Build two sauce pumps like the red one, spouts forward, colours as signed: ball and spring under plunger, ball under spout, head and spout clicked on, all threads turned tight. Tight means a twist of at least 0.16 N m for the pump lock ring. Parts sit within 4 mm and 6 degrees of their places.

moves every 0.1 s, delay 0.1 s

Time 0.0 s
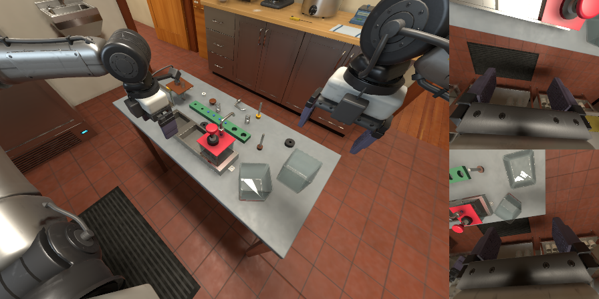C554 R552562305500600500575500434094e584530231 L454582331500600500575500434094e375537311 E541554

hold
R500498500 L500498500
R500492500e500492500 L500492500e500492500
R500484500e500484500 L500485500e500484500
R500478500e500479500 L500478500e500479500
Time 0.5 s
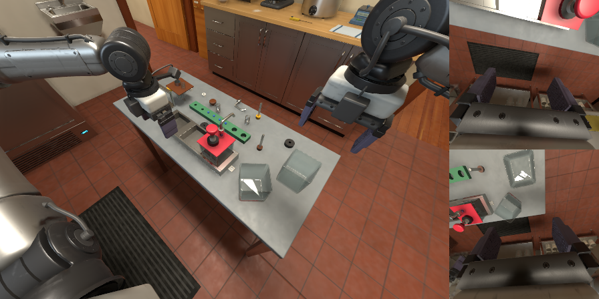C554 R552562305500600500575500434094e584531231 L454582331500600500575500434094e375538311 E541554

R500475500e499478500 L500474500e500477499
R500477500e499478500 L500476500e500477499
R500479500e499479500 L500479500e500479500
R500480500e500480500 L500480500e500480500
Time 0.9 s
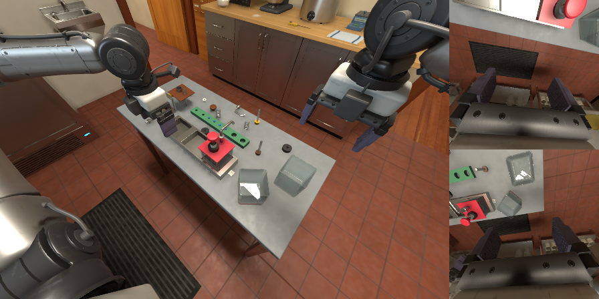C554 R552561305500600500575500434094e583530231 L454581331500600500575500434094e375537311 E541554

R500479500e500480500 L500480500e500480500
R500481500e500481500 L500481500e500481500
R500482500e500481500 L500482500e500482500
R500482500e500481500 L500482500e500481500
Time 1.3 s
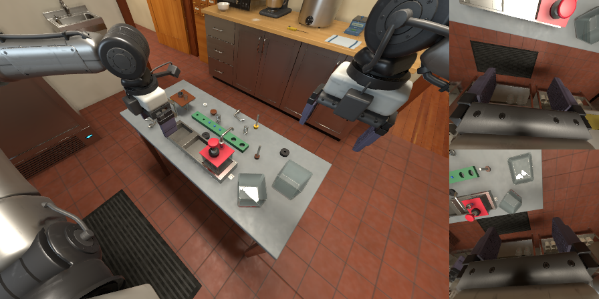C554 R552560305500600500575500434094e583530231 L454580331500600500575500434094e375537311 E541554

R500483500e501482500 L500483500e500482501
R500489500e502485500 L500488500e500485502
R500496500
L500500500
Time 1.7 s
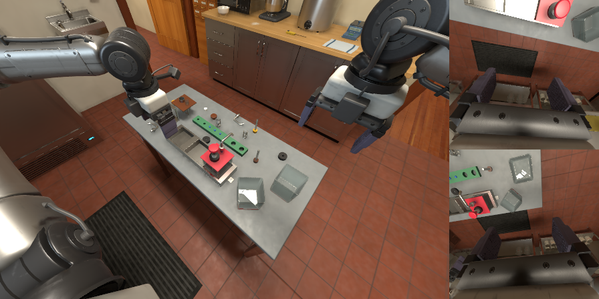C554 R552562305500600500575500434094e584530231 L454582331500600500576500434094e375537311 E541554

hold
R500498500
hold
R501501498
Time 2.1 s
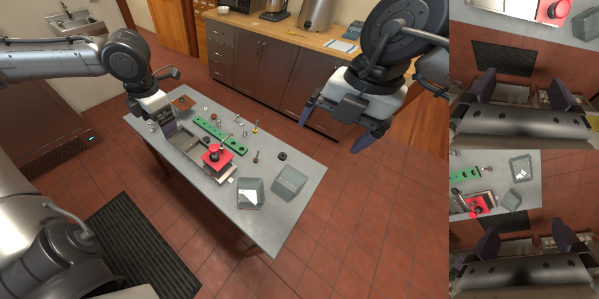C554 R552562305500600500575500434094e584530231 L454582331500600500575500434094e375537311 E541554

R505506490
R511512481
R517518471
R520522465
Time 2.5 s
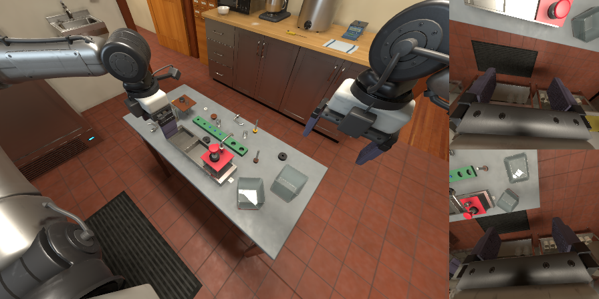C554 R556566300500600500575500434094e588531227 L454582331500600500575500434094e375537311 E541554

R522524462
R522525461e528510462
R522524461
R522524461
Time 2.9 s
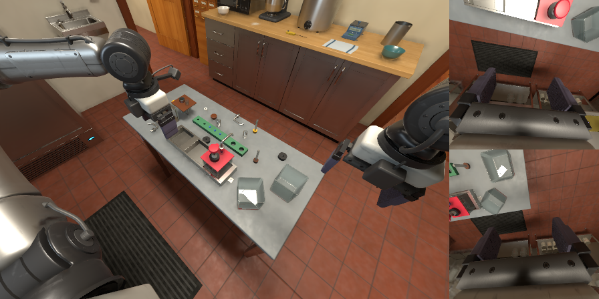C554 R566578281500600501575500434094e604537208 L454582331500600500575500434094e375537311 E541554

R522524461
R521524462
R521524462e515513459
R522524462
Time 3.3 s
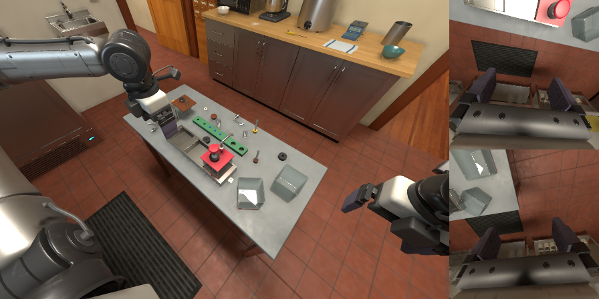C554 R575588266500600500575500434094e611543195 L454582331500600500575500434094e375537311 E541554

R522524461
R522525461
R522524462
R522524462
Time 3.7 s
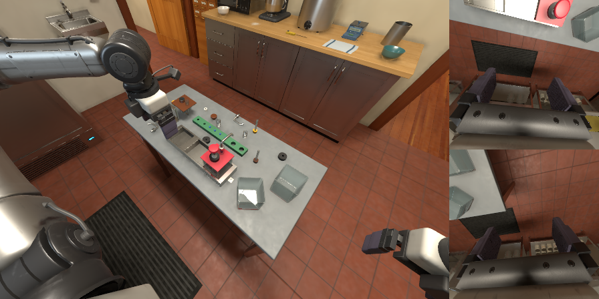C554 R585598249500600500575500434094e616550176 L454582331500600500575500434094e375537311 E541554

R521524462e500516454
R520523463
R517519470
R512514479
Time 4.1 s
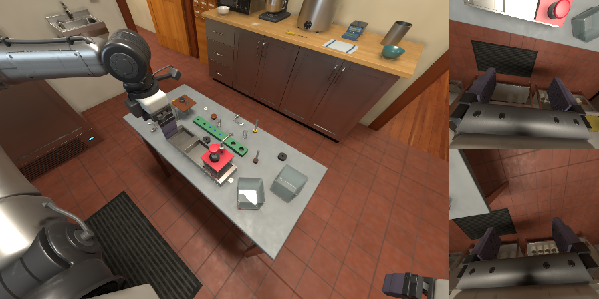C554 R594610231500600500575500434094e615560152 L454583331500600500575500434094e375537311 E541554

R506507490
R502502497
hold
hold
hold
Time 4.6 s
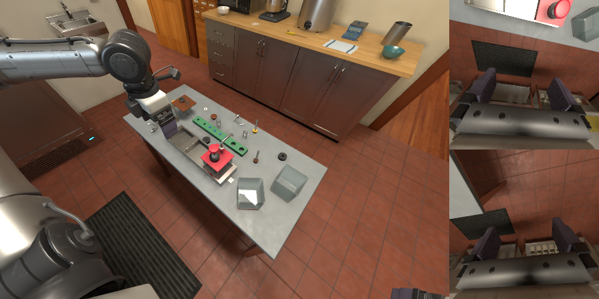C554 R596612229500600500575500434094e615562149 L454583331500600500575500434094e375537311 E541554

hold
L499501502499499499500
L498502504499498498500
L497503506499497497500e493510499
L496504508498497496500e492514499
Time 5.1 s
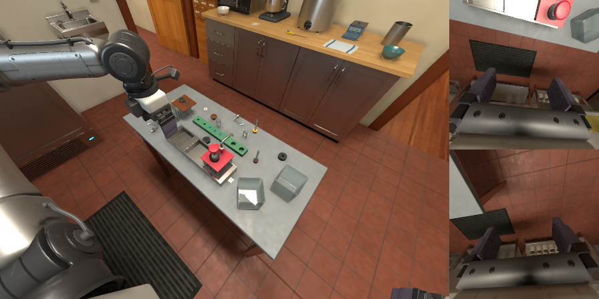C554 R596611229500600500575500434094e615562149 L453583332502600499577498436094e374539311 E541554

L495506510497496495500e492518500
L496508511497495494500e491522501
L497510512496495493500e492525502
L498513513495496493500
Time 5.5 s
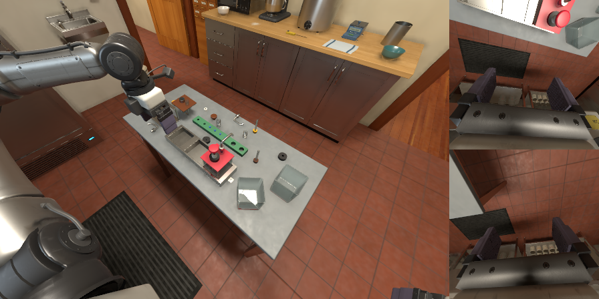C554 R596611229500600500575500434094e615562149 L452586337511599495580489441094e371546311 E541554

L500515513495496493500
L504517513495496492500e498533506
L508519513494497492500e501539509
L512521513494499492500e507538512
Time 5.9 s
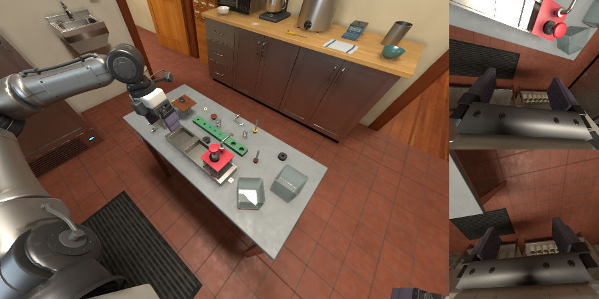C554 R596611229500600500575500434094e615561149 L452593342523597488581474448094e369559313 E541554

Re499500500 L517522512493500492500e511537513
L523523510493500493500e517536516
L531522508494502494500e523535518
L537522506494504494500e529531520
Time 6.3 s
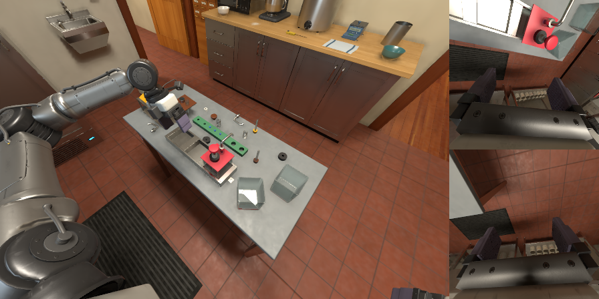C554 R596612229500600500575500434094e615561149 L463604348534591476577458451094e377580321 E541554

L542520504495506495500e534527521
L546517502496507496500e539522522
L550514498497508498500e543515522
L553511495498509499500e548509522
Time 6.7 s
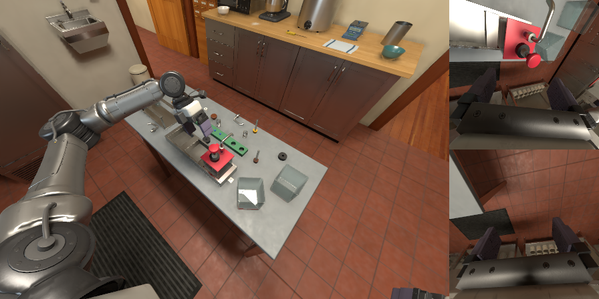C554 R596611229500600500575500434094e615561149 L483612348536587466569451446094e394590331 E541554

L555508493500510500500e551503521
L554505491502510501500e552497519
L552501490503510502500e551491516
L549499490505510504500e553483514
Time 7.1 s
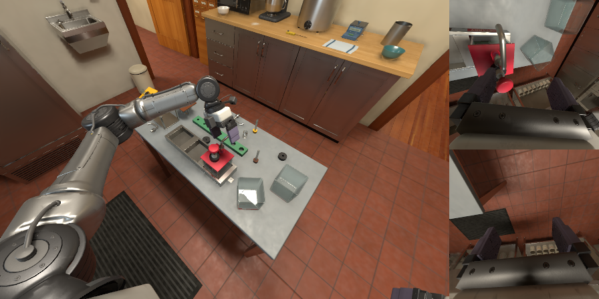C554 R596611229500600500575500434094e615561149 L504614345530588463561452437094e410590338 E541554

L546496490507510505500e551478511
L542494490508510505500e547477507
L537493491509509505500e544474504
Re500498500 L534492492510507505500e540472501
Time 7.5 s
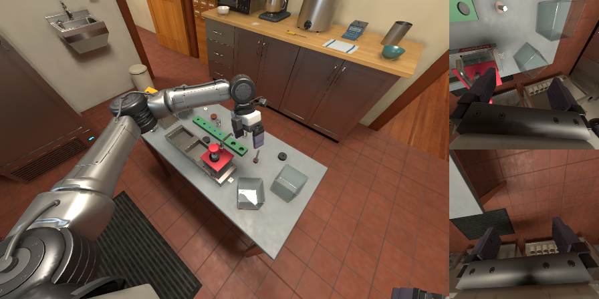C554 R596611229500600500575500434094e615561149 L523612341518593468554464424094e433581342 E541554

L529490495511506505500e536472499
L525489497511506505500e531470496
Re500500501 L522490498510505505500e529473494
L518489499510504504500e525476494
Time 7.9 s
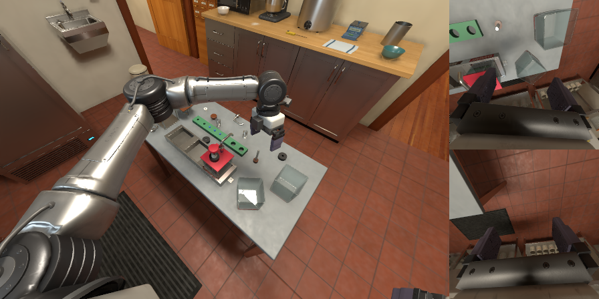C554 R596611229500600500575500434094e615560149 L536607339508598483548481414094e449568342 E541554

L515489500509503503500e520477494
L512492501508502503500e516481494
L509492501507502503500e513483494
L506494501506501502500e511486495
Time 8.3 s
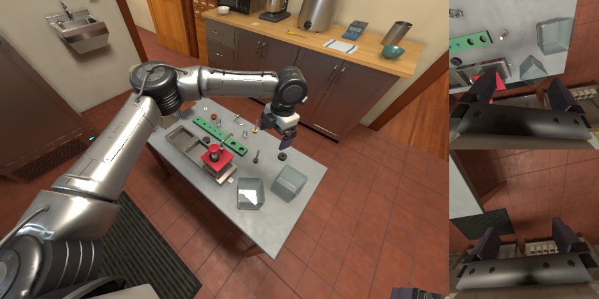C554 R596611229500600500575500434094e615561149 L542604339502600495545495411094e459559339 E541554

L504496501504501501500
L502497501
hold
hold
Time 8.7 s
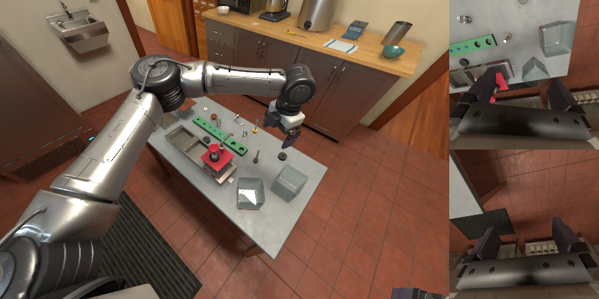C554 R596611229500600500575500434094e615561149 L544602340500600500544500410094e462555338 E541554

hold
L505512496500497500500
L510525491500494500500
L514537486499488500500
L517544484499482500500e519518496
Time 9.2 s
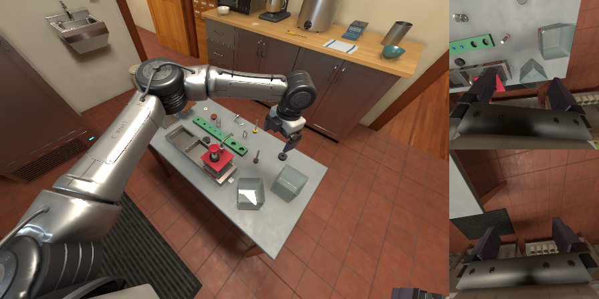C554 R596611229500600500575500434094e615561149 L546607338500600500548500412094e464558338 E541554

L519548483499480499500
L519546483499480499500
L515539486499485499500
L511529490500492499500
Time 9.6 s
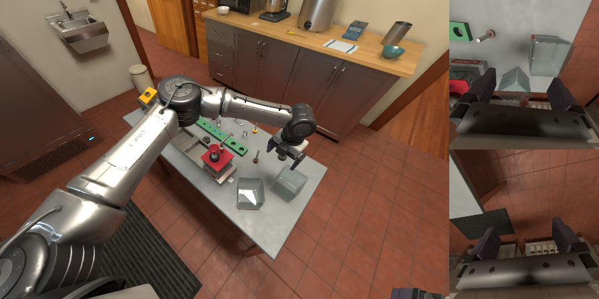C554 R596611229500600500575500434094e615561149 L553627331501600498571498429094e473567335 E541554

L506515495
L502505498
hold
hold
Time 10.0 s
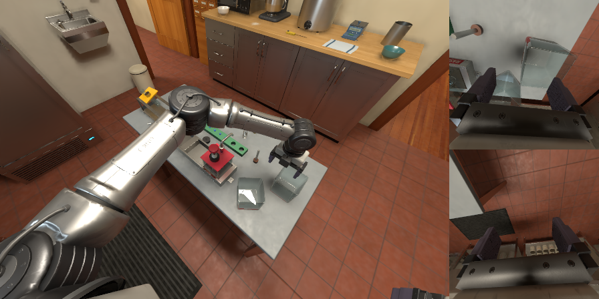C554 R596611229500600500575500434094e615561149 L557635328502600499576498435094e476572334 E541554

L500511501499500500460
L500523501499500500460e504509498
Re500501500 L500533500500500500460e504515497
L501534500501500500460e503519497
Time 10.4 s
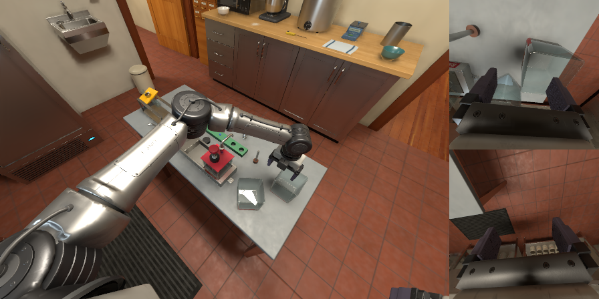C554 R596612229500600500575500434094e615562149 L557643328502600498576497435086e477576334 E541554

L500529499500500500460e504516497
L501514499500500500460e501507498
L500506501500500500463e502504499
hold
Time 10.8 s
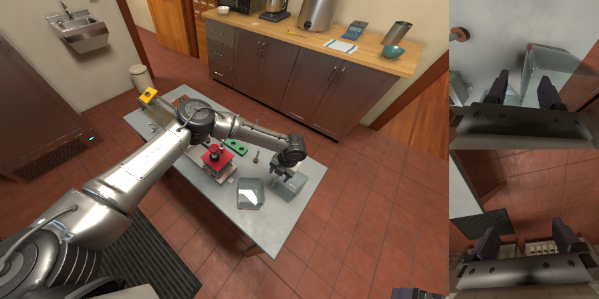C554 R596611229500600500575500434094e615561149 L557652328502600498576498435050e478580332 E541554

L500500500
hold
L500500500
hold
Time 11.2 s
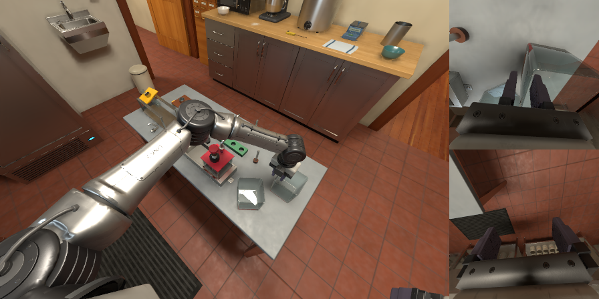C554 R596612229500600500575500434094e615561149 L557653328502600498576497435027e478581332 E541554

hold
L500500500500500500473
hold
hold
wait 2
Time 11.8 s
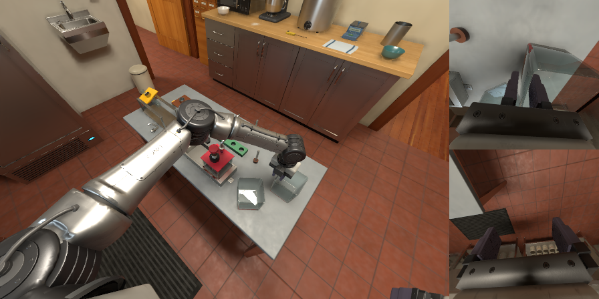C554 R596612229500600500575500434094e615561149 L557653328502600498576497435013e478581332 E541554

hold
hold
hold
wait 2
L500487500
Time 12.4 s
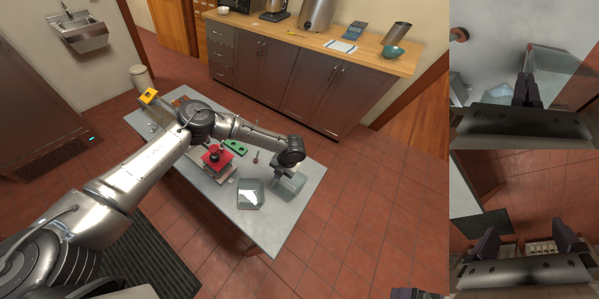C554 R596612229500600500575500434094e615561149 L557653328502600498576498435003e478581332 E541554

L500473500
L501458501
L501449501
L500445500e496468502
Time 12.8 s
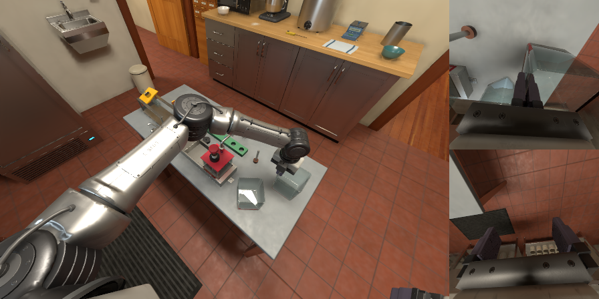C554 R596612229500600500575500434094e615561149 L557639328502600498576498435003e476573334 E541554

L500446500e495469501
L500446500e495473500
L499445501e496471499
L492451505e489475501
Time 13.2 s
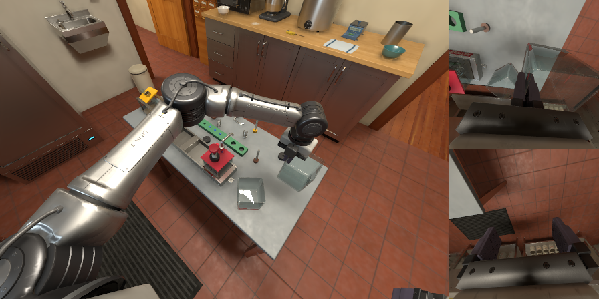C554 R596611229500600500575500434094e615561149 L557618328502600498576497435003e475563334 E541554

L481455511e480479505
L468471518e466487510
L458487523e459492512
L453496526
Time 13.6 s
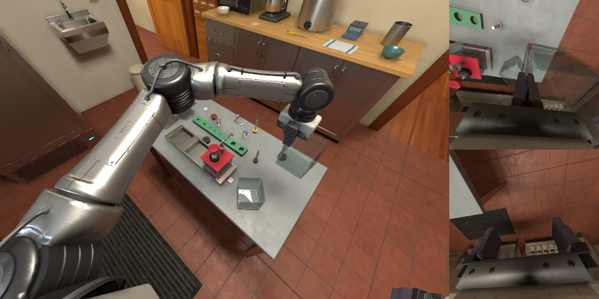C554 R596611229500600500575500434094e615561149 L549600332502600498576497435003e466554336 E541554

L453499526
L454500526
L453500527
L453499527e456503503
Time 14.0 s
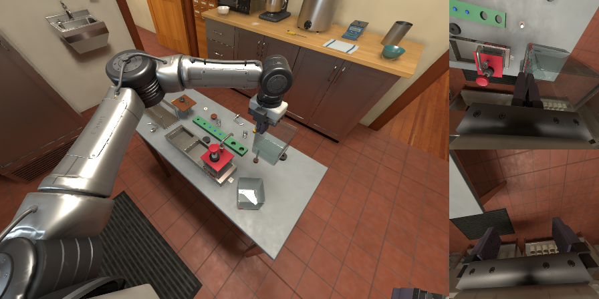C554 R596611229500600500575500434094e615561149 L528599344502600498576497435003e446554341 E541554

L453499526e456501500
L453500526e457503498
L453501526e458505496
L453499526500501500500
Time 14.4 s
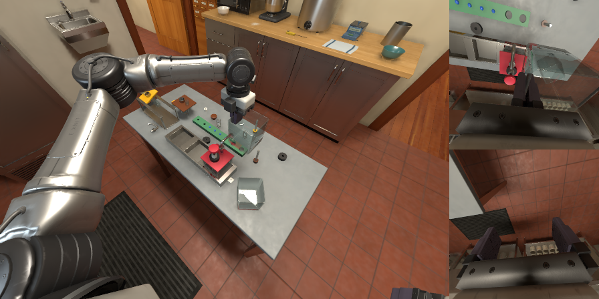C554 R596611229500600500575500434094e615561149 L507599355502600498576497435003e426556341 E541554

L453499527
L453499527
L453499526
L453500526
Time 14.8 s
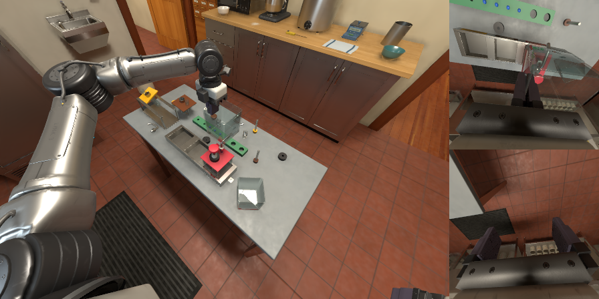C554 R596611229500600500575500434094e615561149 L487599367502600498575497434003e410559338 E541554

L453500527e473502490
L453499527
L453499526
L453500526
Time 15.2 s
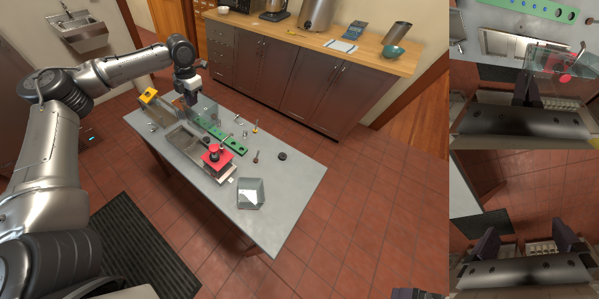C554 R596611229500600500575500434094e615561149 L466599378502600498575497434003e397561334 E541554

L453500526
L454501526
L455505526
L462519522
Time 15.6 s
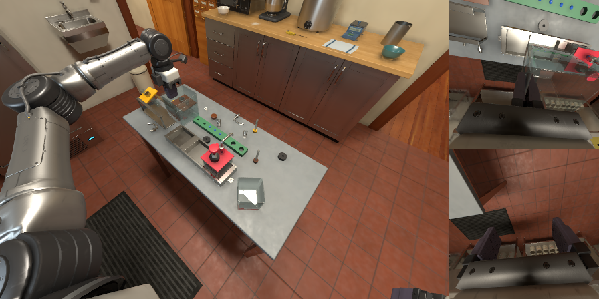C554 R596611229500600500575500434094e615561149 L445599389502600498575497434003e390564330 E541554

L472534516
L485546508e496509498
L495552503e499509500
L500552500e502509502
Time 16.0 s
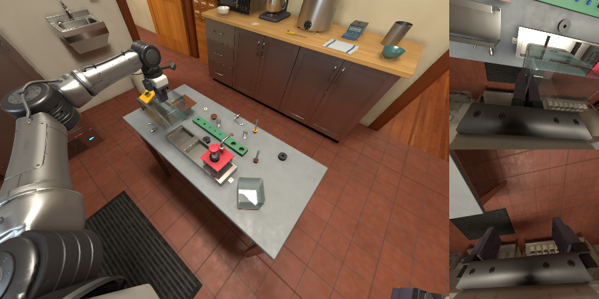C554 R596611229500600500575500434094e615561149 L432613397502600498575497434003e387568329 E541554

L501549500
L501538500
L500525500
L500511500
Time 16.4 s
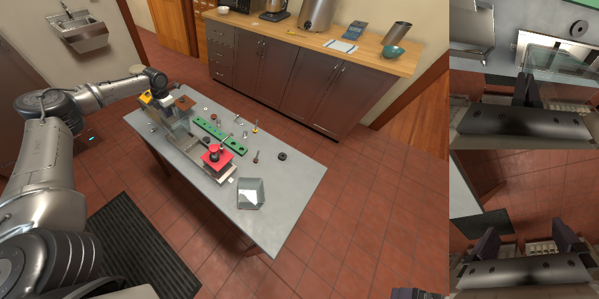C554 R596611229500600500575500434094e615561149 L432634397501600498575497434003e388572330 E541554

hold
L500499500
hold
L500500500
L501506500
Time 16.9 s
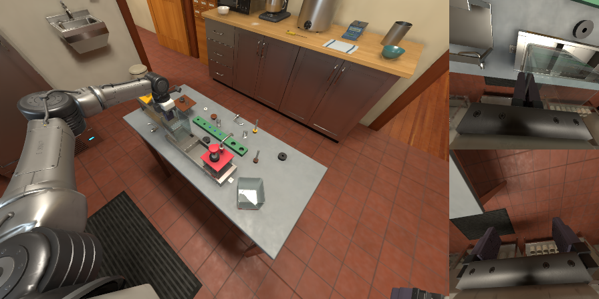C554 R596611229500600500575500434094e615561149 L432637397502600498575497434003e389573330 E541554

L501513500
L501515500
L500513500
L500510500
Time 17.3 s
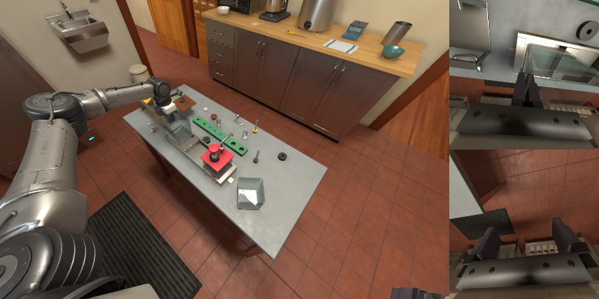C554 R596611229500600500575500434094e615561149 L432642397502600498575497434003e390574331 E541554

L500508500
hold
hold
hold
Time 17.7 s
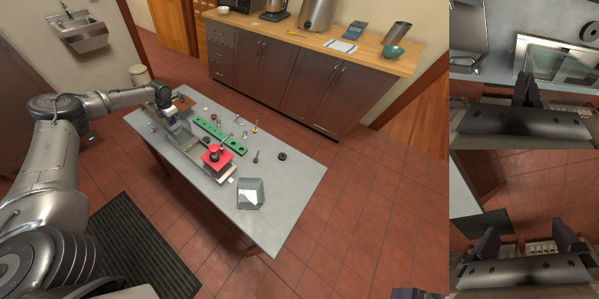C554 R596611229500600500575500434094e615561149 L432645397502600498575498434003e390575331 E541554

L500507500
L500514500
L500516500
L500513500
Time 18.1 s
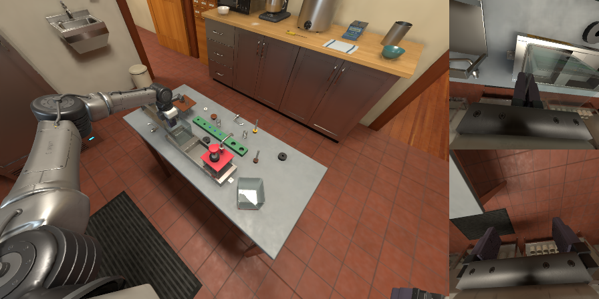C554 R596611229500600500575500434094e615561149 L432649397502600498575497434003e391576331 E541554

L500507500
hold
hold
L499501499500500500513
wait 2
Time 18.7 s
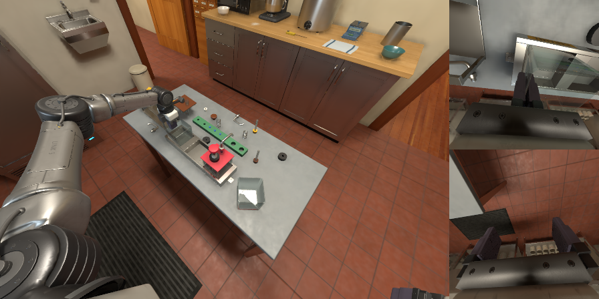C554 R596611229500600500575500434094e615561149 L432652397502600498575497434003e392577332 E541554

hold
hold
hold
hold
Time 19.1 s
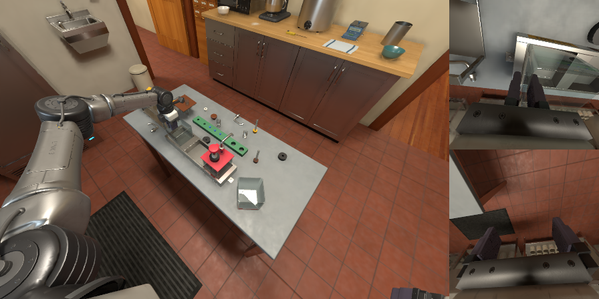C554 R596611229500600500575500434094e615561149 L432652396502600498575497434016e392577332 E541554

hold
L501489500500500500540
L505478500500500500540
L516470499501500500540
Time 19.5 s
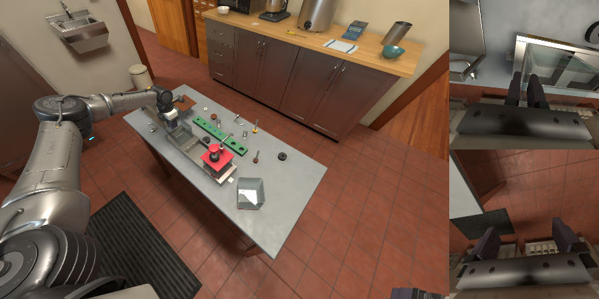C554 R596611229500600500575500434094e615561149 L433647396502600498575497434016e391576331 E541554

L528470497501500501540e507489505
L540480495500500501539e517490510
L547492494
L549499494500500500500
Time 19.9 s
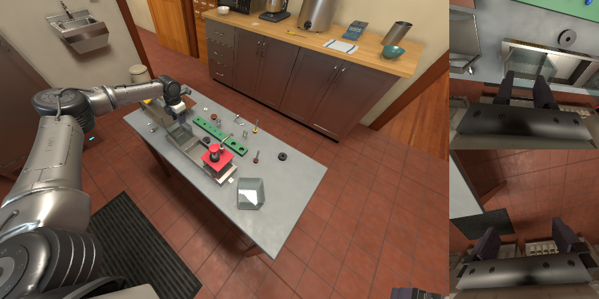C554 R596611229500600500575500434094e615561149 L446638395501600499575499434042e395572333 E541554

L549501494501500500500
L549505494
L546511494
L535524495e529508508
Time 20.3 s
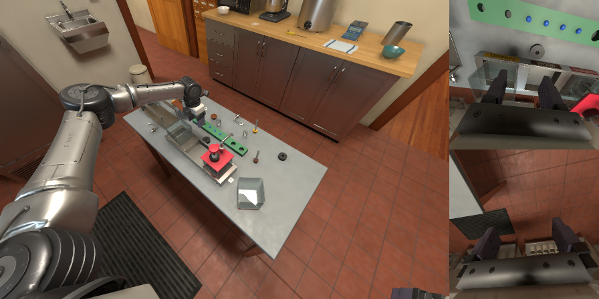C554 R596611229500600500575500434094e615561149 L468640392500600500575499434058e407573338 E541554

L523536497501500501500e526512506
L511536498e516513502
L503528499e509511501
L499515501
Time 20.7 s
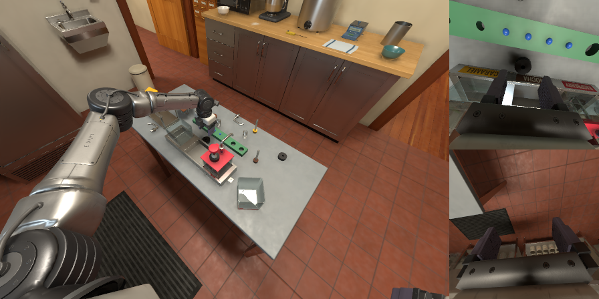C554 R596611229500600500575500434094e615561149 L476654391499600500575501434058e418578341 E541554

hold
hold
L500500500
L500502499
L500510499
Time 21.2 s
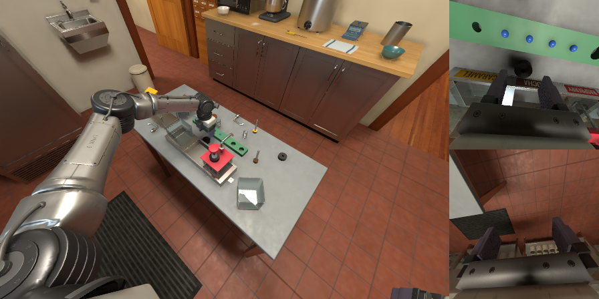C554 R596611229500600500575500434094e615561149 L476656391500600500575501434058e419579341 E541554

L499520500
L500528500
L500530500
L500523500500499499500
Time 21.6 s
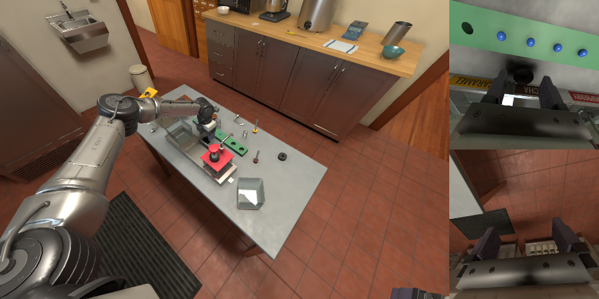C554 R596611229500600500575500434094e615561149 L476665391499600500575501434058e422585341 E541554

L500514500
L499506500500500500500
L500502500
hold
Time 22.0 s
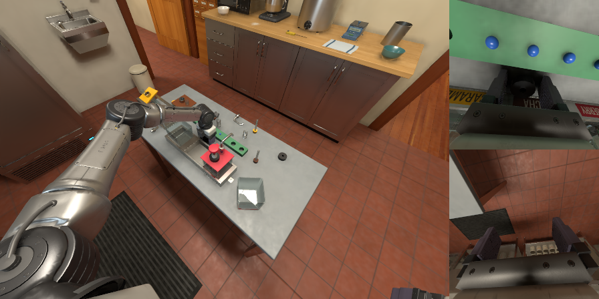C554 R596611229500600500575500434094e615561149 L476671391500600500576500434058e423587341 E541554

L500500500
L500500500500500500460
L500500500500500500460
L500500500500500500460
L500500500500500500460
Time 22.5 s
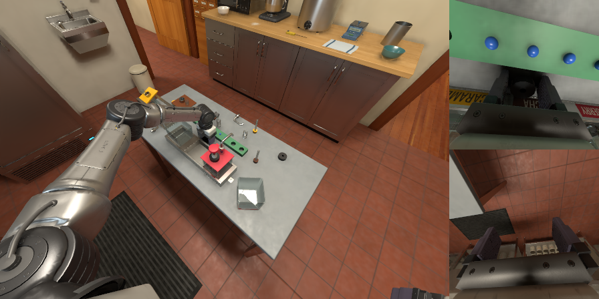C554 R596611229500600500575500434094e615561149 L476671391500600500575500434049e424587341 E541554

L500500500500500500460
L500500500500500500490
L500500500500500500490
L500500500500500500490
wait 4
L500487500
L500473500e493483502
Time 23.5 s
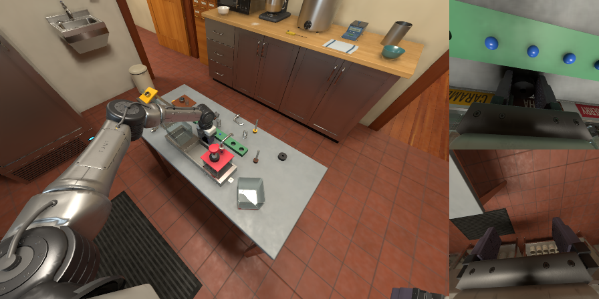C554 R596611229500600500575500434094e615561149 L476671391500600500575500434041e424587341 E541554

L503459498
L508451494
L514450489
L519452485
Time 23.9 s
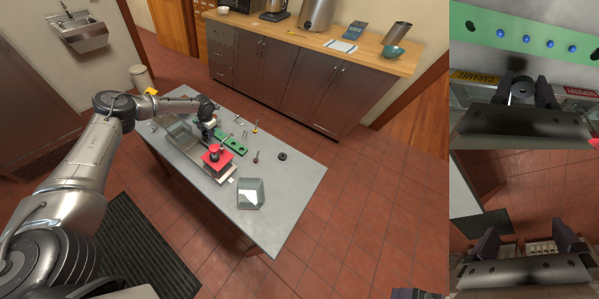C554 R596611229500600500575500434094e615561149 L478655390500600500576500434041e419579341 E541554

Re500499500 L521452484e500478500
L521453484e504479501
L523455482e507480501
L526459480
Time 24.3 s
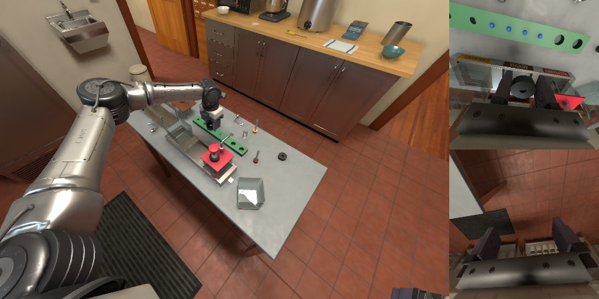C554 R596611229500600500575500434094e615561149 L486633383500600501576500434041e418569341 E541554

L532467475
L538479471
L541490468
L542497467e531494502
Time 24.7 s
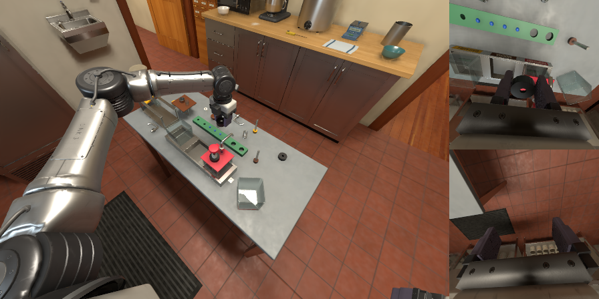C554 R596611229500600500575500434094e615561149 L500619372500600500576500434041e425563342 E541554

L543501466e535494501
L543500467e537497500
L543500466e537498498
L543500466e538497496
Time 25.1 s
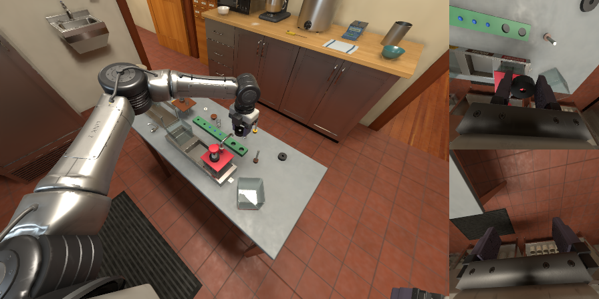C554 R596612229500600500575500434094e615561149 L519619358500600500576501434041e439562342 E541554

L542502467
L542506468
L539517470
L534529473
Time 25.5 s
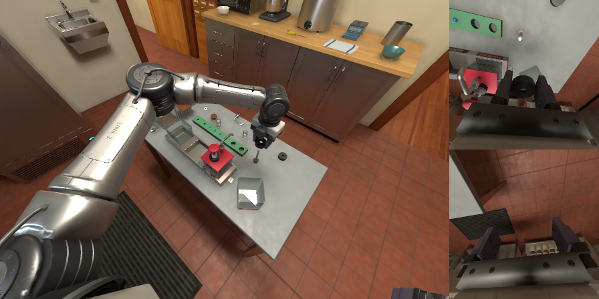C554 R596611229500600500575500434094e615561149 L537619344500600500576500434041e457561340 E541554

L527539478e532518491
L522546483
L519548485
L518548486
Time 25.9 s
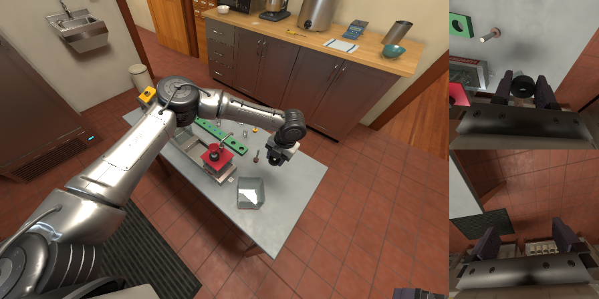C554 R596610229500600500575500434094e615561149 L550634334500600500576500434041e471568336 E541554

L518549486e524528487
L518547486e523527485
R500500500 L514539489e519523486
L507529494
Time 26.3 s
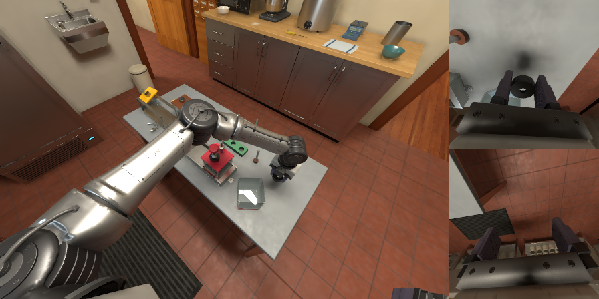C554 R596611229500600500575500434094e615561149 L558656327500600500575500434041e482582331 E541554

L503515498
hold
hold
hold
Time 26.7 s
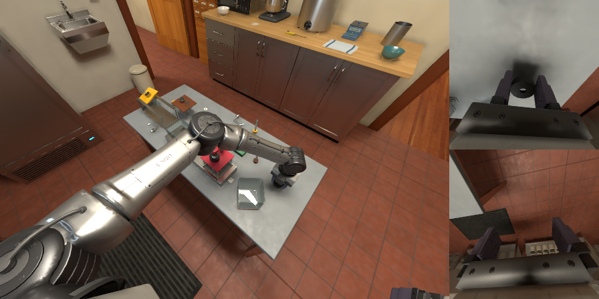C554 R596612229500600500575500434094e615561149 L560665326500600500575500434041e485588328 E541554

L500507500
L499514501
L499515500
L500511500
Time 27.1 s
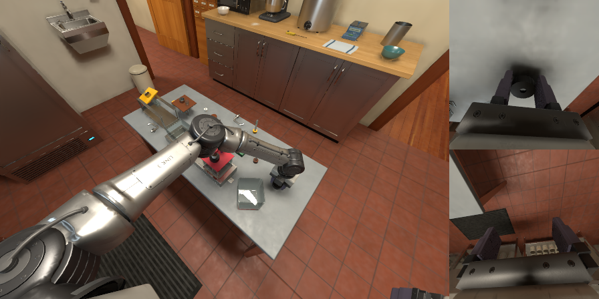C554 R596612229500600500575500434094e615561149 L560669326500600500575500434041e485590327 E541554

L500506500
L500502500
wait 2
L500500500499500500514
hold
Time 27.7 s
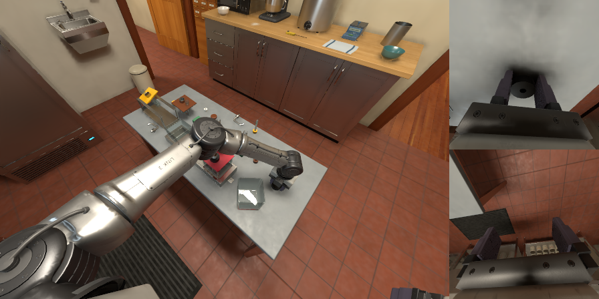C554 R596612229500600500575500434094e615561149 L560671326500600500575500434041e485592326 E541554

hold
hold
hold
hold
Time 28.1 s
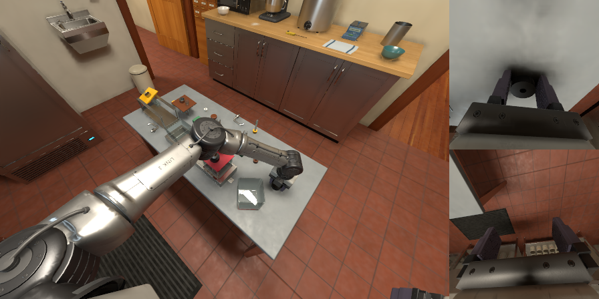C554 R596612229500600500575500434094e615561149 L560671326500600499575500434051e485592326 E541554

hold
hold
L500487500
L500473500
L501459501e497473508
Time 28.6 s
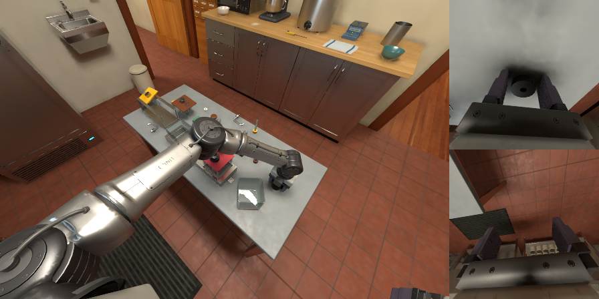C554 R596612229500600500575500434094e615561149 L560667326500600499575499434055e484589328 E541554

L500451501
L500447499500495501500
L496450497500487501500
L484461487501477501500e484472510
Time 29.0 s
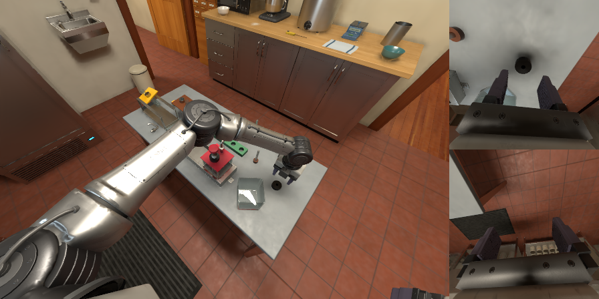C554 R596612229500600500575500434094e615561149 L560649326500600500577500437055e482579331 E541554

L470475478501469501500e476475512
L461486471500467502500e473481512
L458493469499468502500
L465496473500477501500
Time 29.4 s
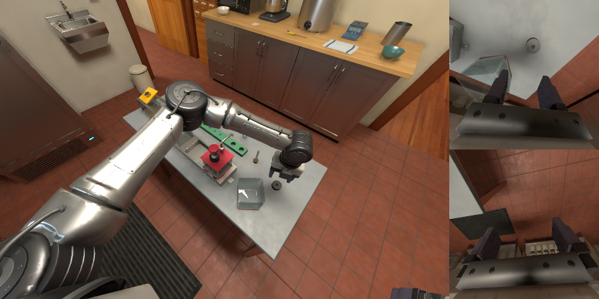C554 R596611229500600500575500434094e615561149 L547635316498600501598502479055e470566336 E541554

L474498480500487501500
L486500489499494501500
hold
hold
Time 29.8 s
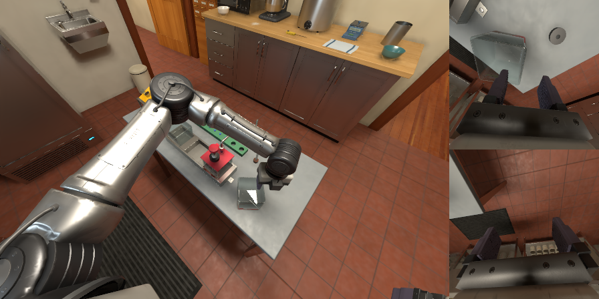C554 R596611229500600500575500434094e615561149 L537634309497600500600503497055e466566338 E541554

hold
L499512499500500500471
L498525499
L498534499
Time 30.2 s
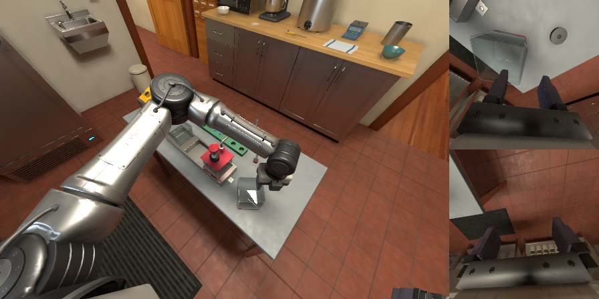C554 R596611229500600500575500434094e615561149 L537636308497600500600503497055e466567338 E541554

L499535499e506517498
L500528500
L500516500
L499507500
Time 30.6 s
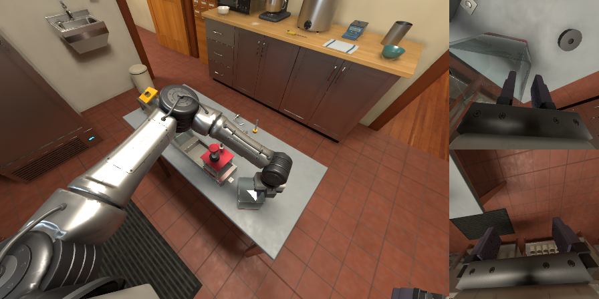C554 R596611229500600500575500434094e615561149 L537650308497600500600503497027e468574337 E541554

hold
L500500501
hold
hold
hold
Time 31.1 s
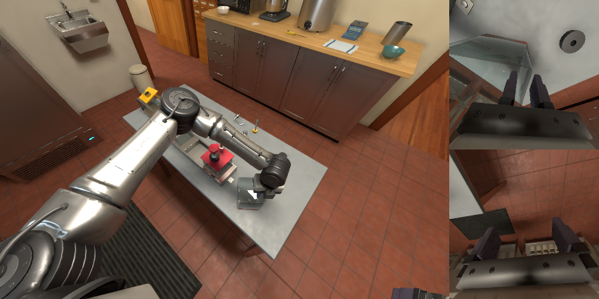C554 R596611229500600500575500434094e615561149 L537652308497600500600503497026e468575337 E541554

L500500500500500500474
hold
hold
hold
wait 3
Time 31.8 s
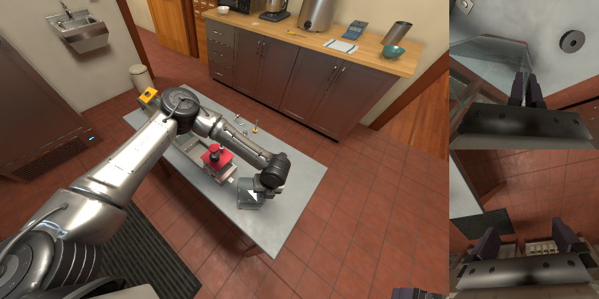C554 R596611229500600500575500434094e615561149 L537652308497600500600503497005e468575337 E541554

hold
hold
hold
L500488500
L500474500
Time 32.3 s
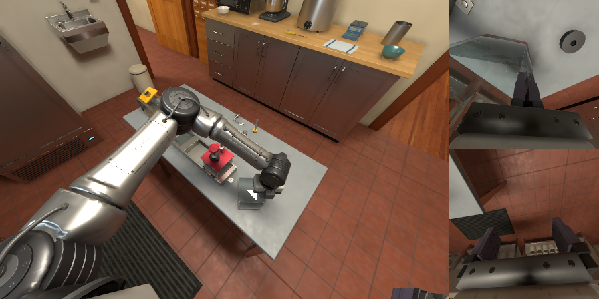C554 R596611229500600500575500434094e615561149 L537650308497600500600503497003e468574338 E541554

L500460501500502500500
L500450500500503500500e494471501
L501446500500504500500e494469500
L501447500500505501500e494470499
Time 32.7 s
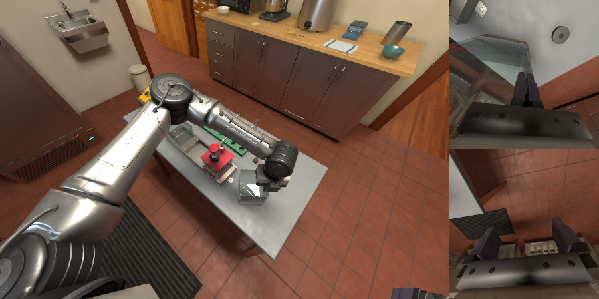C554 R596611229500600500575500434094e615561149 L537633308498600500600502494003e465566338 E541554

L500448500500505501500e494471498
L499448501500505500500e494472497
L494449505500506500500
L486454511500507500500
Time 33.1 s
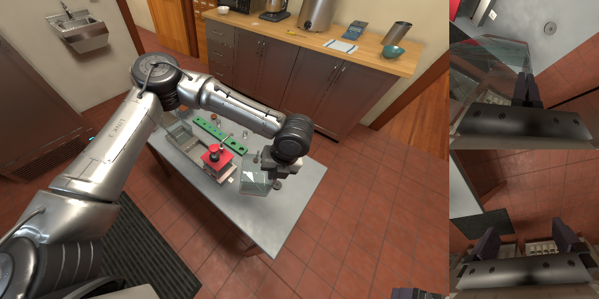C554 R596611229500600500575500434094e615561149 L536611309498600500599502486003e462554337 E541554

L475469521500508500500
L466484529500509501500
L461494533500509501500e455503507
L460498533500510500500e452504505
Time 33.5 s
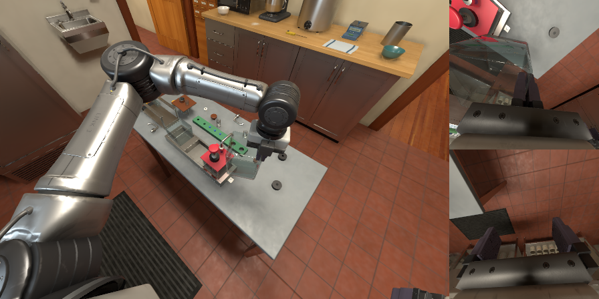C554 R596611229500600500575500434094e615561149 L524599318498600500596502474003e449549339 E541554

L459500534500510500500e454505502
L459500534500510501500
L460500534500510501500
L460499534501510501500
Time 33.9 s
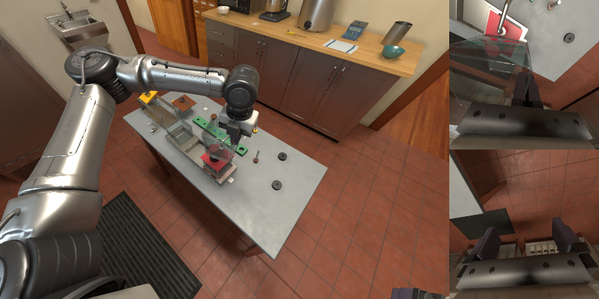C554 R596611229500600500575500434094e615561149 L506599333498600500591502459003e428552340 E541554

L460499534501509500500
L460500534500509500500
L460502534500508501500e464507491
L462507532500507501500e469507491
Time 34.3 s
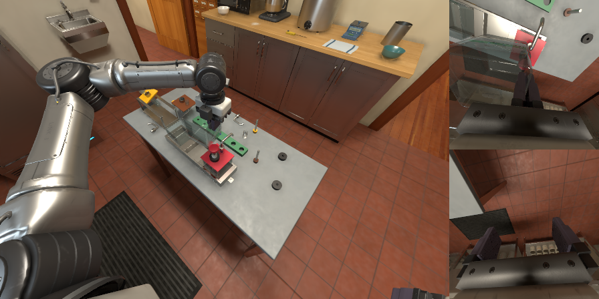C554 R596611229500600500575500434094e615561149 L489599348498600501584502446003e410557338 E541554

L469520526500507500500
L477536519501506500500
L488546510501505501500
L496550503500505501500
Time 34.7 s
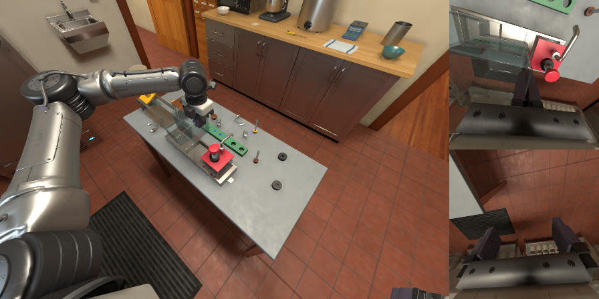C554 R596612229500600500575500434094e615561149 L476610358498600501579502439003e399562335 E541554

L500551501500504500500
L501548500500503500500e506512503
L500536500e504506502
L500523500
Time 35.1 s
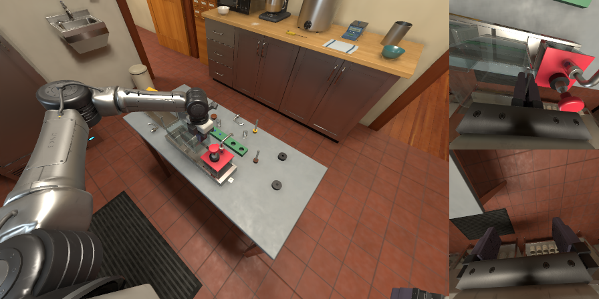C554 R596611229500600500575500434094e615561149 L476632359498600501575502434003e400569336 E541554

L500511500
hold
hold
hold
hold
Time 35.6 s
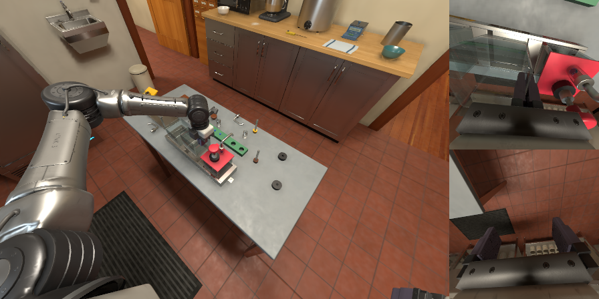C554 R596611229500600500575500434094e615561149 L476636359498600501575502434003e401570336 E541554

L500507500500501500500
L499514501
L499515500
L500512500
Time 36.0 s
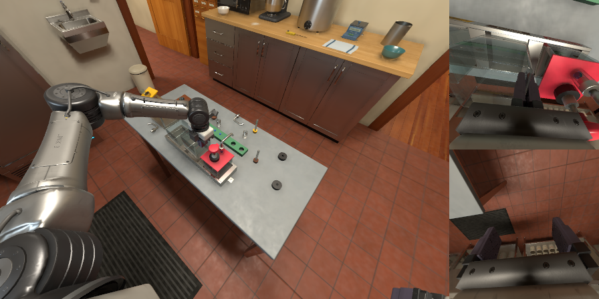C554 R596611229500600500575500434094e615561149 L476640359498600501574502433003e401571336 E541554

L500510500
L500508501
L500504501
hold
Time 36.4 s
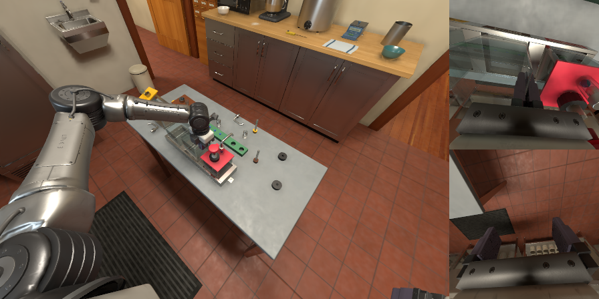C554 R596611229500600500575500434094e615561149 L476644359498600501575502433003e402573336 E541554

hold
L500507500
L500514500
L500516499
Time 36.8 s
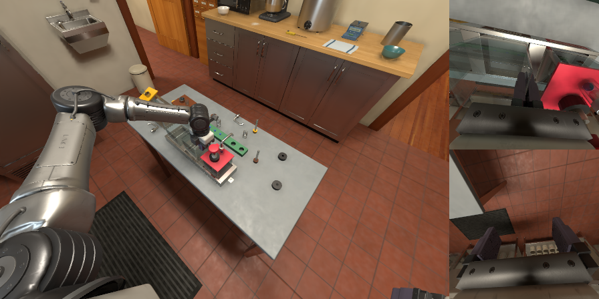C554 R596611229500600500575500434094e615561149 L476647359498600501575502433003e402573337 E541554

L500512500
L500507501
hold
L500500500
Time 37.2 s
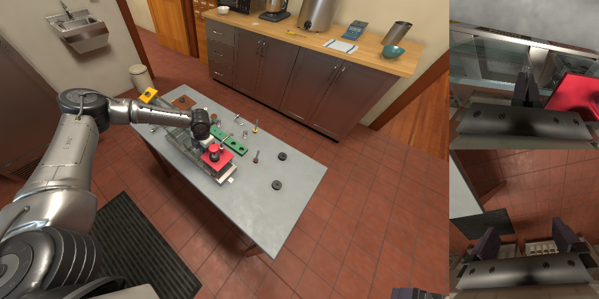C554 R596611229500600500575500434094e615561149 L476651359498600501575503433003e404575337 E541554

hold
L500500500500500500513
hold
L500500500
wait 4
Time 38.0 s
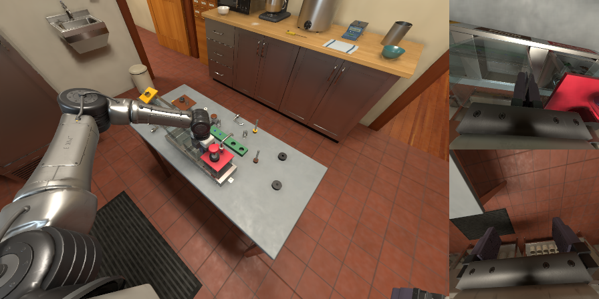C554 R596611229500600500575500434094e615561149 L476651359498600501575503433007e404575337 E541554

hold
hold
hold
L500490500
L500479500
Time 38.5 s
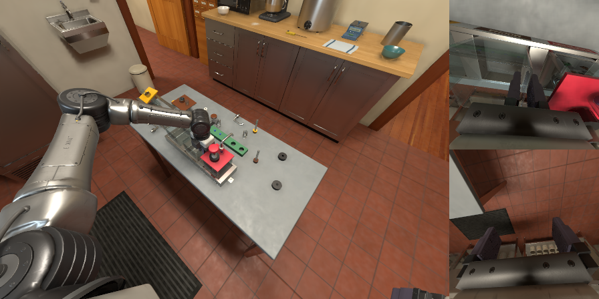C554 R596611229500600500575500434094e615561149 L476651359498600501575503433016e404575337 E541554

L500467500e493487498
L500461500e494485497
L500465500
L499475500
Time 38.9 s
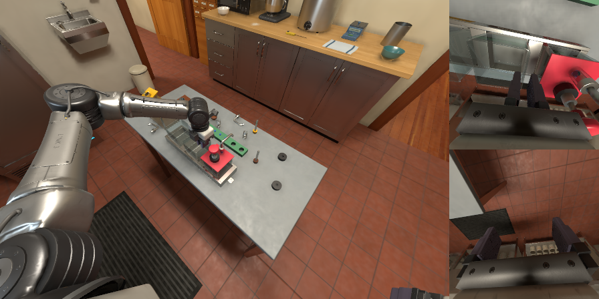C554 R596612229500600500575500434094e615561149 L476637359498600502575503433016e401571336 E541554

L500486500
hold
hold
hold
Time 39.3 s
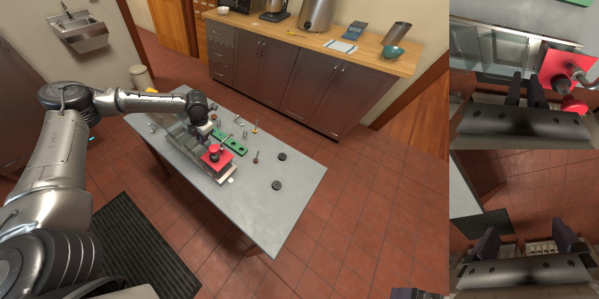C554 R596612229500600500575500434094e615561149 L476632359498600501575503433016e400569336 E541554

hold
B500504501
B500511502
B500519503
B500527505
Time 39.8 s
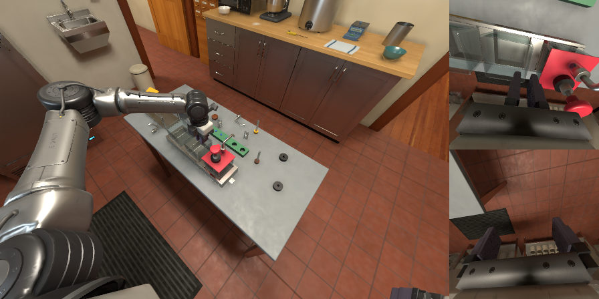C554 R596612229500600500575500434094e615561149 L476632359498600501575502433016e401569335 E541554

B501535506
B501542507
B501548508
B502553509
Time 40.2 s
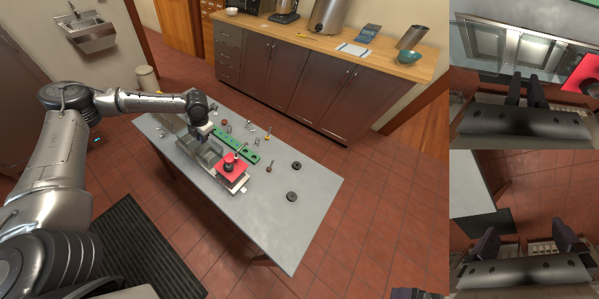C554 R596612229500600500575500434094e616561147 L476632359498600501575503433016e402569334 E541554

B502558510
B502562511
B503565512
L499500500 B504568512
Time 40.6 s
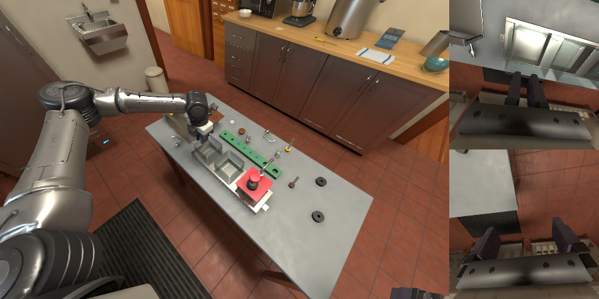C554 R596612229500600500575500434094e617561146 L476632359498600501575503433016e403569333 E541554

B505570512
B506571513
B506570513
B507569512
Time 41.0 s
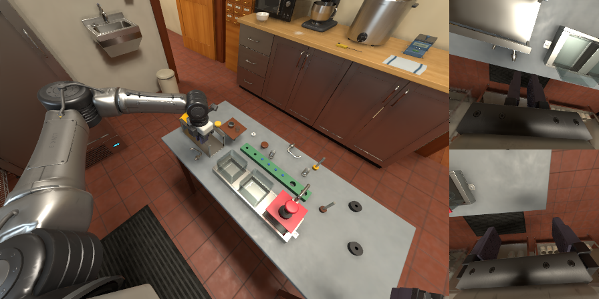C554 R596612229500600500575500434094e617561146 L476632359498600501575503433016e403569333 E541554

B507566511
B507563511
B508560511
B508556510
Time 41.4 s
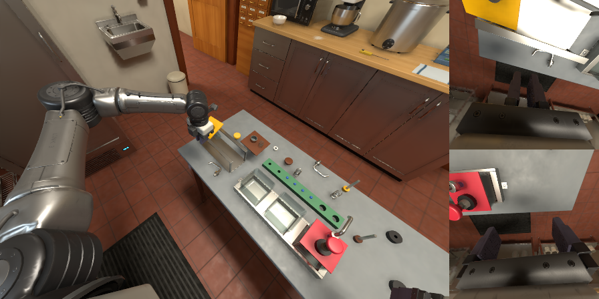C554 R596612229500600500575500434094e617561146 L476632359498600501575503433016e403569333 E541554

B507550509
B506544508
B506538507
B505530505
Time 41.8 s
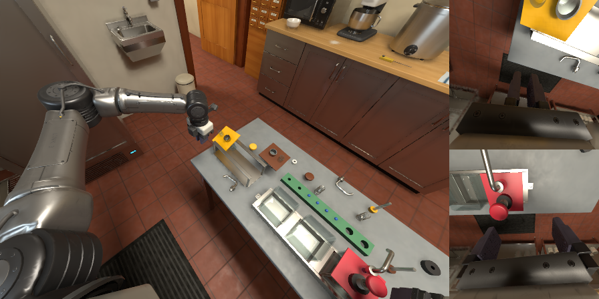C554 R596612229500600500575500434094e616561147 L476632359498600501575503433016e402569334 E541554

B504523504
B503516503
B501508502
hold
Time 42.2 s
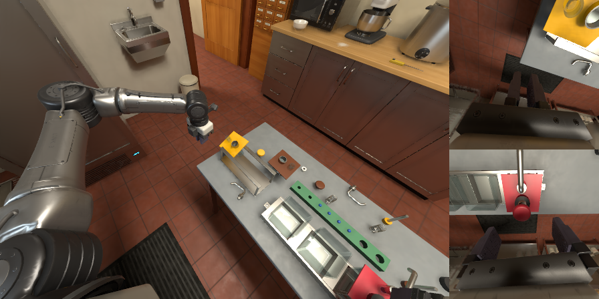C554 R596612229500600500575500434094e615561149 L476632359498600501575503433016e400569335 E541554

hold
hold
hold
hold
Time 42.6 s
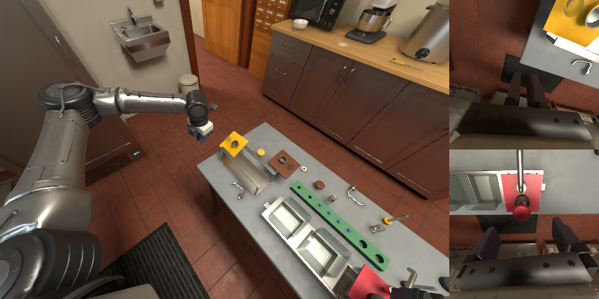C554 R596612229500600500575500434094e615561149 L476632359498600501575502433016e400569336 E541554

hold
hold
L511500498500503500533
L524500495500507500500
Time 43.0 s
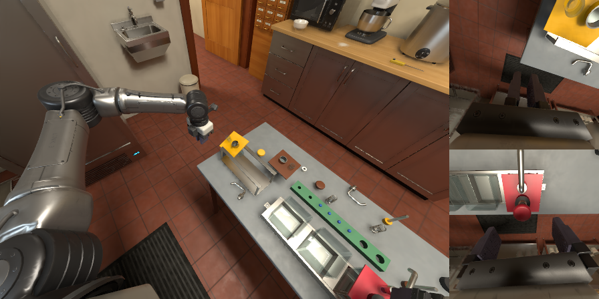C554 R596612229500600500575500434094e615561149 L476632359498600501574503433016e400569336 E541554

L538500492499513500500
L546501491499517501500
L549501490499522501500
L549501490499527501500e550498509
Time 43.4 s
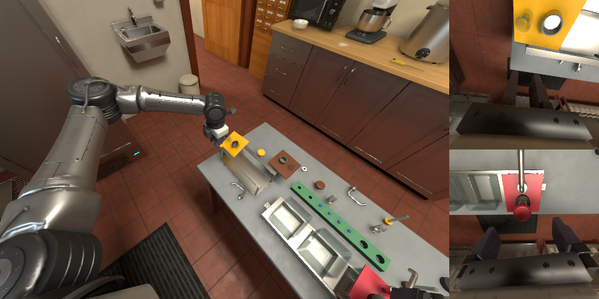C554 R596612229500600500575500434094e615561149 L493632355497600501558502419028e413569340 E541554

L549500490499532502500e552496506
L550500490499536502500e552499503
L550501490499540502500e552502500
L549500490500541502500e551501497
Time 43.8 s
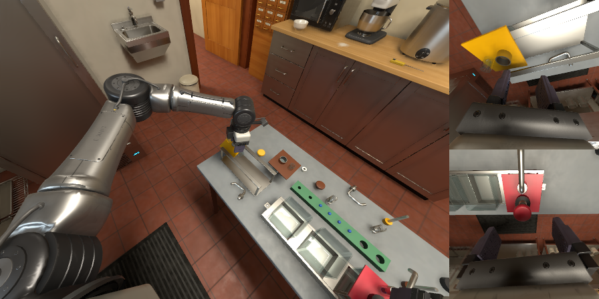C554 R596612229500600500575500434094e615561149 L515632351494600501511501401049e435569343 E541554

L549501490500540502500e550501494
Re500502499 L549501490500538502500e550501490
L549500491501534502500
L549500491501530501500
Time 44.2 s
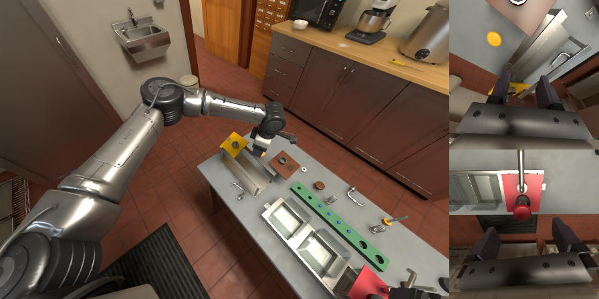C554 R596612229500600500575500434094e615561149 L537633347492600505454500411049e458569340 E541554

L550499490501524501500
L548501490501519501500
L540501492501514500500
L529501494501510500500
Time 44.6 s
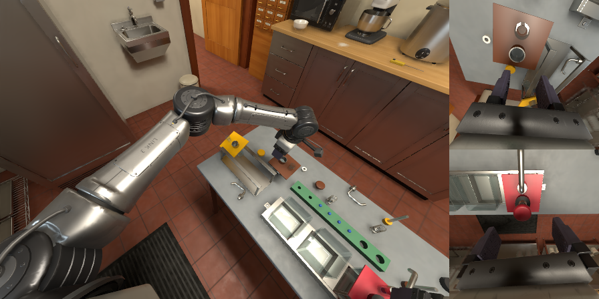C554 R596612229500600500575500434094e615561149 L558633342492599508426500432049e479571332 E541554

L514501498
L504500500
hold
hold
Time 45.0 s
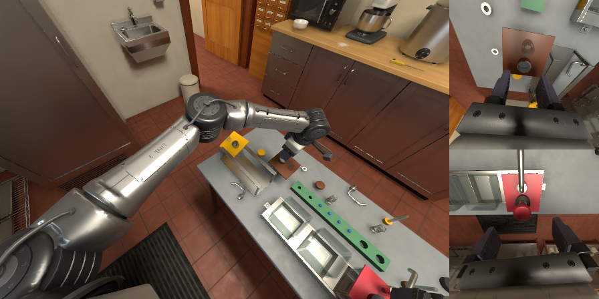C554 R596612229500600500575500434094e615561149 L564633342493599509422500437049e487573328 E541554

L499510501500498500500e500501500
L498521502500497500500
L497528502
L497530503500499500500
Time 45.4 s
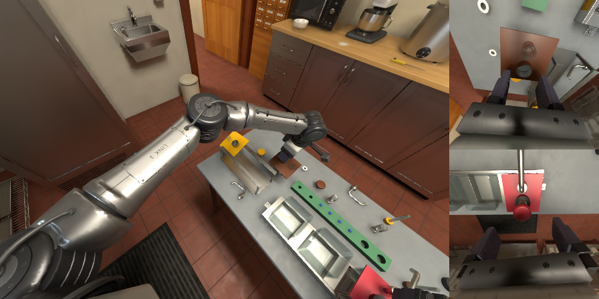C554 R596610229500600500575500434094e615561149 L563639342492599509424500435049e487575328 E541554

L498524502
L499514501
L500505501
hold
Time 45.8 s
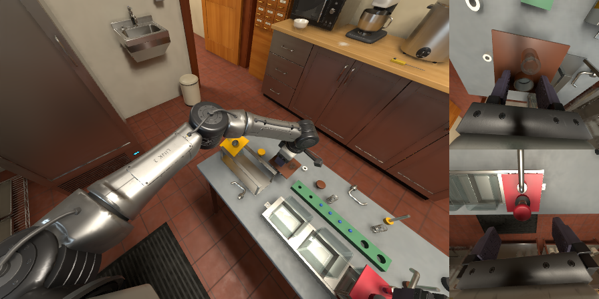C554 R596611229500600500575500434094e615561149 L562646343492599509424500434049e488579327 E541554

L500500500
hold
L500500500500500500460
L500500500500500500460
L500500500500500500460
L500500500500500500460
L500500500500500500464
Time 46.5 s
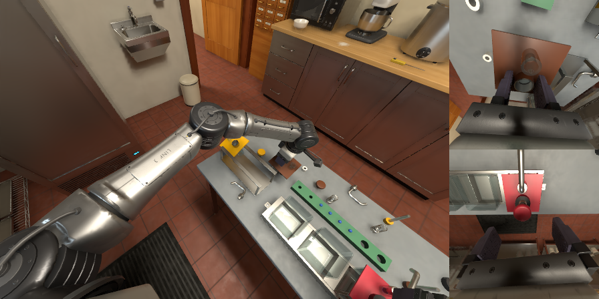C554 R596611229500600500575500434094e615561149 L562646343492599509424500434036e488579327 E541554

hold
hold
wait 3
R504500493 L500487500
R509500485 L500473500
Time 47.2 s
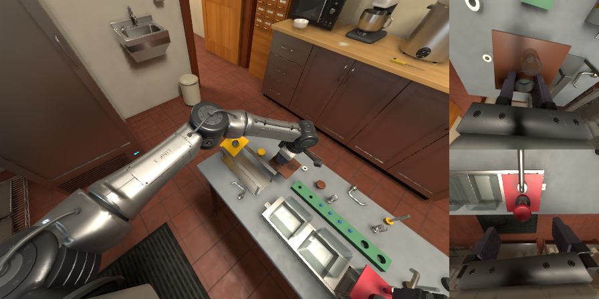C554 R596611228500600500575500434094e615561149 L562646343492599509424500435032e488579327 E541554

R515500476 L501459500
R520499469 L500451499500499500500
R521499465 L500446497500495500500e497470502
R520500467 L501451491499490500500e498471499
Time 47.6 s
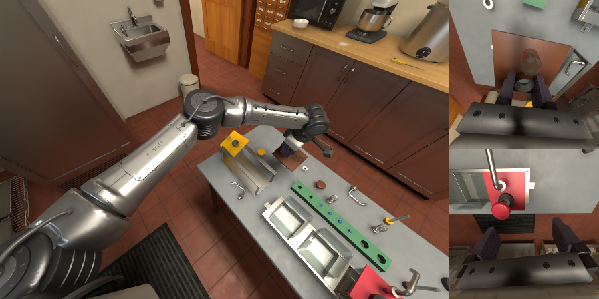C554 R603610217500600500575500434094e611564138 L562627343492599509425501433032e486571329 E541554

R517500473 L505467474499487500500e502479496
R512500481 L507485456499484500500e506488494
R506500490 L508494447499481499500
R502500497 L508498446499477498500
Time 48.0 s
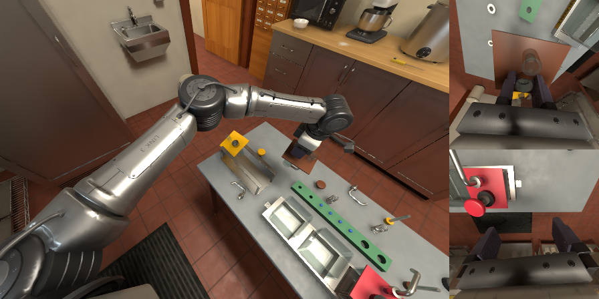C554 R610610206500600500575500434094e606568125 L565614326492599506445500416032e487561327 E541554

L508498447499474498500
L508499447499471498500
L508499446499468497500e514494489
L508499446499467497500
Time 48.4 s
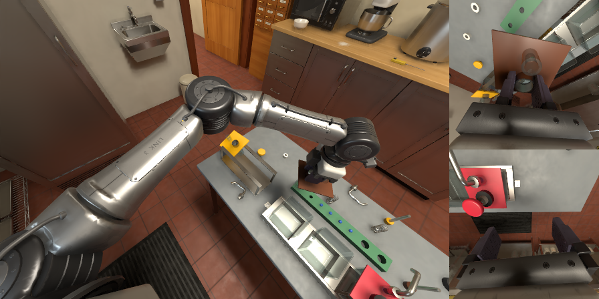C554 R610610206500600500575500434094e606568125 L568614305493600503479501402032e491560324 E541554

L509498447499468497500
L509499447499469497500
L508498447500471498500
L508499448500474498500e521493478
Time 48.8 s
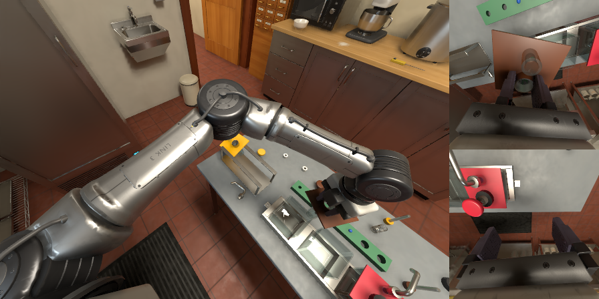C554 R610610206500600500575500434094e606568125 L572614282497600500526500403032e499558318 E541554

L509500448501478498500e523493474
L508504451501482499500e521495474
L505520464500485499500
L503535481500488499500
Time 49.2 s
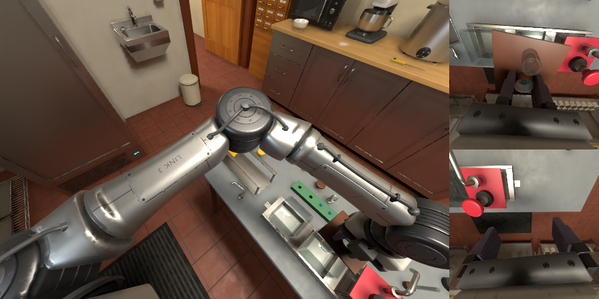C554 R610610206500600500575500434094e606568125 L575616260499600500555501416032e508556307 E541554

L501535494500492499500
L500524499
L500512500500499500500
hold
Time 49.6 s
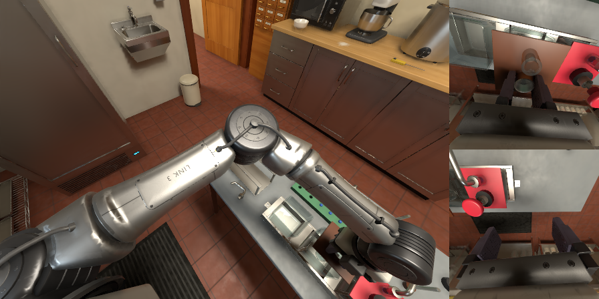C554 R610610206500600500575500434094e606568125 L576629257500600500563500422032e512564304 E541554

hold
L500500501
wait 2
L500509500
L500518500
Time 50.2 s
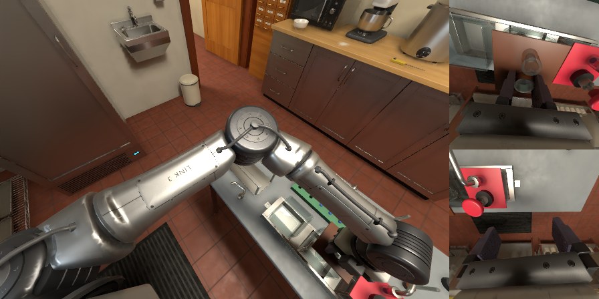C554 R610610206500600500575500434094e606568125 L576629257500600500563500422032e512565304 E541554

L500521500
L500518501e502507498
L500515500
L500510500
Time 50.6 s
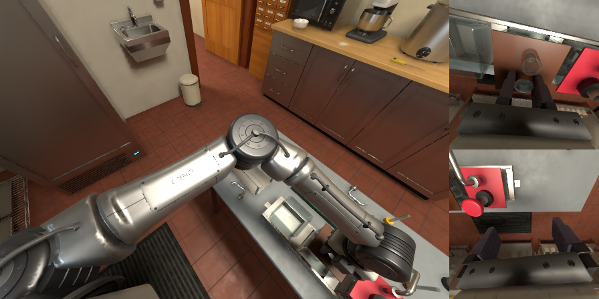C554 R610610206500600500575500434094e606568125 L576637257500600500563500422032e513568304 E541554

L500505500
hold
L500500500
hold
L500500500500500500511
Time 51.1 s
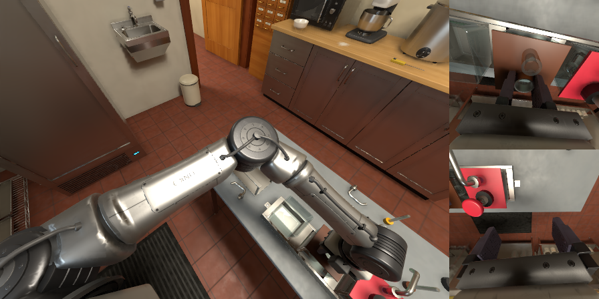C554 R610610206500600500575500434094e606568125 L576640257500600500563500422032e513570303 E541554

hold
hold
hold
hold
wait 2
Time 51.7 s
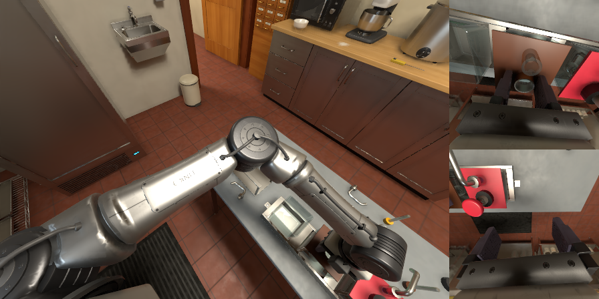C554 R610610206500600500575500434094e606568125 L576640257500600500563500422043e513570303 E541554

hold
L500488500500500500505
L500473500
L499459501499497500500
L496454505498493500500
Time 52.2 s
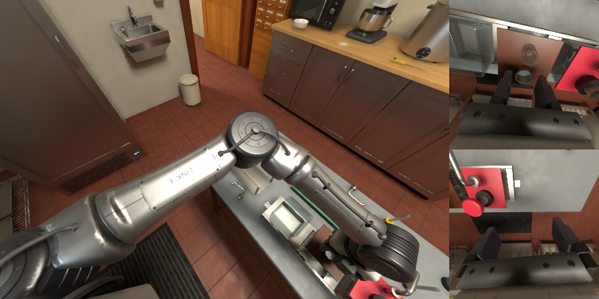C554 R610610206500600500575500434094e606568125 L576630257501600500564500423043e511564305 E541554

L487467520498490499500e480478521
L477486536498488499500e470486532
L471498544497486499500e464496537
L470504545496485499500e460500537
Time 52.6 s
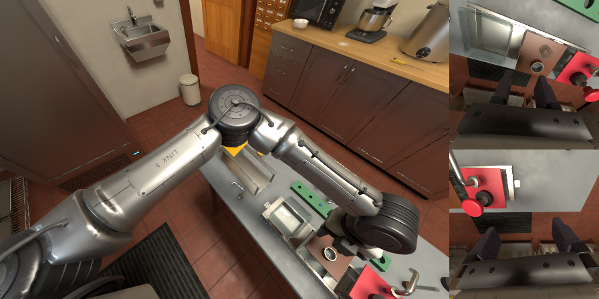C554 R610610206500600500575500434094e606568125 L567621270503600497577496436046e500558317 E541554

L470506544496482498500
L470506544496480497500
L470506544496478497500
L471506545496476497500
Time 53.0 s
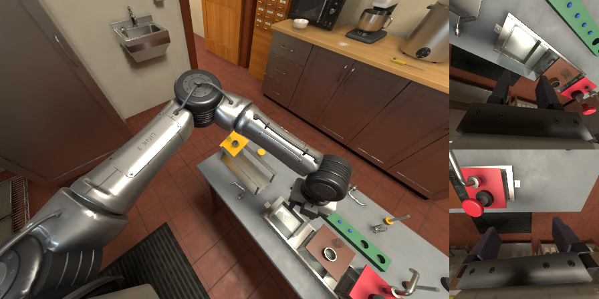C554 R610610206500600500575500434094e606568125 L555623287508599492590490458048e485559328 E541554

L472505545496474496500e451503522
L472505545497473495500e451501518
L471505545497473494500e449502515
L471506546498473494500
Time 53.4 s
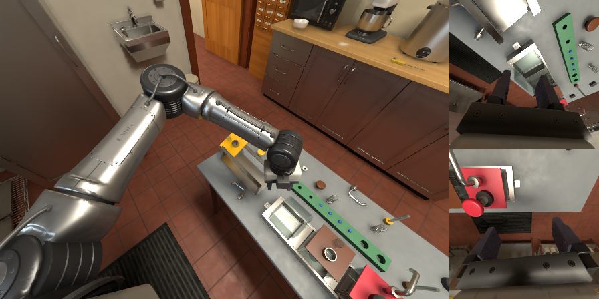C554 R610610206500600500575500434094e606568125 L543625307518598492598481496048e463561338 E541554

L471505546499474495500
L472505546499476495500
L472506546499478495500e456505503
L470506546500480495500e460504500
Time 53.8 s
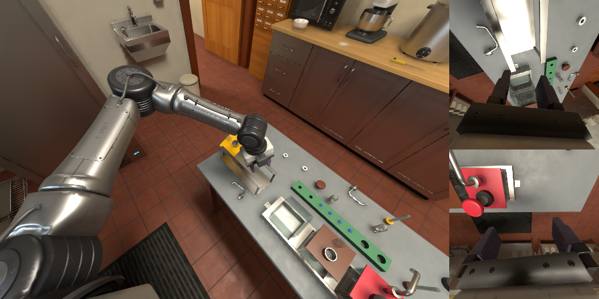C554 R610610206500600500575500434094e606568125 L528628330529596500589473537048e437564343 E541554

L471504546501482496500
L471505546501485497500
L471505546501487497500
L471506544501489497500e473505496
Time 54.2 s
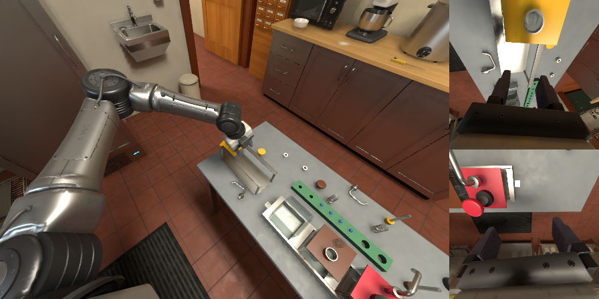C554 R610609206500600500575500434094e606568125 L517629347533594507577468555048e424565342 E541554

L475504537501492498500e478502496
L482503528500494499500e485503497
L491502514e492502498
Re500500500
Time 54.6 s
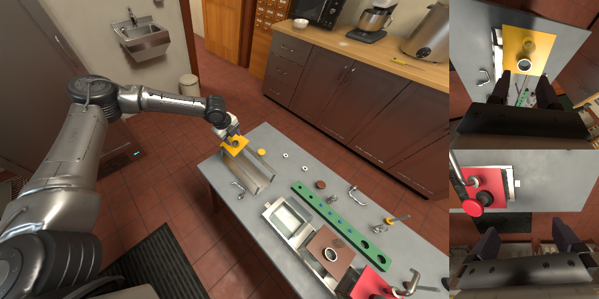C554 R610610206500600500575500434094e606568125 L507632362535593511569466564048e414568340 E541554

L501500500501500500500
hold
L500501500
L500501500
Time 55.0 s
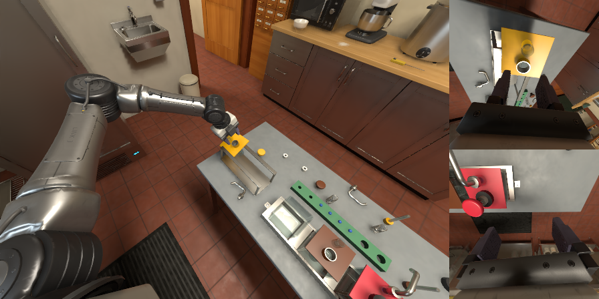C554 R610610206500600500575500434094e606568125 L507632362535593512569466564048e414567340 E541554

L504509501499500500500
L508519502499499500500
L511526503
L511528503
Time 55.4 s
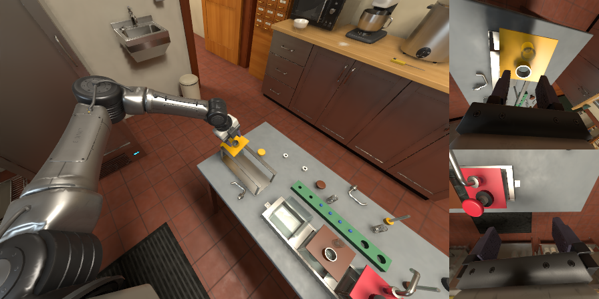C554 R610610206500600500575500434094e606568125 L510637363535593512569466564048e416569341 E541554

L508522503
L505513502
L502506501
hold
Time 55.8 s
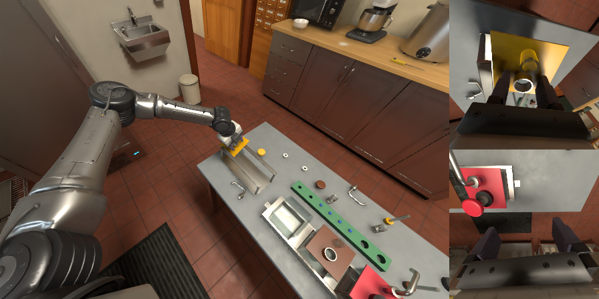C554 R610610206500600500575500434094e606568125 L513646364535593512569466564048e422573342 E541554

hold
hold
L500500500500500500460
L500500500500500500460
L500500500500500500460
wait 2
L500500500500500500461
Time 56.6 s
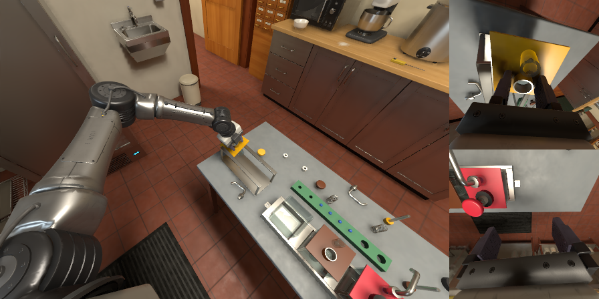C554 R610610206500600500575500434094e606568125 L513646364535593512569466564039e422574342 E541554

hold
hold
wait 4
L501498501498503504500
L501497502496506507500
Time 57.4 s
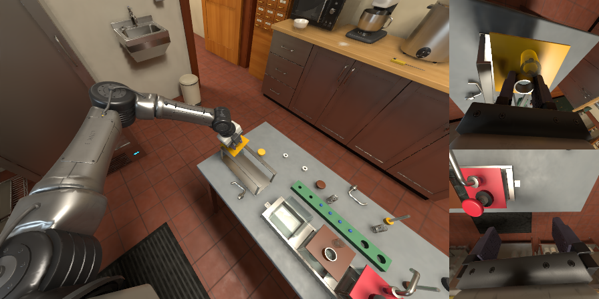C554 R610610206500600500575500434094e606568125 L513646364534593511569467564032e423573342 E541554

L502496502495506508500
L501497502495506508500
L501496502496506508500
L501496502496505508500
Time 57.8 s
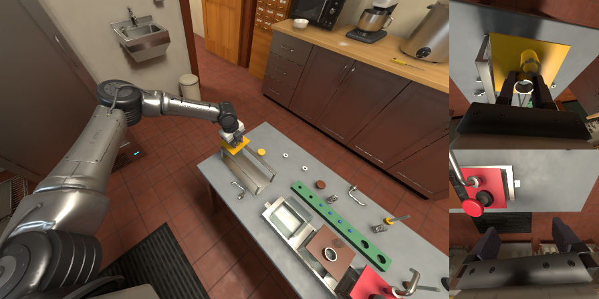C554 R610610206500600500575500434094e606568125 L513645365525597502577479560032e428573343 E541554

L501495501496504509500
L500494501496504509500
L499493500497503509500
L498490498499501509500
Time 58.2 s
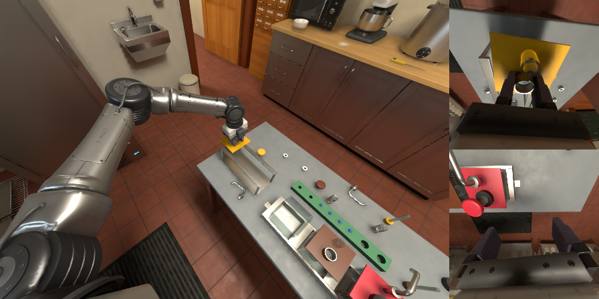C554 R610610206500600500575500434094e606568125 L513642365510599494584495555032e436571343 E541554

L495479494503498508500e503481499
L493467491506496507500
L493455493505498504500
L497449495503501502500
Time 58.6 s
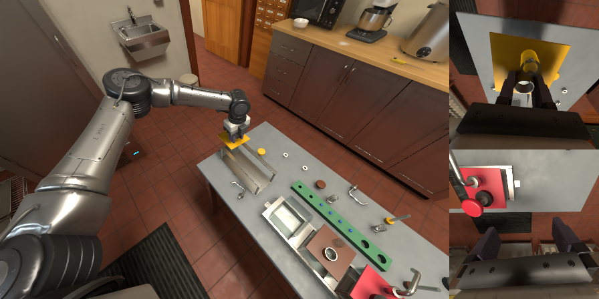C554 R610609206500600500575500434094e606568125 L511633363500600498582501557032e436564343 E541554

L504451490501506501500
L511458481500510500500e504478497
L519473468500515500500
L524487459500518500500
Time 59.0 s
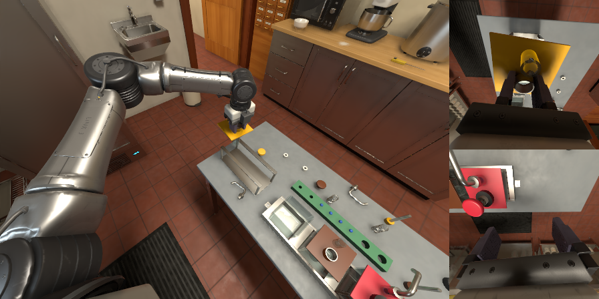C554 R610610206500600500575500434094e606568125 L513613358498600501586501550032e434555341 E541554

L527498453499522500500
L527501451499525499500e525497498
L527503451500528499500e527497497
L527503452500530499500e533497495
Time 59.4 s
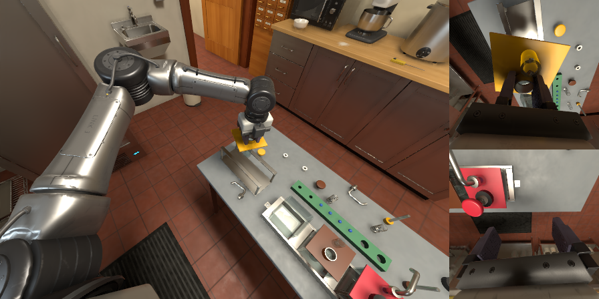C554 R610610206500600500575500434094e606568125 L524610338499600501598501520032e444552341 E541554

L527503452499531500500
L527502452499532500500
L528503451500532500500
L527503451500530499500e539501488
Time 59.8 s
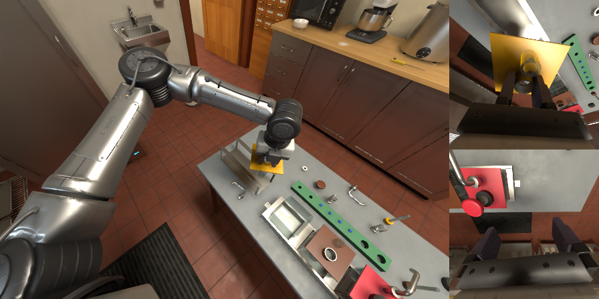C554 R610610206500600500575500434094e606568125 L536612317500600501596501473032e458552338 E541554

L527503452499526499500e540500485
L527503453499523500500e540501483
L525505456500519500500e539505482
L522508461500515499500e533505483
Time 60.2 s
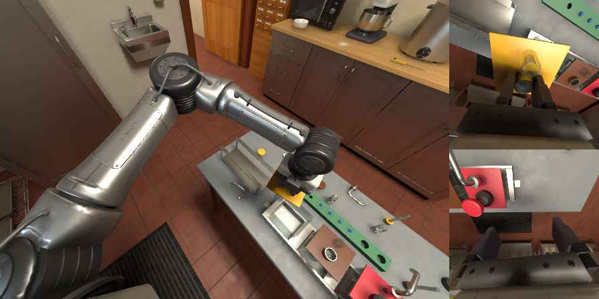C554 R610610206500600500575500434094e606568125 L548613296500600500577500436032e476553332 E541554

L513515475500510499500
L505520490500507500500
L502522497499505500500
L502521497499504500500
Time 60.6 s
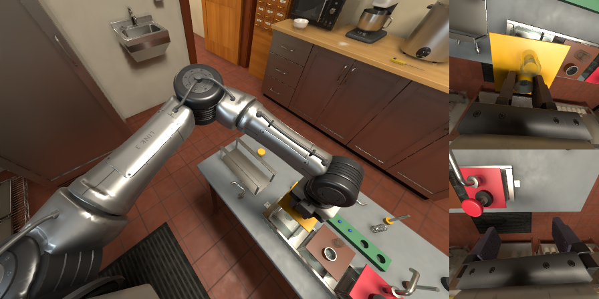C554 R610610206500600500575500434094e606568125 L554620284501600500564500423032e487558327 E541554

L501520498500503500500
L501519499
L500511500500501500500
hold
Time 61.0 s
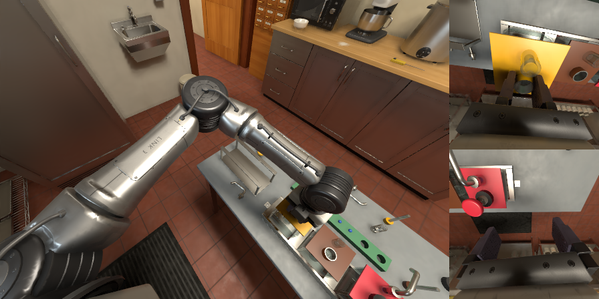C554 R610610206500600500575500434094e606568125 L555628283501600500561500421032e488562327 E541554

L500499501
hold
L500501500
L500509500
L500518501500500499500
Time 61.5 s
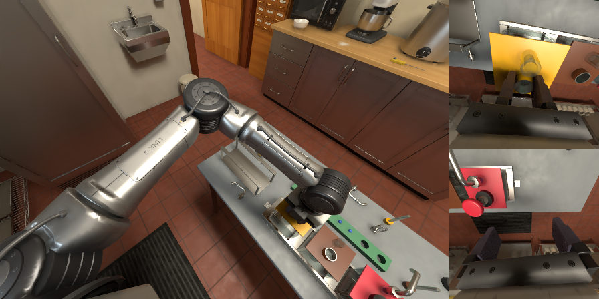C554 R610610206500600500575500434094e606568125 L555629283501600500561500421032e488563327 E541554

L499520501e501508500
L499519500
L500514500
L501511500
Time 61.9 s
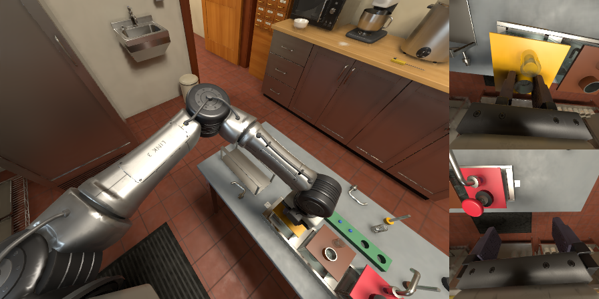C554 R610610206500600500575500434094e606568125 L555637283501600500561499420032e489567327 E541554

L500506500
hold
hold
hold
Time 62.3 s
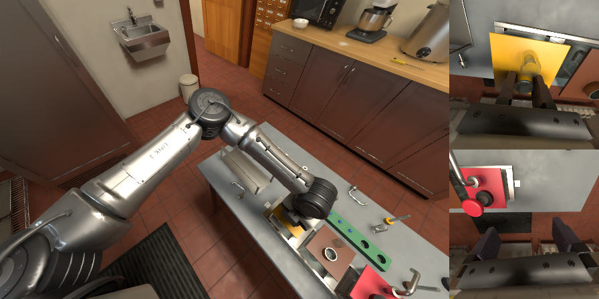C554 R610610206500600500575500434094e606568125 L555640283501600500561499420032e489569326 E541554

L500500500500500500511
hold
hold
hold
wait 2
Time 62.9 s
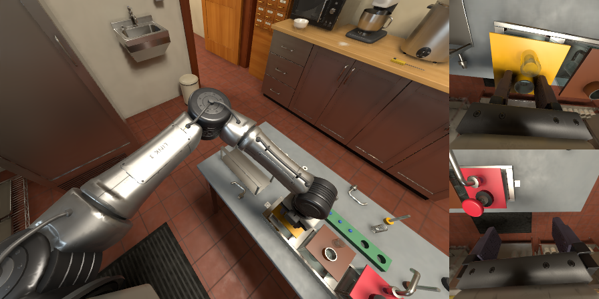C554 R610610206500600500575500434094e606568125 L555640283501600500561499421043e489569326 E541554

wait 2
R499502512500503500500 L500488500
R497503526500506500500 L500474500
R495505540500509500500 L500461502
R494506548500512500500e519487549 L497455504
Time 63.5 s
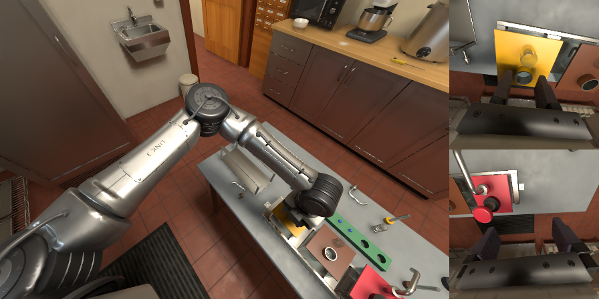C554 R609611214500600500571500430094e608566130 L555633283502600500561499421043e489566327 E541554

R494506552500515500500e517485555 L484462511
R493506553500519500500 L469474519e467481516
R492507552500523500500 L460486524500500501500e459487519
R492507552501525500500 L457492527
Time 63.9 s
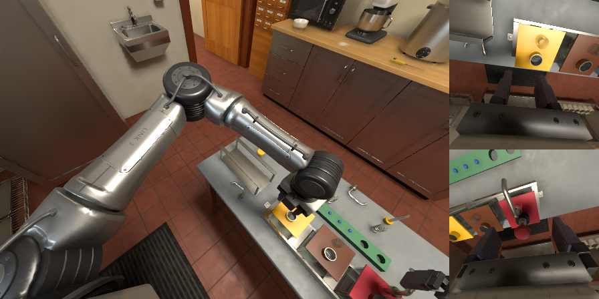C554 R606615239500600499546499411094e617560159 L543618291502600500561499420043e475555333 E541554

R494507551501528500500 L456495527
R494506552500530500500 L456494527
R493507552500531499500 L456495527
R493507552501531499500 L456495528500500501500e446497509
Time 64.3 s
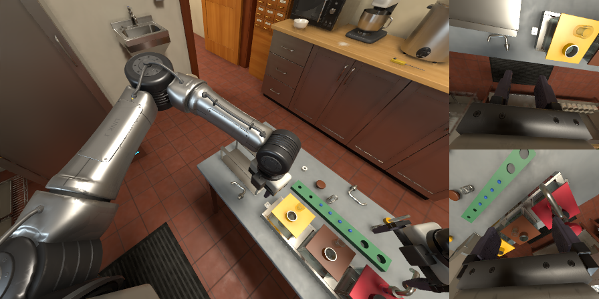C554 R603617259500600499510499400094e617559177 L526616301501600500561499420043e458554339 E541554

R493507552501529500500 L456494527e447497505
R494506552500527500500 L456494527e446500502
R494506552500524500500 L456494527
R494508550501521499500 L456494528
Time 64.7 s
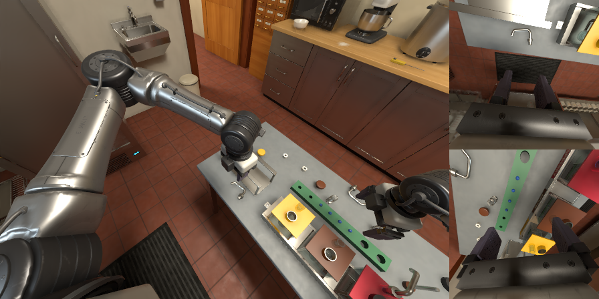C554 R600621285500600499463499407094e611561206 L505613314501600500561499420043e428555341 E541554

R494518544501517499500 L456495527
R496527535500514500500 L458495526
R498533519500510500500 L466495521
R501534505501507499500 L475497516501500501500
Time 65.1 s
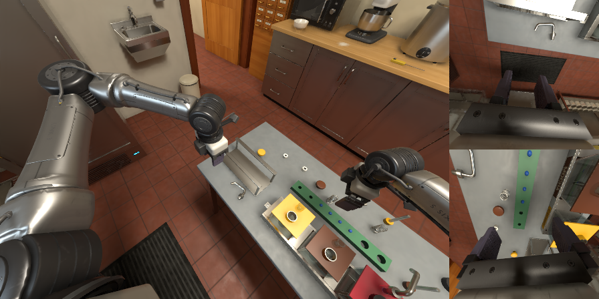C554 R597629300499600499445499416094e605566219 L488611324501600500561499420043e410558338 E541554

R502530499 L487499508
R501525499500501500500 L496500502
R501522500
R501521500
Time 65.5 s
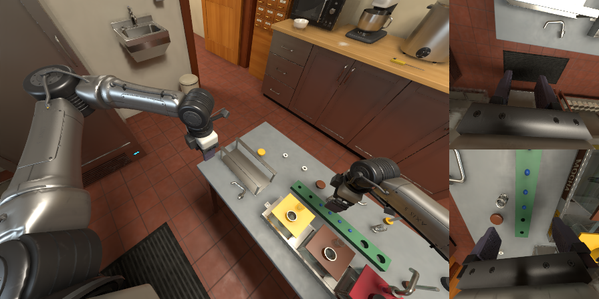C554 R598642300500600500441500419094e604573222 L483610327500600500560500420043e402560336 E541554

R500521499
R500518499
R500511500
hold
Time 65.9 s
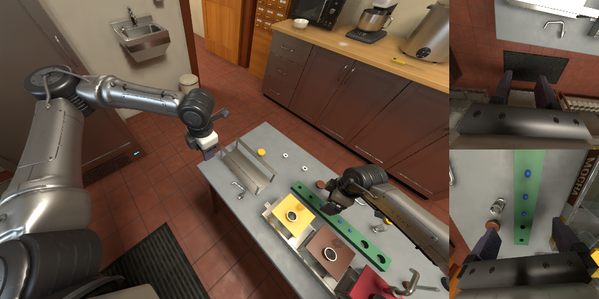C554 R598650300500600500441500419094e603579223 L483610327500600500561501420043e402560336 E541554

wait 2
R500500500500500500460
R500500500500500500460
R500500500500500500460
hold
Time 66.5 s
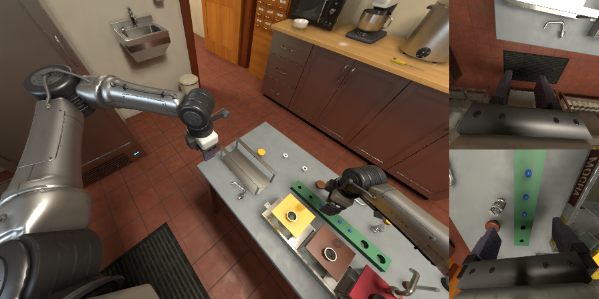C554 R598650300500600500441500419087e603579223 L483610327500600500561501420043e402560336 E541554

R500500500500500500460
R500500500500500500460
R500499500500500500460
R500499500500500500466
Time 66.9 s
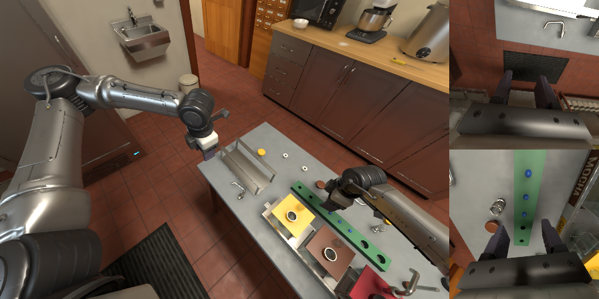C554 R598650300500600500441500419051e603579223 L483610327500600500561501420043e402560336 E541554

hold
hold
hold
hold
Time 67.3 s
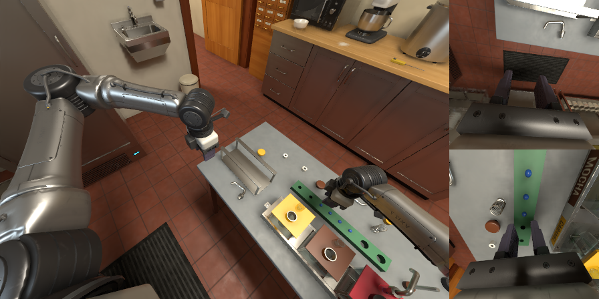C554 R598650300500600500441500419026e603579223 L483610327500600500561501420043e402560336 E541554

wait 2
R500511500
R500522500
R499529500
R500530500
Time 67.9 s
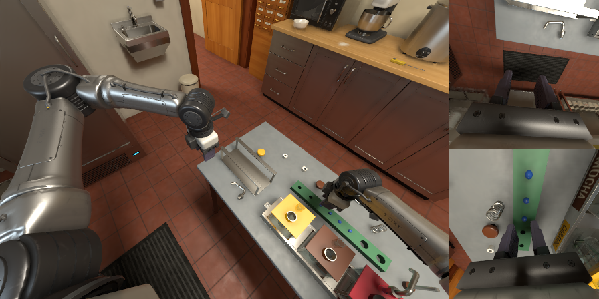C554 R598656300500600500441500419026e602581223 L483610327500600500561501420043e402560336 E541554

R500524499
R500514500
R500506500
hold
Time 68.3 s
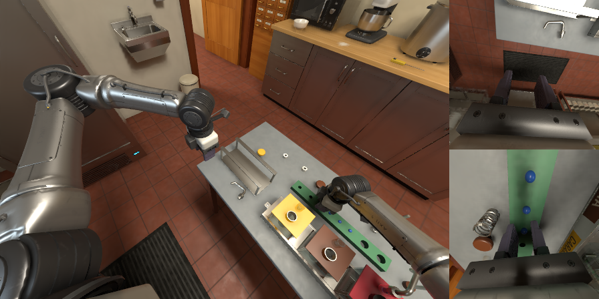C554 R598665300500600500441500419026e600587225 L483610327500600500561501420043e402560336 E541554

hold
hold
R500499500501500500474
hold
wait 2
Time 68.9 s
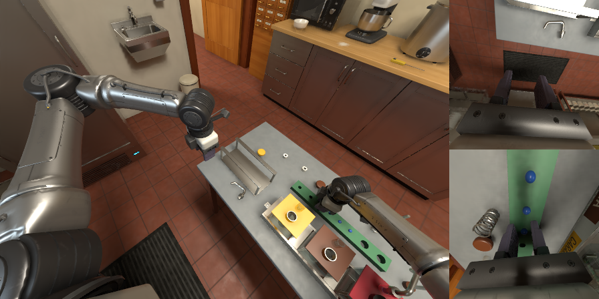C554 R598665300500600501441501419026e601588224 L483610327500600500561501420043e402560336 E541554

hold
hold
hold
hold
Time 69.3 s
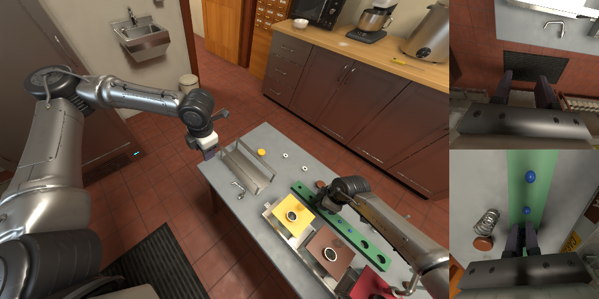C554 R598665300500600501441501419009e601588224 L483610327500600500561501420043e402560336 E541554

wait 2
R500489500
R500477500e504482500
R501463499e507474496
R499455496 Le500496499
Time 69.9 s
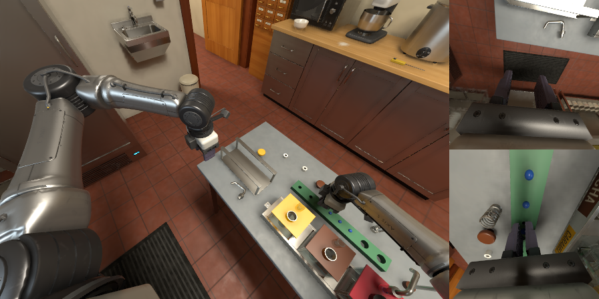C554 R598658300500600501441501419009e602584224 L483610327500600500561500420043e402560336 E541554

R492457484
R486464473
R483469466
R481472463
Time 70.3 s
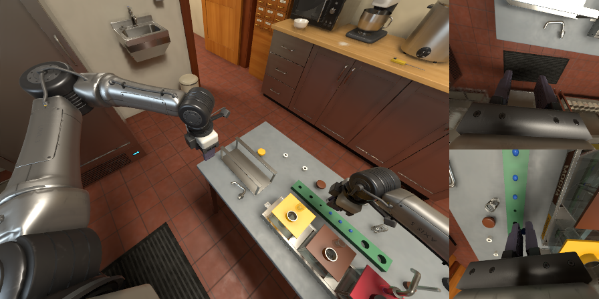C554 R594640292501600501441501419009e607571216 L483610327500600500561500420043e402558335 E541554

R481473462
R481474461
R481474462
R481474462499500500500e506480472
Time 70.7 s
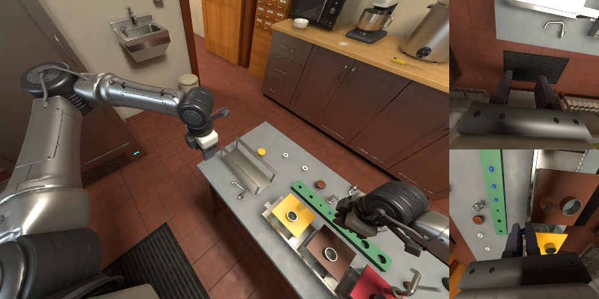C554 R585628275500600501441501419009e613563202 L483610327500600500561500420043e402558335 E541554

R480474462
R481480463
R487504473
R493527486
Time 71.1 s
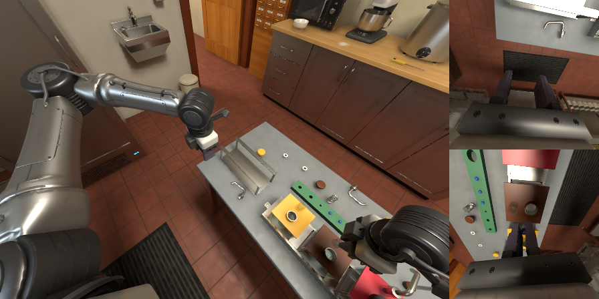C554 R577620258501600501441501419009e616557188 L483610327500600500561500420043e402558336 E541554

R497532495
R499523499
R500512500
hold
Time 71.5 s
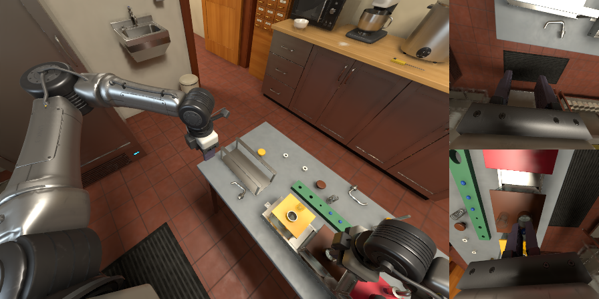C554 R576630257500600500441500419009e616562189 L483610327500600500561501420043e402558335 E541554

hold
hold
R500506500
R500512499
R500513499e500504502
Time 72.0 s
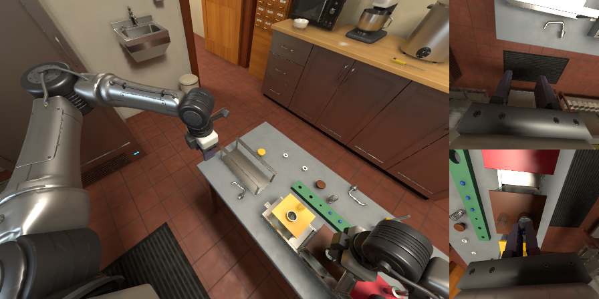C554 R576632257501600500441501419009e616563189 L483610327500600500561501420043e402558335 E541554

R500511500
R500506500
hold
hold
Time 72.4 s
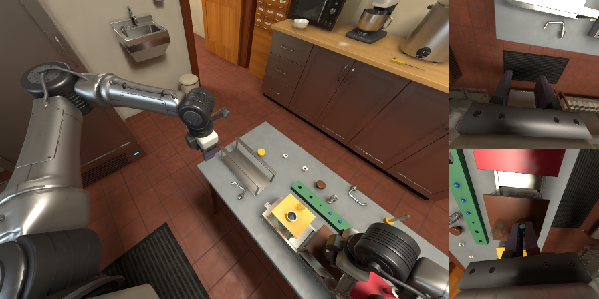C554 R576636257500600500441501419009e616565190 L483610327500600501561501420043e402558335 E541554

hold
R500500500500500500511
hold
hold
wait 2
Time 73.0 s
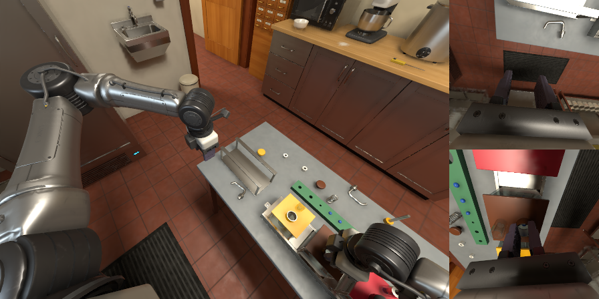C554 R576636257500600500441501419020e616565190 L483610327500600500561501420043e402558335 E541554

hold
hold
hold
hold
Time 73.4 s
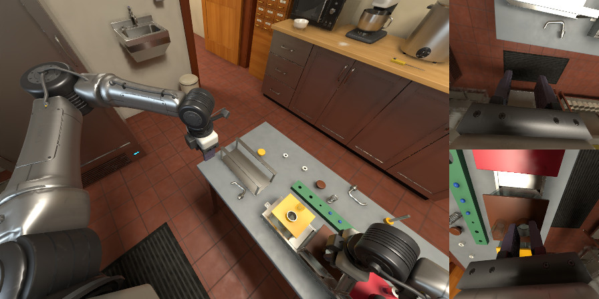C554 R576636257500600500441501419020e616565190 L483610327500600500561501420043e402558335 E541554

hold
hold
R500487500500500500506
R501473501
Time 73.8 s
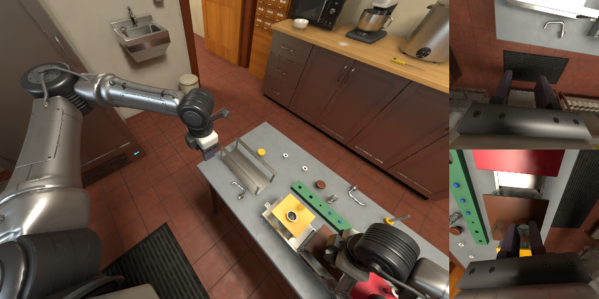C554 R576634257500600500441501419020e616564190 L483610327500600500561501420043e402558335 E541554

R504463505
R509462512
R518484524e497490510
R527510534
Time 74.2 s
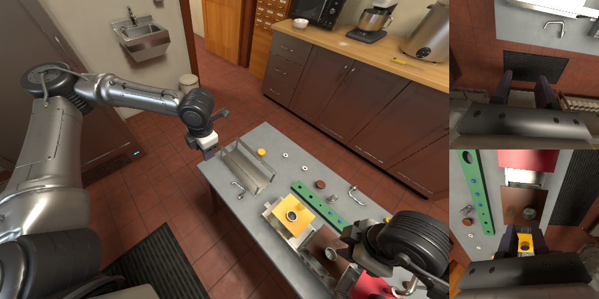C554 R581622262500600501441501419026e615558191 L483610327500600500561500420043e402558336 E541554

R530523539
R530525540500499500500
R530525539
R530526538
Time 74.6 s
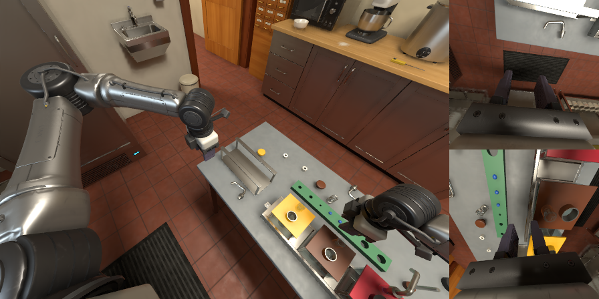C554 R592630277500600500442500419026e614563199 L483610327500600501561501420043e402558335 E541554

R528531535
R523536531
R514536519e490520522
R506530508
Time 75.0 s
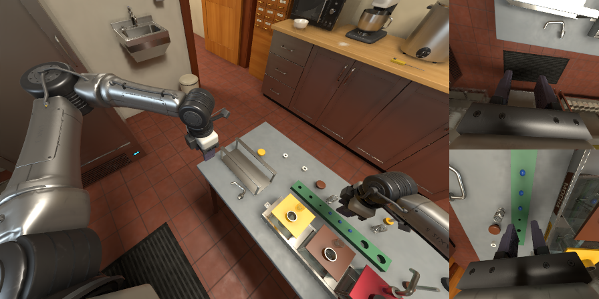C554 R603644291500600500442500419026e609573212 L483610327500600501561501420043e402558335 E541554

R503518502
hold
R500501500
hold
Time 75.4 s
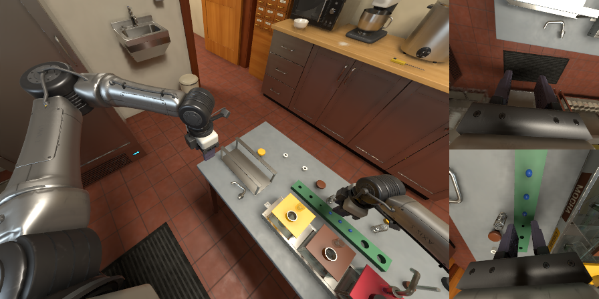C554 R604650293500600500442500419026e607577215 L483610327500600501561501420043e402558335 E541554

hold
hold
R500510500
R499521500
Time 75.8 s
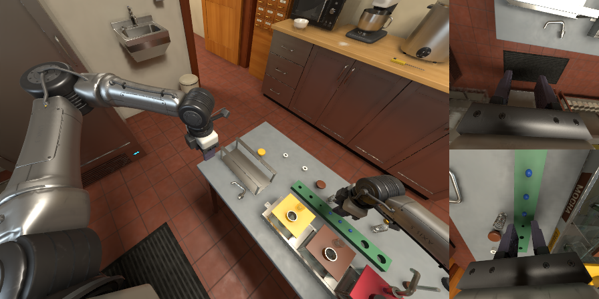C554 R604651293500600500442500419026e607577216 L483610327500600500561500420043e402558335 E541554

R498529499500501501500
R499530500
R501524500500500500500
R501514500
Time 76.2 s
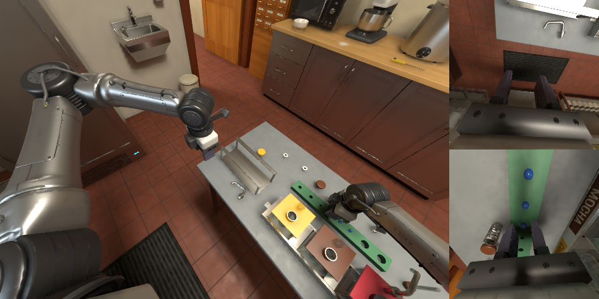C554 R603662292499600500441500419026e606583217 L483610327500600500561501420043e402558335 E541554

R500506500
hold
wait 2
R500500500500500500474
hold
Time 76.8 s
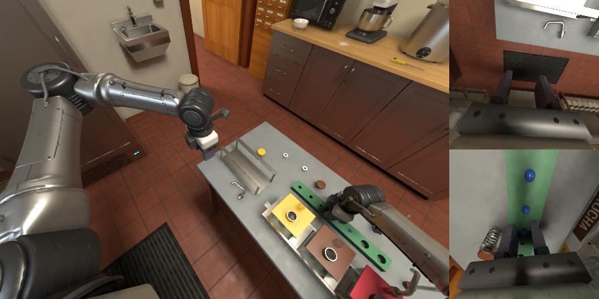C554 R603665292500600500441500419026e605586217 L483610327500600500561501420043e402558335 E541554

hold
hold
hold
hold
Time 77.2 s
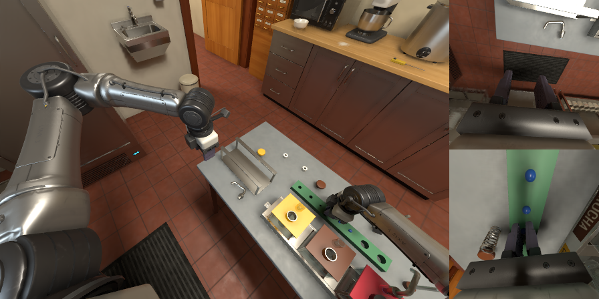C554 R603665292500600500441500419010e605586217 L483610327500600500561501420043e402558335 E541554

hold
hold
R500488500
R500475500
R500462500
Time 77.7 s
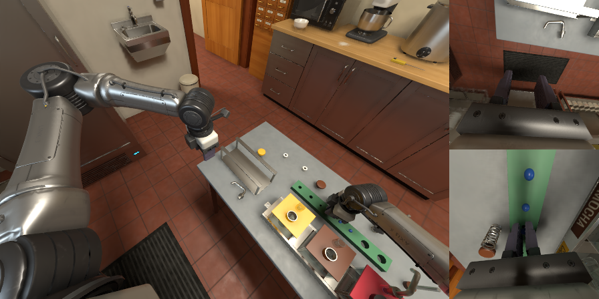C554 R603661292500600500441500419009e606585217 L483610327500600500561501420043e402558335 E541554

R495455499
R482457497
R469464494e503474496 Le500499500
R461470493
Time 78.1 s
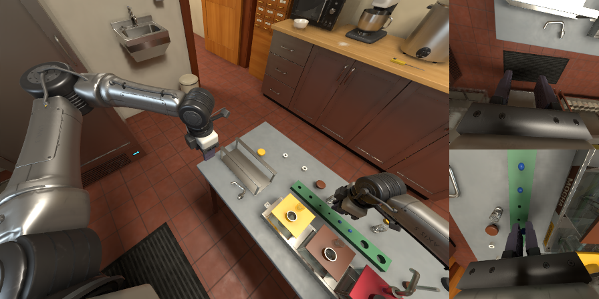C554 R598644291500600501441500419009e608574214 L483610327500600500561500420043e402558335 E541554

R458472493
R457473493
R457473492
R457474492
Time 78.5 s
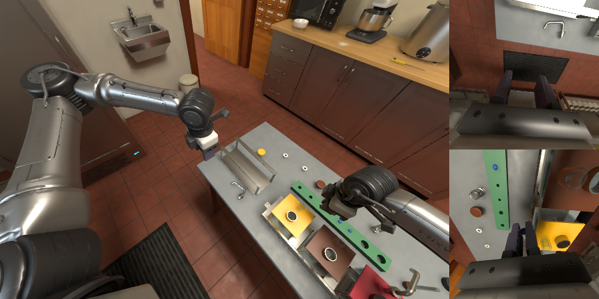C554 R580631288500600500441500419009e608565214 L483610327500600500561500420043e402558335 E541554

R457473493
R457474493
R459480493
R470504494e494497510
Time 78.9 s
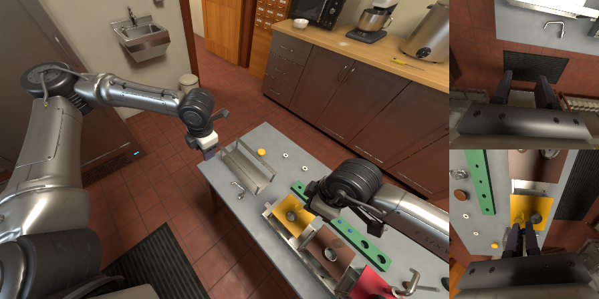C554 R559619284500600500441500419009e605557218 L483610327500600500561501420043e402558335 E541554

R483527497e496510510
R493531499
R498523500
R500512500
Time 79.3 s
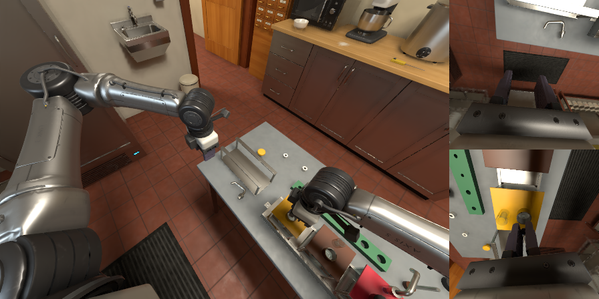C554 R554630283500600500441500419009e603562221 L483610327500600500561501420043e402558335 E541554

hold
hold
R500506500
R500512500
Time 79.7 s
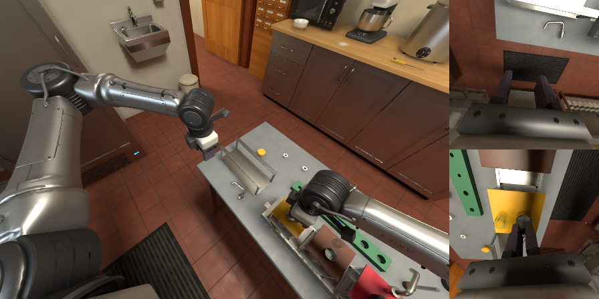C554 R554631283500600500441500419009e603562222 L483610327500600500561501420043e402558335 E541554

R500513500
R500511500
hold
R500502500
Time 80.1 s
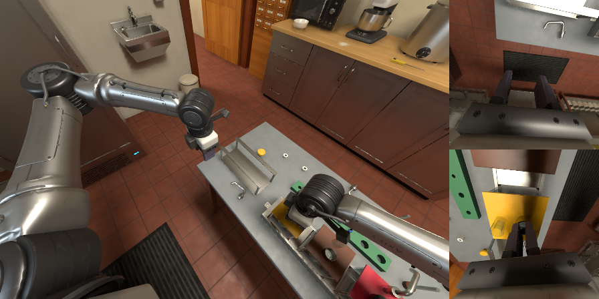C554 R554636283500600500441500419009e603565222 L483610327500600500561501420043e402558335 E541554

hold
hold
R500500500500500500511
hold
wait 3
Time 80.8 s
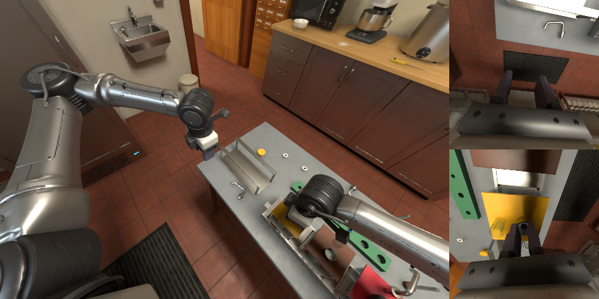C554 R554636283500600500441500419020e603566222 L483610327500600500561501420043e402558335 E541554

hold
hold
hold
hold
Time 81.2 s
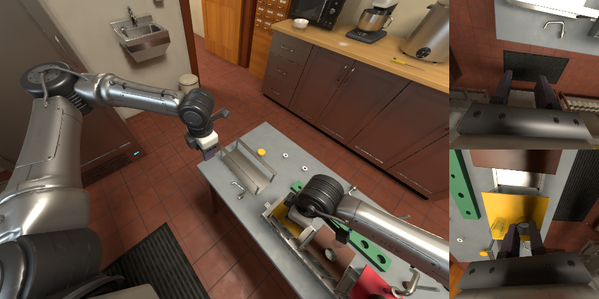C554 R554636283500600500441500419020e603566222 L483610327500600500561501420043e402558335 E541554

hold
hold
R500487500
R501473500
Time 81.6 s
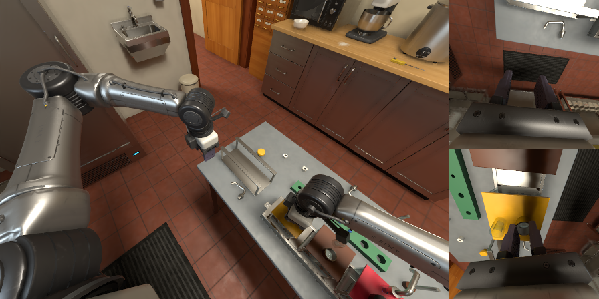C554 R554636283500600500441500419020e603564222 L483610327500600500561501420043e402558335 E541554

R507462500
R515460499500499500500
R531479498500498500500
R546503498500498500500e512502478
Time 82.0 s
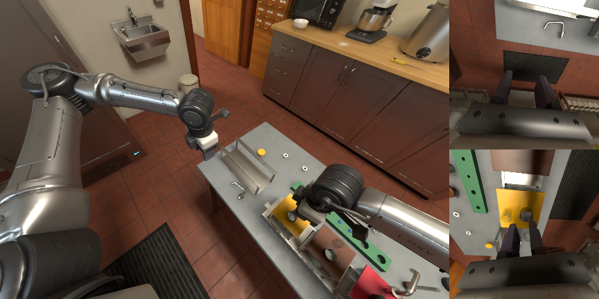C554 R557622283500600500442500419020e605558218 L483610327500600501561501420043e402558335 E541554

R552516497500498500500e513510477
R552517497500497500500e511510479
R552518497500496500500
R552518497500496499500
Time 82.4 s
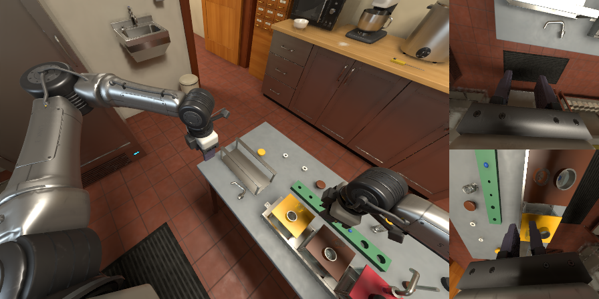C554 R579625282499600500445500416020e610561209 L483610327500600500561500420043e402558335 E541554

R552517497500496499500
R552517498500496500500
R552517498500496500500
R552517497500497499500
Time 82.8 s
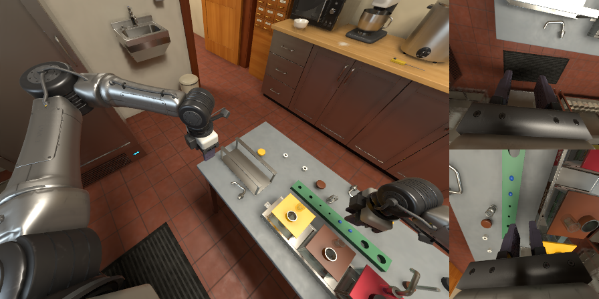C554 R604634281499600500451500413020e613568202 L483610327500600501561500420043e402558335 E541554

R552517497500497499500
R552517498
R552516498501498500500
R550516498501498499500
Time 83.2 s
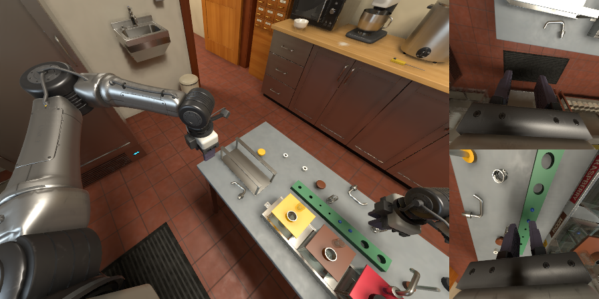C554 R625641280499600500454500411020e613573202 L483610327500600501561501420043e402558335 E541554

R541513499500498499500
R531510500
R517506501
hold
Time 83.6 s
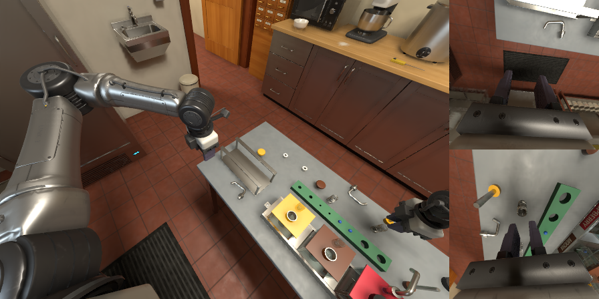C554 R643646279499600500456500410020e611579207 L483610327500600501561501420043e402558335 E541554

hold
hold
R500499500500500500518
hold
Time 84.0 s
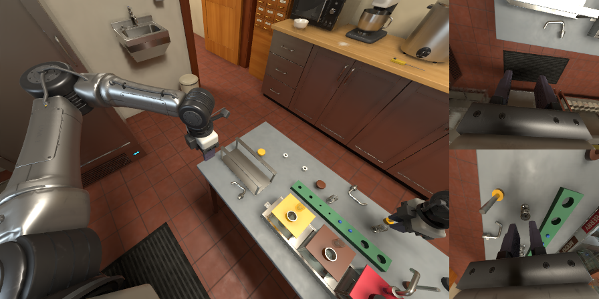C554 R644647279500600500457500410020e611579208 L483610327500600500561501420043e402558335 E541554

hold
hold
hold
hold
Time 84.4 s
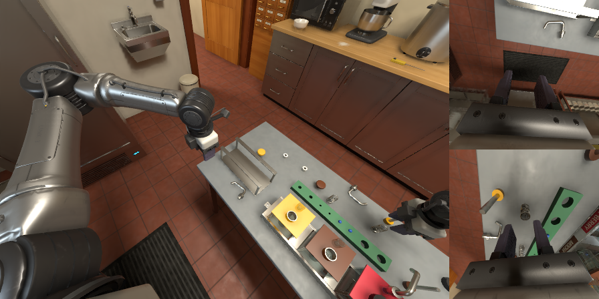C554 R644647279500600500457500410038e611579207 L483610327500600500561501420043e402558335 E541554

hold
hold
R500505500500491500500
R500511499500480500500
R499513498500469500500
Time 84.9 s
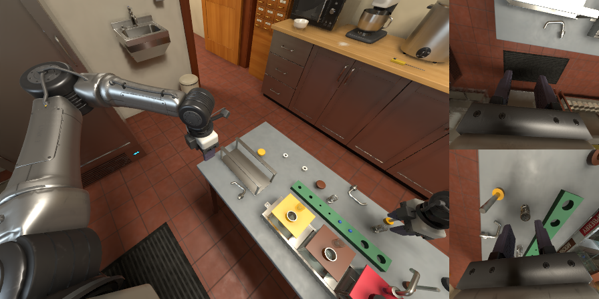C554 R644648279500600500465500406038e611580208 L483610327500600500561500420043e402558335 E541554

R499512499500461500500
R500513499500458500500
R500514500500461500500
R500515500501473500500
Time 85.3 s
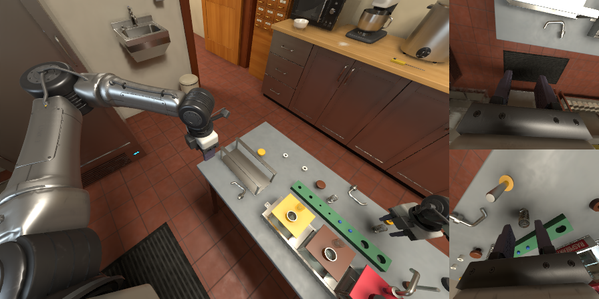C554 R644655278500600500528500404038e610585208 L483610327500600500561501420043e402558335 E541554

R500515500501485500500
R500514499500494499500
R500513500
R500508500
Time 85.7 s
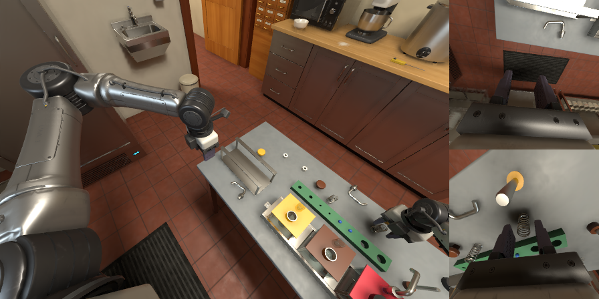C554 R644660278500600500541500409038e609587209 L483610327500600500561501420043e402558335 E541554

hold
hold
R500500500500500500462
hold
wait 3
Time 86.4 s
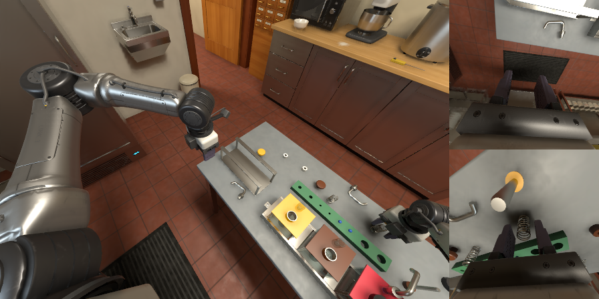C554 R644662278500600501541500409038e609589209 L483610327500600500561501420043e402558335 E541554

hold
hold
hold
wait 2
R500487500e503489499
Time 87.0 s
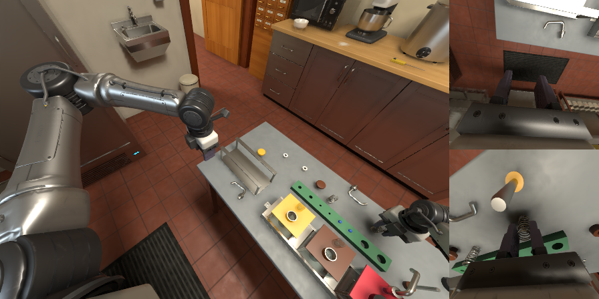C554 R644662278500600501541500409022e609589209 L483610327500600500561501420043e402558335 E541554

R500472500
R498458499
R491453496
R476457492
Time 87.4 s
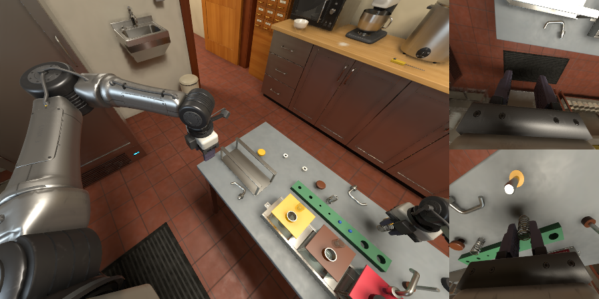C554 R644651278501600501541500409022e611582206 L483610327500600500561500420043e402558335 E541554

R462467488
R454474486
R452476485
R452476485e504482479
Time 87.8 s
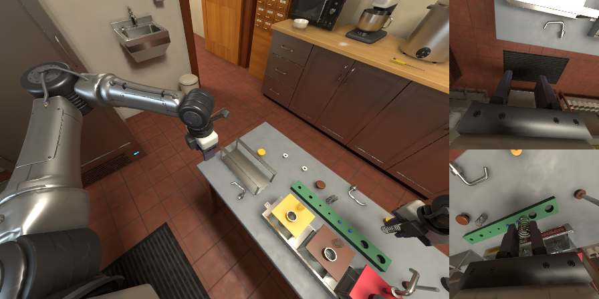C554 R626634273501600501541500409022e616569192 L483610327500600500561500420043e402558335 E541554

R452476485e502481484
R452476485
R452477485
R452476486
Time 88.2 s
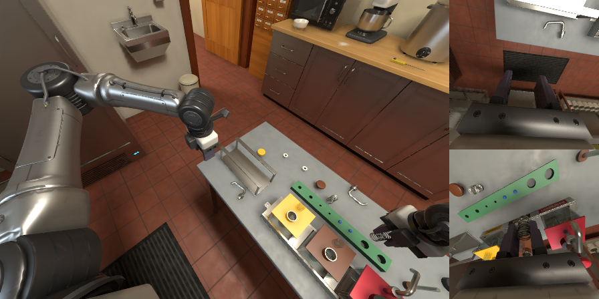C554 R608624267501600501541500409022e617563187 L483610327500600500561500420043e402558335 E541554

R452476486
R451476486
R453481486e497486504
R464503489e499496505
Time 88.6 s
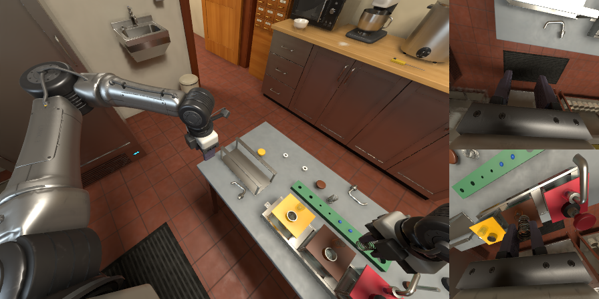C554 R587614260501600501541500409022e616557184 L483610327500600500561500420043e402558335 E541554

R477525494e500509509
R488532497
R496525499
R500513500
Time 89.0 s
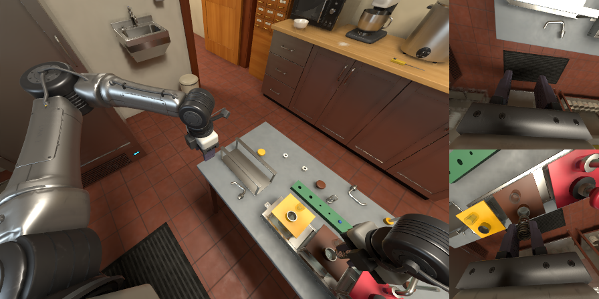C554 R576622257500600500541500409022e616560187 L483610327500600500561501420043e402558335 E541554

hold
R500500501
hold
R500501500
R500507500
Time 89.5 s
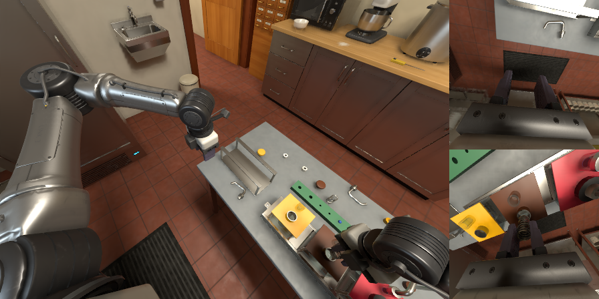C554 R576624257500600501541500409022e616561188 L483610327500600500561501420043e402558335 E541554

R500514500
R499515500
R499512500
R500506500
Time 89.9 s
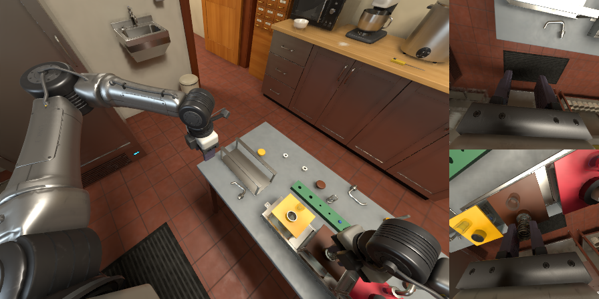C554 R576629257500600500541500409022e616564188 L483610327500600500561501420043e402558335 E541554

hold
hold
R500507500
R500513500
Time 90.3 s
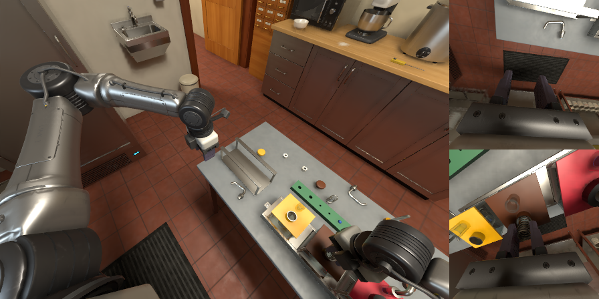C554 R576631257500600501541500409022e616565189 L483610327500600500561501420043e402558335 E541554

R500514500
R500512500
R500507500
R500502500
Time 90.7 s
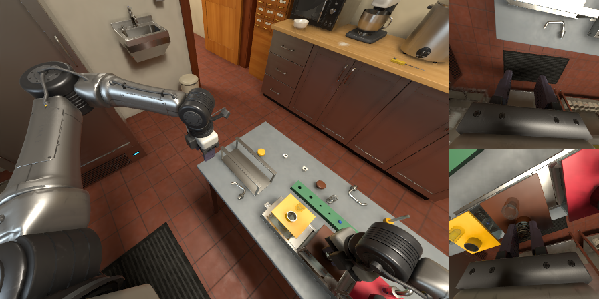C554 R576636257500600500541500409022e616568189 L483610327500600500561501420043e402558335 E541554

hold
hold
R500500500500500500511
hold
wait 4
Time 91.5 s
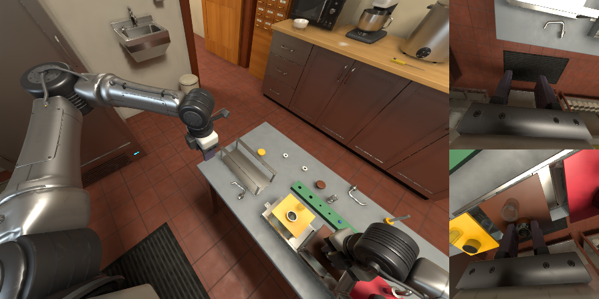C554 R576637257500600500541500409030e616568189 L483610327500600500561501420043e402558335 E541554

hold
hold
R500488500500500500505
R501476501500501500500e499483498
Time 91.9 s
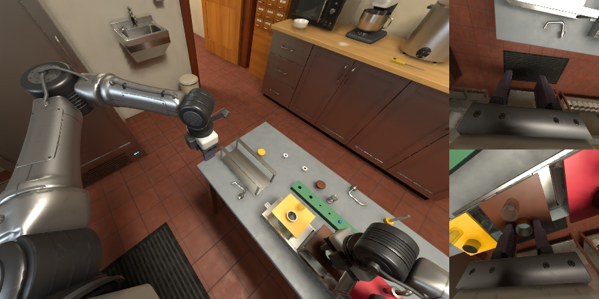C554 R576637257500600500541500409033e616568189 L483610327500600500561501420043e402558335 E541554

R505468506500502500500
R510469514500504500500
R518487525500506500500
R524509534500506500500
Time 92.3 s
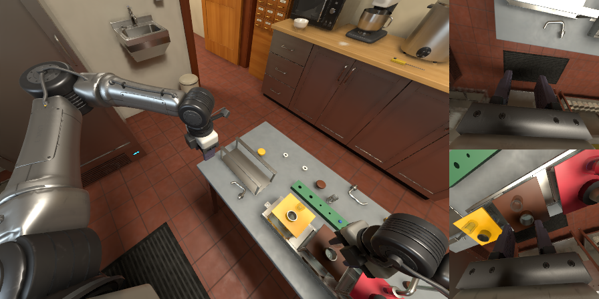C554 R578624260500600501538500407038e616560189 L483610327500600500561500420043e402558335 E541554

R526520538500507500500
R527522539500509500500
R528521538500510500500
R528521538500510500500e490512530
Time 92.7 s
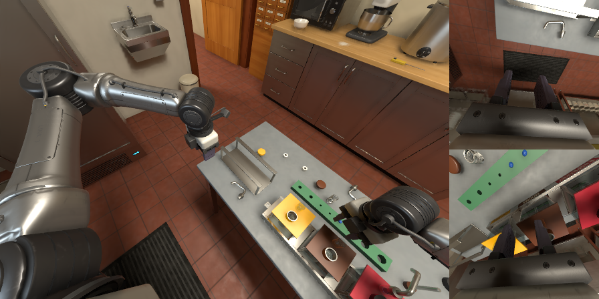C554 R589630276500600500527500404038e614565200 L483610327500600501561501420043e402558335 E541554

R527522538501509500500
R527522538501508499500
R527522538500507499500
R526521537500505499500
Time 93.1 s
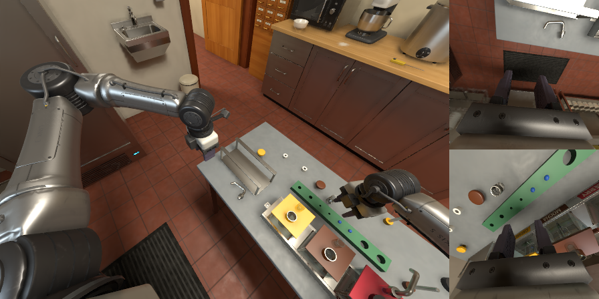C554 R601639292500600500514500401038e609572213 L483610327500600501561501420043e402558335 E541554

R522518531501503500500
R516513523501502500500
R509508512
hold
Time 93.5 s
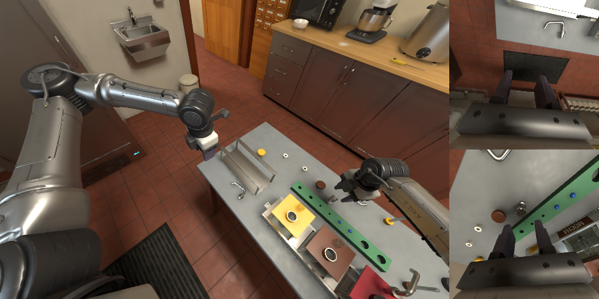C554 R611646306499600500508500400038e599580228 L483610327500600501561501420043e402558335 E541554

R501501500500500499500
hold
R500501500500499500500
R500505500500491500500
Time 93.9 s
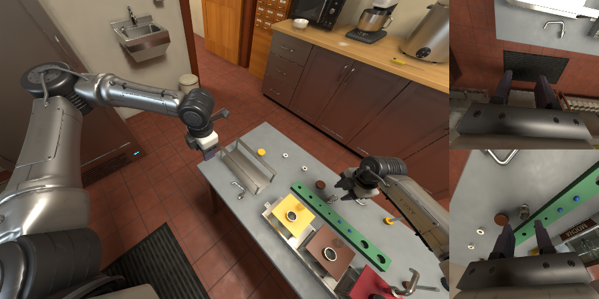C554 R611647306500600500508500400038e599580228 L483610327500600500561501420043e402558335 E541554

R500510499500481500500
R499513499500469499500
R500514499500461499500
R500514500500458500500
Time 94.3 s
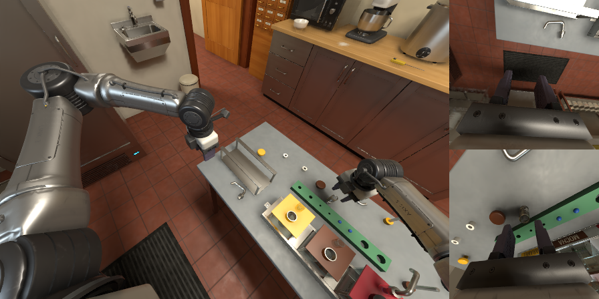C554 R611650306500600500535500406038e599583228 L483610327500600500561501420043e402558335 E541554

R500514500500461500500
R500515500500473500500
R500515500500486500500
R500514500500494500500
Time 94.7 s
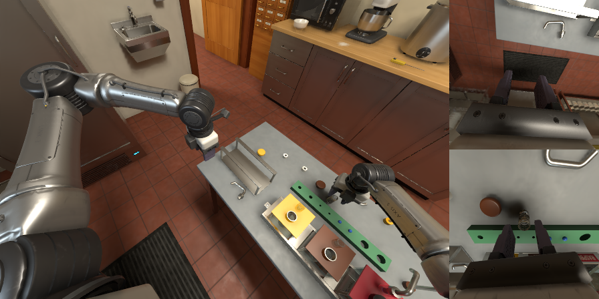C554 R611658306500600500579500439038e597588229 L483610327500600500561501420043e402558335 E541554

R500513500
R500508500
hold
R500500500
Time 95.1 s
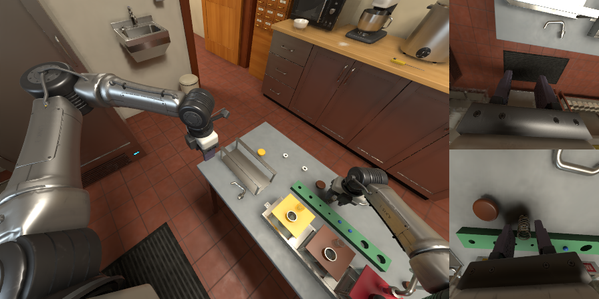C554 R611662306500600500581500442038e596590230 L483610327500600500561501420043e402558335 E541554

hold
R500500500500500500462
hold
hold
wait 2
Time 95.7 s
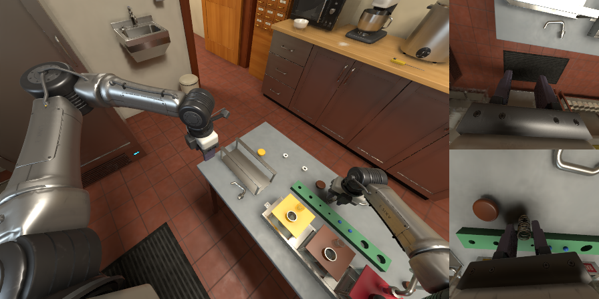C554 R611662306500600500581500442025e596590230 L483610327500600500561501420043e402558335 E541554

hold
hold
hold
R500489500
R500475499
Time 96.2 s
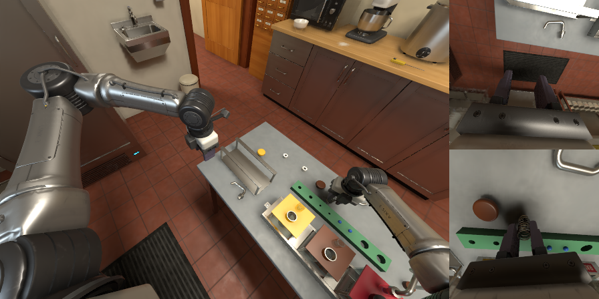C554 R611662306500600500581500442022e596590230 L483610327500600500561501420043e402558335 E541554

R499461499
R495455498
R482458493e513471486
R470466487e513471485
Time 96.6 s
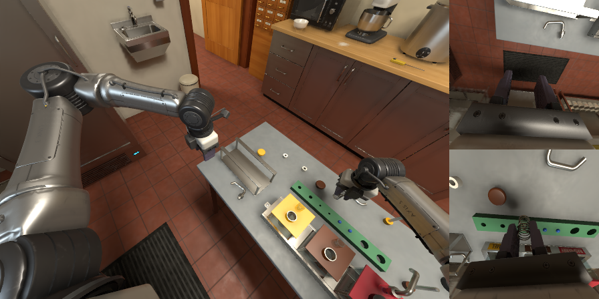C554 R609644305500600501581500442022e600581227 L483610327500600500561500420043e402558335 E541554

R462472484e512476483
R459473484
R458476483
R458475483
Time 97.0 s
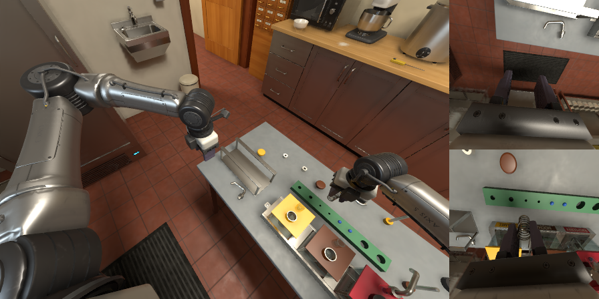C554 R593632299501600501581500442022e605570220 L483610327500600500561500420043e402558335 E541554

R458475484
R458475484
R458475484
R458475484e497480500
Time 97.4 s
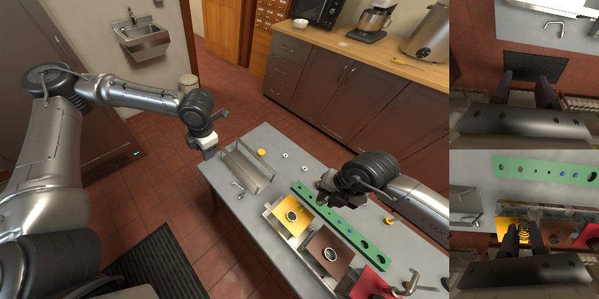C554 R575621291501600501581500442022e606563217 L483610327500600500561500420043e402558335 E541554

R458476483
R460482484
R471505489
R483528494
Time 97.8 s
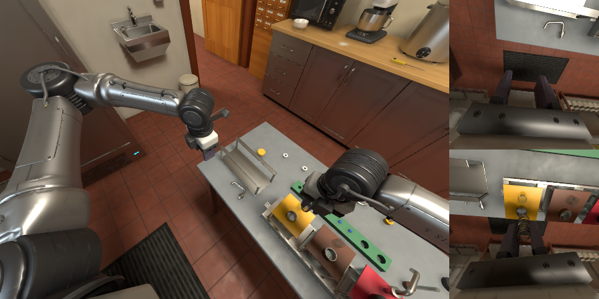C554 R557612284501600501581500442022e604555218 L483610327500600500561500420043e402558335 E541554

R493532498
R498523499
R500512500
hold
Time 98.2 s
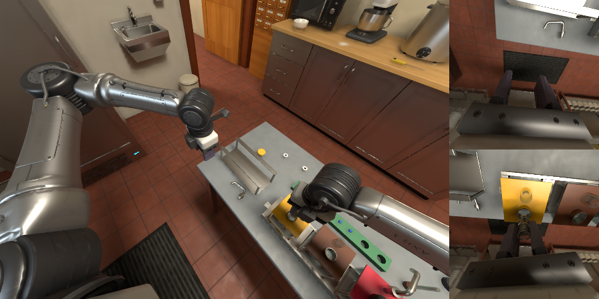C554 R555624283500600500581500442022e604561220 L483610327500600500561501420043e402558335 E541554

hold
hold
R500507500
R500514500
R500515500
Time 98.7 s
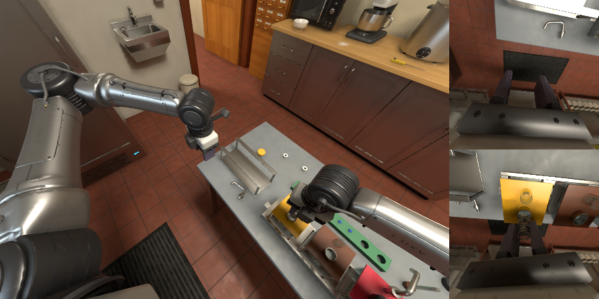C554 R555625283500600500581500442022e604562220 L483610327500600500561501420043e402558335 E541554

R500511500
R500506500
hold
hold
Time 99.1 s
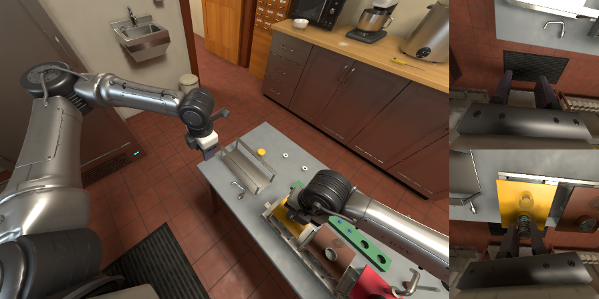C554 R555630283500600500581500442022e604565221 L483610327500600500561501420043e402558335 E541554

R500506500
R500513500
R500515500e500505501
R500512500
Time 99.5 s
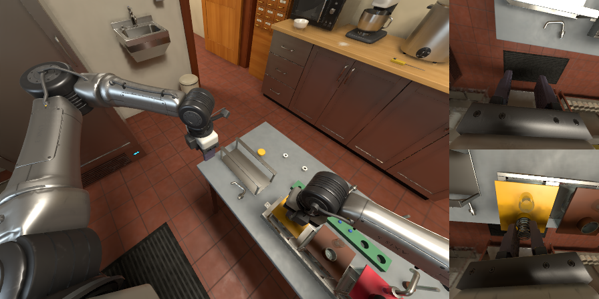C554 R555633283500600500581500442022e604567221 L483610327500600500561501420043e402558335 E541554

hold
R500502500
hold
hold
R500500500500500500511
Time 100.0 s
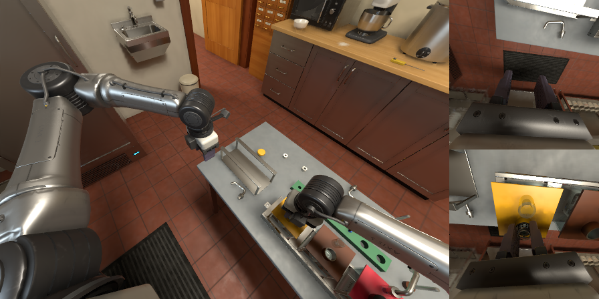C554 R555637283500600500581500442022e604568222 L483610327500600500561501420043e402558335 E541554

hold
hold
hold
hold
hold
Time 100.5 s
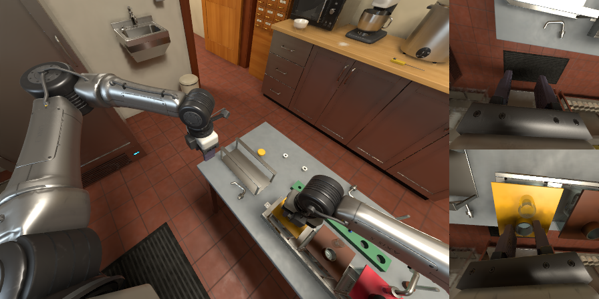C554 R555637283500600500581500442033e604568222 L483610327500600500561501420043e402558335 E541554

hold
hold
R500487500
R501472500
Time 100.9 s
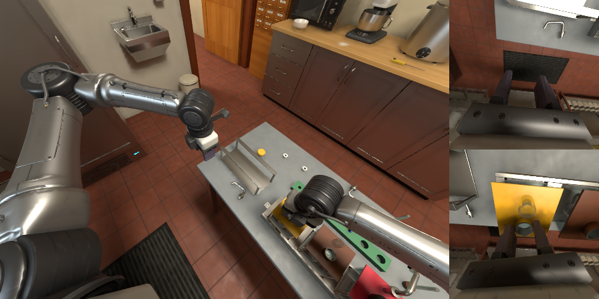C554 R555636283500600500581500442033e604568222 L483610327500600500561501420043e402558335 E541554

R507460497
R515458492
R531471485
R544489478
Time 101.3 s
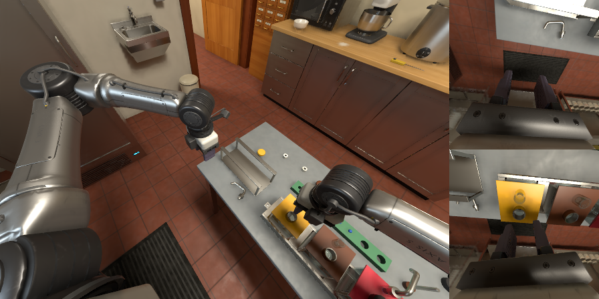C554 R559620281500600501581500442033e606560217 L483610327500600501561501420043e402558335 E541554

R549498475e518499456
R550500475e515499457
R550500476e513502457
R550501476500500500500e510503460
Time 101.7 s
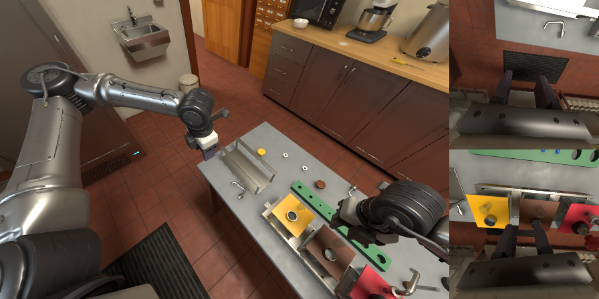C554 R581618270500600500581500442033e613559199 L483610327500600500561500420043e402558335 E541554

R550501475
R550500475
R550501475
R550501476
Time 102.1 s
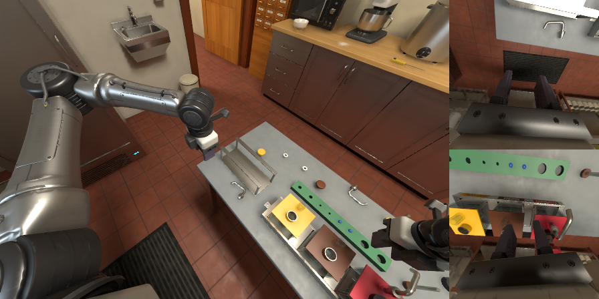C554 R606618258500600501581501442033e617561178 L483610327500600500561500420043e402558335 E541554

R550500476
R550500475e500501475
R550500475e499499478
R550501476
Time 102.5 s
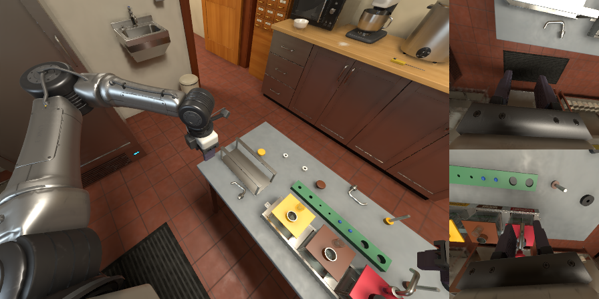C554 R625619249500600500581501442033e618563169 L483610327500600500561500420043e402558335 E541554

R548506477
R545513478
R533530484
R519543491
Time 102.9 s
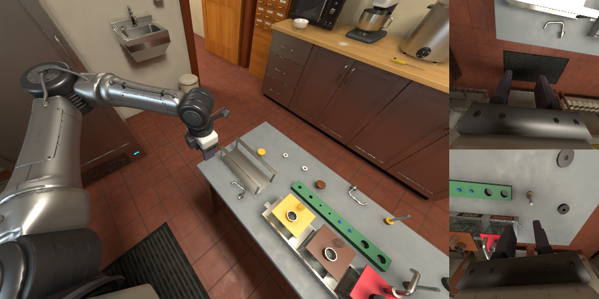C554 R645622239499600501581501442033e617565163 L483610327500600500561500420043e402558335 E541554

R507544497
R501534500
R500518500
R500506500
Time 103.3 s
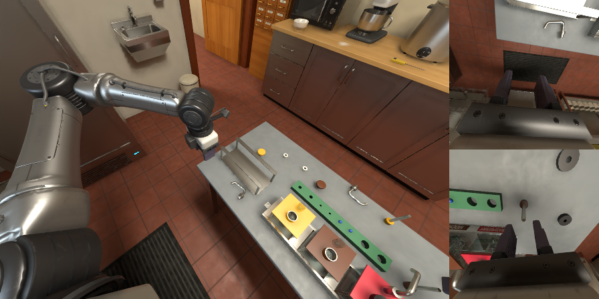C554 R648639237500600500581500442033e618572164 L483610327500600501561501420043e402558335 E541554

hold
hold
R499509500500500500495e500499501
R498520500
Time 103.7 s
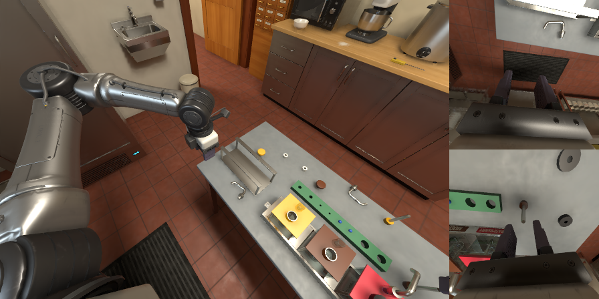C554 R648640237500600500581500442033e618572164 L483610327500600500561501420043e402558335 E541554

R498528500
R499530500
R500523500
R500514500
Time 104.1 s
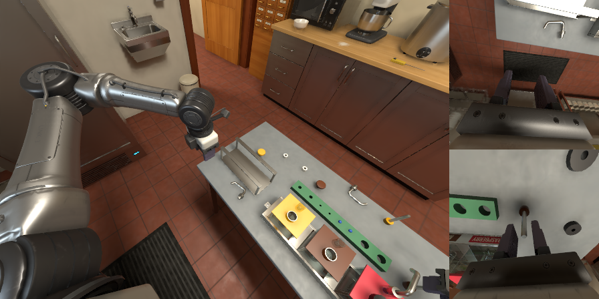C554 R648652237500600500581500442028e618576166 L483610327500600500561501420043e402558335 E541554

R501506500
R500502500
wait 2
R500500500500500500472
hold
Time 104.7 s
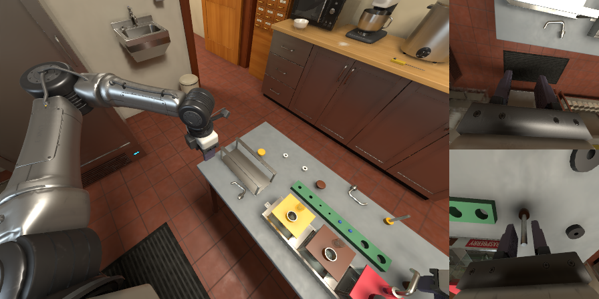C554 R648655237500600500581500442028e618578167 L483610327500600500561501420043e402558335 E541554

hold
hold
hold
hold
hold
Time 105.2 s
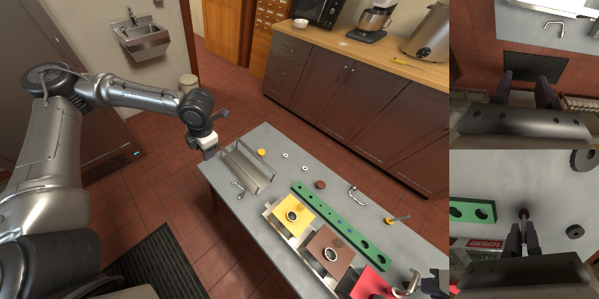C554 R648655237500600500581500442010e618578167 L483610327500600500561501420043e402558335 E541554

hold
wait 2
R499487500
R498473501
R494460502
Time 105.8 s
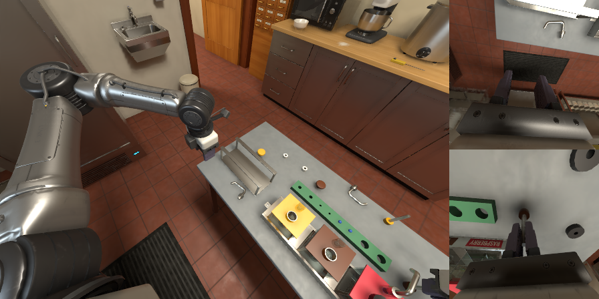C554 R648651237500600500581500442009e618576166 L483610327500600500561501420043e402558335 E541554

R488453503
R485449504e499477492
R485448504
R485448504
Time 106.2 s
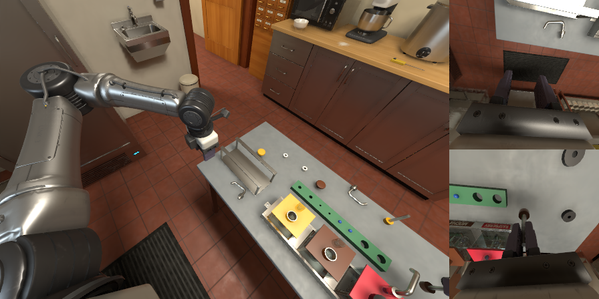C554 R643633238500600501581500442009e618569163 L483610327500600500561500420043e402558335 E541554

R483449505
R479452506
R474456508
R464468510e498483504
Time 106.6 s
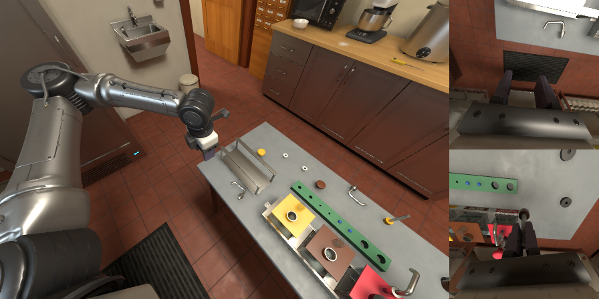C554 R635611240500600501581500442009e617561161 L483610327500600500561500420043e402558335 E541554

R455480513
R450491514
R449498514
R448501515
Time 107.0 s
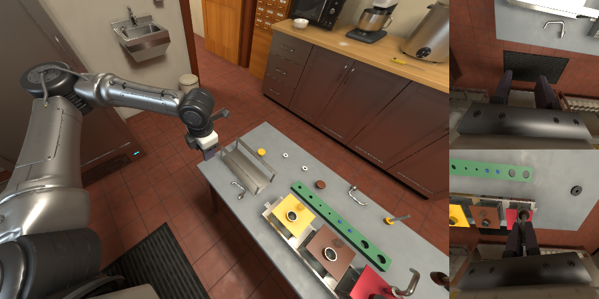C554 R617601246500600500581500442009e616556164 L483610327500600500561501420043e402558335 E541554

R448502515e500494522
R449507515e499493526
R451513514
R454523513
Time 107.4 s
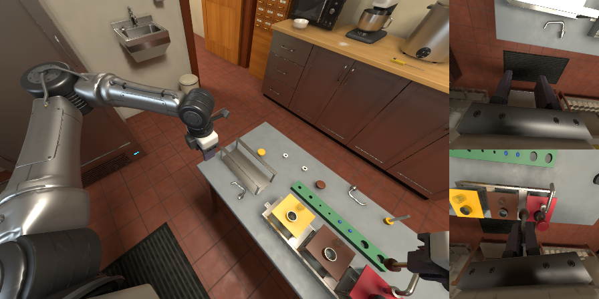C554 R595602252500600500581500442009e616553173 L483610327500600501561501420043e402558335 E541554

R459529512
R471529508
R484524505
R494514502
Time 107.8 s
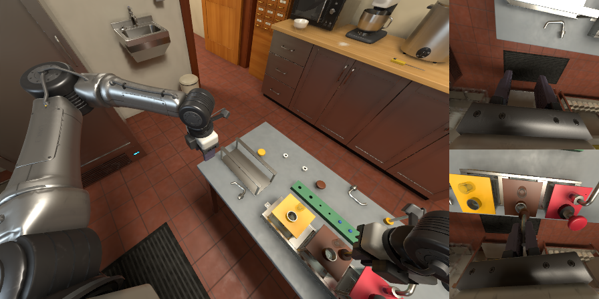C554 R577613257500600500581500442009e616557185 L483610327500600501561501420043e402558335 E541554

hold
hold
hold
hold
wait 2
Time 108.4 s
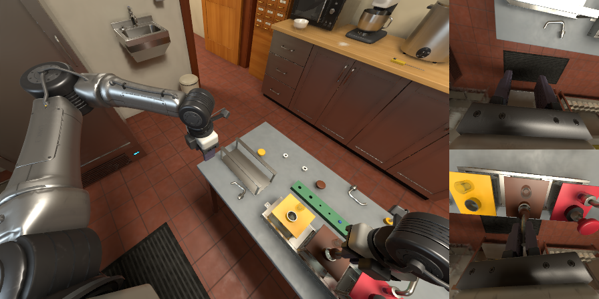C554 R576617257500600500581500442009e616558187 L483610327500600500561501420043e402558335 E541554

R501500500
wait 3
R500507500e500501501
R500514500499500501500e500504503
R500515500
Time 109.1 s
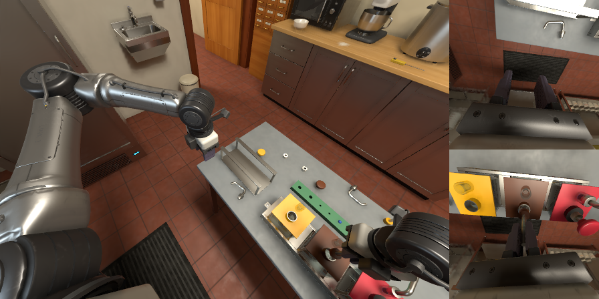C554 R576618257500600500581500442009e616559187 L483610327500600500561501420043e402558335 E541554

R500511500500500500500
R500506499
hold
R500500500
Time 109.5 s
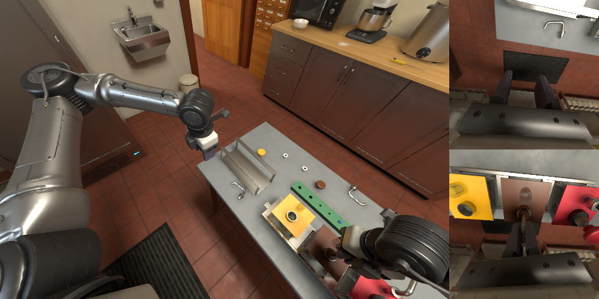C554 R576623257499600500581500442009e616561188 L483610327500600500561501420043e402558335 E541554

hold
R500501500
R500506500
R500512500
R500517500
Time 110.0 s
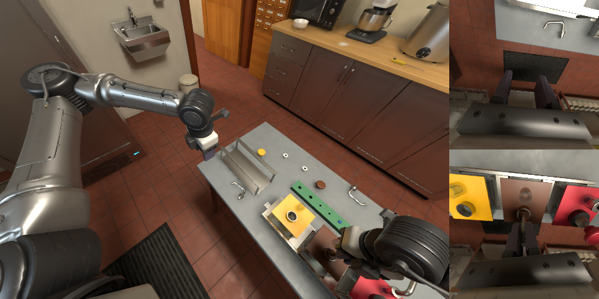C554 R576625257499600500581500442009e616562188 L483610327500600500561501420043e402558335 E541554

R500519500
R500516500
R500511500
R500506500
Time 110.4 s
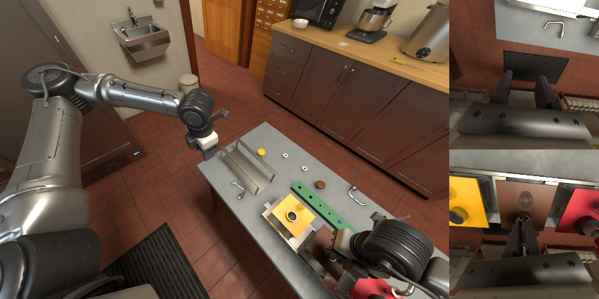C554 R576632257499600500581500442009e617566189 L483610327500600500561501420043e402558335 E541554

hold
hold
R500500500500500500511
hold
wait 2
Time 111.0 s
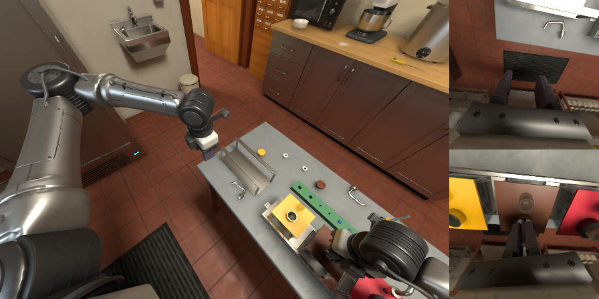C554 R576633257499600500581500442009e616566189 L483610327500600500561501420043e402558335 E541554

hold
hold
hold
hold
E492502
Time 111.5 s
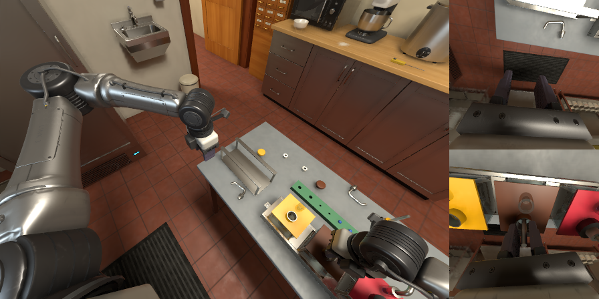C554 R576633257499600500581500442020e616566189 L483610327500600500561501420043e402558335 E541554

E468508
E435517
E403526
E385531
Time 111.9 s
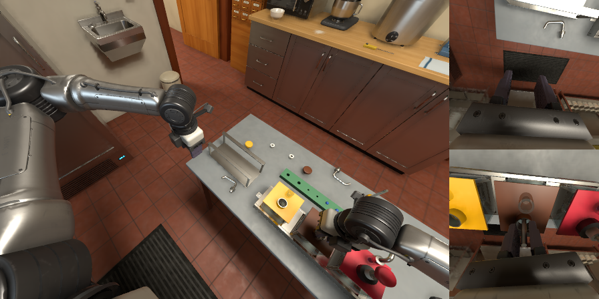C557 R569632274499600500592500461020e623566217 L463609322500600500577501436043e382557312 E529557

E383531
E400527
E432518
hold
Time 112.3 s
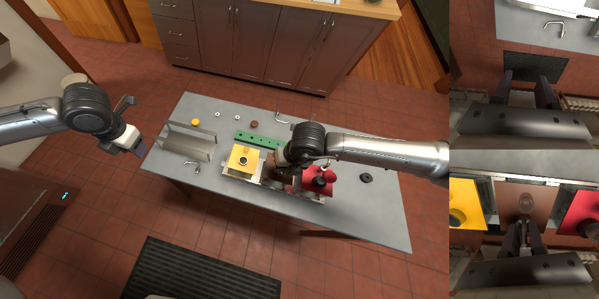C564 R546630300500600499600500502020e620564270 L430608301500600500596501472043e360555259 E505564

hold
hold
hold
hold
hold
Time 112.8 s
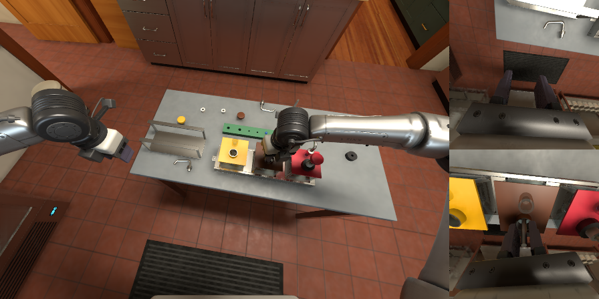C565 R541630304500600499599500510020e616563280 L425607295500600500598501480043e359555248 E500565

R500488500500500500538
R500474500
R500460500e503477495
R502453500500501500500e503473493
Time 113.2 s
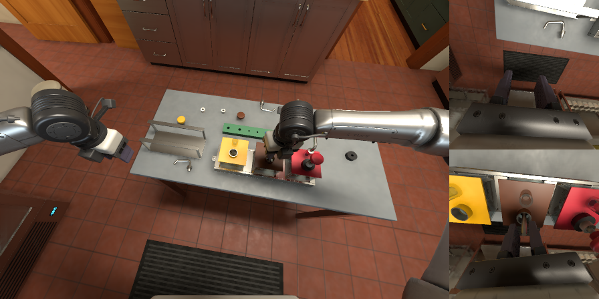C565 R541622304500600499600500510020e617561279 L425607295500600500598501480043e359555248 E500565

R509454502500502500500e507476489
R519462503500503500500
R534482505499504500500
R546502506499505500500
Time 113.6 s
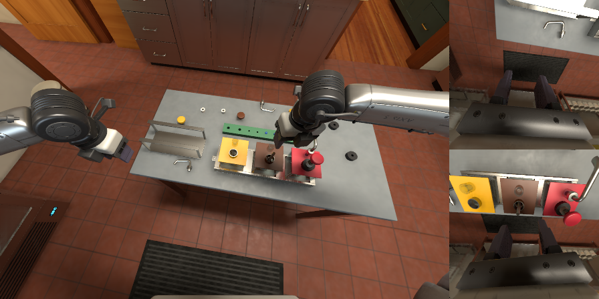C565 R549604306499600500600501506058e624551272 L425607295500600500598500480043e359555248 E500565

R551512507500506500500
R551513508500506499500e527510470
R551512508500507499500e523509471
R551511508500508500500e521510471
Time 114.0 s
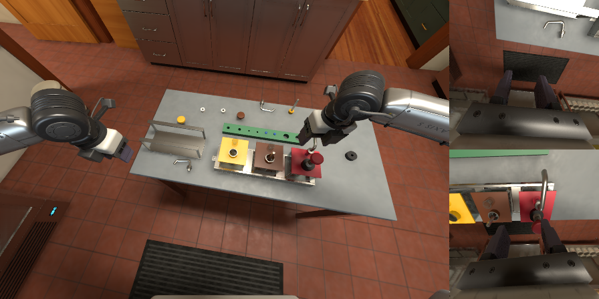C565 R569609309500600499600500498058e633555262 L425607295500600500598500480043e359555248 E500565

R551511508500509500500e519510472
R551511508501509499500e516509474
R551511508501509499500e513509477
R550511508500509500500e511508479
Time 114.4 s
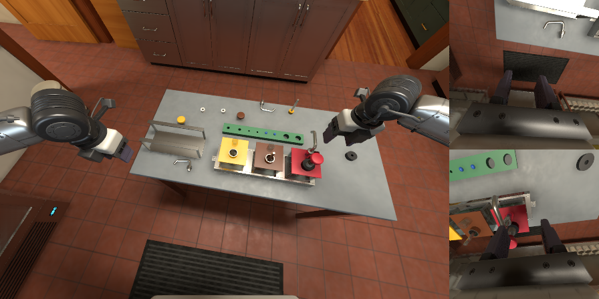C565 R591614312500600500599500484058e641560250 L425607295500600500598500480043e359555248 E500565

R551511508500509500500
R551511508500509499500
R551511507500508499500
R550511508501507500500
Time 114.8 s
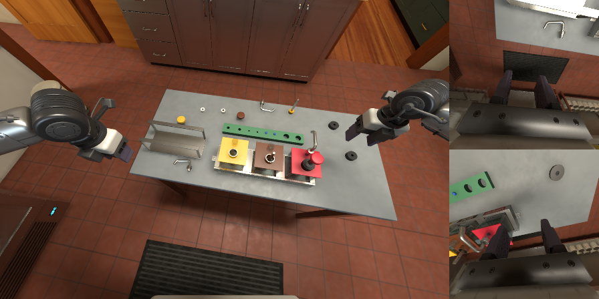C565 R616619316500600499595500470058e646564240 L425607295500600500598500480043e359555248 E500565

R551512508501506500500
R549513508500505499500
R542521507500505499500e499504503
R532530506500504500500e498505505
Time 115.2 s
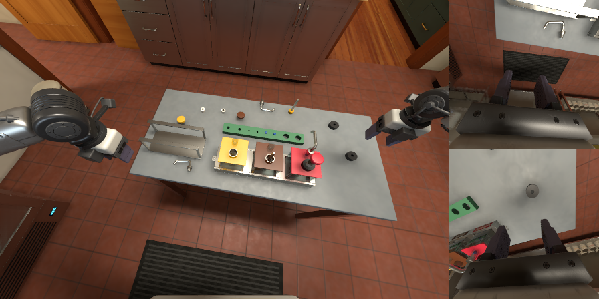C565 R635624319500600500593500463058e647566239 L425607295500600500598500480043e359555248 E500565

R518535503500503500500e497506507
R505534501
R499529501501501499500
R499524500
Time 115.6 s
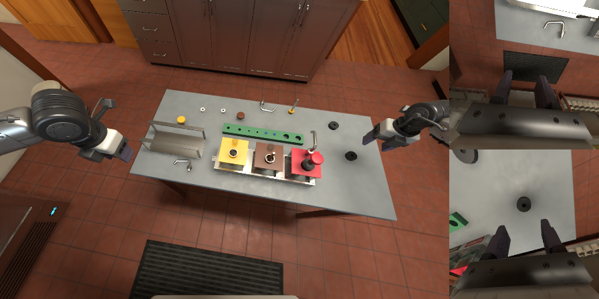C565 R642640320500600500591500459058e645569242 L425607295499600500598501480043e359555248 E500565

R499522500
R500521500
R500520500
R500518500
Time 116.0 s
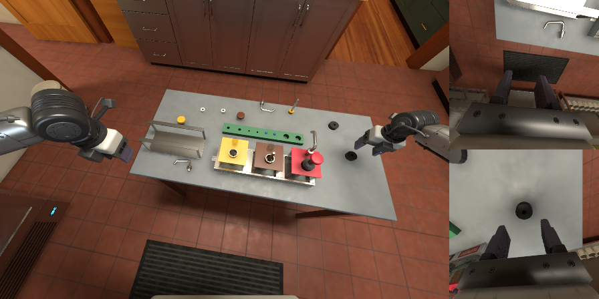C565 R642648320500600500591500459058e645572244 L425607295499600500598501480043e359555248 E500565

R499511500
hold
hold
hold
R500510500
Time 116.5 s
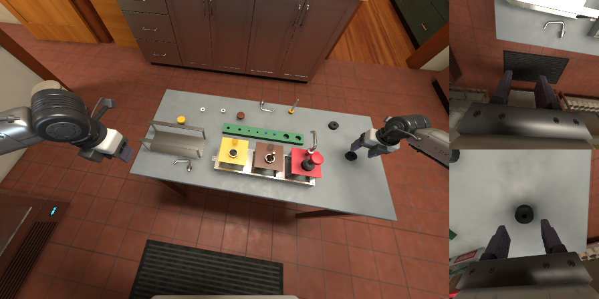C565 R642652320500600500591500459058e644573245 L425607295500600500598501480043e359555248 E500565

R500521500
R499529500
R500530500
R500523500
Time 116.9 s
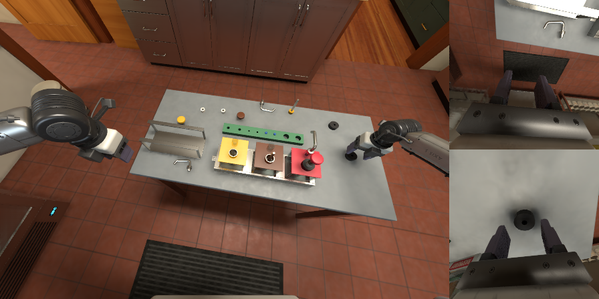C565 R642660320500600500591500459058e643576247 L425607295500600500598501480043e359555248 E500565

R500514500
R500506500
hold
hold
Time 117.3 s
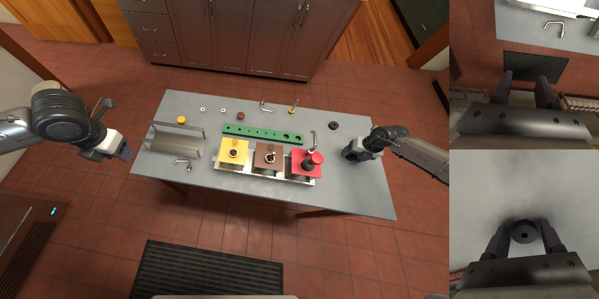C565 R642667320500600500591500459058e641579249 L425607295500600500598501480043e359555248 E500565

R500500500500500500460
R500500500500500500460
R500500500500500500460
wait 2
R500500500500500500460
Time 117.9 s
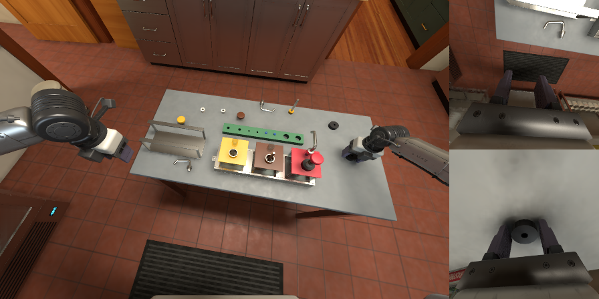C565 R642667320500600500591500459047e641579249 L425607295500600500598501480043e359555248 E500565

R500500500500500500460
R500500500500500500490
R500500500500500500490
R500500500500500500490
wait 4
R500488500
R500473500e505486494
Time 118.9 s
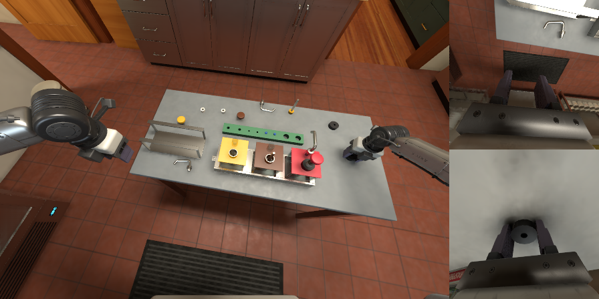C565 R642667320500600500591500459042e641579249 L425607295500600500598501480043e359555248 E500565

R501459500
R501451500
R498447500499498501500
R492449499499495500500
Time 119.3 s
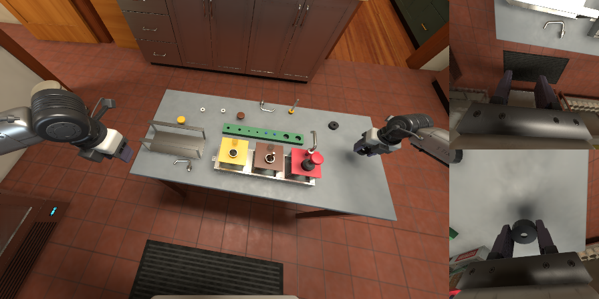C565 R642648320500600500591500459042e644573244 L425607295500600500598500480043e359555248 E500565

R477459497500493500500
R462470494500492500500
R454478493500491500500
R451480493500490501500e498491503
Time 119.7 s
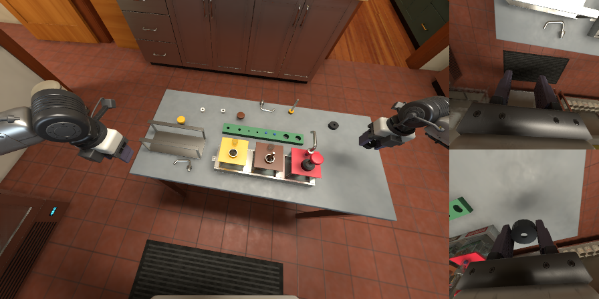C565 R630631318500600500595500469042e646568240 L425607295500600500598500480043e359555248 E500565

R450481493500489501500
R450481493499487500500
R450481492499485500500
R450480493500484501500
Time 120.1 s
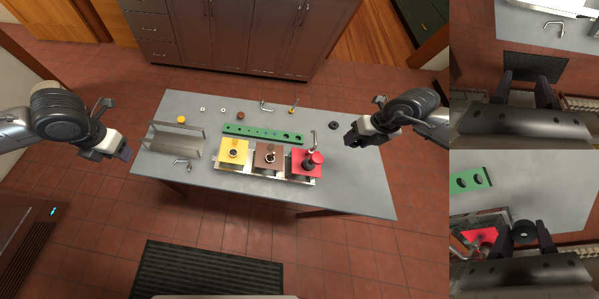C565 R609622315500600500599500487042e645564242 L425607295500600500598501480043e359555248 E500565

R451481493500484501500
R451481492500484500500e489487520
R450481493500484500500
R450480493500484501500
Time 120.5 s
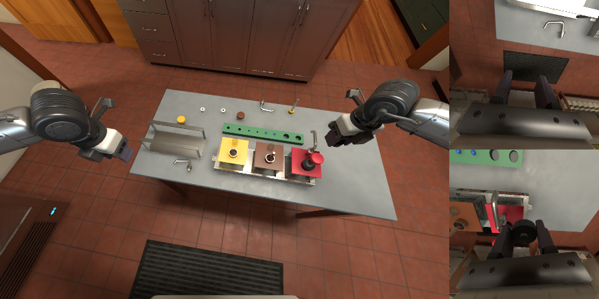C565 R587614311500600501599500512042e642560249 L425607295499600500598501480043e359555248 E500565

R451480493499485501500
R451480493500486500500
R451481493500487500500e477485528
R451481492500489500500e474483528
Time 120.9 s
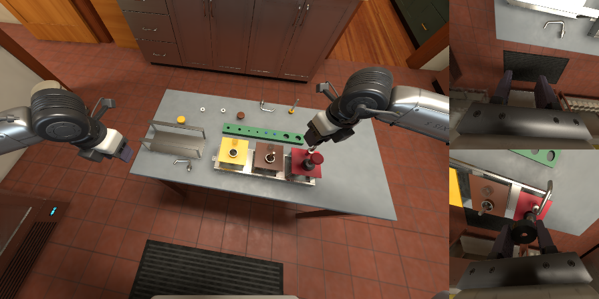C565 R565605308500600501594500533042e634555260 L425607295499600500598501480043e359555248 E500565

R451481492500491500500e471483528
R453486493500492501500e471486526
R465507495500493501500
R479528497500494500500
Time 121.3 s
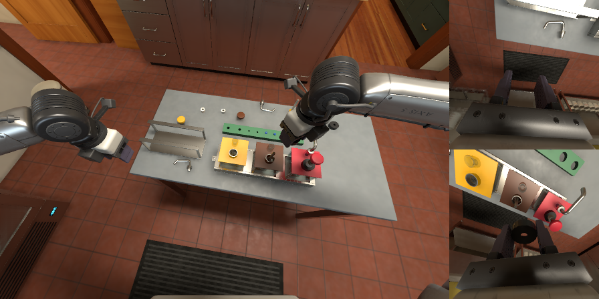C565 R545599305500600501589500546042e622548272 L425607295499600500598501480043e359555248 E500565

R491533498
R498525499500498501500
R501513500
R501504501500500500500
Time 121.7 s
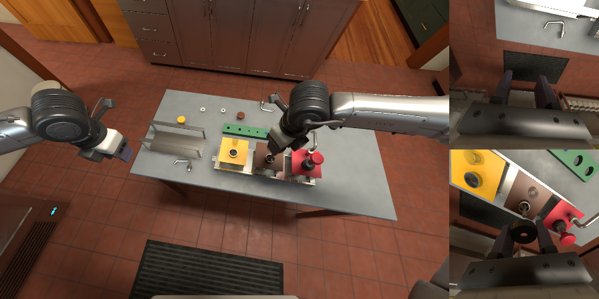C565 R541611304499600500586501551042e618553277 L425607295499600500598501480043e359555248 E500565

hold
hold
R500508500
R500517500
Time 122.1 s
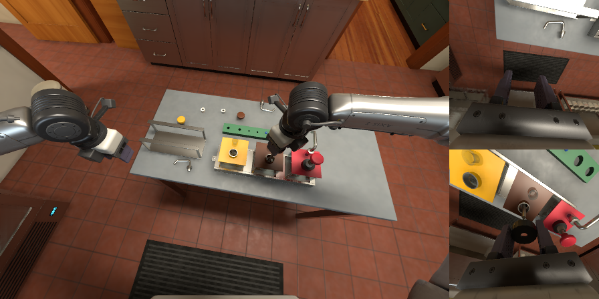C565 R541612304499600500586500550042e618554277 L425607295500600500598501480043e359555248 E500565

R500523499e498510503
R500524500e498509503
R500522500
R500517500
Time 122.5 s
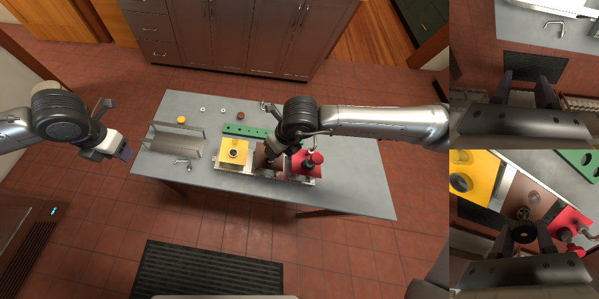C565 R541622304500600500586500550042e617558279 L425607295500600500598501480043e359555248 E500565

R500513500
R500509500
R500504500
R500501500
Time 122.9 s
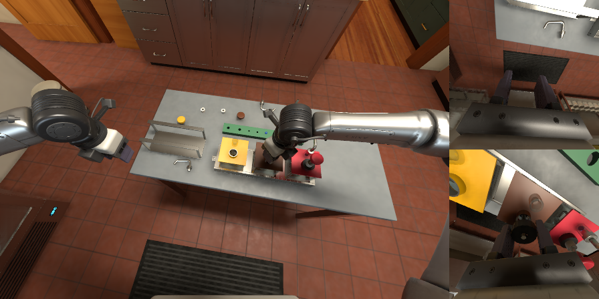C565 R541627304500600500586500550042e617561279 L425607295500600500598501480043e359555248 E500565

hold
hold
R500507500
R500514500
R500515500
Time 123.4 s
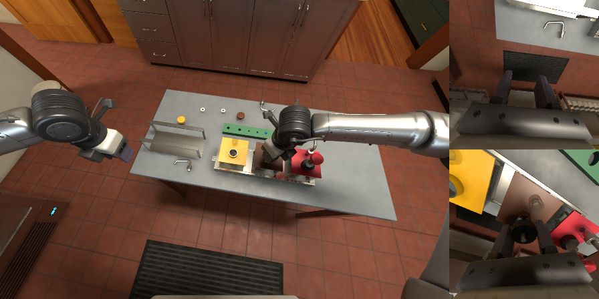C565 R541629304500600500586500550042e617562279 L425607295500600500598501480043e359555248 E500565

R500512500
R500511500
R500509500
R500506500
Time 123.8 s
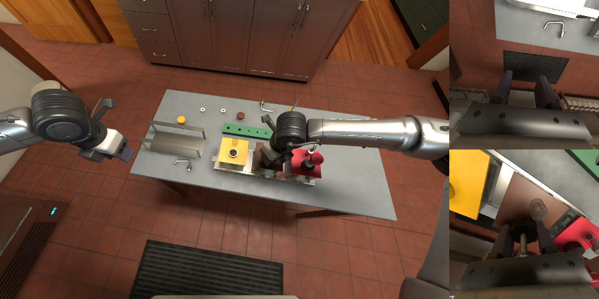C565 R541633304499600500586501551042e616565280 L425607295500600500598500480043e359555248 E500565

hold
hold
R500498500
R500490500
R500481500
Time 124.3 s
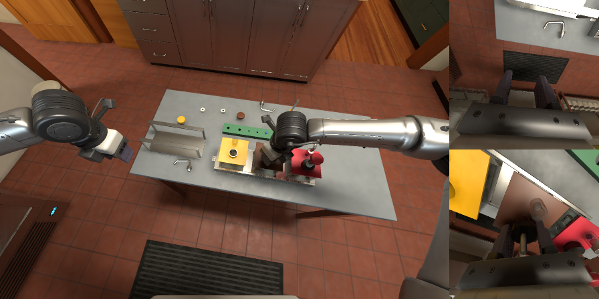C565 R541633304499600500586500550042e617565280 L425607295500600500598501480043e359555248 E500565

R501476500e500484498
R500476500
R500476500
R500477500
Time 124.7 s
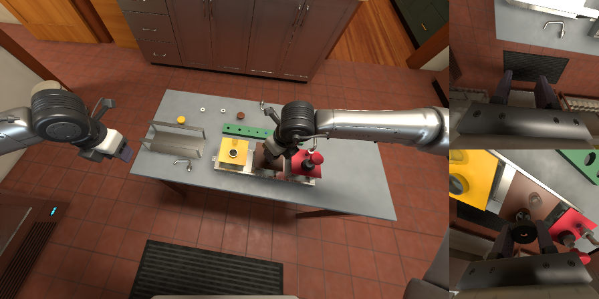C565 R541623304499600501586500550042e617560279 L425607295500600500598500480043e359555248 E500565

R500477500
R500478500
R500481500
R500489500
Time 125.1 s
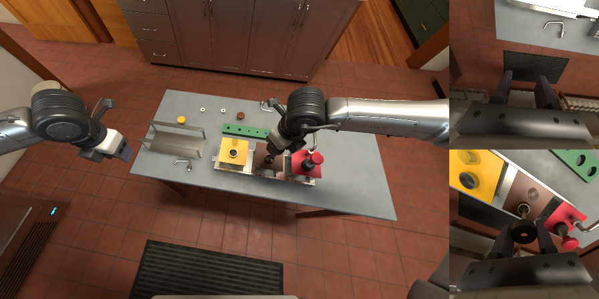C565 R541613304499600500586500550042e618555278 L425607295500600500598500480043e359555248 E500565

hold
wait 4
R500501500
hold
hold
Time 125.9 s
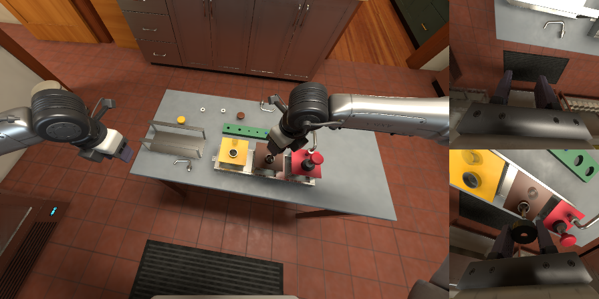C565 R541611304500600500586500550042e618554277 L425607295500600500598501480043e359555248 E500565

hold
R500508500
R500517499
R500523499
R499525499e498508503
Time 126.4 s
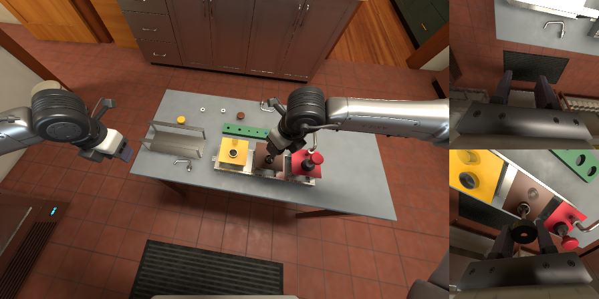C565 R541615304500600500586500550042e618556278 L425607295500600500598501480043e359555248 E500565

R500522500e497507503
R500516500
R500512500
R500510500
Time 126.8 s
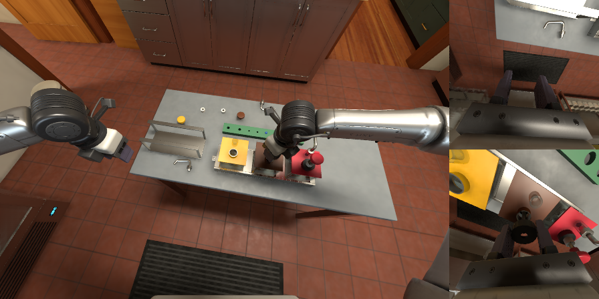C565 R541624304500600500586500550042e617560279 L425607295500600500598501480043e359555248 E500565

hold
R500501500
R500500500
hold
R500501500
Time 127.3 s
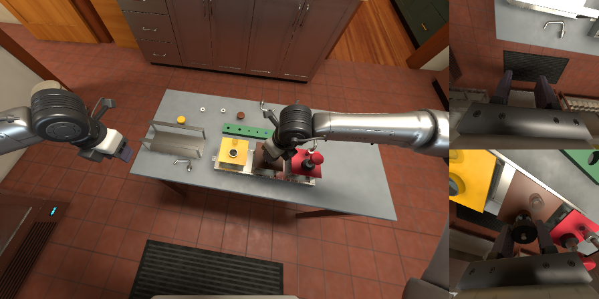C565 R541627304500600500586500550042e617561279 L425607295500600500598501480043e359555248 E500565

R500507500
R499514500
R499515500
R500512500
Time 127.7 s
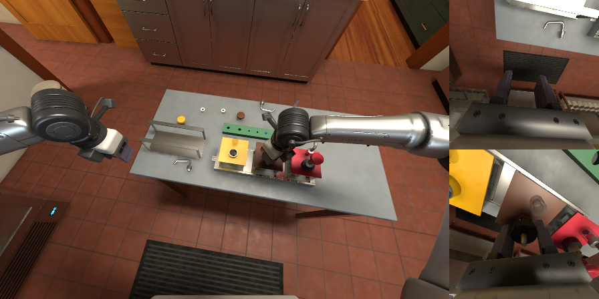C565 R541631304500600500586500550042e616564280 L425607295500600500598501480043e359555248 E500565

R501510500
R500509500
hold
R500501500
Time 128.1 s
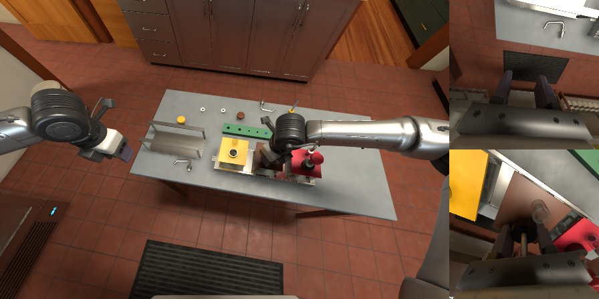C565 R541635304500600500586500550042e616566280 L425607295500600500598500480043e359555248 E500565

hold
hold
R500501500500519500500
R500501500500539500500
R500501500500546500500e500502500
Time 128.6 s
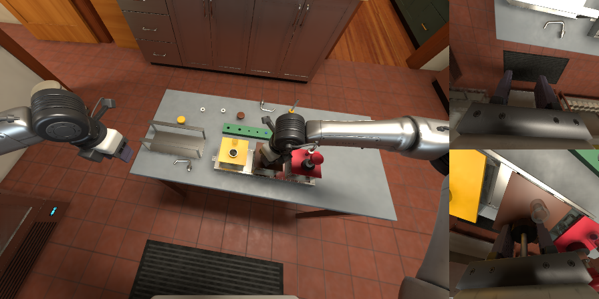C565 R541635304500600501591500541042e616566280 L425607295500600500598501480043e359555248 E500565

R500501500500547500500
R500501500500547500500
R500501500500546500500e500502500
R500501500500546500500
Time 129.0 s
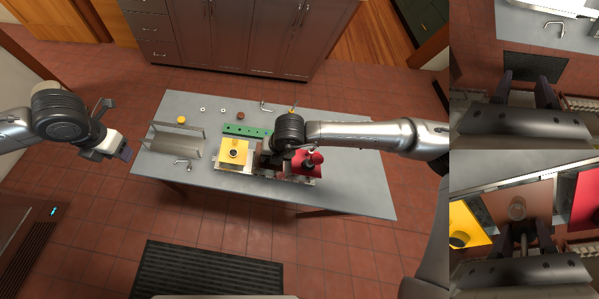C565 R541635304500600501596500472042e616567280 L425607295500600500598501480043e359555248 E500565

R500501500500543500500
R500501500500527500500
hold
R501501500500502500500
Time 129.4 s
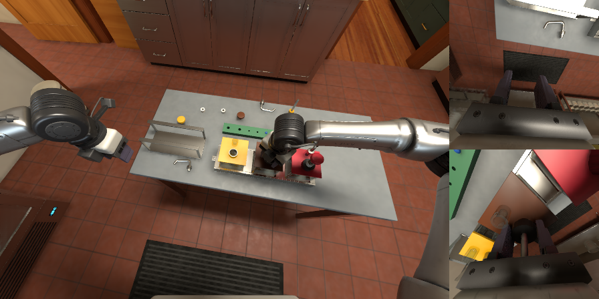C565 R541635304500600500565500424042e616568280 L425607295500600500598501480043e359555248 E500565

hold
hold
R500501500500499500510
hold
hold
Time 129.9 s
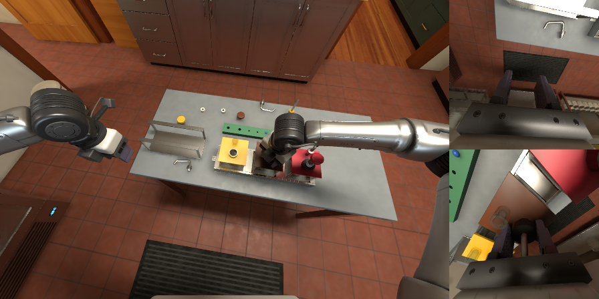C565 R541635304500600500564500423042e616568280 L425607295500600500598501480043e359555248 E500565

hold
hold
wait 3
R500499500
R500494500
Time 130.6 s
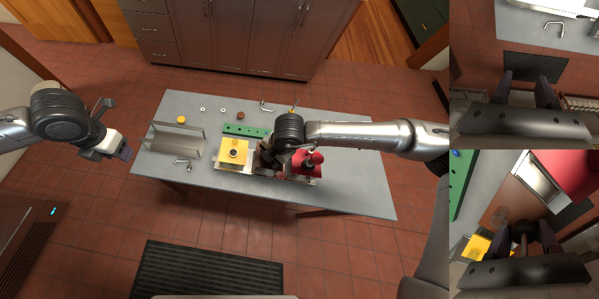C565 R541635304500600500565500424052e616568280 L425607295500600500598501480043e359555248 E500565

R500489500
R501488500
R501488500
R500493500
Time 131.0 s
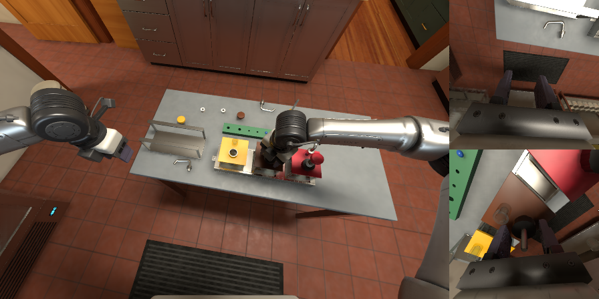C565 R541631304500600500565500424052e617566280 L425607295500600500598501480043e359555248 E500565

R499498500500500501500
hold
R500500500
R500500500500500500463
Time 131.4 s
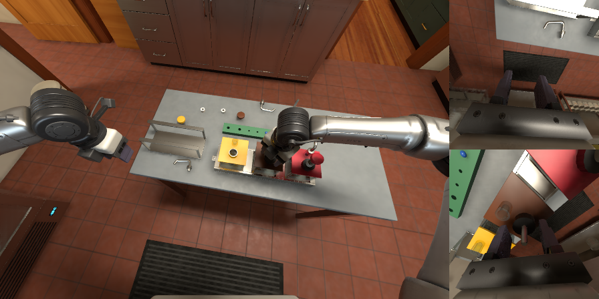C565 R541629304499600500565501424052e617566279 L425607295500600500598501480043e359555248 E500565

hold
R500500500
hold
hold
hold
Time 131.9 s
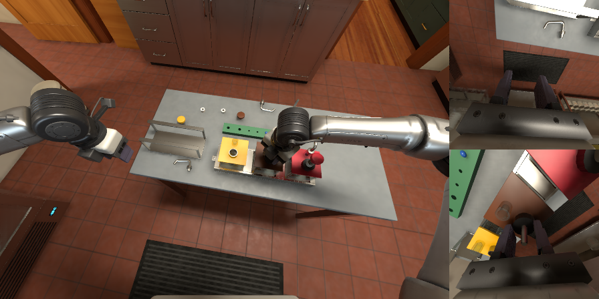C565 R541629304499600500565501424030e617566279 L425607295500600500598501480043e359555248 E500565

hold
hold
R500500500500497500500
R500500500500478500500e498495501
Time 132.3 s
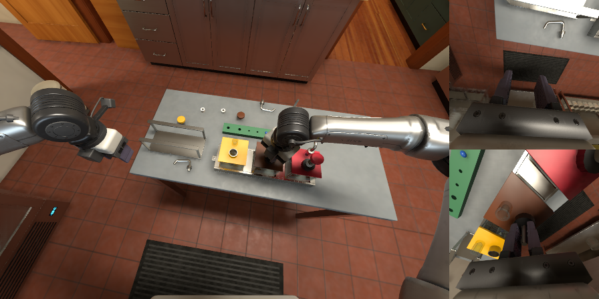C565 R541629304499600500565501424015e617566279 L425607295500600500598501480043e359555248 E500565

R500500500500457500500
R500500501500448500500
R500500500500447499500
R500500500500447499500
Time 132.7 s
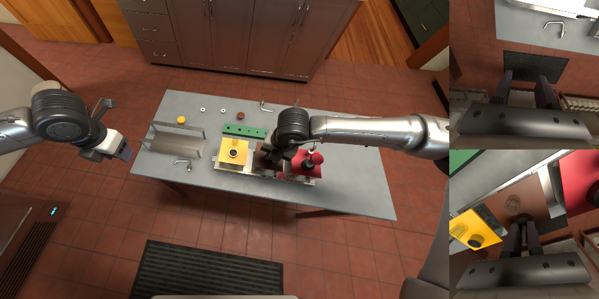C565 R541630304499600500594501467015e617565280 L425607295500600500598501480043e359555248 E500565

R500500500500446500500e500497500
R500500500500446500500
R500499500500446500500
R500500500500447500500e500496500
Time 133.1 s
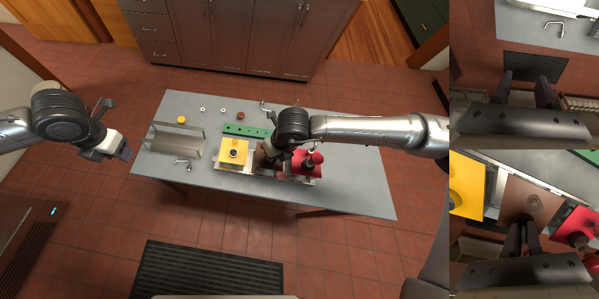C565 R541630304500600500589500546015e617564280 L425607295500600500598501480043e359555248 E500565

R500502500500450500500
R500506500500469500500
R500511500500493500500
R500509500500520500500
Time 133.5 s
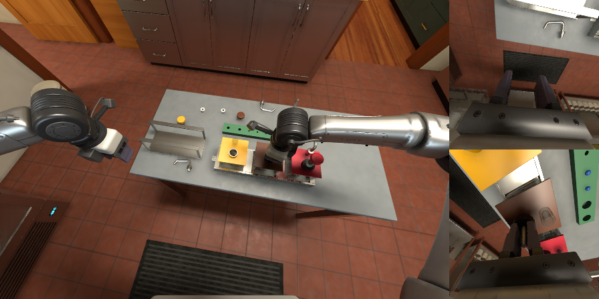C565 R541631304500600500542500591015e616564280 L425607295500600500598501480043e359555248 E500565

R500505500500541500500
R500505500500551500500e500503500
R500505500500553500500e501501500
R500505500500553500500 Le499503500
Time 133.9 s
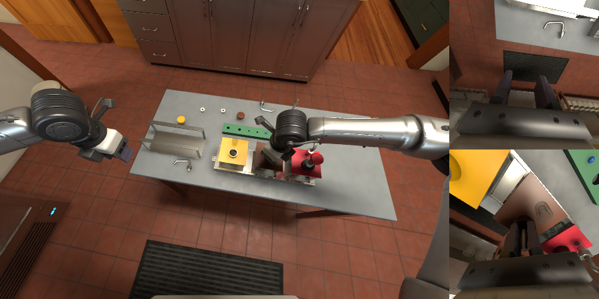C565 R541631304500600500579500561015e616565280 L425607295500600500598500480043e359555248 E500565

R500505500500553500500
R500505499500553500500
R500505499500553500500
R500505499500553500500e500502500
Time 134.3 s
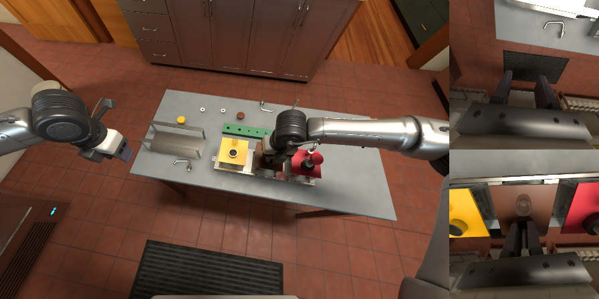C565 R541632304500600500599500487015e616567280 L425607295500600500598500481043e359556248 E500565

R500504499500553500500
R500504499500553500500
R500504499500553500500
R500504500500553500500
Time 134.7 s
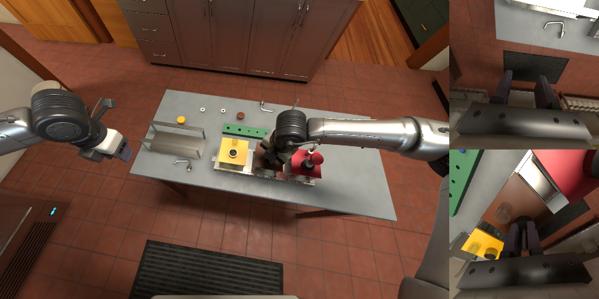C565 R541632304500600500562500421015e617568280 L425607295500600500598500480043e359556248 E500565

R500504500500553500500e500505500
R500504500500553500500e500503500
R500504500500553500500e500503500
R500504500500553500500e500503500
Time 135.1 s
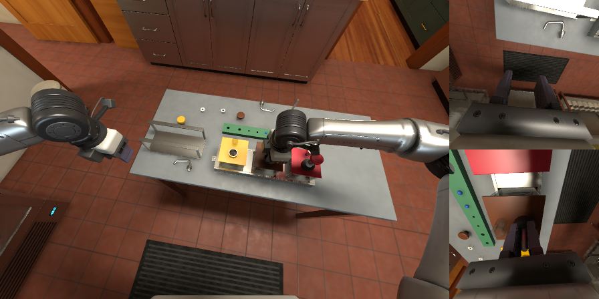C565 R541632304500600500479500402015e617569280 L425607295500600500598500480043e359556248 E500565

R500504500500553500500
R500504500500553500500
R500504500500553500500
R500504500500554500500
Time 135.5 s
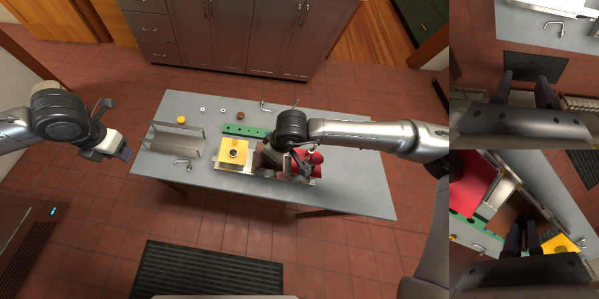C565 R541632304500600500422500438015e617570279 L425607295500600500598500480043e359556248 E500565

R500504500500553500500e500503500
R500504500500553500500e500501500
R500504500500553500500
R500504500500553500500
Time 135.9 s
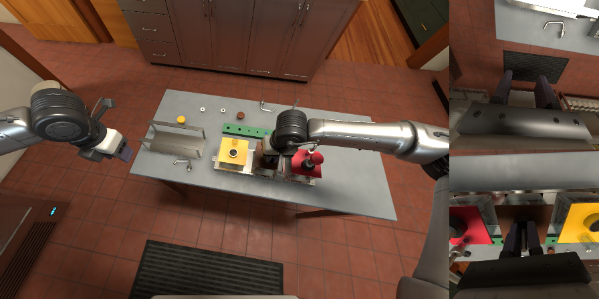C565 R541632304500600500401500511015e617571279 L425607295500600500598500480043e359556248 E500565

R500503500500553500500
R500503500500553500500
R500503500500553500500e500502500
R500503500500553500500
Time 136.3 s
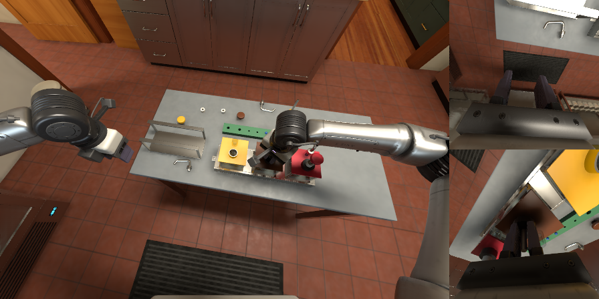C565 R541632304500600500437500578015e618574279 L425607295500600500598500480043e359556248 E500565

R500503500500550500500
R500503500500531500500
R500503500500512500500
hold
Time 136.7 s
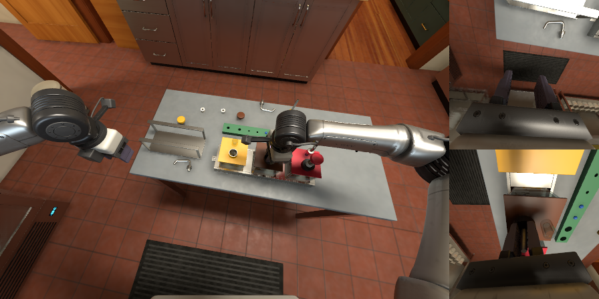C565 R541632304500600500497500600015e618575279 L425607295500600500598500480043e359556248 E500565

hold
R500500500
R500498500500497500500
R500498500500479500500
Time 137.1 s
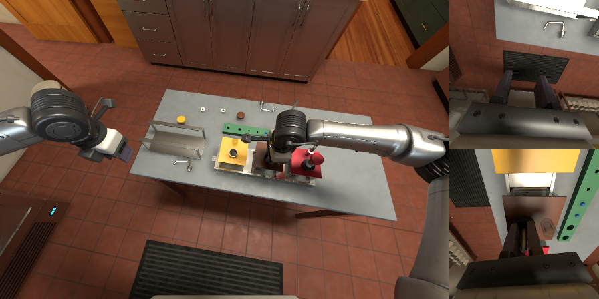C565 R541632304500600500499500600015e618575279 L425607295500600500598501480043e359556248 E500565

R501499500500459500500e501494500
R500499500500450500500
R500499500500448500500
R500500500500448500500
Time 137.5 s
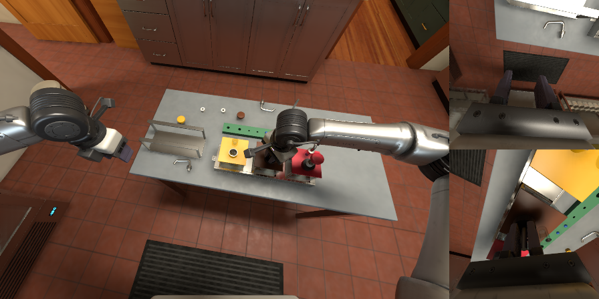C565 R541631304500600500434500576015e618573279 L425607295500600500598501480043e359556248 E500565

R500501500500449500500e501495500
R500500500500449500500
R500500500500448500500
R500500500500448500500
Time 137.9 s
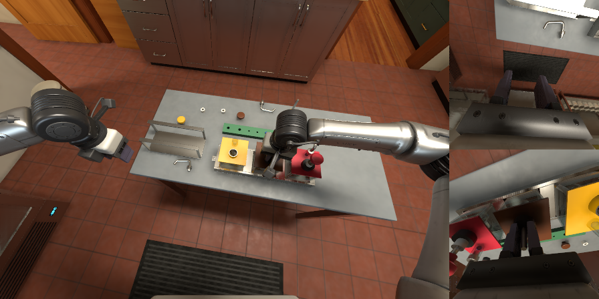C565 R541632304500600500402500517015e617572279 L425607295500600500598500481043e359556248 E500565

R500500500500448500500e501496500
R500500500500448500500
R500500500500449500500
R500500500500449500500e501495500
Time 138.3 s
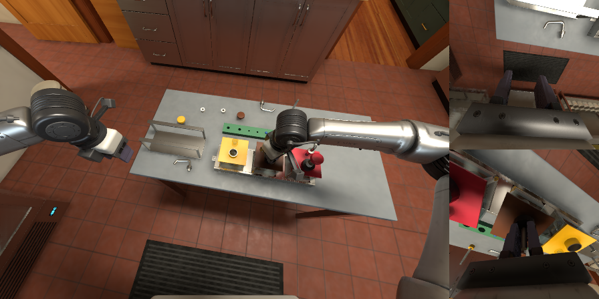C565 R541631304500600500418500443015e617571279 L425607295500600500598501480043e359556248 E500565

R500500500500448500500
R500500500500448500500
R500500500500448500500
R500500500500448500500e500497501
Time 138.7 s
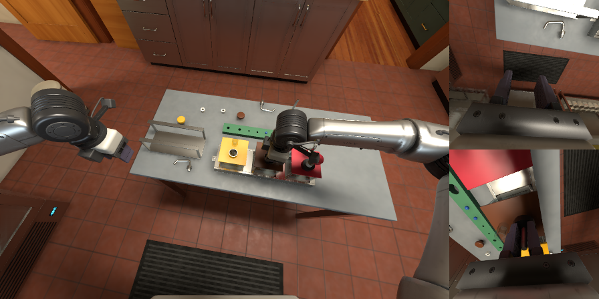C565 R541632304500600500492500400015e617570279 L425607295500600500598501480043e359556248 E500565

R500500500500449500500
R500500500500449500500
R500500500500448500500e500495500
R500500500500448500500
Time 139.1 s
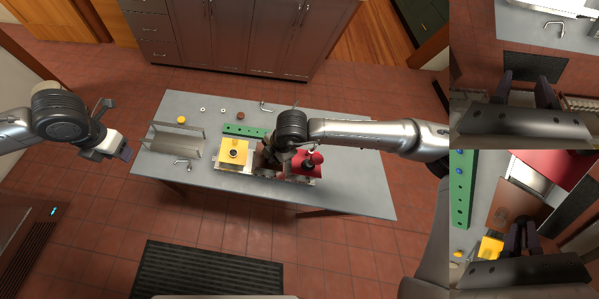C565 R541632304500600500556500417015e617569280 L425607295500600500598501480043e359556248 E500565

R500500500500448500500
R500501500500448500500
R500500500500448500500e500496500
R500500500500449500500
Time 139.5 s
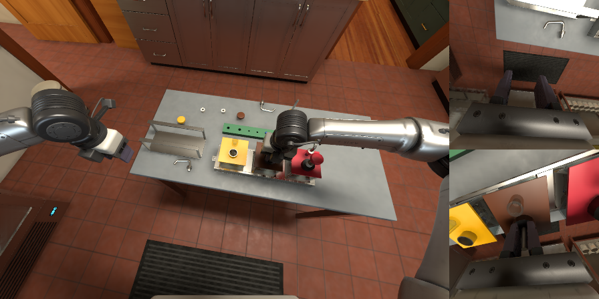C565 R541632304499600500600501491015e617567280 L425607295500600500598501480043e359556248 E500565

R500499500500448500500
R500500500500448500500
R500500500500449499500e499497501
R500500500500449499500
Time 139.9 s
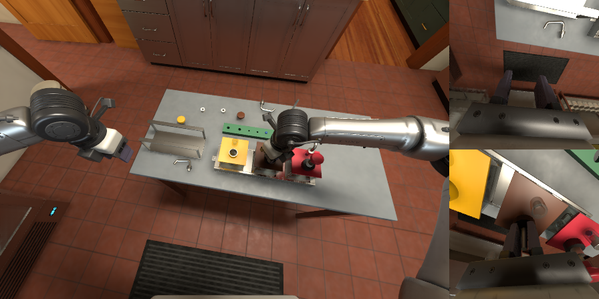C565 R541631304499600500583500556015e617566280 L425607295500600500598501480043e359556248 E500565

R500501500500452500500e498497501
R500504500500470500500
R500506500500492500500
R500505500500520500500
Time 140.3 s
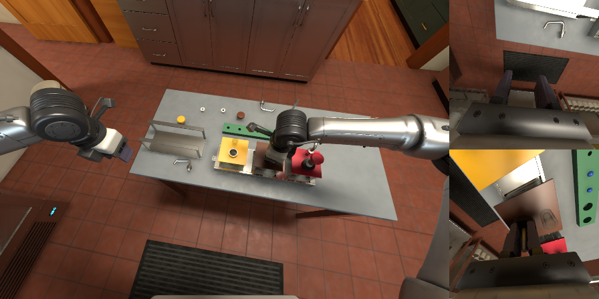C565 R541632304500600500541500591015e616565280 L425607295500600500598500480043e359556248 E500565

R500505500500542500500
R500505500500551500500e500505500
R500505500500553500500e501502500
R500505500500553500500
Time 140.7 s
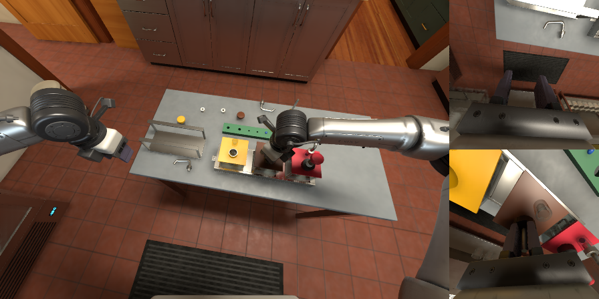C565 R541632304500600500590500545015e616567280 L425607295500600500598500480043e359556248 E500565

R500505500500553500500
R500505500500554500500
R500505500500554500500e501505500
R500505500500553500500e501503500
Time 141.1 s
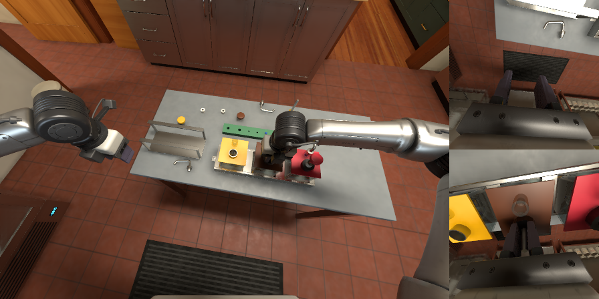C565 R541633304500600500597500477015e617569280 L425608295500600500598500480043e359556248 E500565

R501504500500553500500e501504499
R501504500500553500500e502504499
R501504500500553500500
R501504500500553500500
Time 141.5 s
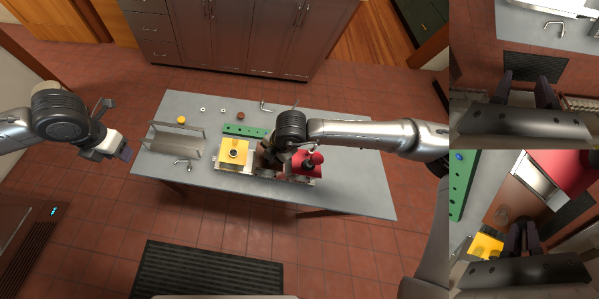C565 R541632304500600500554500416015e617569280 L425607295500600500598501480043e359556248 E500565

R501504500500554500500
R501504499500554500500e501505499
R501504499500553500500e499504500
R500504499500553500500e500503500
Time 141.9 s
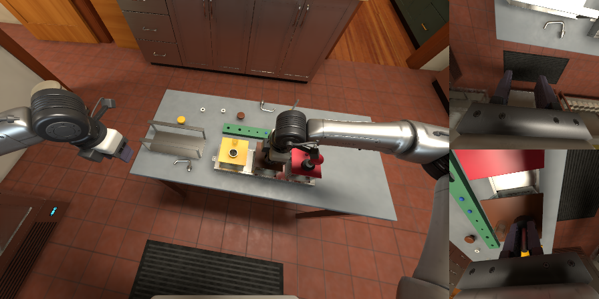C565 R541632304500600500469500405015e617571279 L425607295500600500598501480043e359556248 E500565

R500504499500554500500
R500504499500553500500
R500504499500553500500
R500504499500553500500
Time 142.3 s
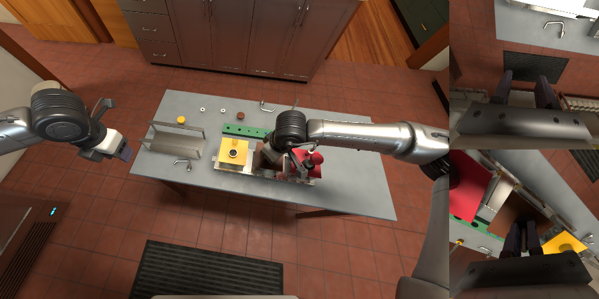C565 R541632304500600500416500446015e617572279 L425607295500600500598500480043e359556248 E500565

R500504499500553500500e502503499
R500504499500553501500e501501499
R500504499500554500500
R499504499500554500500
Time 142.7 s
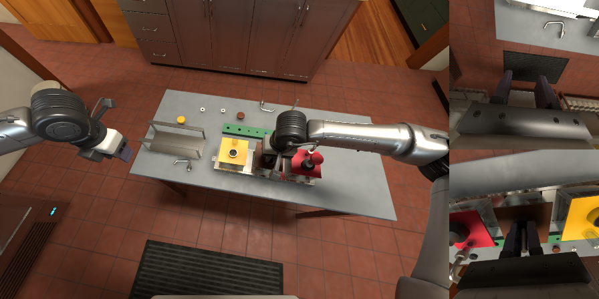C565 R541633304500600500402500521015e618573279 L425607295500600500598500480043e359556248 E500565

R499504499500553500500
R500504499500553500500
R500503499500553500500e501504499
R500503499500553500500
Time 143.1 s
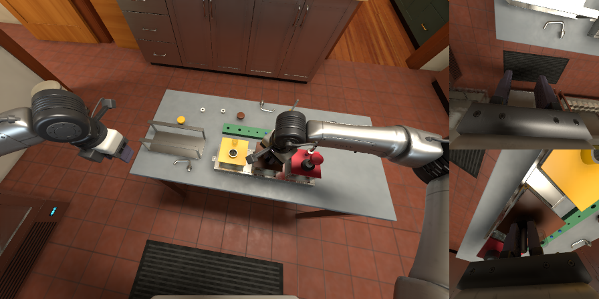C565 R541633304500600500445500584015e618576279 L425607295500600500598500480043e359556248 E500565

R500503500500549500500
R500503500500532500500
hold
hold
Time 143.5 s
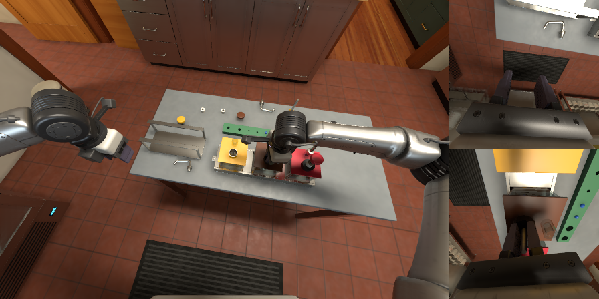C565 R541633304500600500498500600015e618577278 L425607295500600500598500480043e359556248 E500565

hold
R500500500
R500498500500498500500
R500498500500479500500e499495501
R500499500500459500500
R500499500500450500500
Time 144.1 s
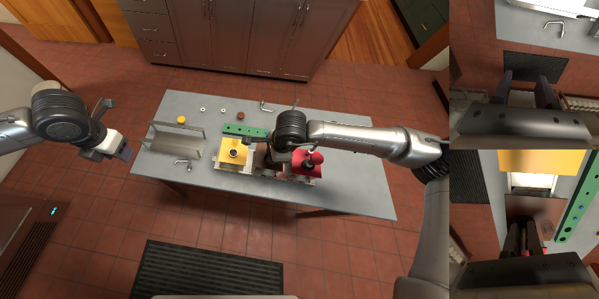C565 R541632304500600500486500599015e618577279 L425607295500600500598501480043e359556248 E500565

R500500500500449500500
R500500500500448500500e500493501
R500500500500448500500
R500500500500448500500
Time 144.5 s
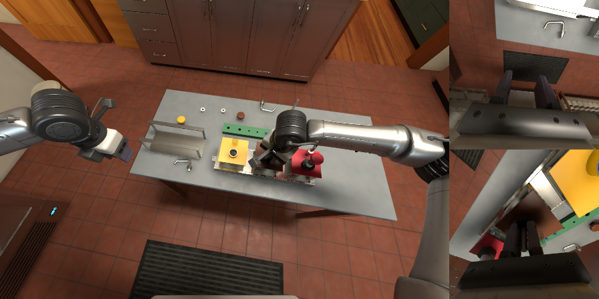C565 R541632304500600500421500561015e618574279 L425607295500600500598501480043e359556248 E500565

R500500500500448500500
R500500500500449500500e500497500
R500500500500449500500
R500500500500448500500
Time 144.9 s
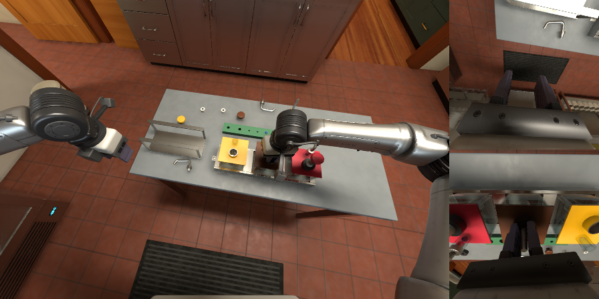C565 R541632304500600500402500479015e618573279 L425607295500600500598500481043e359556248 E500565

R500501500500448500500e499495501
R500500500500448501500
R500500500500448500500
R500500500500449500500
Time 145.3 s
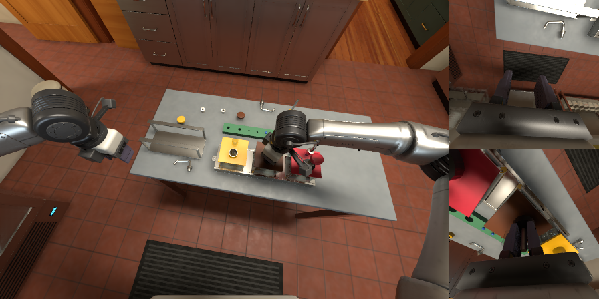C565 R541632304500600500438500421015e618572279 L425607295500600500598500480043e359556248 E500565

R500500500500449500500e499494501
R500500500500448500500
R500500500500448500500
R500500500500448500500
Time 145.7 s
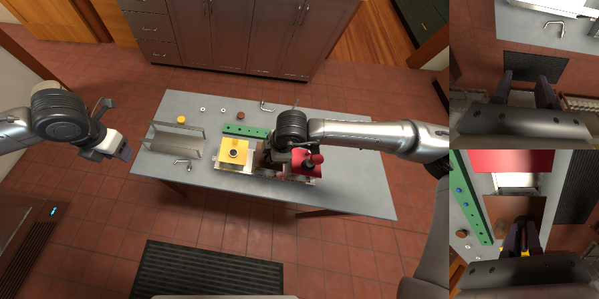C565 R541632304500600500511500401015e617570279 L425607295500600500598501480043e359556248 E500565

R500500500500448500500
R500500500500449500500e499496502
R500500500500448500500
R500500500500448500500
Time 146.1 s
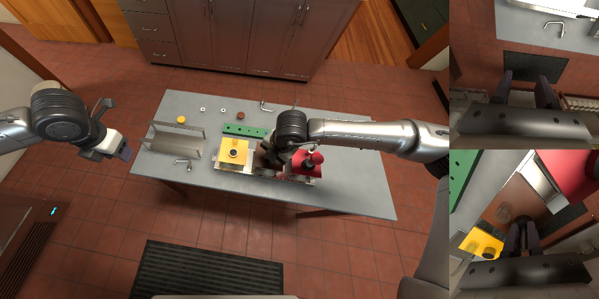C565 R541632304500600500578500437015e617569280 L425607295500600500598501480043e359556248 E500565

R500500500500448500500
R500500500500448500500e498494501
R500500500500449500500
R500500500500448500500
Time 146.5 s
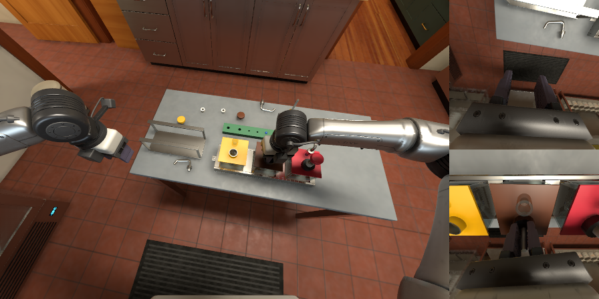C565 R541632304500600500599500511015e617568280 L425607295500600500598501480043e359556248 E500565

R500500500500448500500
R500500500500448500500
R500500500500452500500e498497501
R500503500500470500500
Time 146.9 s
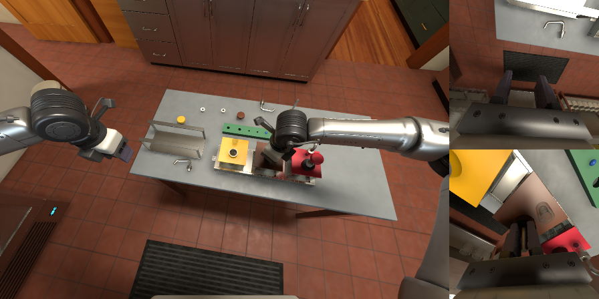C565 R541632304500600500556500583015e617567280 L425607295500600500598501480043e359556248 E500565

R500506500501493500500
R500505500500520500500
R500505500500542500500
R500505500500551500500e500503500
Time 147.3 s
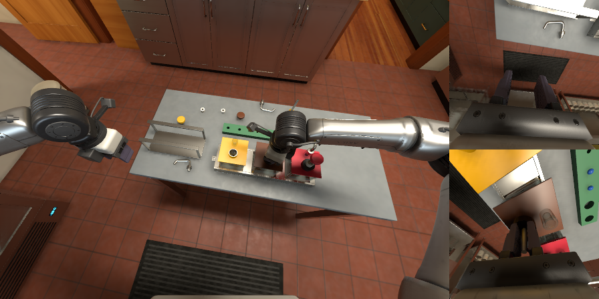C565 R541633304500600500551500586015e617567280 L425607295500600500598500480043e359556248 E500565

R500505500500553500500e501504500
R500505500500553500500e501505500
R500505500500553500500e502505499
R500505500500554500500e500505500
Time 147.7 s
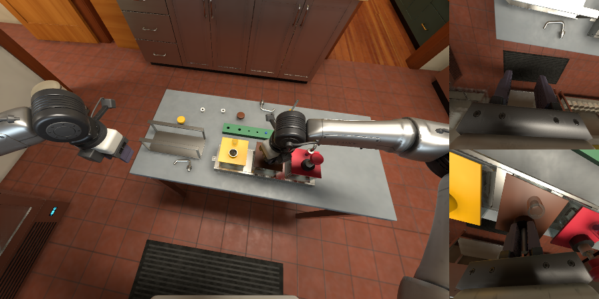C565 R541633304500600500596500526015e617568280 L425607295500600500598500480043e359556248 E500565

R500505500500554500500e502505499
R500504500500553500500e502505499
R501504500500553500500e501506499
R501504500500553500500e501506499
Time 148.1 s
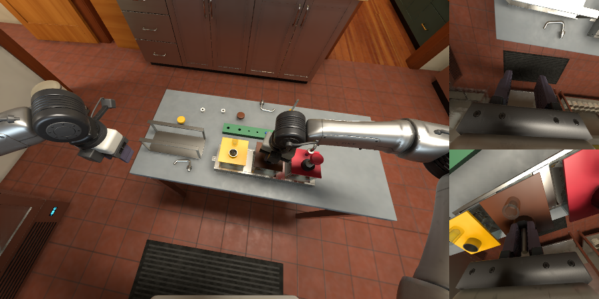C565 R541633304500600500582500443015e617570280 L425607295500600500598501480043e359556248 E500565

R501504500500554500500e501506499
R501504500500553500500e501506499
R501504500500553500500e501506499
R501504500500553500500e501506499
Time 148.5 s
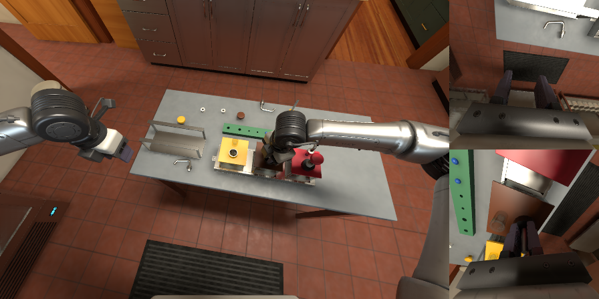C565 R541633304500600500518500402015e617571279 L425607295500600500598501480043e359556248 E500565

R501504499500554500500e501505499
R501504499500554500500e501504499
R501504499500553500500
R500504499500553500500
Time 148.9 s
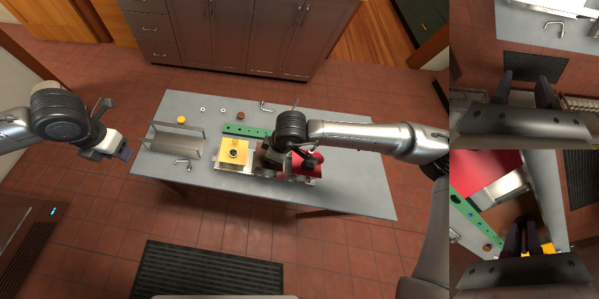C565 R541633304500600500443500418015e618573279 L425607295500600500598501480043e359556248 E500565

R500504499500553500500
R500504499500553500500
R500504499500553500500e501505499
R500504499500554500500e502502499
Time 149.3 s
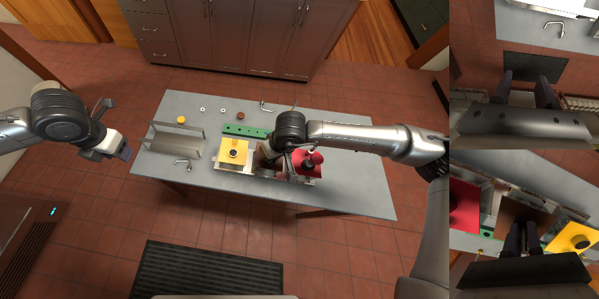C565 R541633304500600500402500482015e618575279 L425607295500600500598500480043e359556248 E500565

R500504499500553500500
R500504499500553500500
R500503499500553500500
R500503499500554501500e500504499
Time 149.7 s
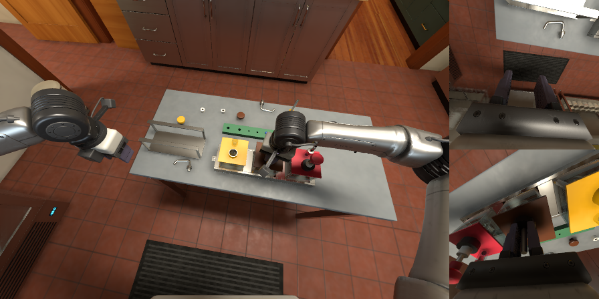C565 R541633304500600500412500548015e618576279 L425607295500600500598500480043e359556248 E500565

R500503499500553501500
R500503500500553500500
R500503500499550500500
R499503499500532500500
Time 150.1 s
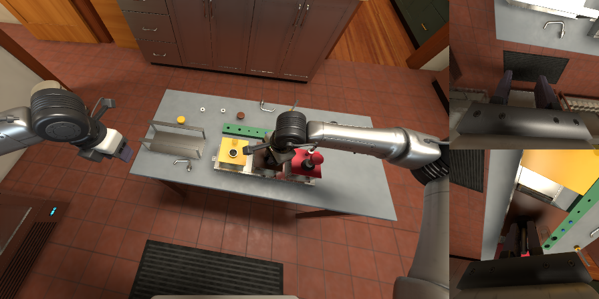C565 R541633304500600500472500596015e618578278 L425607295500600500598500480043e359556248 E500565

R500503499500512500500
hold
hold
R500501499
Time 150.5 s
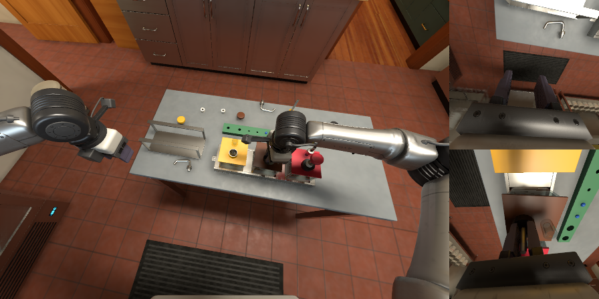C565 R541633304500600500499500600015e618579278 L425607295500600500598501480043e359556248 E500565

R500498499500498500500
R500498499500485500500
R500498500500470500500e500493501
R500500501500463500500
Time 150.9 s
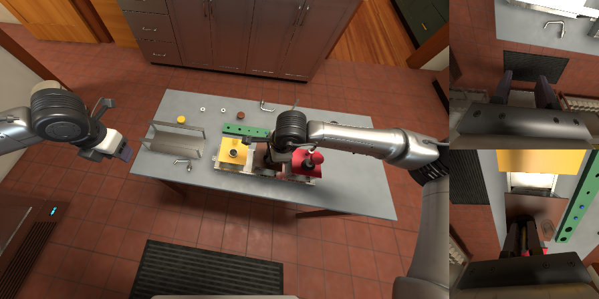C565 R541632304500600500489500599015e618579278 L425607295500600500598501480043e359556248 E500565

R500500501500462500500
R500500500500462500500
R500501500500464500500
R500506500500478500500
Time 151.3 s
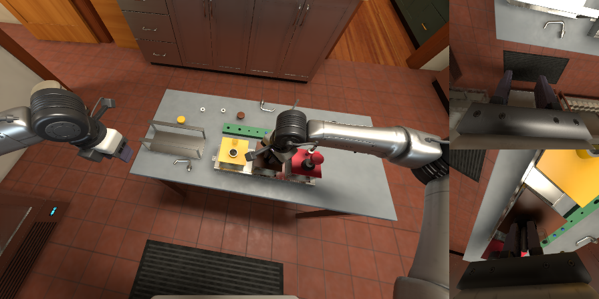C565 R541632304500600500432500574015e618577278 L425607295500600500598501480043e359556248 E500565

R500511500500494500500
R500510499500511500500
R500510499500523500500e499504500
R500511500500529500500
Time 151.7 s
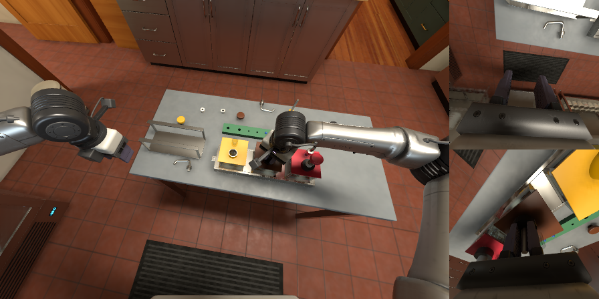C565 R541633304500600500431500572015e618577278 L425607295500600500598500480043e359556248 E500565

R500510500500531500500
R500510499500531500500
R499510499500531500500
R499510499500531500500
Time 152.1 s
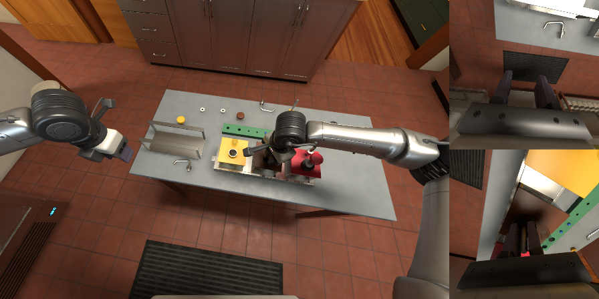C565 R541633304500600500467500594015e618579278 L425607295500600500598500480043e359556248 E500565

R499510499500529500500
R499510499500519500500
R499510498500509500500
hold
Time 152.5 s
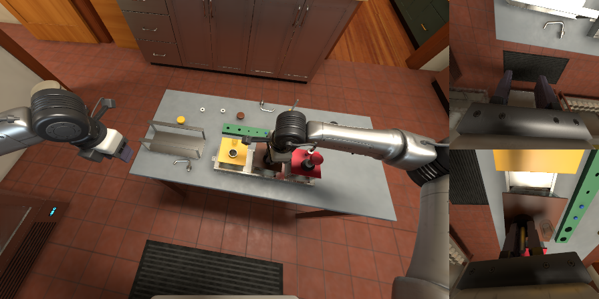C565 R541633304500600500496500600015e618580278 L425607295500600500598500480043e359556248 E500565

hold
R498503498e499498501
R498495498500498500500e500493501
R498487498500480500500
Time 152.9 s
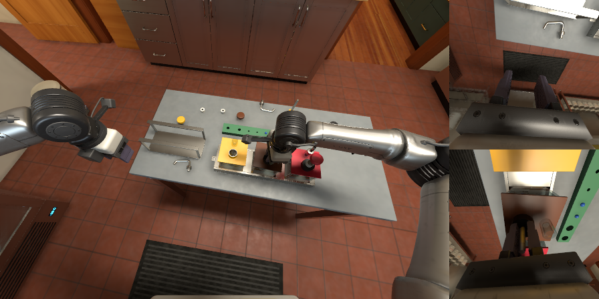C565 R541633304500600500498500600015e618579278 L425607295500600500598500480043e359556248 E500565

R500481500500461500500
R501480501500452500500
R501480500500449500500
R500481499500449500500e501487500
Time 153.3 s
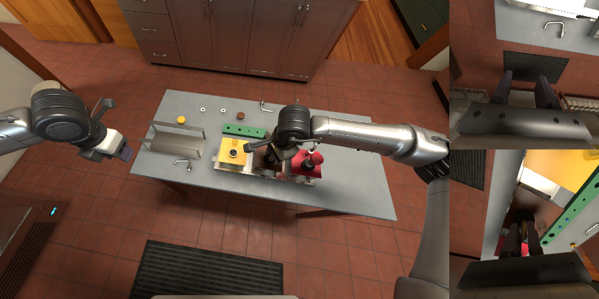C565 R541626304500600500452500587015e618575278 L425607295500600500598500480043e359556248 E500565

R500482500500453500500e502485500
R500489501500471500500e501491500
R500497500500489500500
hold
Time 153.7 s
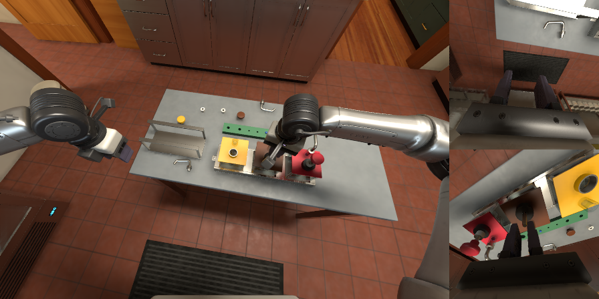C565 R541618304500600500409500542015e619569278 L425607295500600500598501480043e359556248 E500565

hold
R500489500500501500511
R500476500
R500463501500502500500
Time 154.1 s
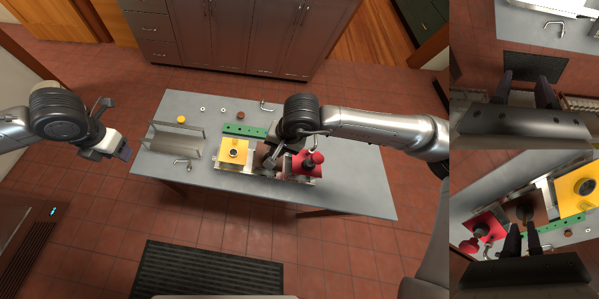C565 R541617304500600500408500540015e619569278 L425606295500600500598501480043e359556248 E500565

R501457502500504500500
R502467509500508500500
R503486518500512500500
R504511526500517500500
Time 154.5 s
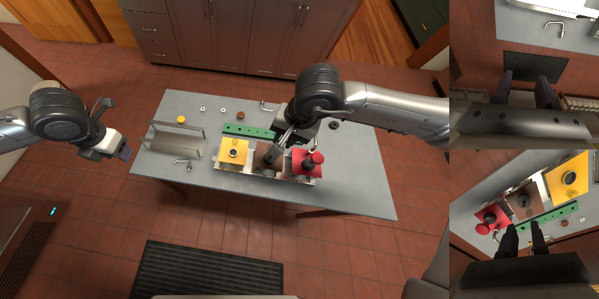C565 R541601306500600500411500546026e618561278 L425607295500600500598500480043e359556248 E500565

R505530531500521500500
R505539532500524500500
R505540532500527500500
R505540532500529500500e492516506
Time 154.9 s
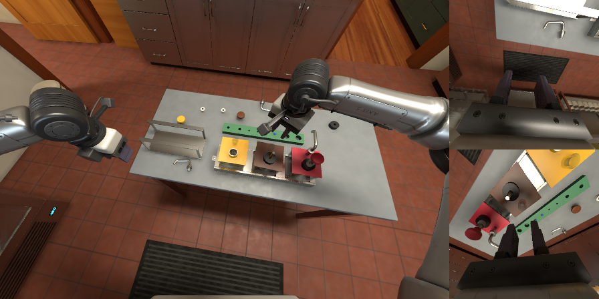C565 R543610318500600500429500570026e616566281 L425607295499600500598501480043e359556248 E500565

R505540532501529500500
R505539532501526500500
R506540531500523500500
R506540532501519500500
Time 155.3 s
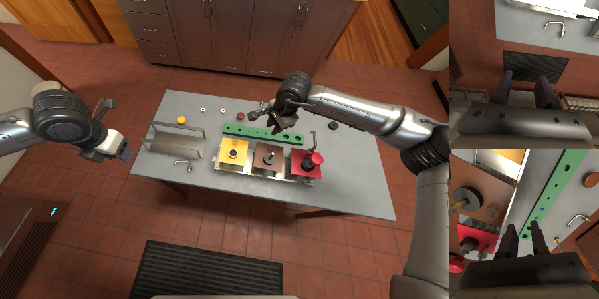C565 R546629332500600500464500593026e611575284 L425608295500600500598501481043e359556248 E500565

R505538531501515500500
R504531525501511500500
R503523519501507500500
R502513510
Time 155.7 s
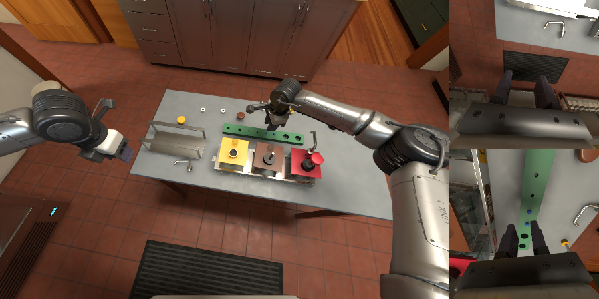C565 R548644345500600500487500599026e604583287 L425608295499600500598501480043e359556248 E500565

R500504503500501500500
hold
R500500500
R500502500
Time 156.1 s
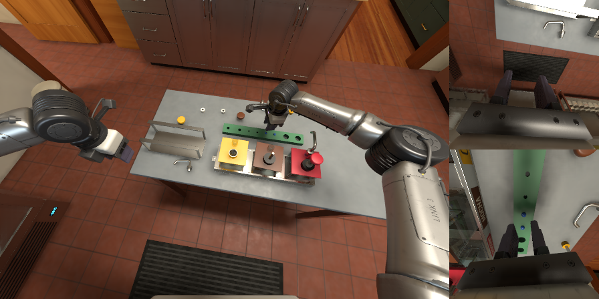C565 R548647347500600500490500600026e602585288 L425608295500600500598501480043e359556248 E500565

R500510499
R500520499
R500528499
R500531499501500500500
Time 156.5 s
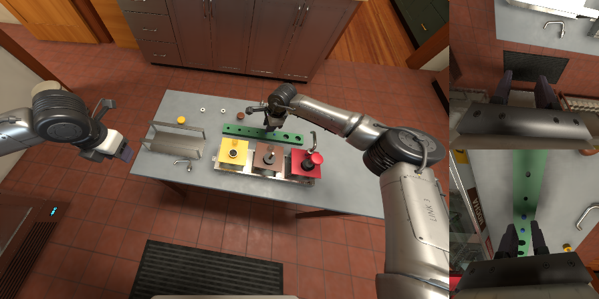C565 R548652347500600500490500600026e601587288 L425608295500600500598500480043e359556248 E500565

R500524500
R500514500
R500506501
hold
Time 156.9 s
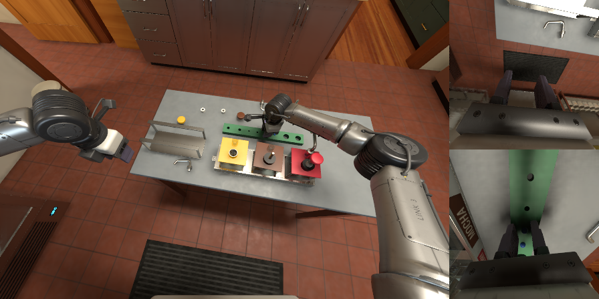C565 R548662347500600500490500600026e599592287 L425608295500600500598501480043e359556248 E500565

hold
hold
R500499500500500500474
hold
R500500500
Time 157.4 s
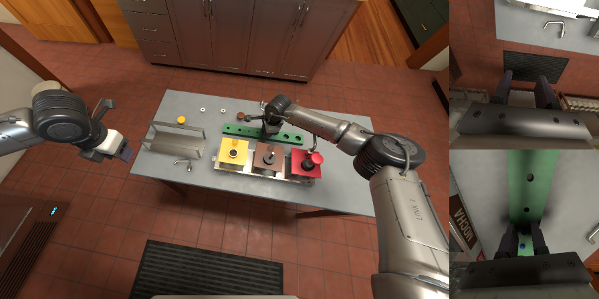C565 R548662347500600501490499600026e599593287 L425608295500600500598501480043e359556248 E500565

hold
hold
hold
hold
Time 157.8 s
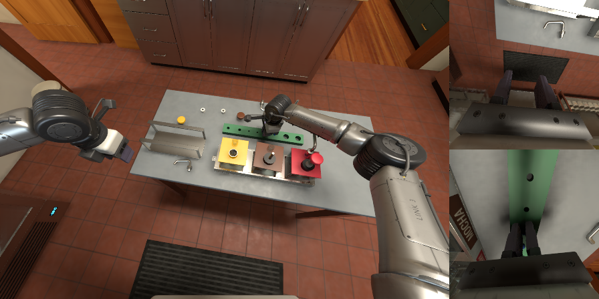C565 R548662347500600501490499600010e599593287 L425608295500600500598501480043e359556248 E500565

hold
R500489500
R500476499
R500462499e508478502
R500454496
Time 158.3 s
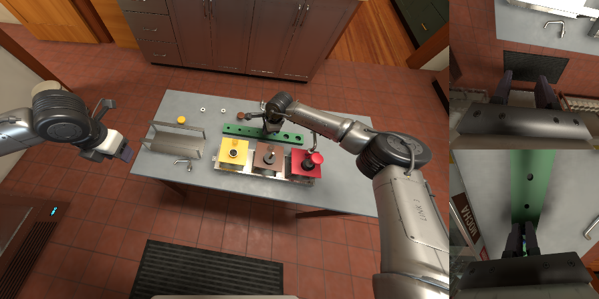C565 R548657347500600501490499600009e601590287 L425608295500600500598501480043e359556248 E500565

R498454487
R496458476
R495462469
R494463466
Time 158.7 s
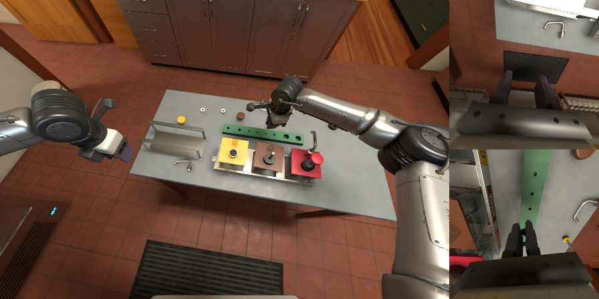C565 R547638341500600501490499600009e607580286 L425607295500600500598500480043e359556248 E500565

R494463465499500500500
R494463465
R494464465
R494470467e509483494 Le500501500
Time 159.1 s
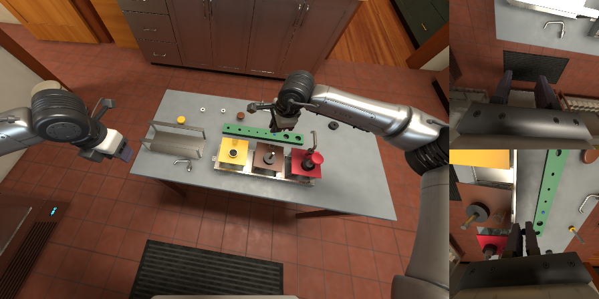C565 R544619324500600501490499600009e615570281 L425607295500600500598500480043e359556248 E500565

R495496475
R497522485
R498530492
R499523498
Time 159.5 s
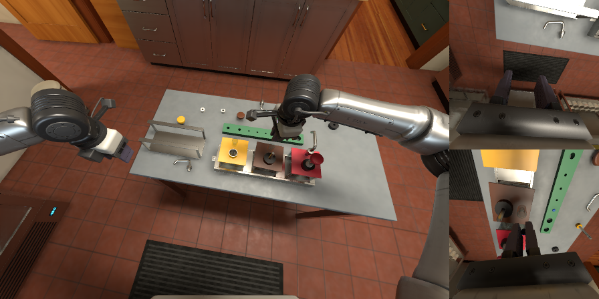C565 R543620315500600500490500599009e617572280 L425607295500600500598500481043e359556248 E500565

R500512501
hold
hold
hold
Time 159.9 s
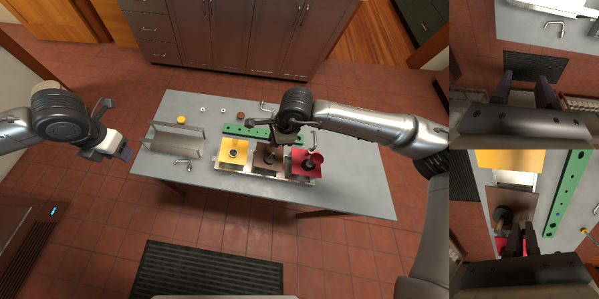C565 R543625315500600500490500600009e616573280 L425607295500600500598501480043e359556248 E500565

R500506499500503500500
R500512499500505500500
R500513500
R500510500500501500500
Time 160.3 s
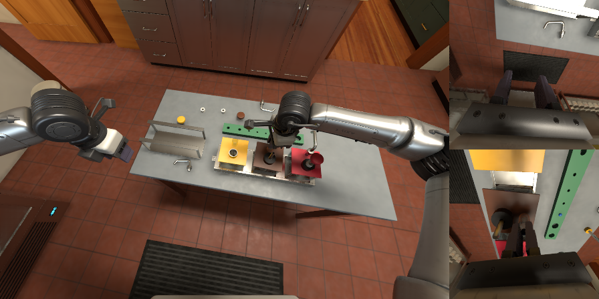C565 R543628315500600500494500600009e616575280 L425607295500600500598501480043e359556248 E500565

R500506500
hold
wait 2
R500500500500500500511
hold
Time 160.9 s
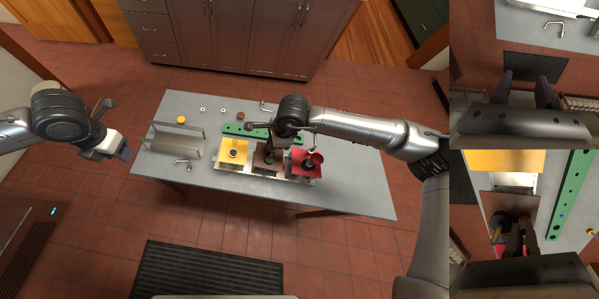C565 R543630315500600500495500600009e616576280 L425607295500600500598501480043e359556248 E500565

hold
hold
hold
hold
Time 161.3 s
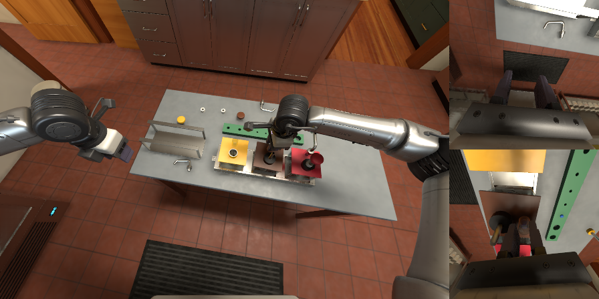C565 R543630315500600500495500600020e616576280 L425607295500600500598501480043e359556248 E500565

hold
hold
R500490501 L507508501
R501478500 L516518503500498500500
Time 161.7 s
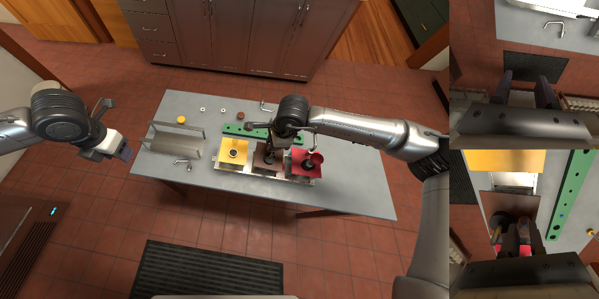C565 R543630315500600500495500600020e616576280 L425607296500600500598501481043e359556248 E500565

R504466499 L525527504500497500500e513502524
R509461496 L530534505500496500500e519504531
R521469488 L533537505500494500500
R533481480 L533537505500492499500
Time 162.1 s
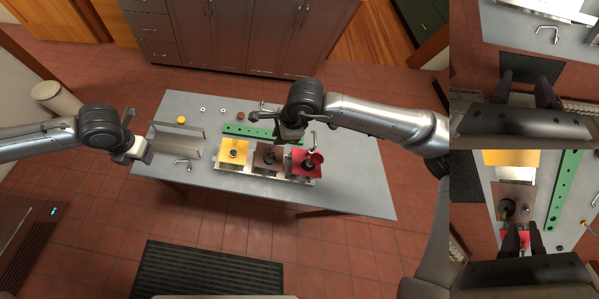C565 R545615313500600501495499600020e618570279 L436620297499600500599501486043e365558258 E500565

R539489476 L533537504500492499500
R540492476e533494463 L533537504500492500500
R540492477e531495461 L533537506500493500500
R539492478e527497461 L532536505500495500500
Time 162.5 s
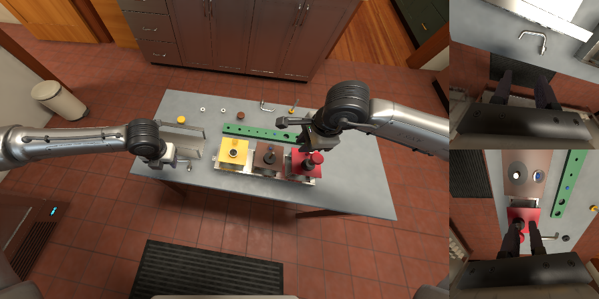C565 R562610303500600501495499600020e632567265 L451637300499600500600501498043e376564272 E500565

R531494481 L526530504500497500500
R522496486 L519521502
R511497493 L509510502501499499500
hold
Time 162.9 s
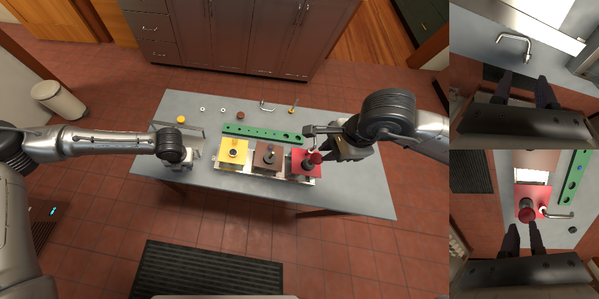C565 R575607296500600500495500600020e641566251 L461648301499600500600501502043e387572282 E500565

L499500501500500500500
hold
L500501500500500500497e501496501
L500511499
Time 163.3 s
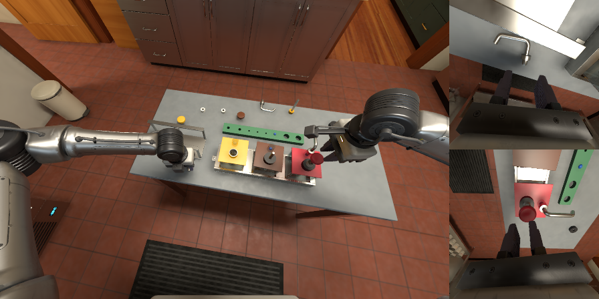C565 R575607296500600500495500600020e642566249 L461649301500600500600500502043e388572282 E500565

L500523499
L501533499
L501536500
L500528500
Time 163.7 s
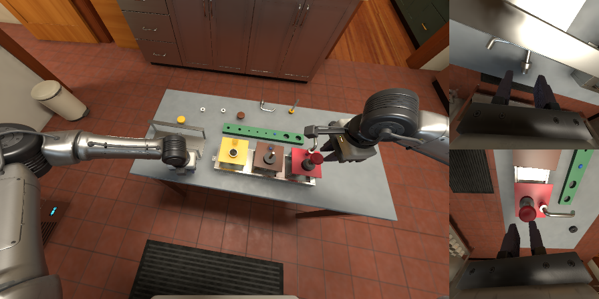C565 R575607296500600500495500600020e642566250 L461659301500600500600500502040e389577283 E500565

L499516500
L499507500
hold
hold
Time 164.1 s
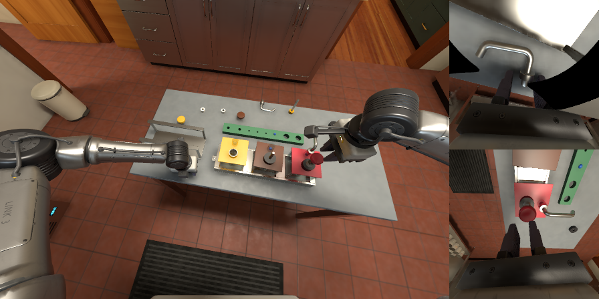C565 R575607296500600500495500600020e642566250 L461666301500600500600500502040e391583283 E500565

hold
hold
L500500500500500500460
hold
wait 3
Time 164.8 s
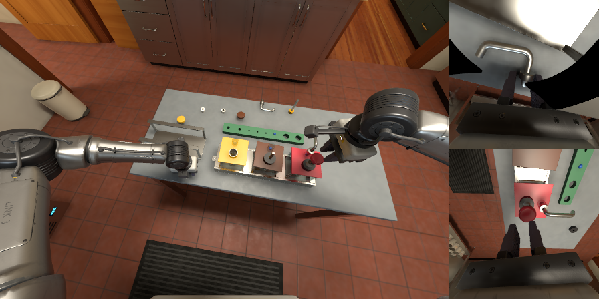C565 R575607296500600500495500600020e642566250 L461666301500600500600500502025e391583283 E500565

hold
hold
hold
R491495502498490500508 L500487500e499489501
R481490504496478499500 L500472500
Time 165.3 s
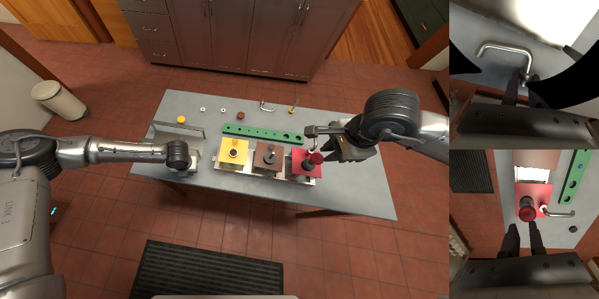C565 R574607296500600500493500600020e642566250 L461666301500600500600500502021e391583283 E500565

R473485507495467498500 L499457502
R471483507494459497500 L500449501502503500500
R473484505493455496500 L503446502508514499500
R477487504494454495500e474488530 L506447504515526498500e490466493
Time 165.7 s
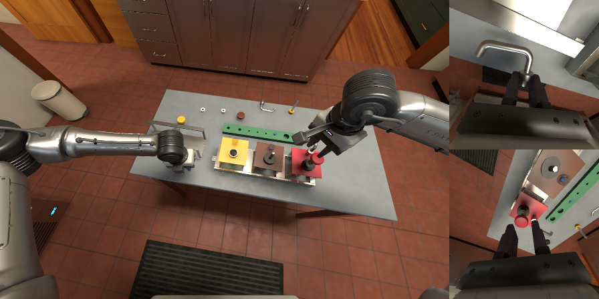C565 R563601299506600493443509582028e634563262 L462646301500600503600500498021e388573282 E500565

R481488505495455494500e476478524 L514455506521534495500e491472492
R483489505496455493500e476468519 L522464507523538491500e490484491
R485490505498455493500e477466514 L527471506521540488500e487494489
R486490505499454493500e480472511 L527474505519540485500e483499485
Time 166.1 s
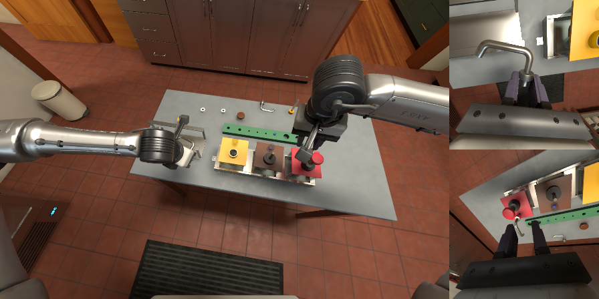C565 R555596301521598495406521527028e623555273 L469628304519594529585499448021e383562279 E500565

R486491506500454492500e481474508 L527474504517540481500e482501484
R486492506502456492500e484476505 L527473503514539479500e486497487
R488493505502463494500e490485503 L525474502509533481500e495489494
R491494505502469495500 L523476502506526484500
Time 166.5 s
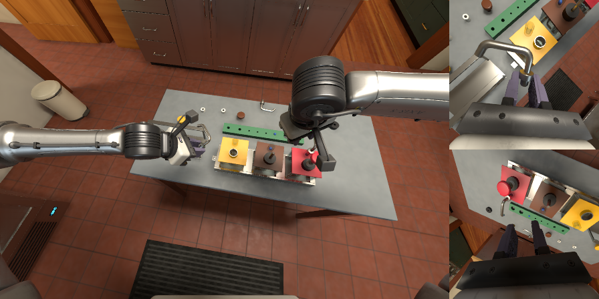C565 R549592303530595513413533464028e615543277 L481616305560576526541499409021e377561273 E500565

R491495505502472496500 L522477503504523485500e502508503
R489494505504469497500 L522477502503520487500e502528505
R486492505505461496500 L521476502502517488500
R485492506506456496500 L516482501501512492500
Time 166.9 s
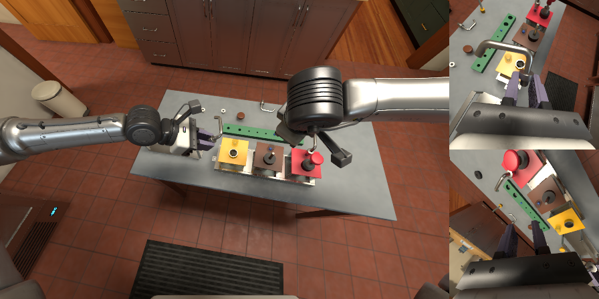C565 R544590305525592531441540430028e613541278 L490606306579561506509499400021e378564274 E500565

R483491506507454497500 L507491500
R481491506508454498500 L501498500500501499500
R480491505508454500500
R480491504508454501500
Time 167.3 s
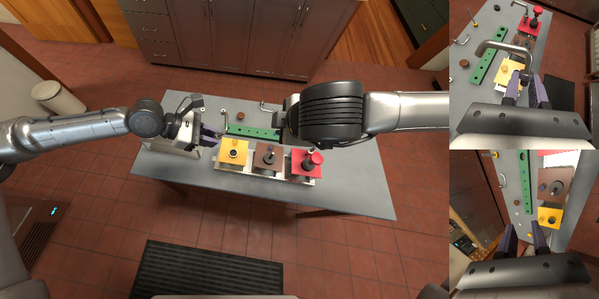C565 R536586308500586550499550414028e617543275 L493603306583556500501499400021e379569276 E500565

R479490504508455502500
R477489503507455504500
R475488502506454505500
R472491502505454506500
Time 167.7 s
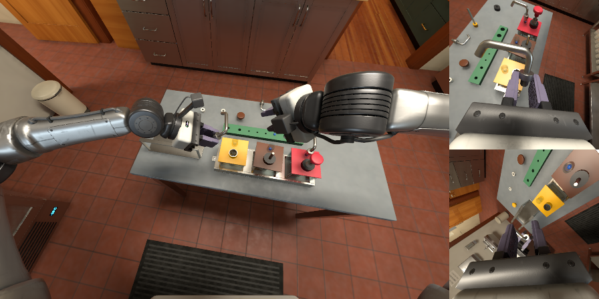C565 R526581309461580546550560438028e623549271 L493603306583556500501499400021e379569276 E500565

R468496501505454507500e494516509 L500500500
R467505499504456507500
R468517497502458507500
R473520497501470506500
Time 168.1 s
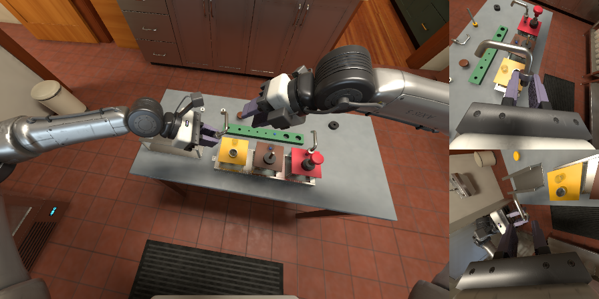C565 R513581309433573514571569484028e621556275 L493602306583556500501499400021e379569276 E500565

R480518498501485503500
R489511499
hold
R500501500
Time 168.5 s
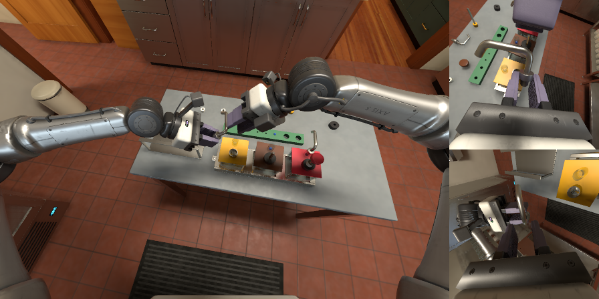C565 R505587308428570499570572500028e615565281 L493602306583556500501499400021e379569276 E500565

hold
hold
R497504500
R491511500501500500500
R485516500502500500500
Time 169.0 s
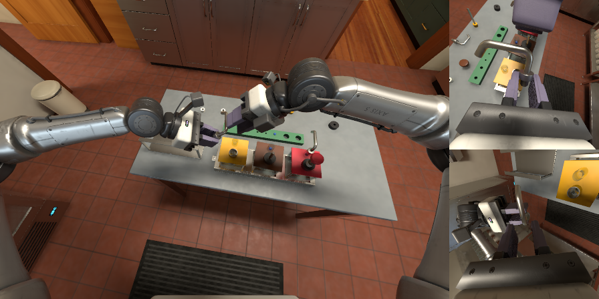C565 R505588308428570500570572500028e615565281 L493602306583556500501499400021e379569276 E500565

R481518500
R484516500
R489511501
R494506501
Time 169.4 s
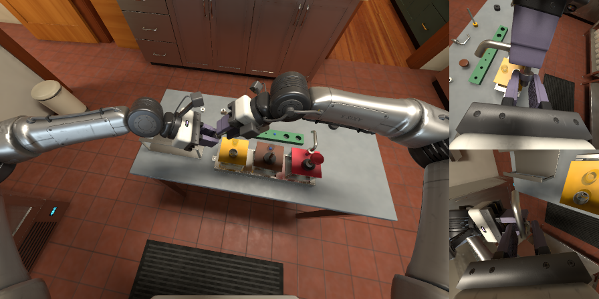C565 R498595308428570501570572501028e609568285 L493602306583556500501499400021e379569276 E500565

hold
hold
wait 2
R500500500500500500472
hold
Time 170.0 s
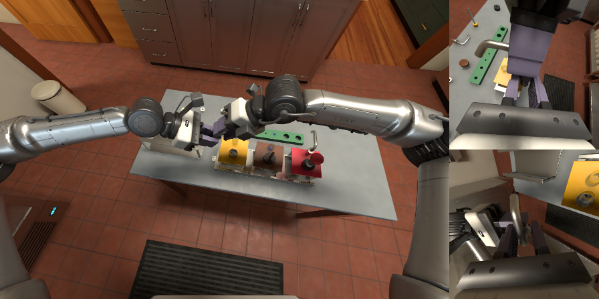C565 R496596308428570501570572501028e608569286 L493602306583556500501499400021e379569276 E500565

hold
hold
hold
hold
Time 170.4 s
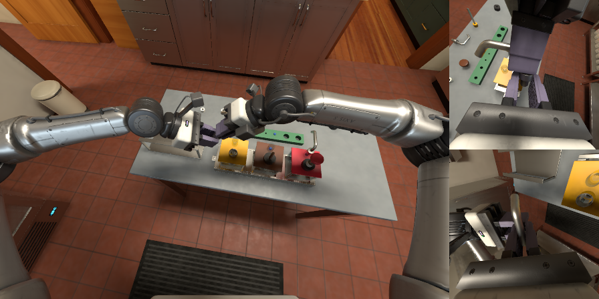C565 R496596308428570501570572501010e608569286 L493602306583556500501499400021e379569276 E500565

hold
hold
L500500500500500500514
hold
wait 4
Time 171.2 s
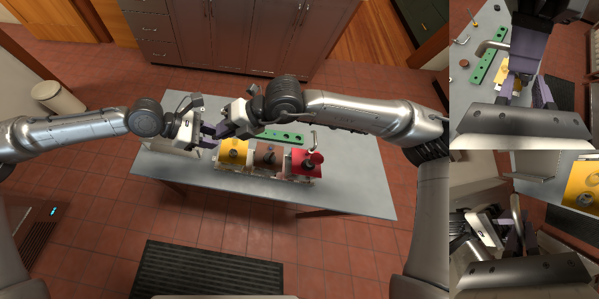C565 R496597308428570501570572501009e608569286 L493602306583556500501499400035e379569276 E500565

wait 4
L499499500
L493496500
L486491500
L479486500
Re500500501 L476484500e484493484
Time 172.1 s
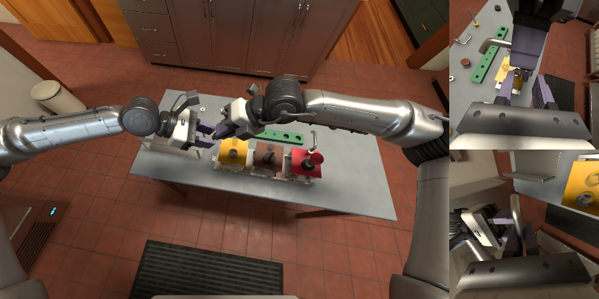C565 R496596308428570501570572501009e608569286 L490600306583556500501499400035e377568274 E500565

L480486500
L485489500
Re500496500 L493495500e496500495
hold
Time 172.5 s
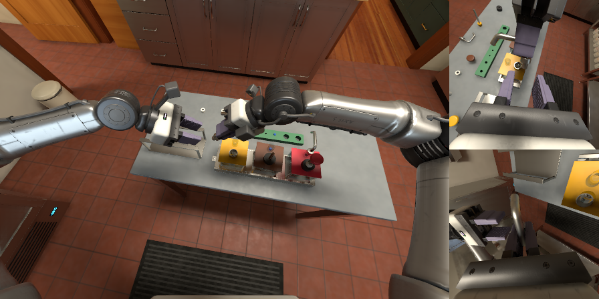C565 R496597308428570501570572501009e608569286 L481595306583556501501499400035e371567268 E500565

L500500500
hold
R503500500 L497501499500500501500
R514502502500501497500 L489503498500500504500
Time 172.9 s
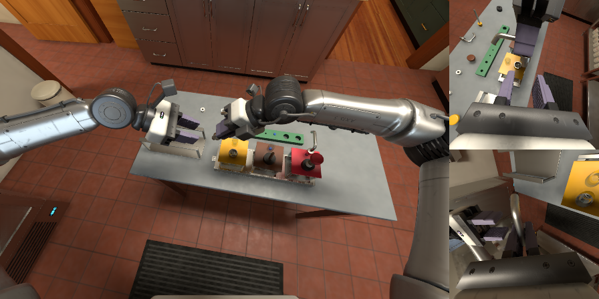C565 R496597308428570501570572501009e608568286 L481594306583556500501499400035e371567267 E500565

R527504505500502493500 L478506496500500507500
R541507508499504487500 L465509493500500513500
R551509509499506480500 L454512491500500521500
R556509510498507473500e513475488 L449513490500500528500e489480482
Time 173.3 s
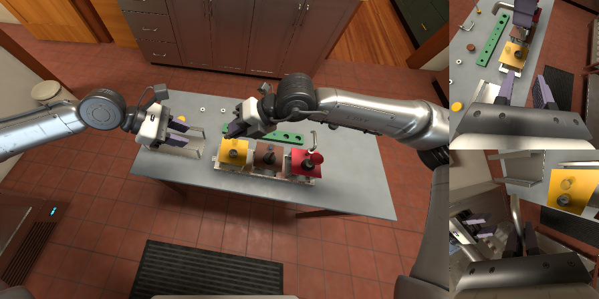C565 R507599311436577503577564498009e614566282 L471596304576565500501499400035e366565262 E500565

R558509511497508469500e507472492 L448514490500500533500e494478487
R558510510496509469500e503477494 L447513491500500536500e497481492
R553515508496508472500e501485496 L447512491500501535500e498486494
R538528506497506477500 L447511490500501530500e496491490
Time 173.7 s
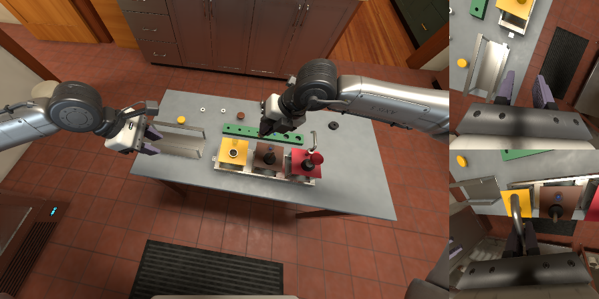C565 R532603315473596505595527486009e618556277 L449602300539592501502500400035e363557255 E500565

R520538503497505483500 L450510491500500524500
R507535501498503490500 L459508492500500517500
R502524500 L472505495500500510500
R501512500500500499500 L487503498500500505500
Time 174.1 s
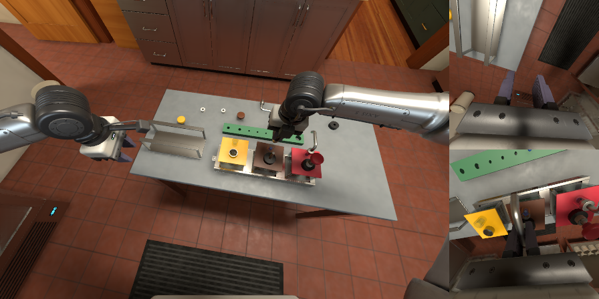C565 R543616316499600501598501478009e616558280 L428606296504600500501500400035e360556249 E500565

hold
L500500500
hold
hold
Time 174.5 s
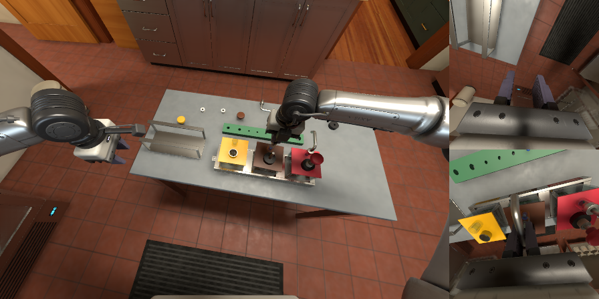C565 R543619316500600501598500478009e615559280 L425607295499600500501500400035e359556248 E500565

R500501500
R500507500501500500500
R500512499503501500500
R500513499
R500510500
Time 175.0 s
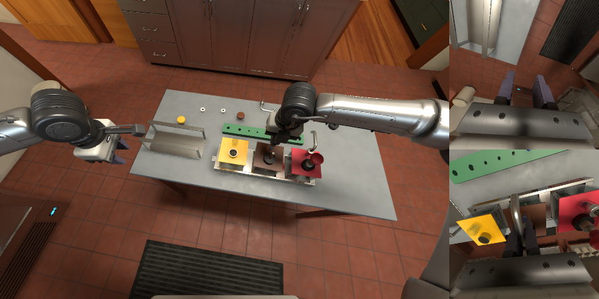C565 R543623316500600504597501478009e616561280 L425607295499600500501500400035e359556248 E500565

R500506500
hold
hold
hold
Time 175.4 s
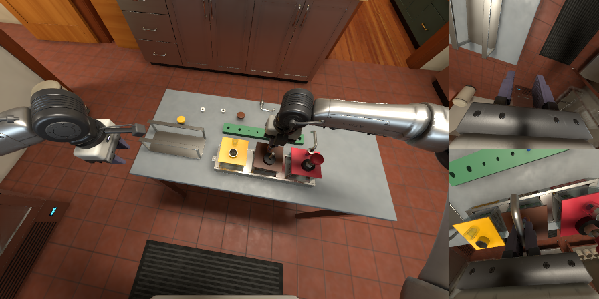C565 R543625316500600504597501477009e616562280 L425607295499600500501500400035e359556248 E500565

hold
hold
hold
R500499500
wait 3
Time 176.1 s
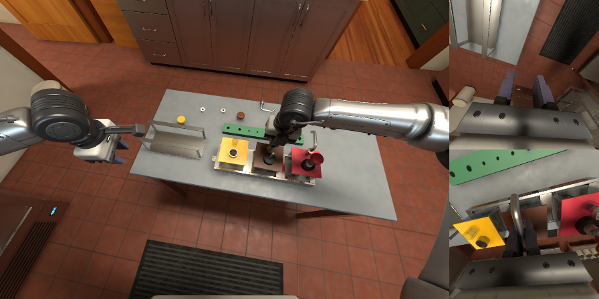C565 R543625316500600504597501477009e616562280 L425607295500600500501500400035e359556248 E500565

R500503500
R500507500
R500509500
R500508500
R500510500
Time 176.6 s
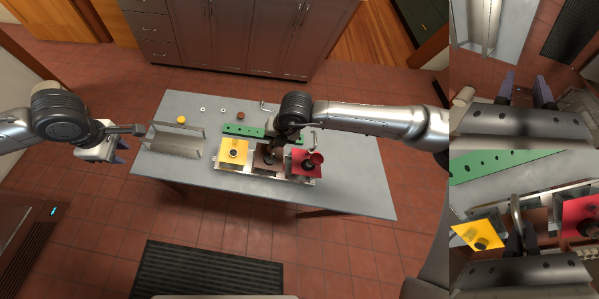C565 R543627316500600504597501477009e616563281 L425607295500600500501500400035e359556248 E500565

R500513500
hold
R500512499
hold
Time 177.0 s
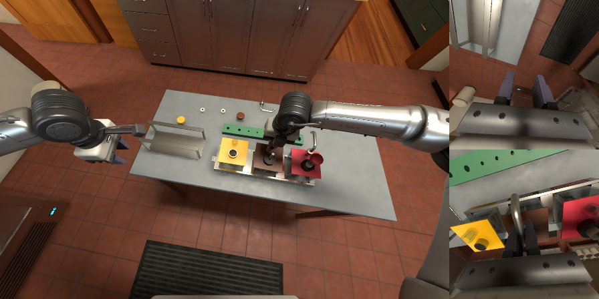C565 R543627316500600504597501478009e615563281 L425607295500600500501500400035e359556248 E500565

hold
R500508499
R500503499
R500500499500499500500
R500497499500497500500
R500496500500496500500
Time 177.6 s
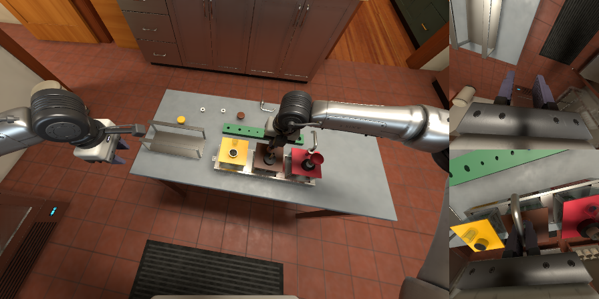C565 R543627316500600504598501478009e615563281 L425607295499600500501500400035e359556248 E500565

R499496501500496500500
hold
hold
R500499500
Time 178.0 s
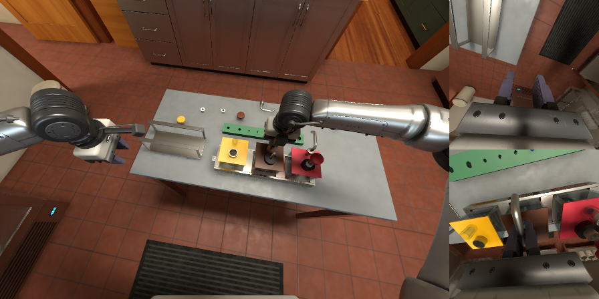C565 R543626317500600504599501483009e615563281 L425607295499600500501500400035e359556248 E500565

hold
hold
R500501501
R501503502500501500500
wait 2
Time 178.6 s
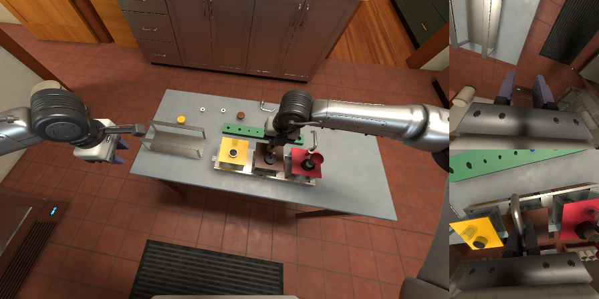C565 R543627317500600504598501482009e615563281 L425607295499600500501500400035e359556248 E500565

hold
R500500500500500500511
hold
hold
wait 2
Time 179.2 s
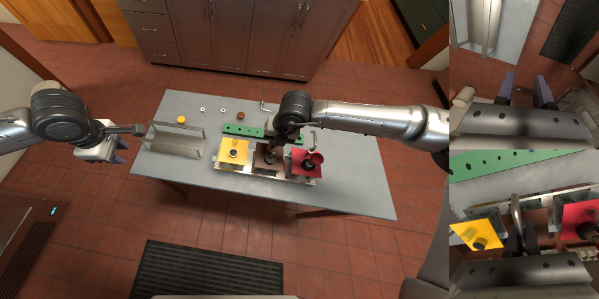C565 R543627317500600504598501482019e615563281 L425607295500600500501500400035e359556248 E500565

hold
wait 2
R500488500500500500506e500490499
R500475500500501500500
R500462501500504500500
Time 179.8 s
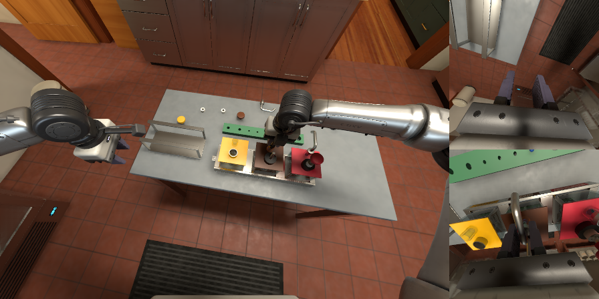C565 R543623317500600504598501482020e615560280 L425607295499600500501500400035e359556248 E500565

R501457503499507500500
R507466513499514500500
R514483525499522500500
R519503535499530501500
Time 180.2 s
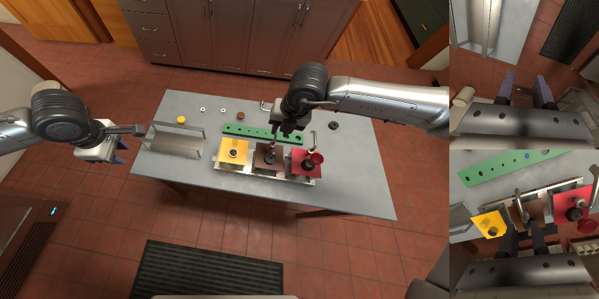C565 R544609319500600504595501470026e616554279 L425607295500600500501500400035e359556248 E500565

R520517539499535501500e494507506
R521523540499537500500e491508508
R521525539499536500500
R517533532499531501500
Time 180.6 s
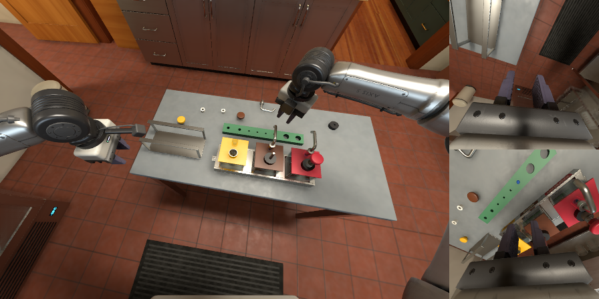C565 R553614336501600501570500428026e613557281 L425607295499600500501500400035e359556248 E500565

R511540522500524501500
R505540511500516500500
R501535503500509500500
R500528500
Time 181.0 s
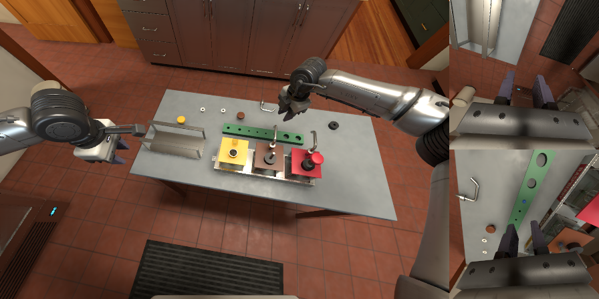C565 R558629346500600499538500408026e610565285 L425607295499600500501500400035e359556248 E500565

R500524500
R500522500
R500521500
R500519500
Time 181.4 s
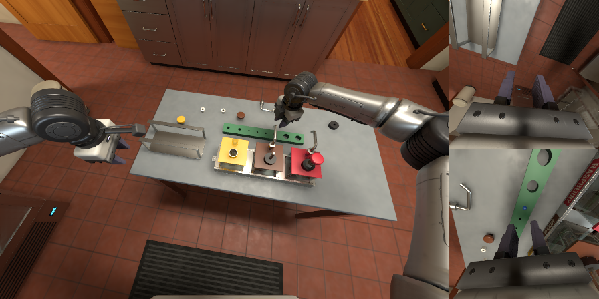C565 R558641346499600500536500407026e608572286 L425607295499600500501500400035e359556248 E500565

R500517500
R500511499
hold
hold
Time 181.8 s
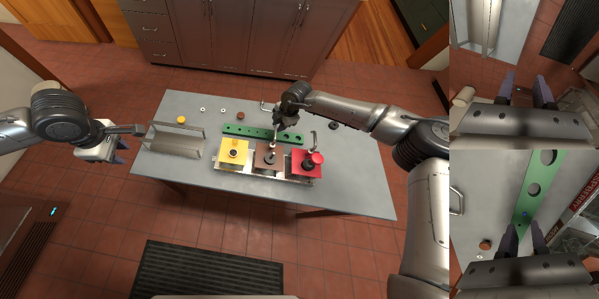C565 R558647346500600500536500407026e607574286 L425607295499600500501500400035e359556248 E500565

R500499501
R500501501
R499510500
R500520499e496507502
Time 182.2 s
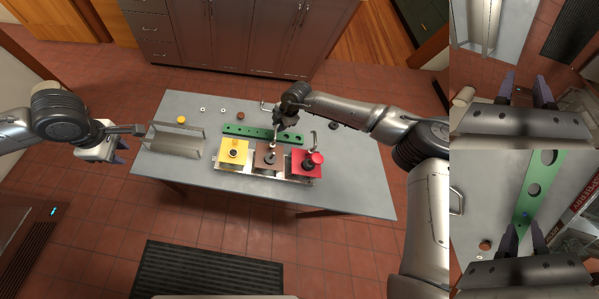C565 R558648346499600500536500407026e607575286 L425607295500600500501500400035e359556248 E500565

R500528499
R500530499501500499500
R500524500
R500515500
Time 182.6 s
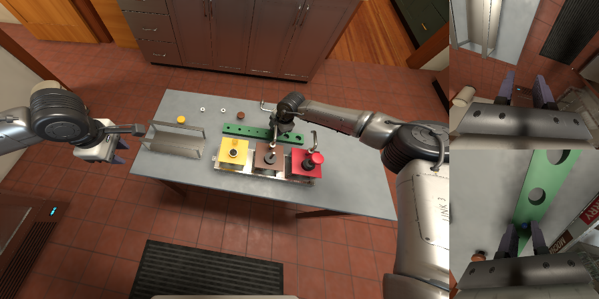C565 R558660346500600500536500407026e605581287 L425607295499600500501500400035e359556248 E500565

R500506500
hold
hold
R500500500500500500474
hold
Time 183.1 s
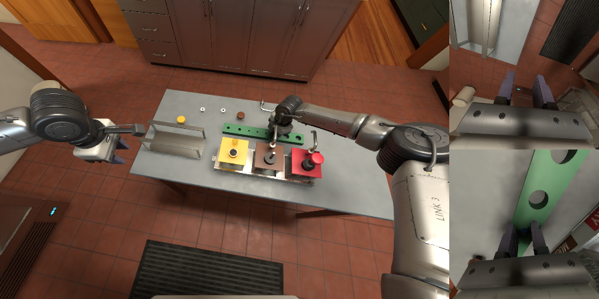C565 R558662346500600501536500407026e604581287 L425607295499600500501500400035e359556248 E500565

hold
hold
hold
hold
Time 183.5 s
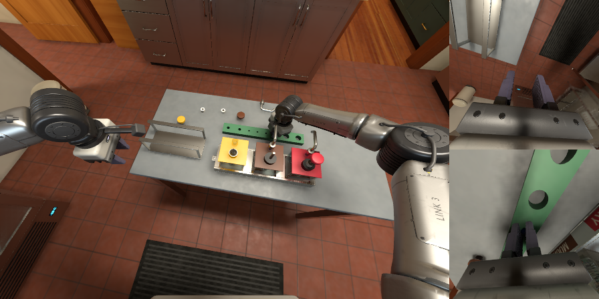C565 R558662346500600501536500407010e604581287 L425607295500600500501500400035e359556248 E500565

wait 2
R500487500
R500472500
R501458501
R501450500
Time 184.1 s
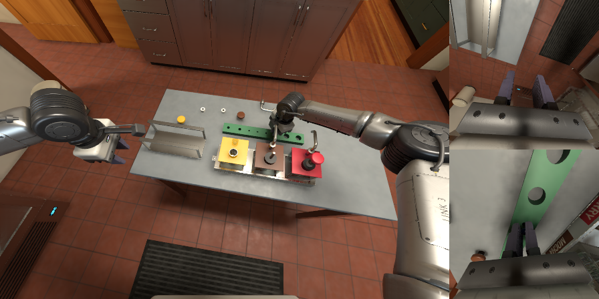C565 R558656345500600501536501407009e606578287 L425607295499600500501500400035e359556248 E500565

R500446500
R498446499e505470497
R492447496
R483452491
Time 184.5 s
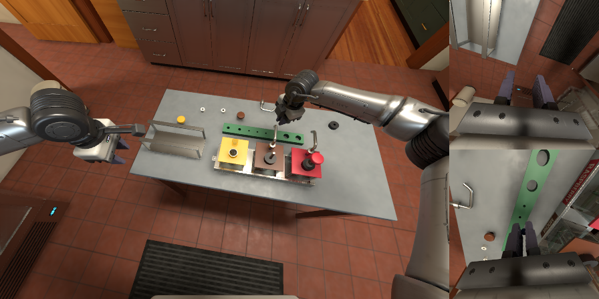C565 R558633345500600501536501407009e609567285 L425607295500600500501500400035e359556248 E500565

R470465484
R459477479
R453485477
R452488476
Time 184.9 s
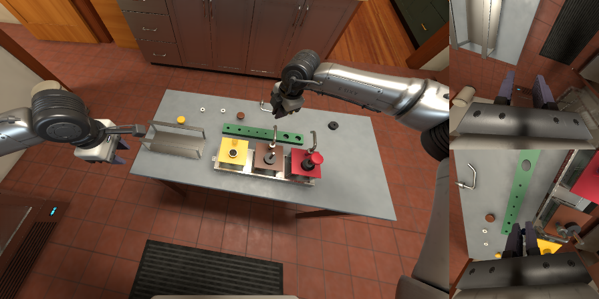C565 R546617339500600501536501407009e607558286 L425607295500600500501500400035e359556248 E500565

R452490475e476490511
R452490476e473488511
R453490476
R455494477
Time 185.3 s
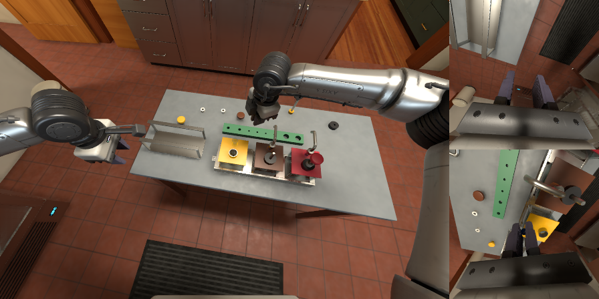C565 R525612328501600501536500407009e596554291 L425607295499600500501500400035e359556248 E500565

R466513483
R479532490
R491535495
R498525498
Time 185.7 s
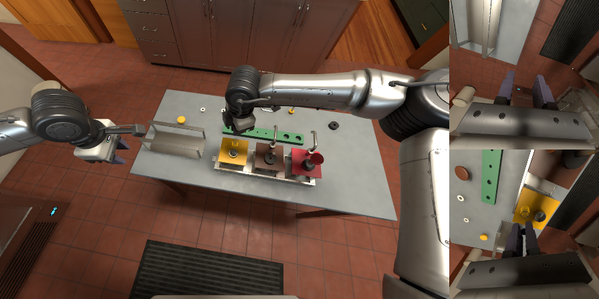C565 R510617321501600500536500407009e586556295 L425607295499600500501500400035e359556248 E500565

R501513500
hold
hold
hold
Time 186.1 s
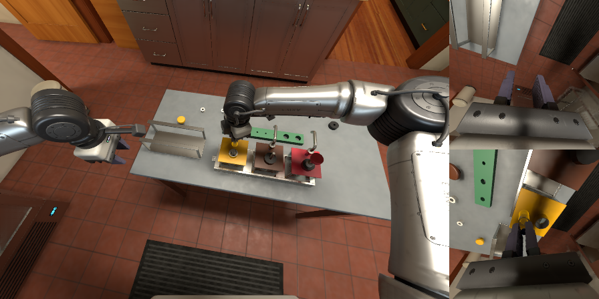C565 R509624320500600501536500407009e585560296 L425607295499600500501500400035e359556248 E500565

R500506501
R500512501
R500514500
R500511500
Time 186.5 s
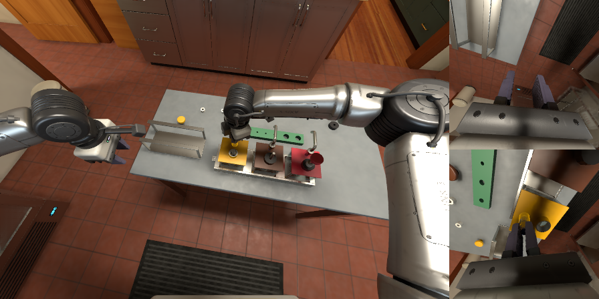C565 R509628320500600500536500407009e585561296 L425607295499600500501500400035e359556248 E500565

R500507500
hold
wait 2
R501499500500500500511
hold
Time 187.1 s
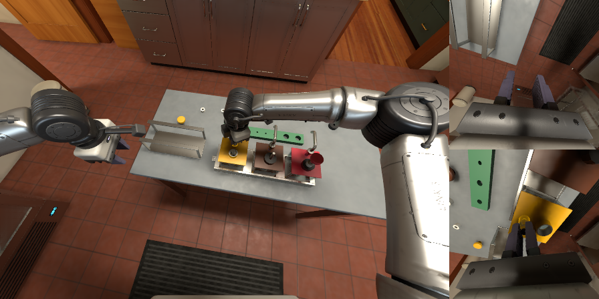C565 R509630320500600501536500407009e585563296 L425607295500600500501500400035e359556248 E500565

hold
hold
hold
hold
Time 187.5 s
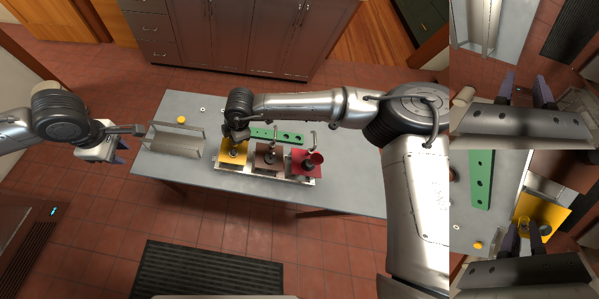C565 R510630320500600501536500407020e585563296 L425607295499600500501500400035e359556248 E500565

hold
hold
R499495500
R500491500
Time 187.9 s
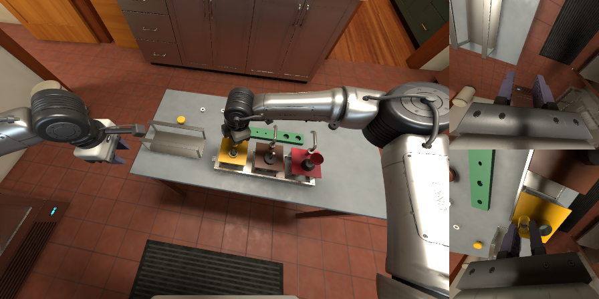C565 R510630320500600501536500407020e585563296 L425607295500600500501500400035e359556248 E500565

R500489501e500489499
R500489501e501492499
R500493500e499497500
Re499497500
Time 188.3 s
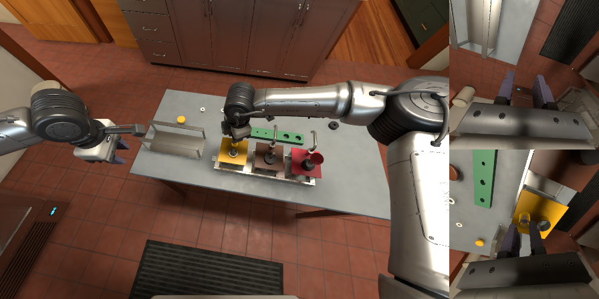C565 R509625321500600501536500407020e585560296 L425607295500600500501500400035e359556248 E500565

hold
hold
R500500500 B500499501
B500496510
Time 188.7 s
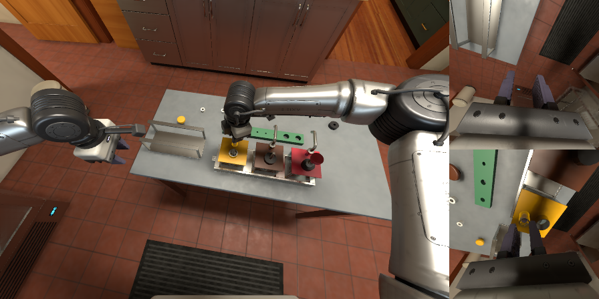C565 R510625320500600501536500407020e585559296 L425607295499600500501500400035e359556248 E500565

B498490525
B496484542
B496478555
B494475563
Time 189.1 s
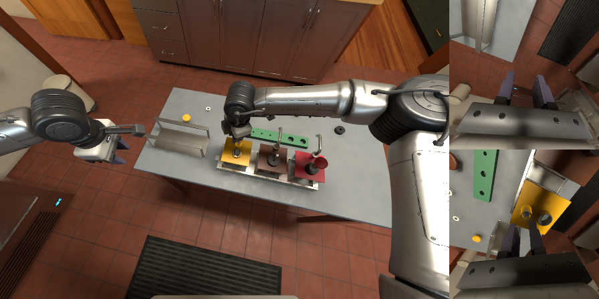C565 R509625320500600501536500407020e585559296 L425607295499600500501500400035e359556248 E500565

B492474565
B492476562
B492480553
B493486540
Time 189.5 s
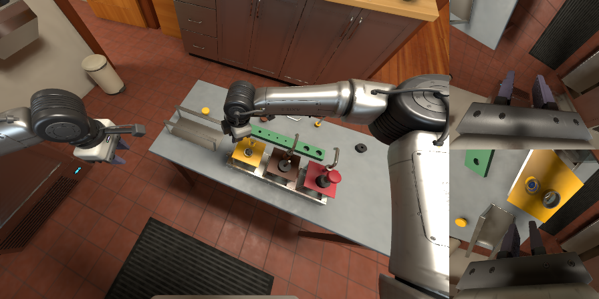C565 R510625320500600500536500407020e584559297 L425607295500600500501500400035e359556245 E500565

B496492523
hold
hold
hold
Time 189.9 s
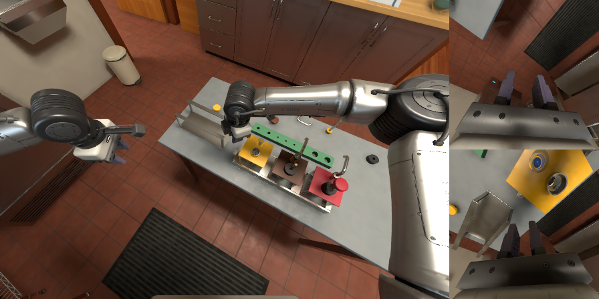C565 R510625320500600500536500407020e585559296 L425607295500600500501500400035e359556248 E500565

hold
hold
hold
hold
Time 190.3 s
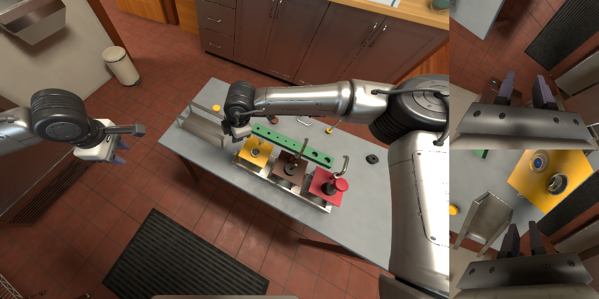C565 R510625320500600501536500407020e585559296 L425607295500600500501500400035e359556248 E500565

hold
R513500503500500500508
R527500507
R541501511
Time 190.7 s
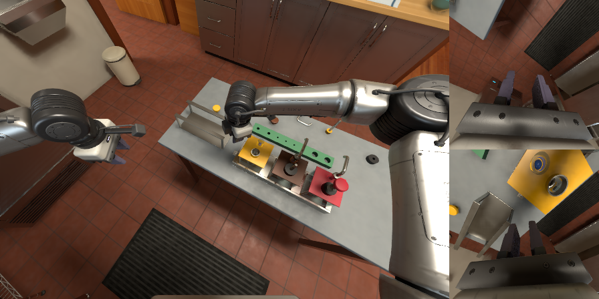C565 R513625321500600501536500407020e590559294 L425607295499600500501500400035e359556248 E500565

R549501513500501500500
R553501514
R553501514500501500500
R553501514e532499481
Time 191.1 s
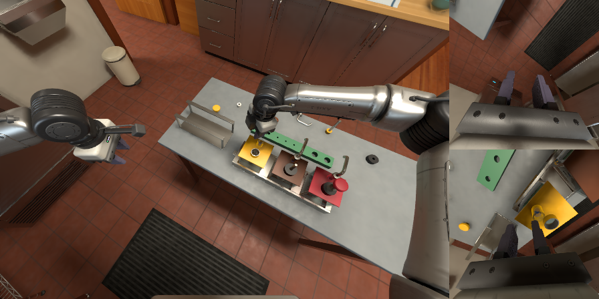C565 R532625326500600501535501406028e602560289 L425607295500600500501500400035e359556248 E500565

R553501514500501500500
R553501515500502500500
R553502515
R553501515500501499500
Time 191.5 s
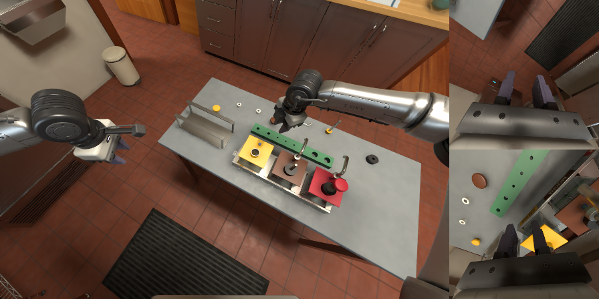C565 R555626333500600500533501406028e615561281 L425607295500600500501500400035e359556248 E500565

R552501514500502500500
R552501514500502500500e516501485
R553501514e512501489
R553501514500501499500e510501490
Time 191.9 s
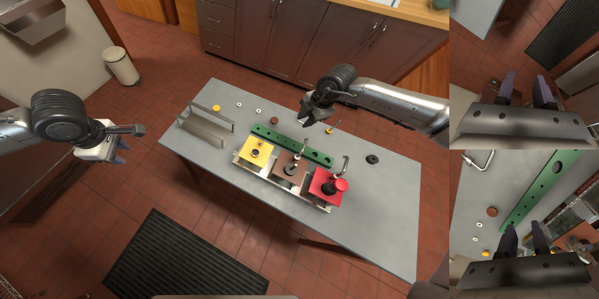C565 R578626339500600500531500405028e624562273 L425607295500600500501500400035e359556248 E500565

R553503514500502500500 L500500501
R552507514
R551511514500501500500
R549515514
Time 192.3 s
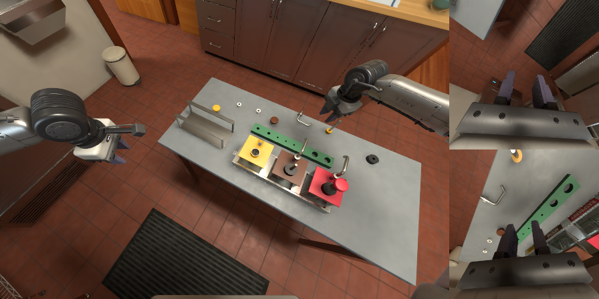C565 R601628345499600500529500404028e627564270 L425607296500600500501500400035e359556248 E500565

R547518513500501499500
R539516511
R529513509
R515507505
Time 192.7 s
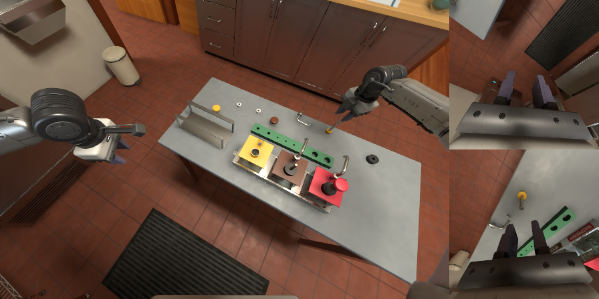C565 R622634351500600499528499404028e626570272 L425607296499600500501500400035e359556248 E500565

R505502502
hold
hold
hold
hold
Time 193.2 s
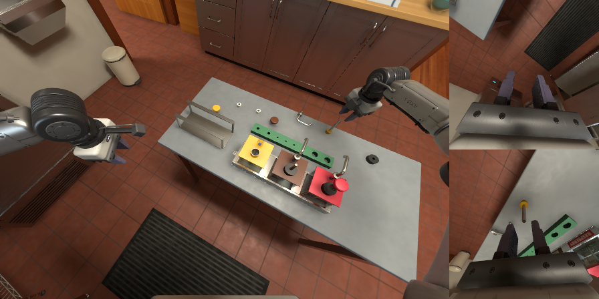C565 R626636352500600500528500404028e625571273 L425607296499600500501500400035e359556248 E500565

R499501500
hold
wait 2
R499510499
R498521499
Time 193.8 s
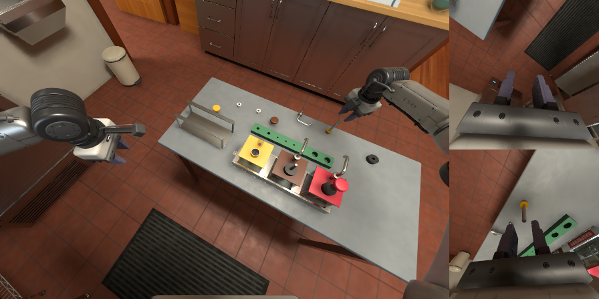C565 R625636352500600500528500404028e625571273 L425607296499600500501500400035e359556248 E500565

R499529499
R499530500
R500523501
R500513501501500500500
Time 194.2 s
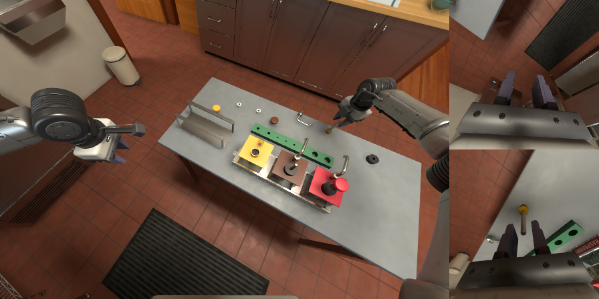C565 R625648352500600500528500404028e623577274 L425607296499600500501500400035e359556248 E500565

R500506500
hold
hold
hold
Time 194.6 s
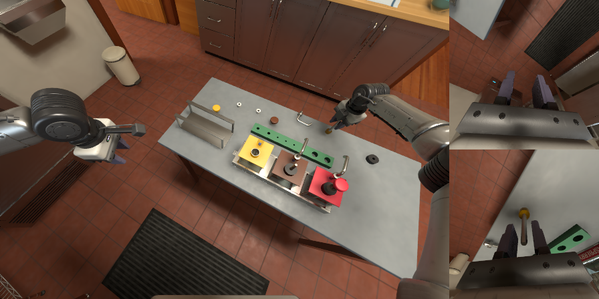C565 R625651352500600500528500404028e622579274 L425607296499600500501500400035e359556248 E500565

R500500500500500500472
hold
hold
hold
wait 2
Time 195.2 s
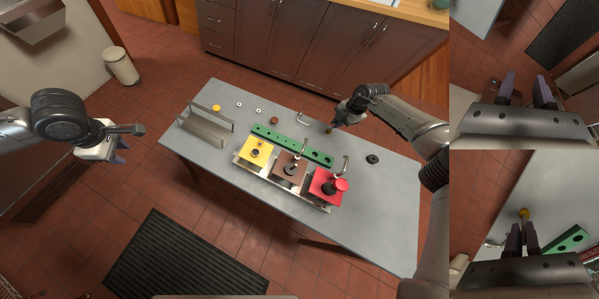C565 R625651352500600500528500404009e622579274 L425607296500600500501500400035e359556248 E500565

hold
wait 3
R500487500
R500473500
R498460499e509476493
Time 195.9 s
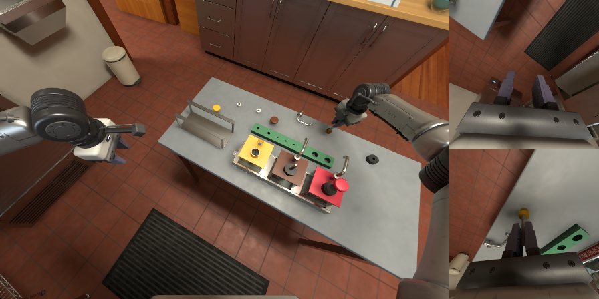C565 R625649352500600500528500404009e623578274 L425607296499600500501500400035e359556248 E500565

R492454496e510473492
R477461490e511477489
R462473484e511482488
R454481480e509486489
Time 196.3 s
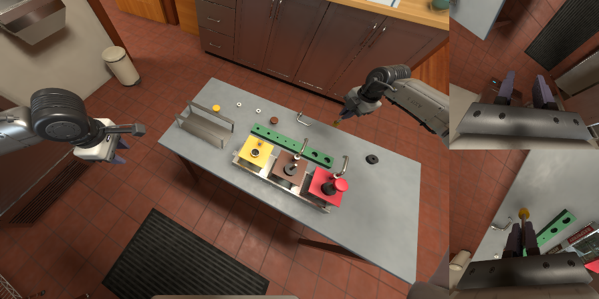C565 R620632350500600501528501404009e627568270 L425607296500600500501500400035e359556248 E500565

R452482480e505488494
R453484480499500501500e502490497
R452483480
R452483480
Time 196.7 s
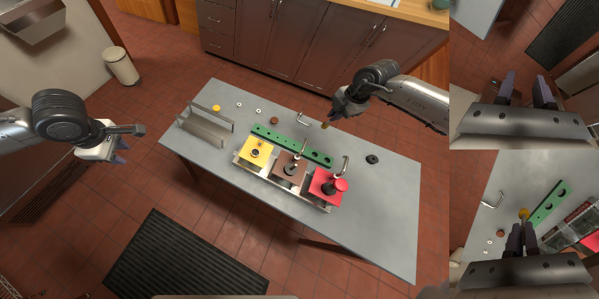C565 R600624341500600501528500404009e630562267 L425607296500600500501500400035e359556248 E500565

R452483480
R452483480
R452484480
R452484480e488488511
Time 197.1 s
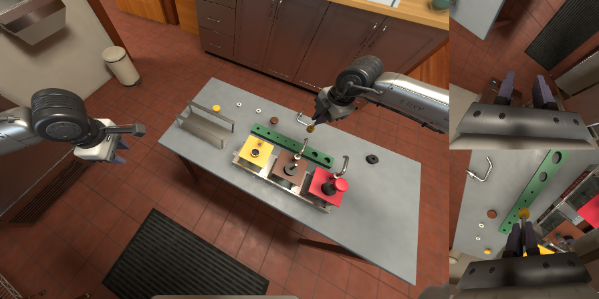C565 R579616332500600500528500404009e629558268 L425607296500600500501500400035e359556248 E500565

R452483480e485486513
R453483480e483487514
R453483480e482487514
R453484480e478487516
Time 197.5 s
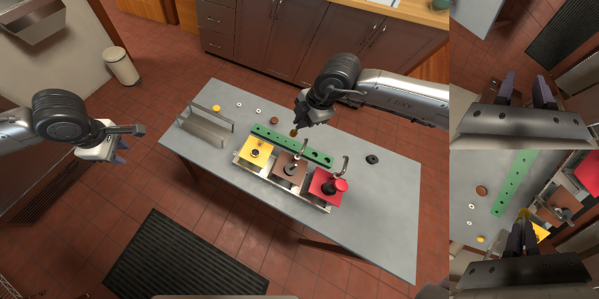C565 R559609323500600500528500404009e623553273 L425607296499600500501500400035e359556248 E500565

R452483480e475486517
R452484480e473486517
R455488481e471488517
R467509486e478500515
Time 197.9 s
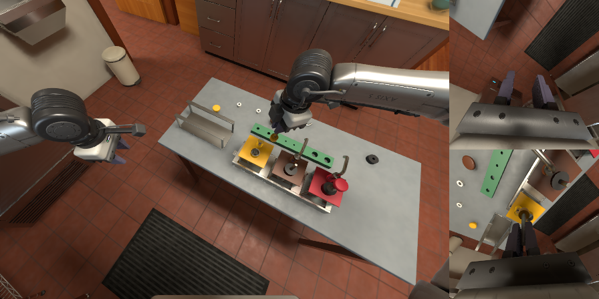C565 R538602314500600500528500404009e612547280 L425607296499600500501500400035e359556248 E500565

R480530491e486511512
R492534496e493516508
R498524499
R500512500
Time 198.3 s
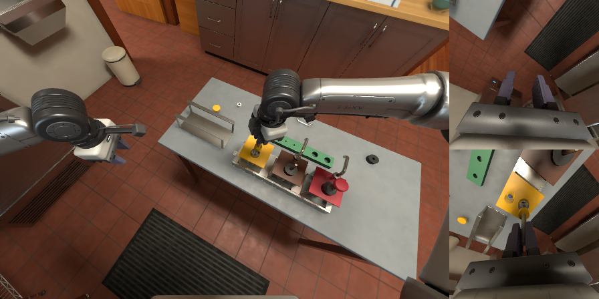C565 R528611310500600500528500404009e604550286 L425607296499600500501500400035e359556248 E500565

hold
hold
hold
R500507500
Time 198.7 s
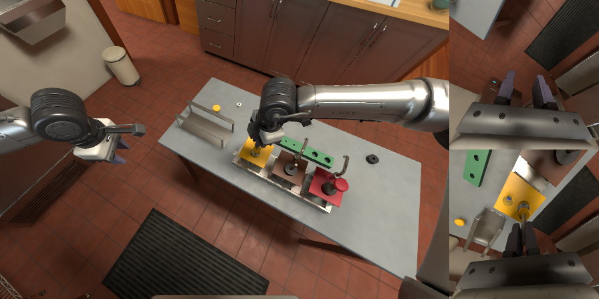C565 R528613310500600500528500404009e604551286 L425607296499600500501500400035e359556248 E500565

R500514500
R500515500
R500512500
R500507500
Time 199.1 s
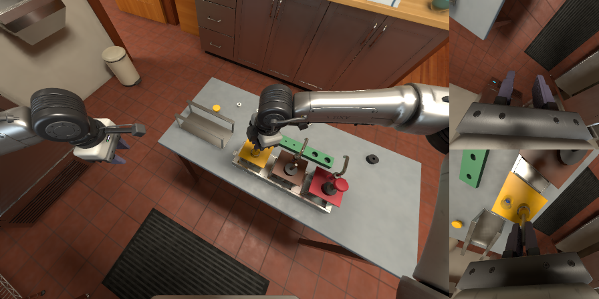C565 R528618310500600500528500404009e604554287 L425607296499600500501500400035e359556248 E500565

hold
hold
R500506500
R500512500
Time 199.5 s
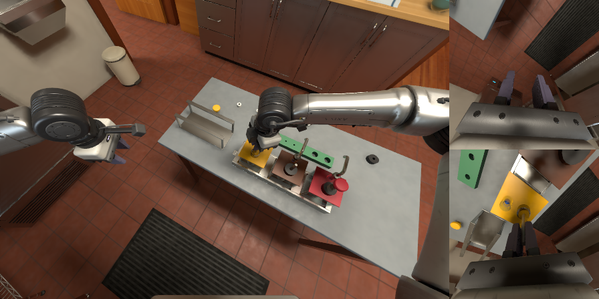C565 R528620310500600500528500404009e604555287 L425607296500600500501500400035e359556248 E500565

R500517500
R500518500
R500516500
R500512500
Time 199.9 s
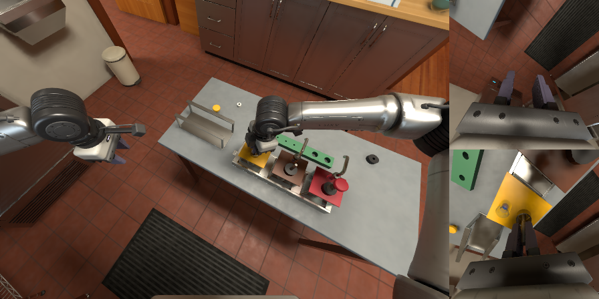C565 R528627310500600500528500404009e604558288 L425607296499600500501500400035e359556248 E500565

R500506500
hold
R500500500
hold
R500500500500500500511
hold
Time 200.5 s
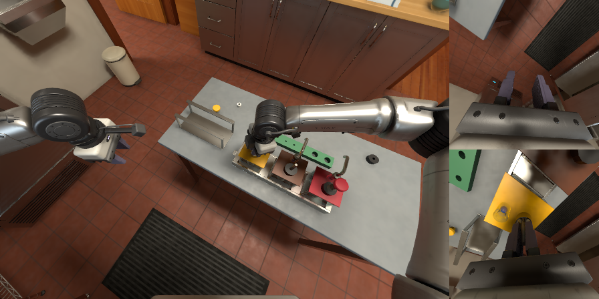C565 R528630310500600500528500404009e603560288 L425607296500600500501500400035e359556248 E500565

hold
hold
hold
hold
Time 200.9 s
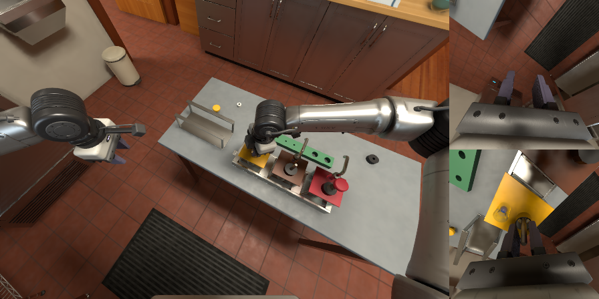C565 R528630310500600500528500404020e603560288 L425607296500600500501500400035e359556248 E500565

R500488500500500500538
R501475500e504483496
R509464501
R520463501
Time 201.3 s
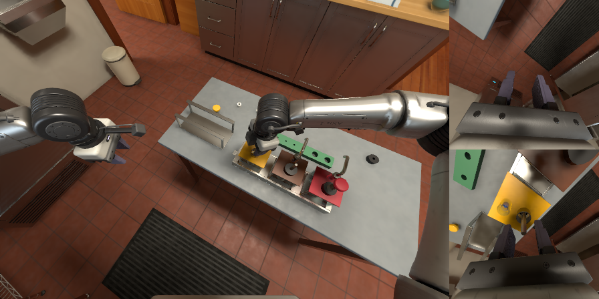C565 R528622310500600500528500404042e604557288 L425607296499600500501500400035e359556248 E500565

R535476501
R547492501
R553501502e540503469
R555502503e538505467
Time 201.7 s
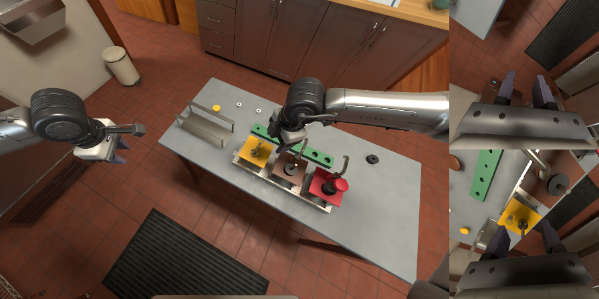C565 R545614310499600500528500404058e616553279 L425607296500600500501500400035e359556248 E500565

R554501503e535505466
R554502502e531506466
R554501502e528507466
R554501502e525509467
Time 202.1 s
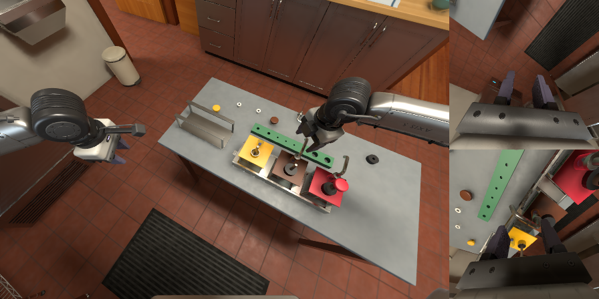C565 R569614312499600500528500404058e631555264 L425607296500600500501500400035e359556248 E500565

R554501502e522508468
R554502502e518507470
R554501503e516507471
R554501502e513507474
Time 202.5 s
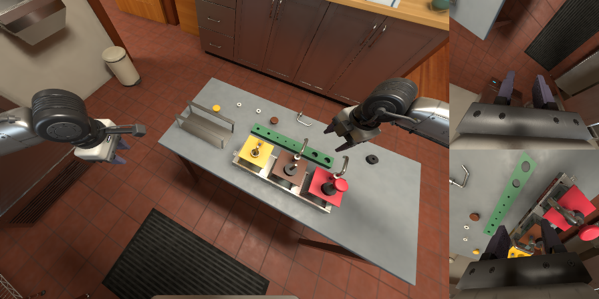C565 R592615313499600500528500404058e641559250 L425607296500600500501500400035e359556248 E500565

R553501502e511506476
R554502502e509507479
R554501503e507504482
R554502503
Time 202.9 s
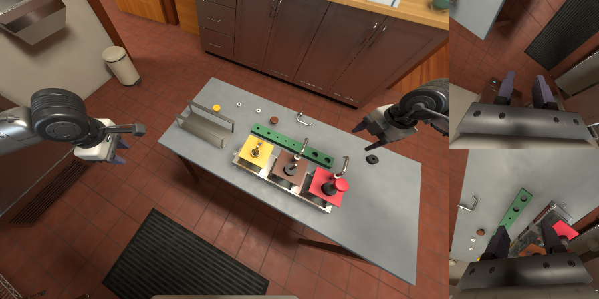C565 R616616314499600500528500404058e646562239 L425607296500600500501500400035e359556248 E500565

R552508502
R550516502
R545526502
R539535502
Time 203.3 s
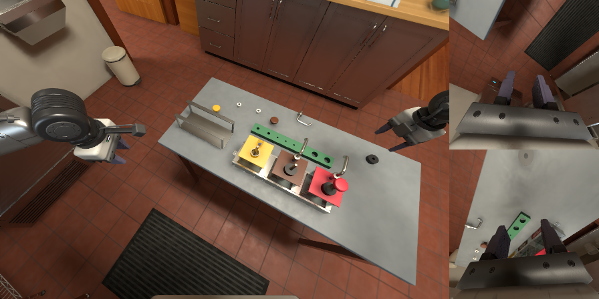C565 R639621315499600500528500404058e648564234 L425607296500600500501500400035e359556248 E500565

R534541502
R532543502
R532543502
R531543502e494510517
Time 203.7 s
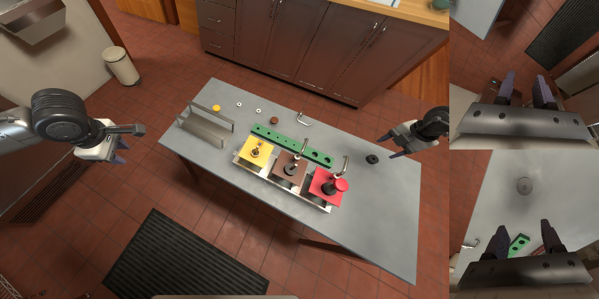C565 R654638315499600500528500404058e648568237 L425607296499600500501500400035e359556248 E500565

R525536502
R518526502
R510515501
hold
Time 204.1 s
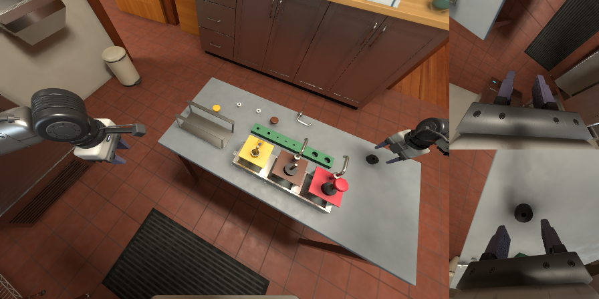C565 R664652316499600500528500404058e645573243 L425607296499600500501500400035e359556248 E500565

hold
hold
R498510500
R498521501
R498529501
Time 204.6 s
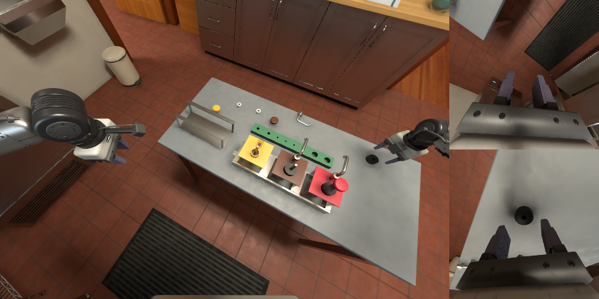C565 R664654316500600500528500404058e644574244 L425607296500600500501500400035e359556248 E500565

R499530500
R500523500
R500514500
R500506500
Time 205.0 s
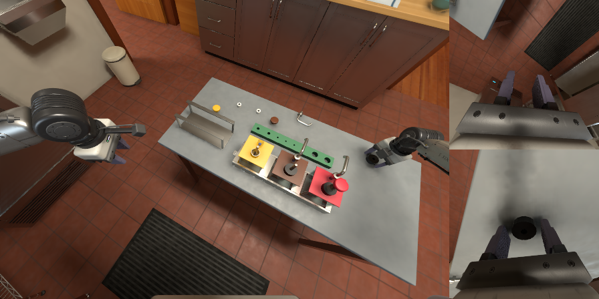C565 R664666316500600500528500404058e642579248 L425607296499600500501500400035e359556248 E500565

hold
R500500500
hold
R500500500500500500460
R500500500500500500460
R500500500500500500460
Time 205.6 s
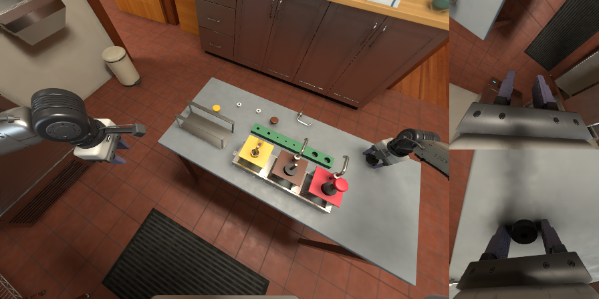C565 R664667316500600500528500404056e642580249 L425607296500600500501500400035e359556248 E500565

R500500500500500500460
R500500500500500500460
R500500500500500500490
R500500500500500500490
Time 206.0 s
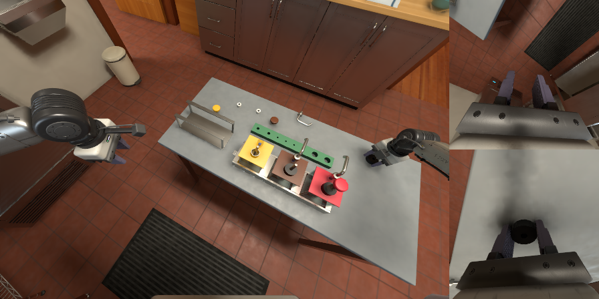C565 R664667316500600500528500404041e642580249 L425607296500600500501500400035e359556248 E500565

R500500500500500500490
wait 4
R500488500
R500474500
R501460500
R501451500
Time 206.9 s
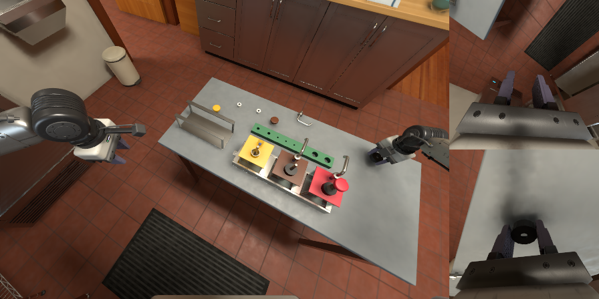C565 R664660316500600500528500404041e643578247 L425607296500600500501500400035e359556248 E500565

R498448500500498500500e508478484
R493450500500495500500
R477461499499492500500
R462473498499491500500
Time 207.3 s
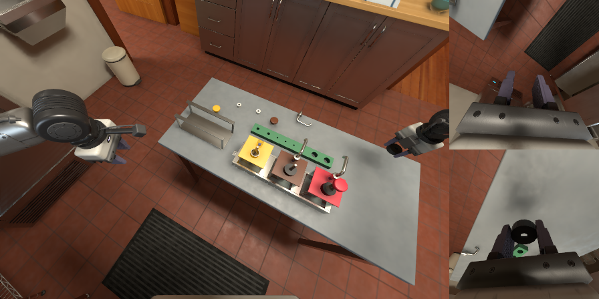C565 R662638316500600501533501406041e646570239 L425608296500600500501500400035e359556248 E500565

R452481498500491500500
R449485498500490501500
R449485498500488501500
R450485498499487501500
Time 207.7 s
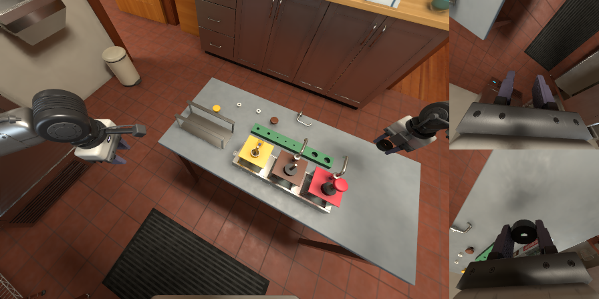C565 R641630315500600501547500412041e648567235 L425608296500600500501500400035e359556248 E500565

R449486499500485500500e497493507
R448486499500483500500e496491510
R449485498500483501500
R449485498499482501500
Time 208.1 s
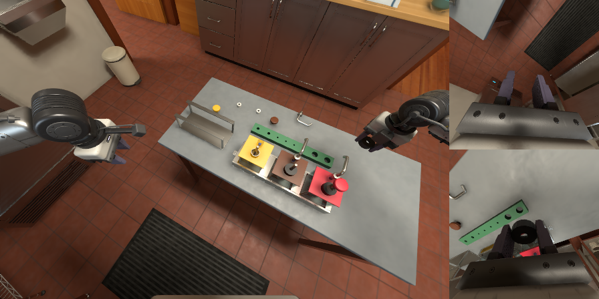C565 R619623314500600501566500425041e647564237 L425607296499600500501500400035e359556248 E500565

R449486498499480500500
R449486499500479500500 L500500500
R449485498500480501500e488488523
R450485498500480501500
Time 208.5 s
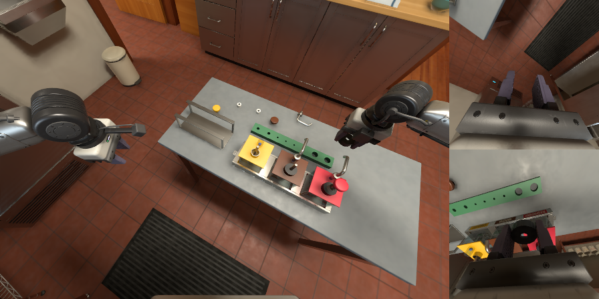C565 R597616313500600500585500448041e644561245 L425607296499600500501500400035e359556248 E500565

R450485498500480500500
R449485498500480500500
R449485498499482500500
R449485498499483501500e475484530
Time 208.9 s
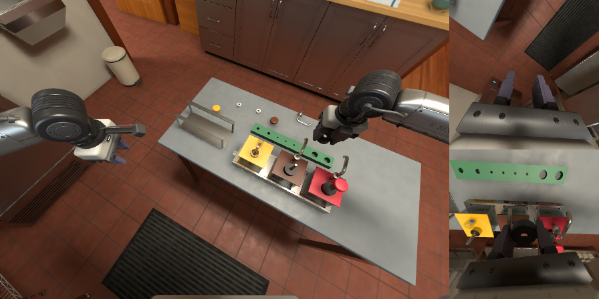C565 R574610312500600500597500476041e637556257 L425607296499600500501500400035e359556248 E500565

R450485498500484501500
R450485498500486500500
R449485498500487500500
R449486499500489500500
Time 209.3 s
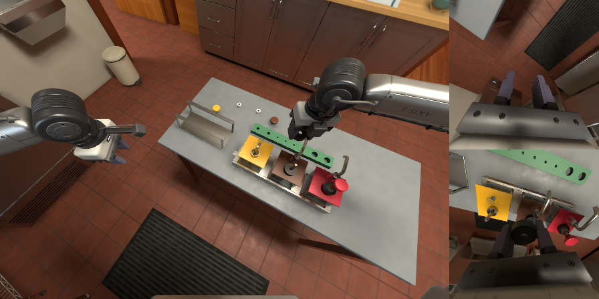C565 R552603311500600500600500498041e625550270 L425607295499600500501500400035e359556248 E500565

R450486498500490501500e465486525
R452491498500491501500e464488523
R465511499500492500500
R480531499500494500500
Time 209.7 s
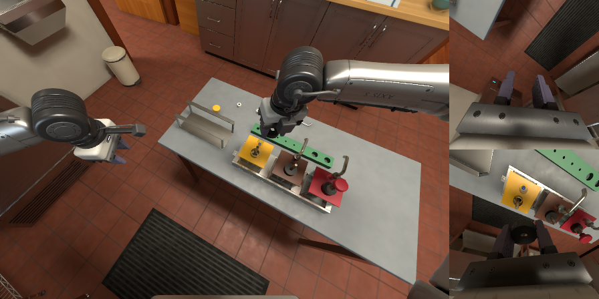C565 R531599310500600500599500513041e609544281 L425607296499600500501500400035e359556248 E500565

R493533499500496500500
R499525500
R501513500
R500504500
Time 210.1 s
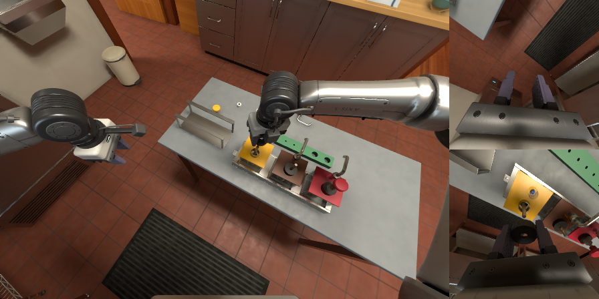C565 R528611310500600500598500518041e605550286 L425607296499600500501500400035e359556248 E500565

hold
hold
R500508500500499500500
R500517500
R500523499
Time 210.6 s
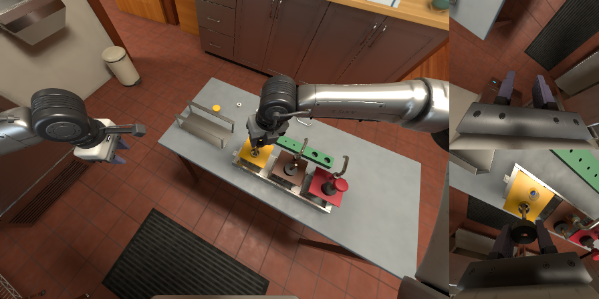C565 R528614310500600500598500519041e604552286 L425607296500600500501500400035e359556248 E500565

R500525499501500501500e500510502
R500521500
R500517500500500500500
R500512501
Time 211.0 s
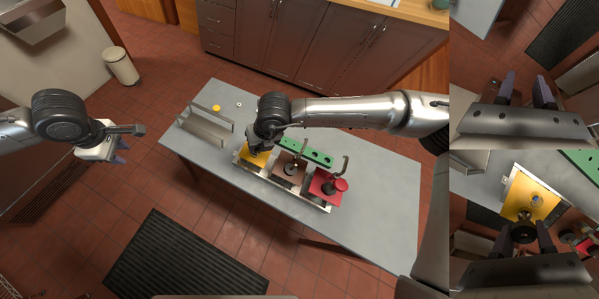C565 R528625310500600500598500519041e604558288 L425607296500600500501500400035e359556248 E500565

R500509500
R500505500
R500502500
hold
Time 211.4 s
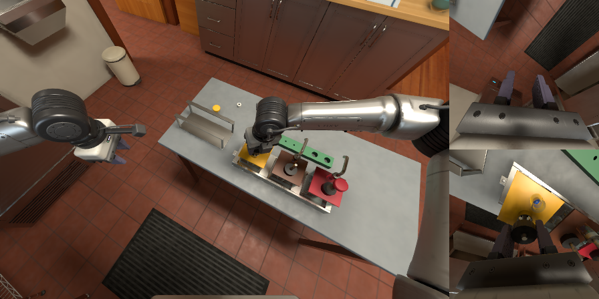C565 R528627310500600500598500519041e604559288 L425607296499600500501500400035e359556248 E500565

hold
R500507500
R500514500
R500515500
R500512500
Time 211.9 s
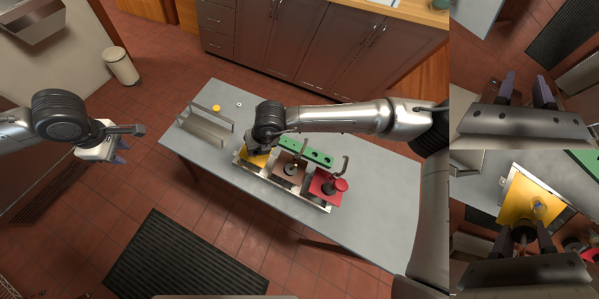C565 R528631310500600500598500519041e603561288 L425607296499600500501500400035e359556248 E500565

R501510500
R500508500
R500505500
hold
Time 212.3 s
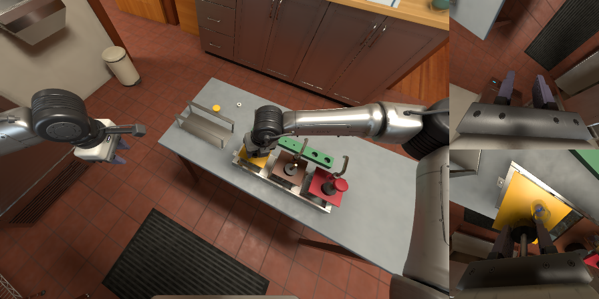C565 R528635310500600500598500519041e603564289 L425607296500600500501500400035e359556248 E500565

hold
hold
R500501500500519500500
R500501500500539500500e500501500
R500501500500546500500
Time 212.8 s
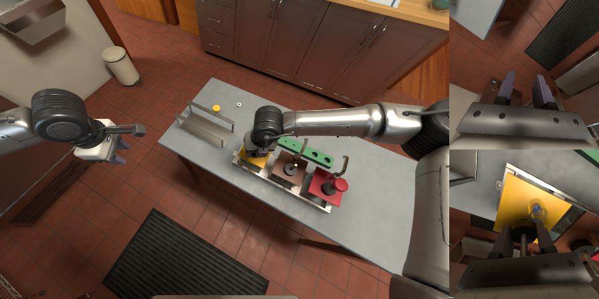C565 R528635310500600500600500500041e603564289 L425607296500600500501500400035e359556248 E500565

R500501500500546500500
R500501500500547500500e500501500
R500501501500547500500
R500501501500547500500
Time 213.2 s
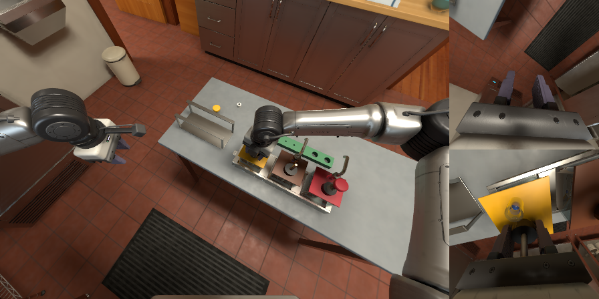C565 R528635310500600500577500436041e603564289 L425607296499600500501500400035e359556248 E500565

R500500500500543500500e500500500
R500500500500527500500
R500500500500510500500
hold
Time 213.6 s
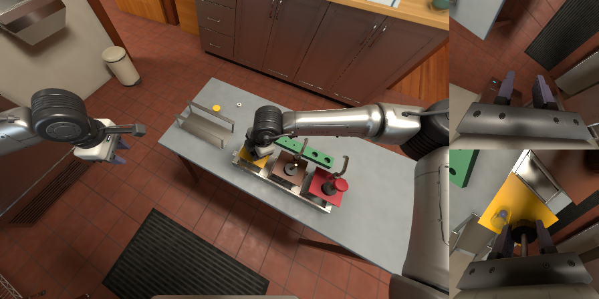C565 R528635310500600500536500407041e603565289 L425607296500600500501500400035e359556248 E500565

hold
R500500500500500500511
hold
hold
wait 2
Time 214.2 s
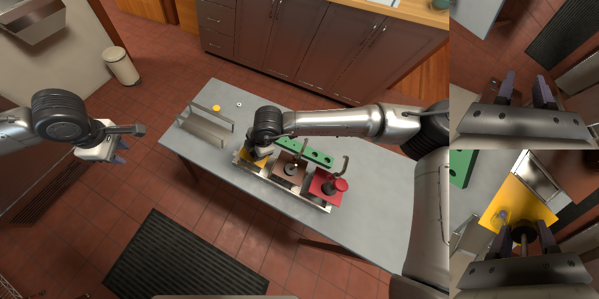C565 R528635310500600500536500407052e603565289 L425607296500600500501500400035e359556248 E500565

hold
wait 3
R500495500
R500489500
R500487500
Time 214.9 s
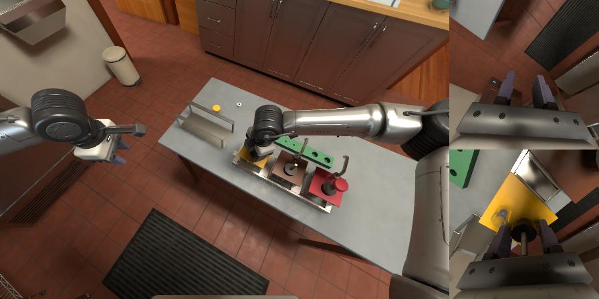C565 R528634310500600500536500407052e603564289 L425607296499600500501500400035e359556248 E500565

R501488500
R500493500
hold
R500500500
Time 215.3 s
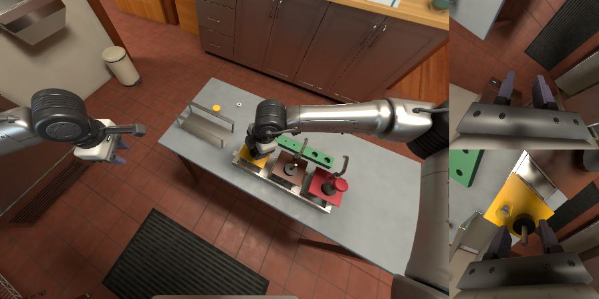C565 R528630310500600500536500407052e604562288 L425607296500600500501500400035e359556248 E500565

hold
R500500500500500500463
hold
hold
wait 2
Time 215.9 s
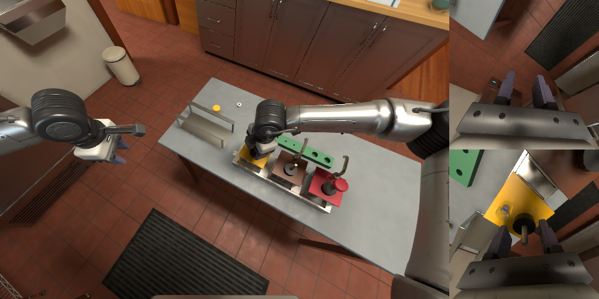C565 R528630310500600500536500407045e604562288 L425607296500600500501500400035e359556248 E500565

hold
hold
hold
hold
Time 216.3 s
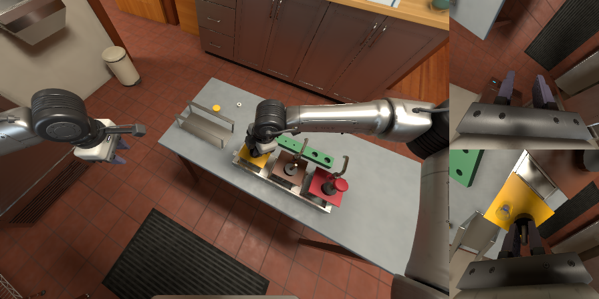C565 R528630310500600500536500407015e604562288 L425607296500600500501500400035e359556248 E500565

hold
R500500500500496500500
R500500500500478500500
R500500500500458500500
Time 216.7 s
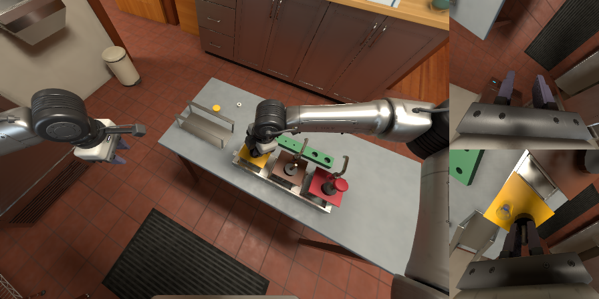C565 R528630310500600500542500409015e604562288 L425607296500600500501500400035e359556248 E500565

R500500500500449500500e500499500
R500500500500448500500
R500500500500448500500
R500500500500448500500e500499500
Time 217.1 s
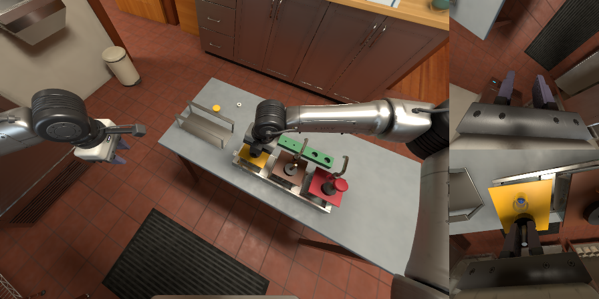C565 R528630310500600500593500462015e604562288 L425607296500600500501500400035e359556248 E500565

R500500500500448500500
R500500500500448500500
R500500500500447500500e499497500
R500500500500447500500
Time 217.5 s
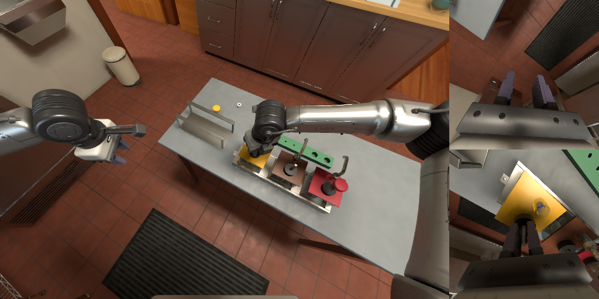C565 R528630310500600500592500539015e604562288 L425607296499600500501500400035e359556248 E500565

R500500500500448500500
R500501500500452500500
R500506500501470500500
R500511500501493500500
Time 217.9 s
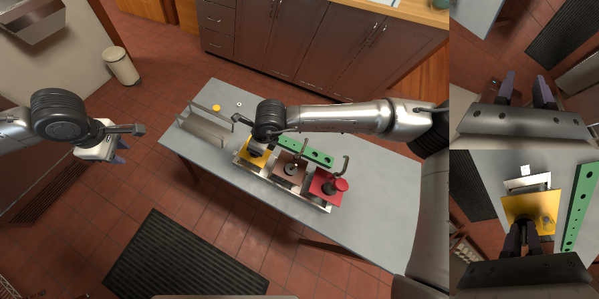C565 R528630310500600500543500590015e604562288 L425607296499600500501500400035e359556248 E500565

R500509500500520500500e499502501
R500504500499541500500e498500501
R500504500500551500500e501502500
R500504500500553500500e500503500
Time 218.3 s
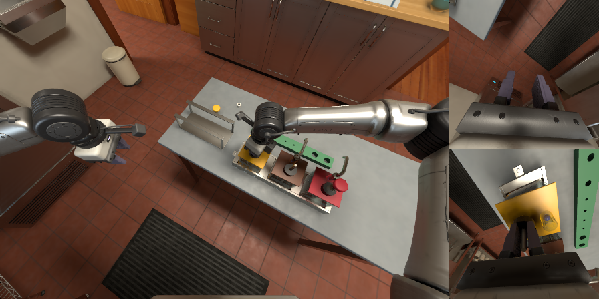C565 R528632310500600500572500569015e603563288 L425607296500600500501500400035e359556248 E500565

R500504500500553500500
R500504500500553500500
R500504500500553500500
R500504500500553501500
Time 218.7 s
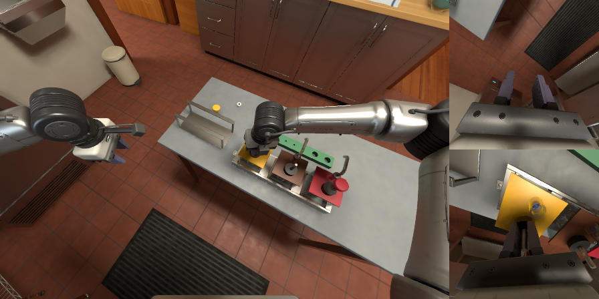C565 R528631310500600500600500499015e603563288 L425607296500600500501500400035e359556248 E500565

R500504500500553501500e500502500
R500504500500553500500e498500501
R500504500500553500500
R500504500500553500500
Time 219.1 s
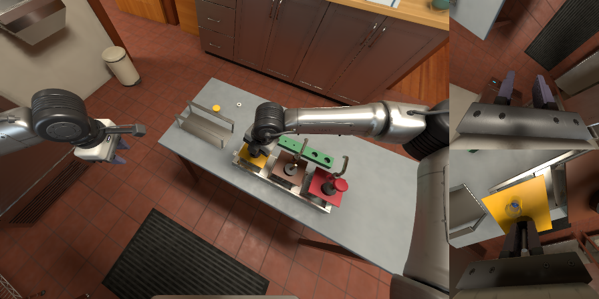C565 R528632310500600500570500429015e604564288 L425607296500600500501500400035e359556248 E500565

R500504500500553500500
R499504500500553500500e501502500
R499504500500553500500e501501500
R499504500500553500500e501502500
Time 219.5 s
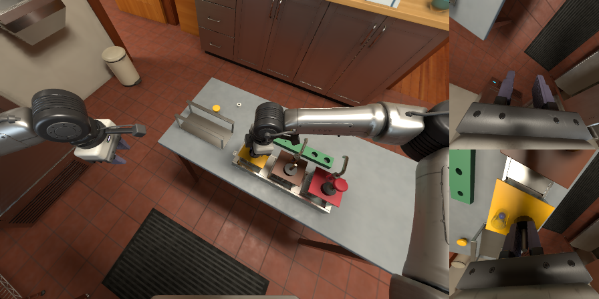C565 R528632310500600500499500400015e604565288 L425607296500600500501500400035e359556248 E500565

R500504500500553500500
R500504500500553500500
R500503500500554500500
R500503500500553500500e500501500
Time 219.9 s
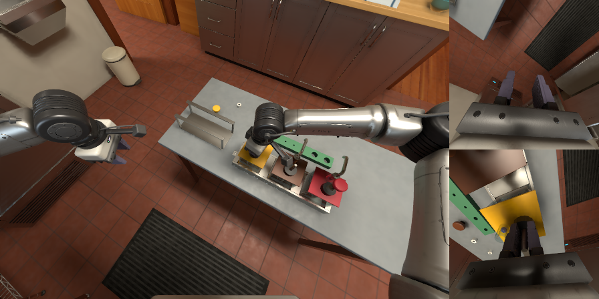C565 R528632310500600500429500430015e604566288 L425608296500600500501500400035e359556248 E500565

R500503500500553500500
R500503500500553500500
R500503500500553500500
R500503500500553500500
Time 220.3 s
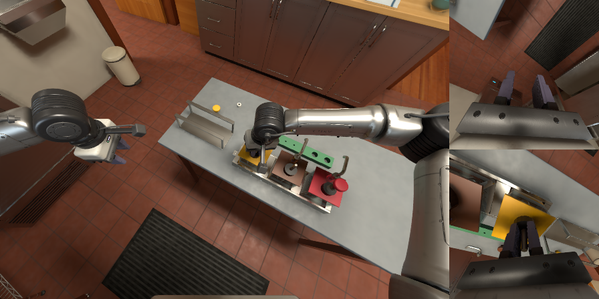C565 R528632310500600500400500500015e604566288 L425607296500600500501500400035e359556248 E500565

R500503500500553500500e500502500
R500503500500553500500
R500503500500553500500
R500503500500553500500
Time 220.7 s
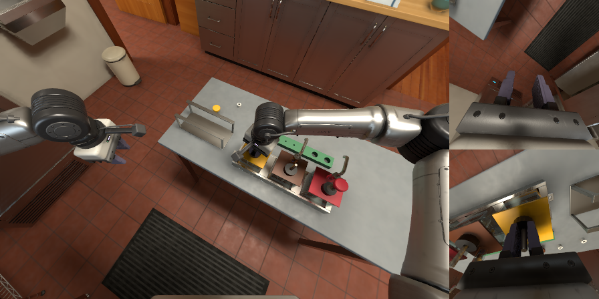C565 R528632310500600500429500571015e604567288 L425607296500600500501500400035e359556248 E500565

R500503500500553500500e500503500
R500503500500550500500
R500503500500531500500
R500503500500512500500
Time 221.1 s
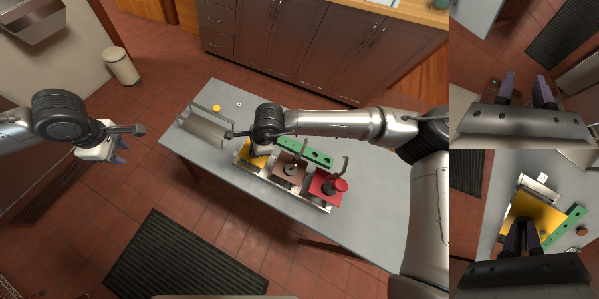C565 R528632310500600500496500600015e605569288 L425607296500600500501500400035e359556248 E500565

hold
hold
R500500500
R500498500500497500500
R500497500500479500500
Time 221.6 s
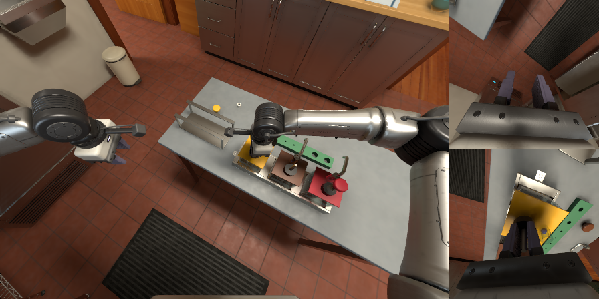C565 R528632310500600500498500600015e605569288 L425607296500600500501500400035e359556248 E500565

R500498500500459500500e500494500
R500500500500450500500
R500500500500448500500
R500500500500448500500
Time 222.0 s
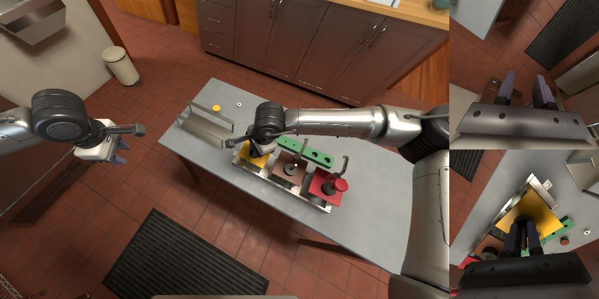C565 R528632310500600500441500581015e604568288 L425607296500600500501500400035e359556248 E500565

R500500500500449500500e500497500
R500500500500449500500
R500500500500448500500
R500500500500448500500e500498500
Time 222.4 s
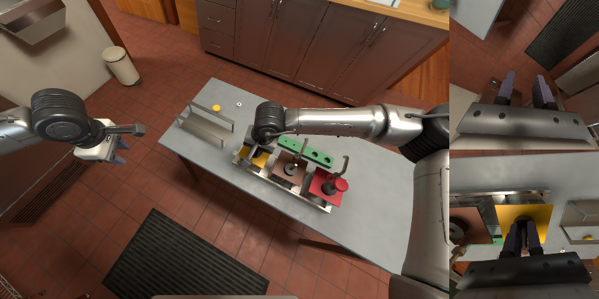C565 R528631310500600500401500516015e604567288 L425607296500600500501500400035e359556248 E500565

R500500500500448500500
R500500500501448500500
R500500500500448500500e500497500
R500500500500448500500
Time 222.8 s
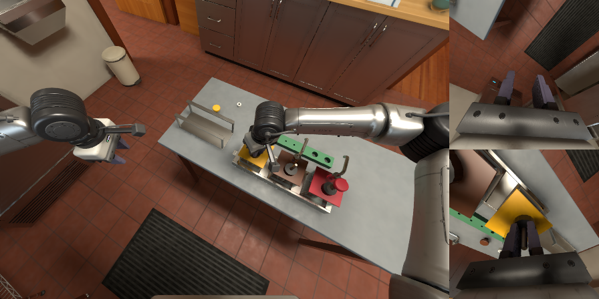C565 R528631310500600500413500450015e604566288 L425607296499600500501500400035e359556248 E500565

R500500501500448500500
R500500500500448500500e500498500
R500500500500448500500
R500500500500448500500
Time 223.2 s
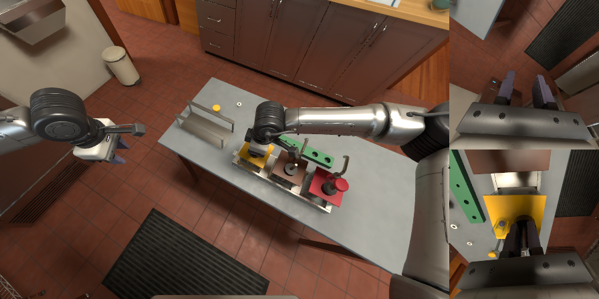C565 R528631310500600500484500401015e604565288 L425607296500600500501500400035e359556248 E500565

R500501500500449500500e500498500
R500500500500449500500
R500500500500448500500
R500500500500448500500
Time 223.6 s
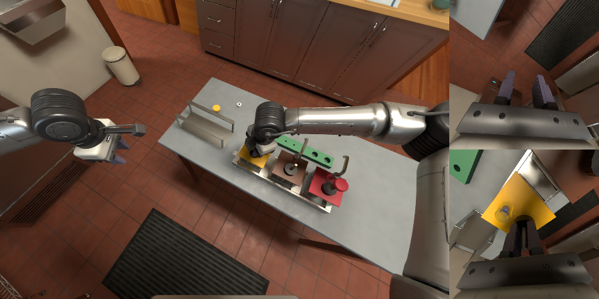C565 R528631310500600500549500413015e604564288 L425607296500600500501500400035e359556248 E500565

R500500500500449500500e500497500
R500500500500449500500
R500500500500448500500
R500500500500448500500
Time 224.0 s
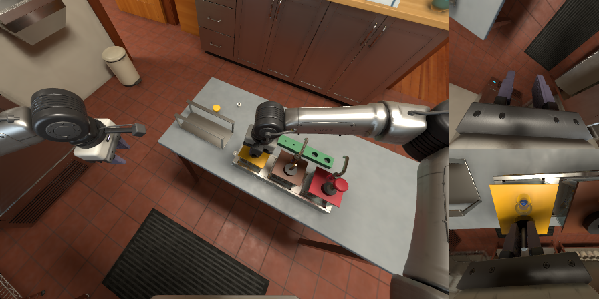C565 R528631310500600500596501473015e604564288 L425607296500600500501500400035e359556248 E500565

R500500500500448500500e500496500
R500500500501448500500
R500499500501449500500
R500500500500449499500
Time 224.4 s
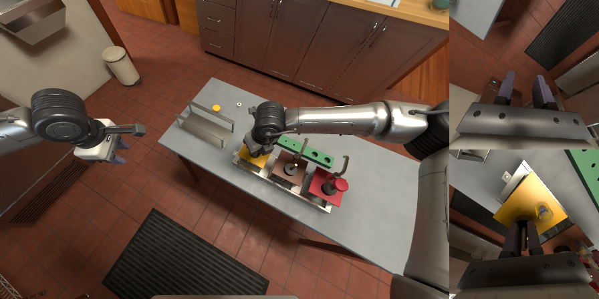C565 R528631310499600500587500549015e604563288 L425607296500600500501500400035e359556248 E500565

R500501500500452499500
R500504500500469500500
R500506500500493500500e498500501
R500505500500520500500
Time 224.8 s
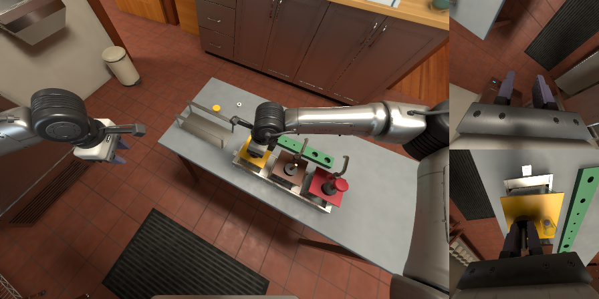C565 R528632310500600500540500592015e604564288 L425607296499600500501500400035e359556248 E500565

R500505500500542500500
R500504500500551500500
R500504500500553500500e500503500
R500504500500553500500e501501500
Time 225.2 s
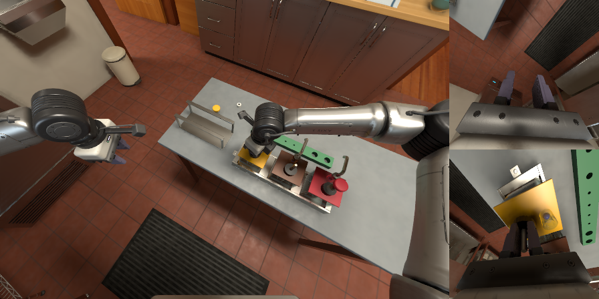C565 R528632310500600500578500562015e604564288 L425607296500600500501500400035e359556248 E500565

R500504500500553500500e501502500
R500504500500553500500e500503500
R500504500500553500500e500505500
R500504500500553500500e500503500
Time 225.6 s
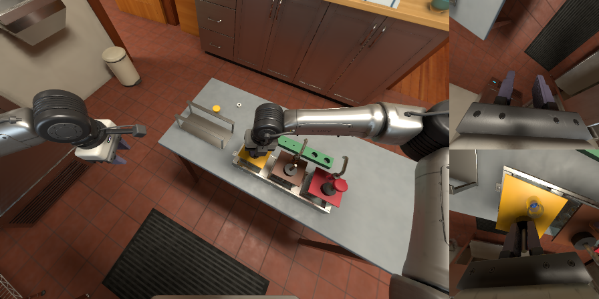C565 R528632310500600500598500479015e604565288 L425607296500600500501500400035e359556248 E500565

R500504500500554500500
R500504500500554500500
R500504500500553500500
R500504500500553500500
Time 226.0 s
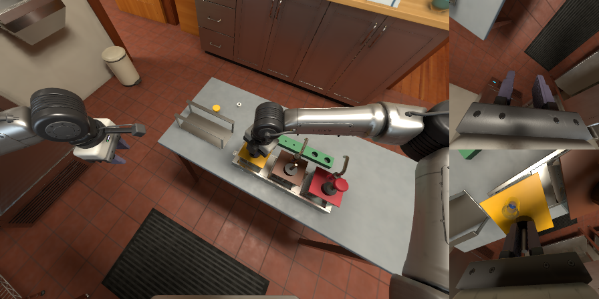C565 R528632310500600500562500422015e604565288 L425607296500600500501500400035e359556248 E500565

R500504500500553500500
R500504500500553500500e500503500
R500504500500553500500e500502500
R500504500500554500500e501503500
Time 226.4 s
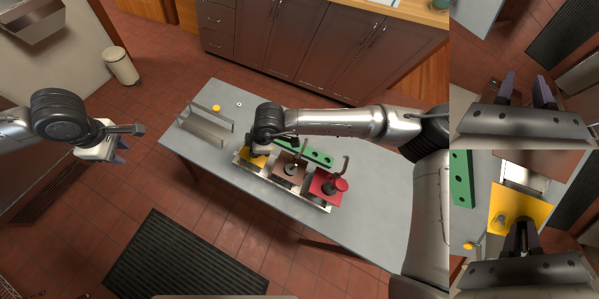C565 R528632310500600500490500401015e604567288 L425607296500600500501500400035e359556248 E500565

R500504500500553500500e500502500
R500504500500553500500
R500503499500553500500
R500503499500553500500
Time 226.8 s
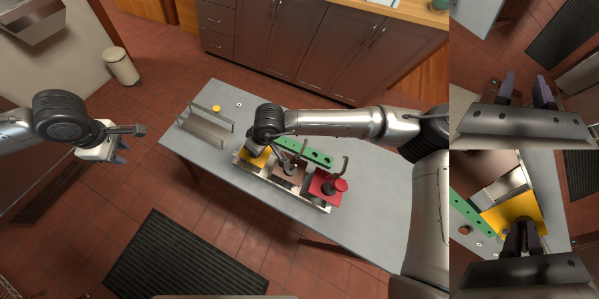C565 R528633310500600500417500445015e604568288 L425607296500600500501500400035e359556248 E500565

R500503499500553500500
R500503499500553500500e500504500
R500503499500553500500
R500503500500553500500
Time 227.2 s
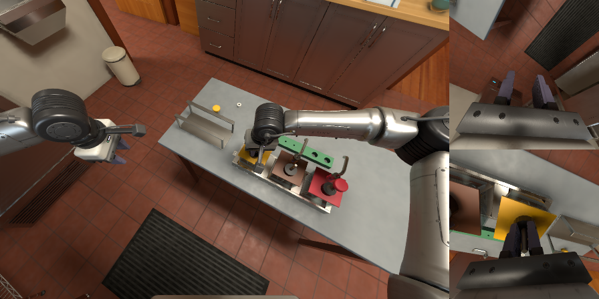C565 R528633310500600500400500510015e605569288 L425607296500600500501500400035e359556248 E500565

R500503500500553500500e500503500
R500503500500553500500
R500503500500553500500
R500503500500553500500e500503500
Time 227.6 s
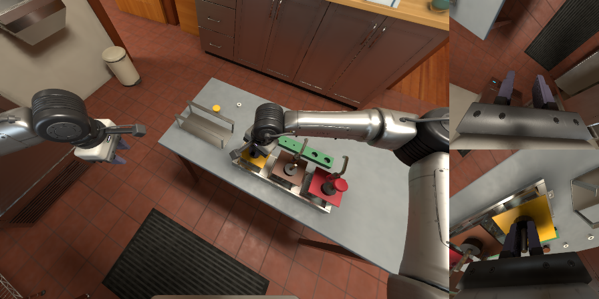C565 R528633310500600500444500583015e605571288 L425608296500600500501500400035e359556248 E500565

R500503500500550500500
R500503500500532500500
R500503500500512500500
hold
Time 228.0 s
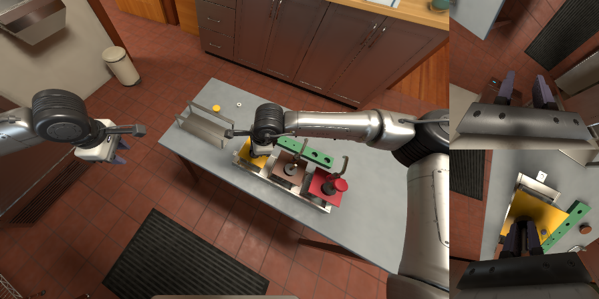C565 R528633310500600500496500600015e605571288 L425608296500600500501500400035e359556248 E500565

hold
R500500500
R500498500500497500500
R500497500500479500500
R500498500500460500500
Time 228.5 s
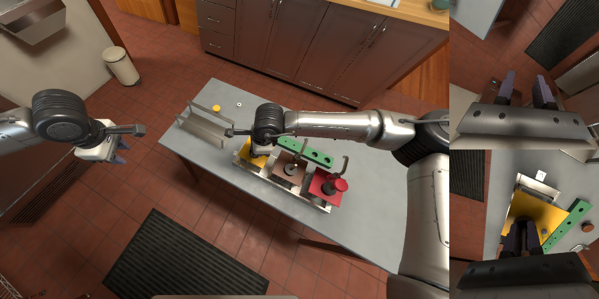C565 R528633310500600500495500600015e605571288 L425607296499600500501500400035e359556248 E500565

R500500501501450500500e499494501
R500500500501448500500
R500500500500448500500
R500500500500448500500
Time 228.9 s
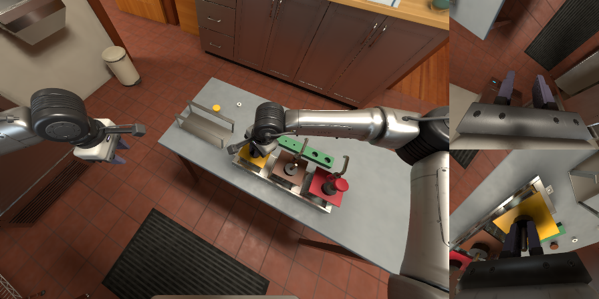C565 R528632310500600501433499575015e605569288 L425607295499600500501500400035e359556248 E500565

R500500500500449500500
R500500500500449500500e500496500
R500500500500448500500
R500500500500448500500
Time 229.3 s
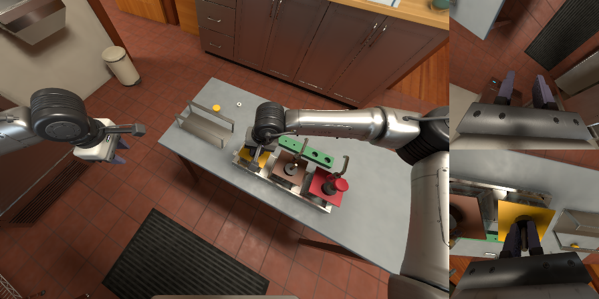C565 R528632310500600500400500497015e605568288 L425607296500600500501500400035e359556248 E500565

R500501500500448500500
R500500500500448500500e500496500
R500500500500449500500
R500500500500449500500
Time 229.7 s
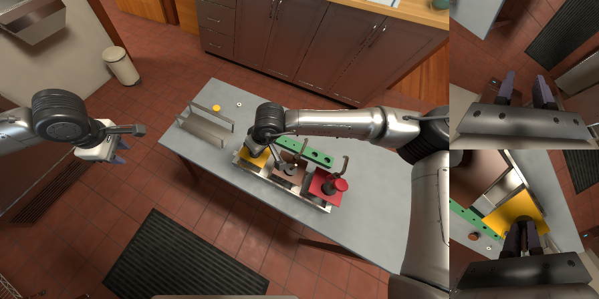C565 R528632310500600500425500434015e605568288 L425607295499600500501500400035e359556248 E500565

R500500500500448500500
R500500500501448500500e500496500
R500500500501448500500
R500500500500448500500
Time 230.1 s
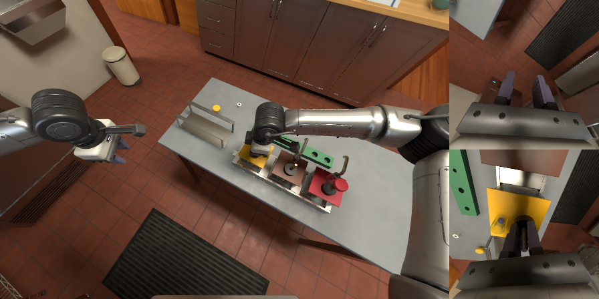C565 R528632310500600500493500400015e605567288 L425607296499600500501500400035e359556248 E500565

R499500500500448500500
R500500500500448500500
R500500500500448500500e500496500
R500500500500449500500
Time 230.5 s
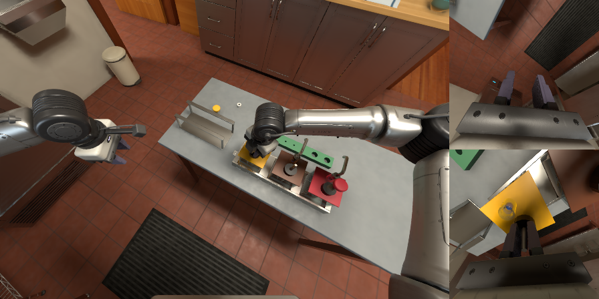C565 R528632310499600500566501425015e605567288 L425608296499600500501500400035e359556248 E500565

R500500500500449500500
R500500500500448499500
R500500500501448500500e500496500
R500500500500448500500
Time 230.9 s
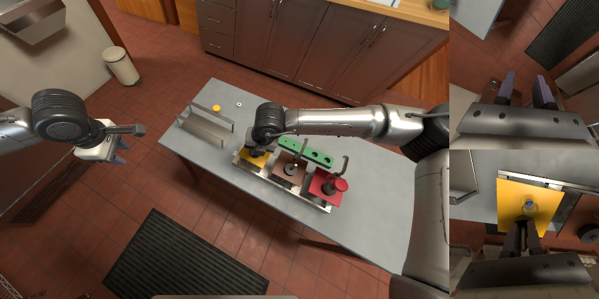C565 R528632310500600500600500493015e604566288 L425607296500600500501500400035e359556248 E500565

R501500500500448499500
R500500500500449500500
R500500500500449500500
R500501500500452500500e500497500
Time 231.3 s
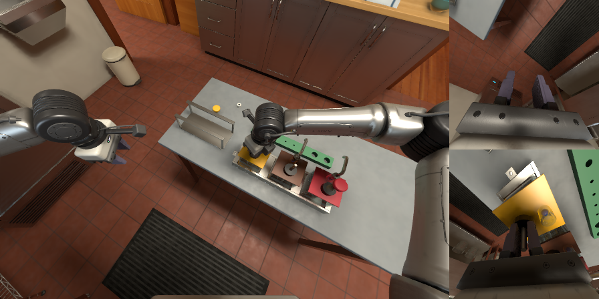C565 R528632310500600500576500565015e604565288 L425608296499600500501500400035e359556248 E500565

R500504500500470500500
R500506500500493500500
R500504500500520500500
R500504500500541500500
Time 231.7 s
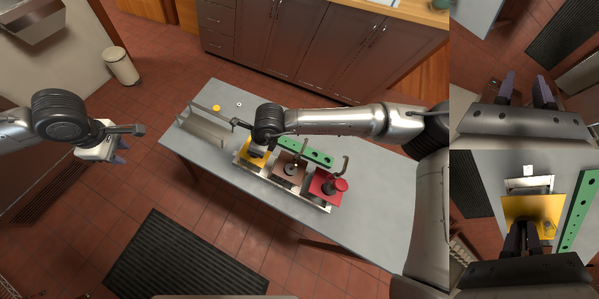C565 R528633310500600500544500590015e604565288 L425607296500600500501500400035e359556248 E500565

R500504500500551500500
R500504500500553500500e500503500
R500504500500554500500e500502500
R500504500500554500500e501502500
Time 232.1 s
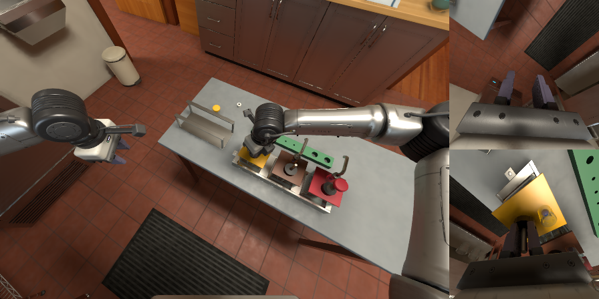C565 R528632310500600500589500546015e604565288 L425607295500600500501500400035e359556248 E500565

R500504500500553500500
R500504501500553500500
R500504500500553500500
R501504500500553500500e502503499
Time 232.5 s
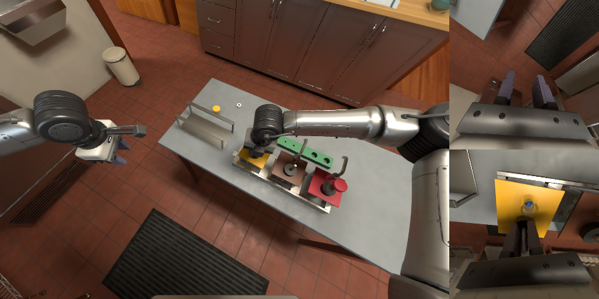C565 R528634310500600500595500470015e604567288 L425608296500600500501500400035e359557248 E500565

R501504500500553500500e500502500
R501504500500553500500e502504499
R501504500500554500500e500505500
R501504500500553500500e500505500
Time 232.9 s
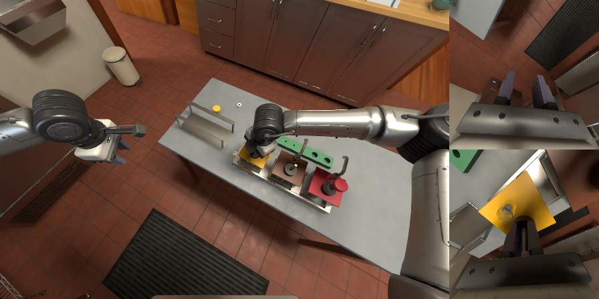C565 R528633310500600500546500411015e604567288 L425607296499600500501500400035e359556248 E500565

R500504500500553500500e500505500
R500504499500553500500e501504500
R500504499500553500500e501503500
R500504499500553500500
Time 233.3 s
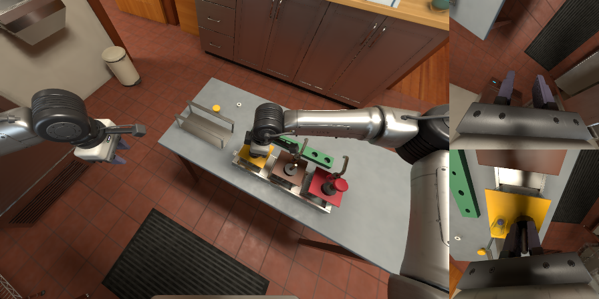C565 R528633310500600500470500404015e604568288 L425607296500600500501500400035e359556248 E500565

R500504499500553500500
R500503499500553500500
R500503499500553500500
R500503499500553500500e500503500
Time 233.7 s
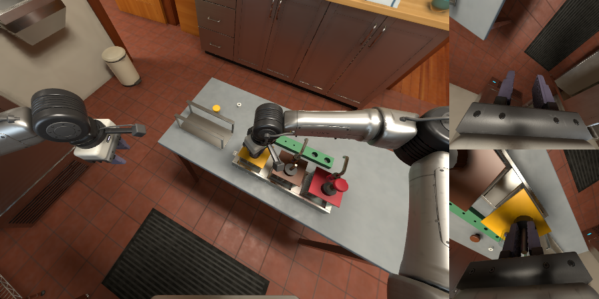C565 R528633310500600500412500453015e605570288 L425607296500600500501500400035e359556248 E500565

R500503499500553500500
R500503499500553500500
R500503499500553500500
R500503499500553500500e500502500
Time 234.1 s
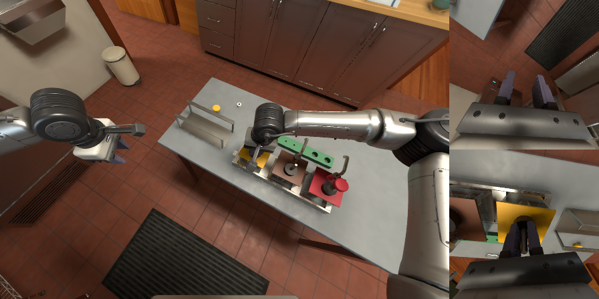C565 R528633310500600500404500529015e605571288 L425607296500600500501500400035e359556248 E500565

R500503499500553500500
R500503499500553500500
R500503499500553501500
R499503500500550500500
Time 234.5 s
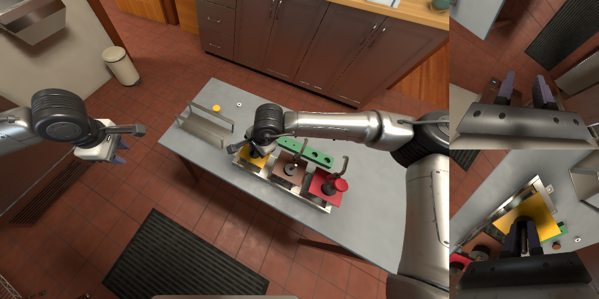C565 R528633310500600500452500588015e605572287 L425607296500600500501500400035e359556248 E500565

R499503499500531500500e500502500
R499503499500512500500
hold
hold
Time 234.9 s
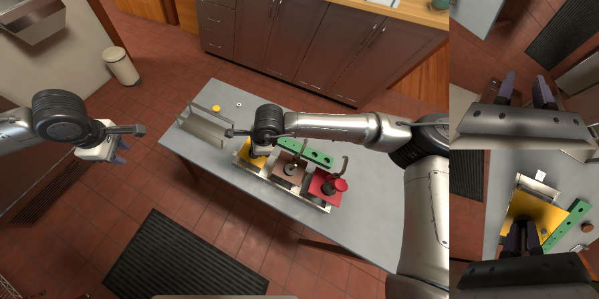C565 R528633310500600500498500600015e605574287 L425608296500600500501500400035e359556248 E500565

R499500499
R499498499500498500500
R499497500500484500500
R500498501500470500500
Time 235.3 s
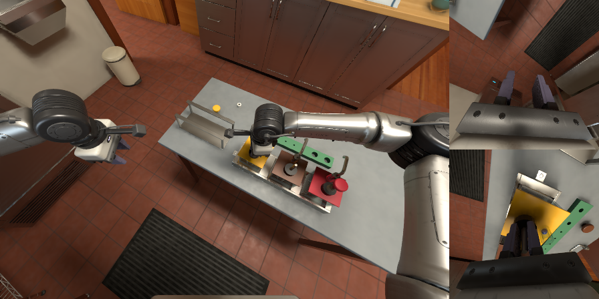C565 R528633310500600500493500600015e605574288 L425608295499600500501500400035e359556248 E500565

R501500501500463500500
R500500500500462500500e501496500
R500500500500462500500
R500501500500464500500
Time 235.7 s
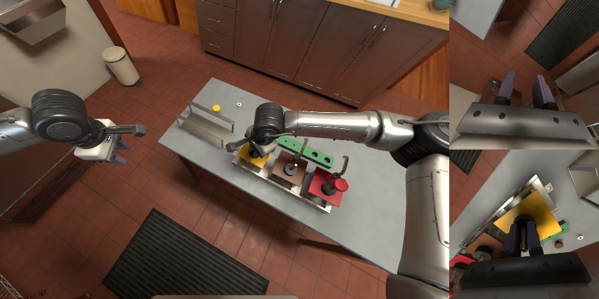C565 R528632310500600500442500581015e605572288 L425607295499600500501500400035e359556248 E500565

R500506500500478500500
R500511499500494500500
R500510499500510500500
R500510499500522500500
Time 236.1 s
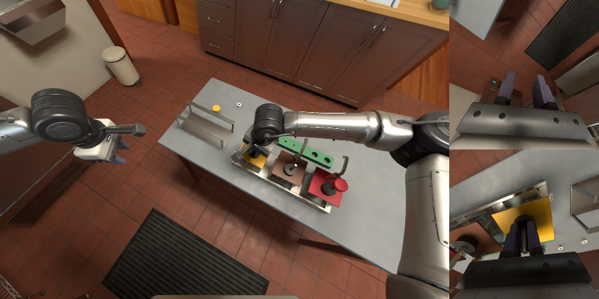C565 R528633310500600500424500565015e605572288 L425607296500600500501500400035e359556248 E500565

R500510499500528500500e500504500
R500510499500530500500
R500510499500530500500
R499510499500530500500
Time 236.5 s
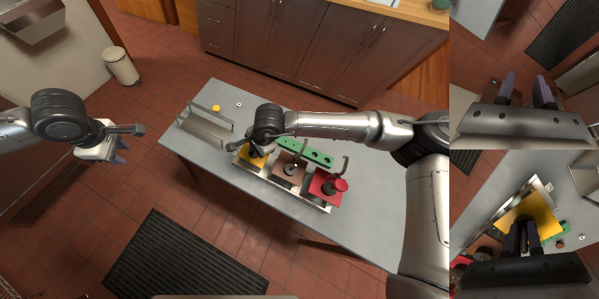C565 R528633310500600500454500589016e605572287 L425607296500600500501500400035e359556248 E500565

R499510499500530500500
R499510499500528500500
R499510498500518500500
R499510498500508500500
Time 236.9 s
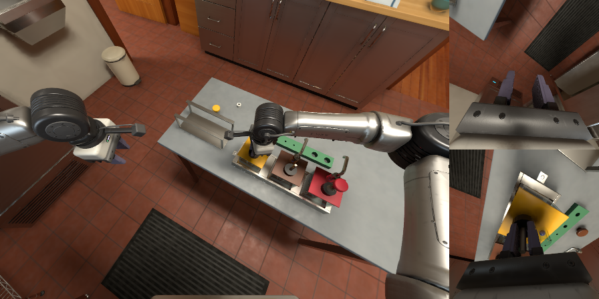C565 R528633310500600500490500600015e605574287 L425607296500600500501500400035e359556248 E500565

hold
hold
R499502498
R499495498500499500500
R499486499500481500500e501489500
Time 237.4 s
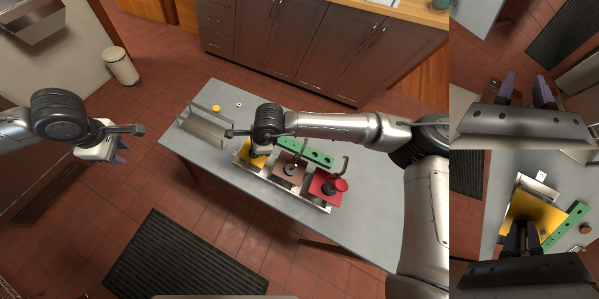C565 R528633310500600500493500600015e605574287 L425607296500600500501500400035e359556248 E500565

R500480501501461500500e501485500
R501480501501451500500e502486500
R500481499500449500500e502487499
R500480499499449500500
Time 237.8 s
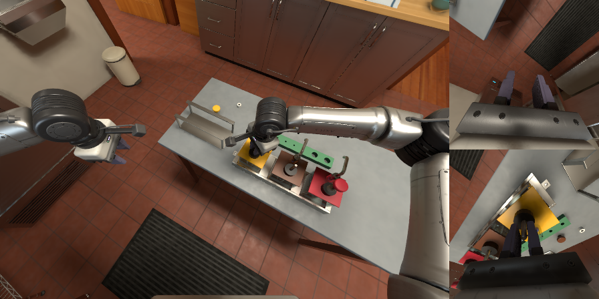C565 R528626310500600501447499585015e606569287 L425607296500600500501500400035e359556248 E500565

R500482501500453500500
R500490501500471500500
R500497500500489500500
hold
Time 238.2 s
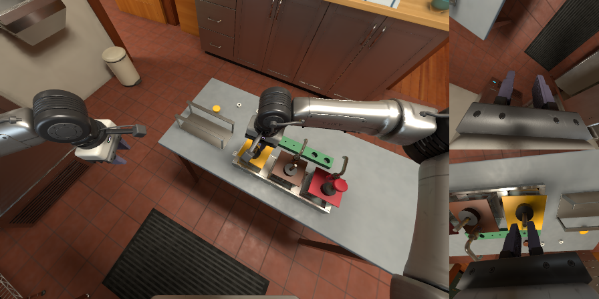C565 R528620310500600500407500537015e606566287 L425608296500600500501500400035e359556248 E500565

R500500500
R500499500
R500495500
R500491500
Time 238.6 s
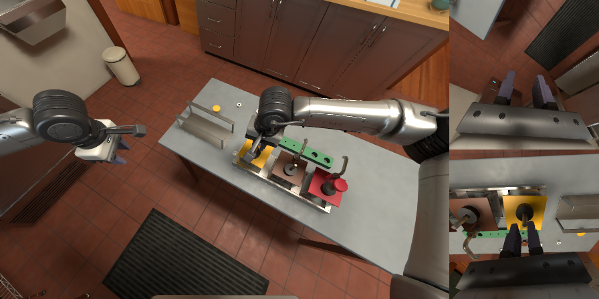C565 R528619310500600500406500535015e606566287 L425608296500600500501500400035e359556248 E500565

R500489500
R500490500
R500494500
hold
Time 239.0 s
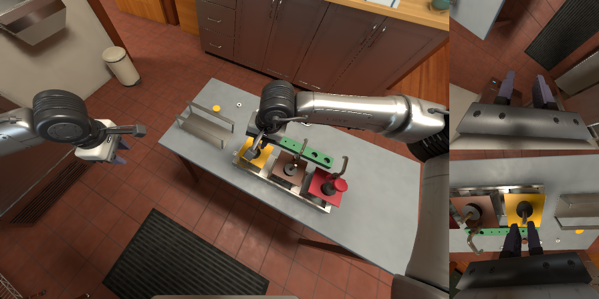C565 R528615310500600500406500535015e606564287 L425608296500600500501500400035e359556248 E500565

hold
hold
R500500499 B499500505
B499499519
B499498537
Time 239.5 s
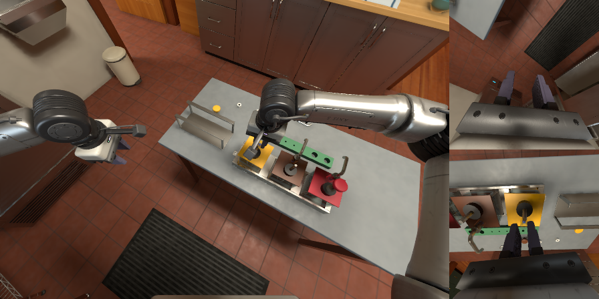C565 R528614310500600500407500535015e606564287 L425608296500600500501500400035e359556248 E500565

L499500500 B498497550
B498497552
B498497543
B499499527
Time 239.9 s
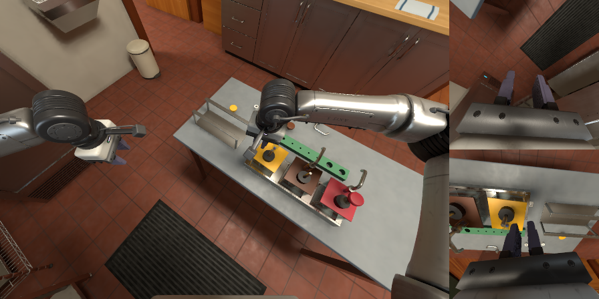C565 R528615310500600500406500535015e606563287 L425608295499600500501500400035e359557248 E500565

hold
hold
hold
hold
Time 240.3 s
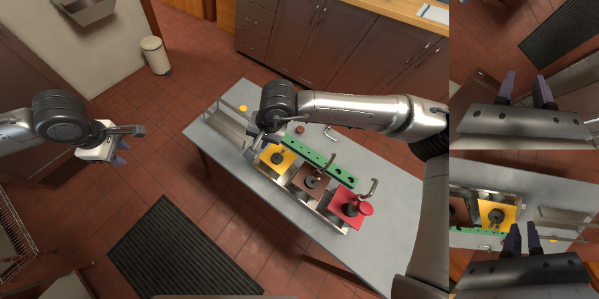C565 R528615310500600500407500535015e606563287 L425608295500600500501500400035e359557248 E500565

hold
hold
hold
R512504504500498500512
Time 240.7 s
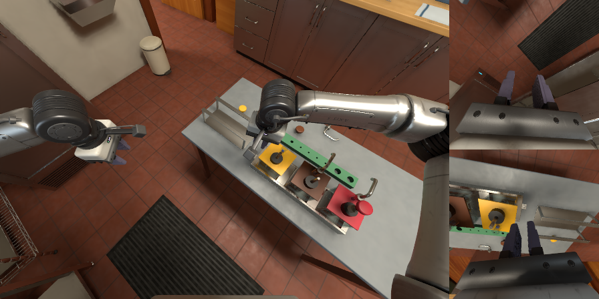C565 R528615310500600500407500535015e606563287 L425608295499600500501500400035e359557248 E500565

R525509509500495500500
R538514513500493500500
R546517516500490500500
R550518517500487500500
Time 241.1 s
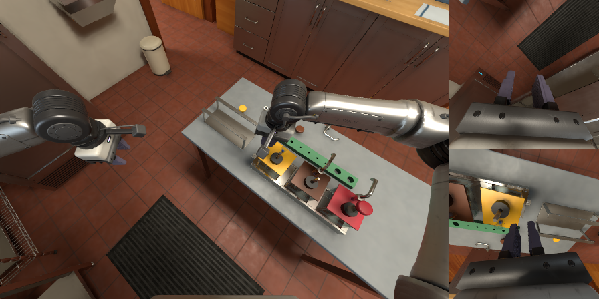C565 R538618313500600500404500529021e613566282 L425608295500600500501500400035e359557248 E500565

R550518517500485500500
R549518517500482500500e523504479
R550518517500479499500
R550518517500477499500
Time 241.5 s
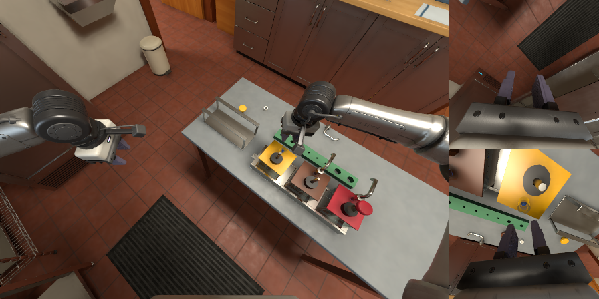C565 R559626321499600500400499507027e625569273 L425608295500600500501500400035e359557248 E500565

R549518517500475500500
R549518517501474500500
R549518517501475500500
R549518518500476500500
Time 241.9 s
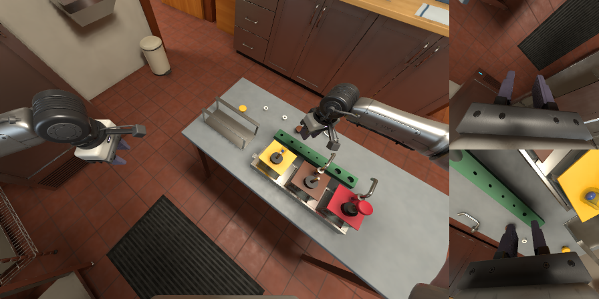C565 R581634329500600500404500471027e631573266 L425608295500600500501500400035e359556248 E500565

R549517518500478500500
R550517517501481500500
R550517517501483499500e500504499
R549518517500485499500
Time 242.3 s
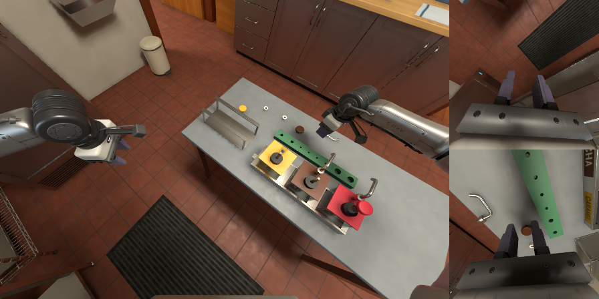C565 R603642336499600500419499442027e633576263 L425608295500600500501500400035e359557248 E500565

R547517518500488500500
R539515515501492500500
R529511511501494499500
R515506506
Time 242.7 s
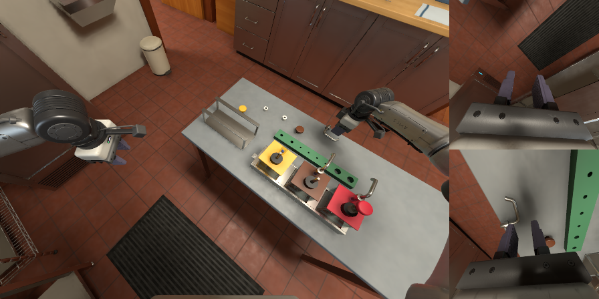C565 R623649343500600500430500428027e631579265 L425608295499600500501500400035e359557248 E500565

R504501503500499500500
hold
R499500500
R499502500
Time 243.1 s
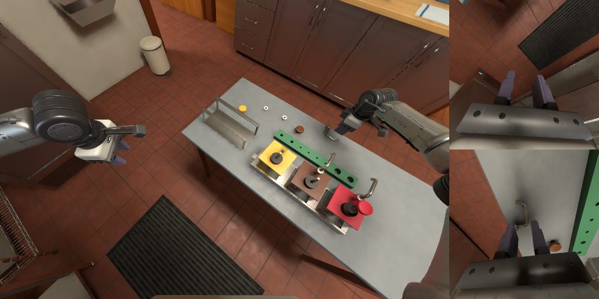C565 R627651345500600500433500426027e629581267 L425608295499600500501500400035e359557248 E500565

R498512500501502500500
R497523500501504500500
R497533499500503500500
R498535499
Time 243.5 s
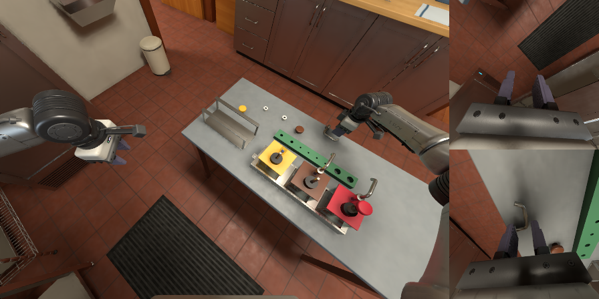C565 R627656345500600500431500428027e628583267 L425608295500600500501500400035e359557248 E500565

R499528500
R501516500
R501507500
R500502500
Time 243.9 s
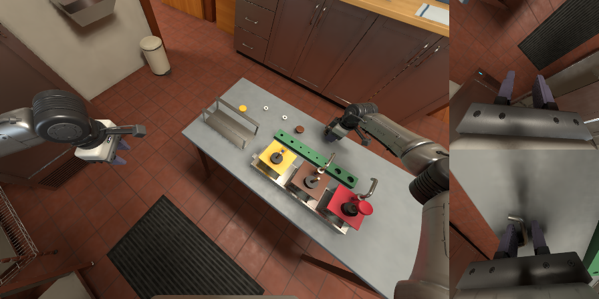C565 R626668345500600500430500429027e625590269 L425608295499600500501500400035e359557248 E500565

hold
hold
R500500500500500500473
hold
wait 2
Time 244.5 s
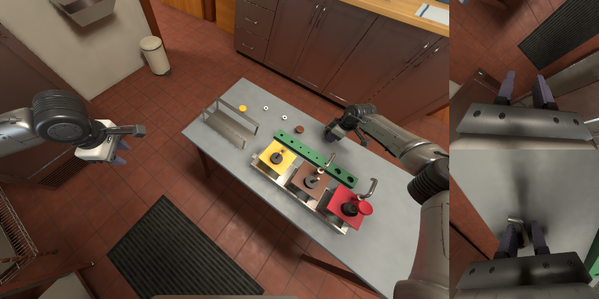C565 R626668345500600500430500429027e625590269 L425608295500600500501500400035e359557248 E500565

hold
hold
hold
hold
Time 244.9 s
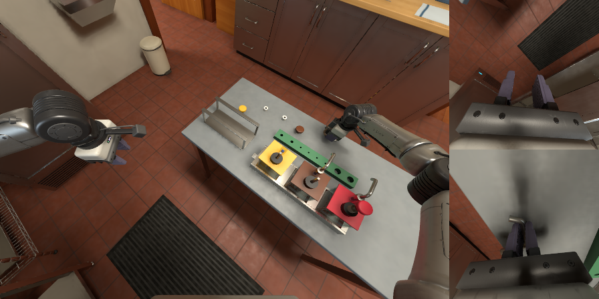C565 R626668345500600500430500429009e625590269 L425608295500600500501500400035e359557248 E500565

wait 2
R500487500 L500500500500500500493
R500472500
R497459499499502502500
R490453496497503504500
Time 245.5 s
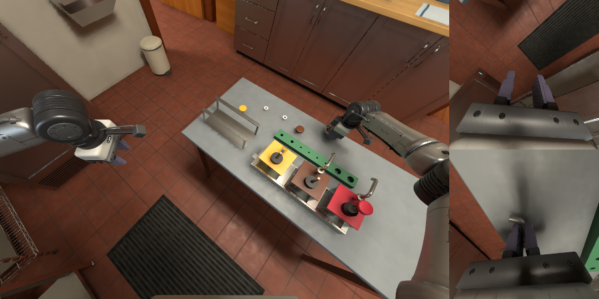C565 R626662345500600500430500429009e627587268 L425608295499600500501500400035e359557248 E500565

R475460490496503505500e510478493
R460471484496504506500
R453478481496505507500
R450480480495505508500
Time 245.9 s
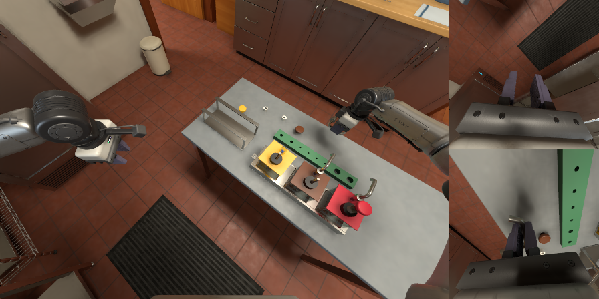C565 R616646340493600496427492432009e632578264 L425608295500600500501500400028e359557248 E500565

R450480481495506509500
R450480481495507510500
R449479481494507511500
R449479481494508512500 L502499500500501500500
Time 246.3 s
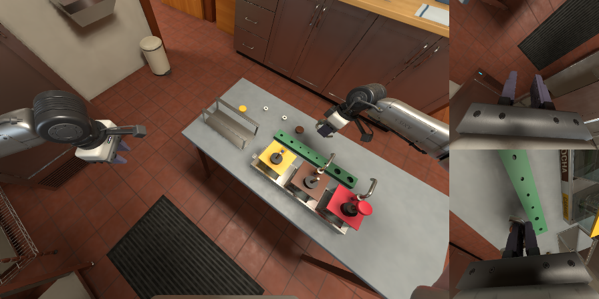C565 R594637332480598491423479440009e634576262 L425608295500600500501500400028e359557248 E500565

R449479481495509514500e502496498 L511494503502504500500
R449479481495509515500 L522488506505509500500
R450479482495509515500 L535481510508517499500
R449479482495509515500 L543476513512524498500
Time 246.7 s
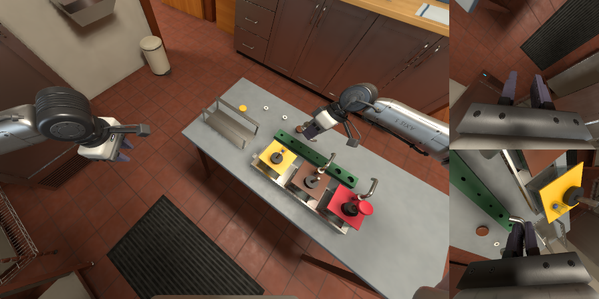C565 R573627323461591487422460452009e635574261 L430605297500600504494504400028e361555251 E500565

R449478482496509515500 L547474514515531495500e517485521
R449478482496509515500 L547475513517537493500e513489515
R449479482497509514500 L546476511518541490500e508497510
R449479482498508513500 L544477510516542487500e504504507
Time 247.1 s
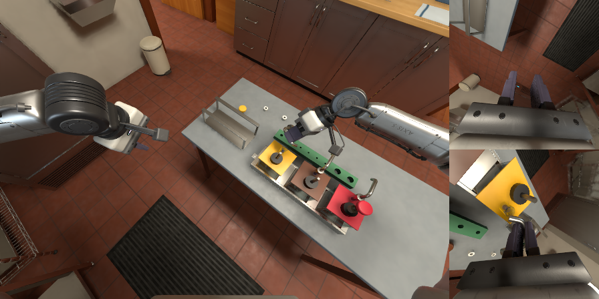C565 R551618315441580488427441465009e634575262 L449594302512597523453525416028e368549261 E500565

R449478483499507512500 L544476509514542484500e504509508
R450478483499507511500 L546476509512541482500e507511512
R451478483499506510500 L549477509508538482500e516511521
R451479483499505509500 L550482508505533483500e522514527
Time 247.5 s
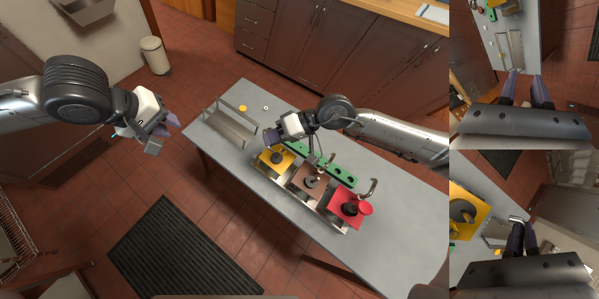C565 R529608307427568494435428475009e631575266 L469584306548585523423553465028e371551265 E500565

R451479483500504508500 L546500504503526486500e523520527
R453479482500503506500 L539518501501519489500e522526524
R461483484500503505500 L529522499500511494500e516520517
R471487489500502504500 L518517500500504497500
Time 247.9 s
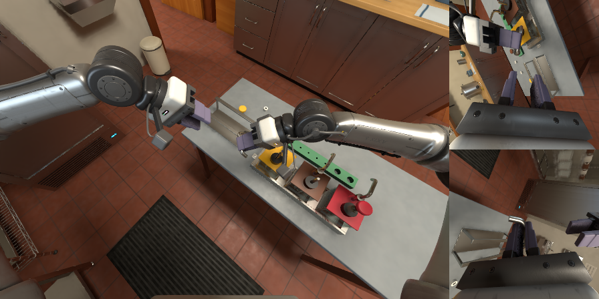C565 R508599300420560498442421479009e623571275 L489584308570572503428570500028e381560277 E500565

R484493495 L508509500
hold
R500500500
hold
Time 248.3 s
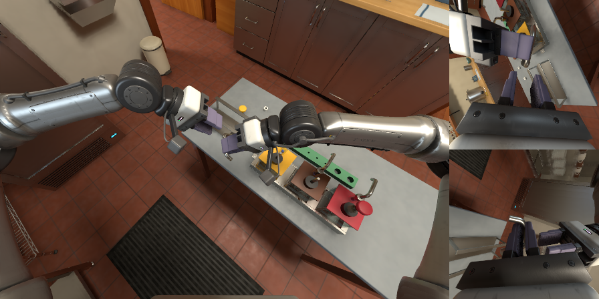C565 R500596297418557499444419480009e618569279 L494588308572570500430571502028e385563280 E500565

L500500500
R500500500
L503504500501501501500
L510511499503504501500
L516516499503504501500
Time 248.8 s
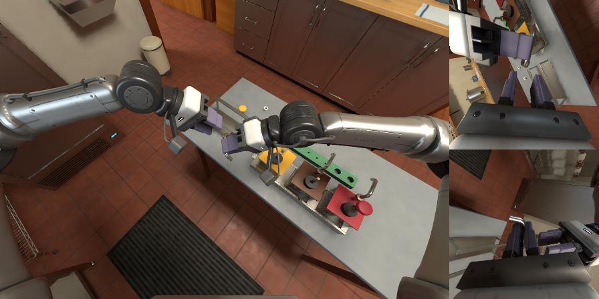C565 R500596297418557499444419480009e618569279 L494589308571570500430571503028e385563280 E500565

L518519500501502500500
L516517500500501500500
L512512500
L507507499
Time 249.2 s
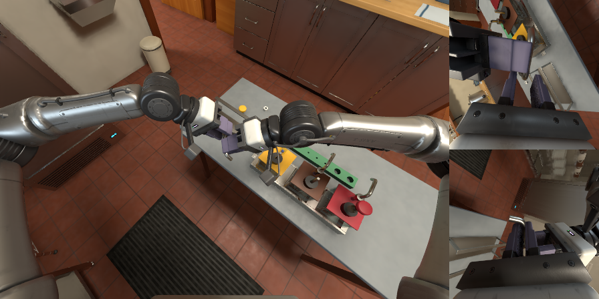C565 R500596297418557499444419480009e618569279 L501596308571571499430571508028e391566284 E500565

hold
hold
hold
hold
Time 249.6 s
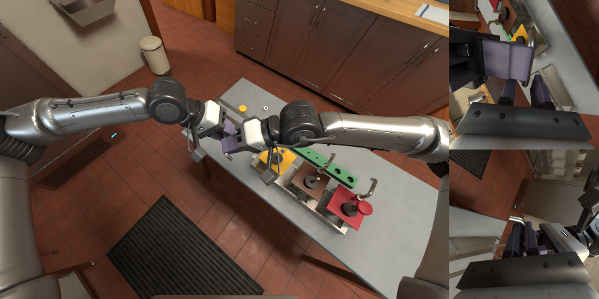C565 R500596297418557499444419480009e618569279 L503598308571571499429570508028e392567285 E500565

L500500500500500500472
hold
hold
hold
hold
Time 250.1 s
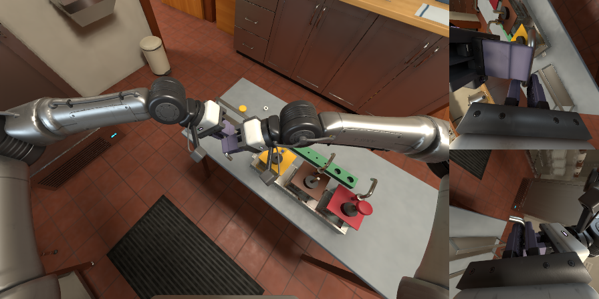C565 R500596297418557499444419480009e618569279 L503598308571571499430571508012e392567285 E500565

L500500501
hold
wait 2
R500500499500500500514
hold
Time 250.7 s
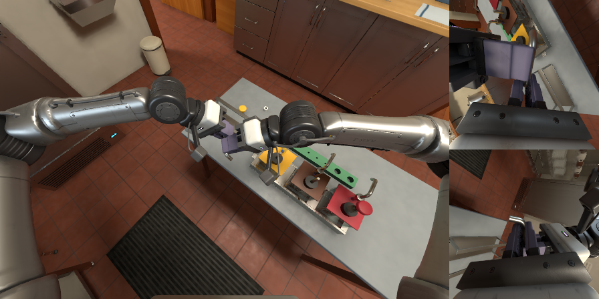C565 R500596297418557500444419480009e618569279 L503598308570571499429570507009e392567285 E500565

hold
hold
hold
hold
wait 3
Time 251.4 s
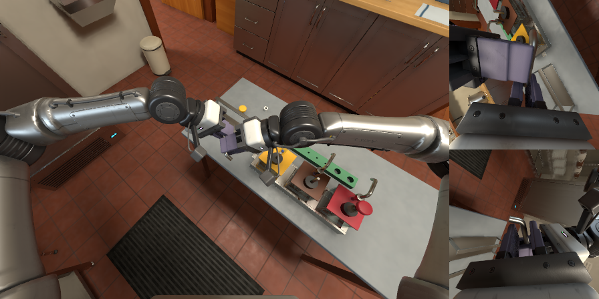C565 R500596297418557500444419480023e618569279 L503598308571571499429570508009e392567285 E500565

hold
R503497500
R509493500
R517489500
R523485500
R523484500
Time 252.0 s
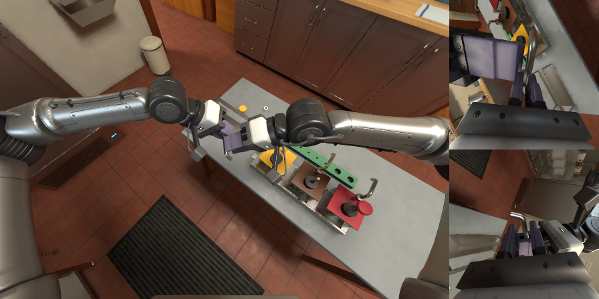C565 R504593297418557500444419480023e621568276 L503598308571571499429570508009e392567285 E500565

R519487500
R512491500
R505496500
hold
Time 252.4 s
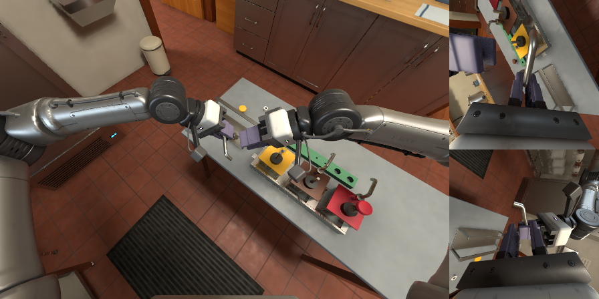C565 R512588297418557500444419480023e627567270 L503598308571571499429570508009e392567285 E500565

hold
hold
hold
R513503499500500498500 L512501501500493502500e511488506
R526507497500499496500 L525503503499484505500e526477513
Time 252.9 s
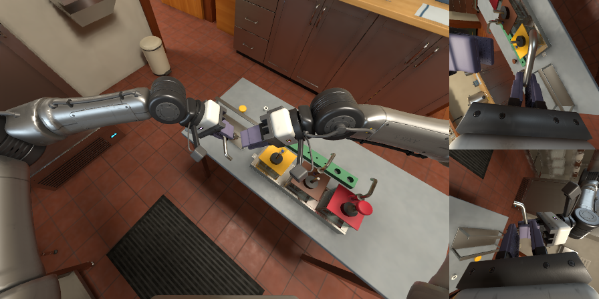C565 R513588297418557500444420480023e627567270 L504598308570571500429570507009e392567285 E500565

R536509496500499493500 L533504505497476507500e538474517
R539510496500499491500 L533505505495471508500e544487518
R543511496500499489500 L532504505494467509500e549504519
R549513495500498485500 L531504505491461510500e555505518
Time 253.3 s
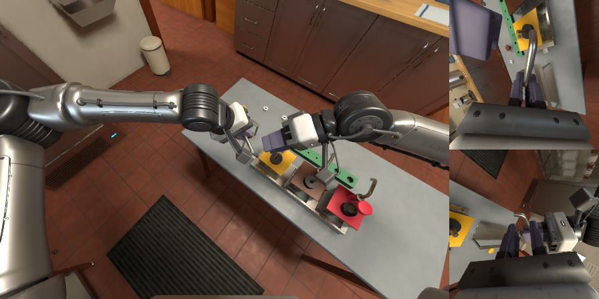C565 R528592295425566499436426479023e635567261 L517600310558579520425561476009e407559292 E500565

R555513495501497480500 L530504505489456509500e560494514
R556514495501496477500 L527504504488455507500e559488508
R556515495501496475500 L524504502486455505500e556491504
R557515495502497474500 L523503501485455503500e551495501
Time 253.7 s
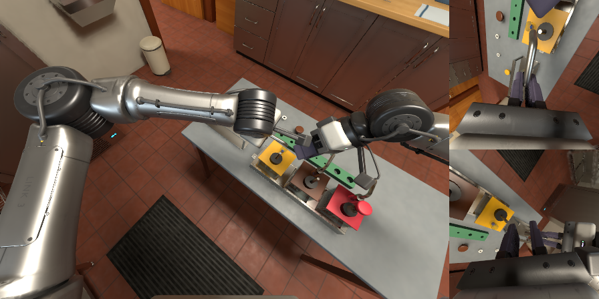C565 R552597293448585497418449475023e642565249 L530602312529589534452545425009e432558298 E500565

R558513495502497474500 L524503501485455500500e548501499
R558513495502497476500 L526504500485455498500e543505497
R557513496502497479500 L529504500486455495500e541507495
R557513496502497483500 L534505500487456493500
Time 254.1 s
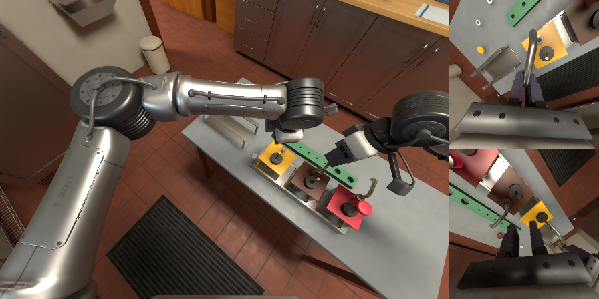C565 R577603290481598498406482470023e647564239 L541603312509596525513524404009e453558298 E500565

R552511496502498487500 L533513500489457491500
R542509496502499491500 L524529500491460490500
R528507497501499494500 L513538500494468491500
R513503499 L504533500497482495500
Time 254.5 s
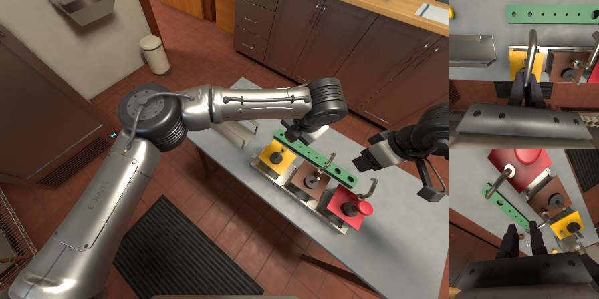C565 R598607289498600500406498467023e650566227 L553611312509599514569504428009e467565296 E500565

L501522501499492498500
R500500501
L500502500
hold
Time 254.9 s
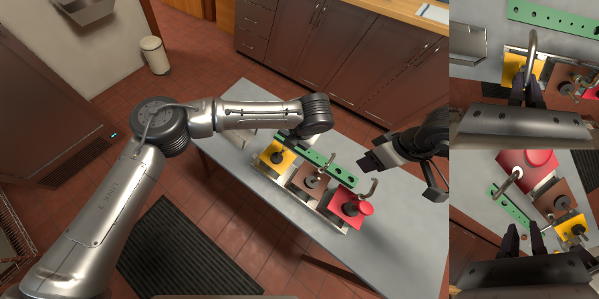C565 R600608289500600500406500467023e651567225 L554619313511598514577501437009e468572296 E500565

hold
L500507500499504499500
L501513500499507499500e498507500
L500514500499505500500e500504500
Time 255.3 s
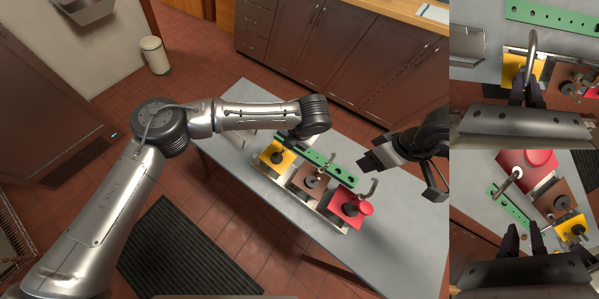C565 R600608289500600500406500467023e651567225 L554622312512598513575500434009e468573296 E500565

Re500497500 L500510500e500503500
L500506500
hold
hold
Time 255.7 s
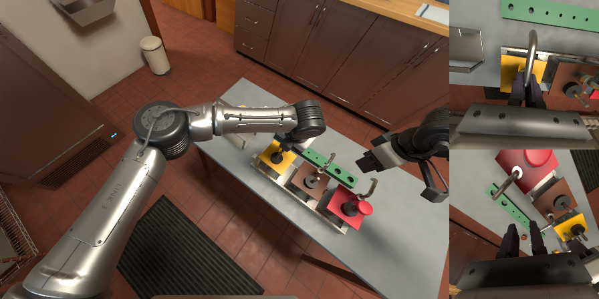C565 R600608289500600500406500467023e651566225 L554626313512599512573499431009e468575295 E500565

hold
L500503500
L500507500
L500508500
L500511500
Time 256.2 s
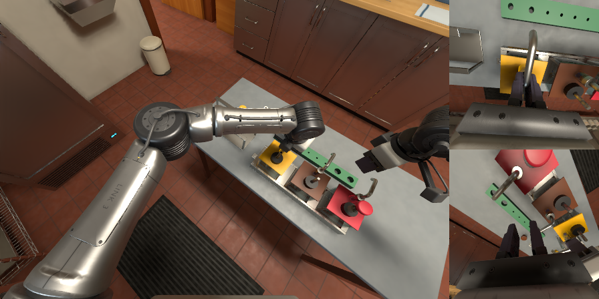C565 R600608289500600500406500467023e651566225 L554627313512599512573499431009e468576295 E500565

L500514500
L499516500
L498517499
hold
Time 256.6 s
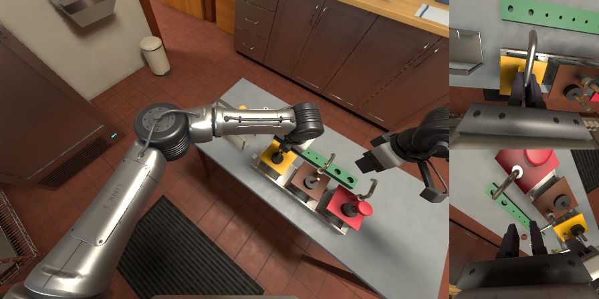C565 R600608289500600500406500467023e651567224 L554627313513598513573499432009e467576295 E500565

hold
L498511498
L498506498
L498502499499499502500
L498498499499498502500
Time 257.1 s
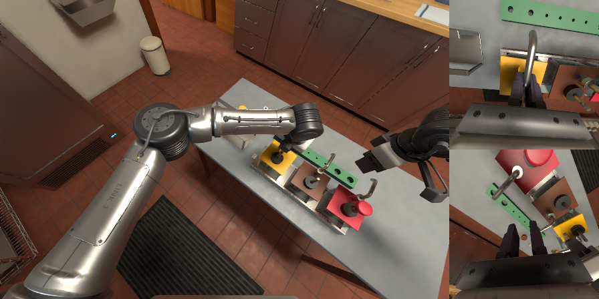C565 R600608289500600500406500467023e651567225 L554627313513598513573499432009e467576295 E500565

L499497501499497501500
L500496502499496500500
L500497501500497500500
hold
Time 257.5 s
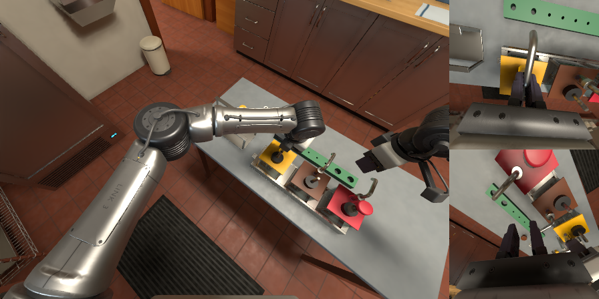C565 R600608289500600500406500467023e651566225 L554626313512599512576499436009e468576295 E500565

hold
hold
L500501500
L500503499
hold
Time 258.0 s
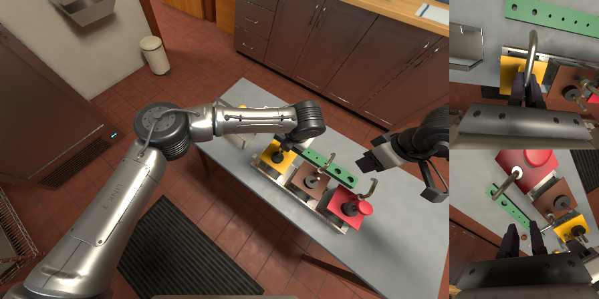C565 R600608289500600500406500467023e651566225 L554626313511598513577500436009e468576295 E500565

hold
hold
L500500501500500500511
hold
hold
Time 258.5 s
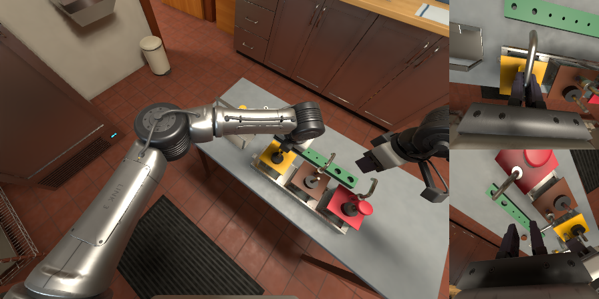C565 R600608289500600500406500467023e651566225 L554627313512598513577500436010e468576295 E500565

hold
hold
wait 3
L500493499
L500484499
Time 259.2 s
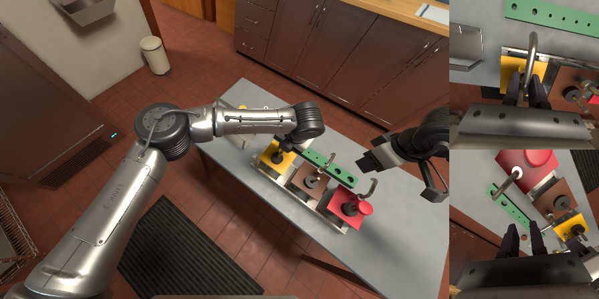C565 R600608289500600500406500467023e651566225 L554627313511598513577500436020e468576295 E500565

L500475500
L500470501e500480501
L500473501
L500481500
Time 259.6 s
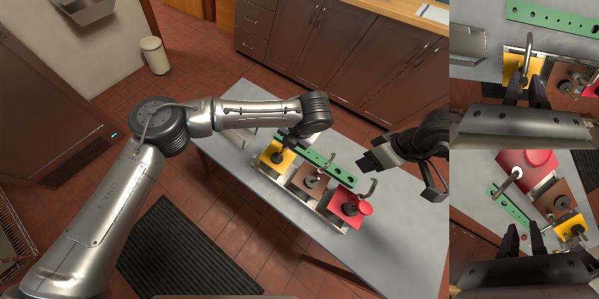C565 R600608289500600500406500467023e651566225 L554617313512598513577500436020e468570296 E500565

L500491499
hold
hold
L500500501
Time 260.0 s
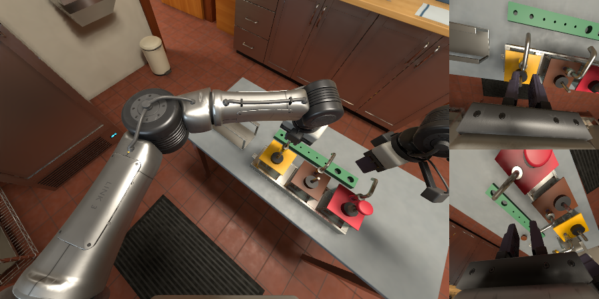C565 R600608289500600500406500467023e651566225 L554611313511598513577500436020e468567296 E500565

hold
B501501496
B502502488
B503504479
B505506471
B506507464
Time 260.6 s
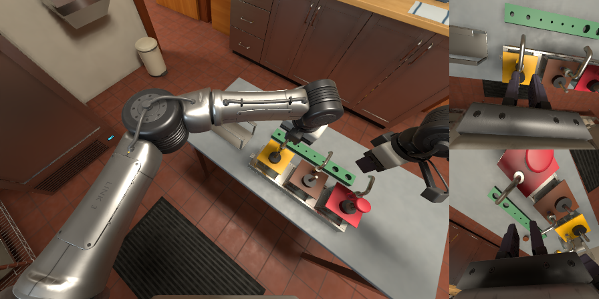C565 R600608289500600500406500467023e651566225 L554611313511598513577500436020e468567296 E500565

B507509456
B508511449
B509514442
B509516437
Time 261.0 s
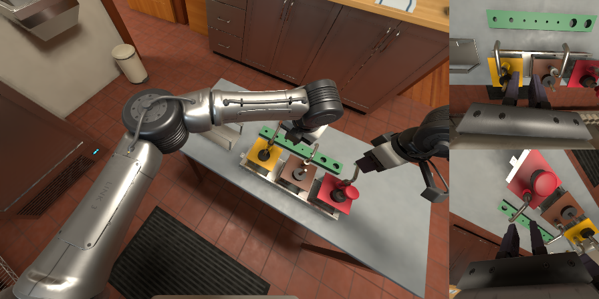C565 R600608289500600500406500467023e651566225 L554611313511598513577500436020e468567296 E500565

B509517432
B509519428
B509521423
B508523420
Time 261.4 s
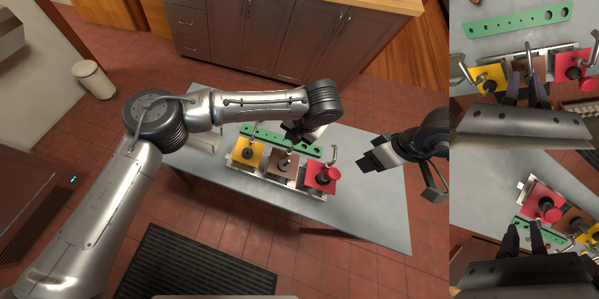C565 R600608289500600500406500467023e651566225 L554611313511599513577500436020e468567296 E500565

B506524419
B505524419
B504524418
B503525419
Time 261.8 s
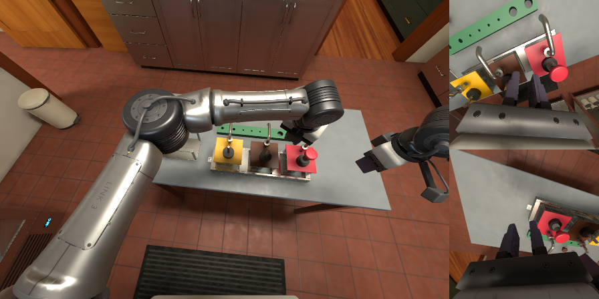C565 R600608288500600500406500467023e651566225 L554612313511599513577500436020e468567296 E500565

B501525420
B499523423
B497521426
B496520431
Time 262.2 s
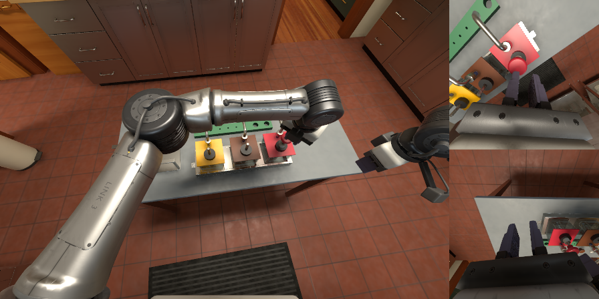C565 R600608289500600500406500467023e651566225 L554612313511599513577500436020e468567296 E500565

B497518436
B496516441
B495514447
B496512454
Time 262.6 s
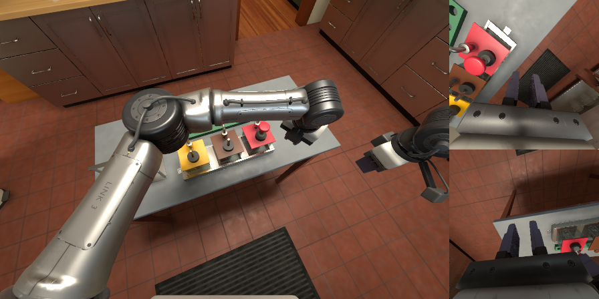C565 R600608289500600501406500467023e651566224 L554611313511599513577500436020e468567296 E500565

B496509462
B496507469
B498505477
B499503486
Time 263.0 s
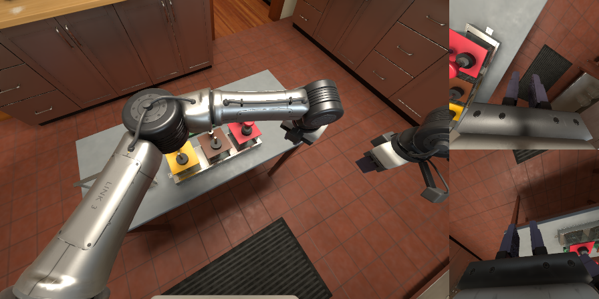C565 R600608289500600500406500467023e651566225 L554611313511599513577500436020e468567296 E500565

B499501494
hold
hold
hold
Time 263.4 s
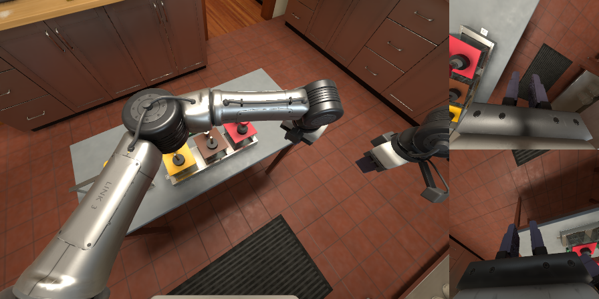C565 R600608289500600500406500467023e651566225 L554611313511598513577500436020e468567296 E500565

L487501504500500500518
L473502507
L459502511499499501500
L451503513
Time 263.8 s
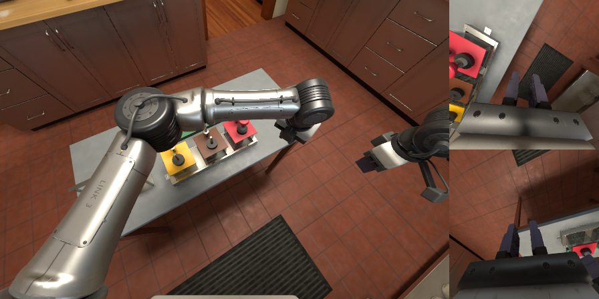C565 R600608289500600500406500467023e651566225 L548612314512598513577500436020e462568297 E500565

L447503515e450501506
L447503515499499501500e450500503
L447503514e452501500
L447504514499499501500e453502498
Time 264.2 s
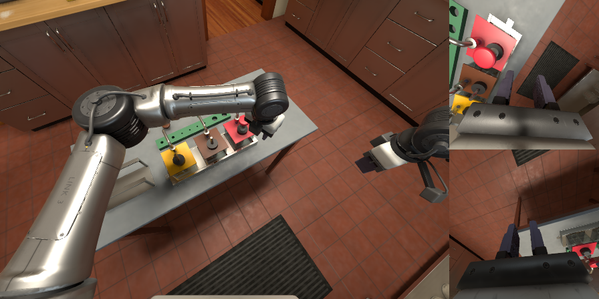C565 R600609289500600500406500467023e651567225 L526614321510599512577500437038e441569299 E500565

L447503514499498501500e454501495
L447503515498498501500e457500493
L447503515498498502500
L448503514499498502500
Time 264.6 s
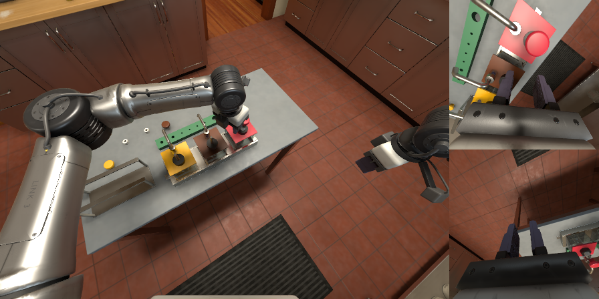C565 R600608289500600500406500467023e651566225 L503614327509599511579499439038e421569297 E500565

L447503514499498501500
L447503514498498501500
L447503514498498502500
L447503515498498502500e469497485
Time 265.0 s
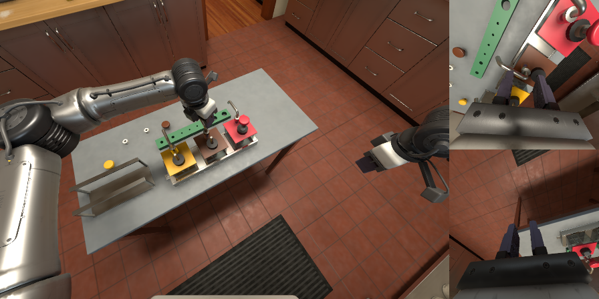C565 R600608289500600500406500467023e651566225 L479616333507599509581499441038e404570291 E500565

L447503515498497502500
L447503514
L447503514498498501500
L448503514498498502500
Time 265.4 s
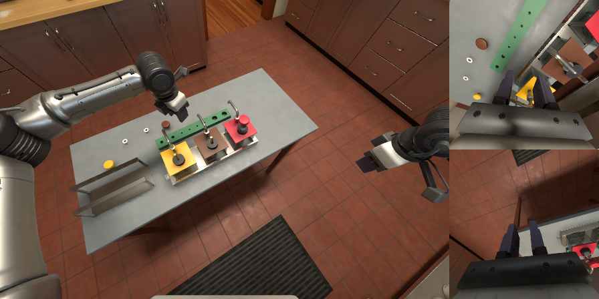C565 R600608289500600500406500467023e651566225 L456617339504600506583500444038e391570284 E500565

L448503515498498502500
L447503515499498501500e483498487
L447503514499498501500e485496488
L447504514499498501500
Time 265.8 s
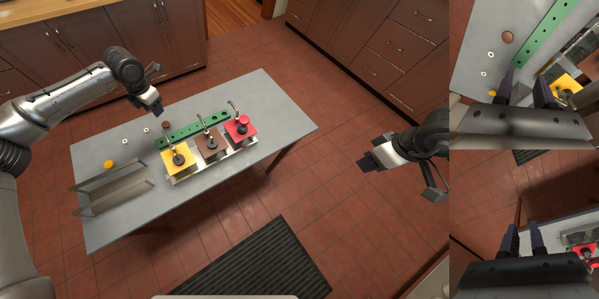C565 R600608289500600500406500467023e651566225 L433618345503600503584499446038e382570278 E500565

L449508514499498501500
L453515513
L465530509499499501500
L479544505499499501500
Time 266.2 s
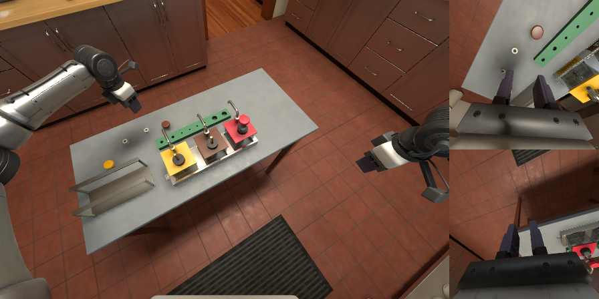C565 R600608289500600500406500467023e651566225 L408623352502600501586499448038e378574275 E500565

L492553503500499501500e506521503
L499553501500499501500e508520504
L500545500
L500534499
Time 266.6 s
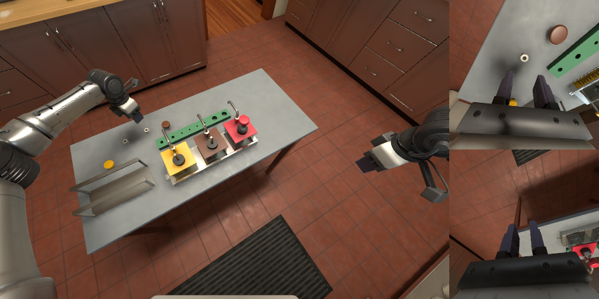C565 R600608289500600500406500467023e651566225 L405643353501600500586500449038e381581276 E500565

L500517500
L500505500
hold
hold
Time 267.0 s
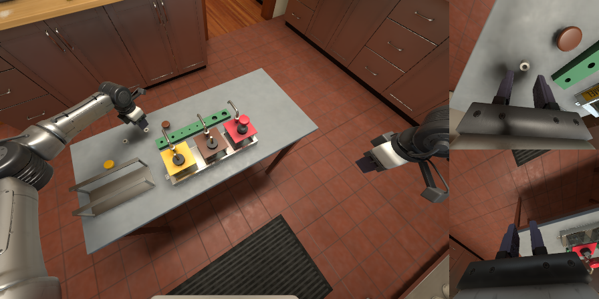C565 R600608289500600500406500467023e651566225 L405652352500600500586500450038e382585276 E500565

L501510500499499501500
L502521500
L502529500500500500500
L500530500
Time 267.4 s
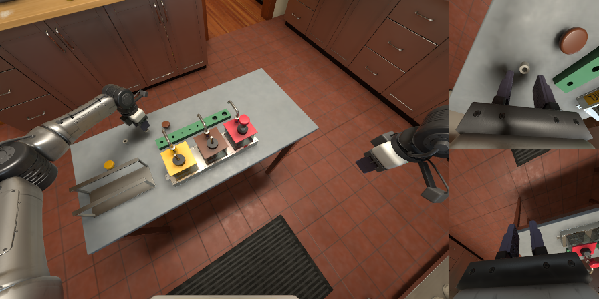C565 R600608289500600500406500467023e651566225 L405657352499600500587500450038e384588277 E500565

L499523500
L500514500
L500506500
L500502500
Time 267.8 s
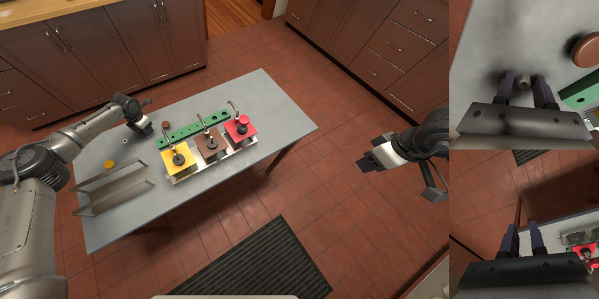C565 R600608289500600500406500467023e651566225 L405667352500600500587500450038e387593278 E500565

hold
hold
L500500500500500500462
hold
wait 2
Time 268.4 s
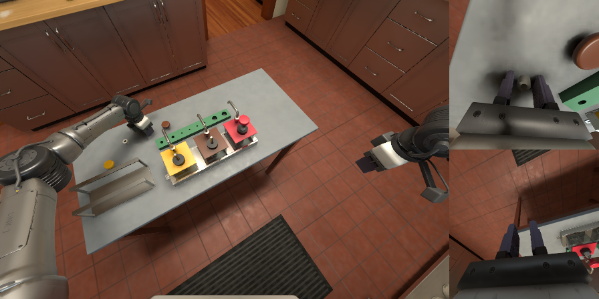C565 R600608289500600500406500467023e651566225 L405668352500600500587500450032e387593278 E500565

hold
hold
hold
hold
L500487500
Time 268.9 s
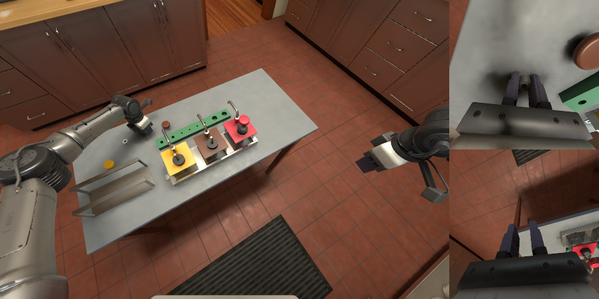C565 R600608289500600500406500467023e651566225 L405668352500600500587500450021e387593278 E500565

L500473500e492483500
L500460501
L500452501
L502448499499499500500
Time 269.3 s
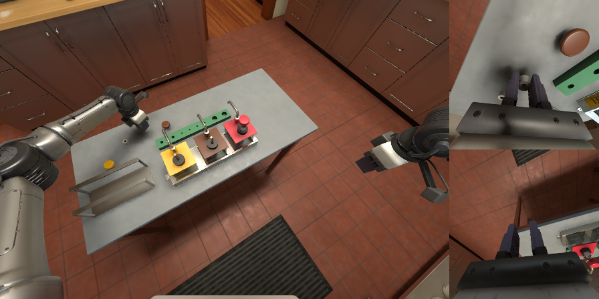C565 R600608289500600500406500467023e651566225 L405651353499600500587501450021e382585277 E500565

L507450497499497500500
L520458492500496500500
L534468486500495500500e497483500
L543476482500494500500e501486503
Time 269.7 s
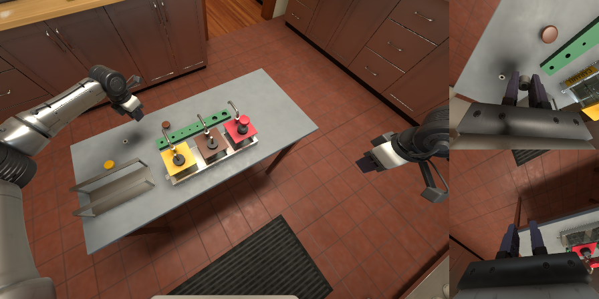C565 R600608289500600500406500467023e651566225 L411634350499600500589501454021e380578276 E500565

L545480482499494499500e503490503
L546481482499493499500
L546481482500492500500
L546481481500491500500
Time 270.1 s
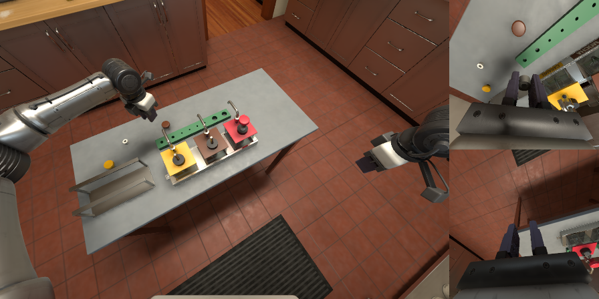C565 R600608289500600500406500467023e651566225 L431625342500600500593500464021e381573277 E500565

L546481482499490500500
L546480482499490500500e517490513
L545480482500490499500e518489514
L545480481500490499500e520489513
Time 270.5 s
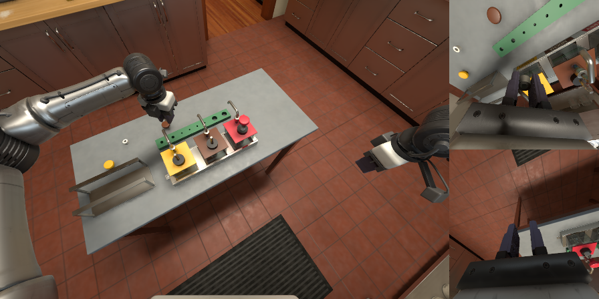C565 R600608289500600500406500467023e651567225 L451617334499600500598501478021e387570282 E500565

L546480481500491500500
L546481482500492500500
L545480482500493500500
L546481481499494500500
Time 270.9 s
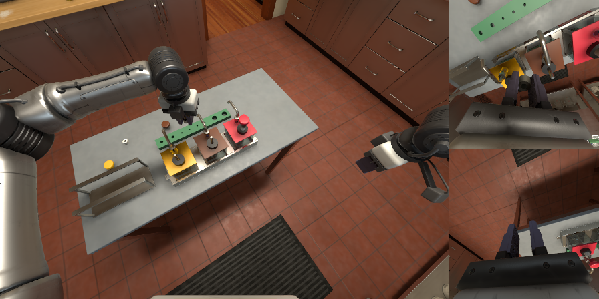C565 R600608289500600500406500467023e651566225 L471608326499600500600501491021e397565288 E500565

L543486482499495500500e532488513
L532508487500496499500
L518529493500496499500
L507533496
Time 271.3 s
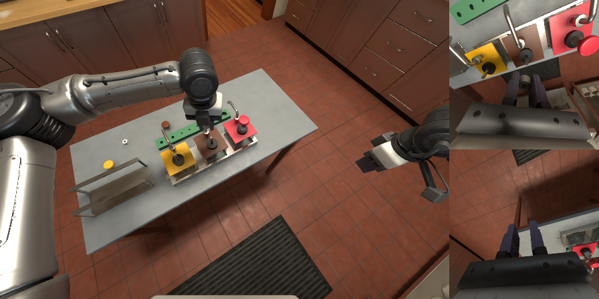C565 R600608289500600500406500467023e651566225 L488609319500600499600500499021e410565294 E500565

L502524499500499500500
L500513500
hold
hold
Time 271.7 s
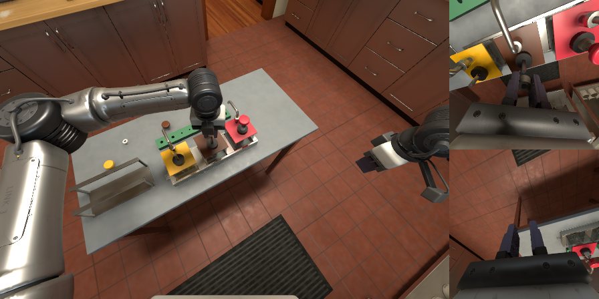C565 R600608289500600500406500467023e651566225 L488616319500600500600500500021e411568294 E500565

hold
L500507501
L500514501500499500500
L500516500
L500513500
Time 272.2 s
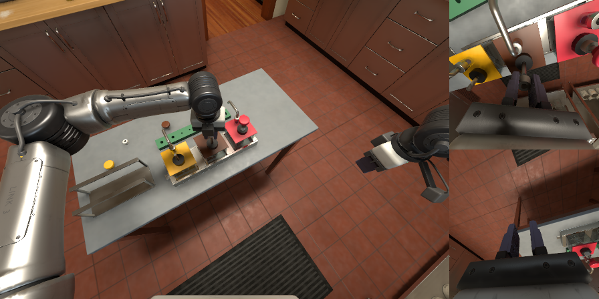C565 R600608289500600500406500467023e651566225 L488619319500600499600500501021e411570294 E500565

L500511500
L500509500
hold
hold
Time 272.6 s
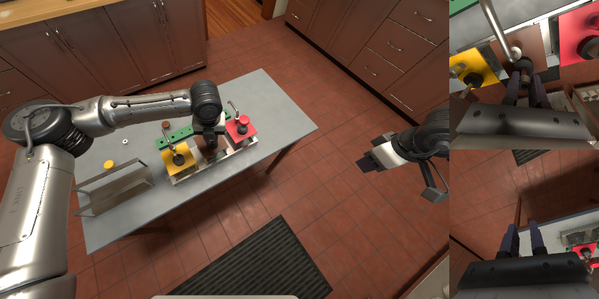C565 R600608289500600500406500467023e651566225 L488624319500600499600500501021e411573294 E500565

hold
L500509500
L500518500
L500521500
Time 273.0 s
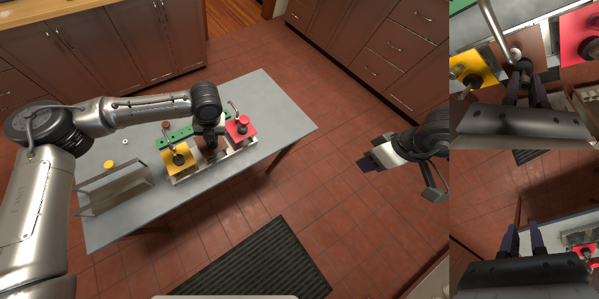C565 R600608289500600500406500467023e651566225 L488625319500600500600500501021e411574294 E500565

L500517501
L500510501
L500504500
hold
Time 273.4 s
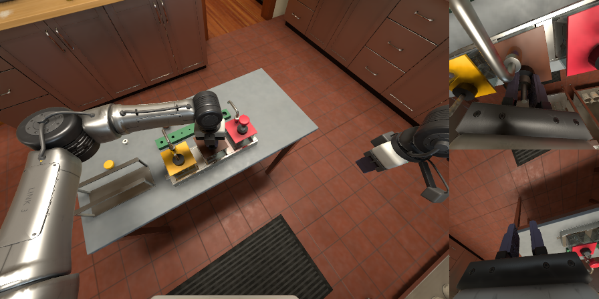C565 R600608289500600500406500467023e651566225 L488633320500600499600500501021e411578294 E500565

hold
L500500500500500500511
hold
hold
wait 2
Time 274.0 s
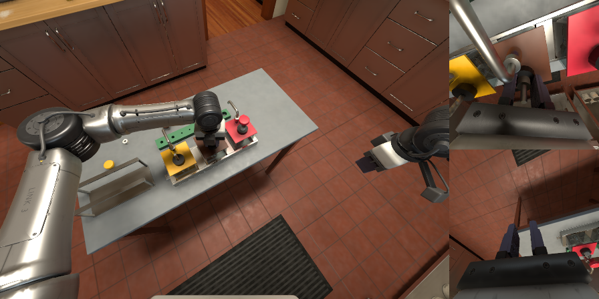C565 R600608289500600500406500467023e651566225 L488633320500600500600500501032e411578294 E500565

hold
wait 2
L500488500500500500506e500489501
L500474500
L499460500
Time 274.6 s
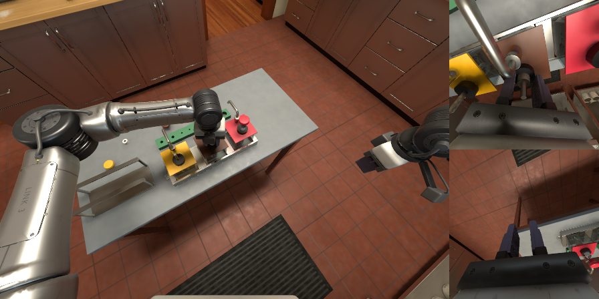C565 R600608288500600500406500467023e651566225 L488629320500600500600500501032e411576294 E500565

L494455501
L478466504
L460483507
L450496508
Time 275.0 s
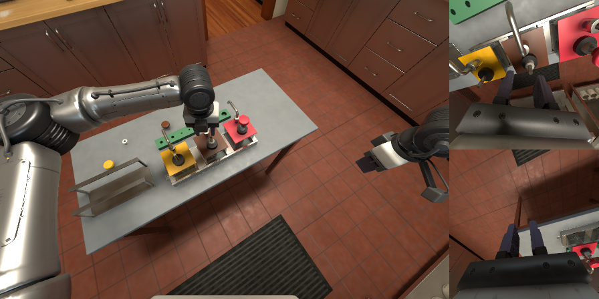C565 R600608289500600500406500467023e651566225 L479613321500600500600500501038e403567291 E500565

L448502508e461500480
L448504509e463499478
L448504509e466500478
L447504509e468503477
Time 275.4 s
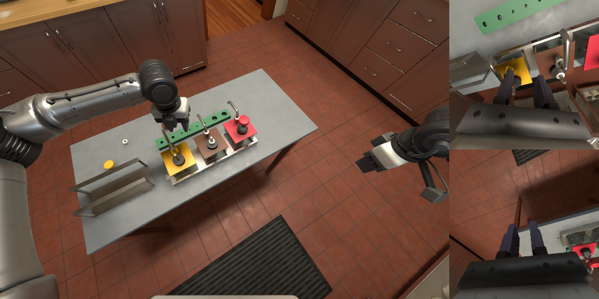C565 R600608289500600500406500467023e651566225 L459614324500600500600500501038e390567284 E500565

L447503509e470501476
L448506509e473503477
L448504509500501500500e476502477
L448504509e478501478
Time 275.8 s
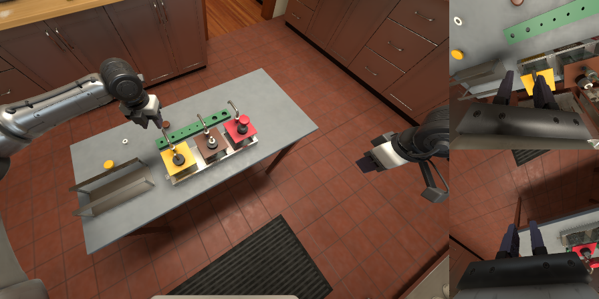C565 R600608289500600500406500467023e651567225 L436616328500600499600500501038e377568274 E500565

L448504509e481501479
L448504509
L448504509
L448504509
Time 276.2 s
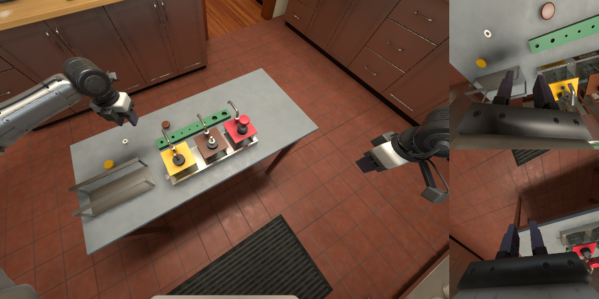C565 R600608289500600500406500467023e651566225 L413618332500600499600500500038e369569265 E500565

L448505509501500501500
L450510509
L455519508e495503493
L468533505
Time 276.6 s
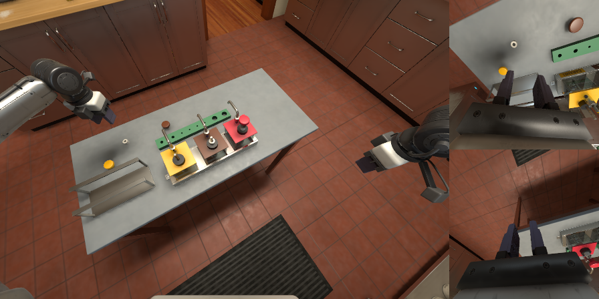C565 R600608289500600500406500467023e651566225 L390621336500600500600500500038e364571259 E500565

L482544503
L494552501
L499552500
L501543500
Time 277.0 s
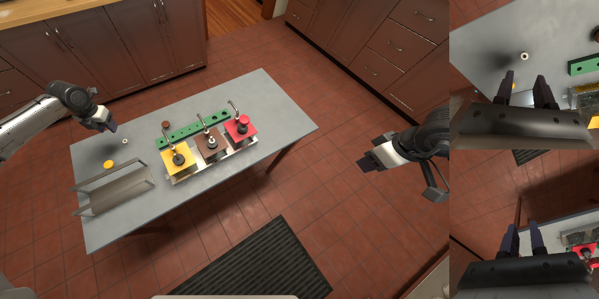C565 R600608289500600500406500467023e651566225 L383641337500600500600500500038e365576259 E500565

L500531500
L500517500
hold
hold
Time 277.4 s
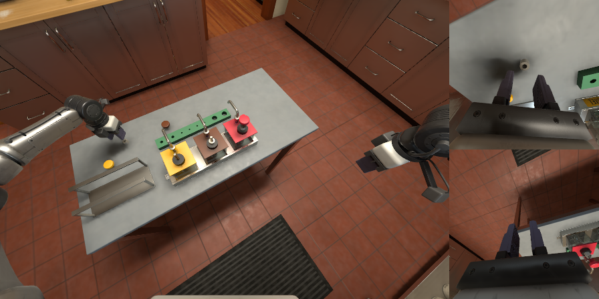C565 R600608289500600500406500467023e651566225 L383652337499600500600501500038e366582260 E500565

hold
hold
L500510501e503501503
L500521502e506507506
L501529501e507512506
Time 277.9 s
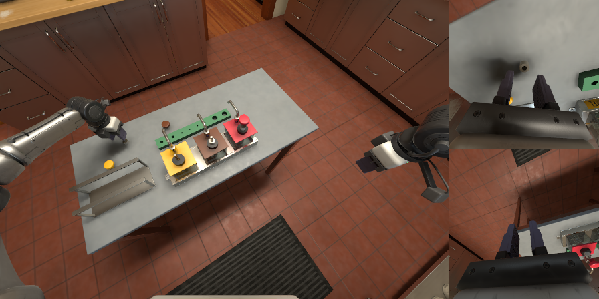C565 R600608289500600500406500467023e651567225 L383655337499600500600501500038e367583261 E500565

L500531500e507514505
L500523500e506510505
L500514500
L500506500
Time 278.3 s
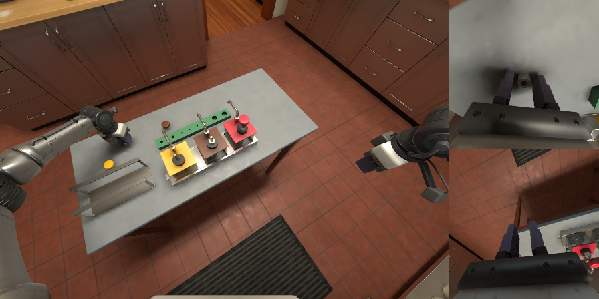C565 R600608289500600500406500467023e651566225 L383666337499600500600501500038e370588263 E500565

hold
L500500500
hold
L500500500500500499462
hold
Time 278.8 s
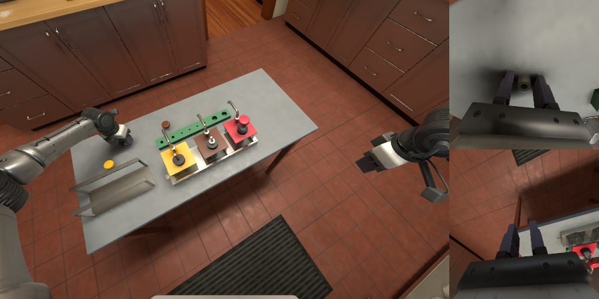C565 R600608289500600500406500467023e651566225 L383667337500600500600500500038e370589263 E500565

L500500500500500500500
hold
hold
hold
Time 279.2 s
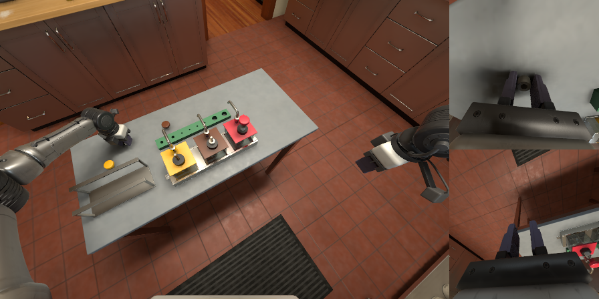C565 R600608289500600500406500467023e651566225 L384667337500600500600500500024e370589263 E500565

hold
hold
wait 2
L500488500
L500474500
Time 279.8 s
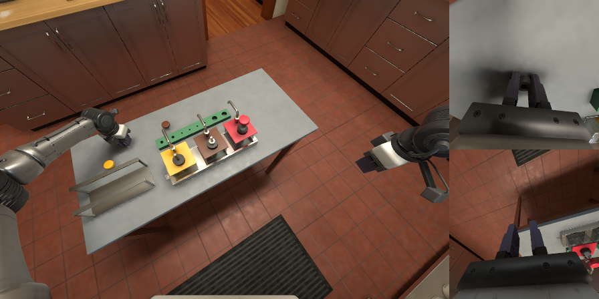C565 R600608289500600500406500467023e651566225 L384667337500600500600500500020e370589263 E500565

L501461499500499500500
L505454497500497500500
L518457492500496500500
L531465485499495500500e493483494
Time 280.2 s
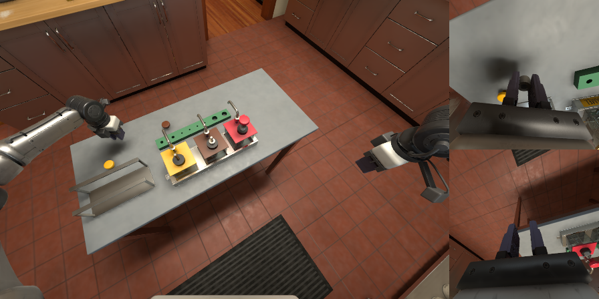C565 R600608289500600500406500467023e651566225 L385649336500600501600500503020e366582260 E500565

L539471482499494500500
L540473481499493500500
L541474481500493499500
L541474481500492499500
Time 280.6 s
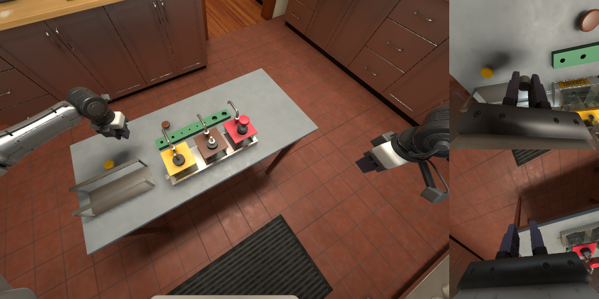C565 R600608289500600500406500467023e651566225 L402636329499600500599501512020e364577258 E500565

L541474481499491499500
L541474481499490500500e504490507
L541474481499490500500e507487511
L542474481499490500500e509489513
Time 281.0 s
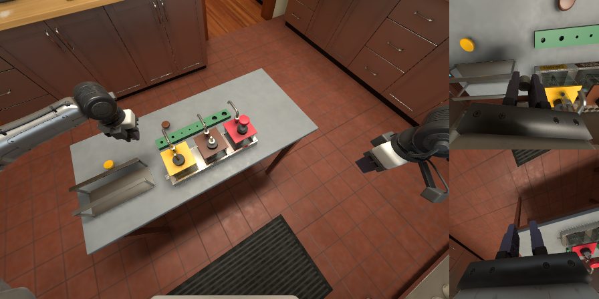C565 R600608289500600500406500467023e651566225 L420625320500600500597500526020e365573259 E500565

L542474481500490500500
L542474481500491499500
L541474481499492499500
L541473481499493500500
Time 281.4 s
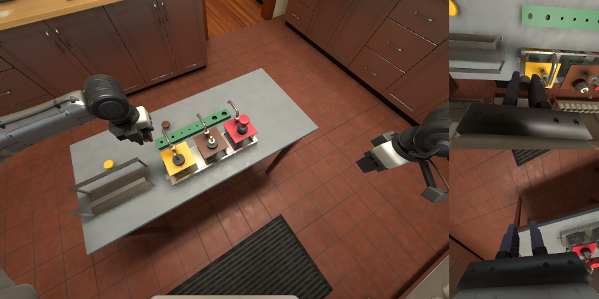C565 R600608289500600500406500467023e651566225 L438613312500600500592500539020e369568265 E500565

L541474481500494500500
L539480482500495499500
L529503486499496499500e517496515
L517526492499496500500
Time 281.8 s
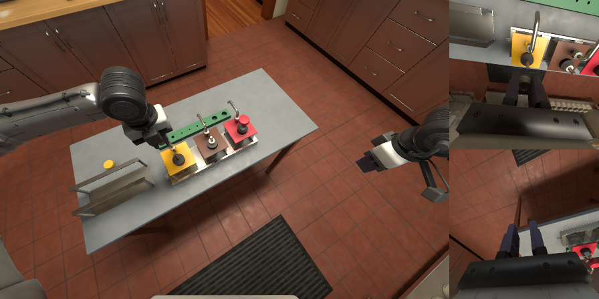C565 R600608289500600500406500467023e651566225 L455604304500600500588500547020e378563274 E500565

L507531496
L502524499
L500512501
hold
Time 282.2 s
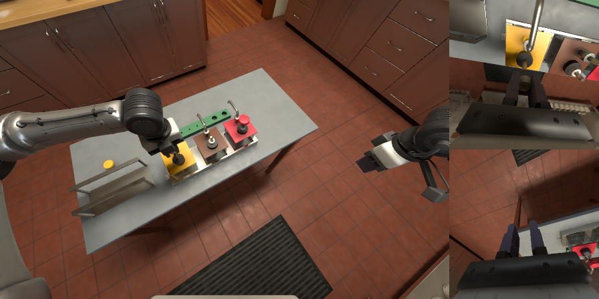C565 R600608289500600500406500467023e651566225 L458615303500600499587500550020e381567277 E500565

L500500500
hold
L500502500
L500507501500499500500
L500513501
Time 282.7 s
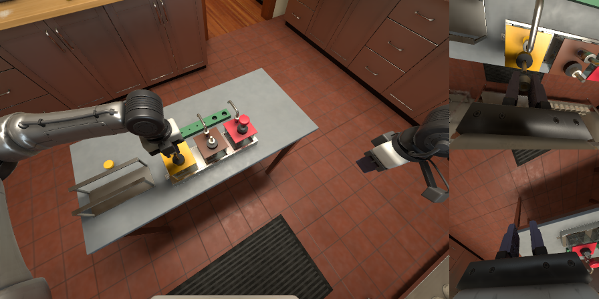C565 R600608289500600500406500467023e651566225 L458615303500600500587500550020e381568277 E500565

L500515500
L500514500
L500511500
L500508500
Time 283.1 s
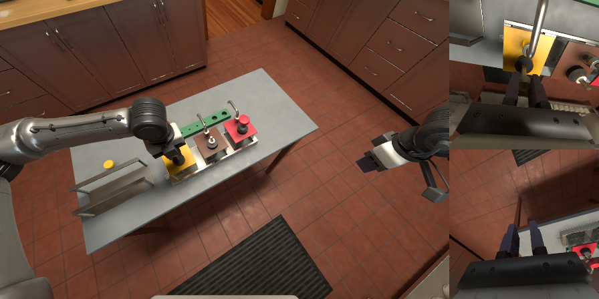C565 R600608289500600500406500467023e651566225 L458621303500600500586500550020e381571277 E500565

L500504500
hold
hold
L500509500
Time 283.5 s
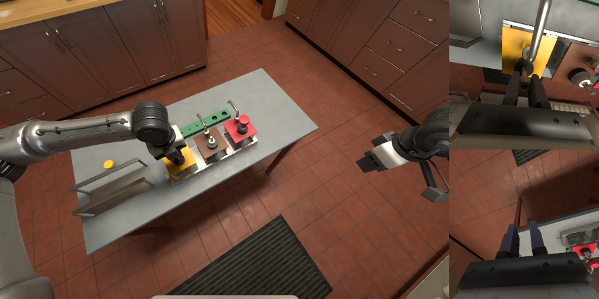C565 R600608289500600500406500467023e651566225 L458624303500600500586500550020e381573277 E500565

L500518500
L500521500
L500517500
L499510500
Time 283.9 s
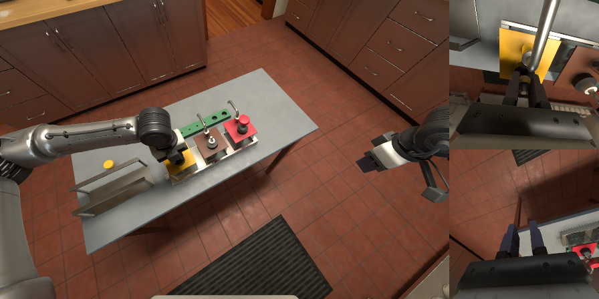C565 R600608289500600500406500467023e651566225 L458630303500600500586500550020e381576277 E500565

hold
L500500500
hold
L500500500500500500511
L500500500
hold
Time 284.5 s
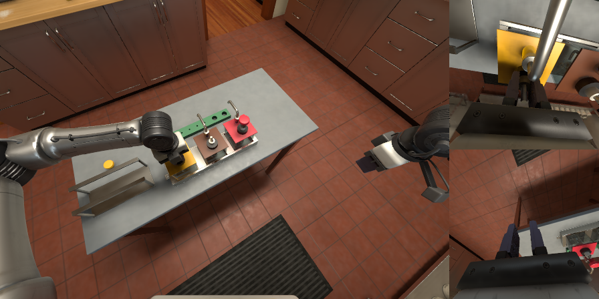C565 R600608289500600500406500467023e651566225 L458632303500600500586500550020e381577277 E500565

hold
hold
hold
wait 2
L500488500500500500526
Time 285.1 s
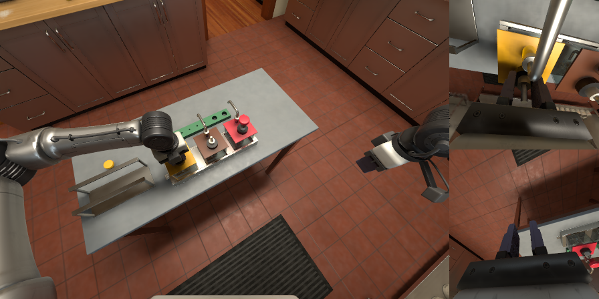C565 R600608289500600500406500467023e651566225 L458632303500600500586500550031e381577277 E500565

L499476501
L496467508e499480500
L492467516
L485484528
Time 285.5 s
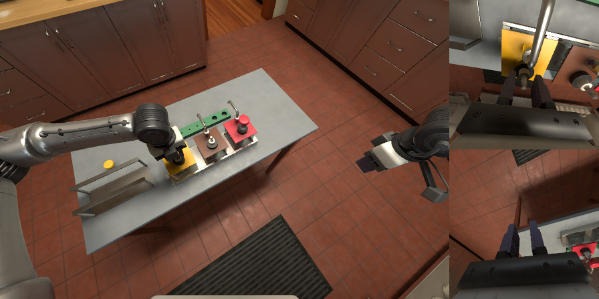C565 R600608289500600500406500467023e651566225 L457624304500600500586500550031e381573277 E500565

L479505538
L478514542
L477516544501500500500
L477516544
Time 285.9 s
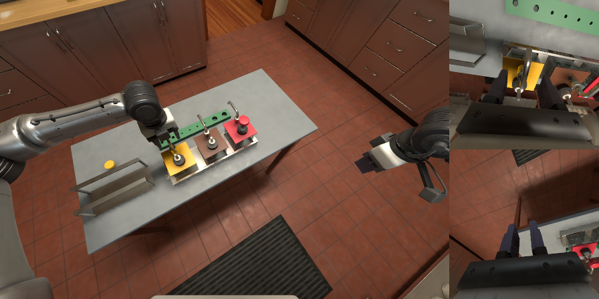C565 R600609288500600500406500467023e651567225 L449623319500600499586500550057e380573276 E500565

L477516544e507504506
Re500503500 L477515544e511504509
L476515544e513506509
L478517543
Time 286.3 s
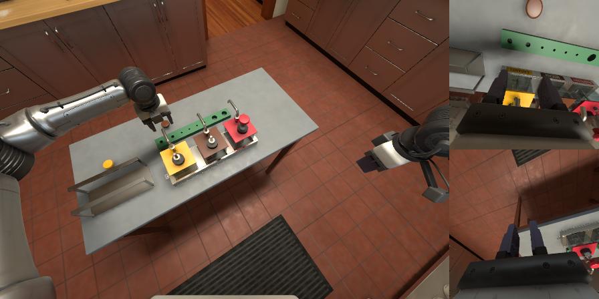C565 R600607288500600500406500467023e651566225 L439628338500600499586500550057e383574279 E500565

L479521541
L482530535
L486537527
L492536515
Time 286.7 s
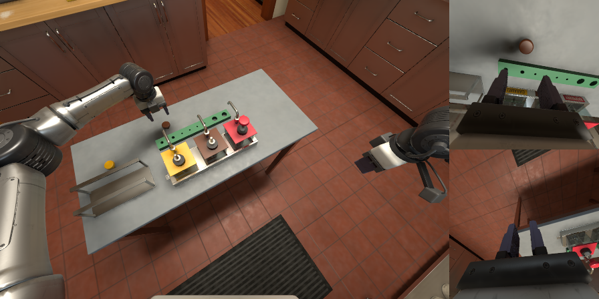C565 R600609289500600500406500467023e651566225 L430639355500600499586500550057e392580284 E500565

L497529505
L500517501
L500506500
hold
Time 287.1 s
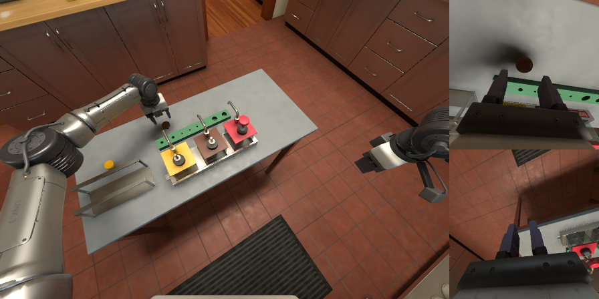C565 R600609289500600500406500467023e651566225 L428651359500600500586500550057e397587286 E500565

hold
L500511500500501500500
L500522500
L500529500e507512501
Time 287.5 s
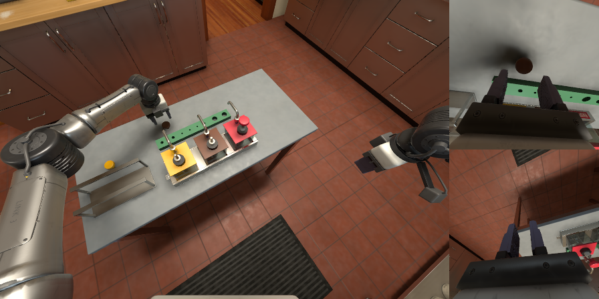C565 R600609289500600500406500467023e651566225 L428654360500600500587500550057e398589286 E500565

L500530500e508512502
L500523500
L500513500
L500506501
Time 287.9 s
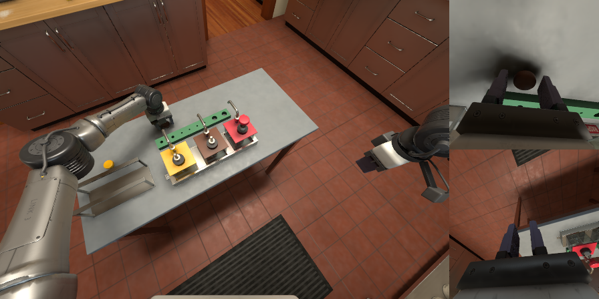C565 R600608289500600500406500467023e651566225 L428663359500600500587500550057e400592287 E500565

hold
L500500500
hold
L500500500500500500460
L500500500500500500460
L500500500500500500460
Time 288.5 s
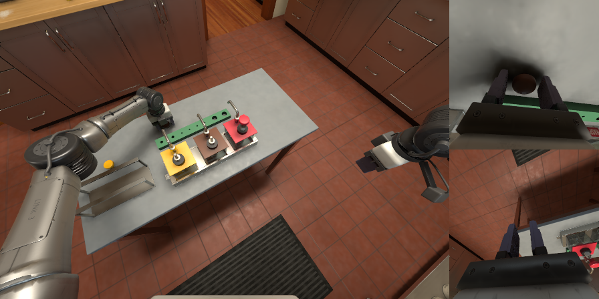C565 R600608289500600500406500467023e651566225 L428665360500600500587500550057e401593287 E500565

hold
L500500500500500500460
L500500500500500500460
hold
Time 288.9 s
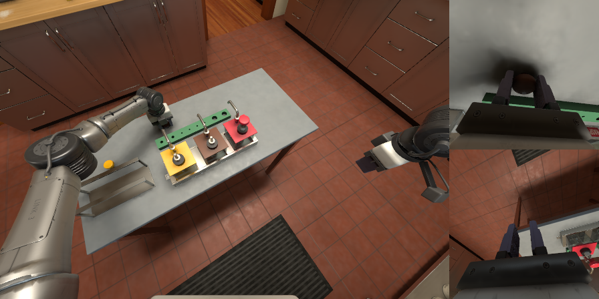C565 R600608289500600500406500467023e651566225 L428665360500600500587500549038e401593287 E500565

hold
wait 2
L500487500
L500473500
L501459500
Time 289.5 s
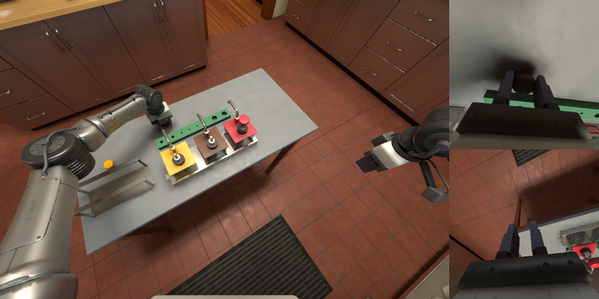C565 R600608289500600500406500467023e651566225 L428661360500600500587500550038e400592287 E500565

L505452497
L516454489e487474497
L527461481
L535467477
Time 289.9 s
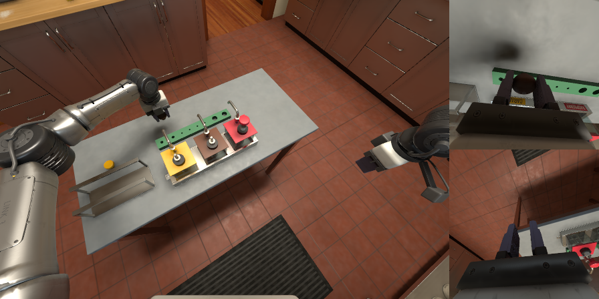C565 R600608289500600500406500467023e651566225 L433642356500600501587500550038e395583286 E500565

L537470475
L538470475
L538470475e503484503
L538471474
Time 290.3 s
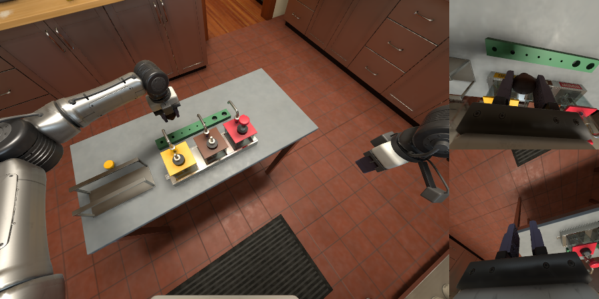C565 R600608289500600500406500467023e651566225 L448628346500600501587500550038e393576286 E500565

L538471474
L538470475
L538471475
L538470475500500500500
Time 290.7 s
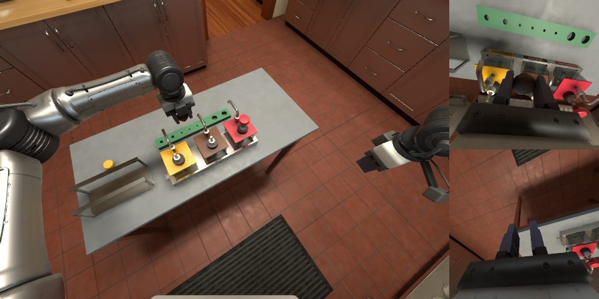C565 R600607289500600500406500467023e651566225 L465615335500600501587500550038e397569288 E500565

L538471475
L538470475e522482509
L536475476e522482508
L527499482
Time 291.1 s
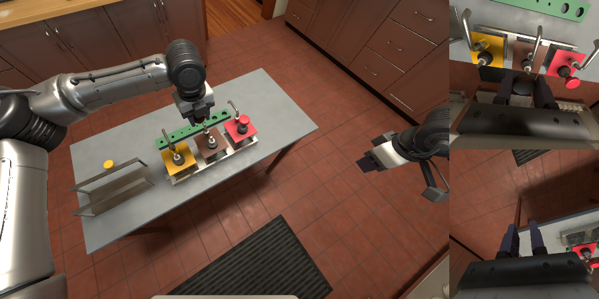C565 R600608289500600500406500467023e651567225 L481602324500600501587500550038e405563292 E500565

L517524489
L508530494
L502524498
L500513500
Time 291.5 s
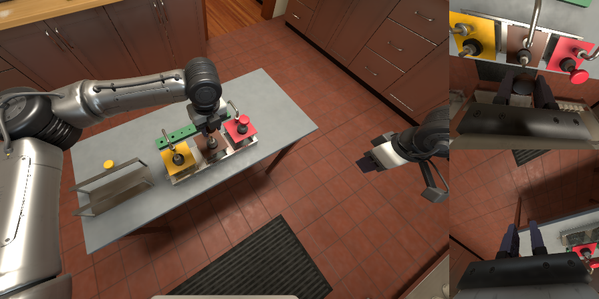C565 R600608288500600500406500467023e651566225 L488611319500600500587500550038e410565294 E500565

hold
hold
hold
L500506500
L500513500
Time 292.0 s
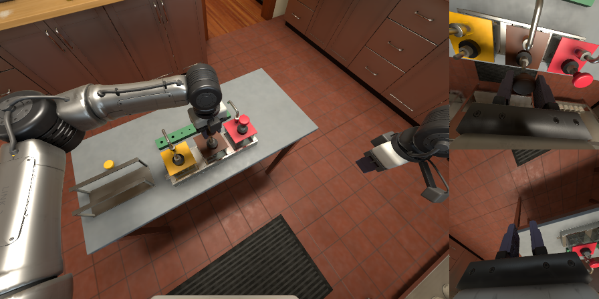C565 R600608289500600500406500467023e651566225 L488613319500600500587500550038e410567294 E500565

L500516500
L500515500500501500500
L500512500
L500509500
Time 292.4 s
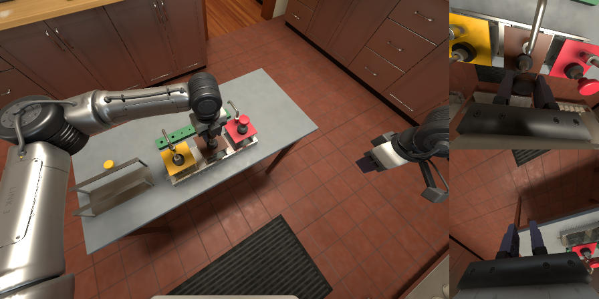C565 R600608289500600500406500467023e651566225 L488619319500600500587500549038e410570294 E500565

hold
hold
hold
L500506499
L500510499
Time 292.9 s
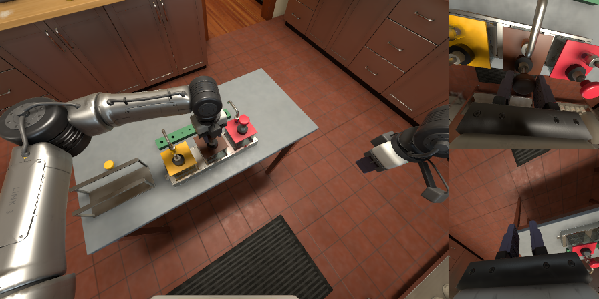C565 R600608289500600500406500467023e651566225 L488621319500600501587500549038e410571294 E500565

L500512499
L499513499
L499516499
L500518499
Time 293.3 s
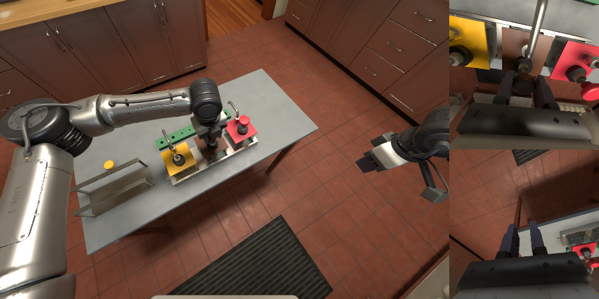C565 R600608289500600500406500467023e651566225 L488622320500600501587500549038e410572294 E500565

L500515498
Le500502500
hold
hold
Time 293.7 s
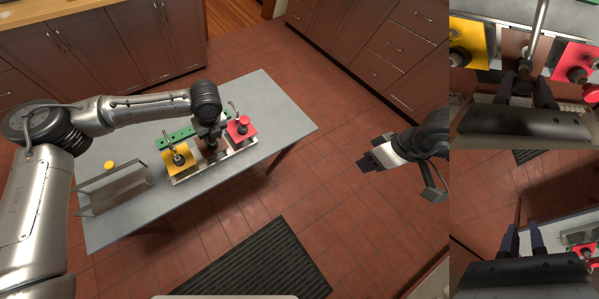C565 R600608289500600500406500467023e651566224 L488622320500600501587500549038e411571294 E500565

L500508498
L500501498
L500493499
L500486499
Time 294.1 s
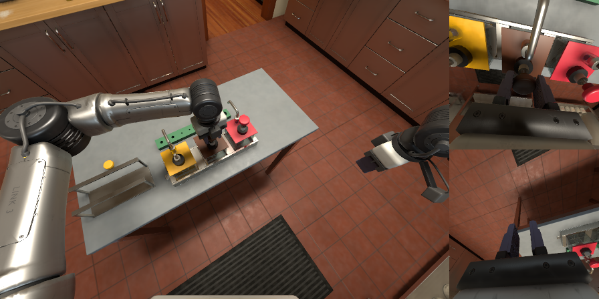C565 R600608289500600500406500467023e651566225 L488622319500600501587500549038e410571294 E500565

L500482500
L500483500
L500490500
hold
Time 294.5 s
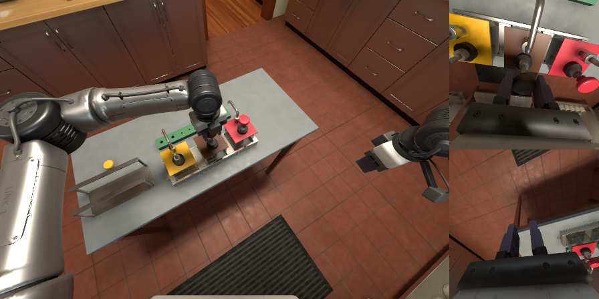C565 R600607289500600500406500467023e651566225 L488615319500600501587500549038e410567294 E500565

hold
hold
L500505500
L500510500
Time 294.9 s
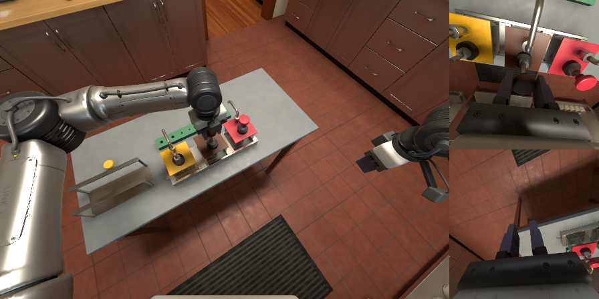C565 R600608289500600500406500467023e651566225 L488615319500600501587500549038e410567294 E500565

L500512500
L500511500
L500511500
L500510500
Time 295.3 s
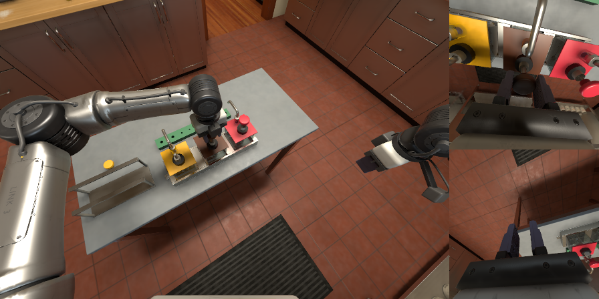C565 R600608289500600500406500467023e651566225 L488621319500600501587500549038e410571294 E500565

L500506500
L500502500
hold
hold
L500500500500500500511
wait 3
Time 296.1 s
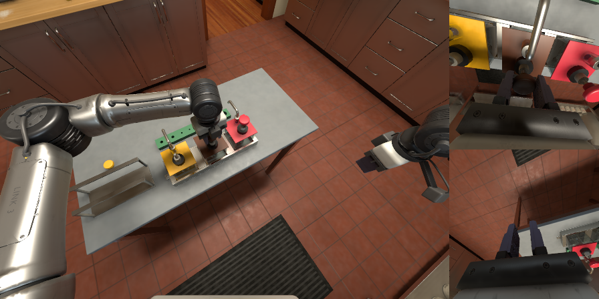C565 R600608289500600500406500467023e651566225 L488622319500600501587500549038e410572294 E500565

hold
hold
hold
hold
L500488500500500500507
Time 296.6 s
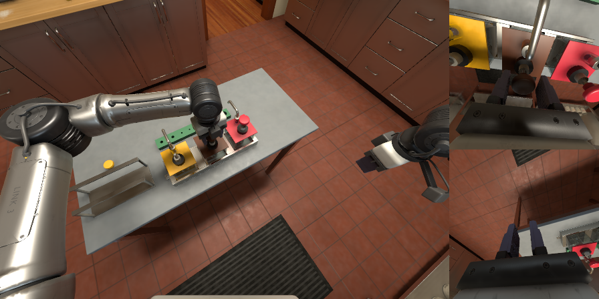C565 R600608289500600500406500467023e651566225 L488622319500600501587500549049e410572294 E500565

L500474500500499500500
L499461500500497500500
L495456500500494500500e497473498
L479470498500492501500
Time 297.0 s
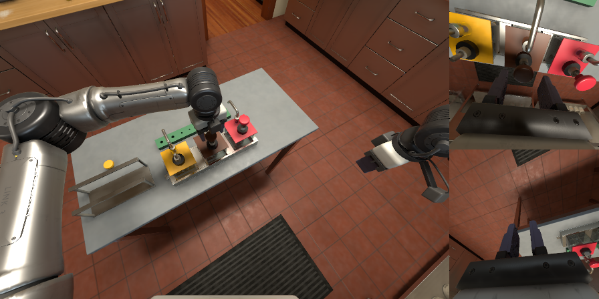C565 R600608289500600500406500467023e651566225 L488612319500600501586500551056e410567294 E500565

L461490496500490501500
L451505494500488500500
L449511494500487500500
L449514494500485500500
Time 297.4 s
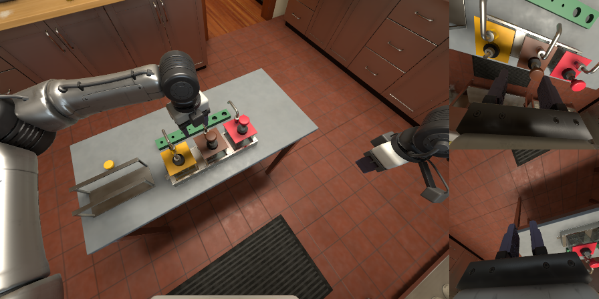C565 R600608289500600500406500467023e651566225 L471606317499600501576500565056e393564286 E500565

L450514495500483500500
L450514495499481500500e461505470
L449514494499479500500
L449514494500477500500
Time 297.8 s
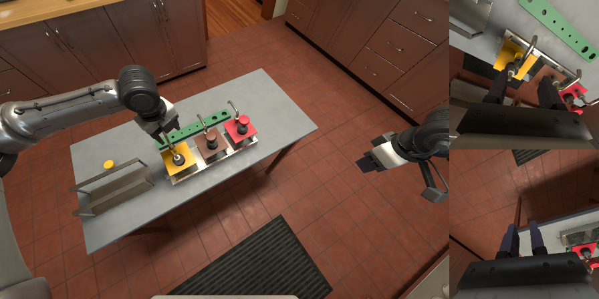C565 R600608289500600500406500467023e651566225 L451612315500600500559500580056e380566276 E500565

L450514495500476500500
L450513495500476500500
L450514495500475500500
L450514495500475500500
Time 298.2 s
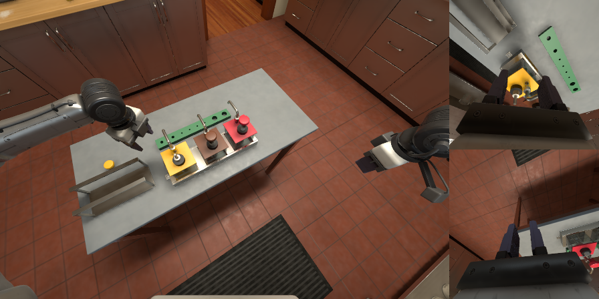C565 R600608289500600500406500467023e651566225 L429618313500600500527500596056e366570261 E500565

L450513495500476500500e481501468
L450513495500478501500e483500468
L450513495500480501500e485501469
L449514494500481500500
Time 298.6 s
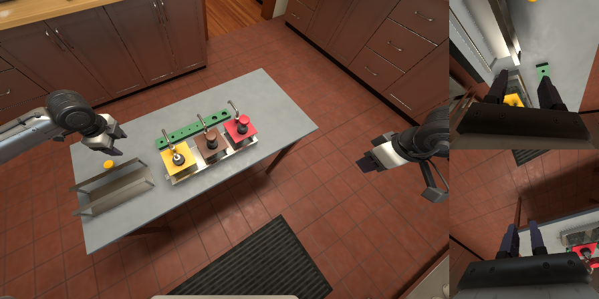C565 R600608289500600500406500467023e651566225 L407623310500600500491500600056e357571246 E500565

L450514494500483500500
L451517494500485500500
L455522496500487500500
L465533497500489500500
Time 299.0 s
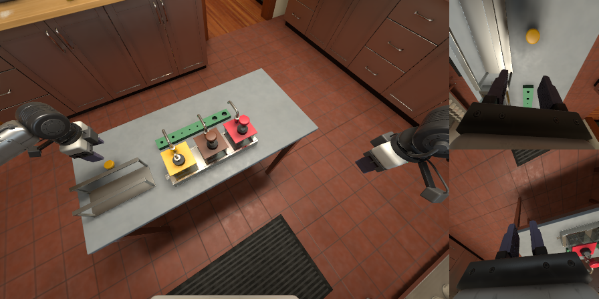C565 R600608289500600500406500467023e651566225 L385630308500600500465500594056e352572234 E500565

L477541498500491500500
L489539498500493501500
L498530500501495501500
L501516501501497500500
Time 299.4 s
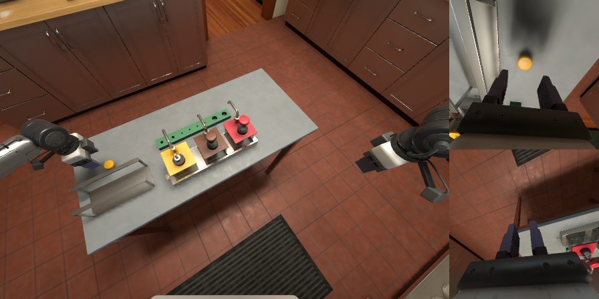C565 R600608289500600500406500467023e651566225 L374646307500600499452500588056e352576232 E500565

L500505500
hold
hold
L501510502
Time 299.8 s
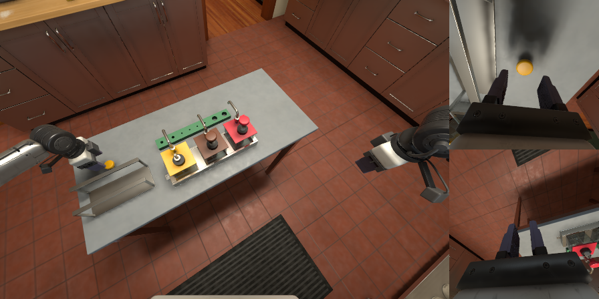C565 R600608289500600500406500467023e651566225 L374650307500600500450500587056e352577233 E500565

L502521504
L502529503e505507513
L501530501e504506510
L500523500
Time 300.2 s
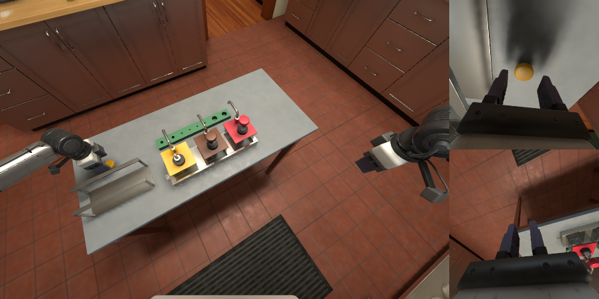C565 R600608289500600500406500467023e651566225 L375658308500600500450500587056e353579236 E500565

L500514500
L500506500
hold
hold
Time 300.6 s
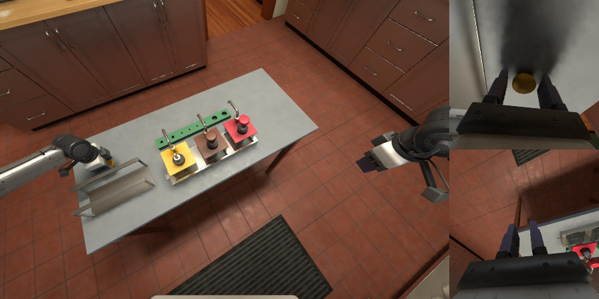C565 R600608289500600500406500467023e651566225 L375665308500600500450500587056e354581238 E500565

L500500500500500500460
L500500500500500500460
L500500500500500500460
hold
L500500500500500500460
L500500500500500500460
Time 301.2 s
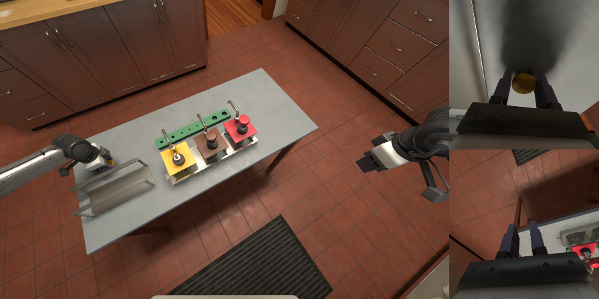C565 R600608289500600500406500467023e651566225 L375665308500600500450500587040e354581238 E500565

L500500500500500500490
L500500500500500500490
L500500500500500500490
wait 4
L500488500
L500474500500501500500
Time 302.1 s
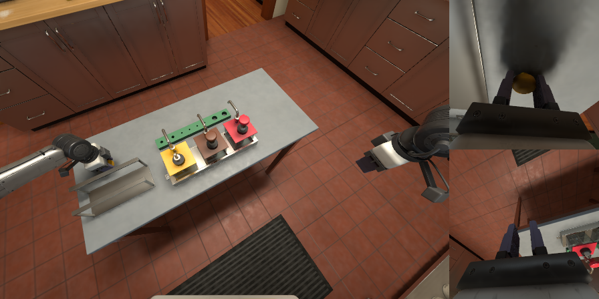C565 R600608289500600500406500467023e651566225 L375665308500600500450500587037e354581238 E500565

L502461500500504500500
L507454499499506500500
L521457498499508500500
L535465498500510500500
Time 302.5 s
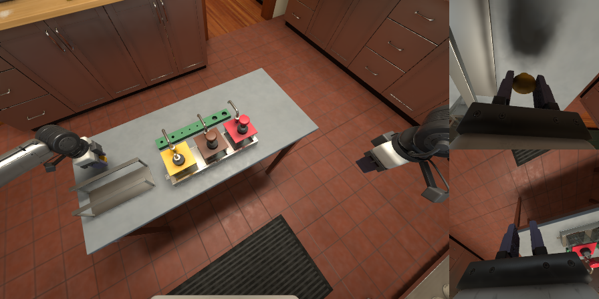C565 R600608289500600500406500467023e651566225 L376649307500600500454500589037e352576234 E500565

L544470498500511500500
L546473498500513500500e504491514
L546473498500515500500e506493517
L545473498499517500500e506494518
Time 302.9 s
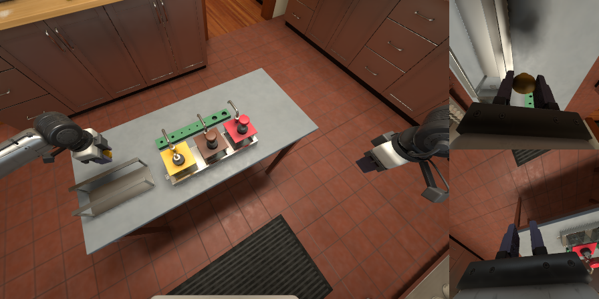C565 R600608289500600500406500467023e651566225 L393635307499600501470499596037e353573237 E500565

L546474497499519499500e509495522
L546474497500519499500e511494524
L545474497500519500500e513492527
L545473497499520500500
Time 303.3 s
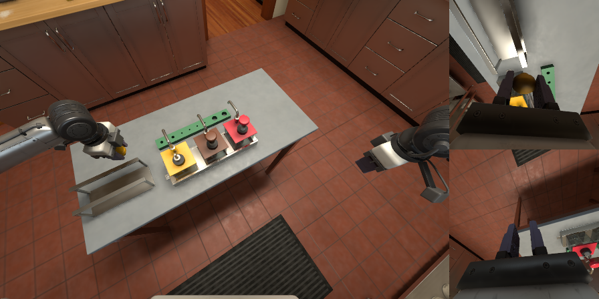C565 R600608289500600500406500467023e651566225 L413624305500600501497499600037e357571246 E500565

L546473498499519500500
L546473498500518500500
L545474497500516500500
L545474497500514499500
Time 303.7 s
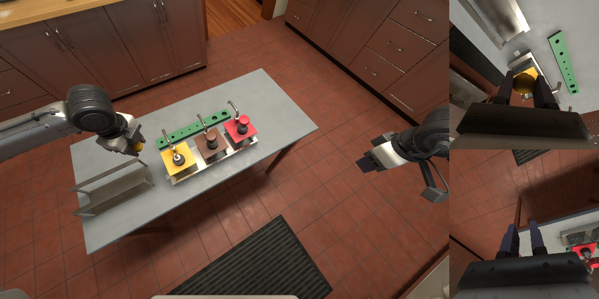C565 R600608289500600500406500467023e651566225 L433612304499600500526500597037e365567260 E500565

L545474498500512499500e529485531
L543479498499510500500e529485529
L533502498500509500500e523498522
L520525498500507500500e513511513
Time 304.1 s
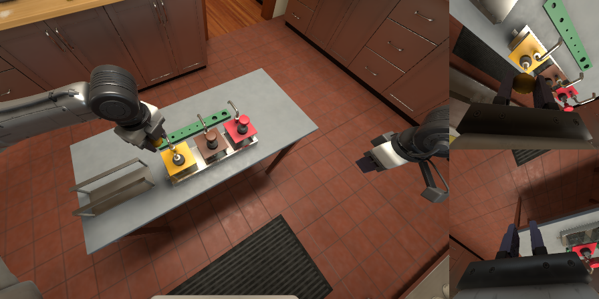C565 R600608289500600500406500467023e651566225 L453601303499600500544500590037e377561273 E500565

L508531498500504499500e505515505
L502524500500502499500
L500513501
hold
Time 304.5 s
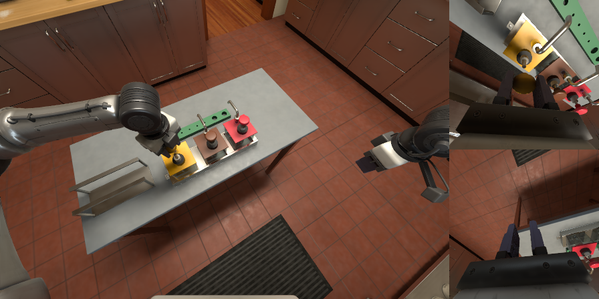C565 R600608289500600500406500467023e651566225 L458612303500600500550500586037e381566277 E500565

hold
hold
L500506499500500501500
L500513499
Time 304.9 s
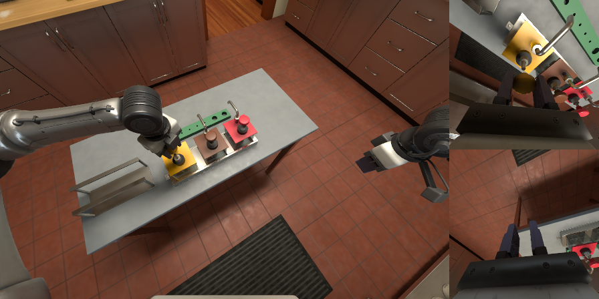C565 R600608289500600500406500467023e651566225 L458613303500600500550500586037e381566277 E500565

L501516500
L500515500
L499512500
L500508500
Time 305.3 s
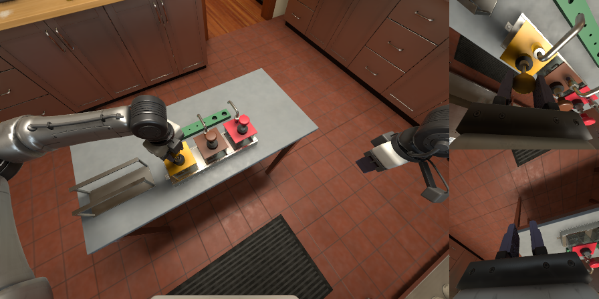C565 R600608289500600500406500467023e651566225 L458620303499600500550501586037e381570277 E500565

L500505500
hold
hold
L500507499
L500510499
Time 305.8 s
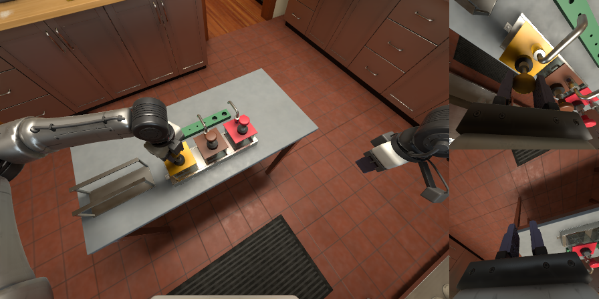C565 R600608289500600500406500467023e651566225 L458620303499600500550500586037e381571277 E500565

L500511499
L500513499
L500516498
L500518498
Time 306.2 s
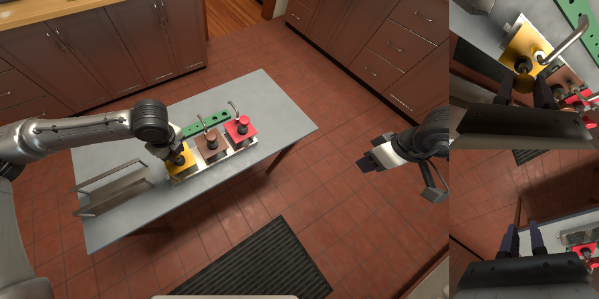C565 R600608289500600500406500467023e651566225 L458622303499600500550500586037e381571277 E500565

L500515498
hold
hold
L500508498
L500501498
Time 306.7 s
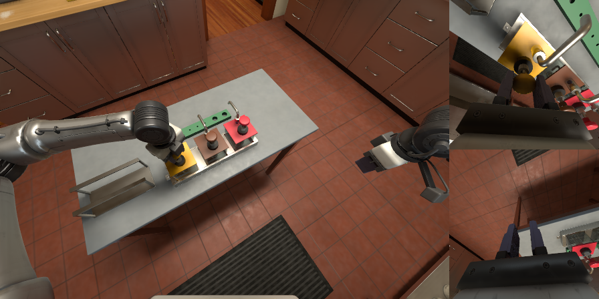C565 R600608289500600500406500467023e651566224 L458623303500600500550500586037e381572277 E500565

L500493498
L500486499
L500482501e500487501
L500484501
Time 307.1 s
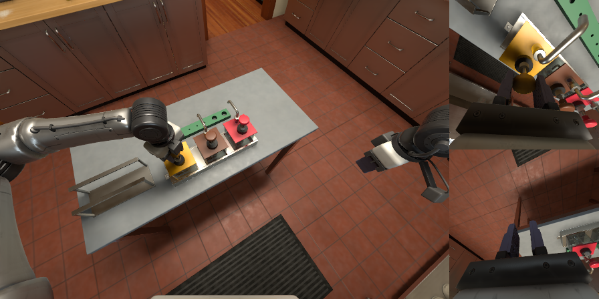C565 R600608289500600500406500467023e651566225 L458619303499600500550500586037e381570277 E500565

L500490500
hold
hold
hold
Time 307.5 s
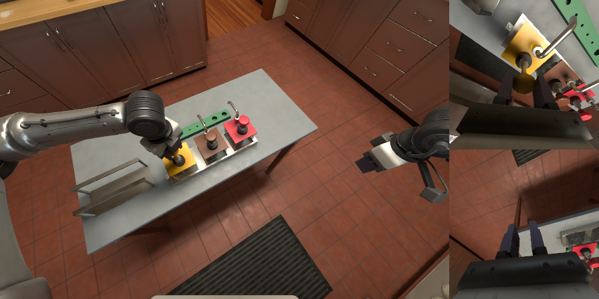C565 R600608289500600500406500467023e651566225 L458616303499600500550500586037e381568277 E500565

L500505500
L500509500
L500511500
L500511500
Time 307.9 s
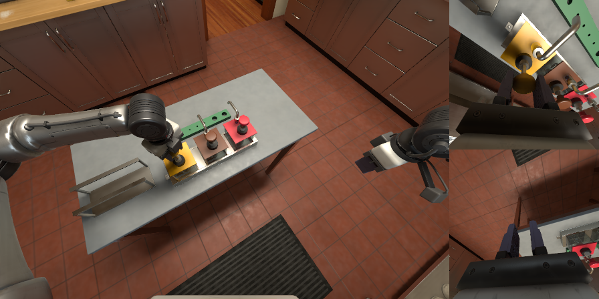C565 R600608289500600500406500467023e651566225 L458618303499600500550500586037e381569277 E500565

L500511500
L500510500
L500506500
L500502500
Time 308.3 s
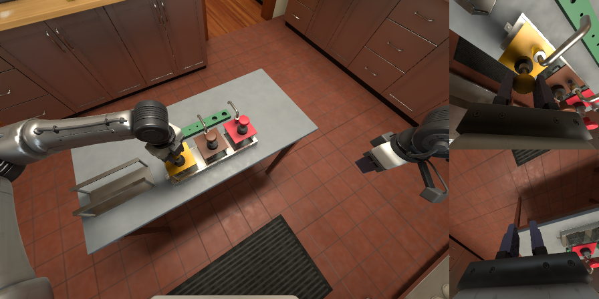C565 R600608289500600500406500467023e651566225 L458623303499600500550500586037e381572277 E500565

hold
hold
L500500500500500500511
hold
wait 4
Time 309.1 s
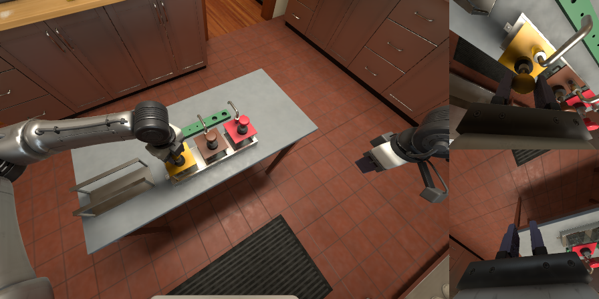C565 R600608289500600500406500467023e651566225 L458623303499600500550500586045e381572277 E500565

hold
hold
L495493499500500500540
L488485498500500500540
L478478495500500500537
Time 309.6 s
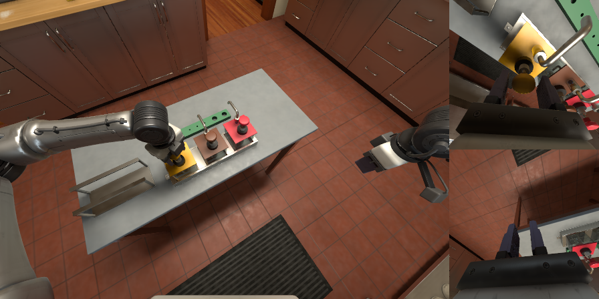C565 R600608289500600500406500467023e651566225 L457622303499600500550500586057e380571277 E500565

L469476493
L462480492
L459486491
L458490491
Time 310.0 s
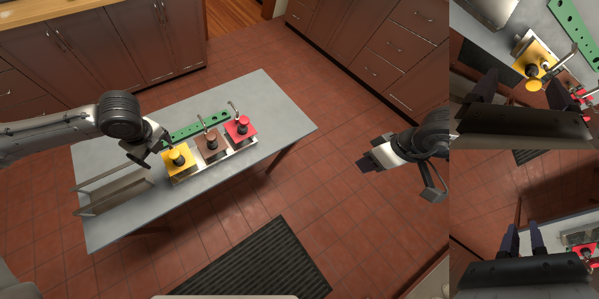C565 R600608289500600500406500467023e651566225 L445612300499600500550500586088e370567267 E500565

L459492491
L467495492
L476497494500500500500
L488498498
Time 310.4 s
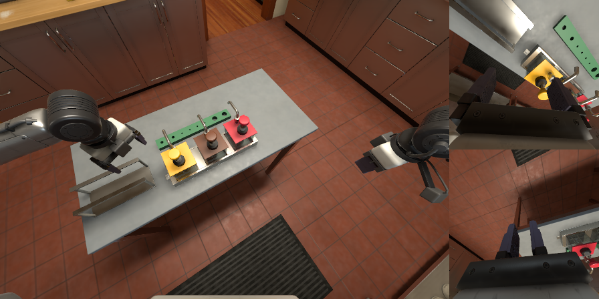C565 R600609289500600500406500467023e651566225 L428609296500600500550500586094e360567252 E500565

hold
L500500500
hold
hold
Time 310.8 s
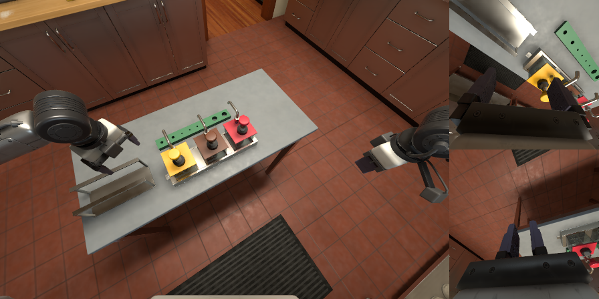C565 R600608289500600500406500467023e651566225 L425608295500600500550500586094e358567248 E500565

hold
hold
hold
hold
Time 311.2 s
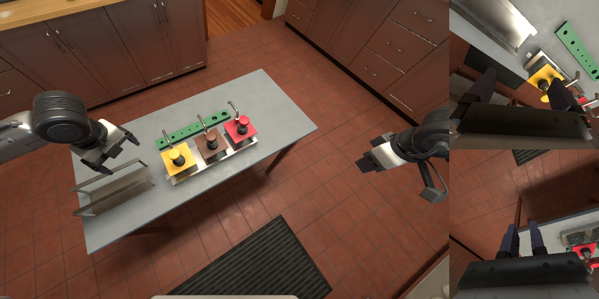C565 R600608289500600500406500467023e651566225 L425608295500600500550500586094e358567248 E500565

hold
hold
hold
hold
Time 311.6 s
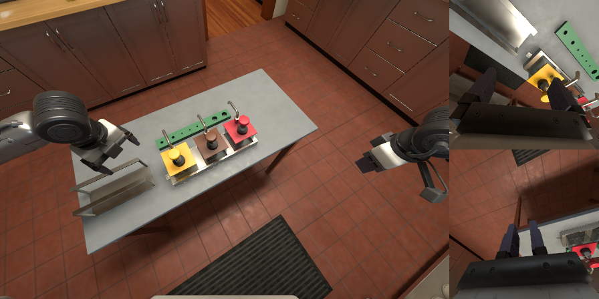C565 R600608289500600500406500467023e651566225 L425608295500600500550500586094e358567248 E500565

done
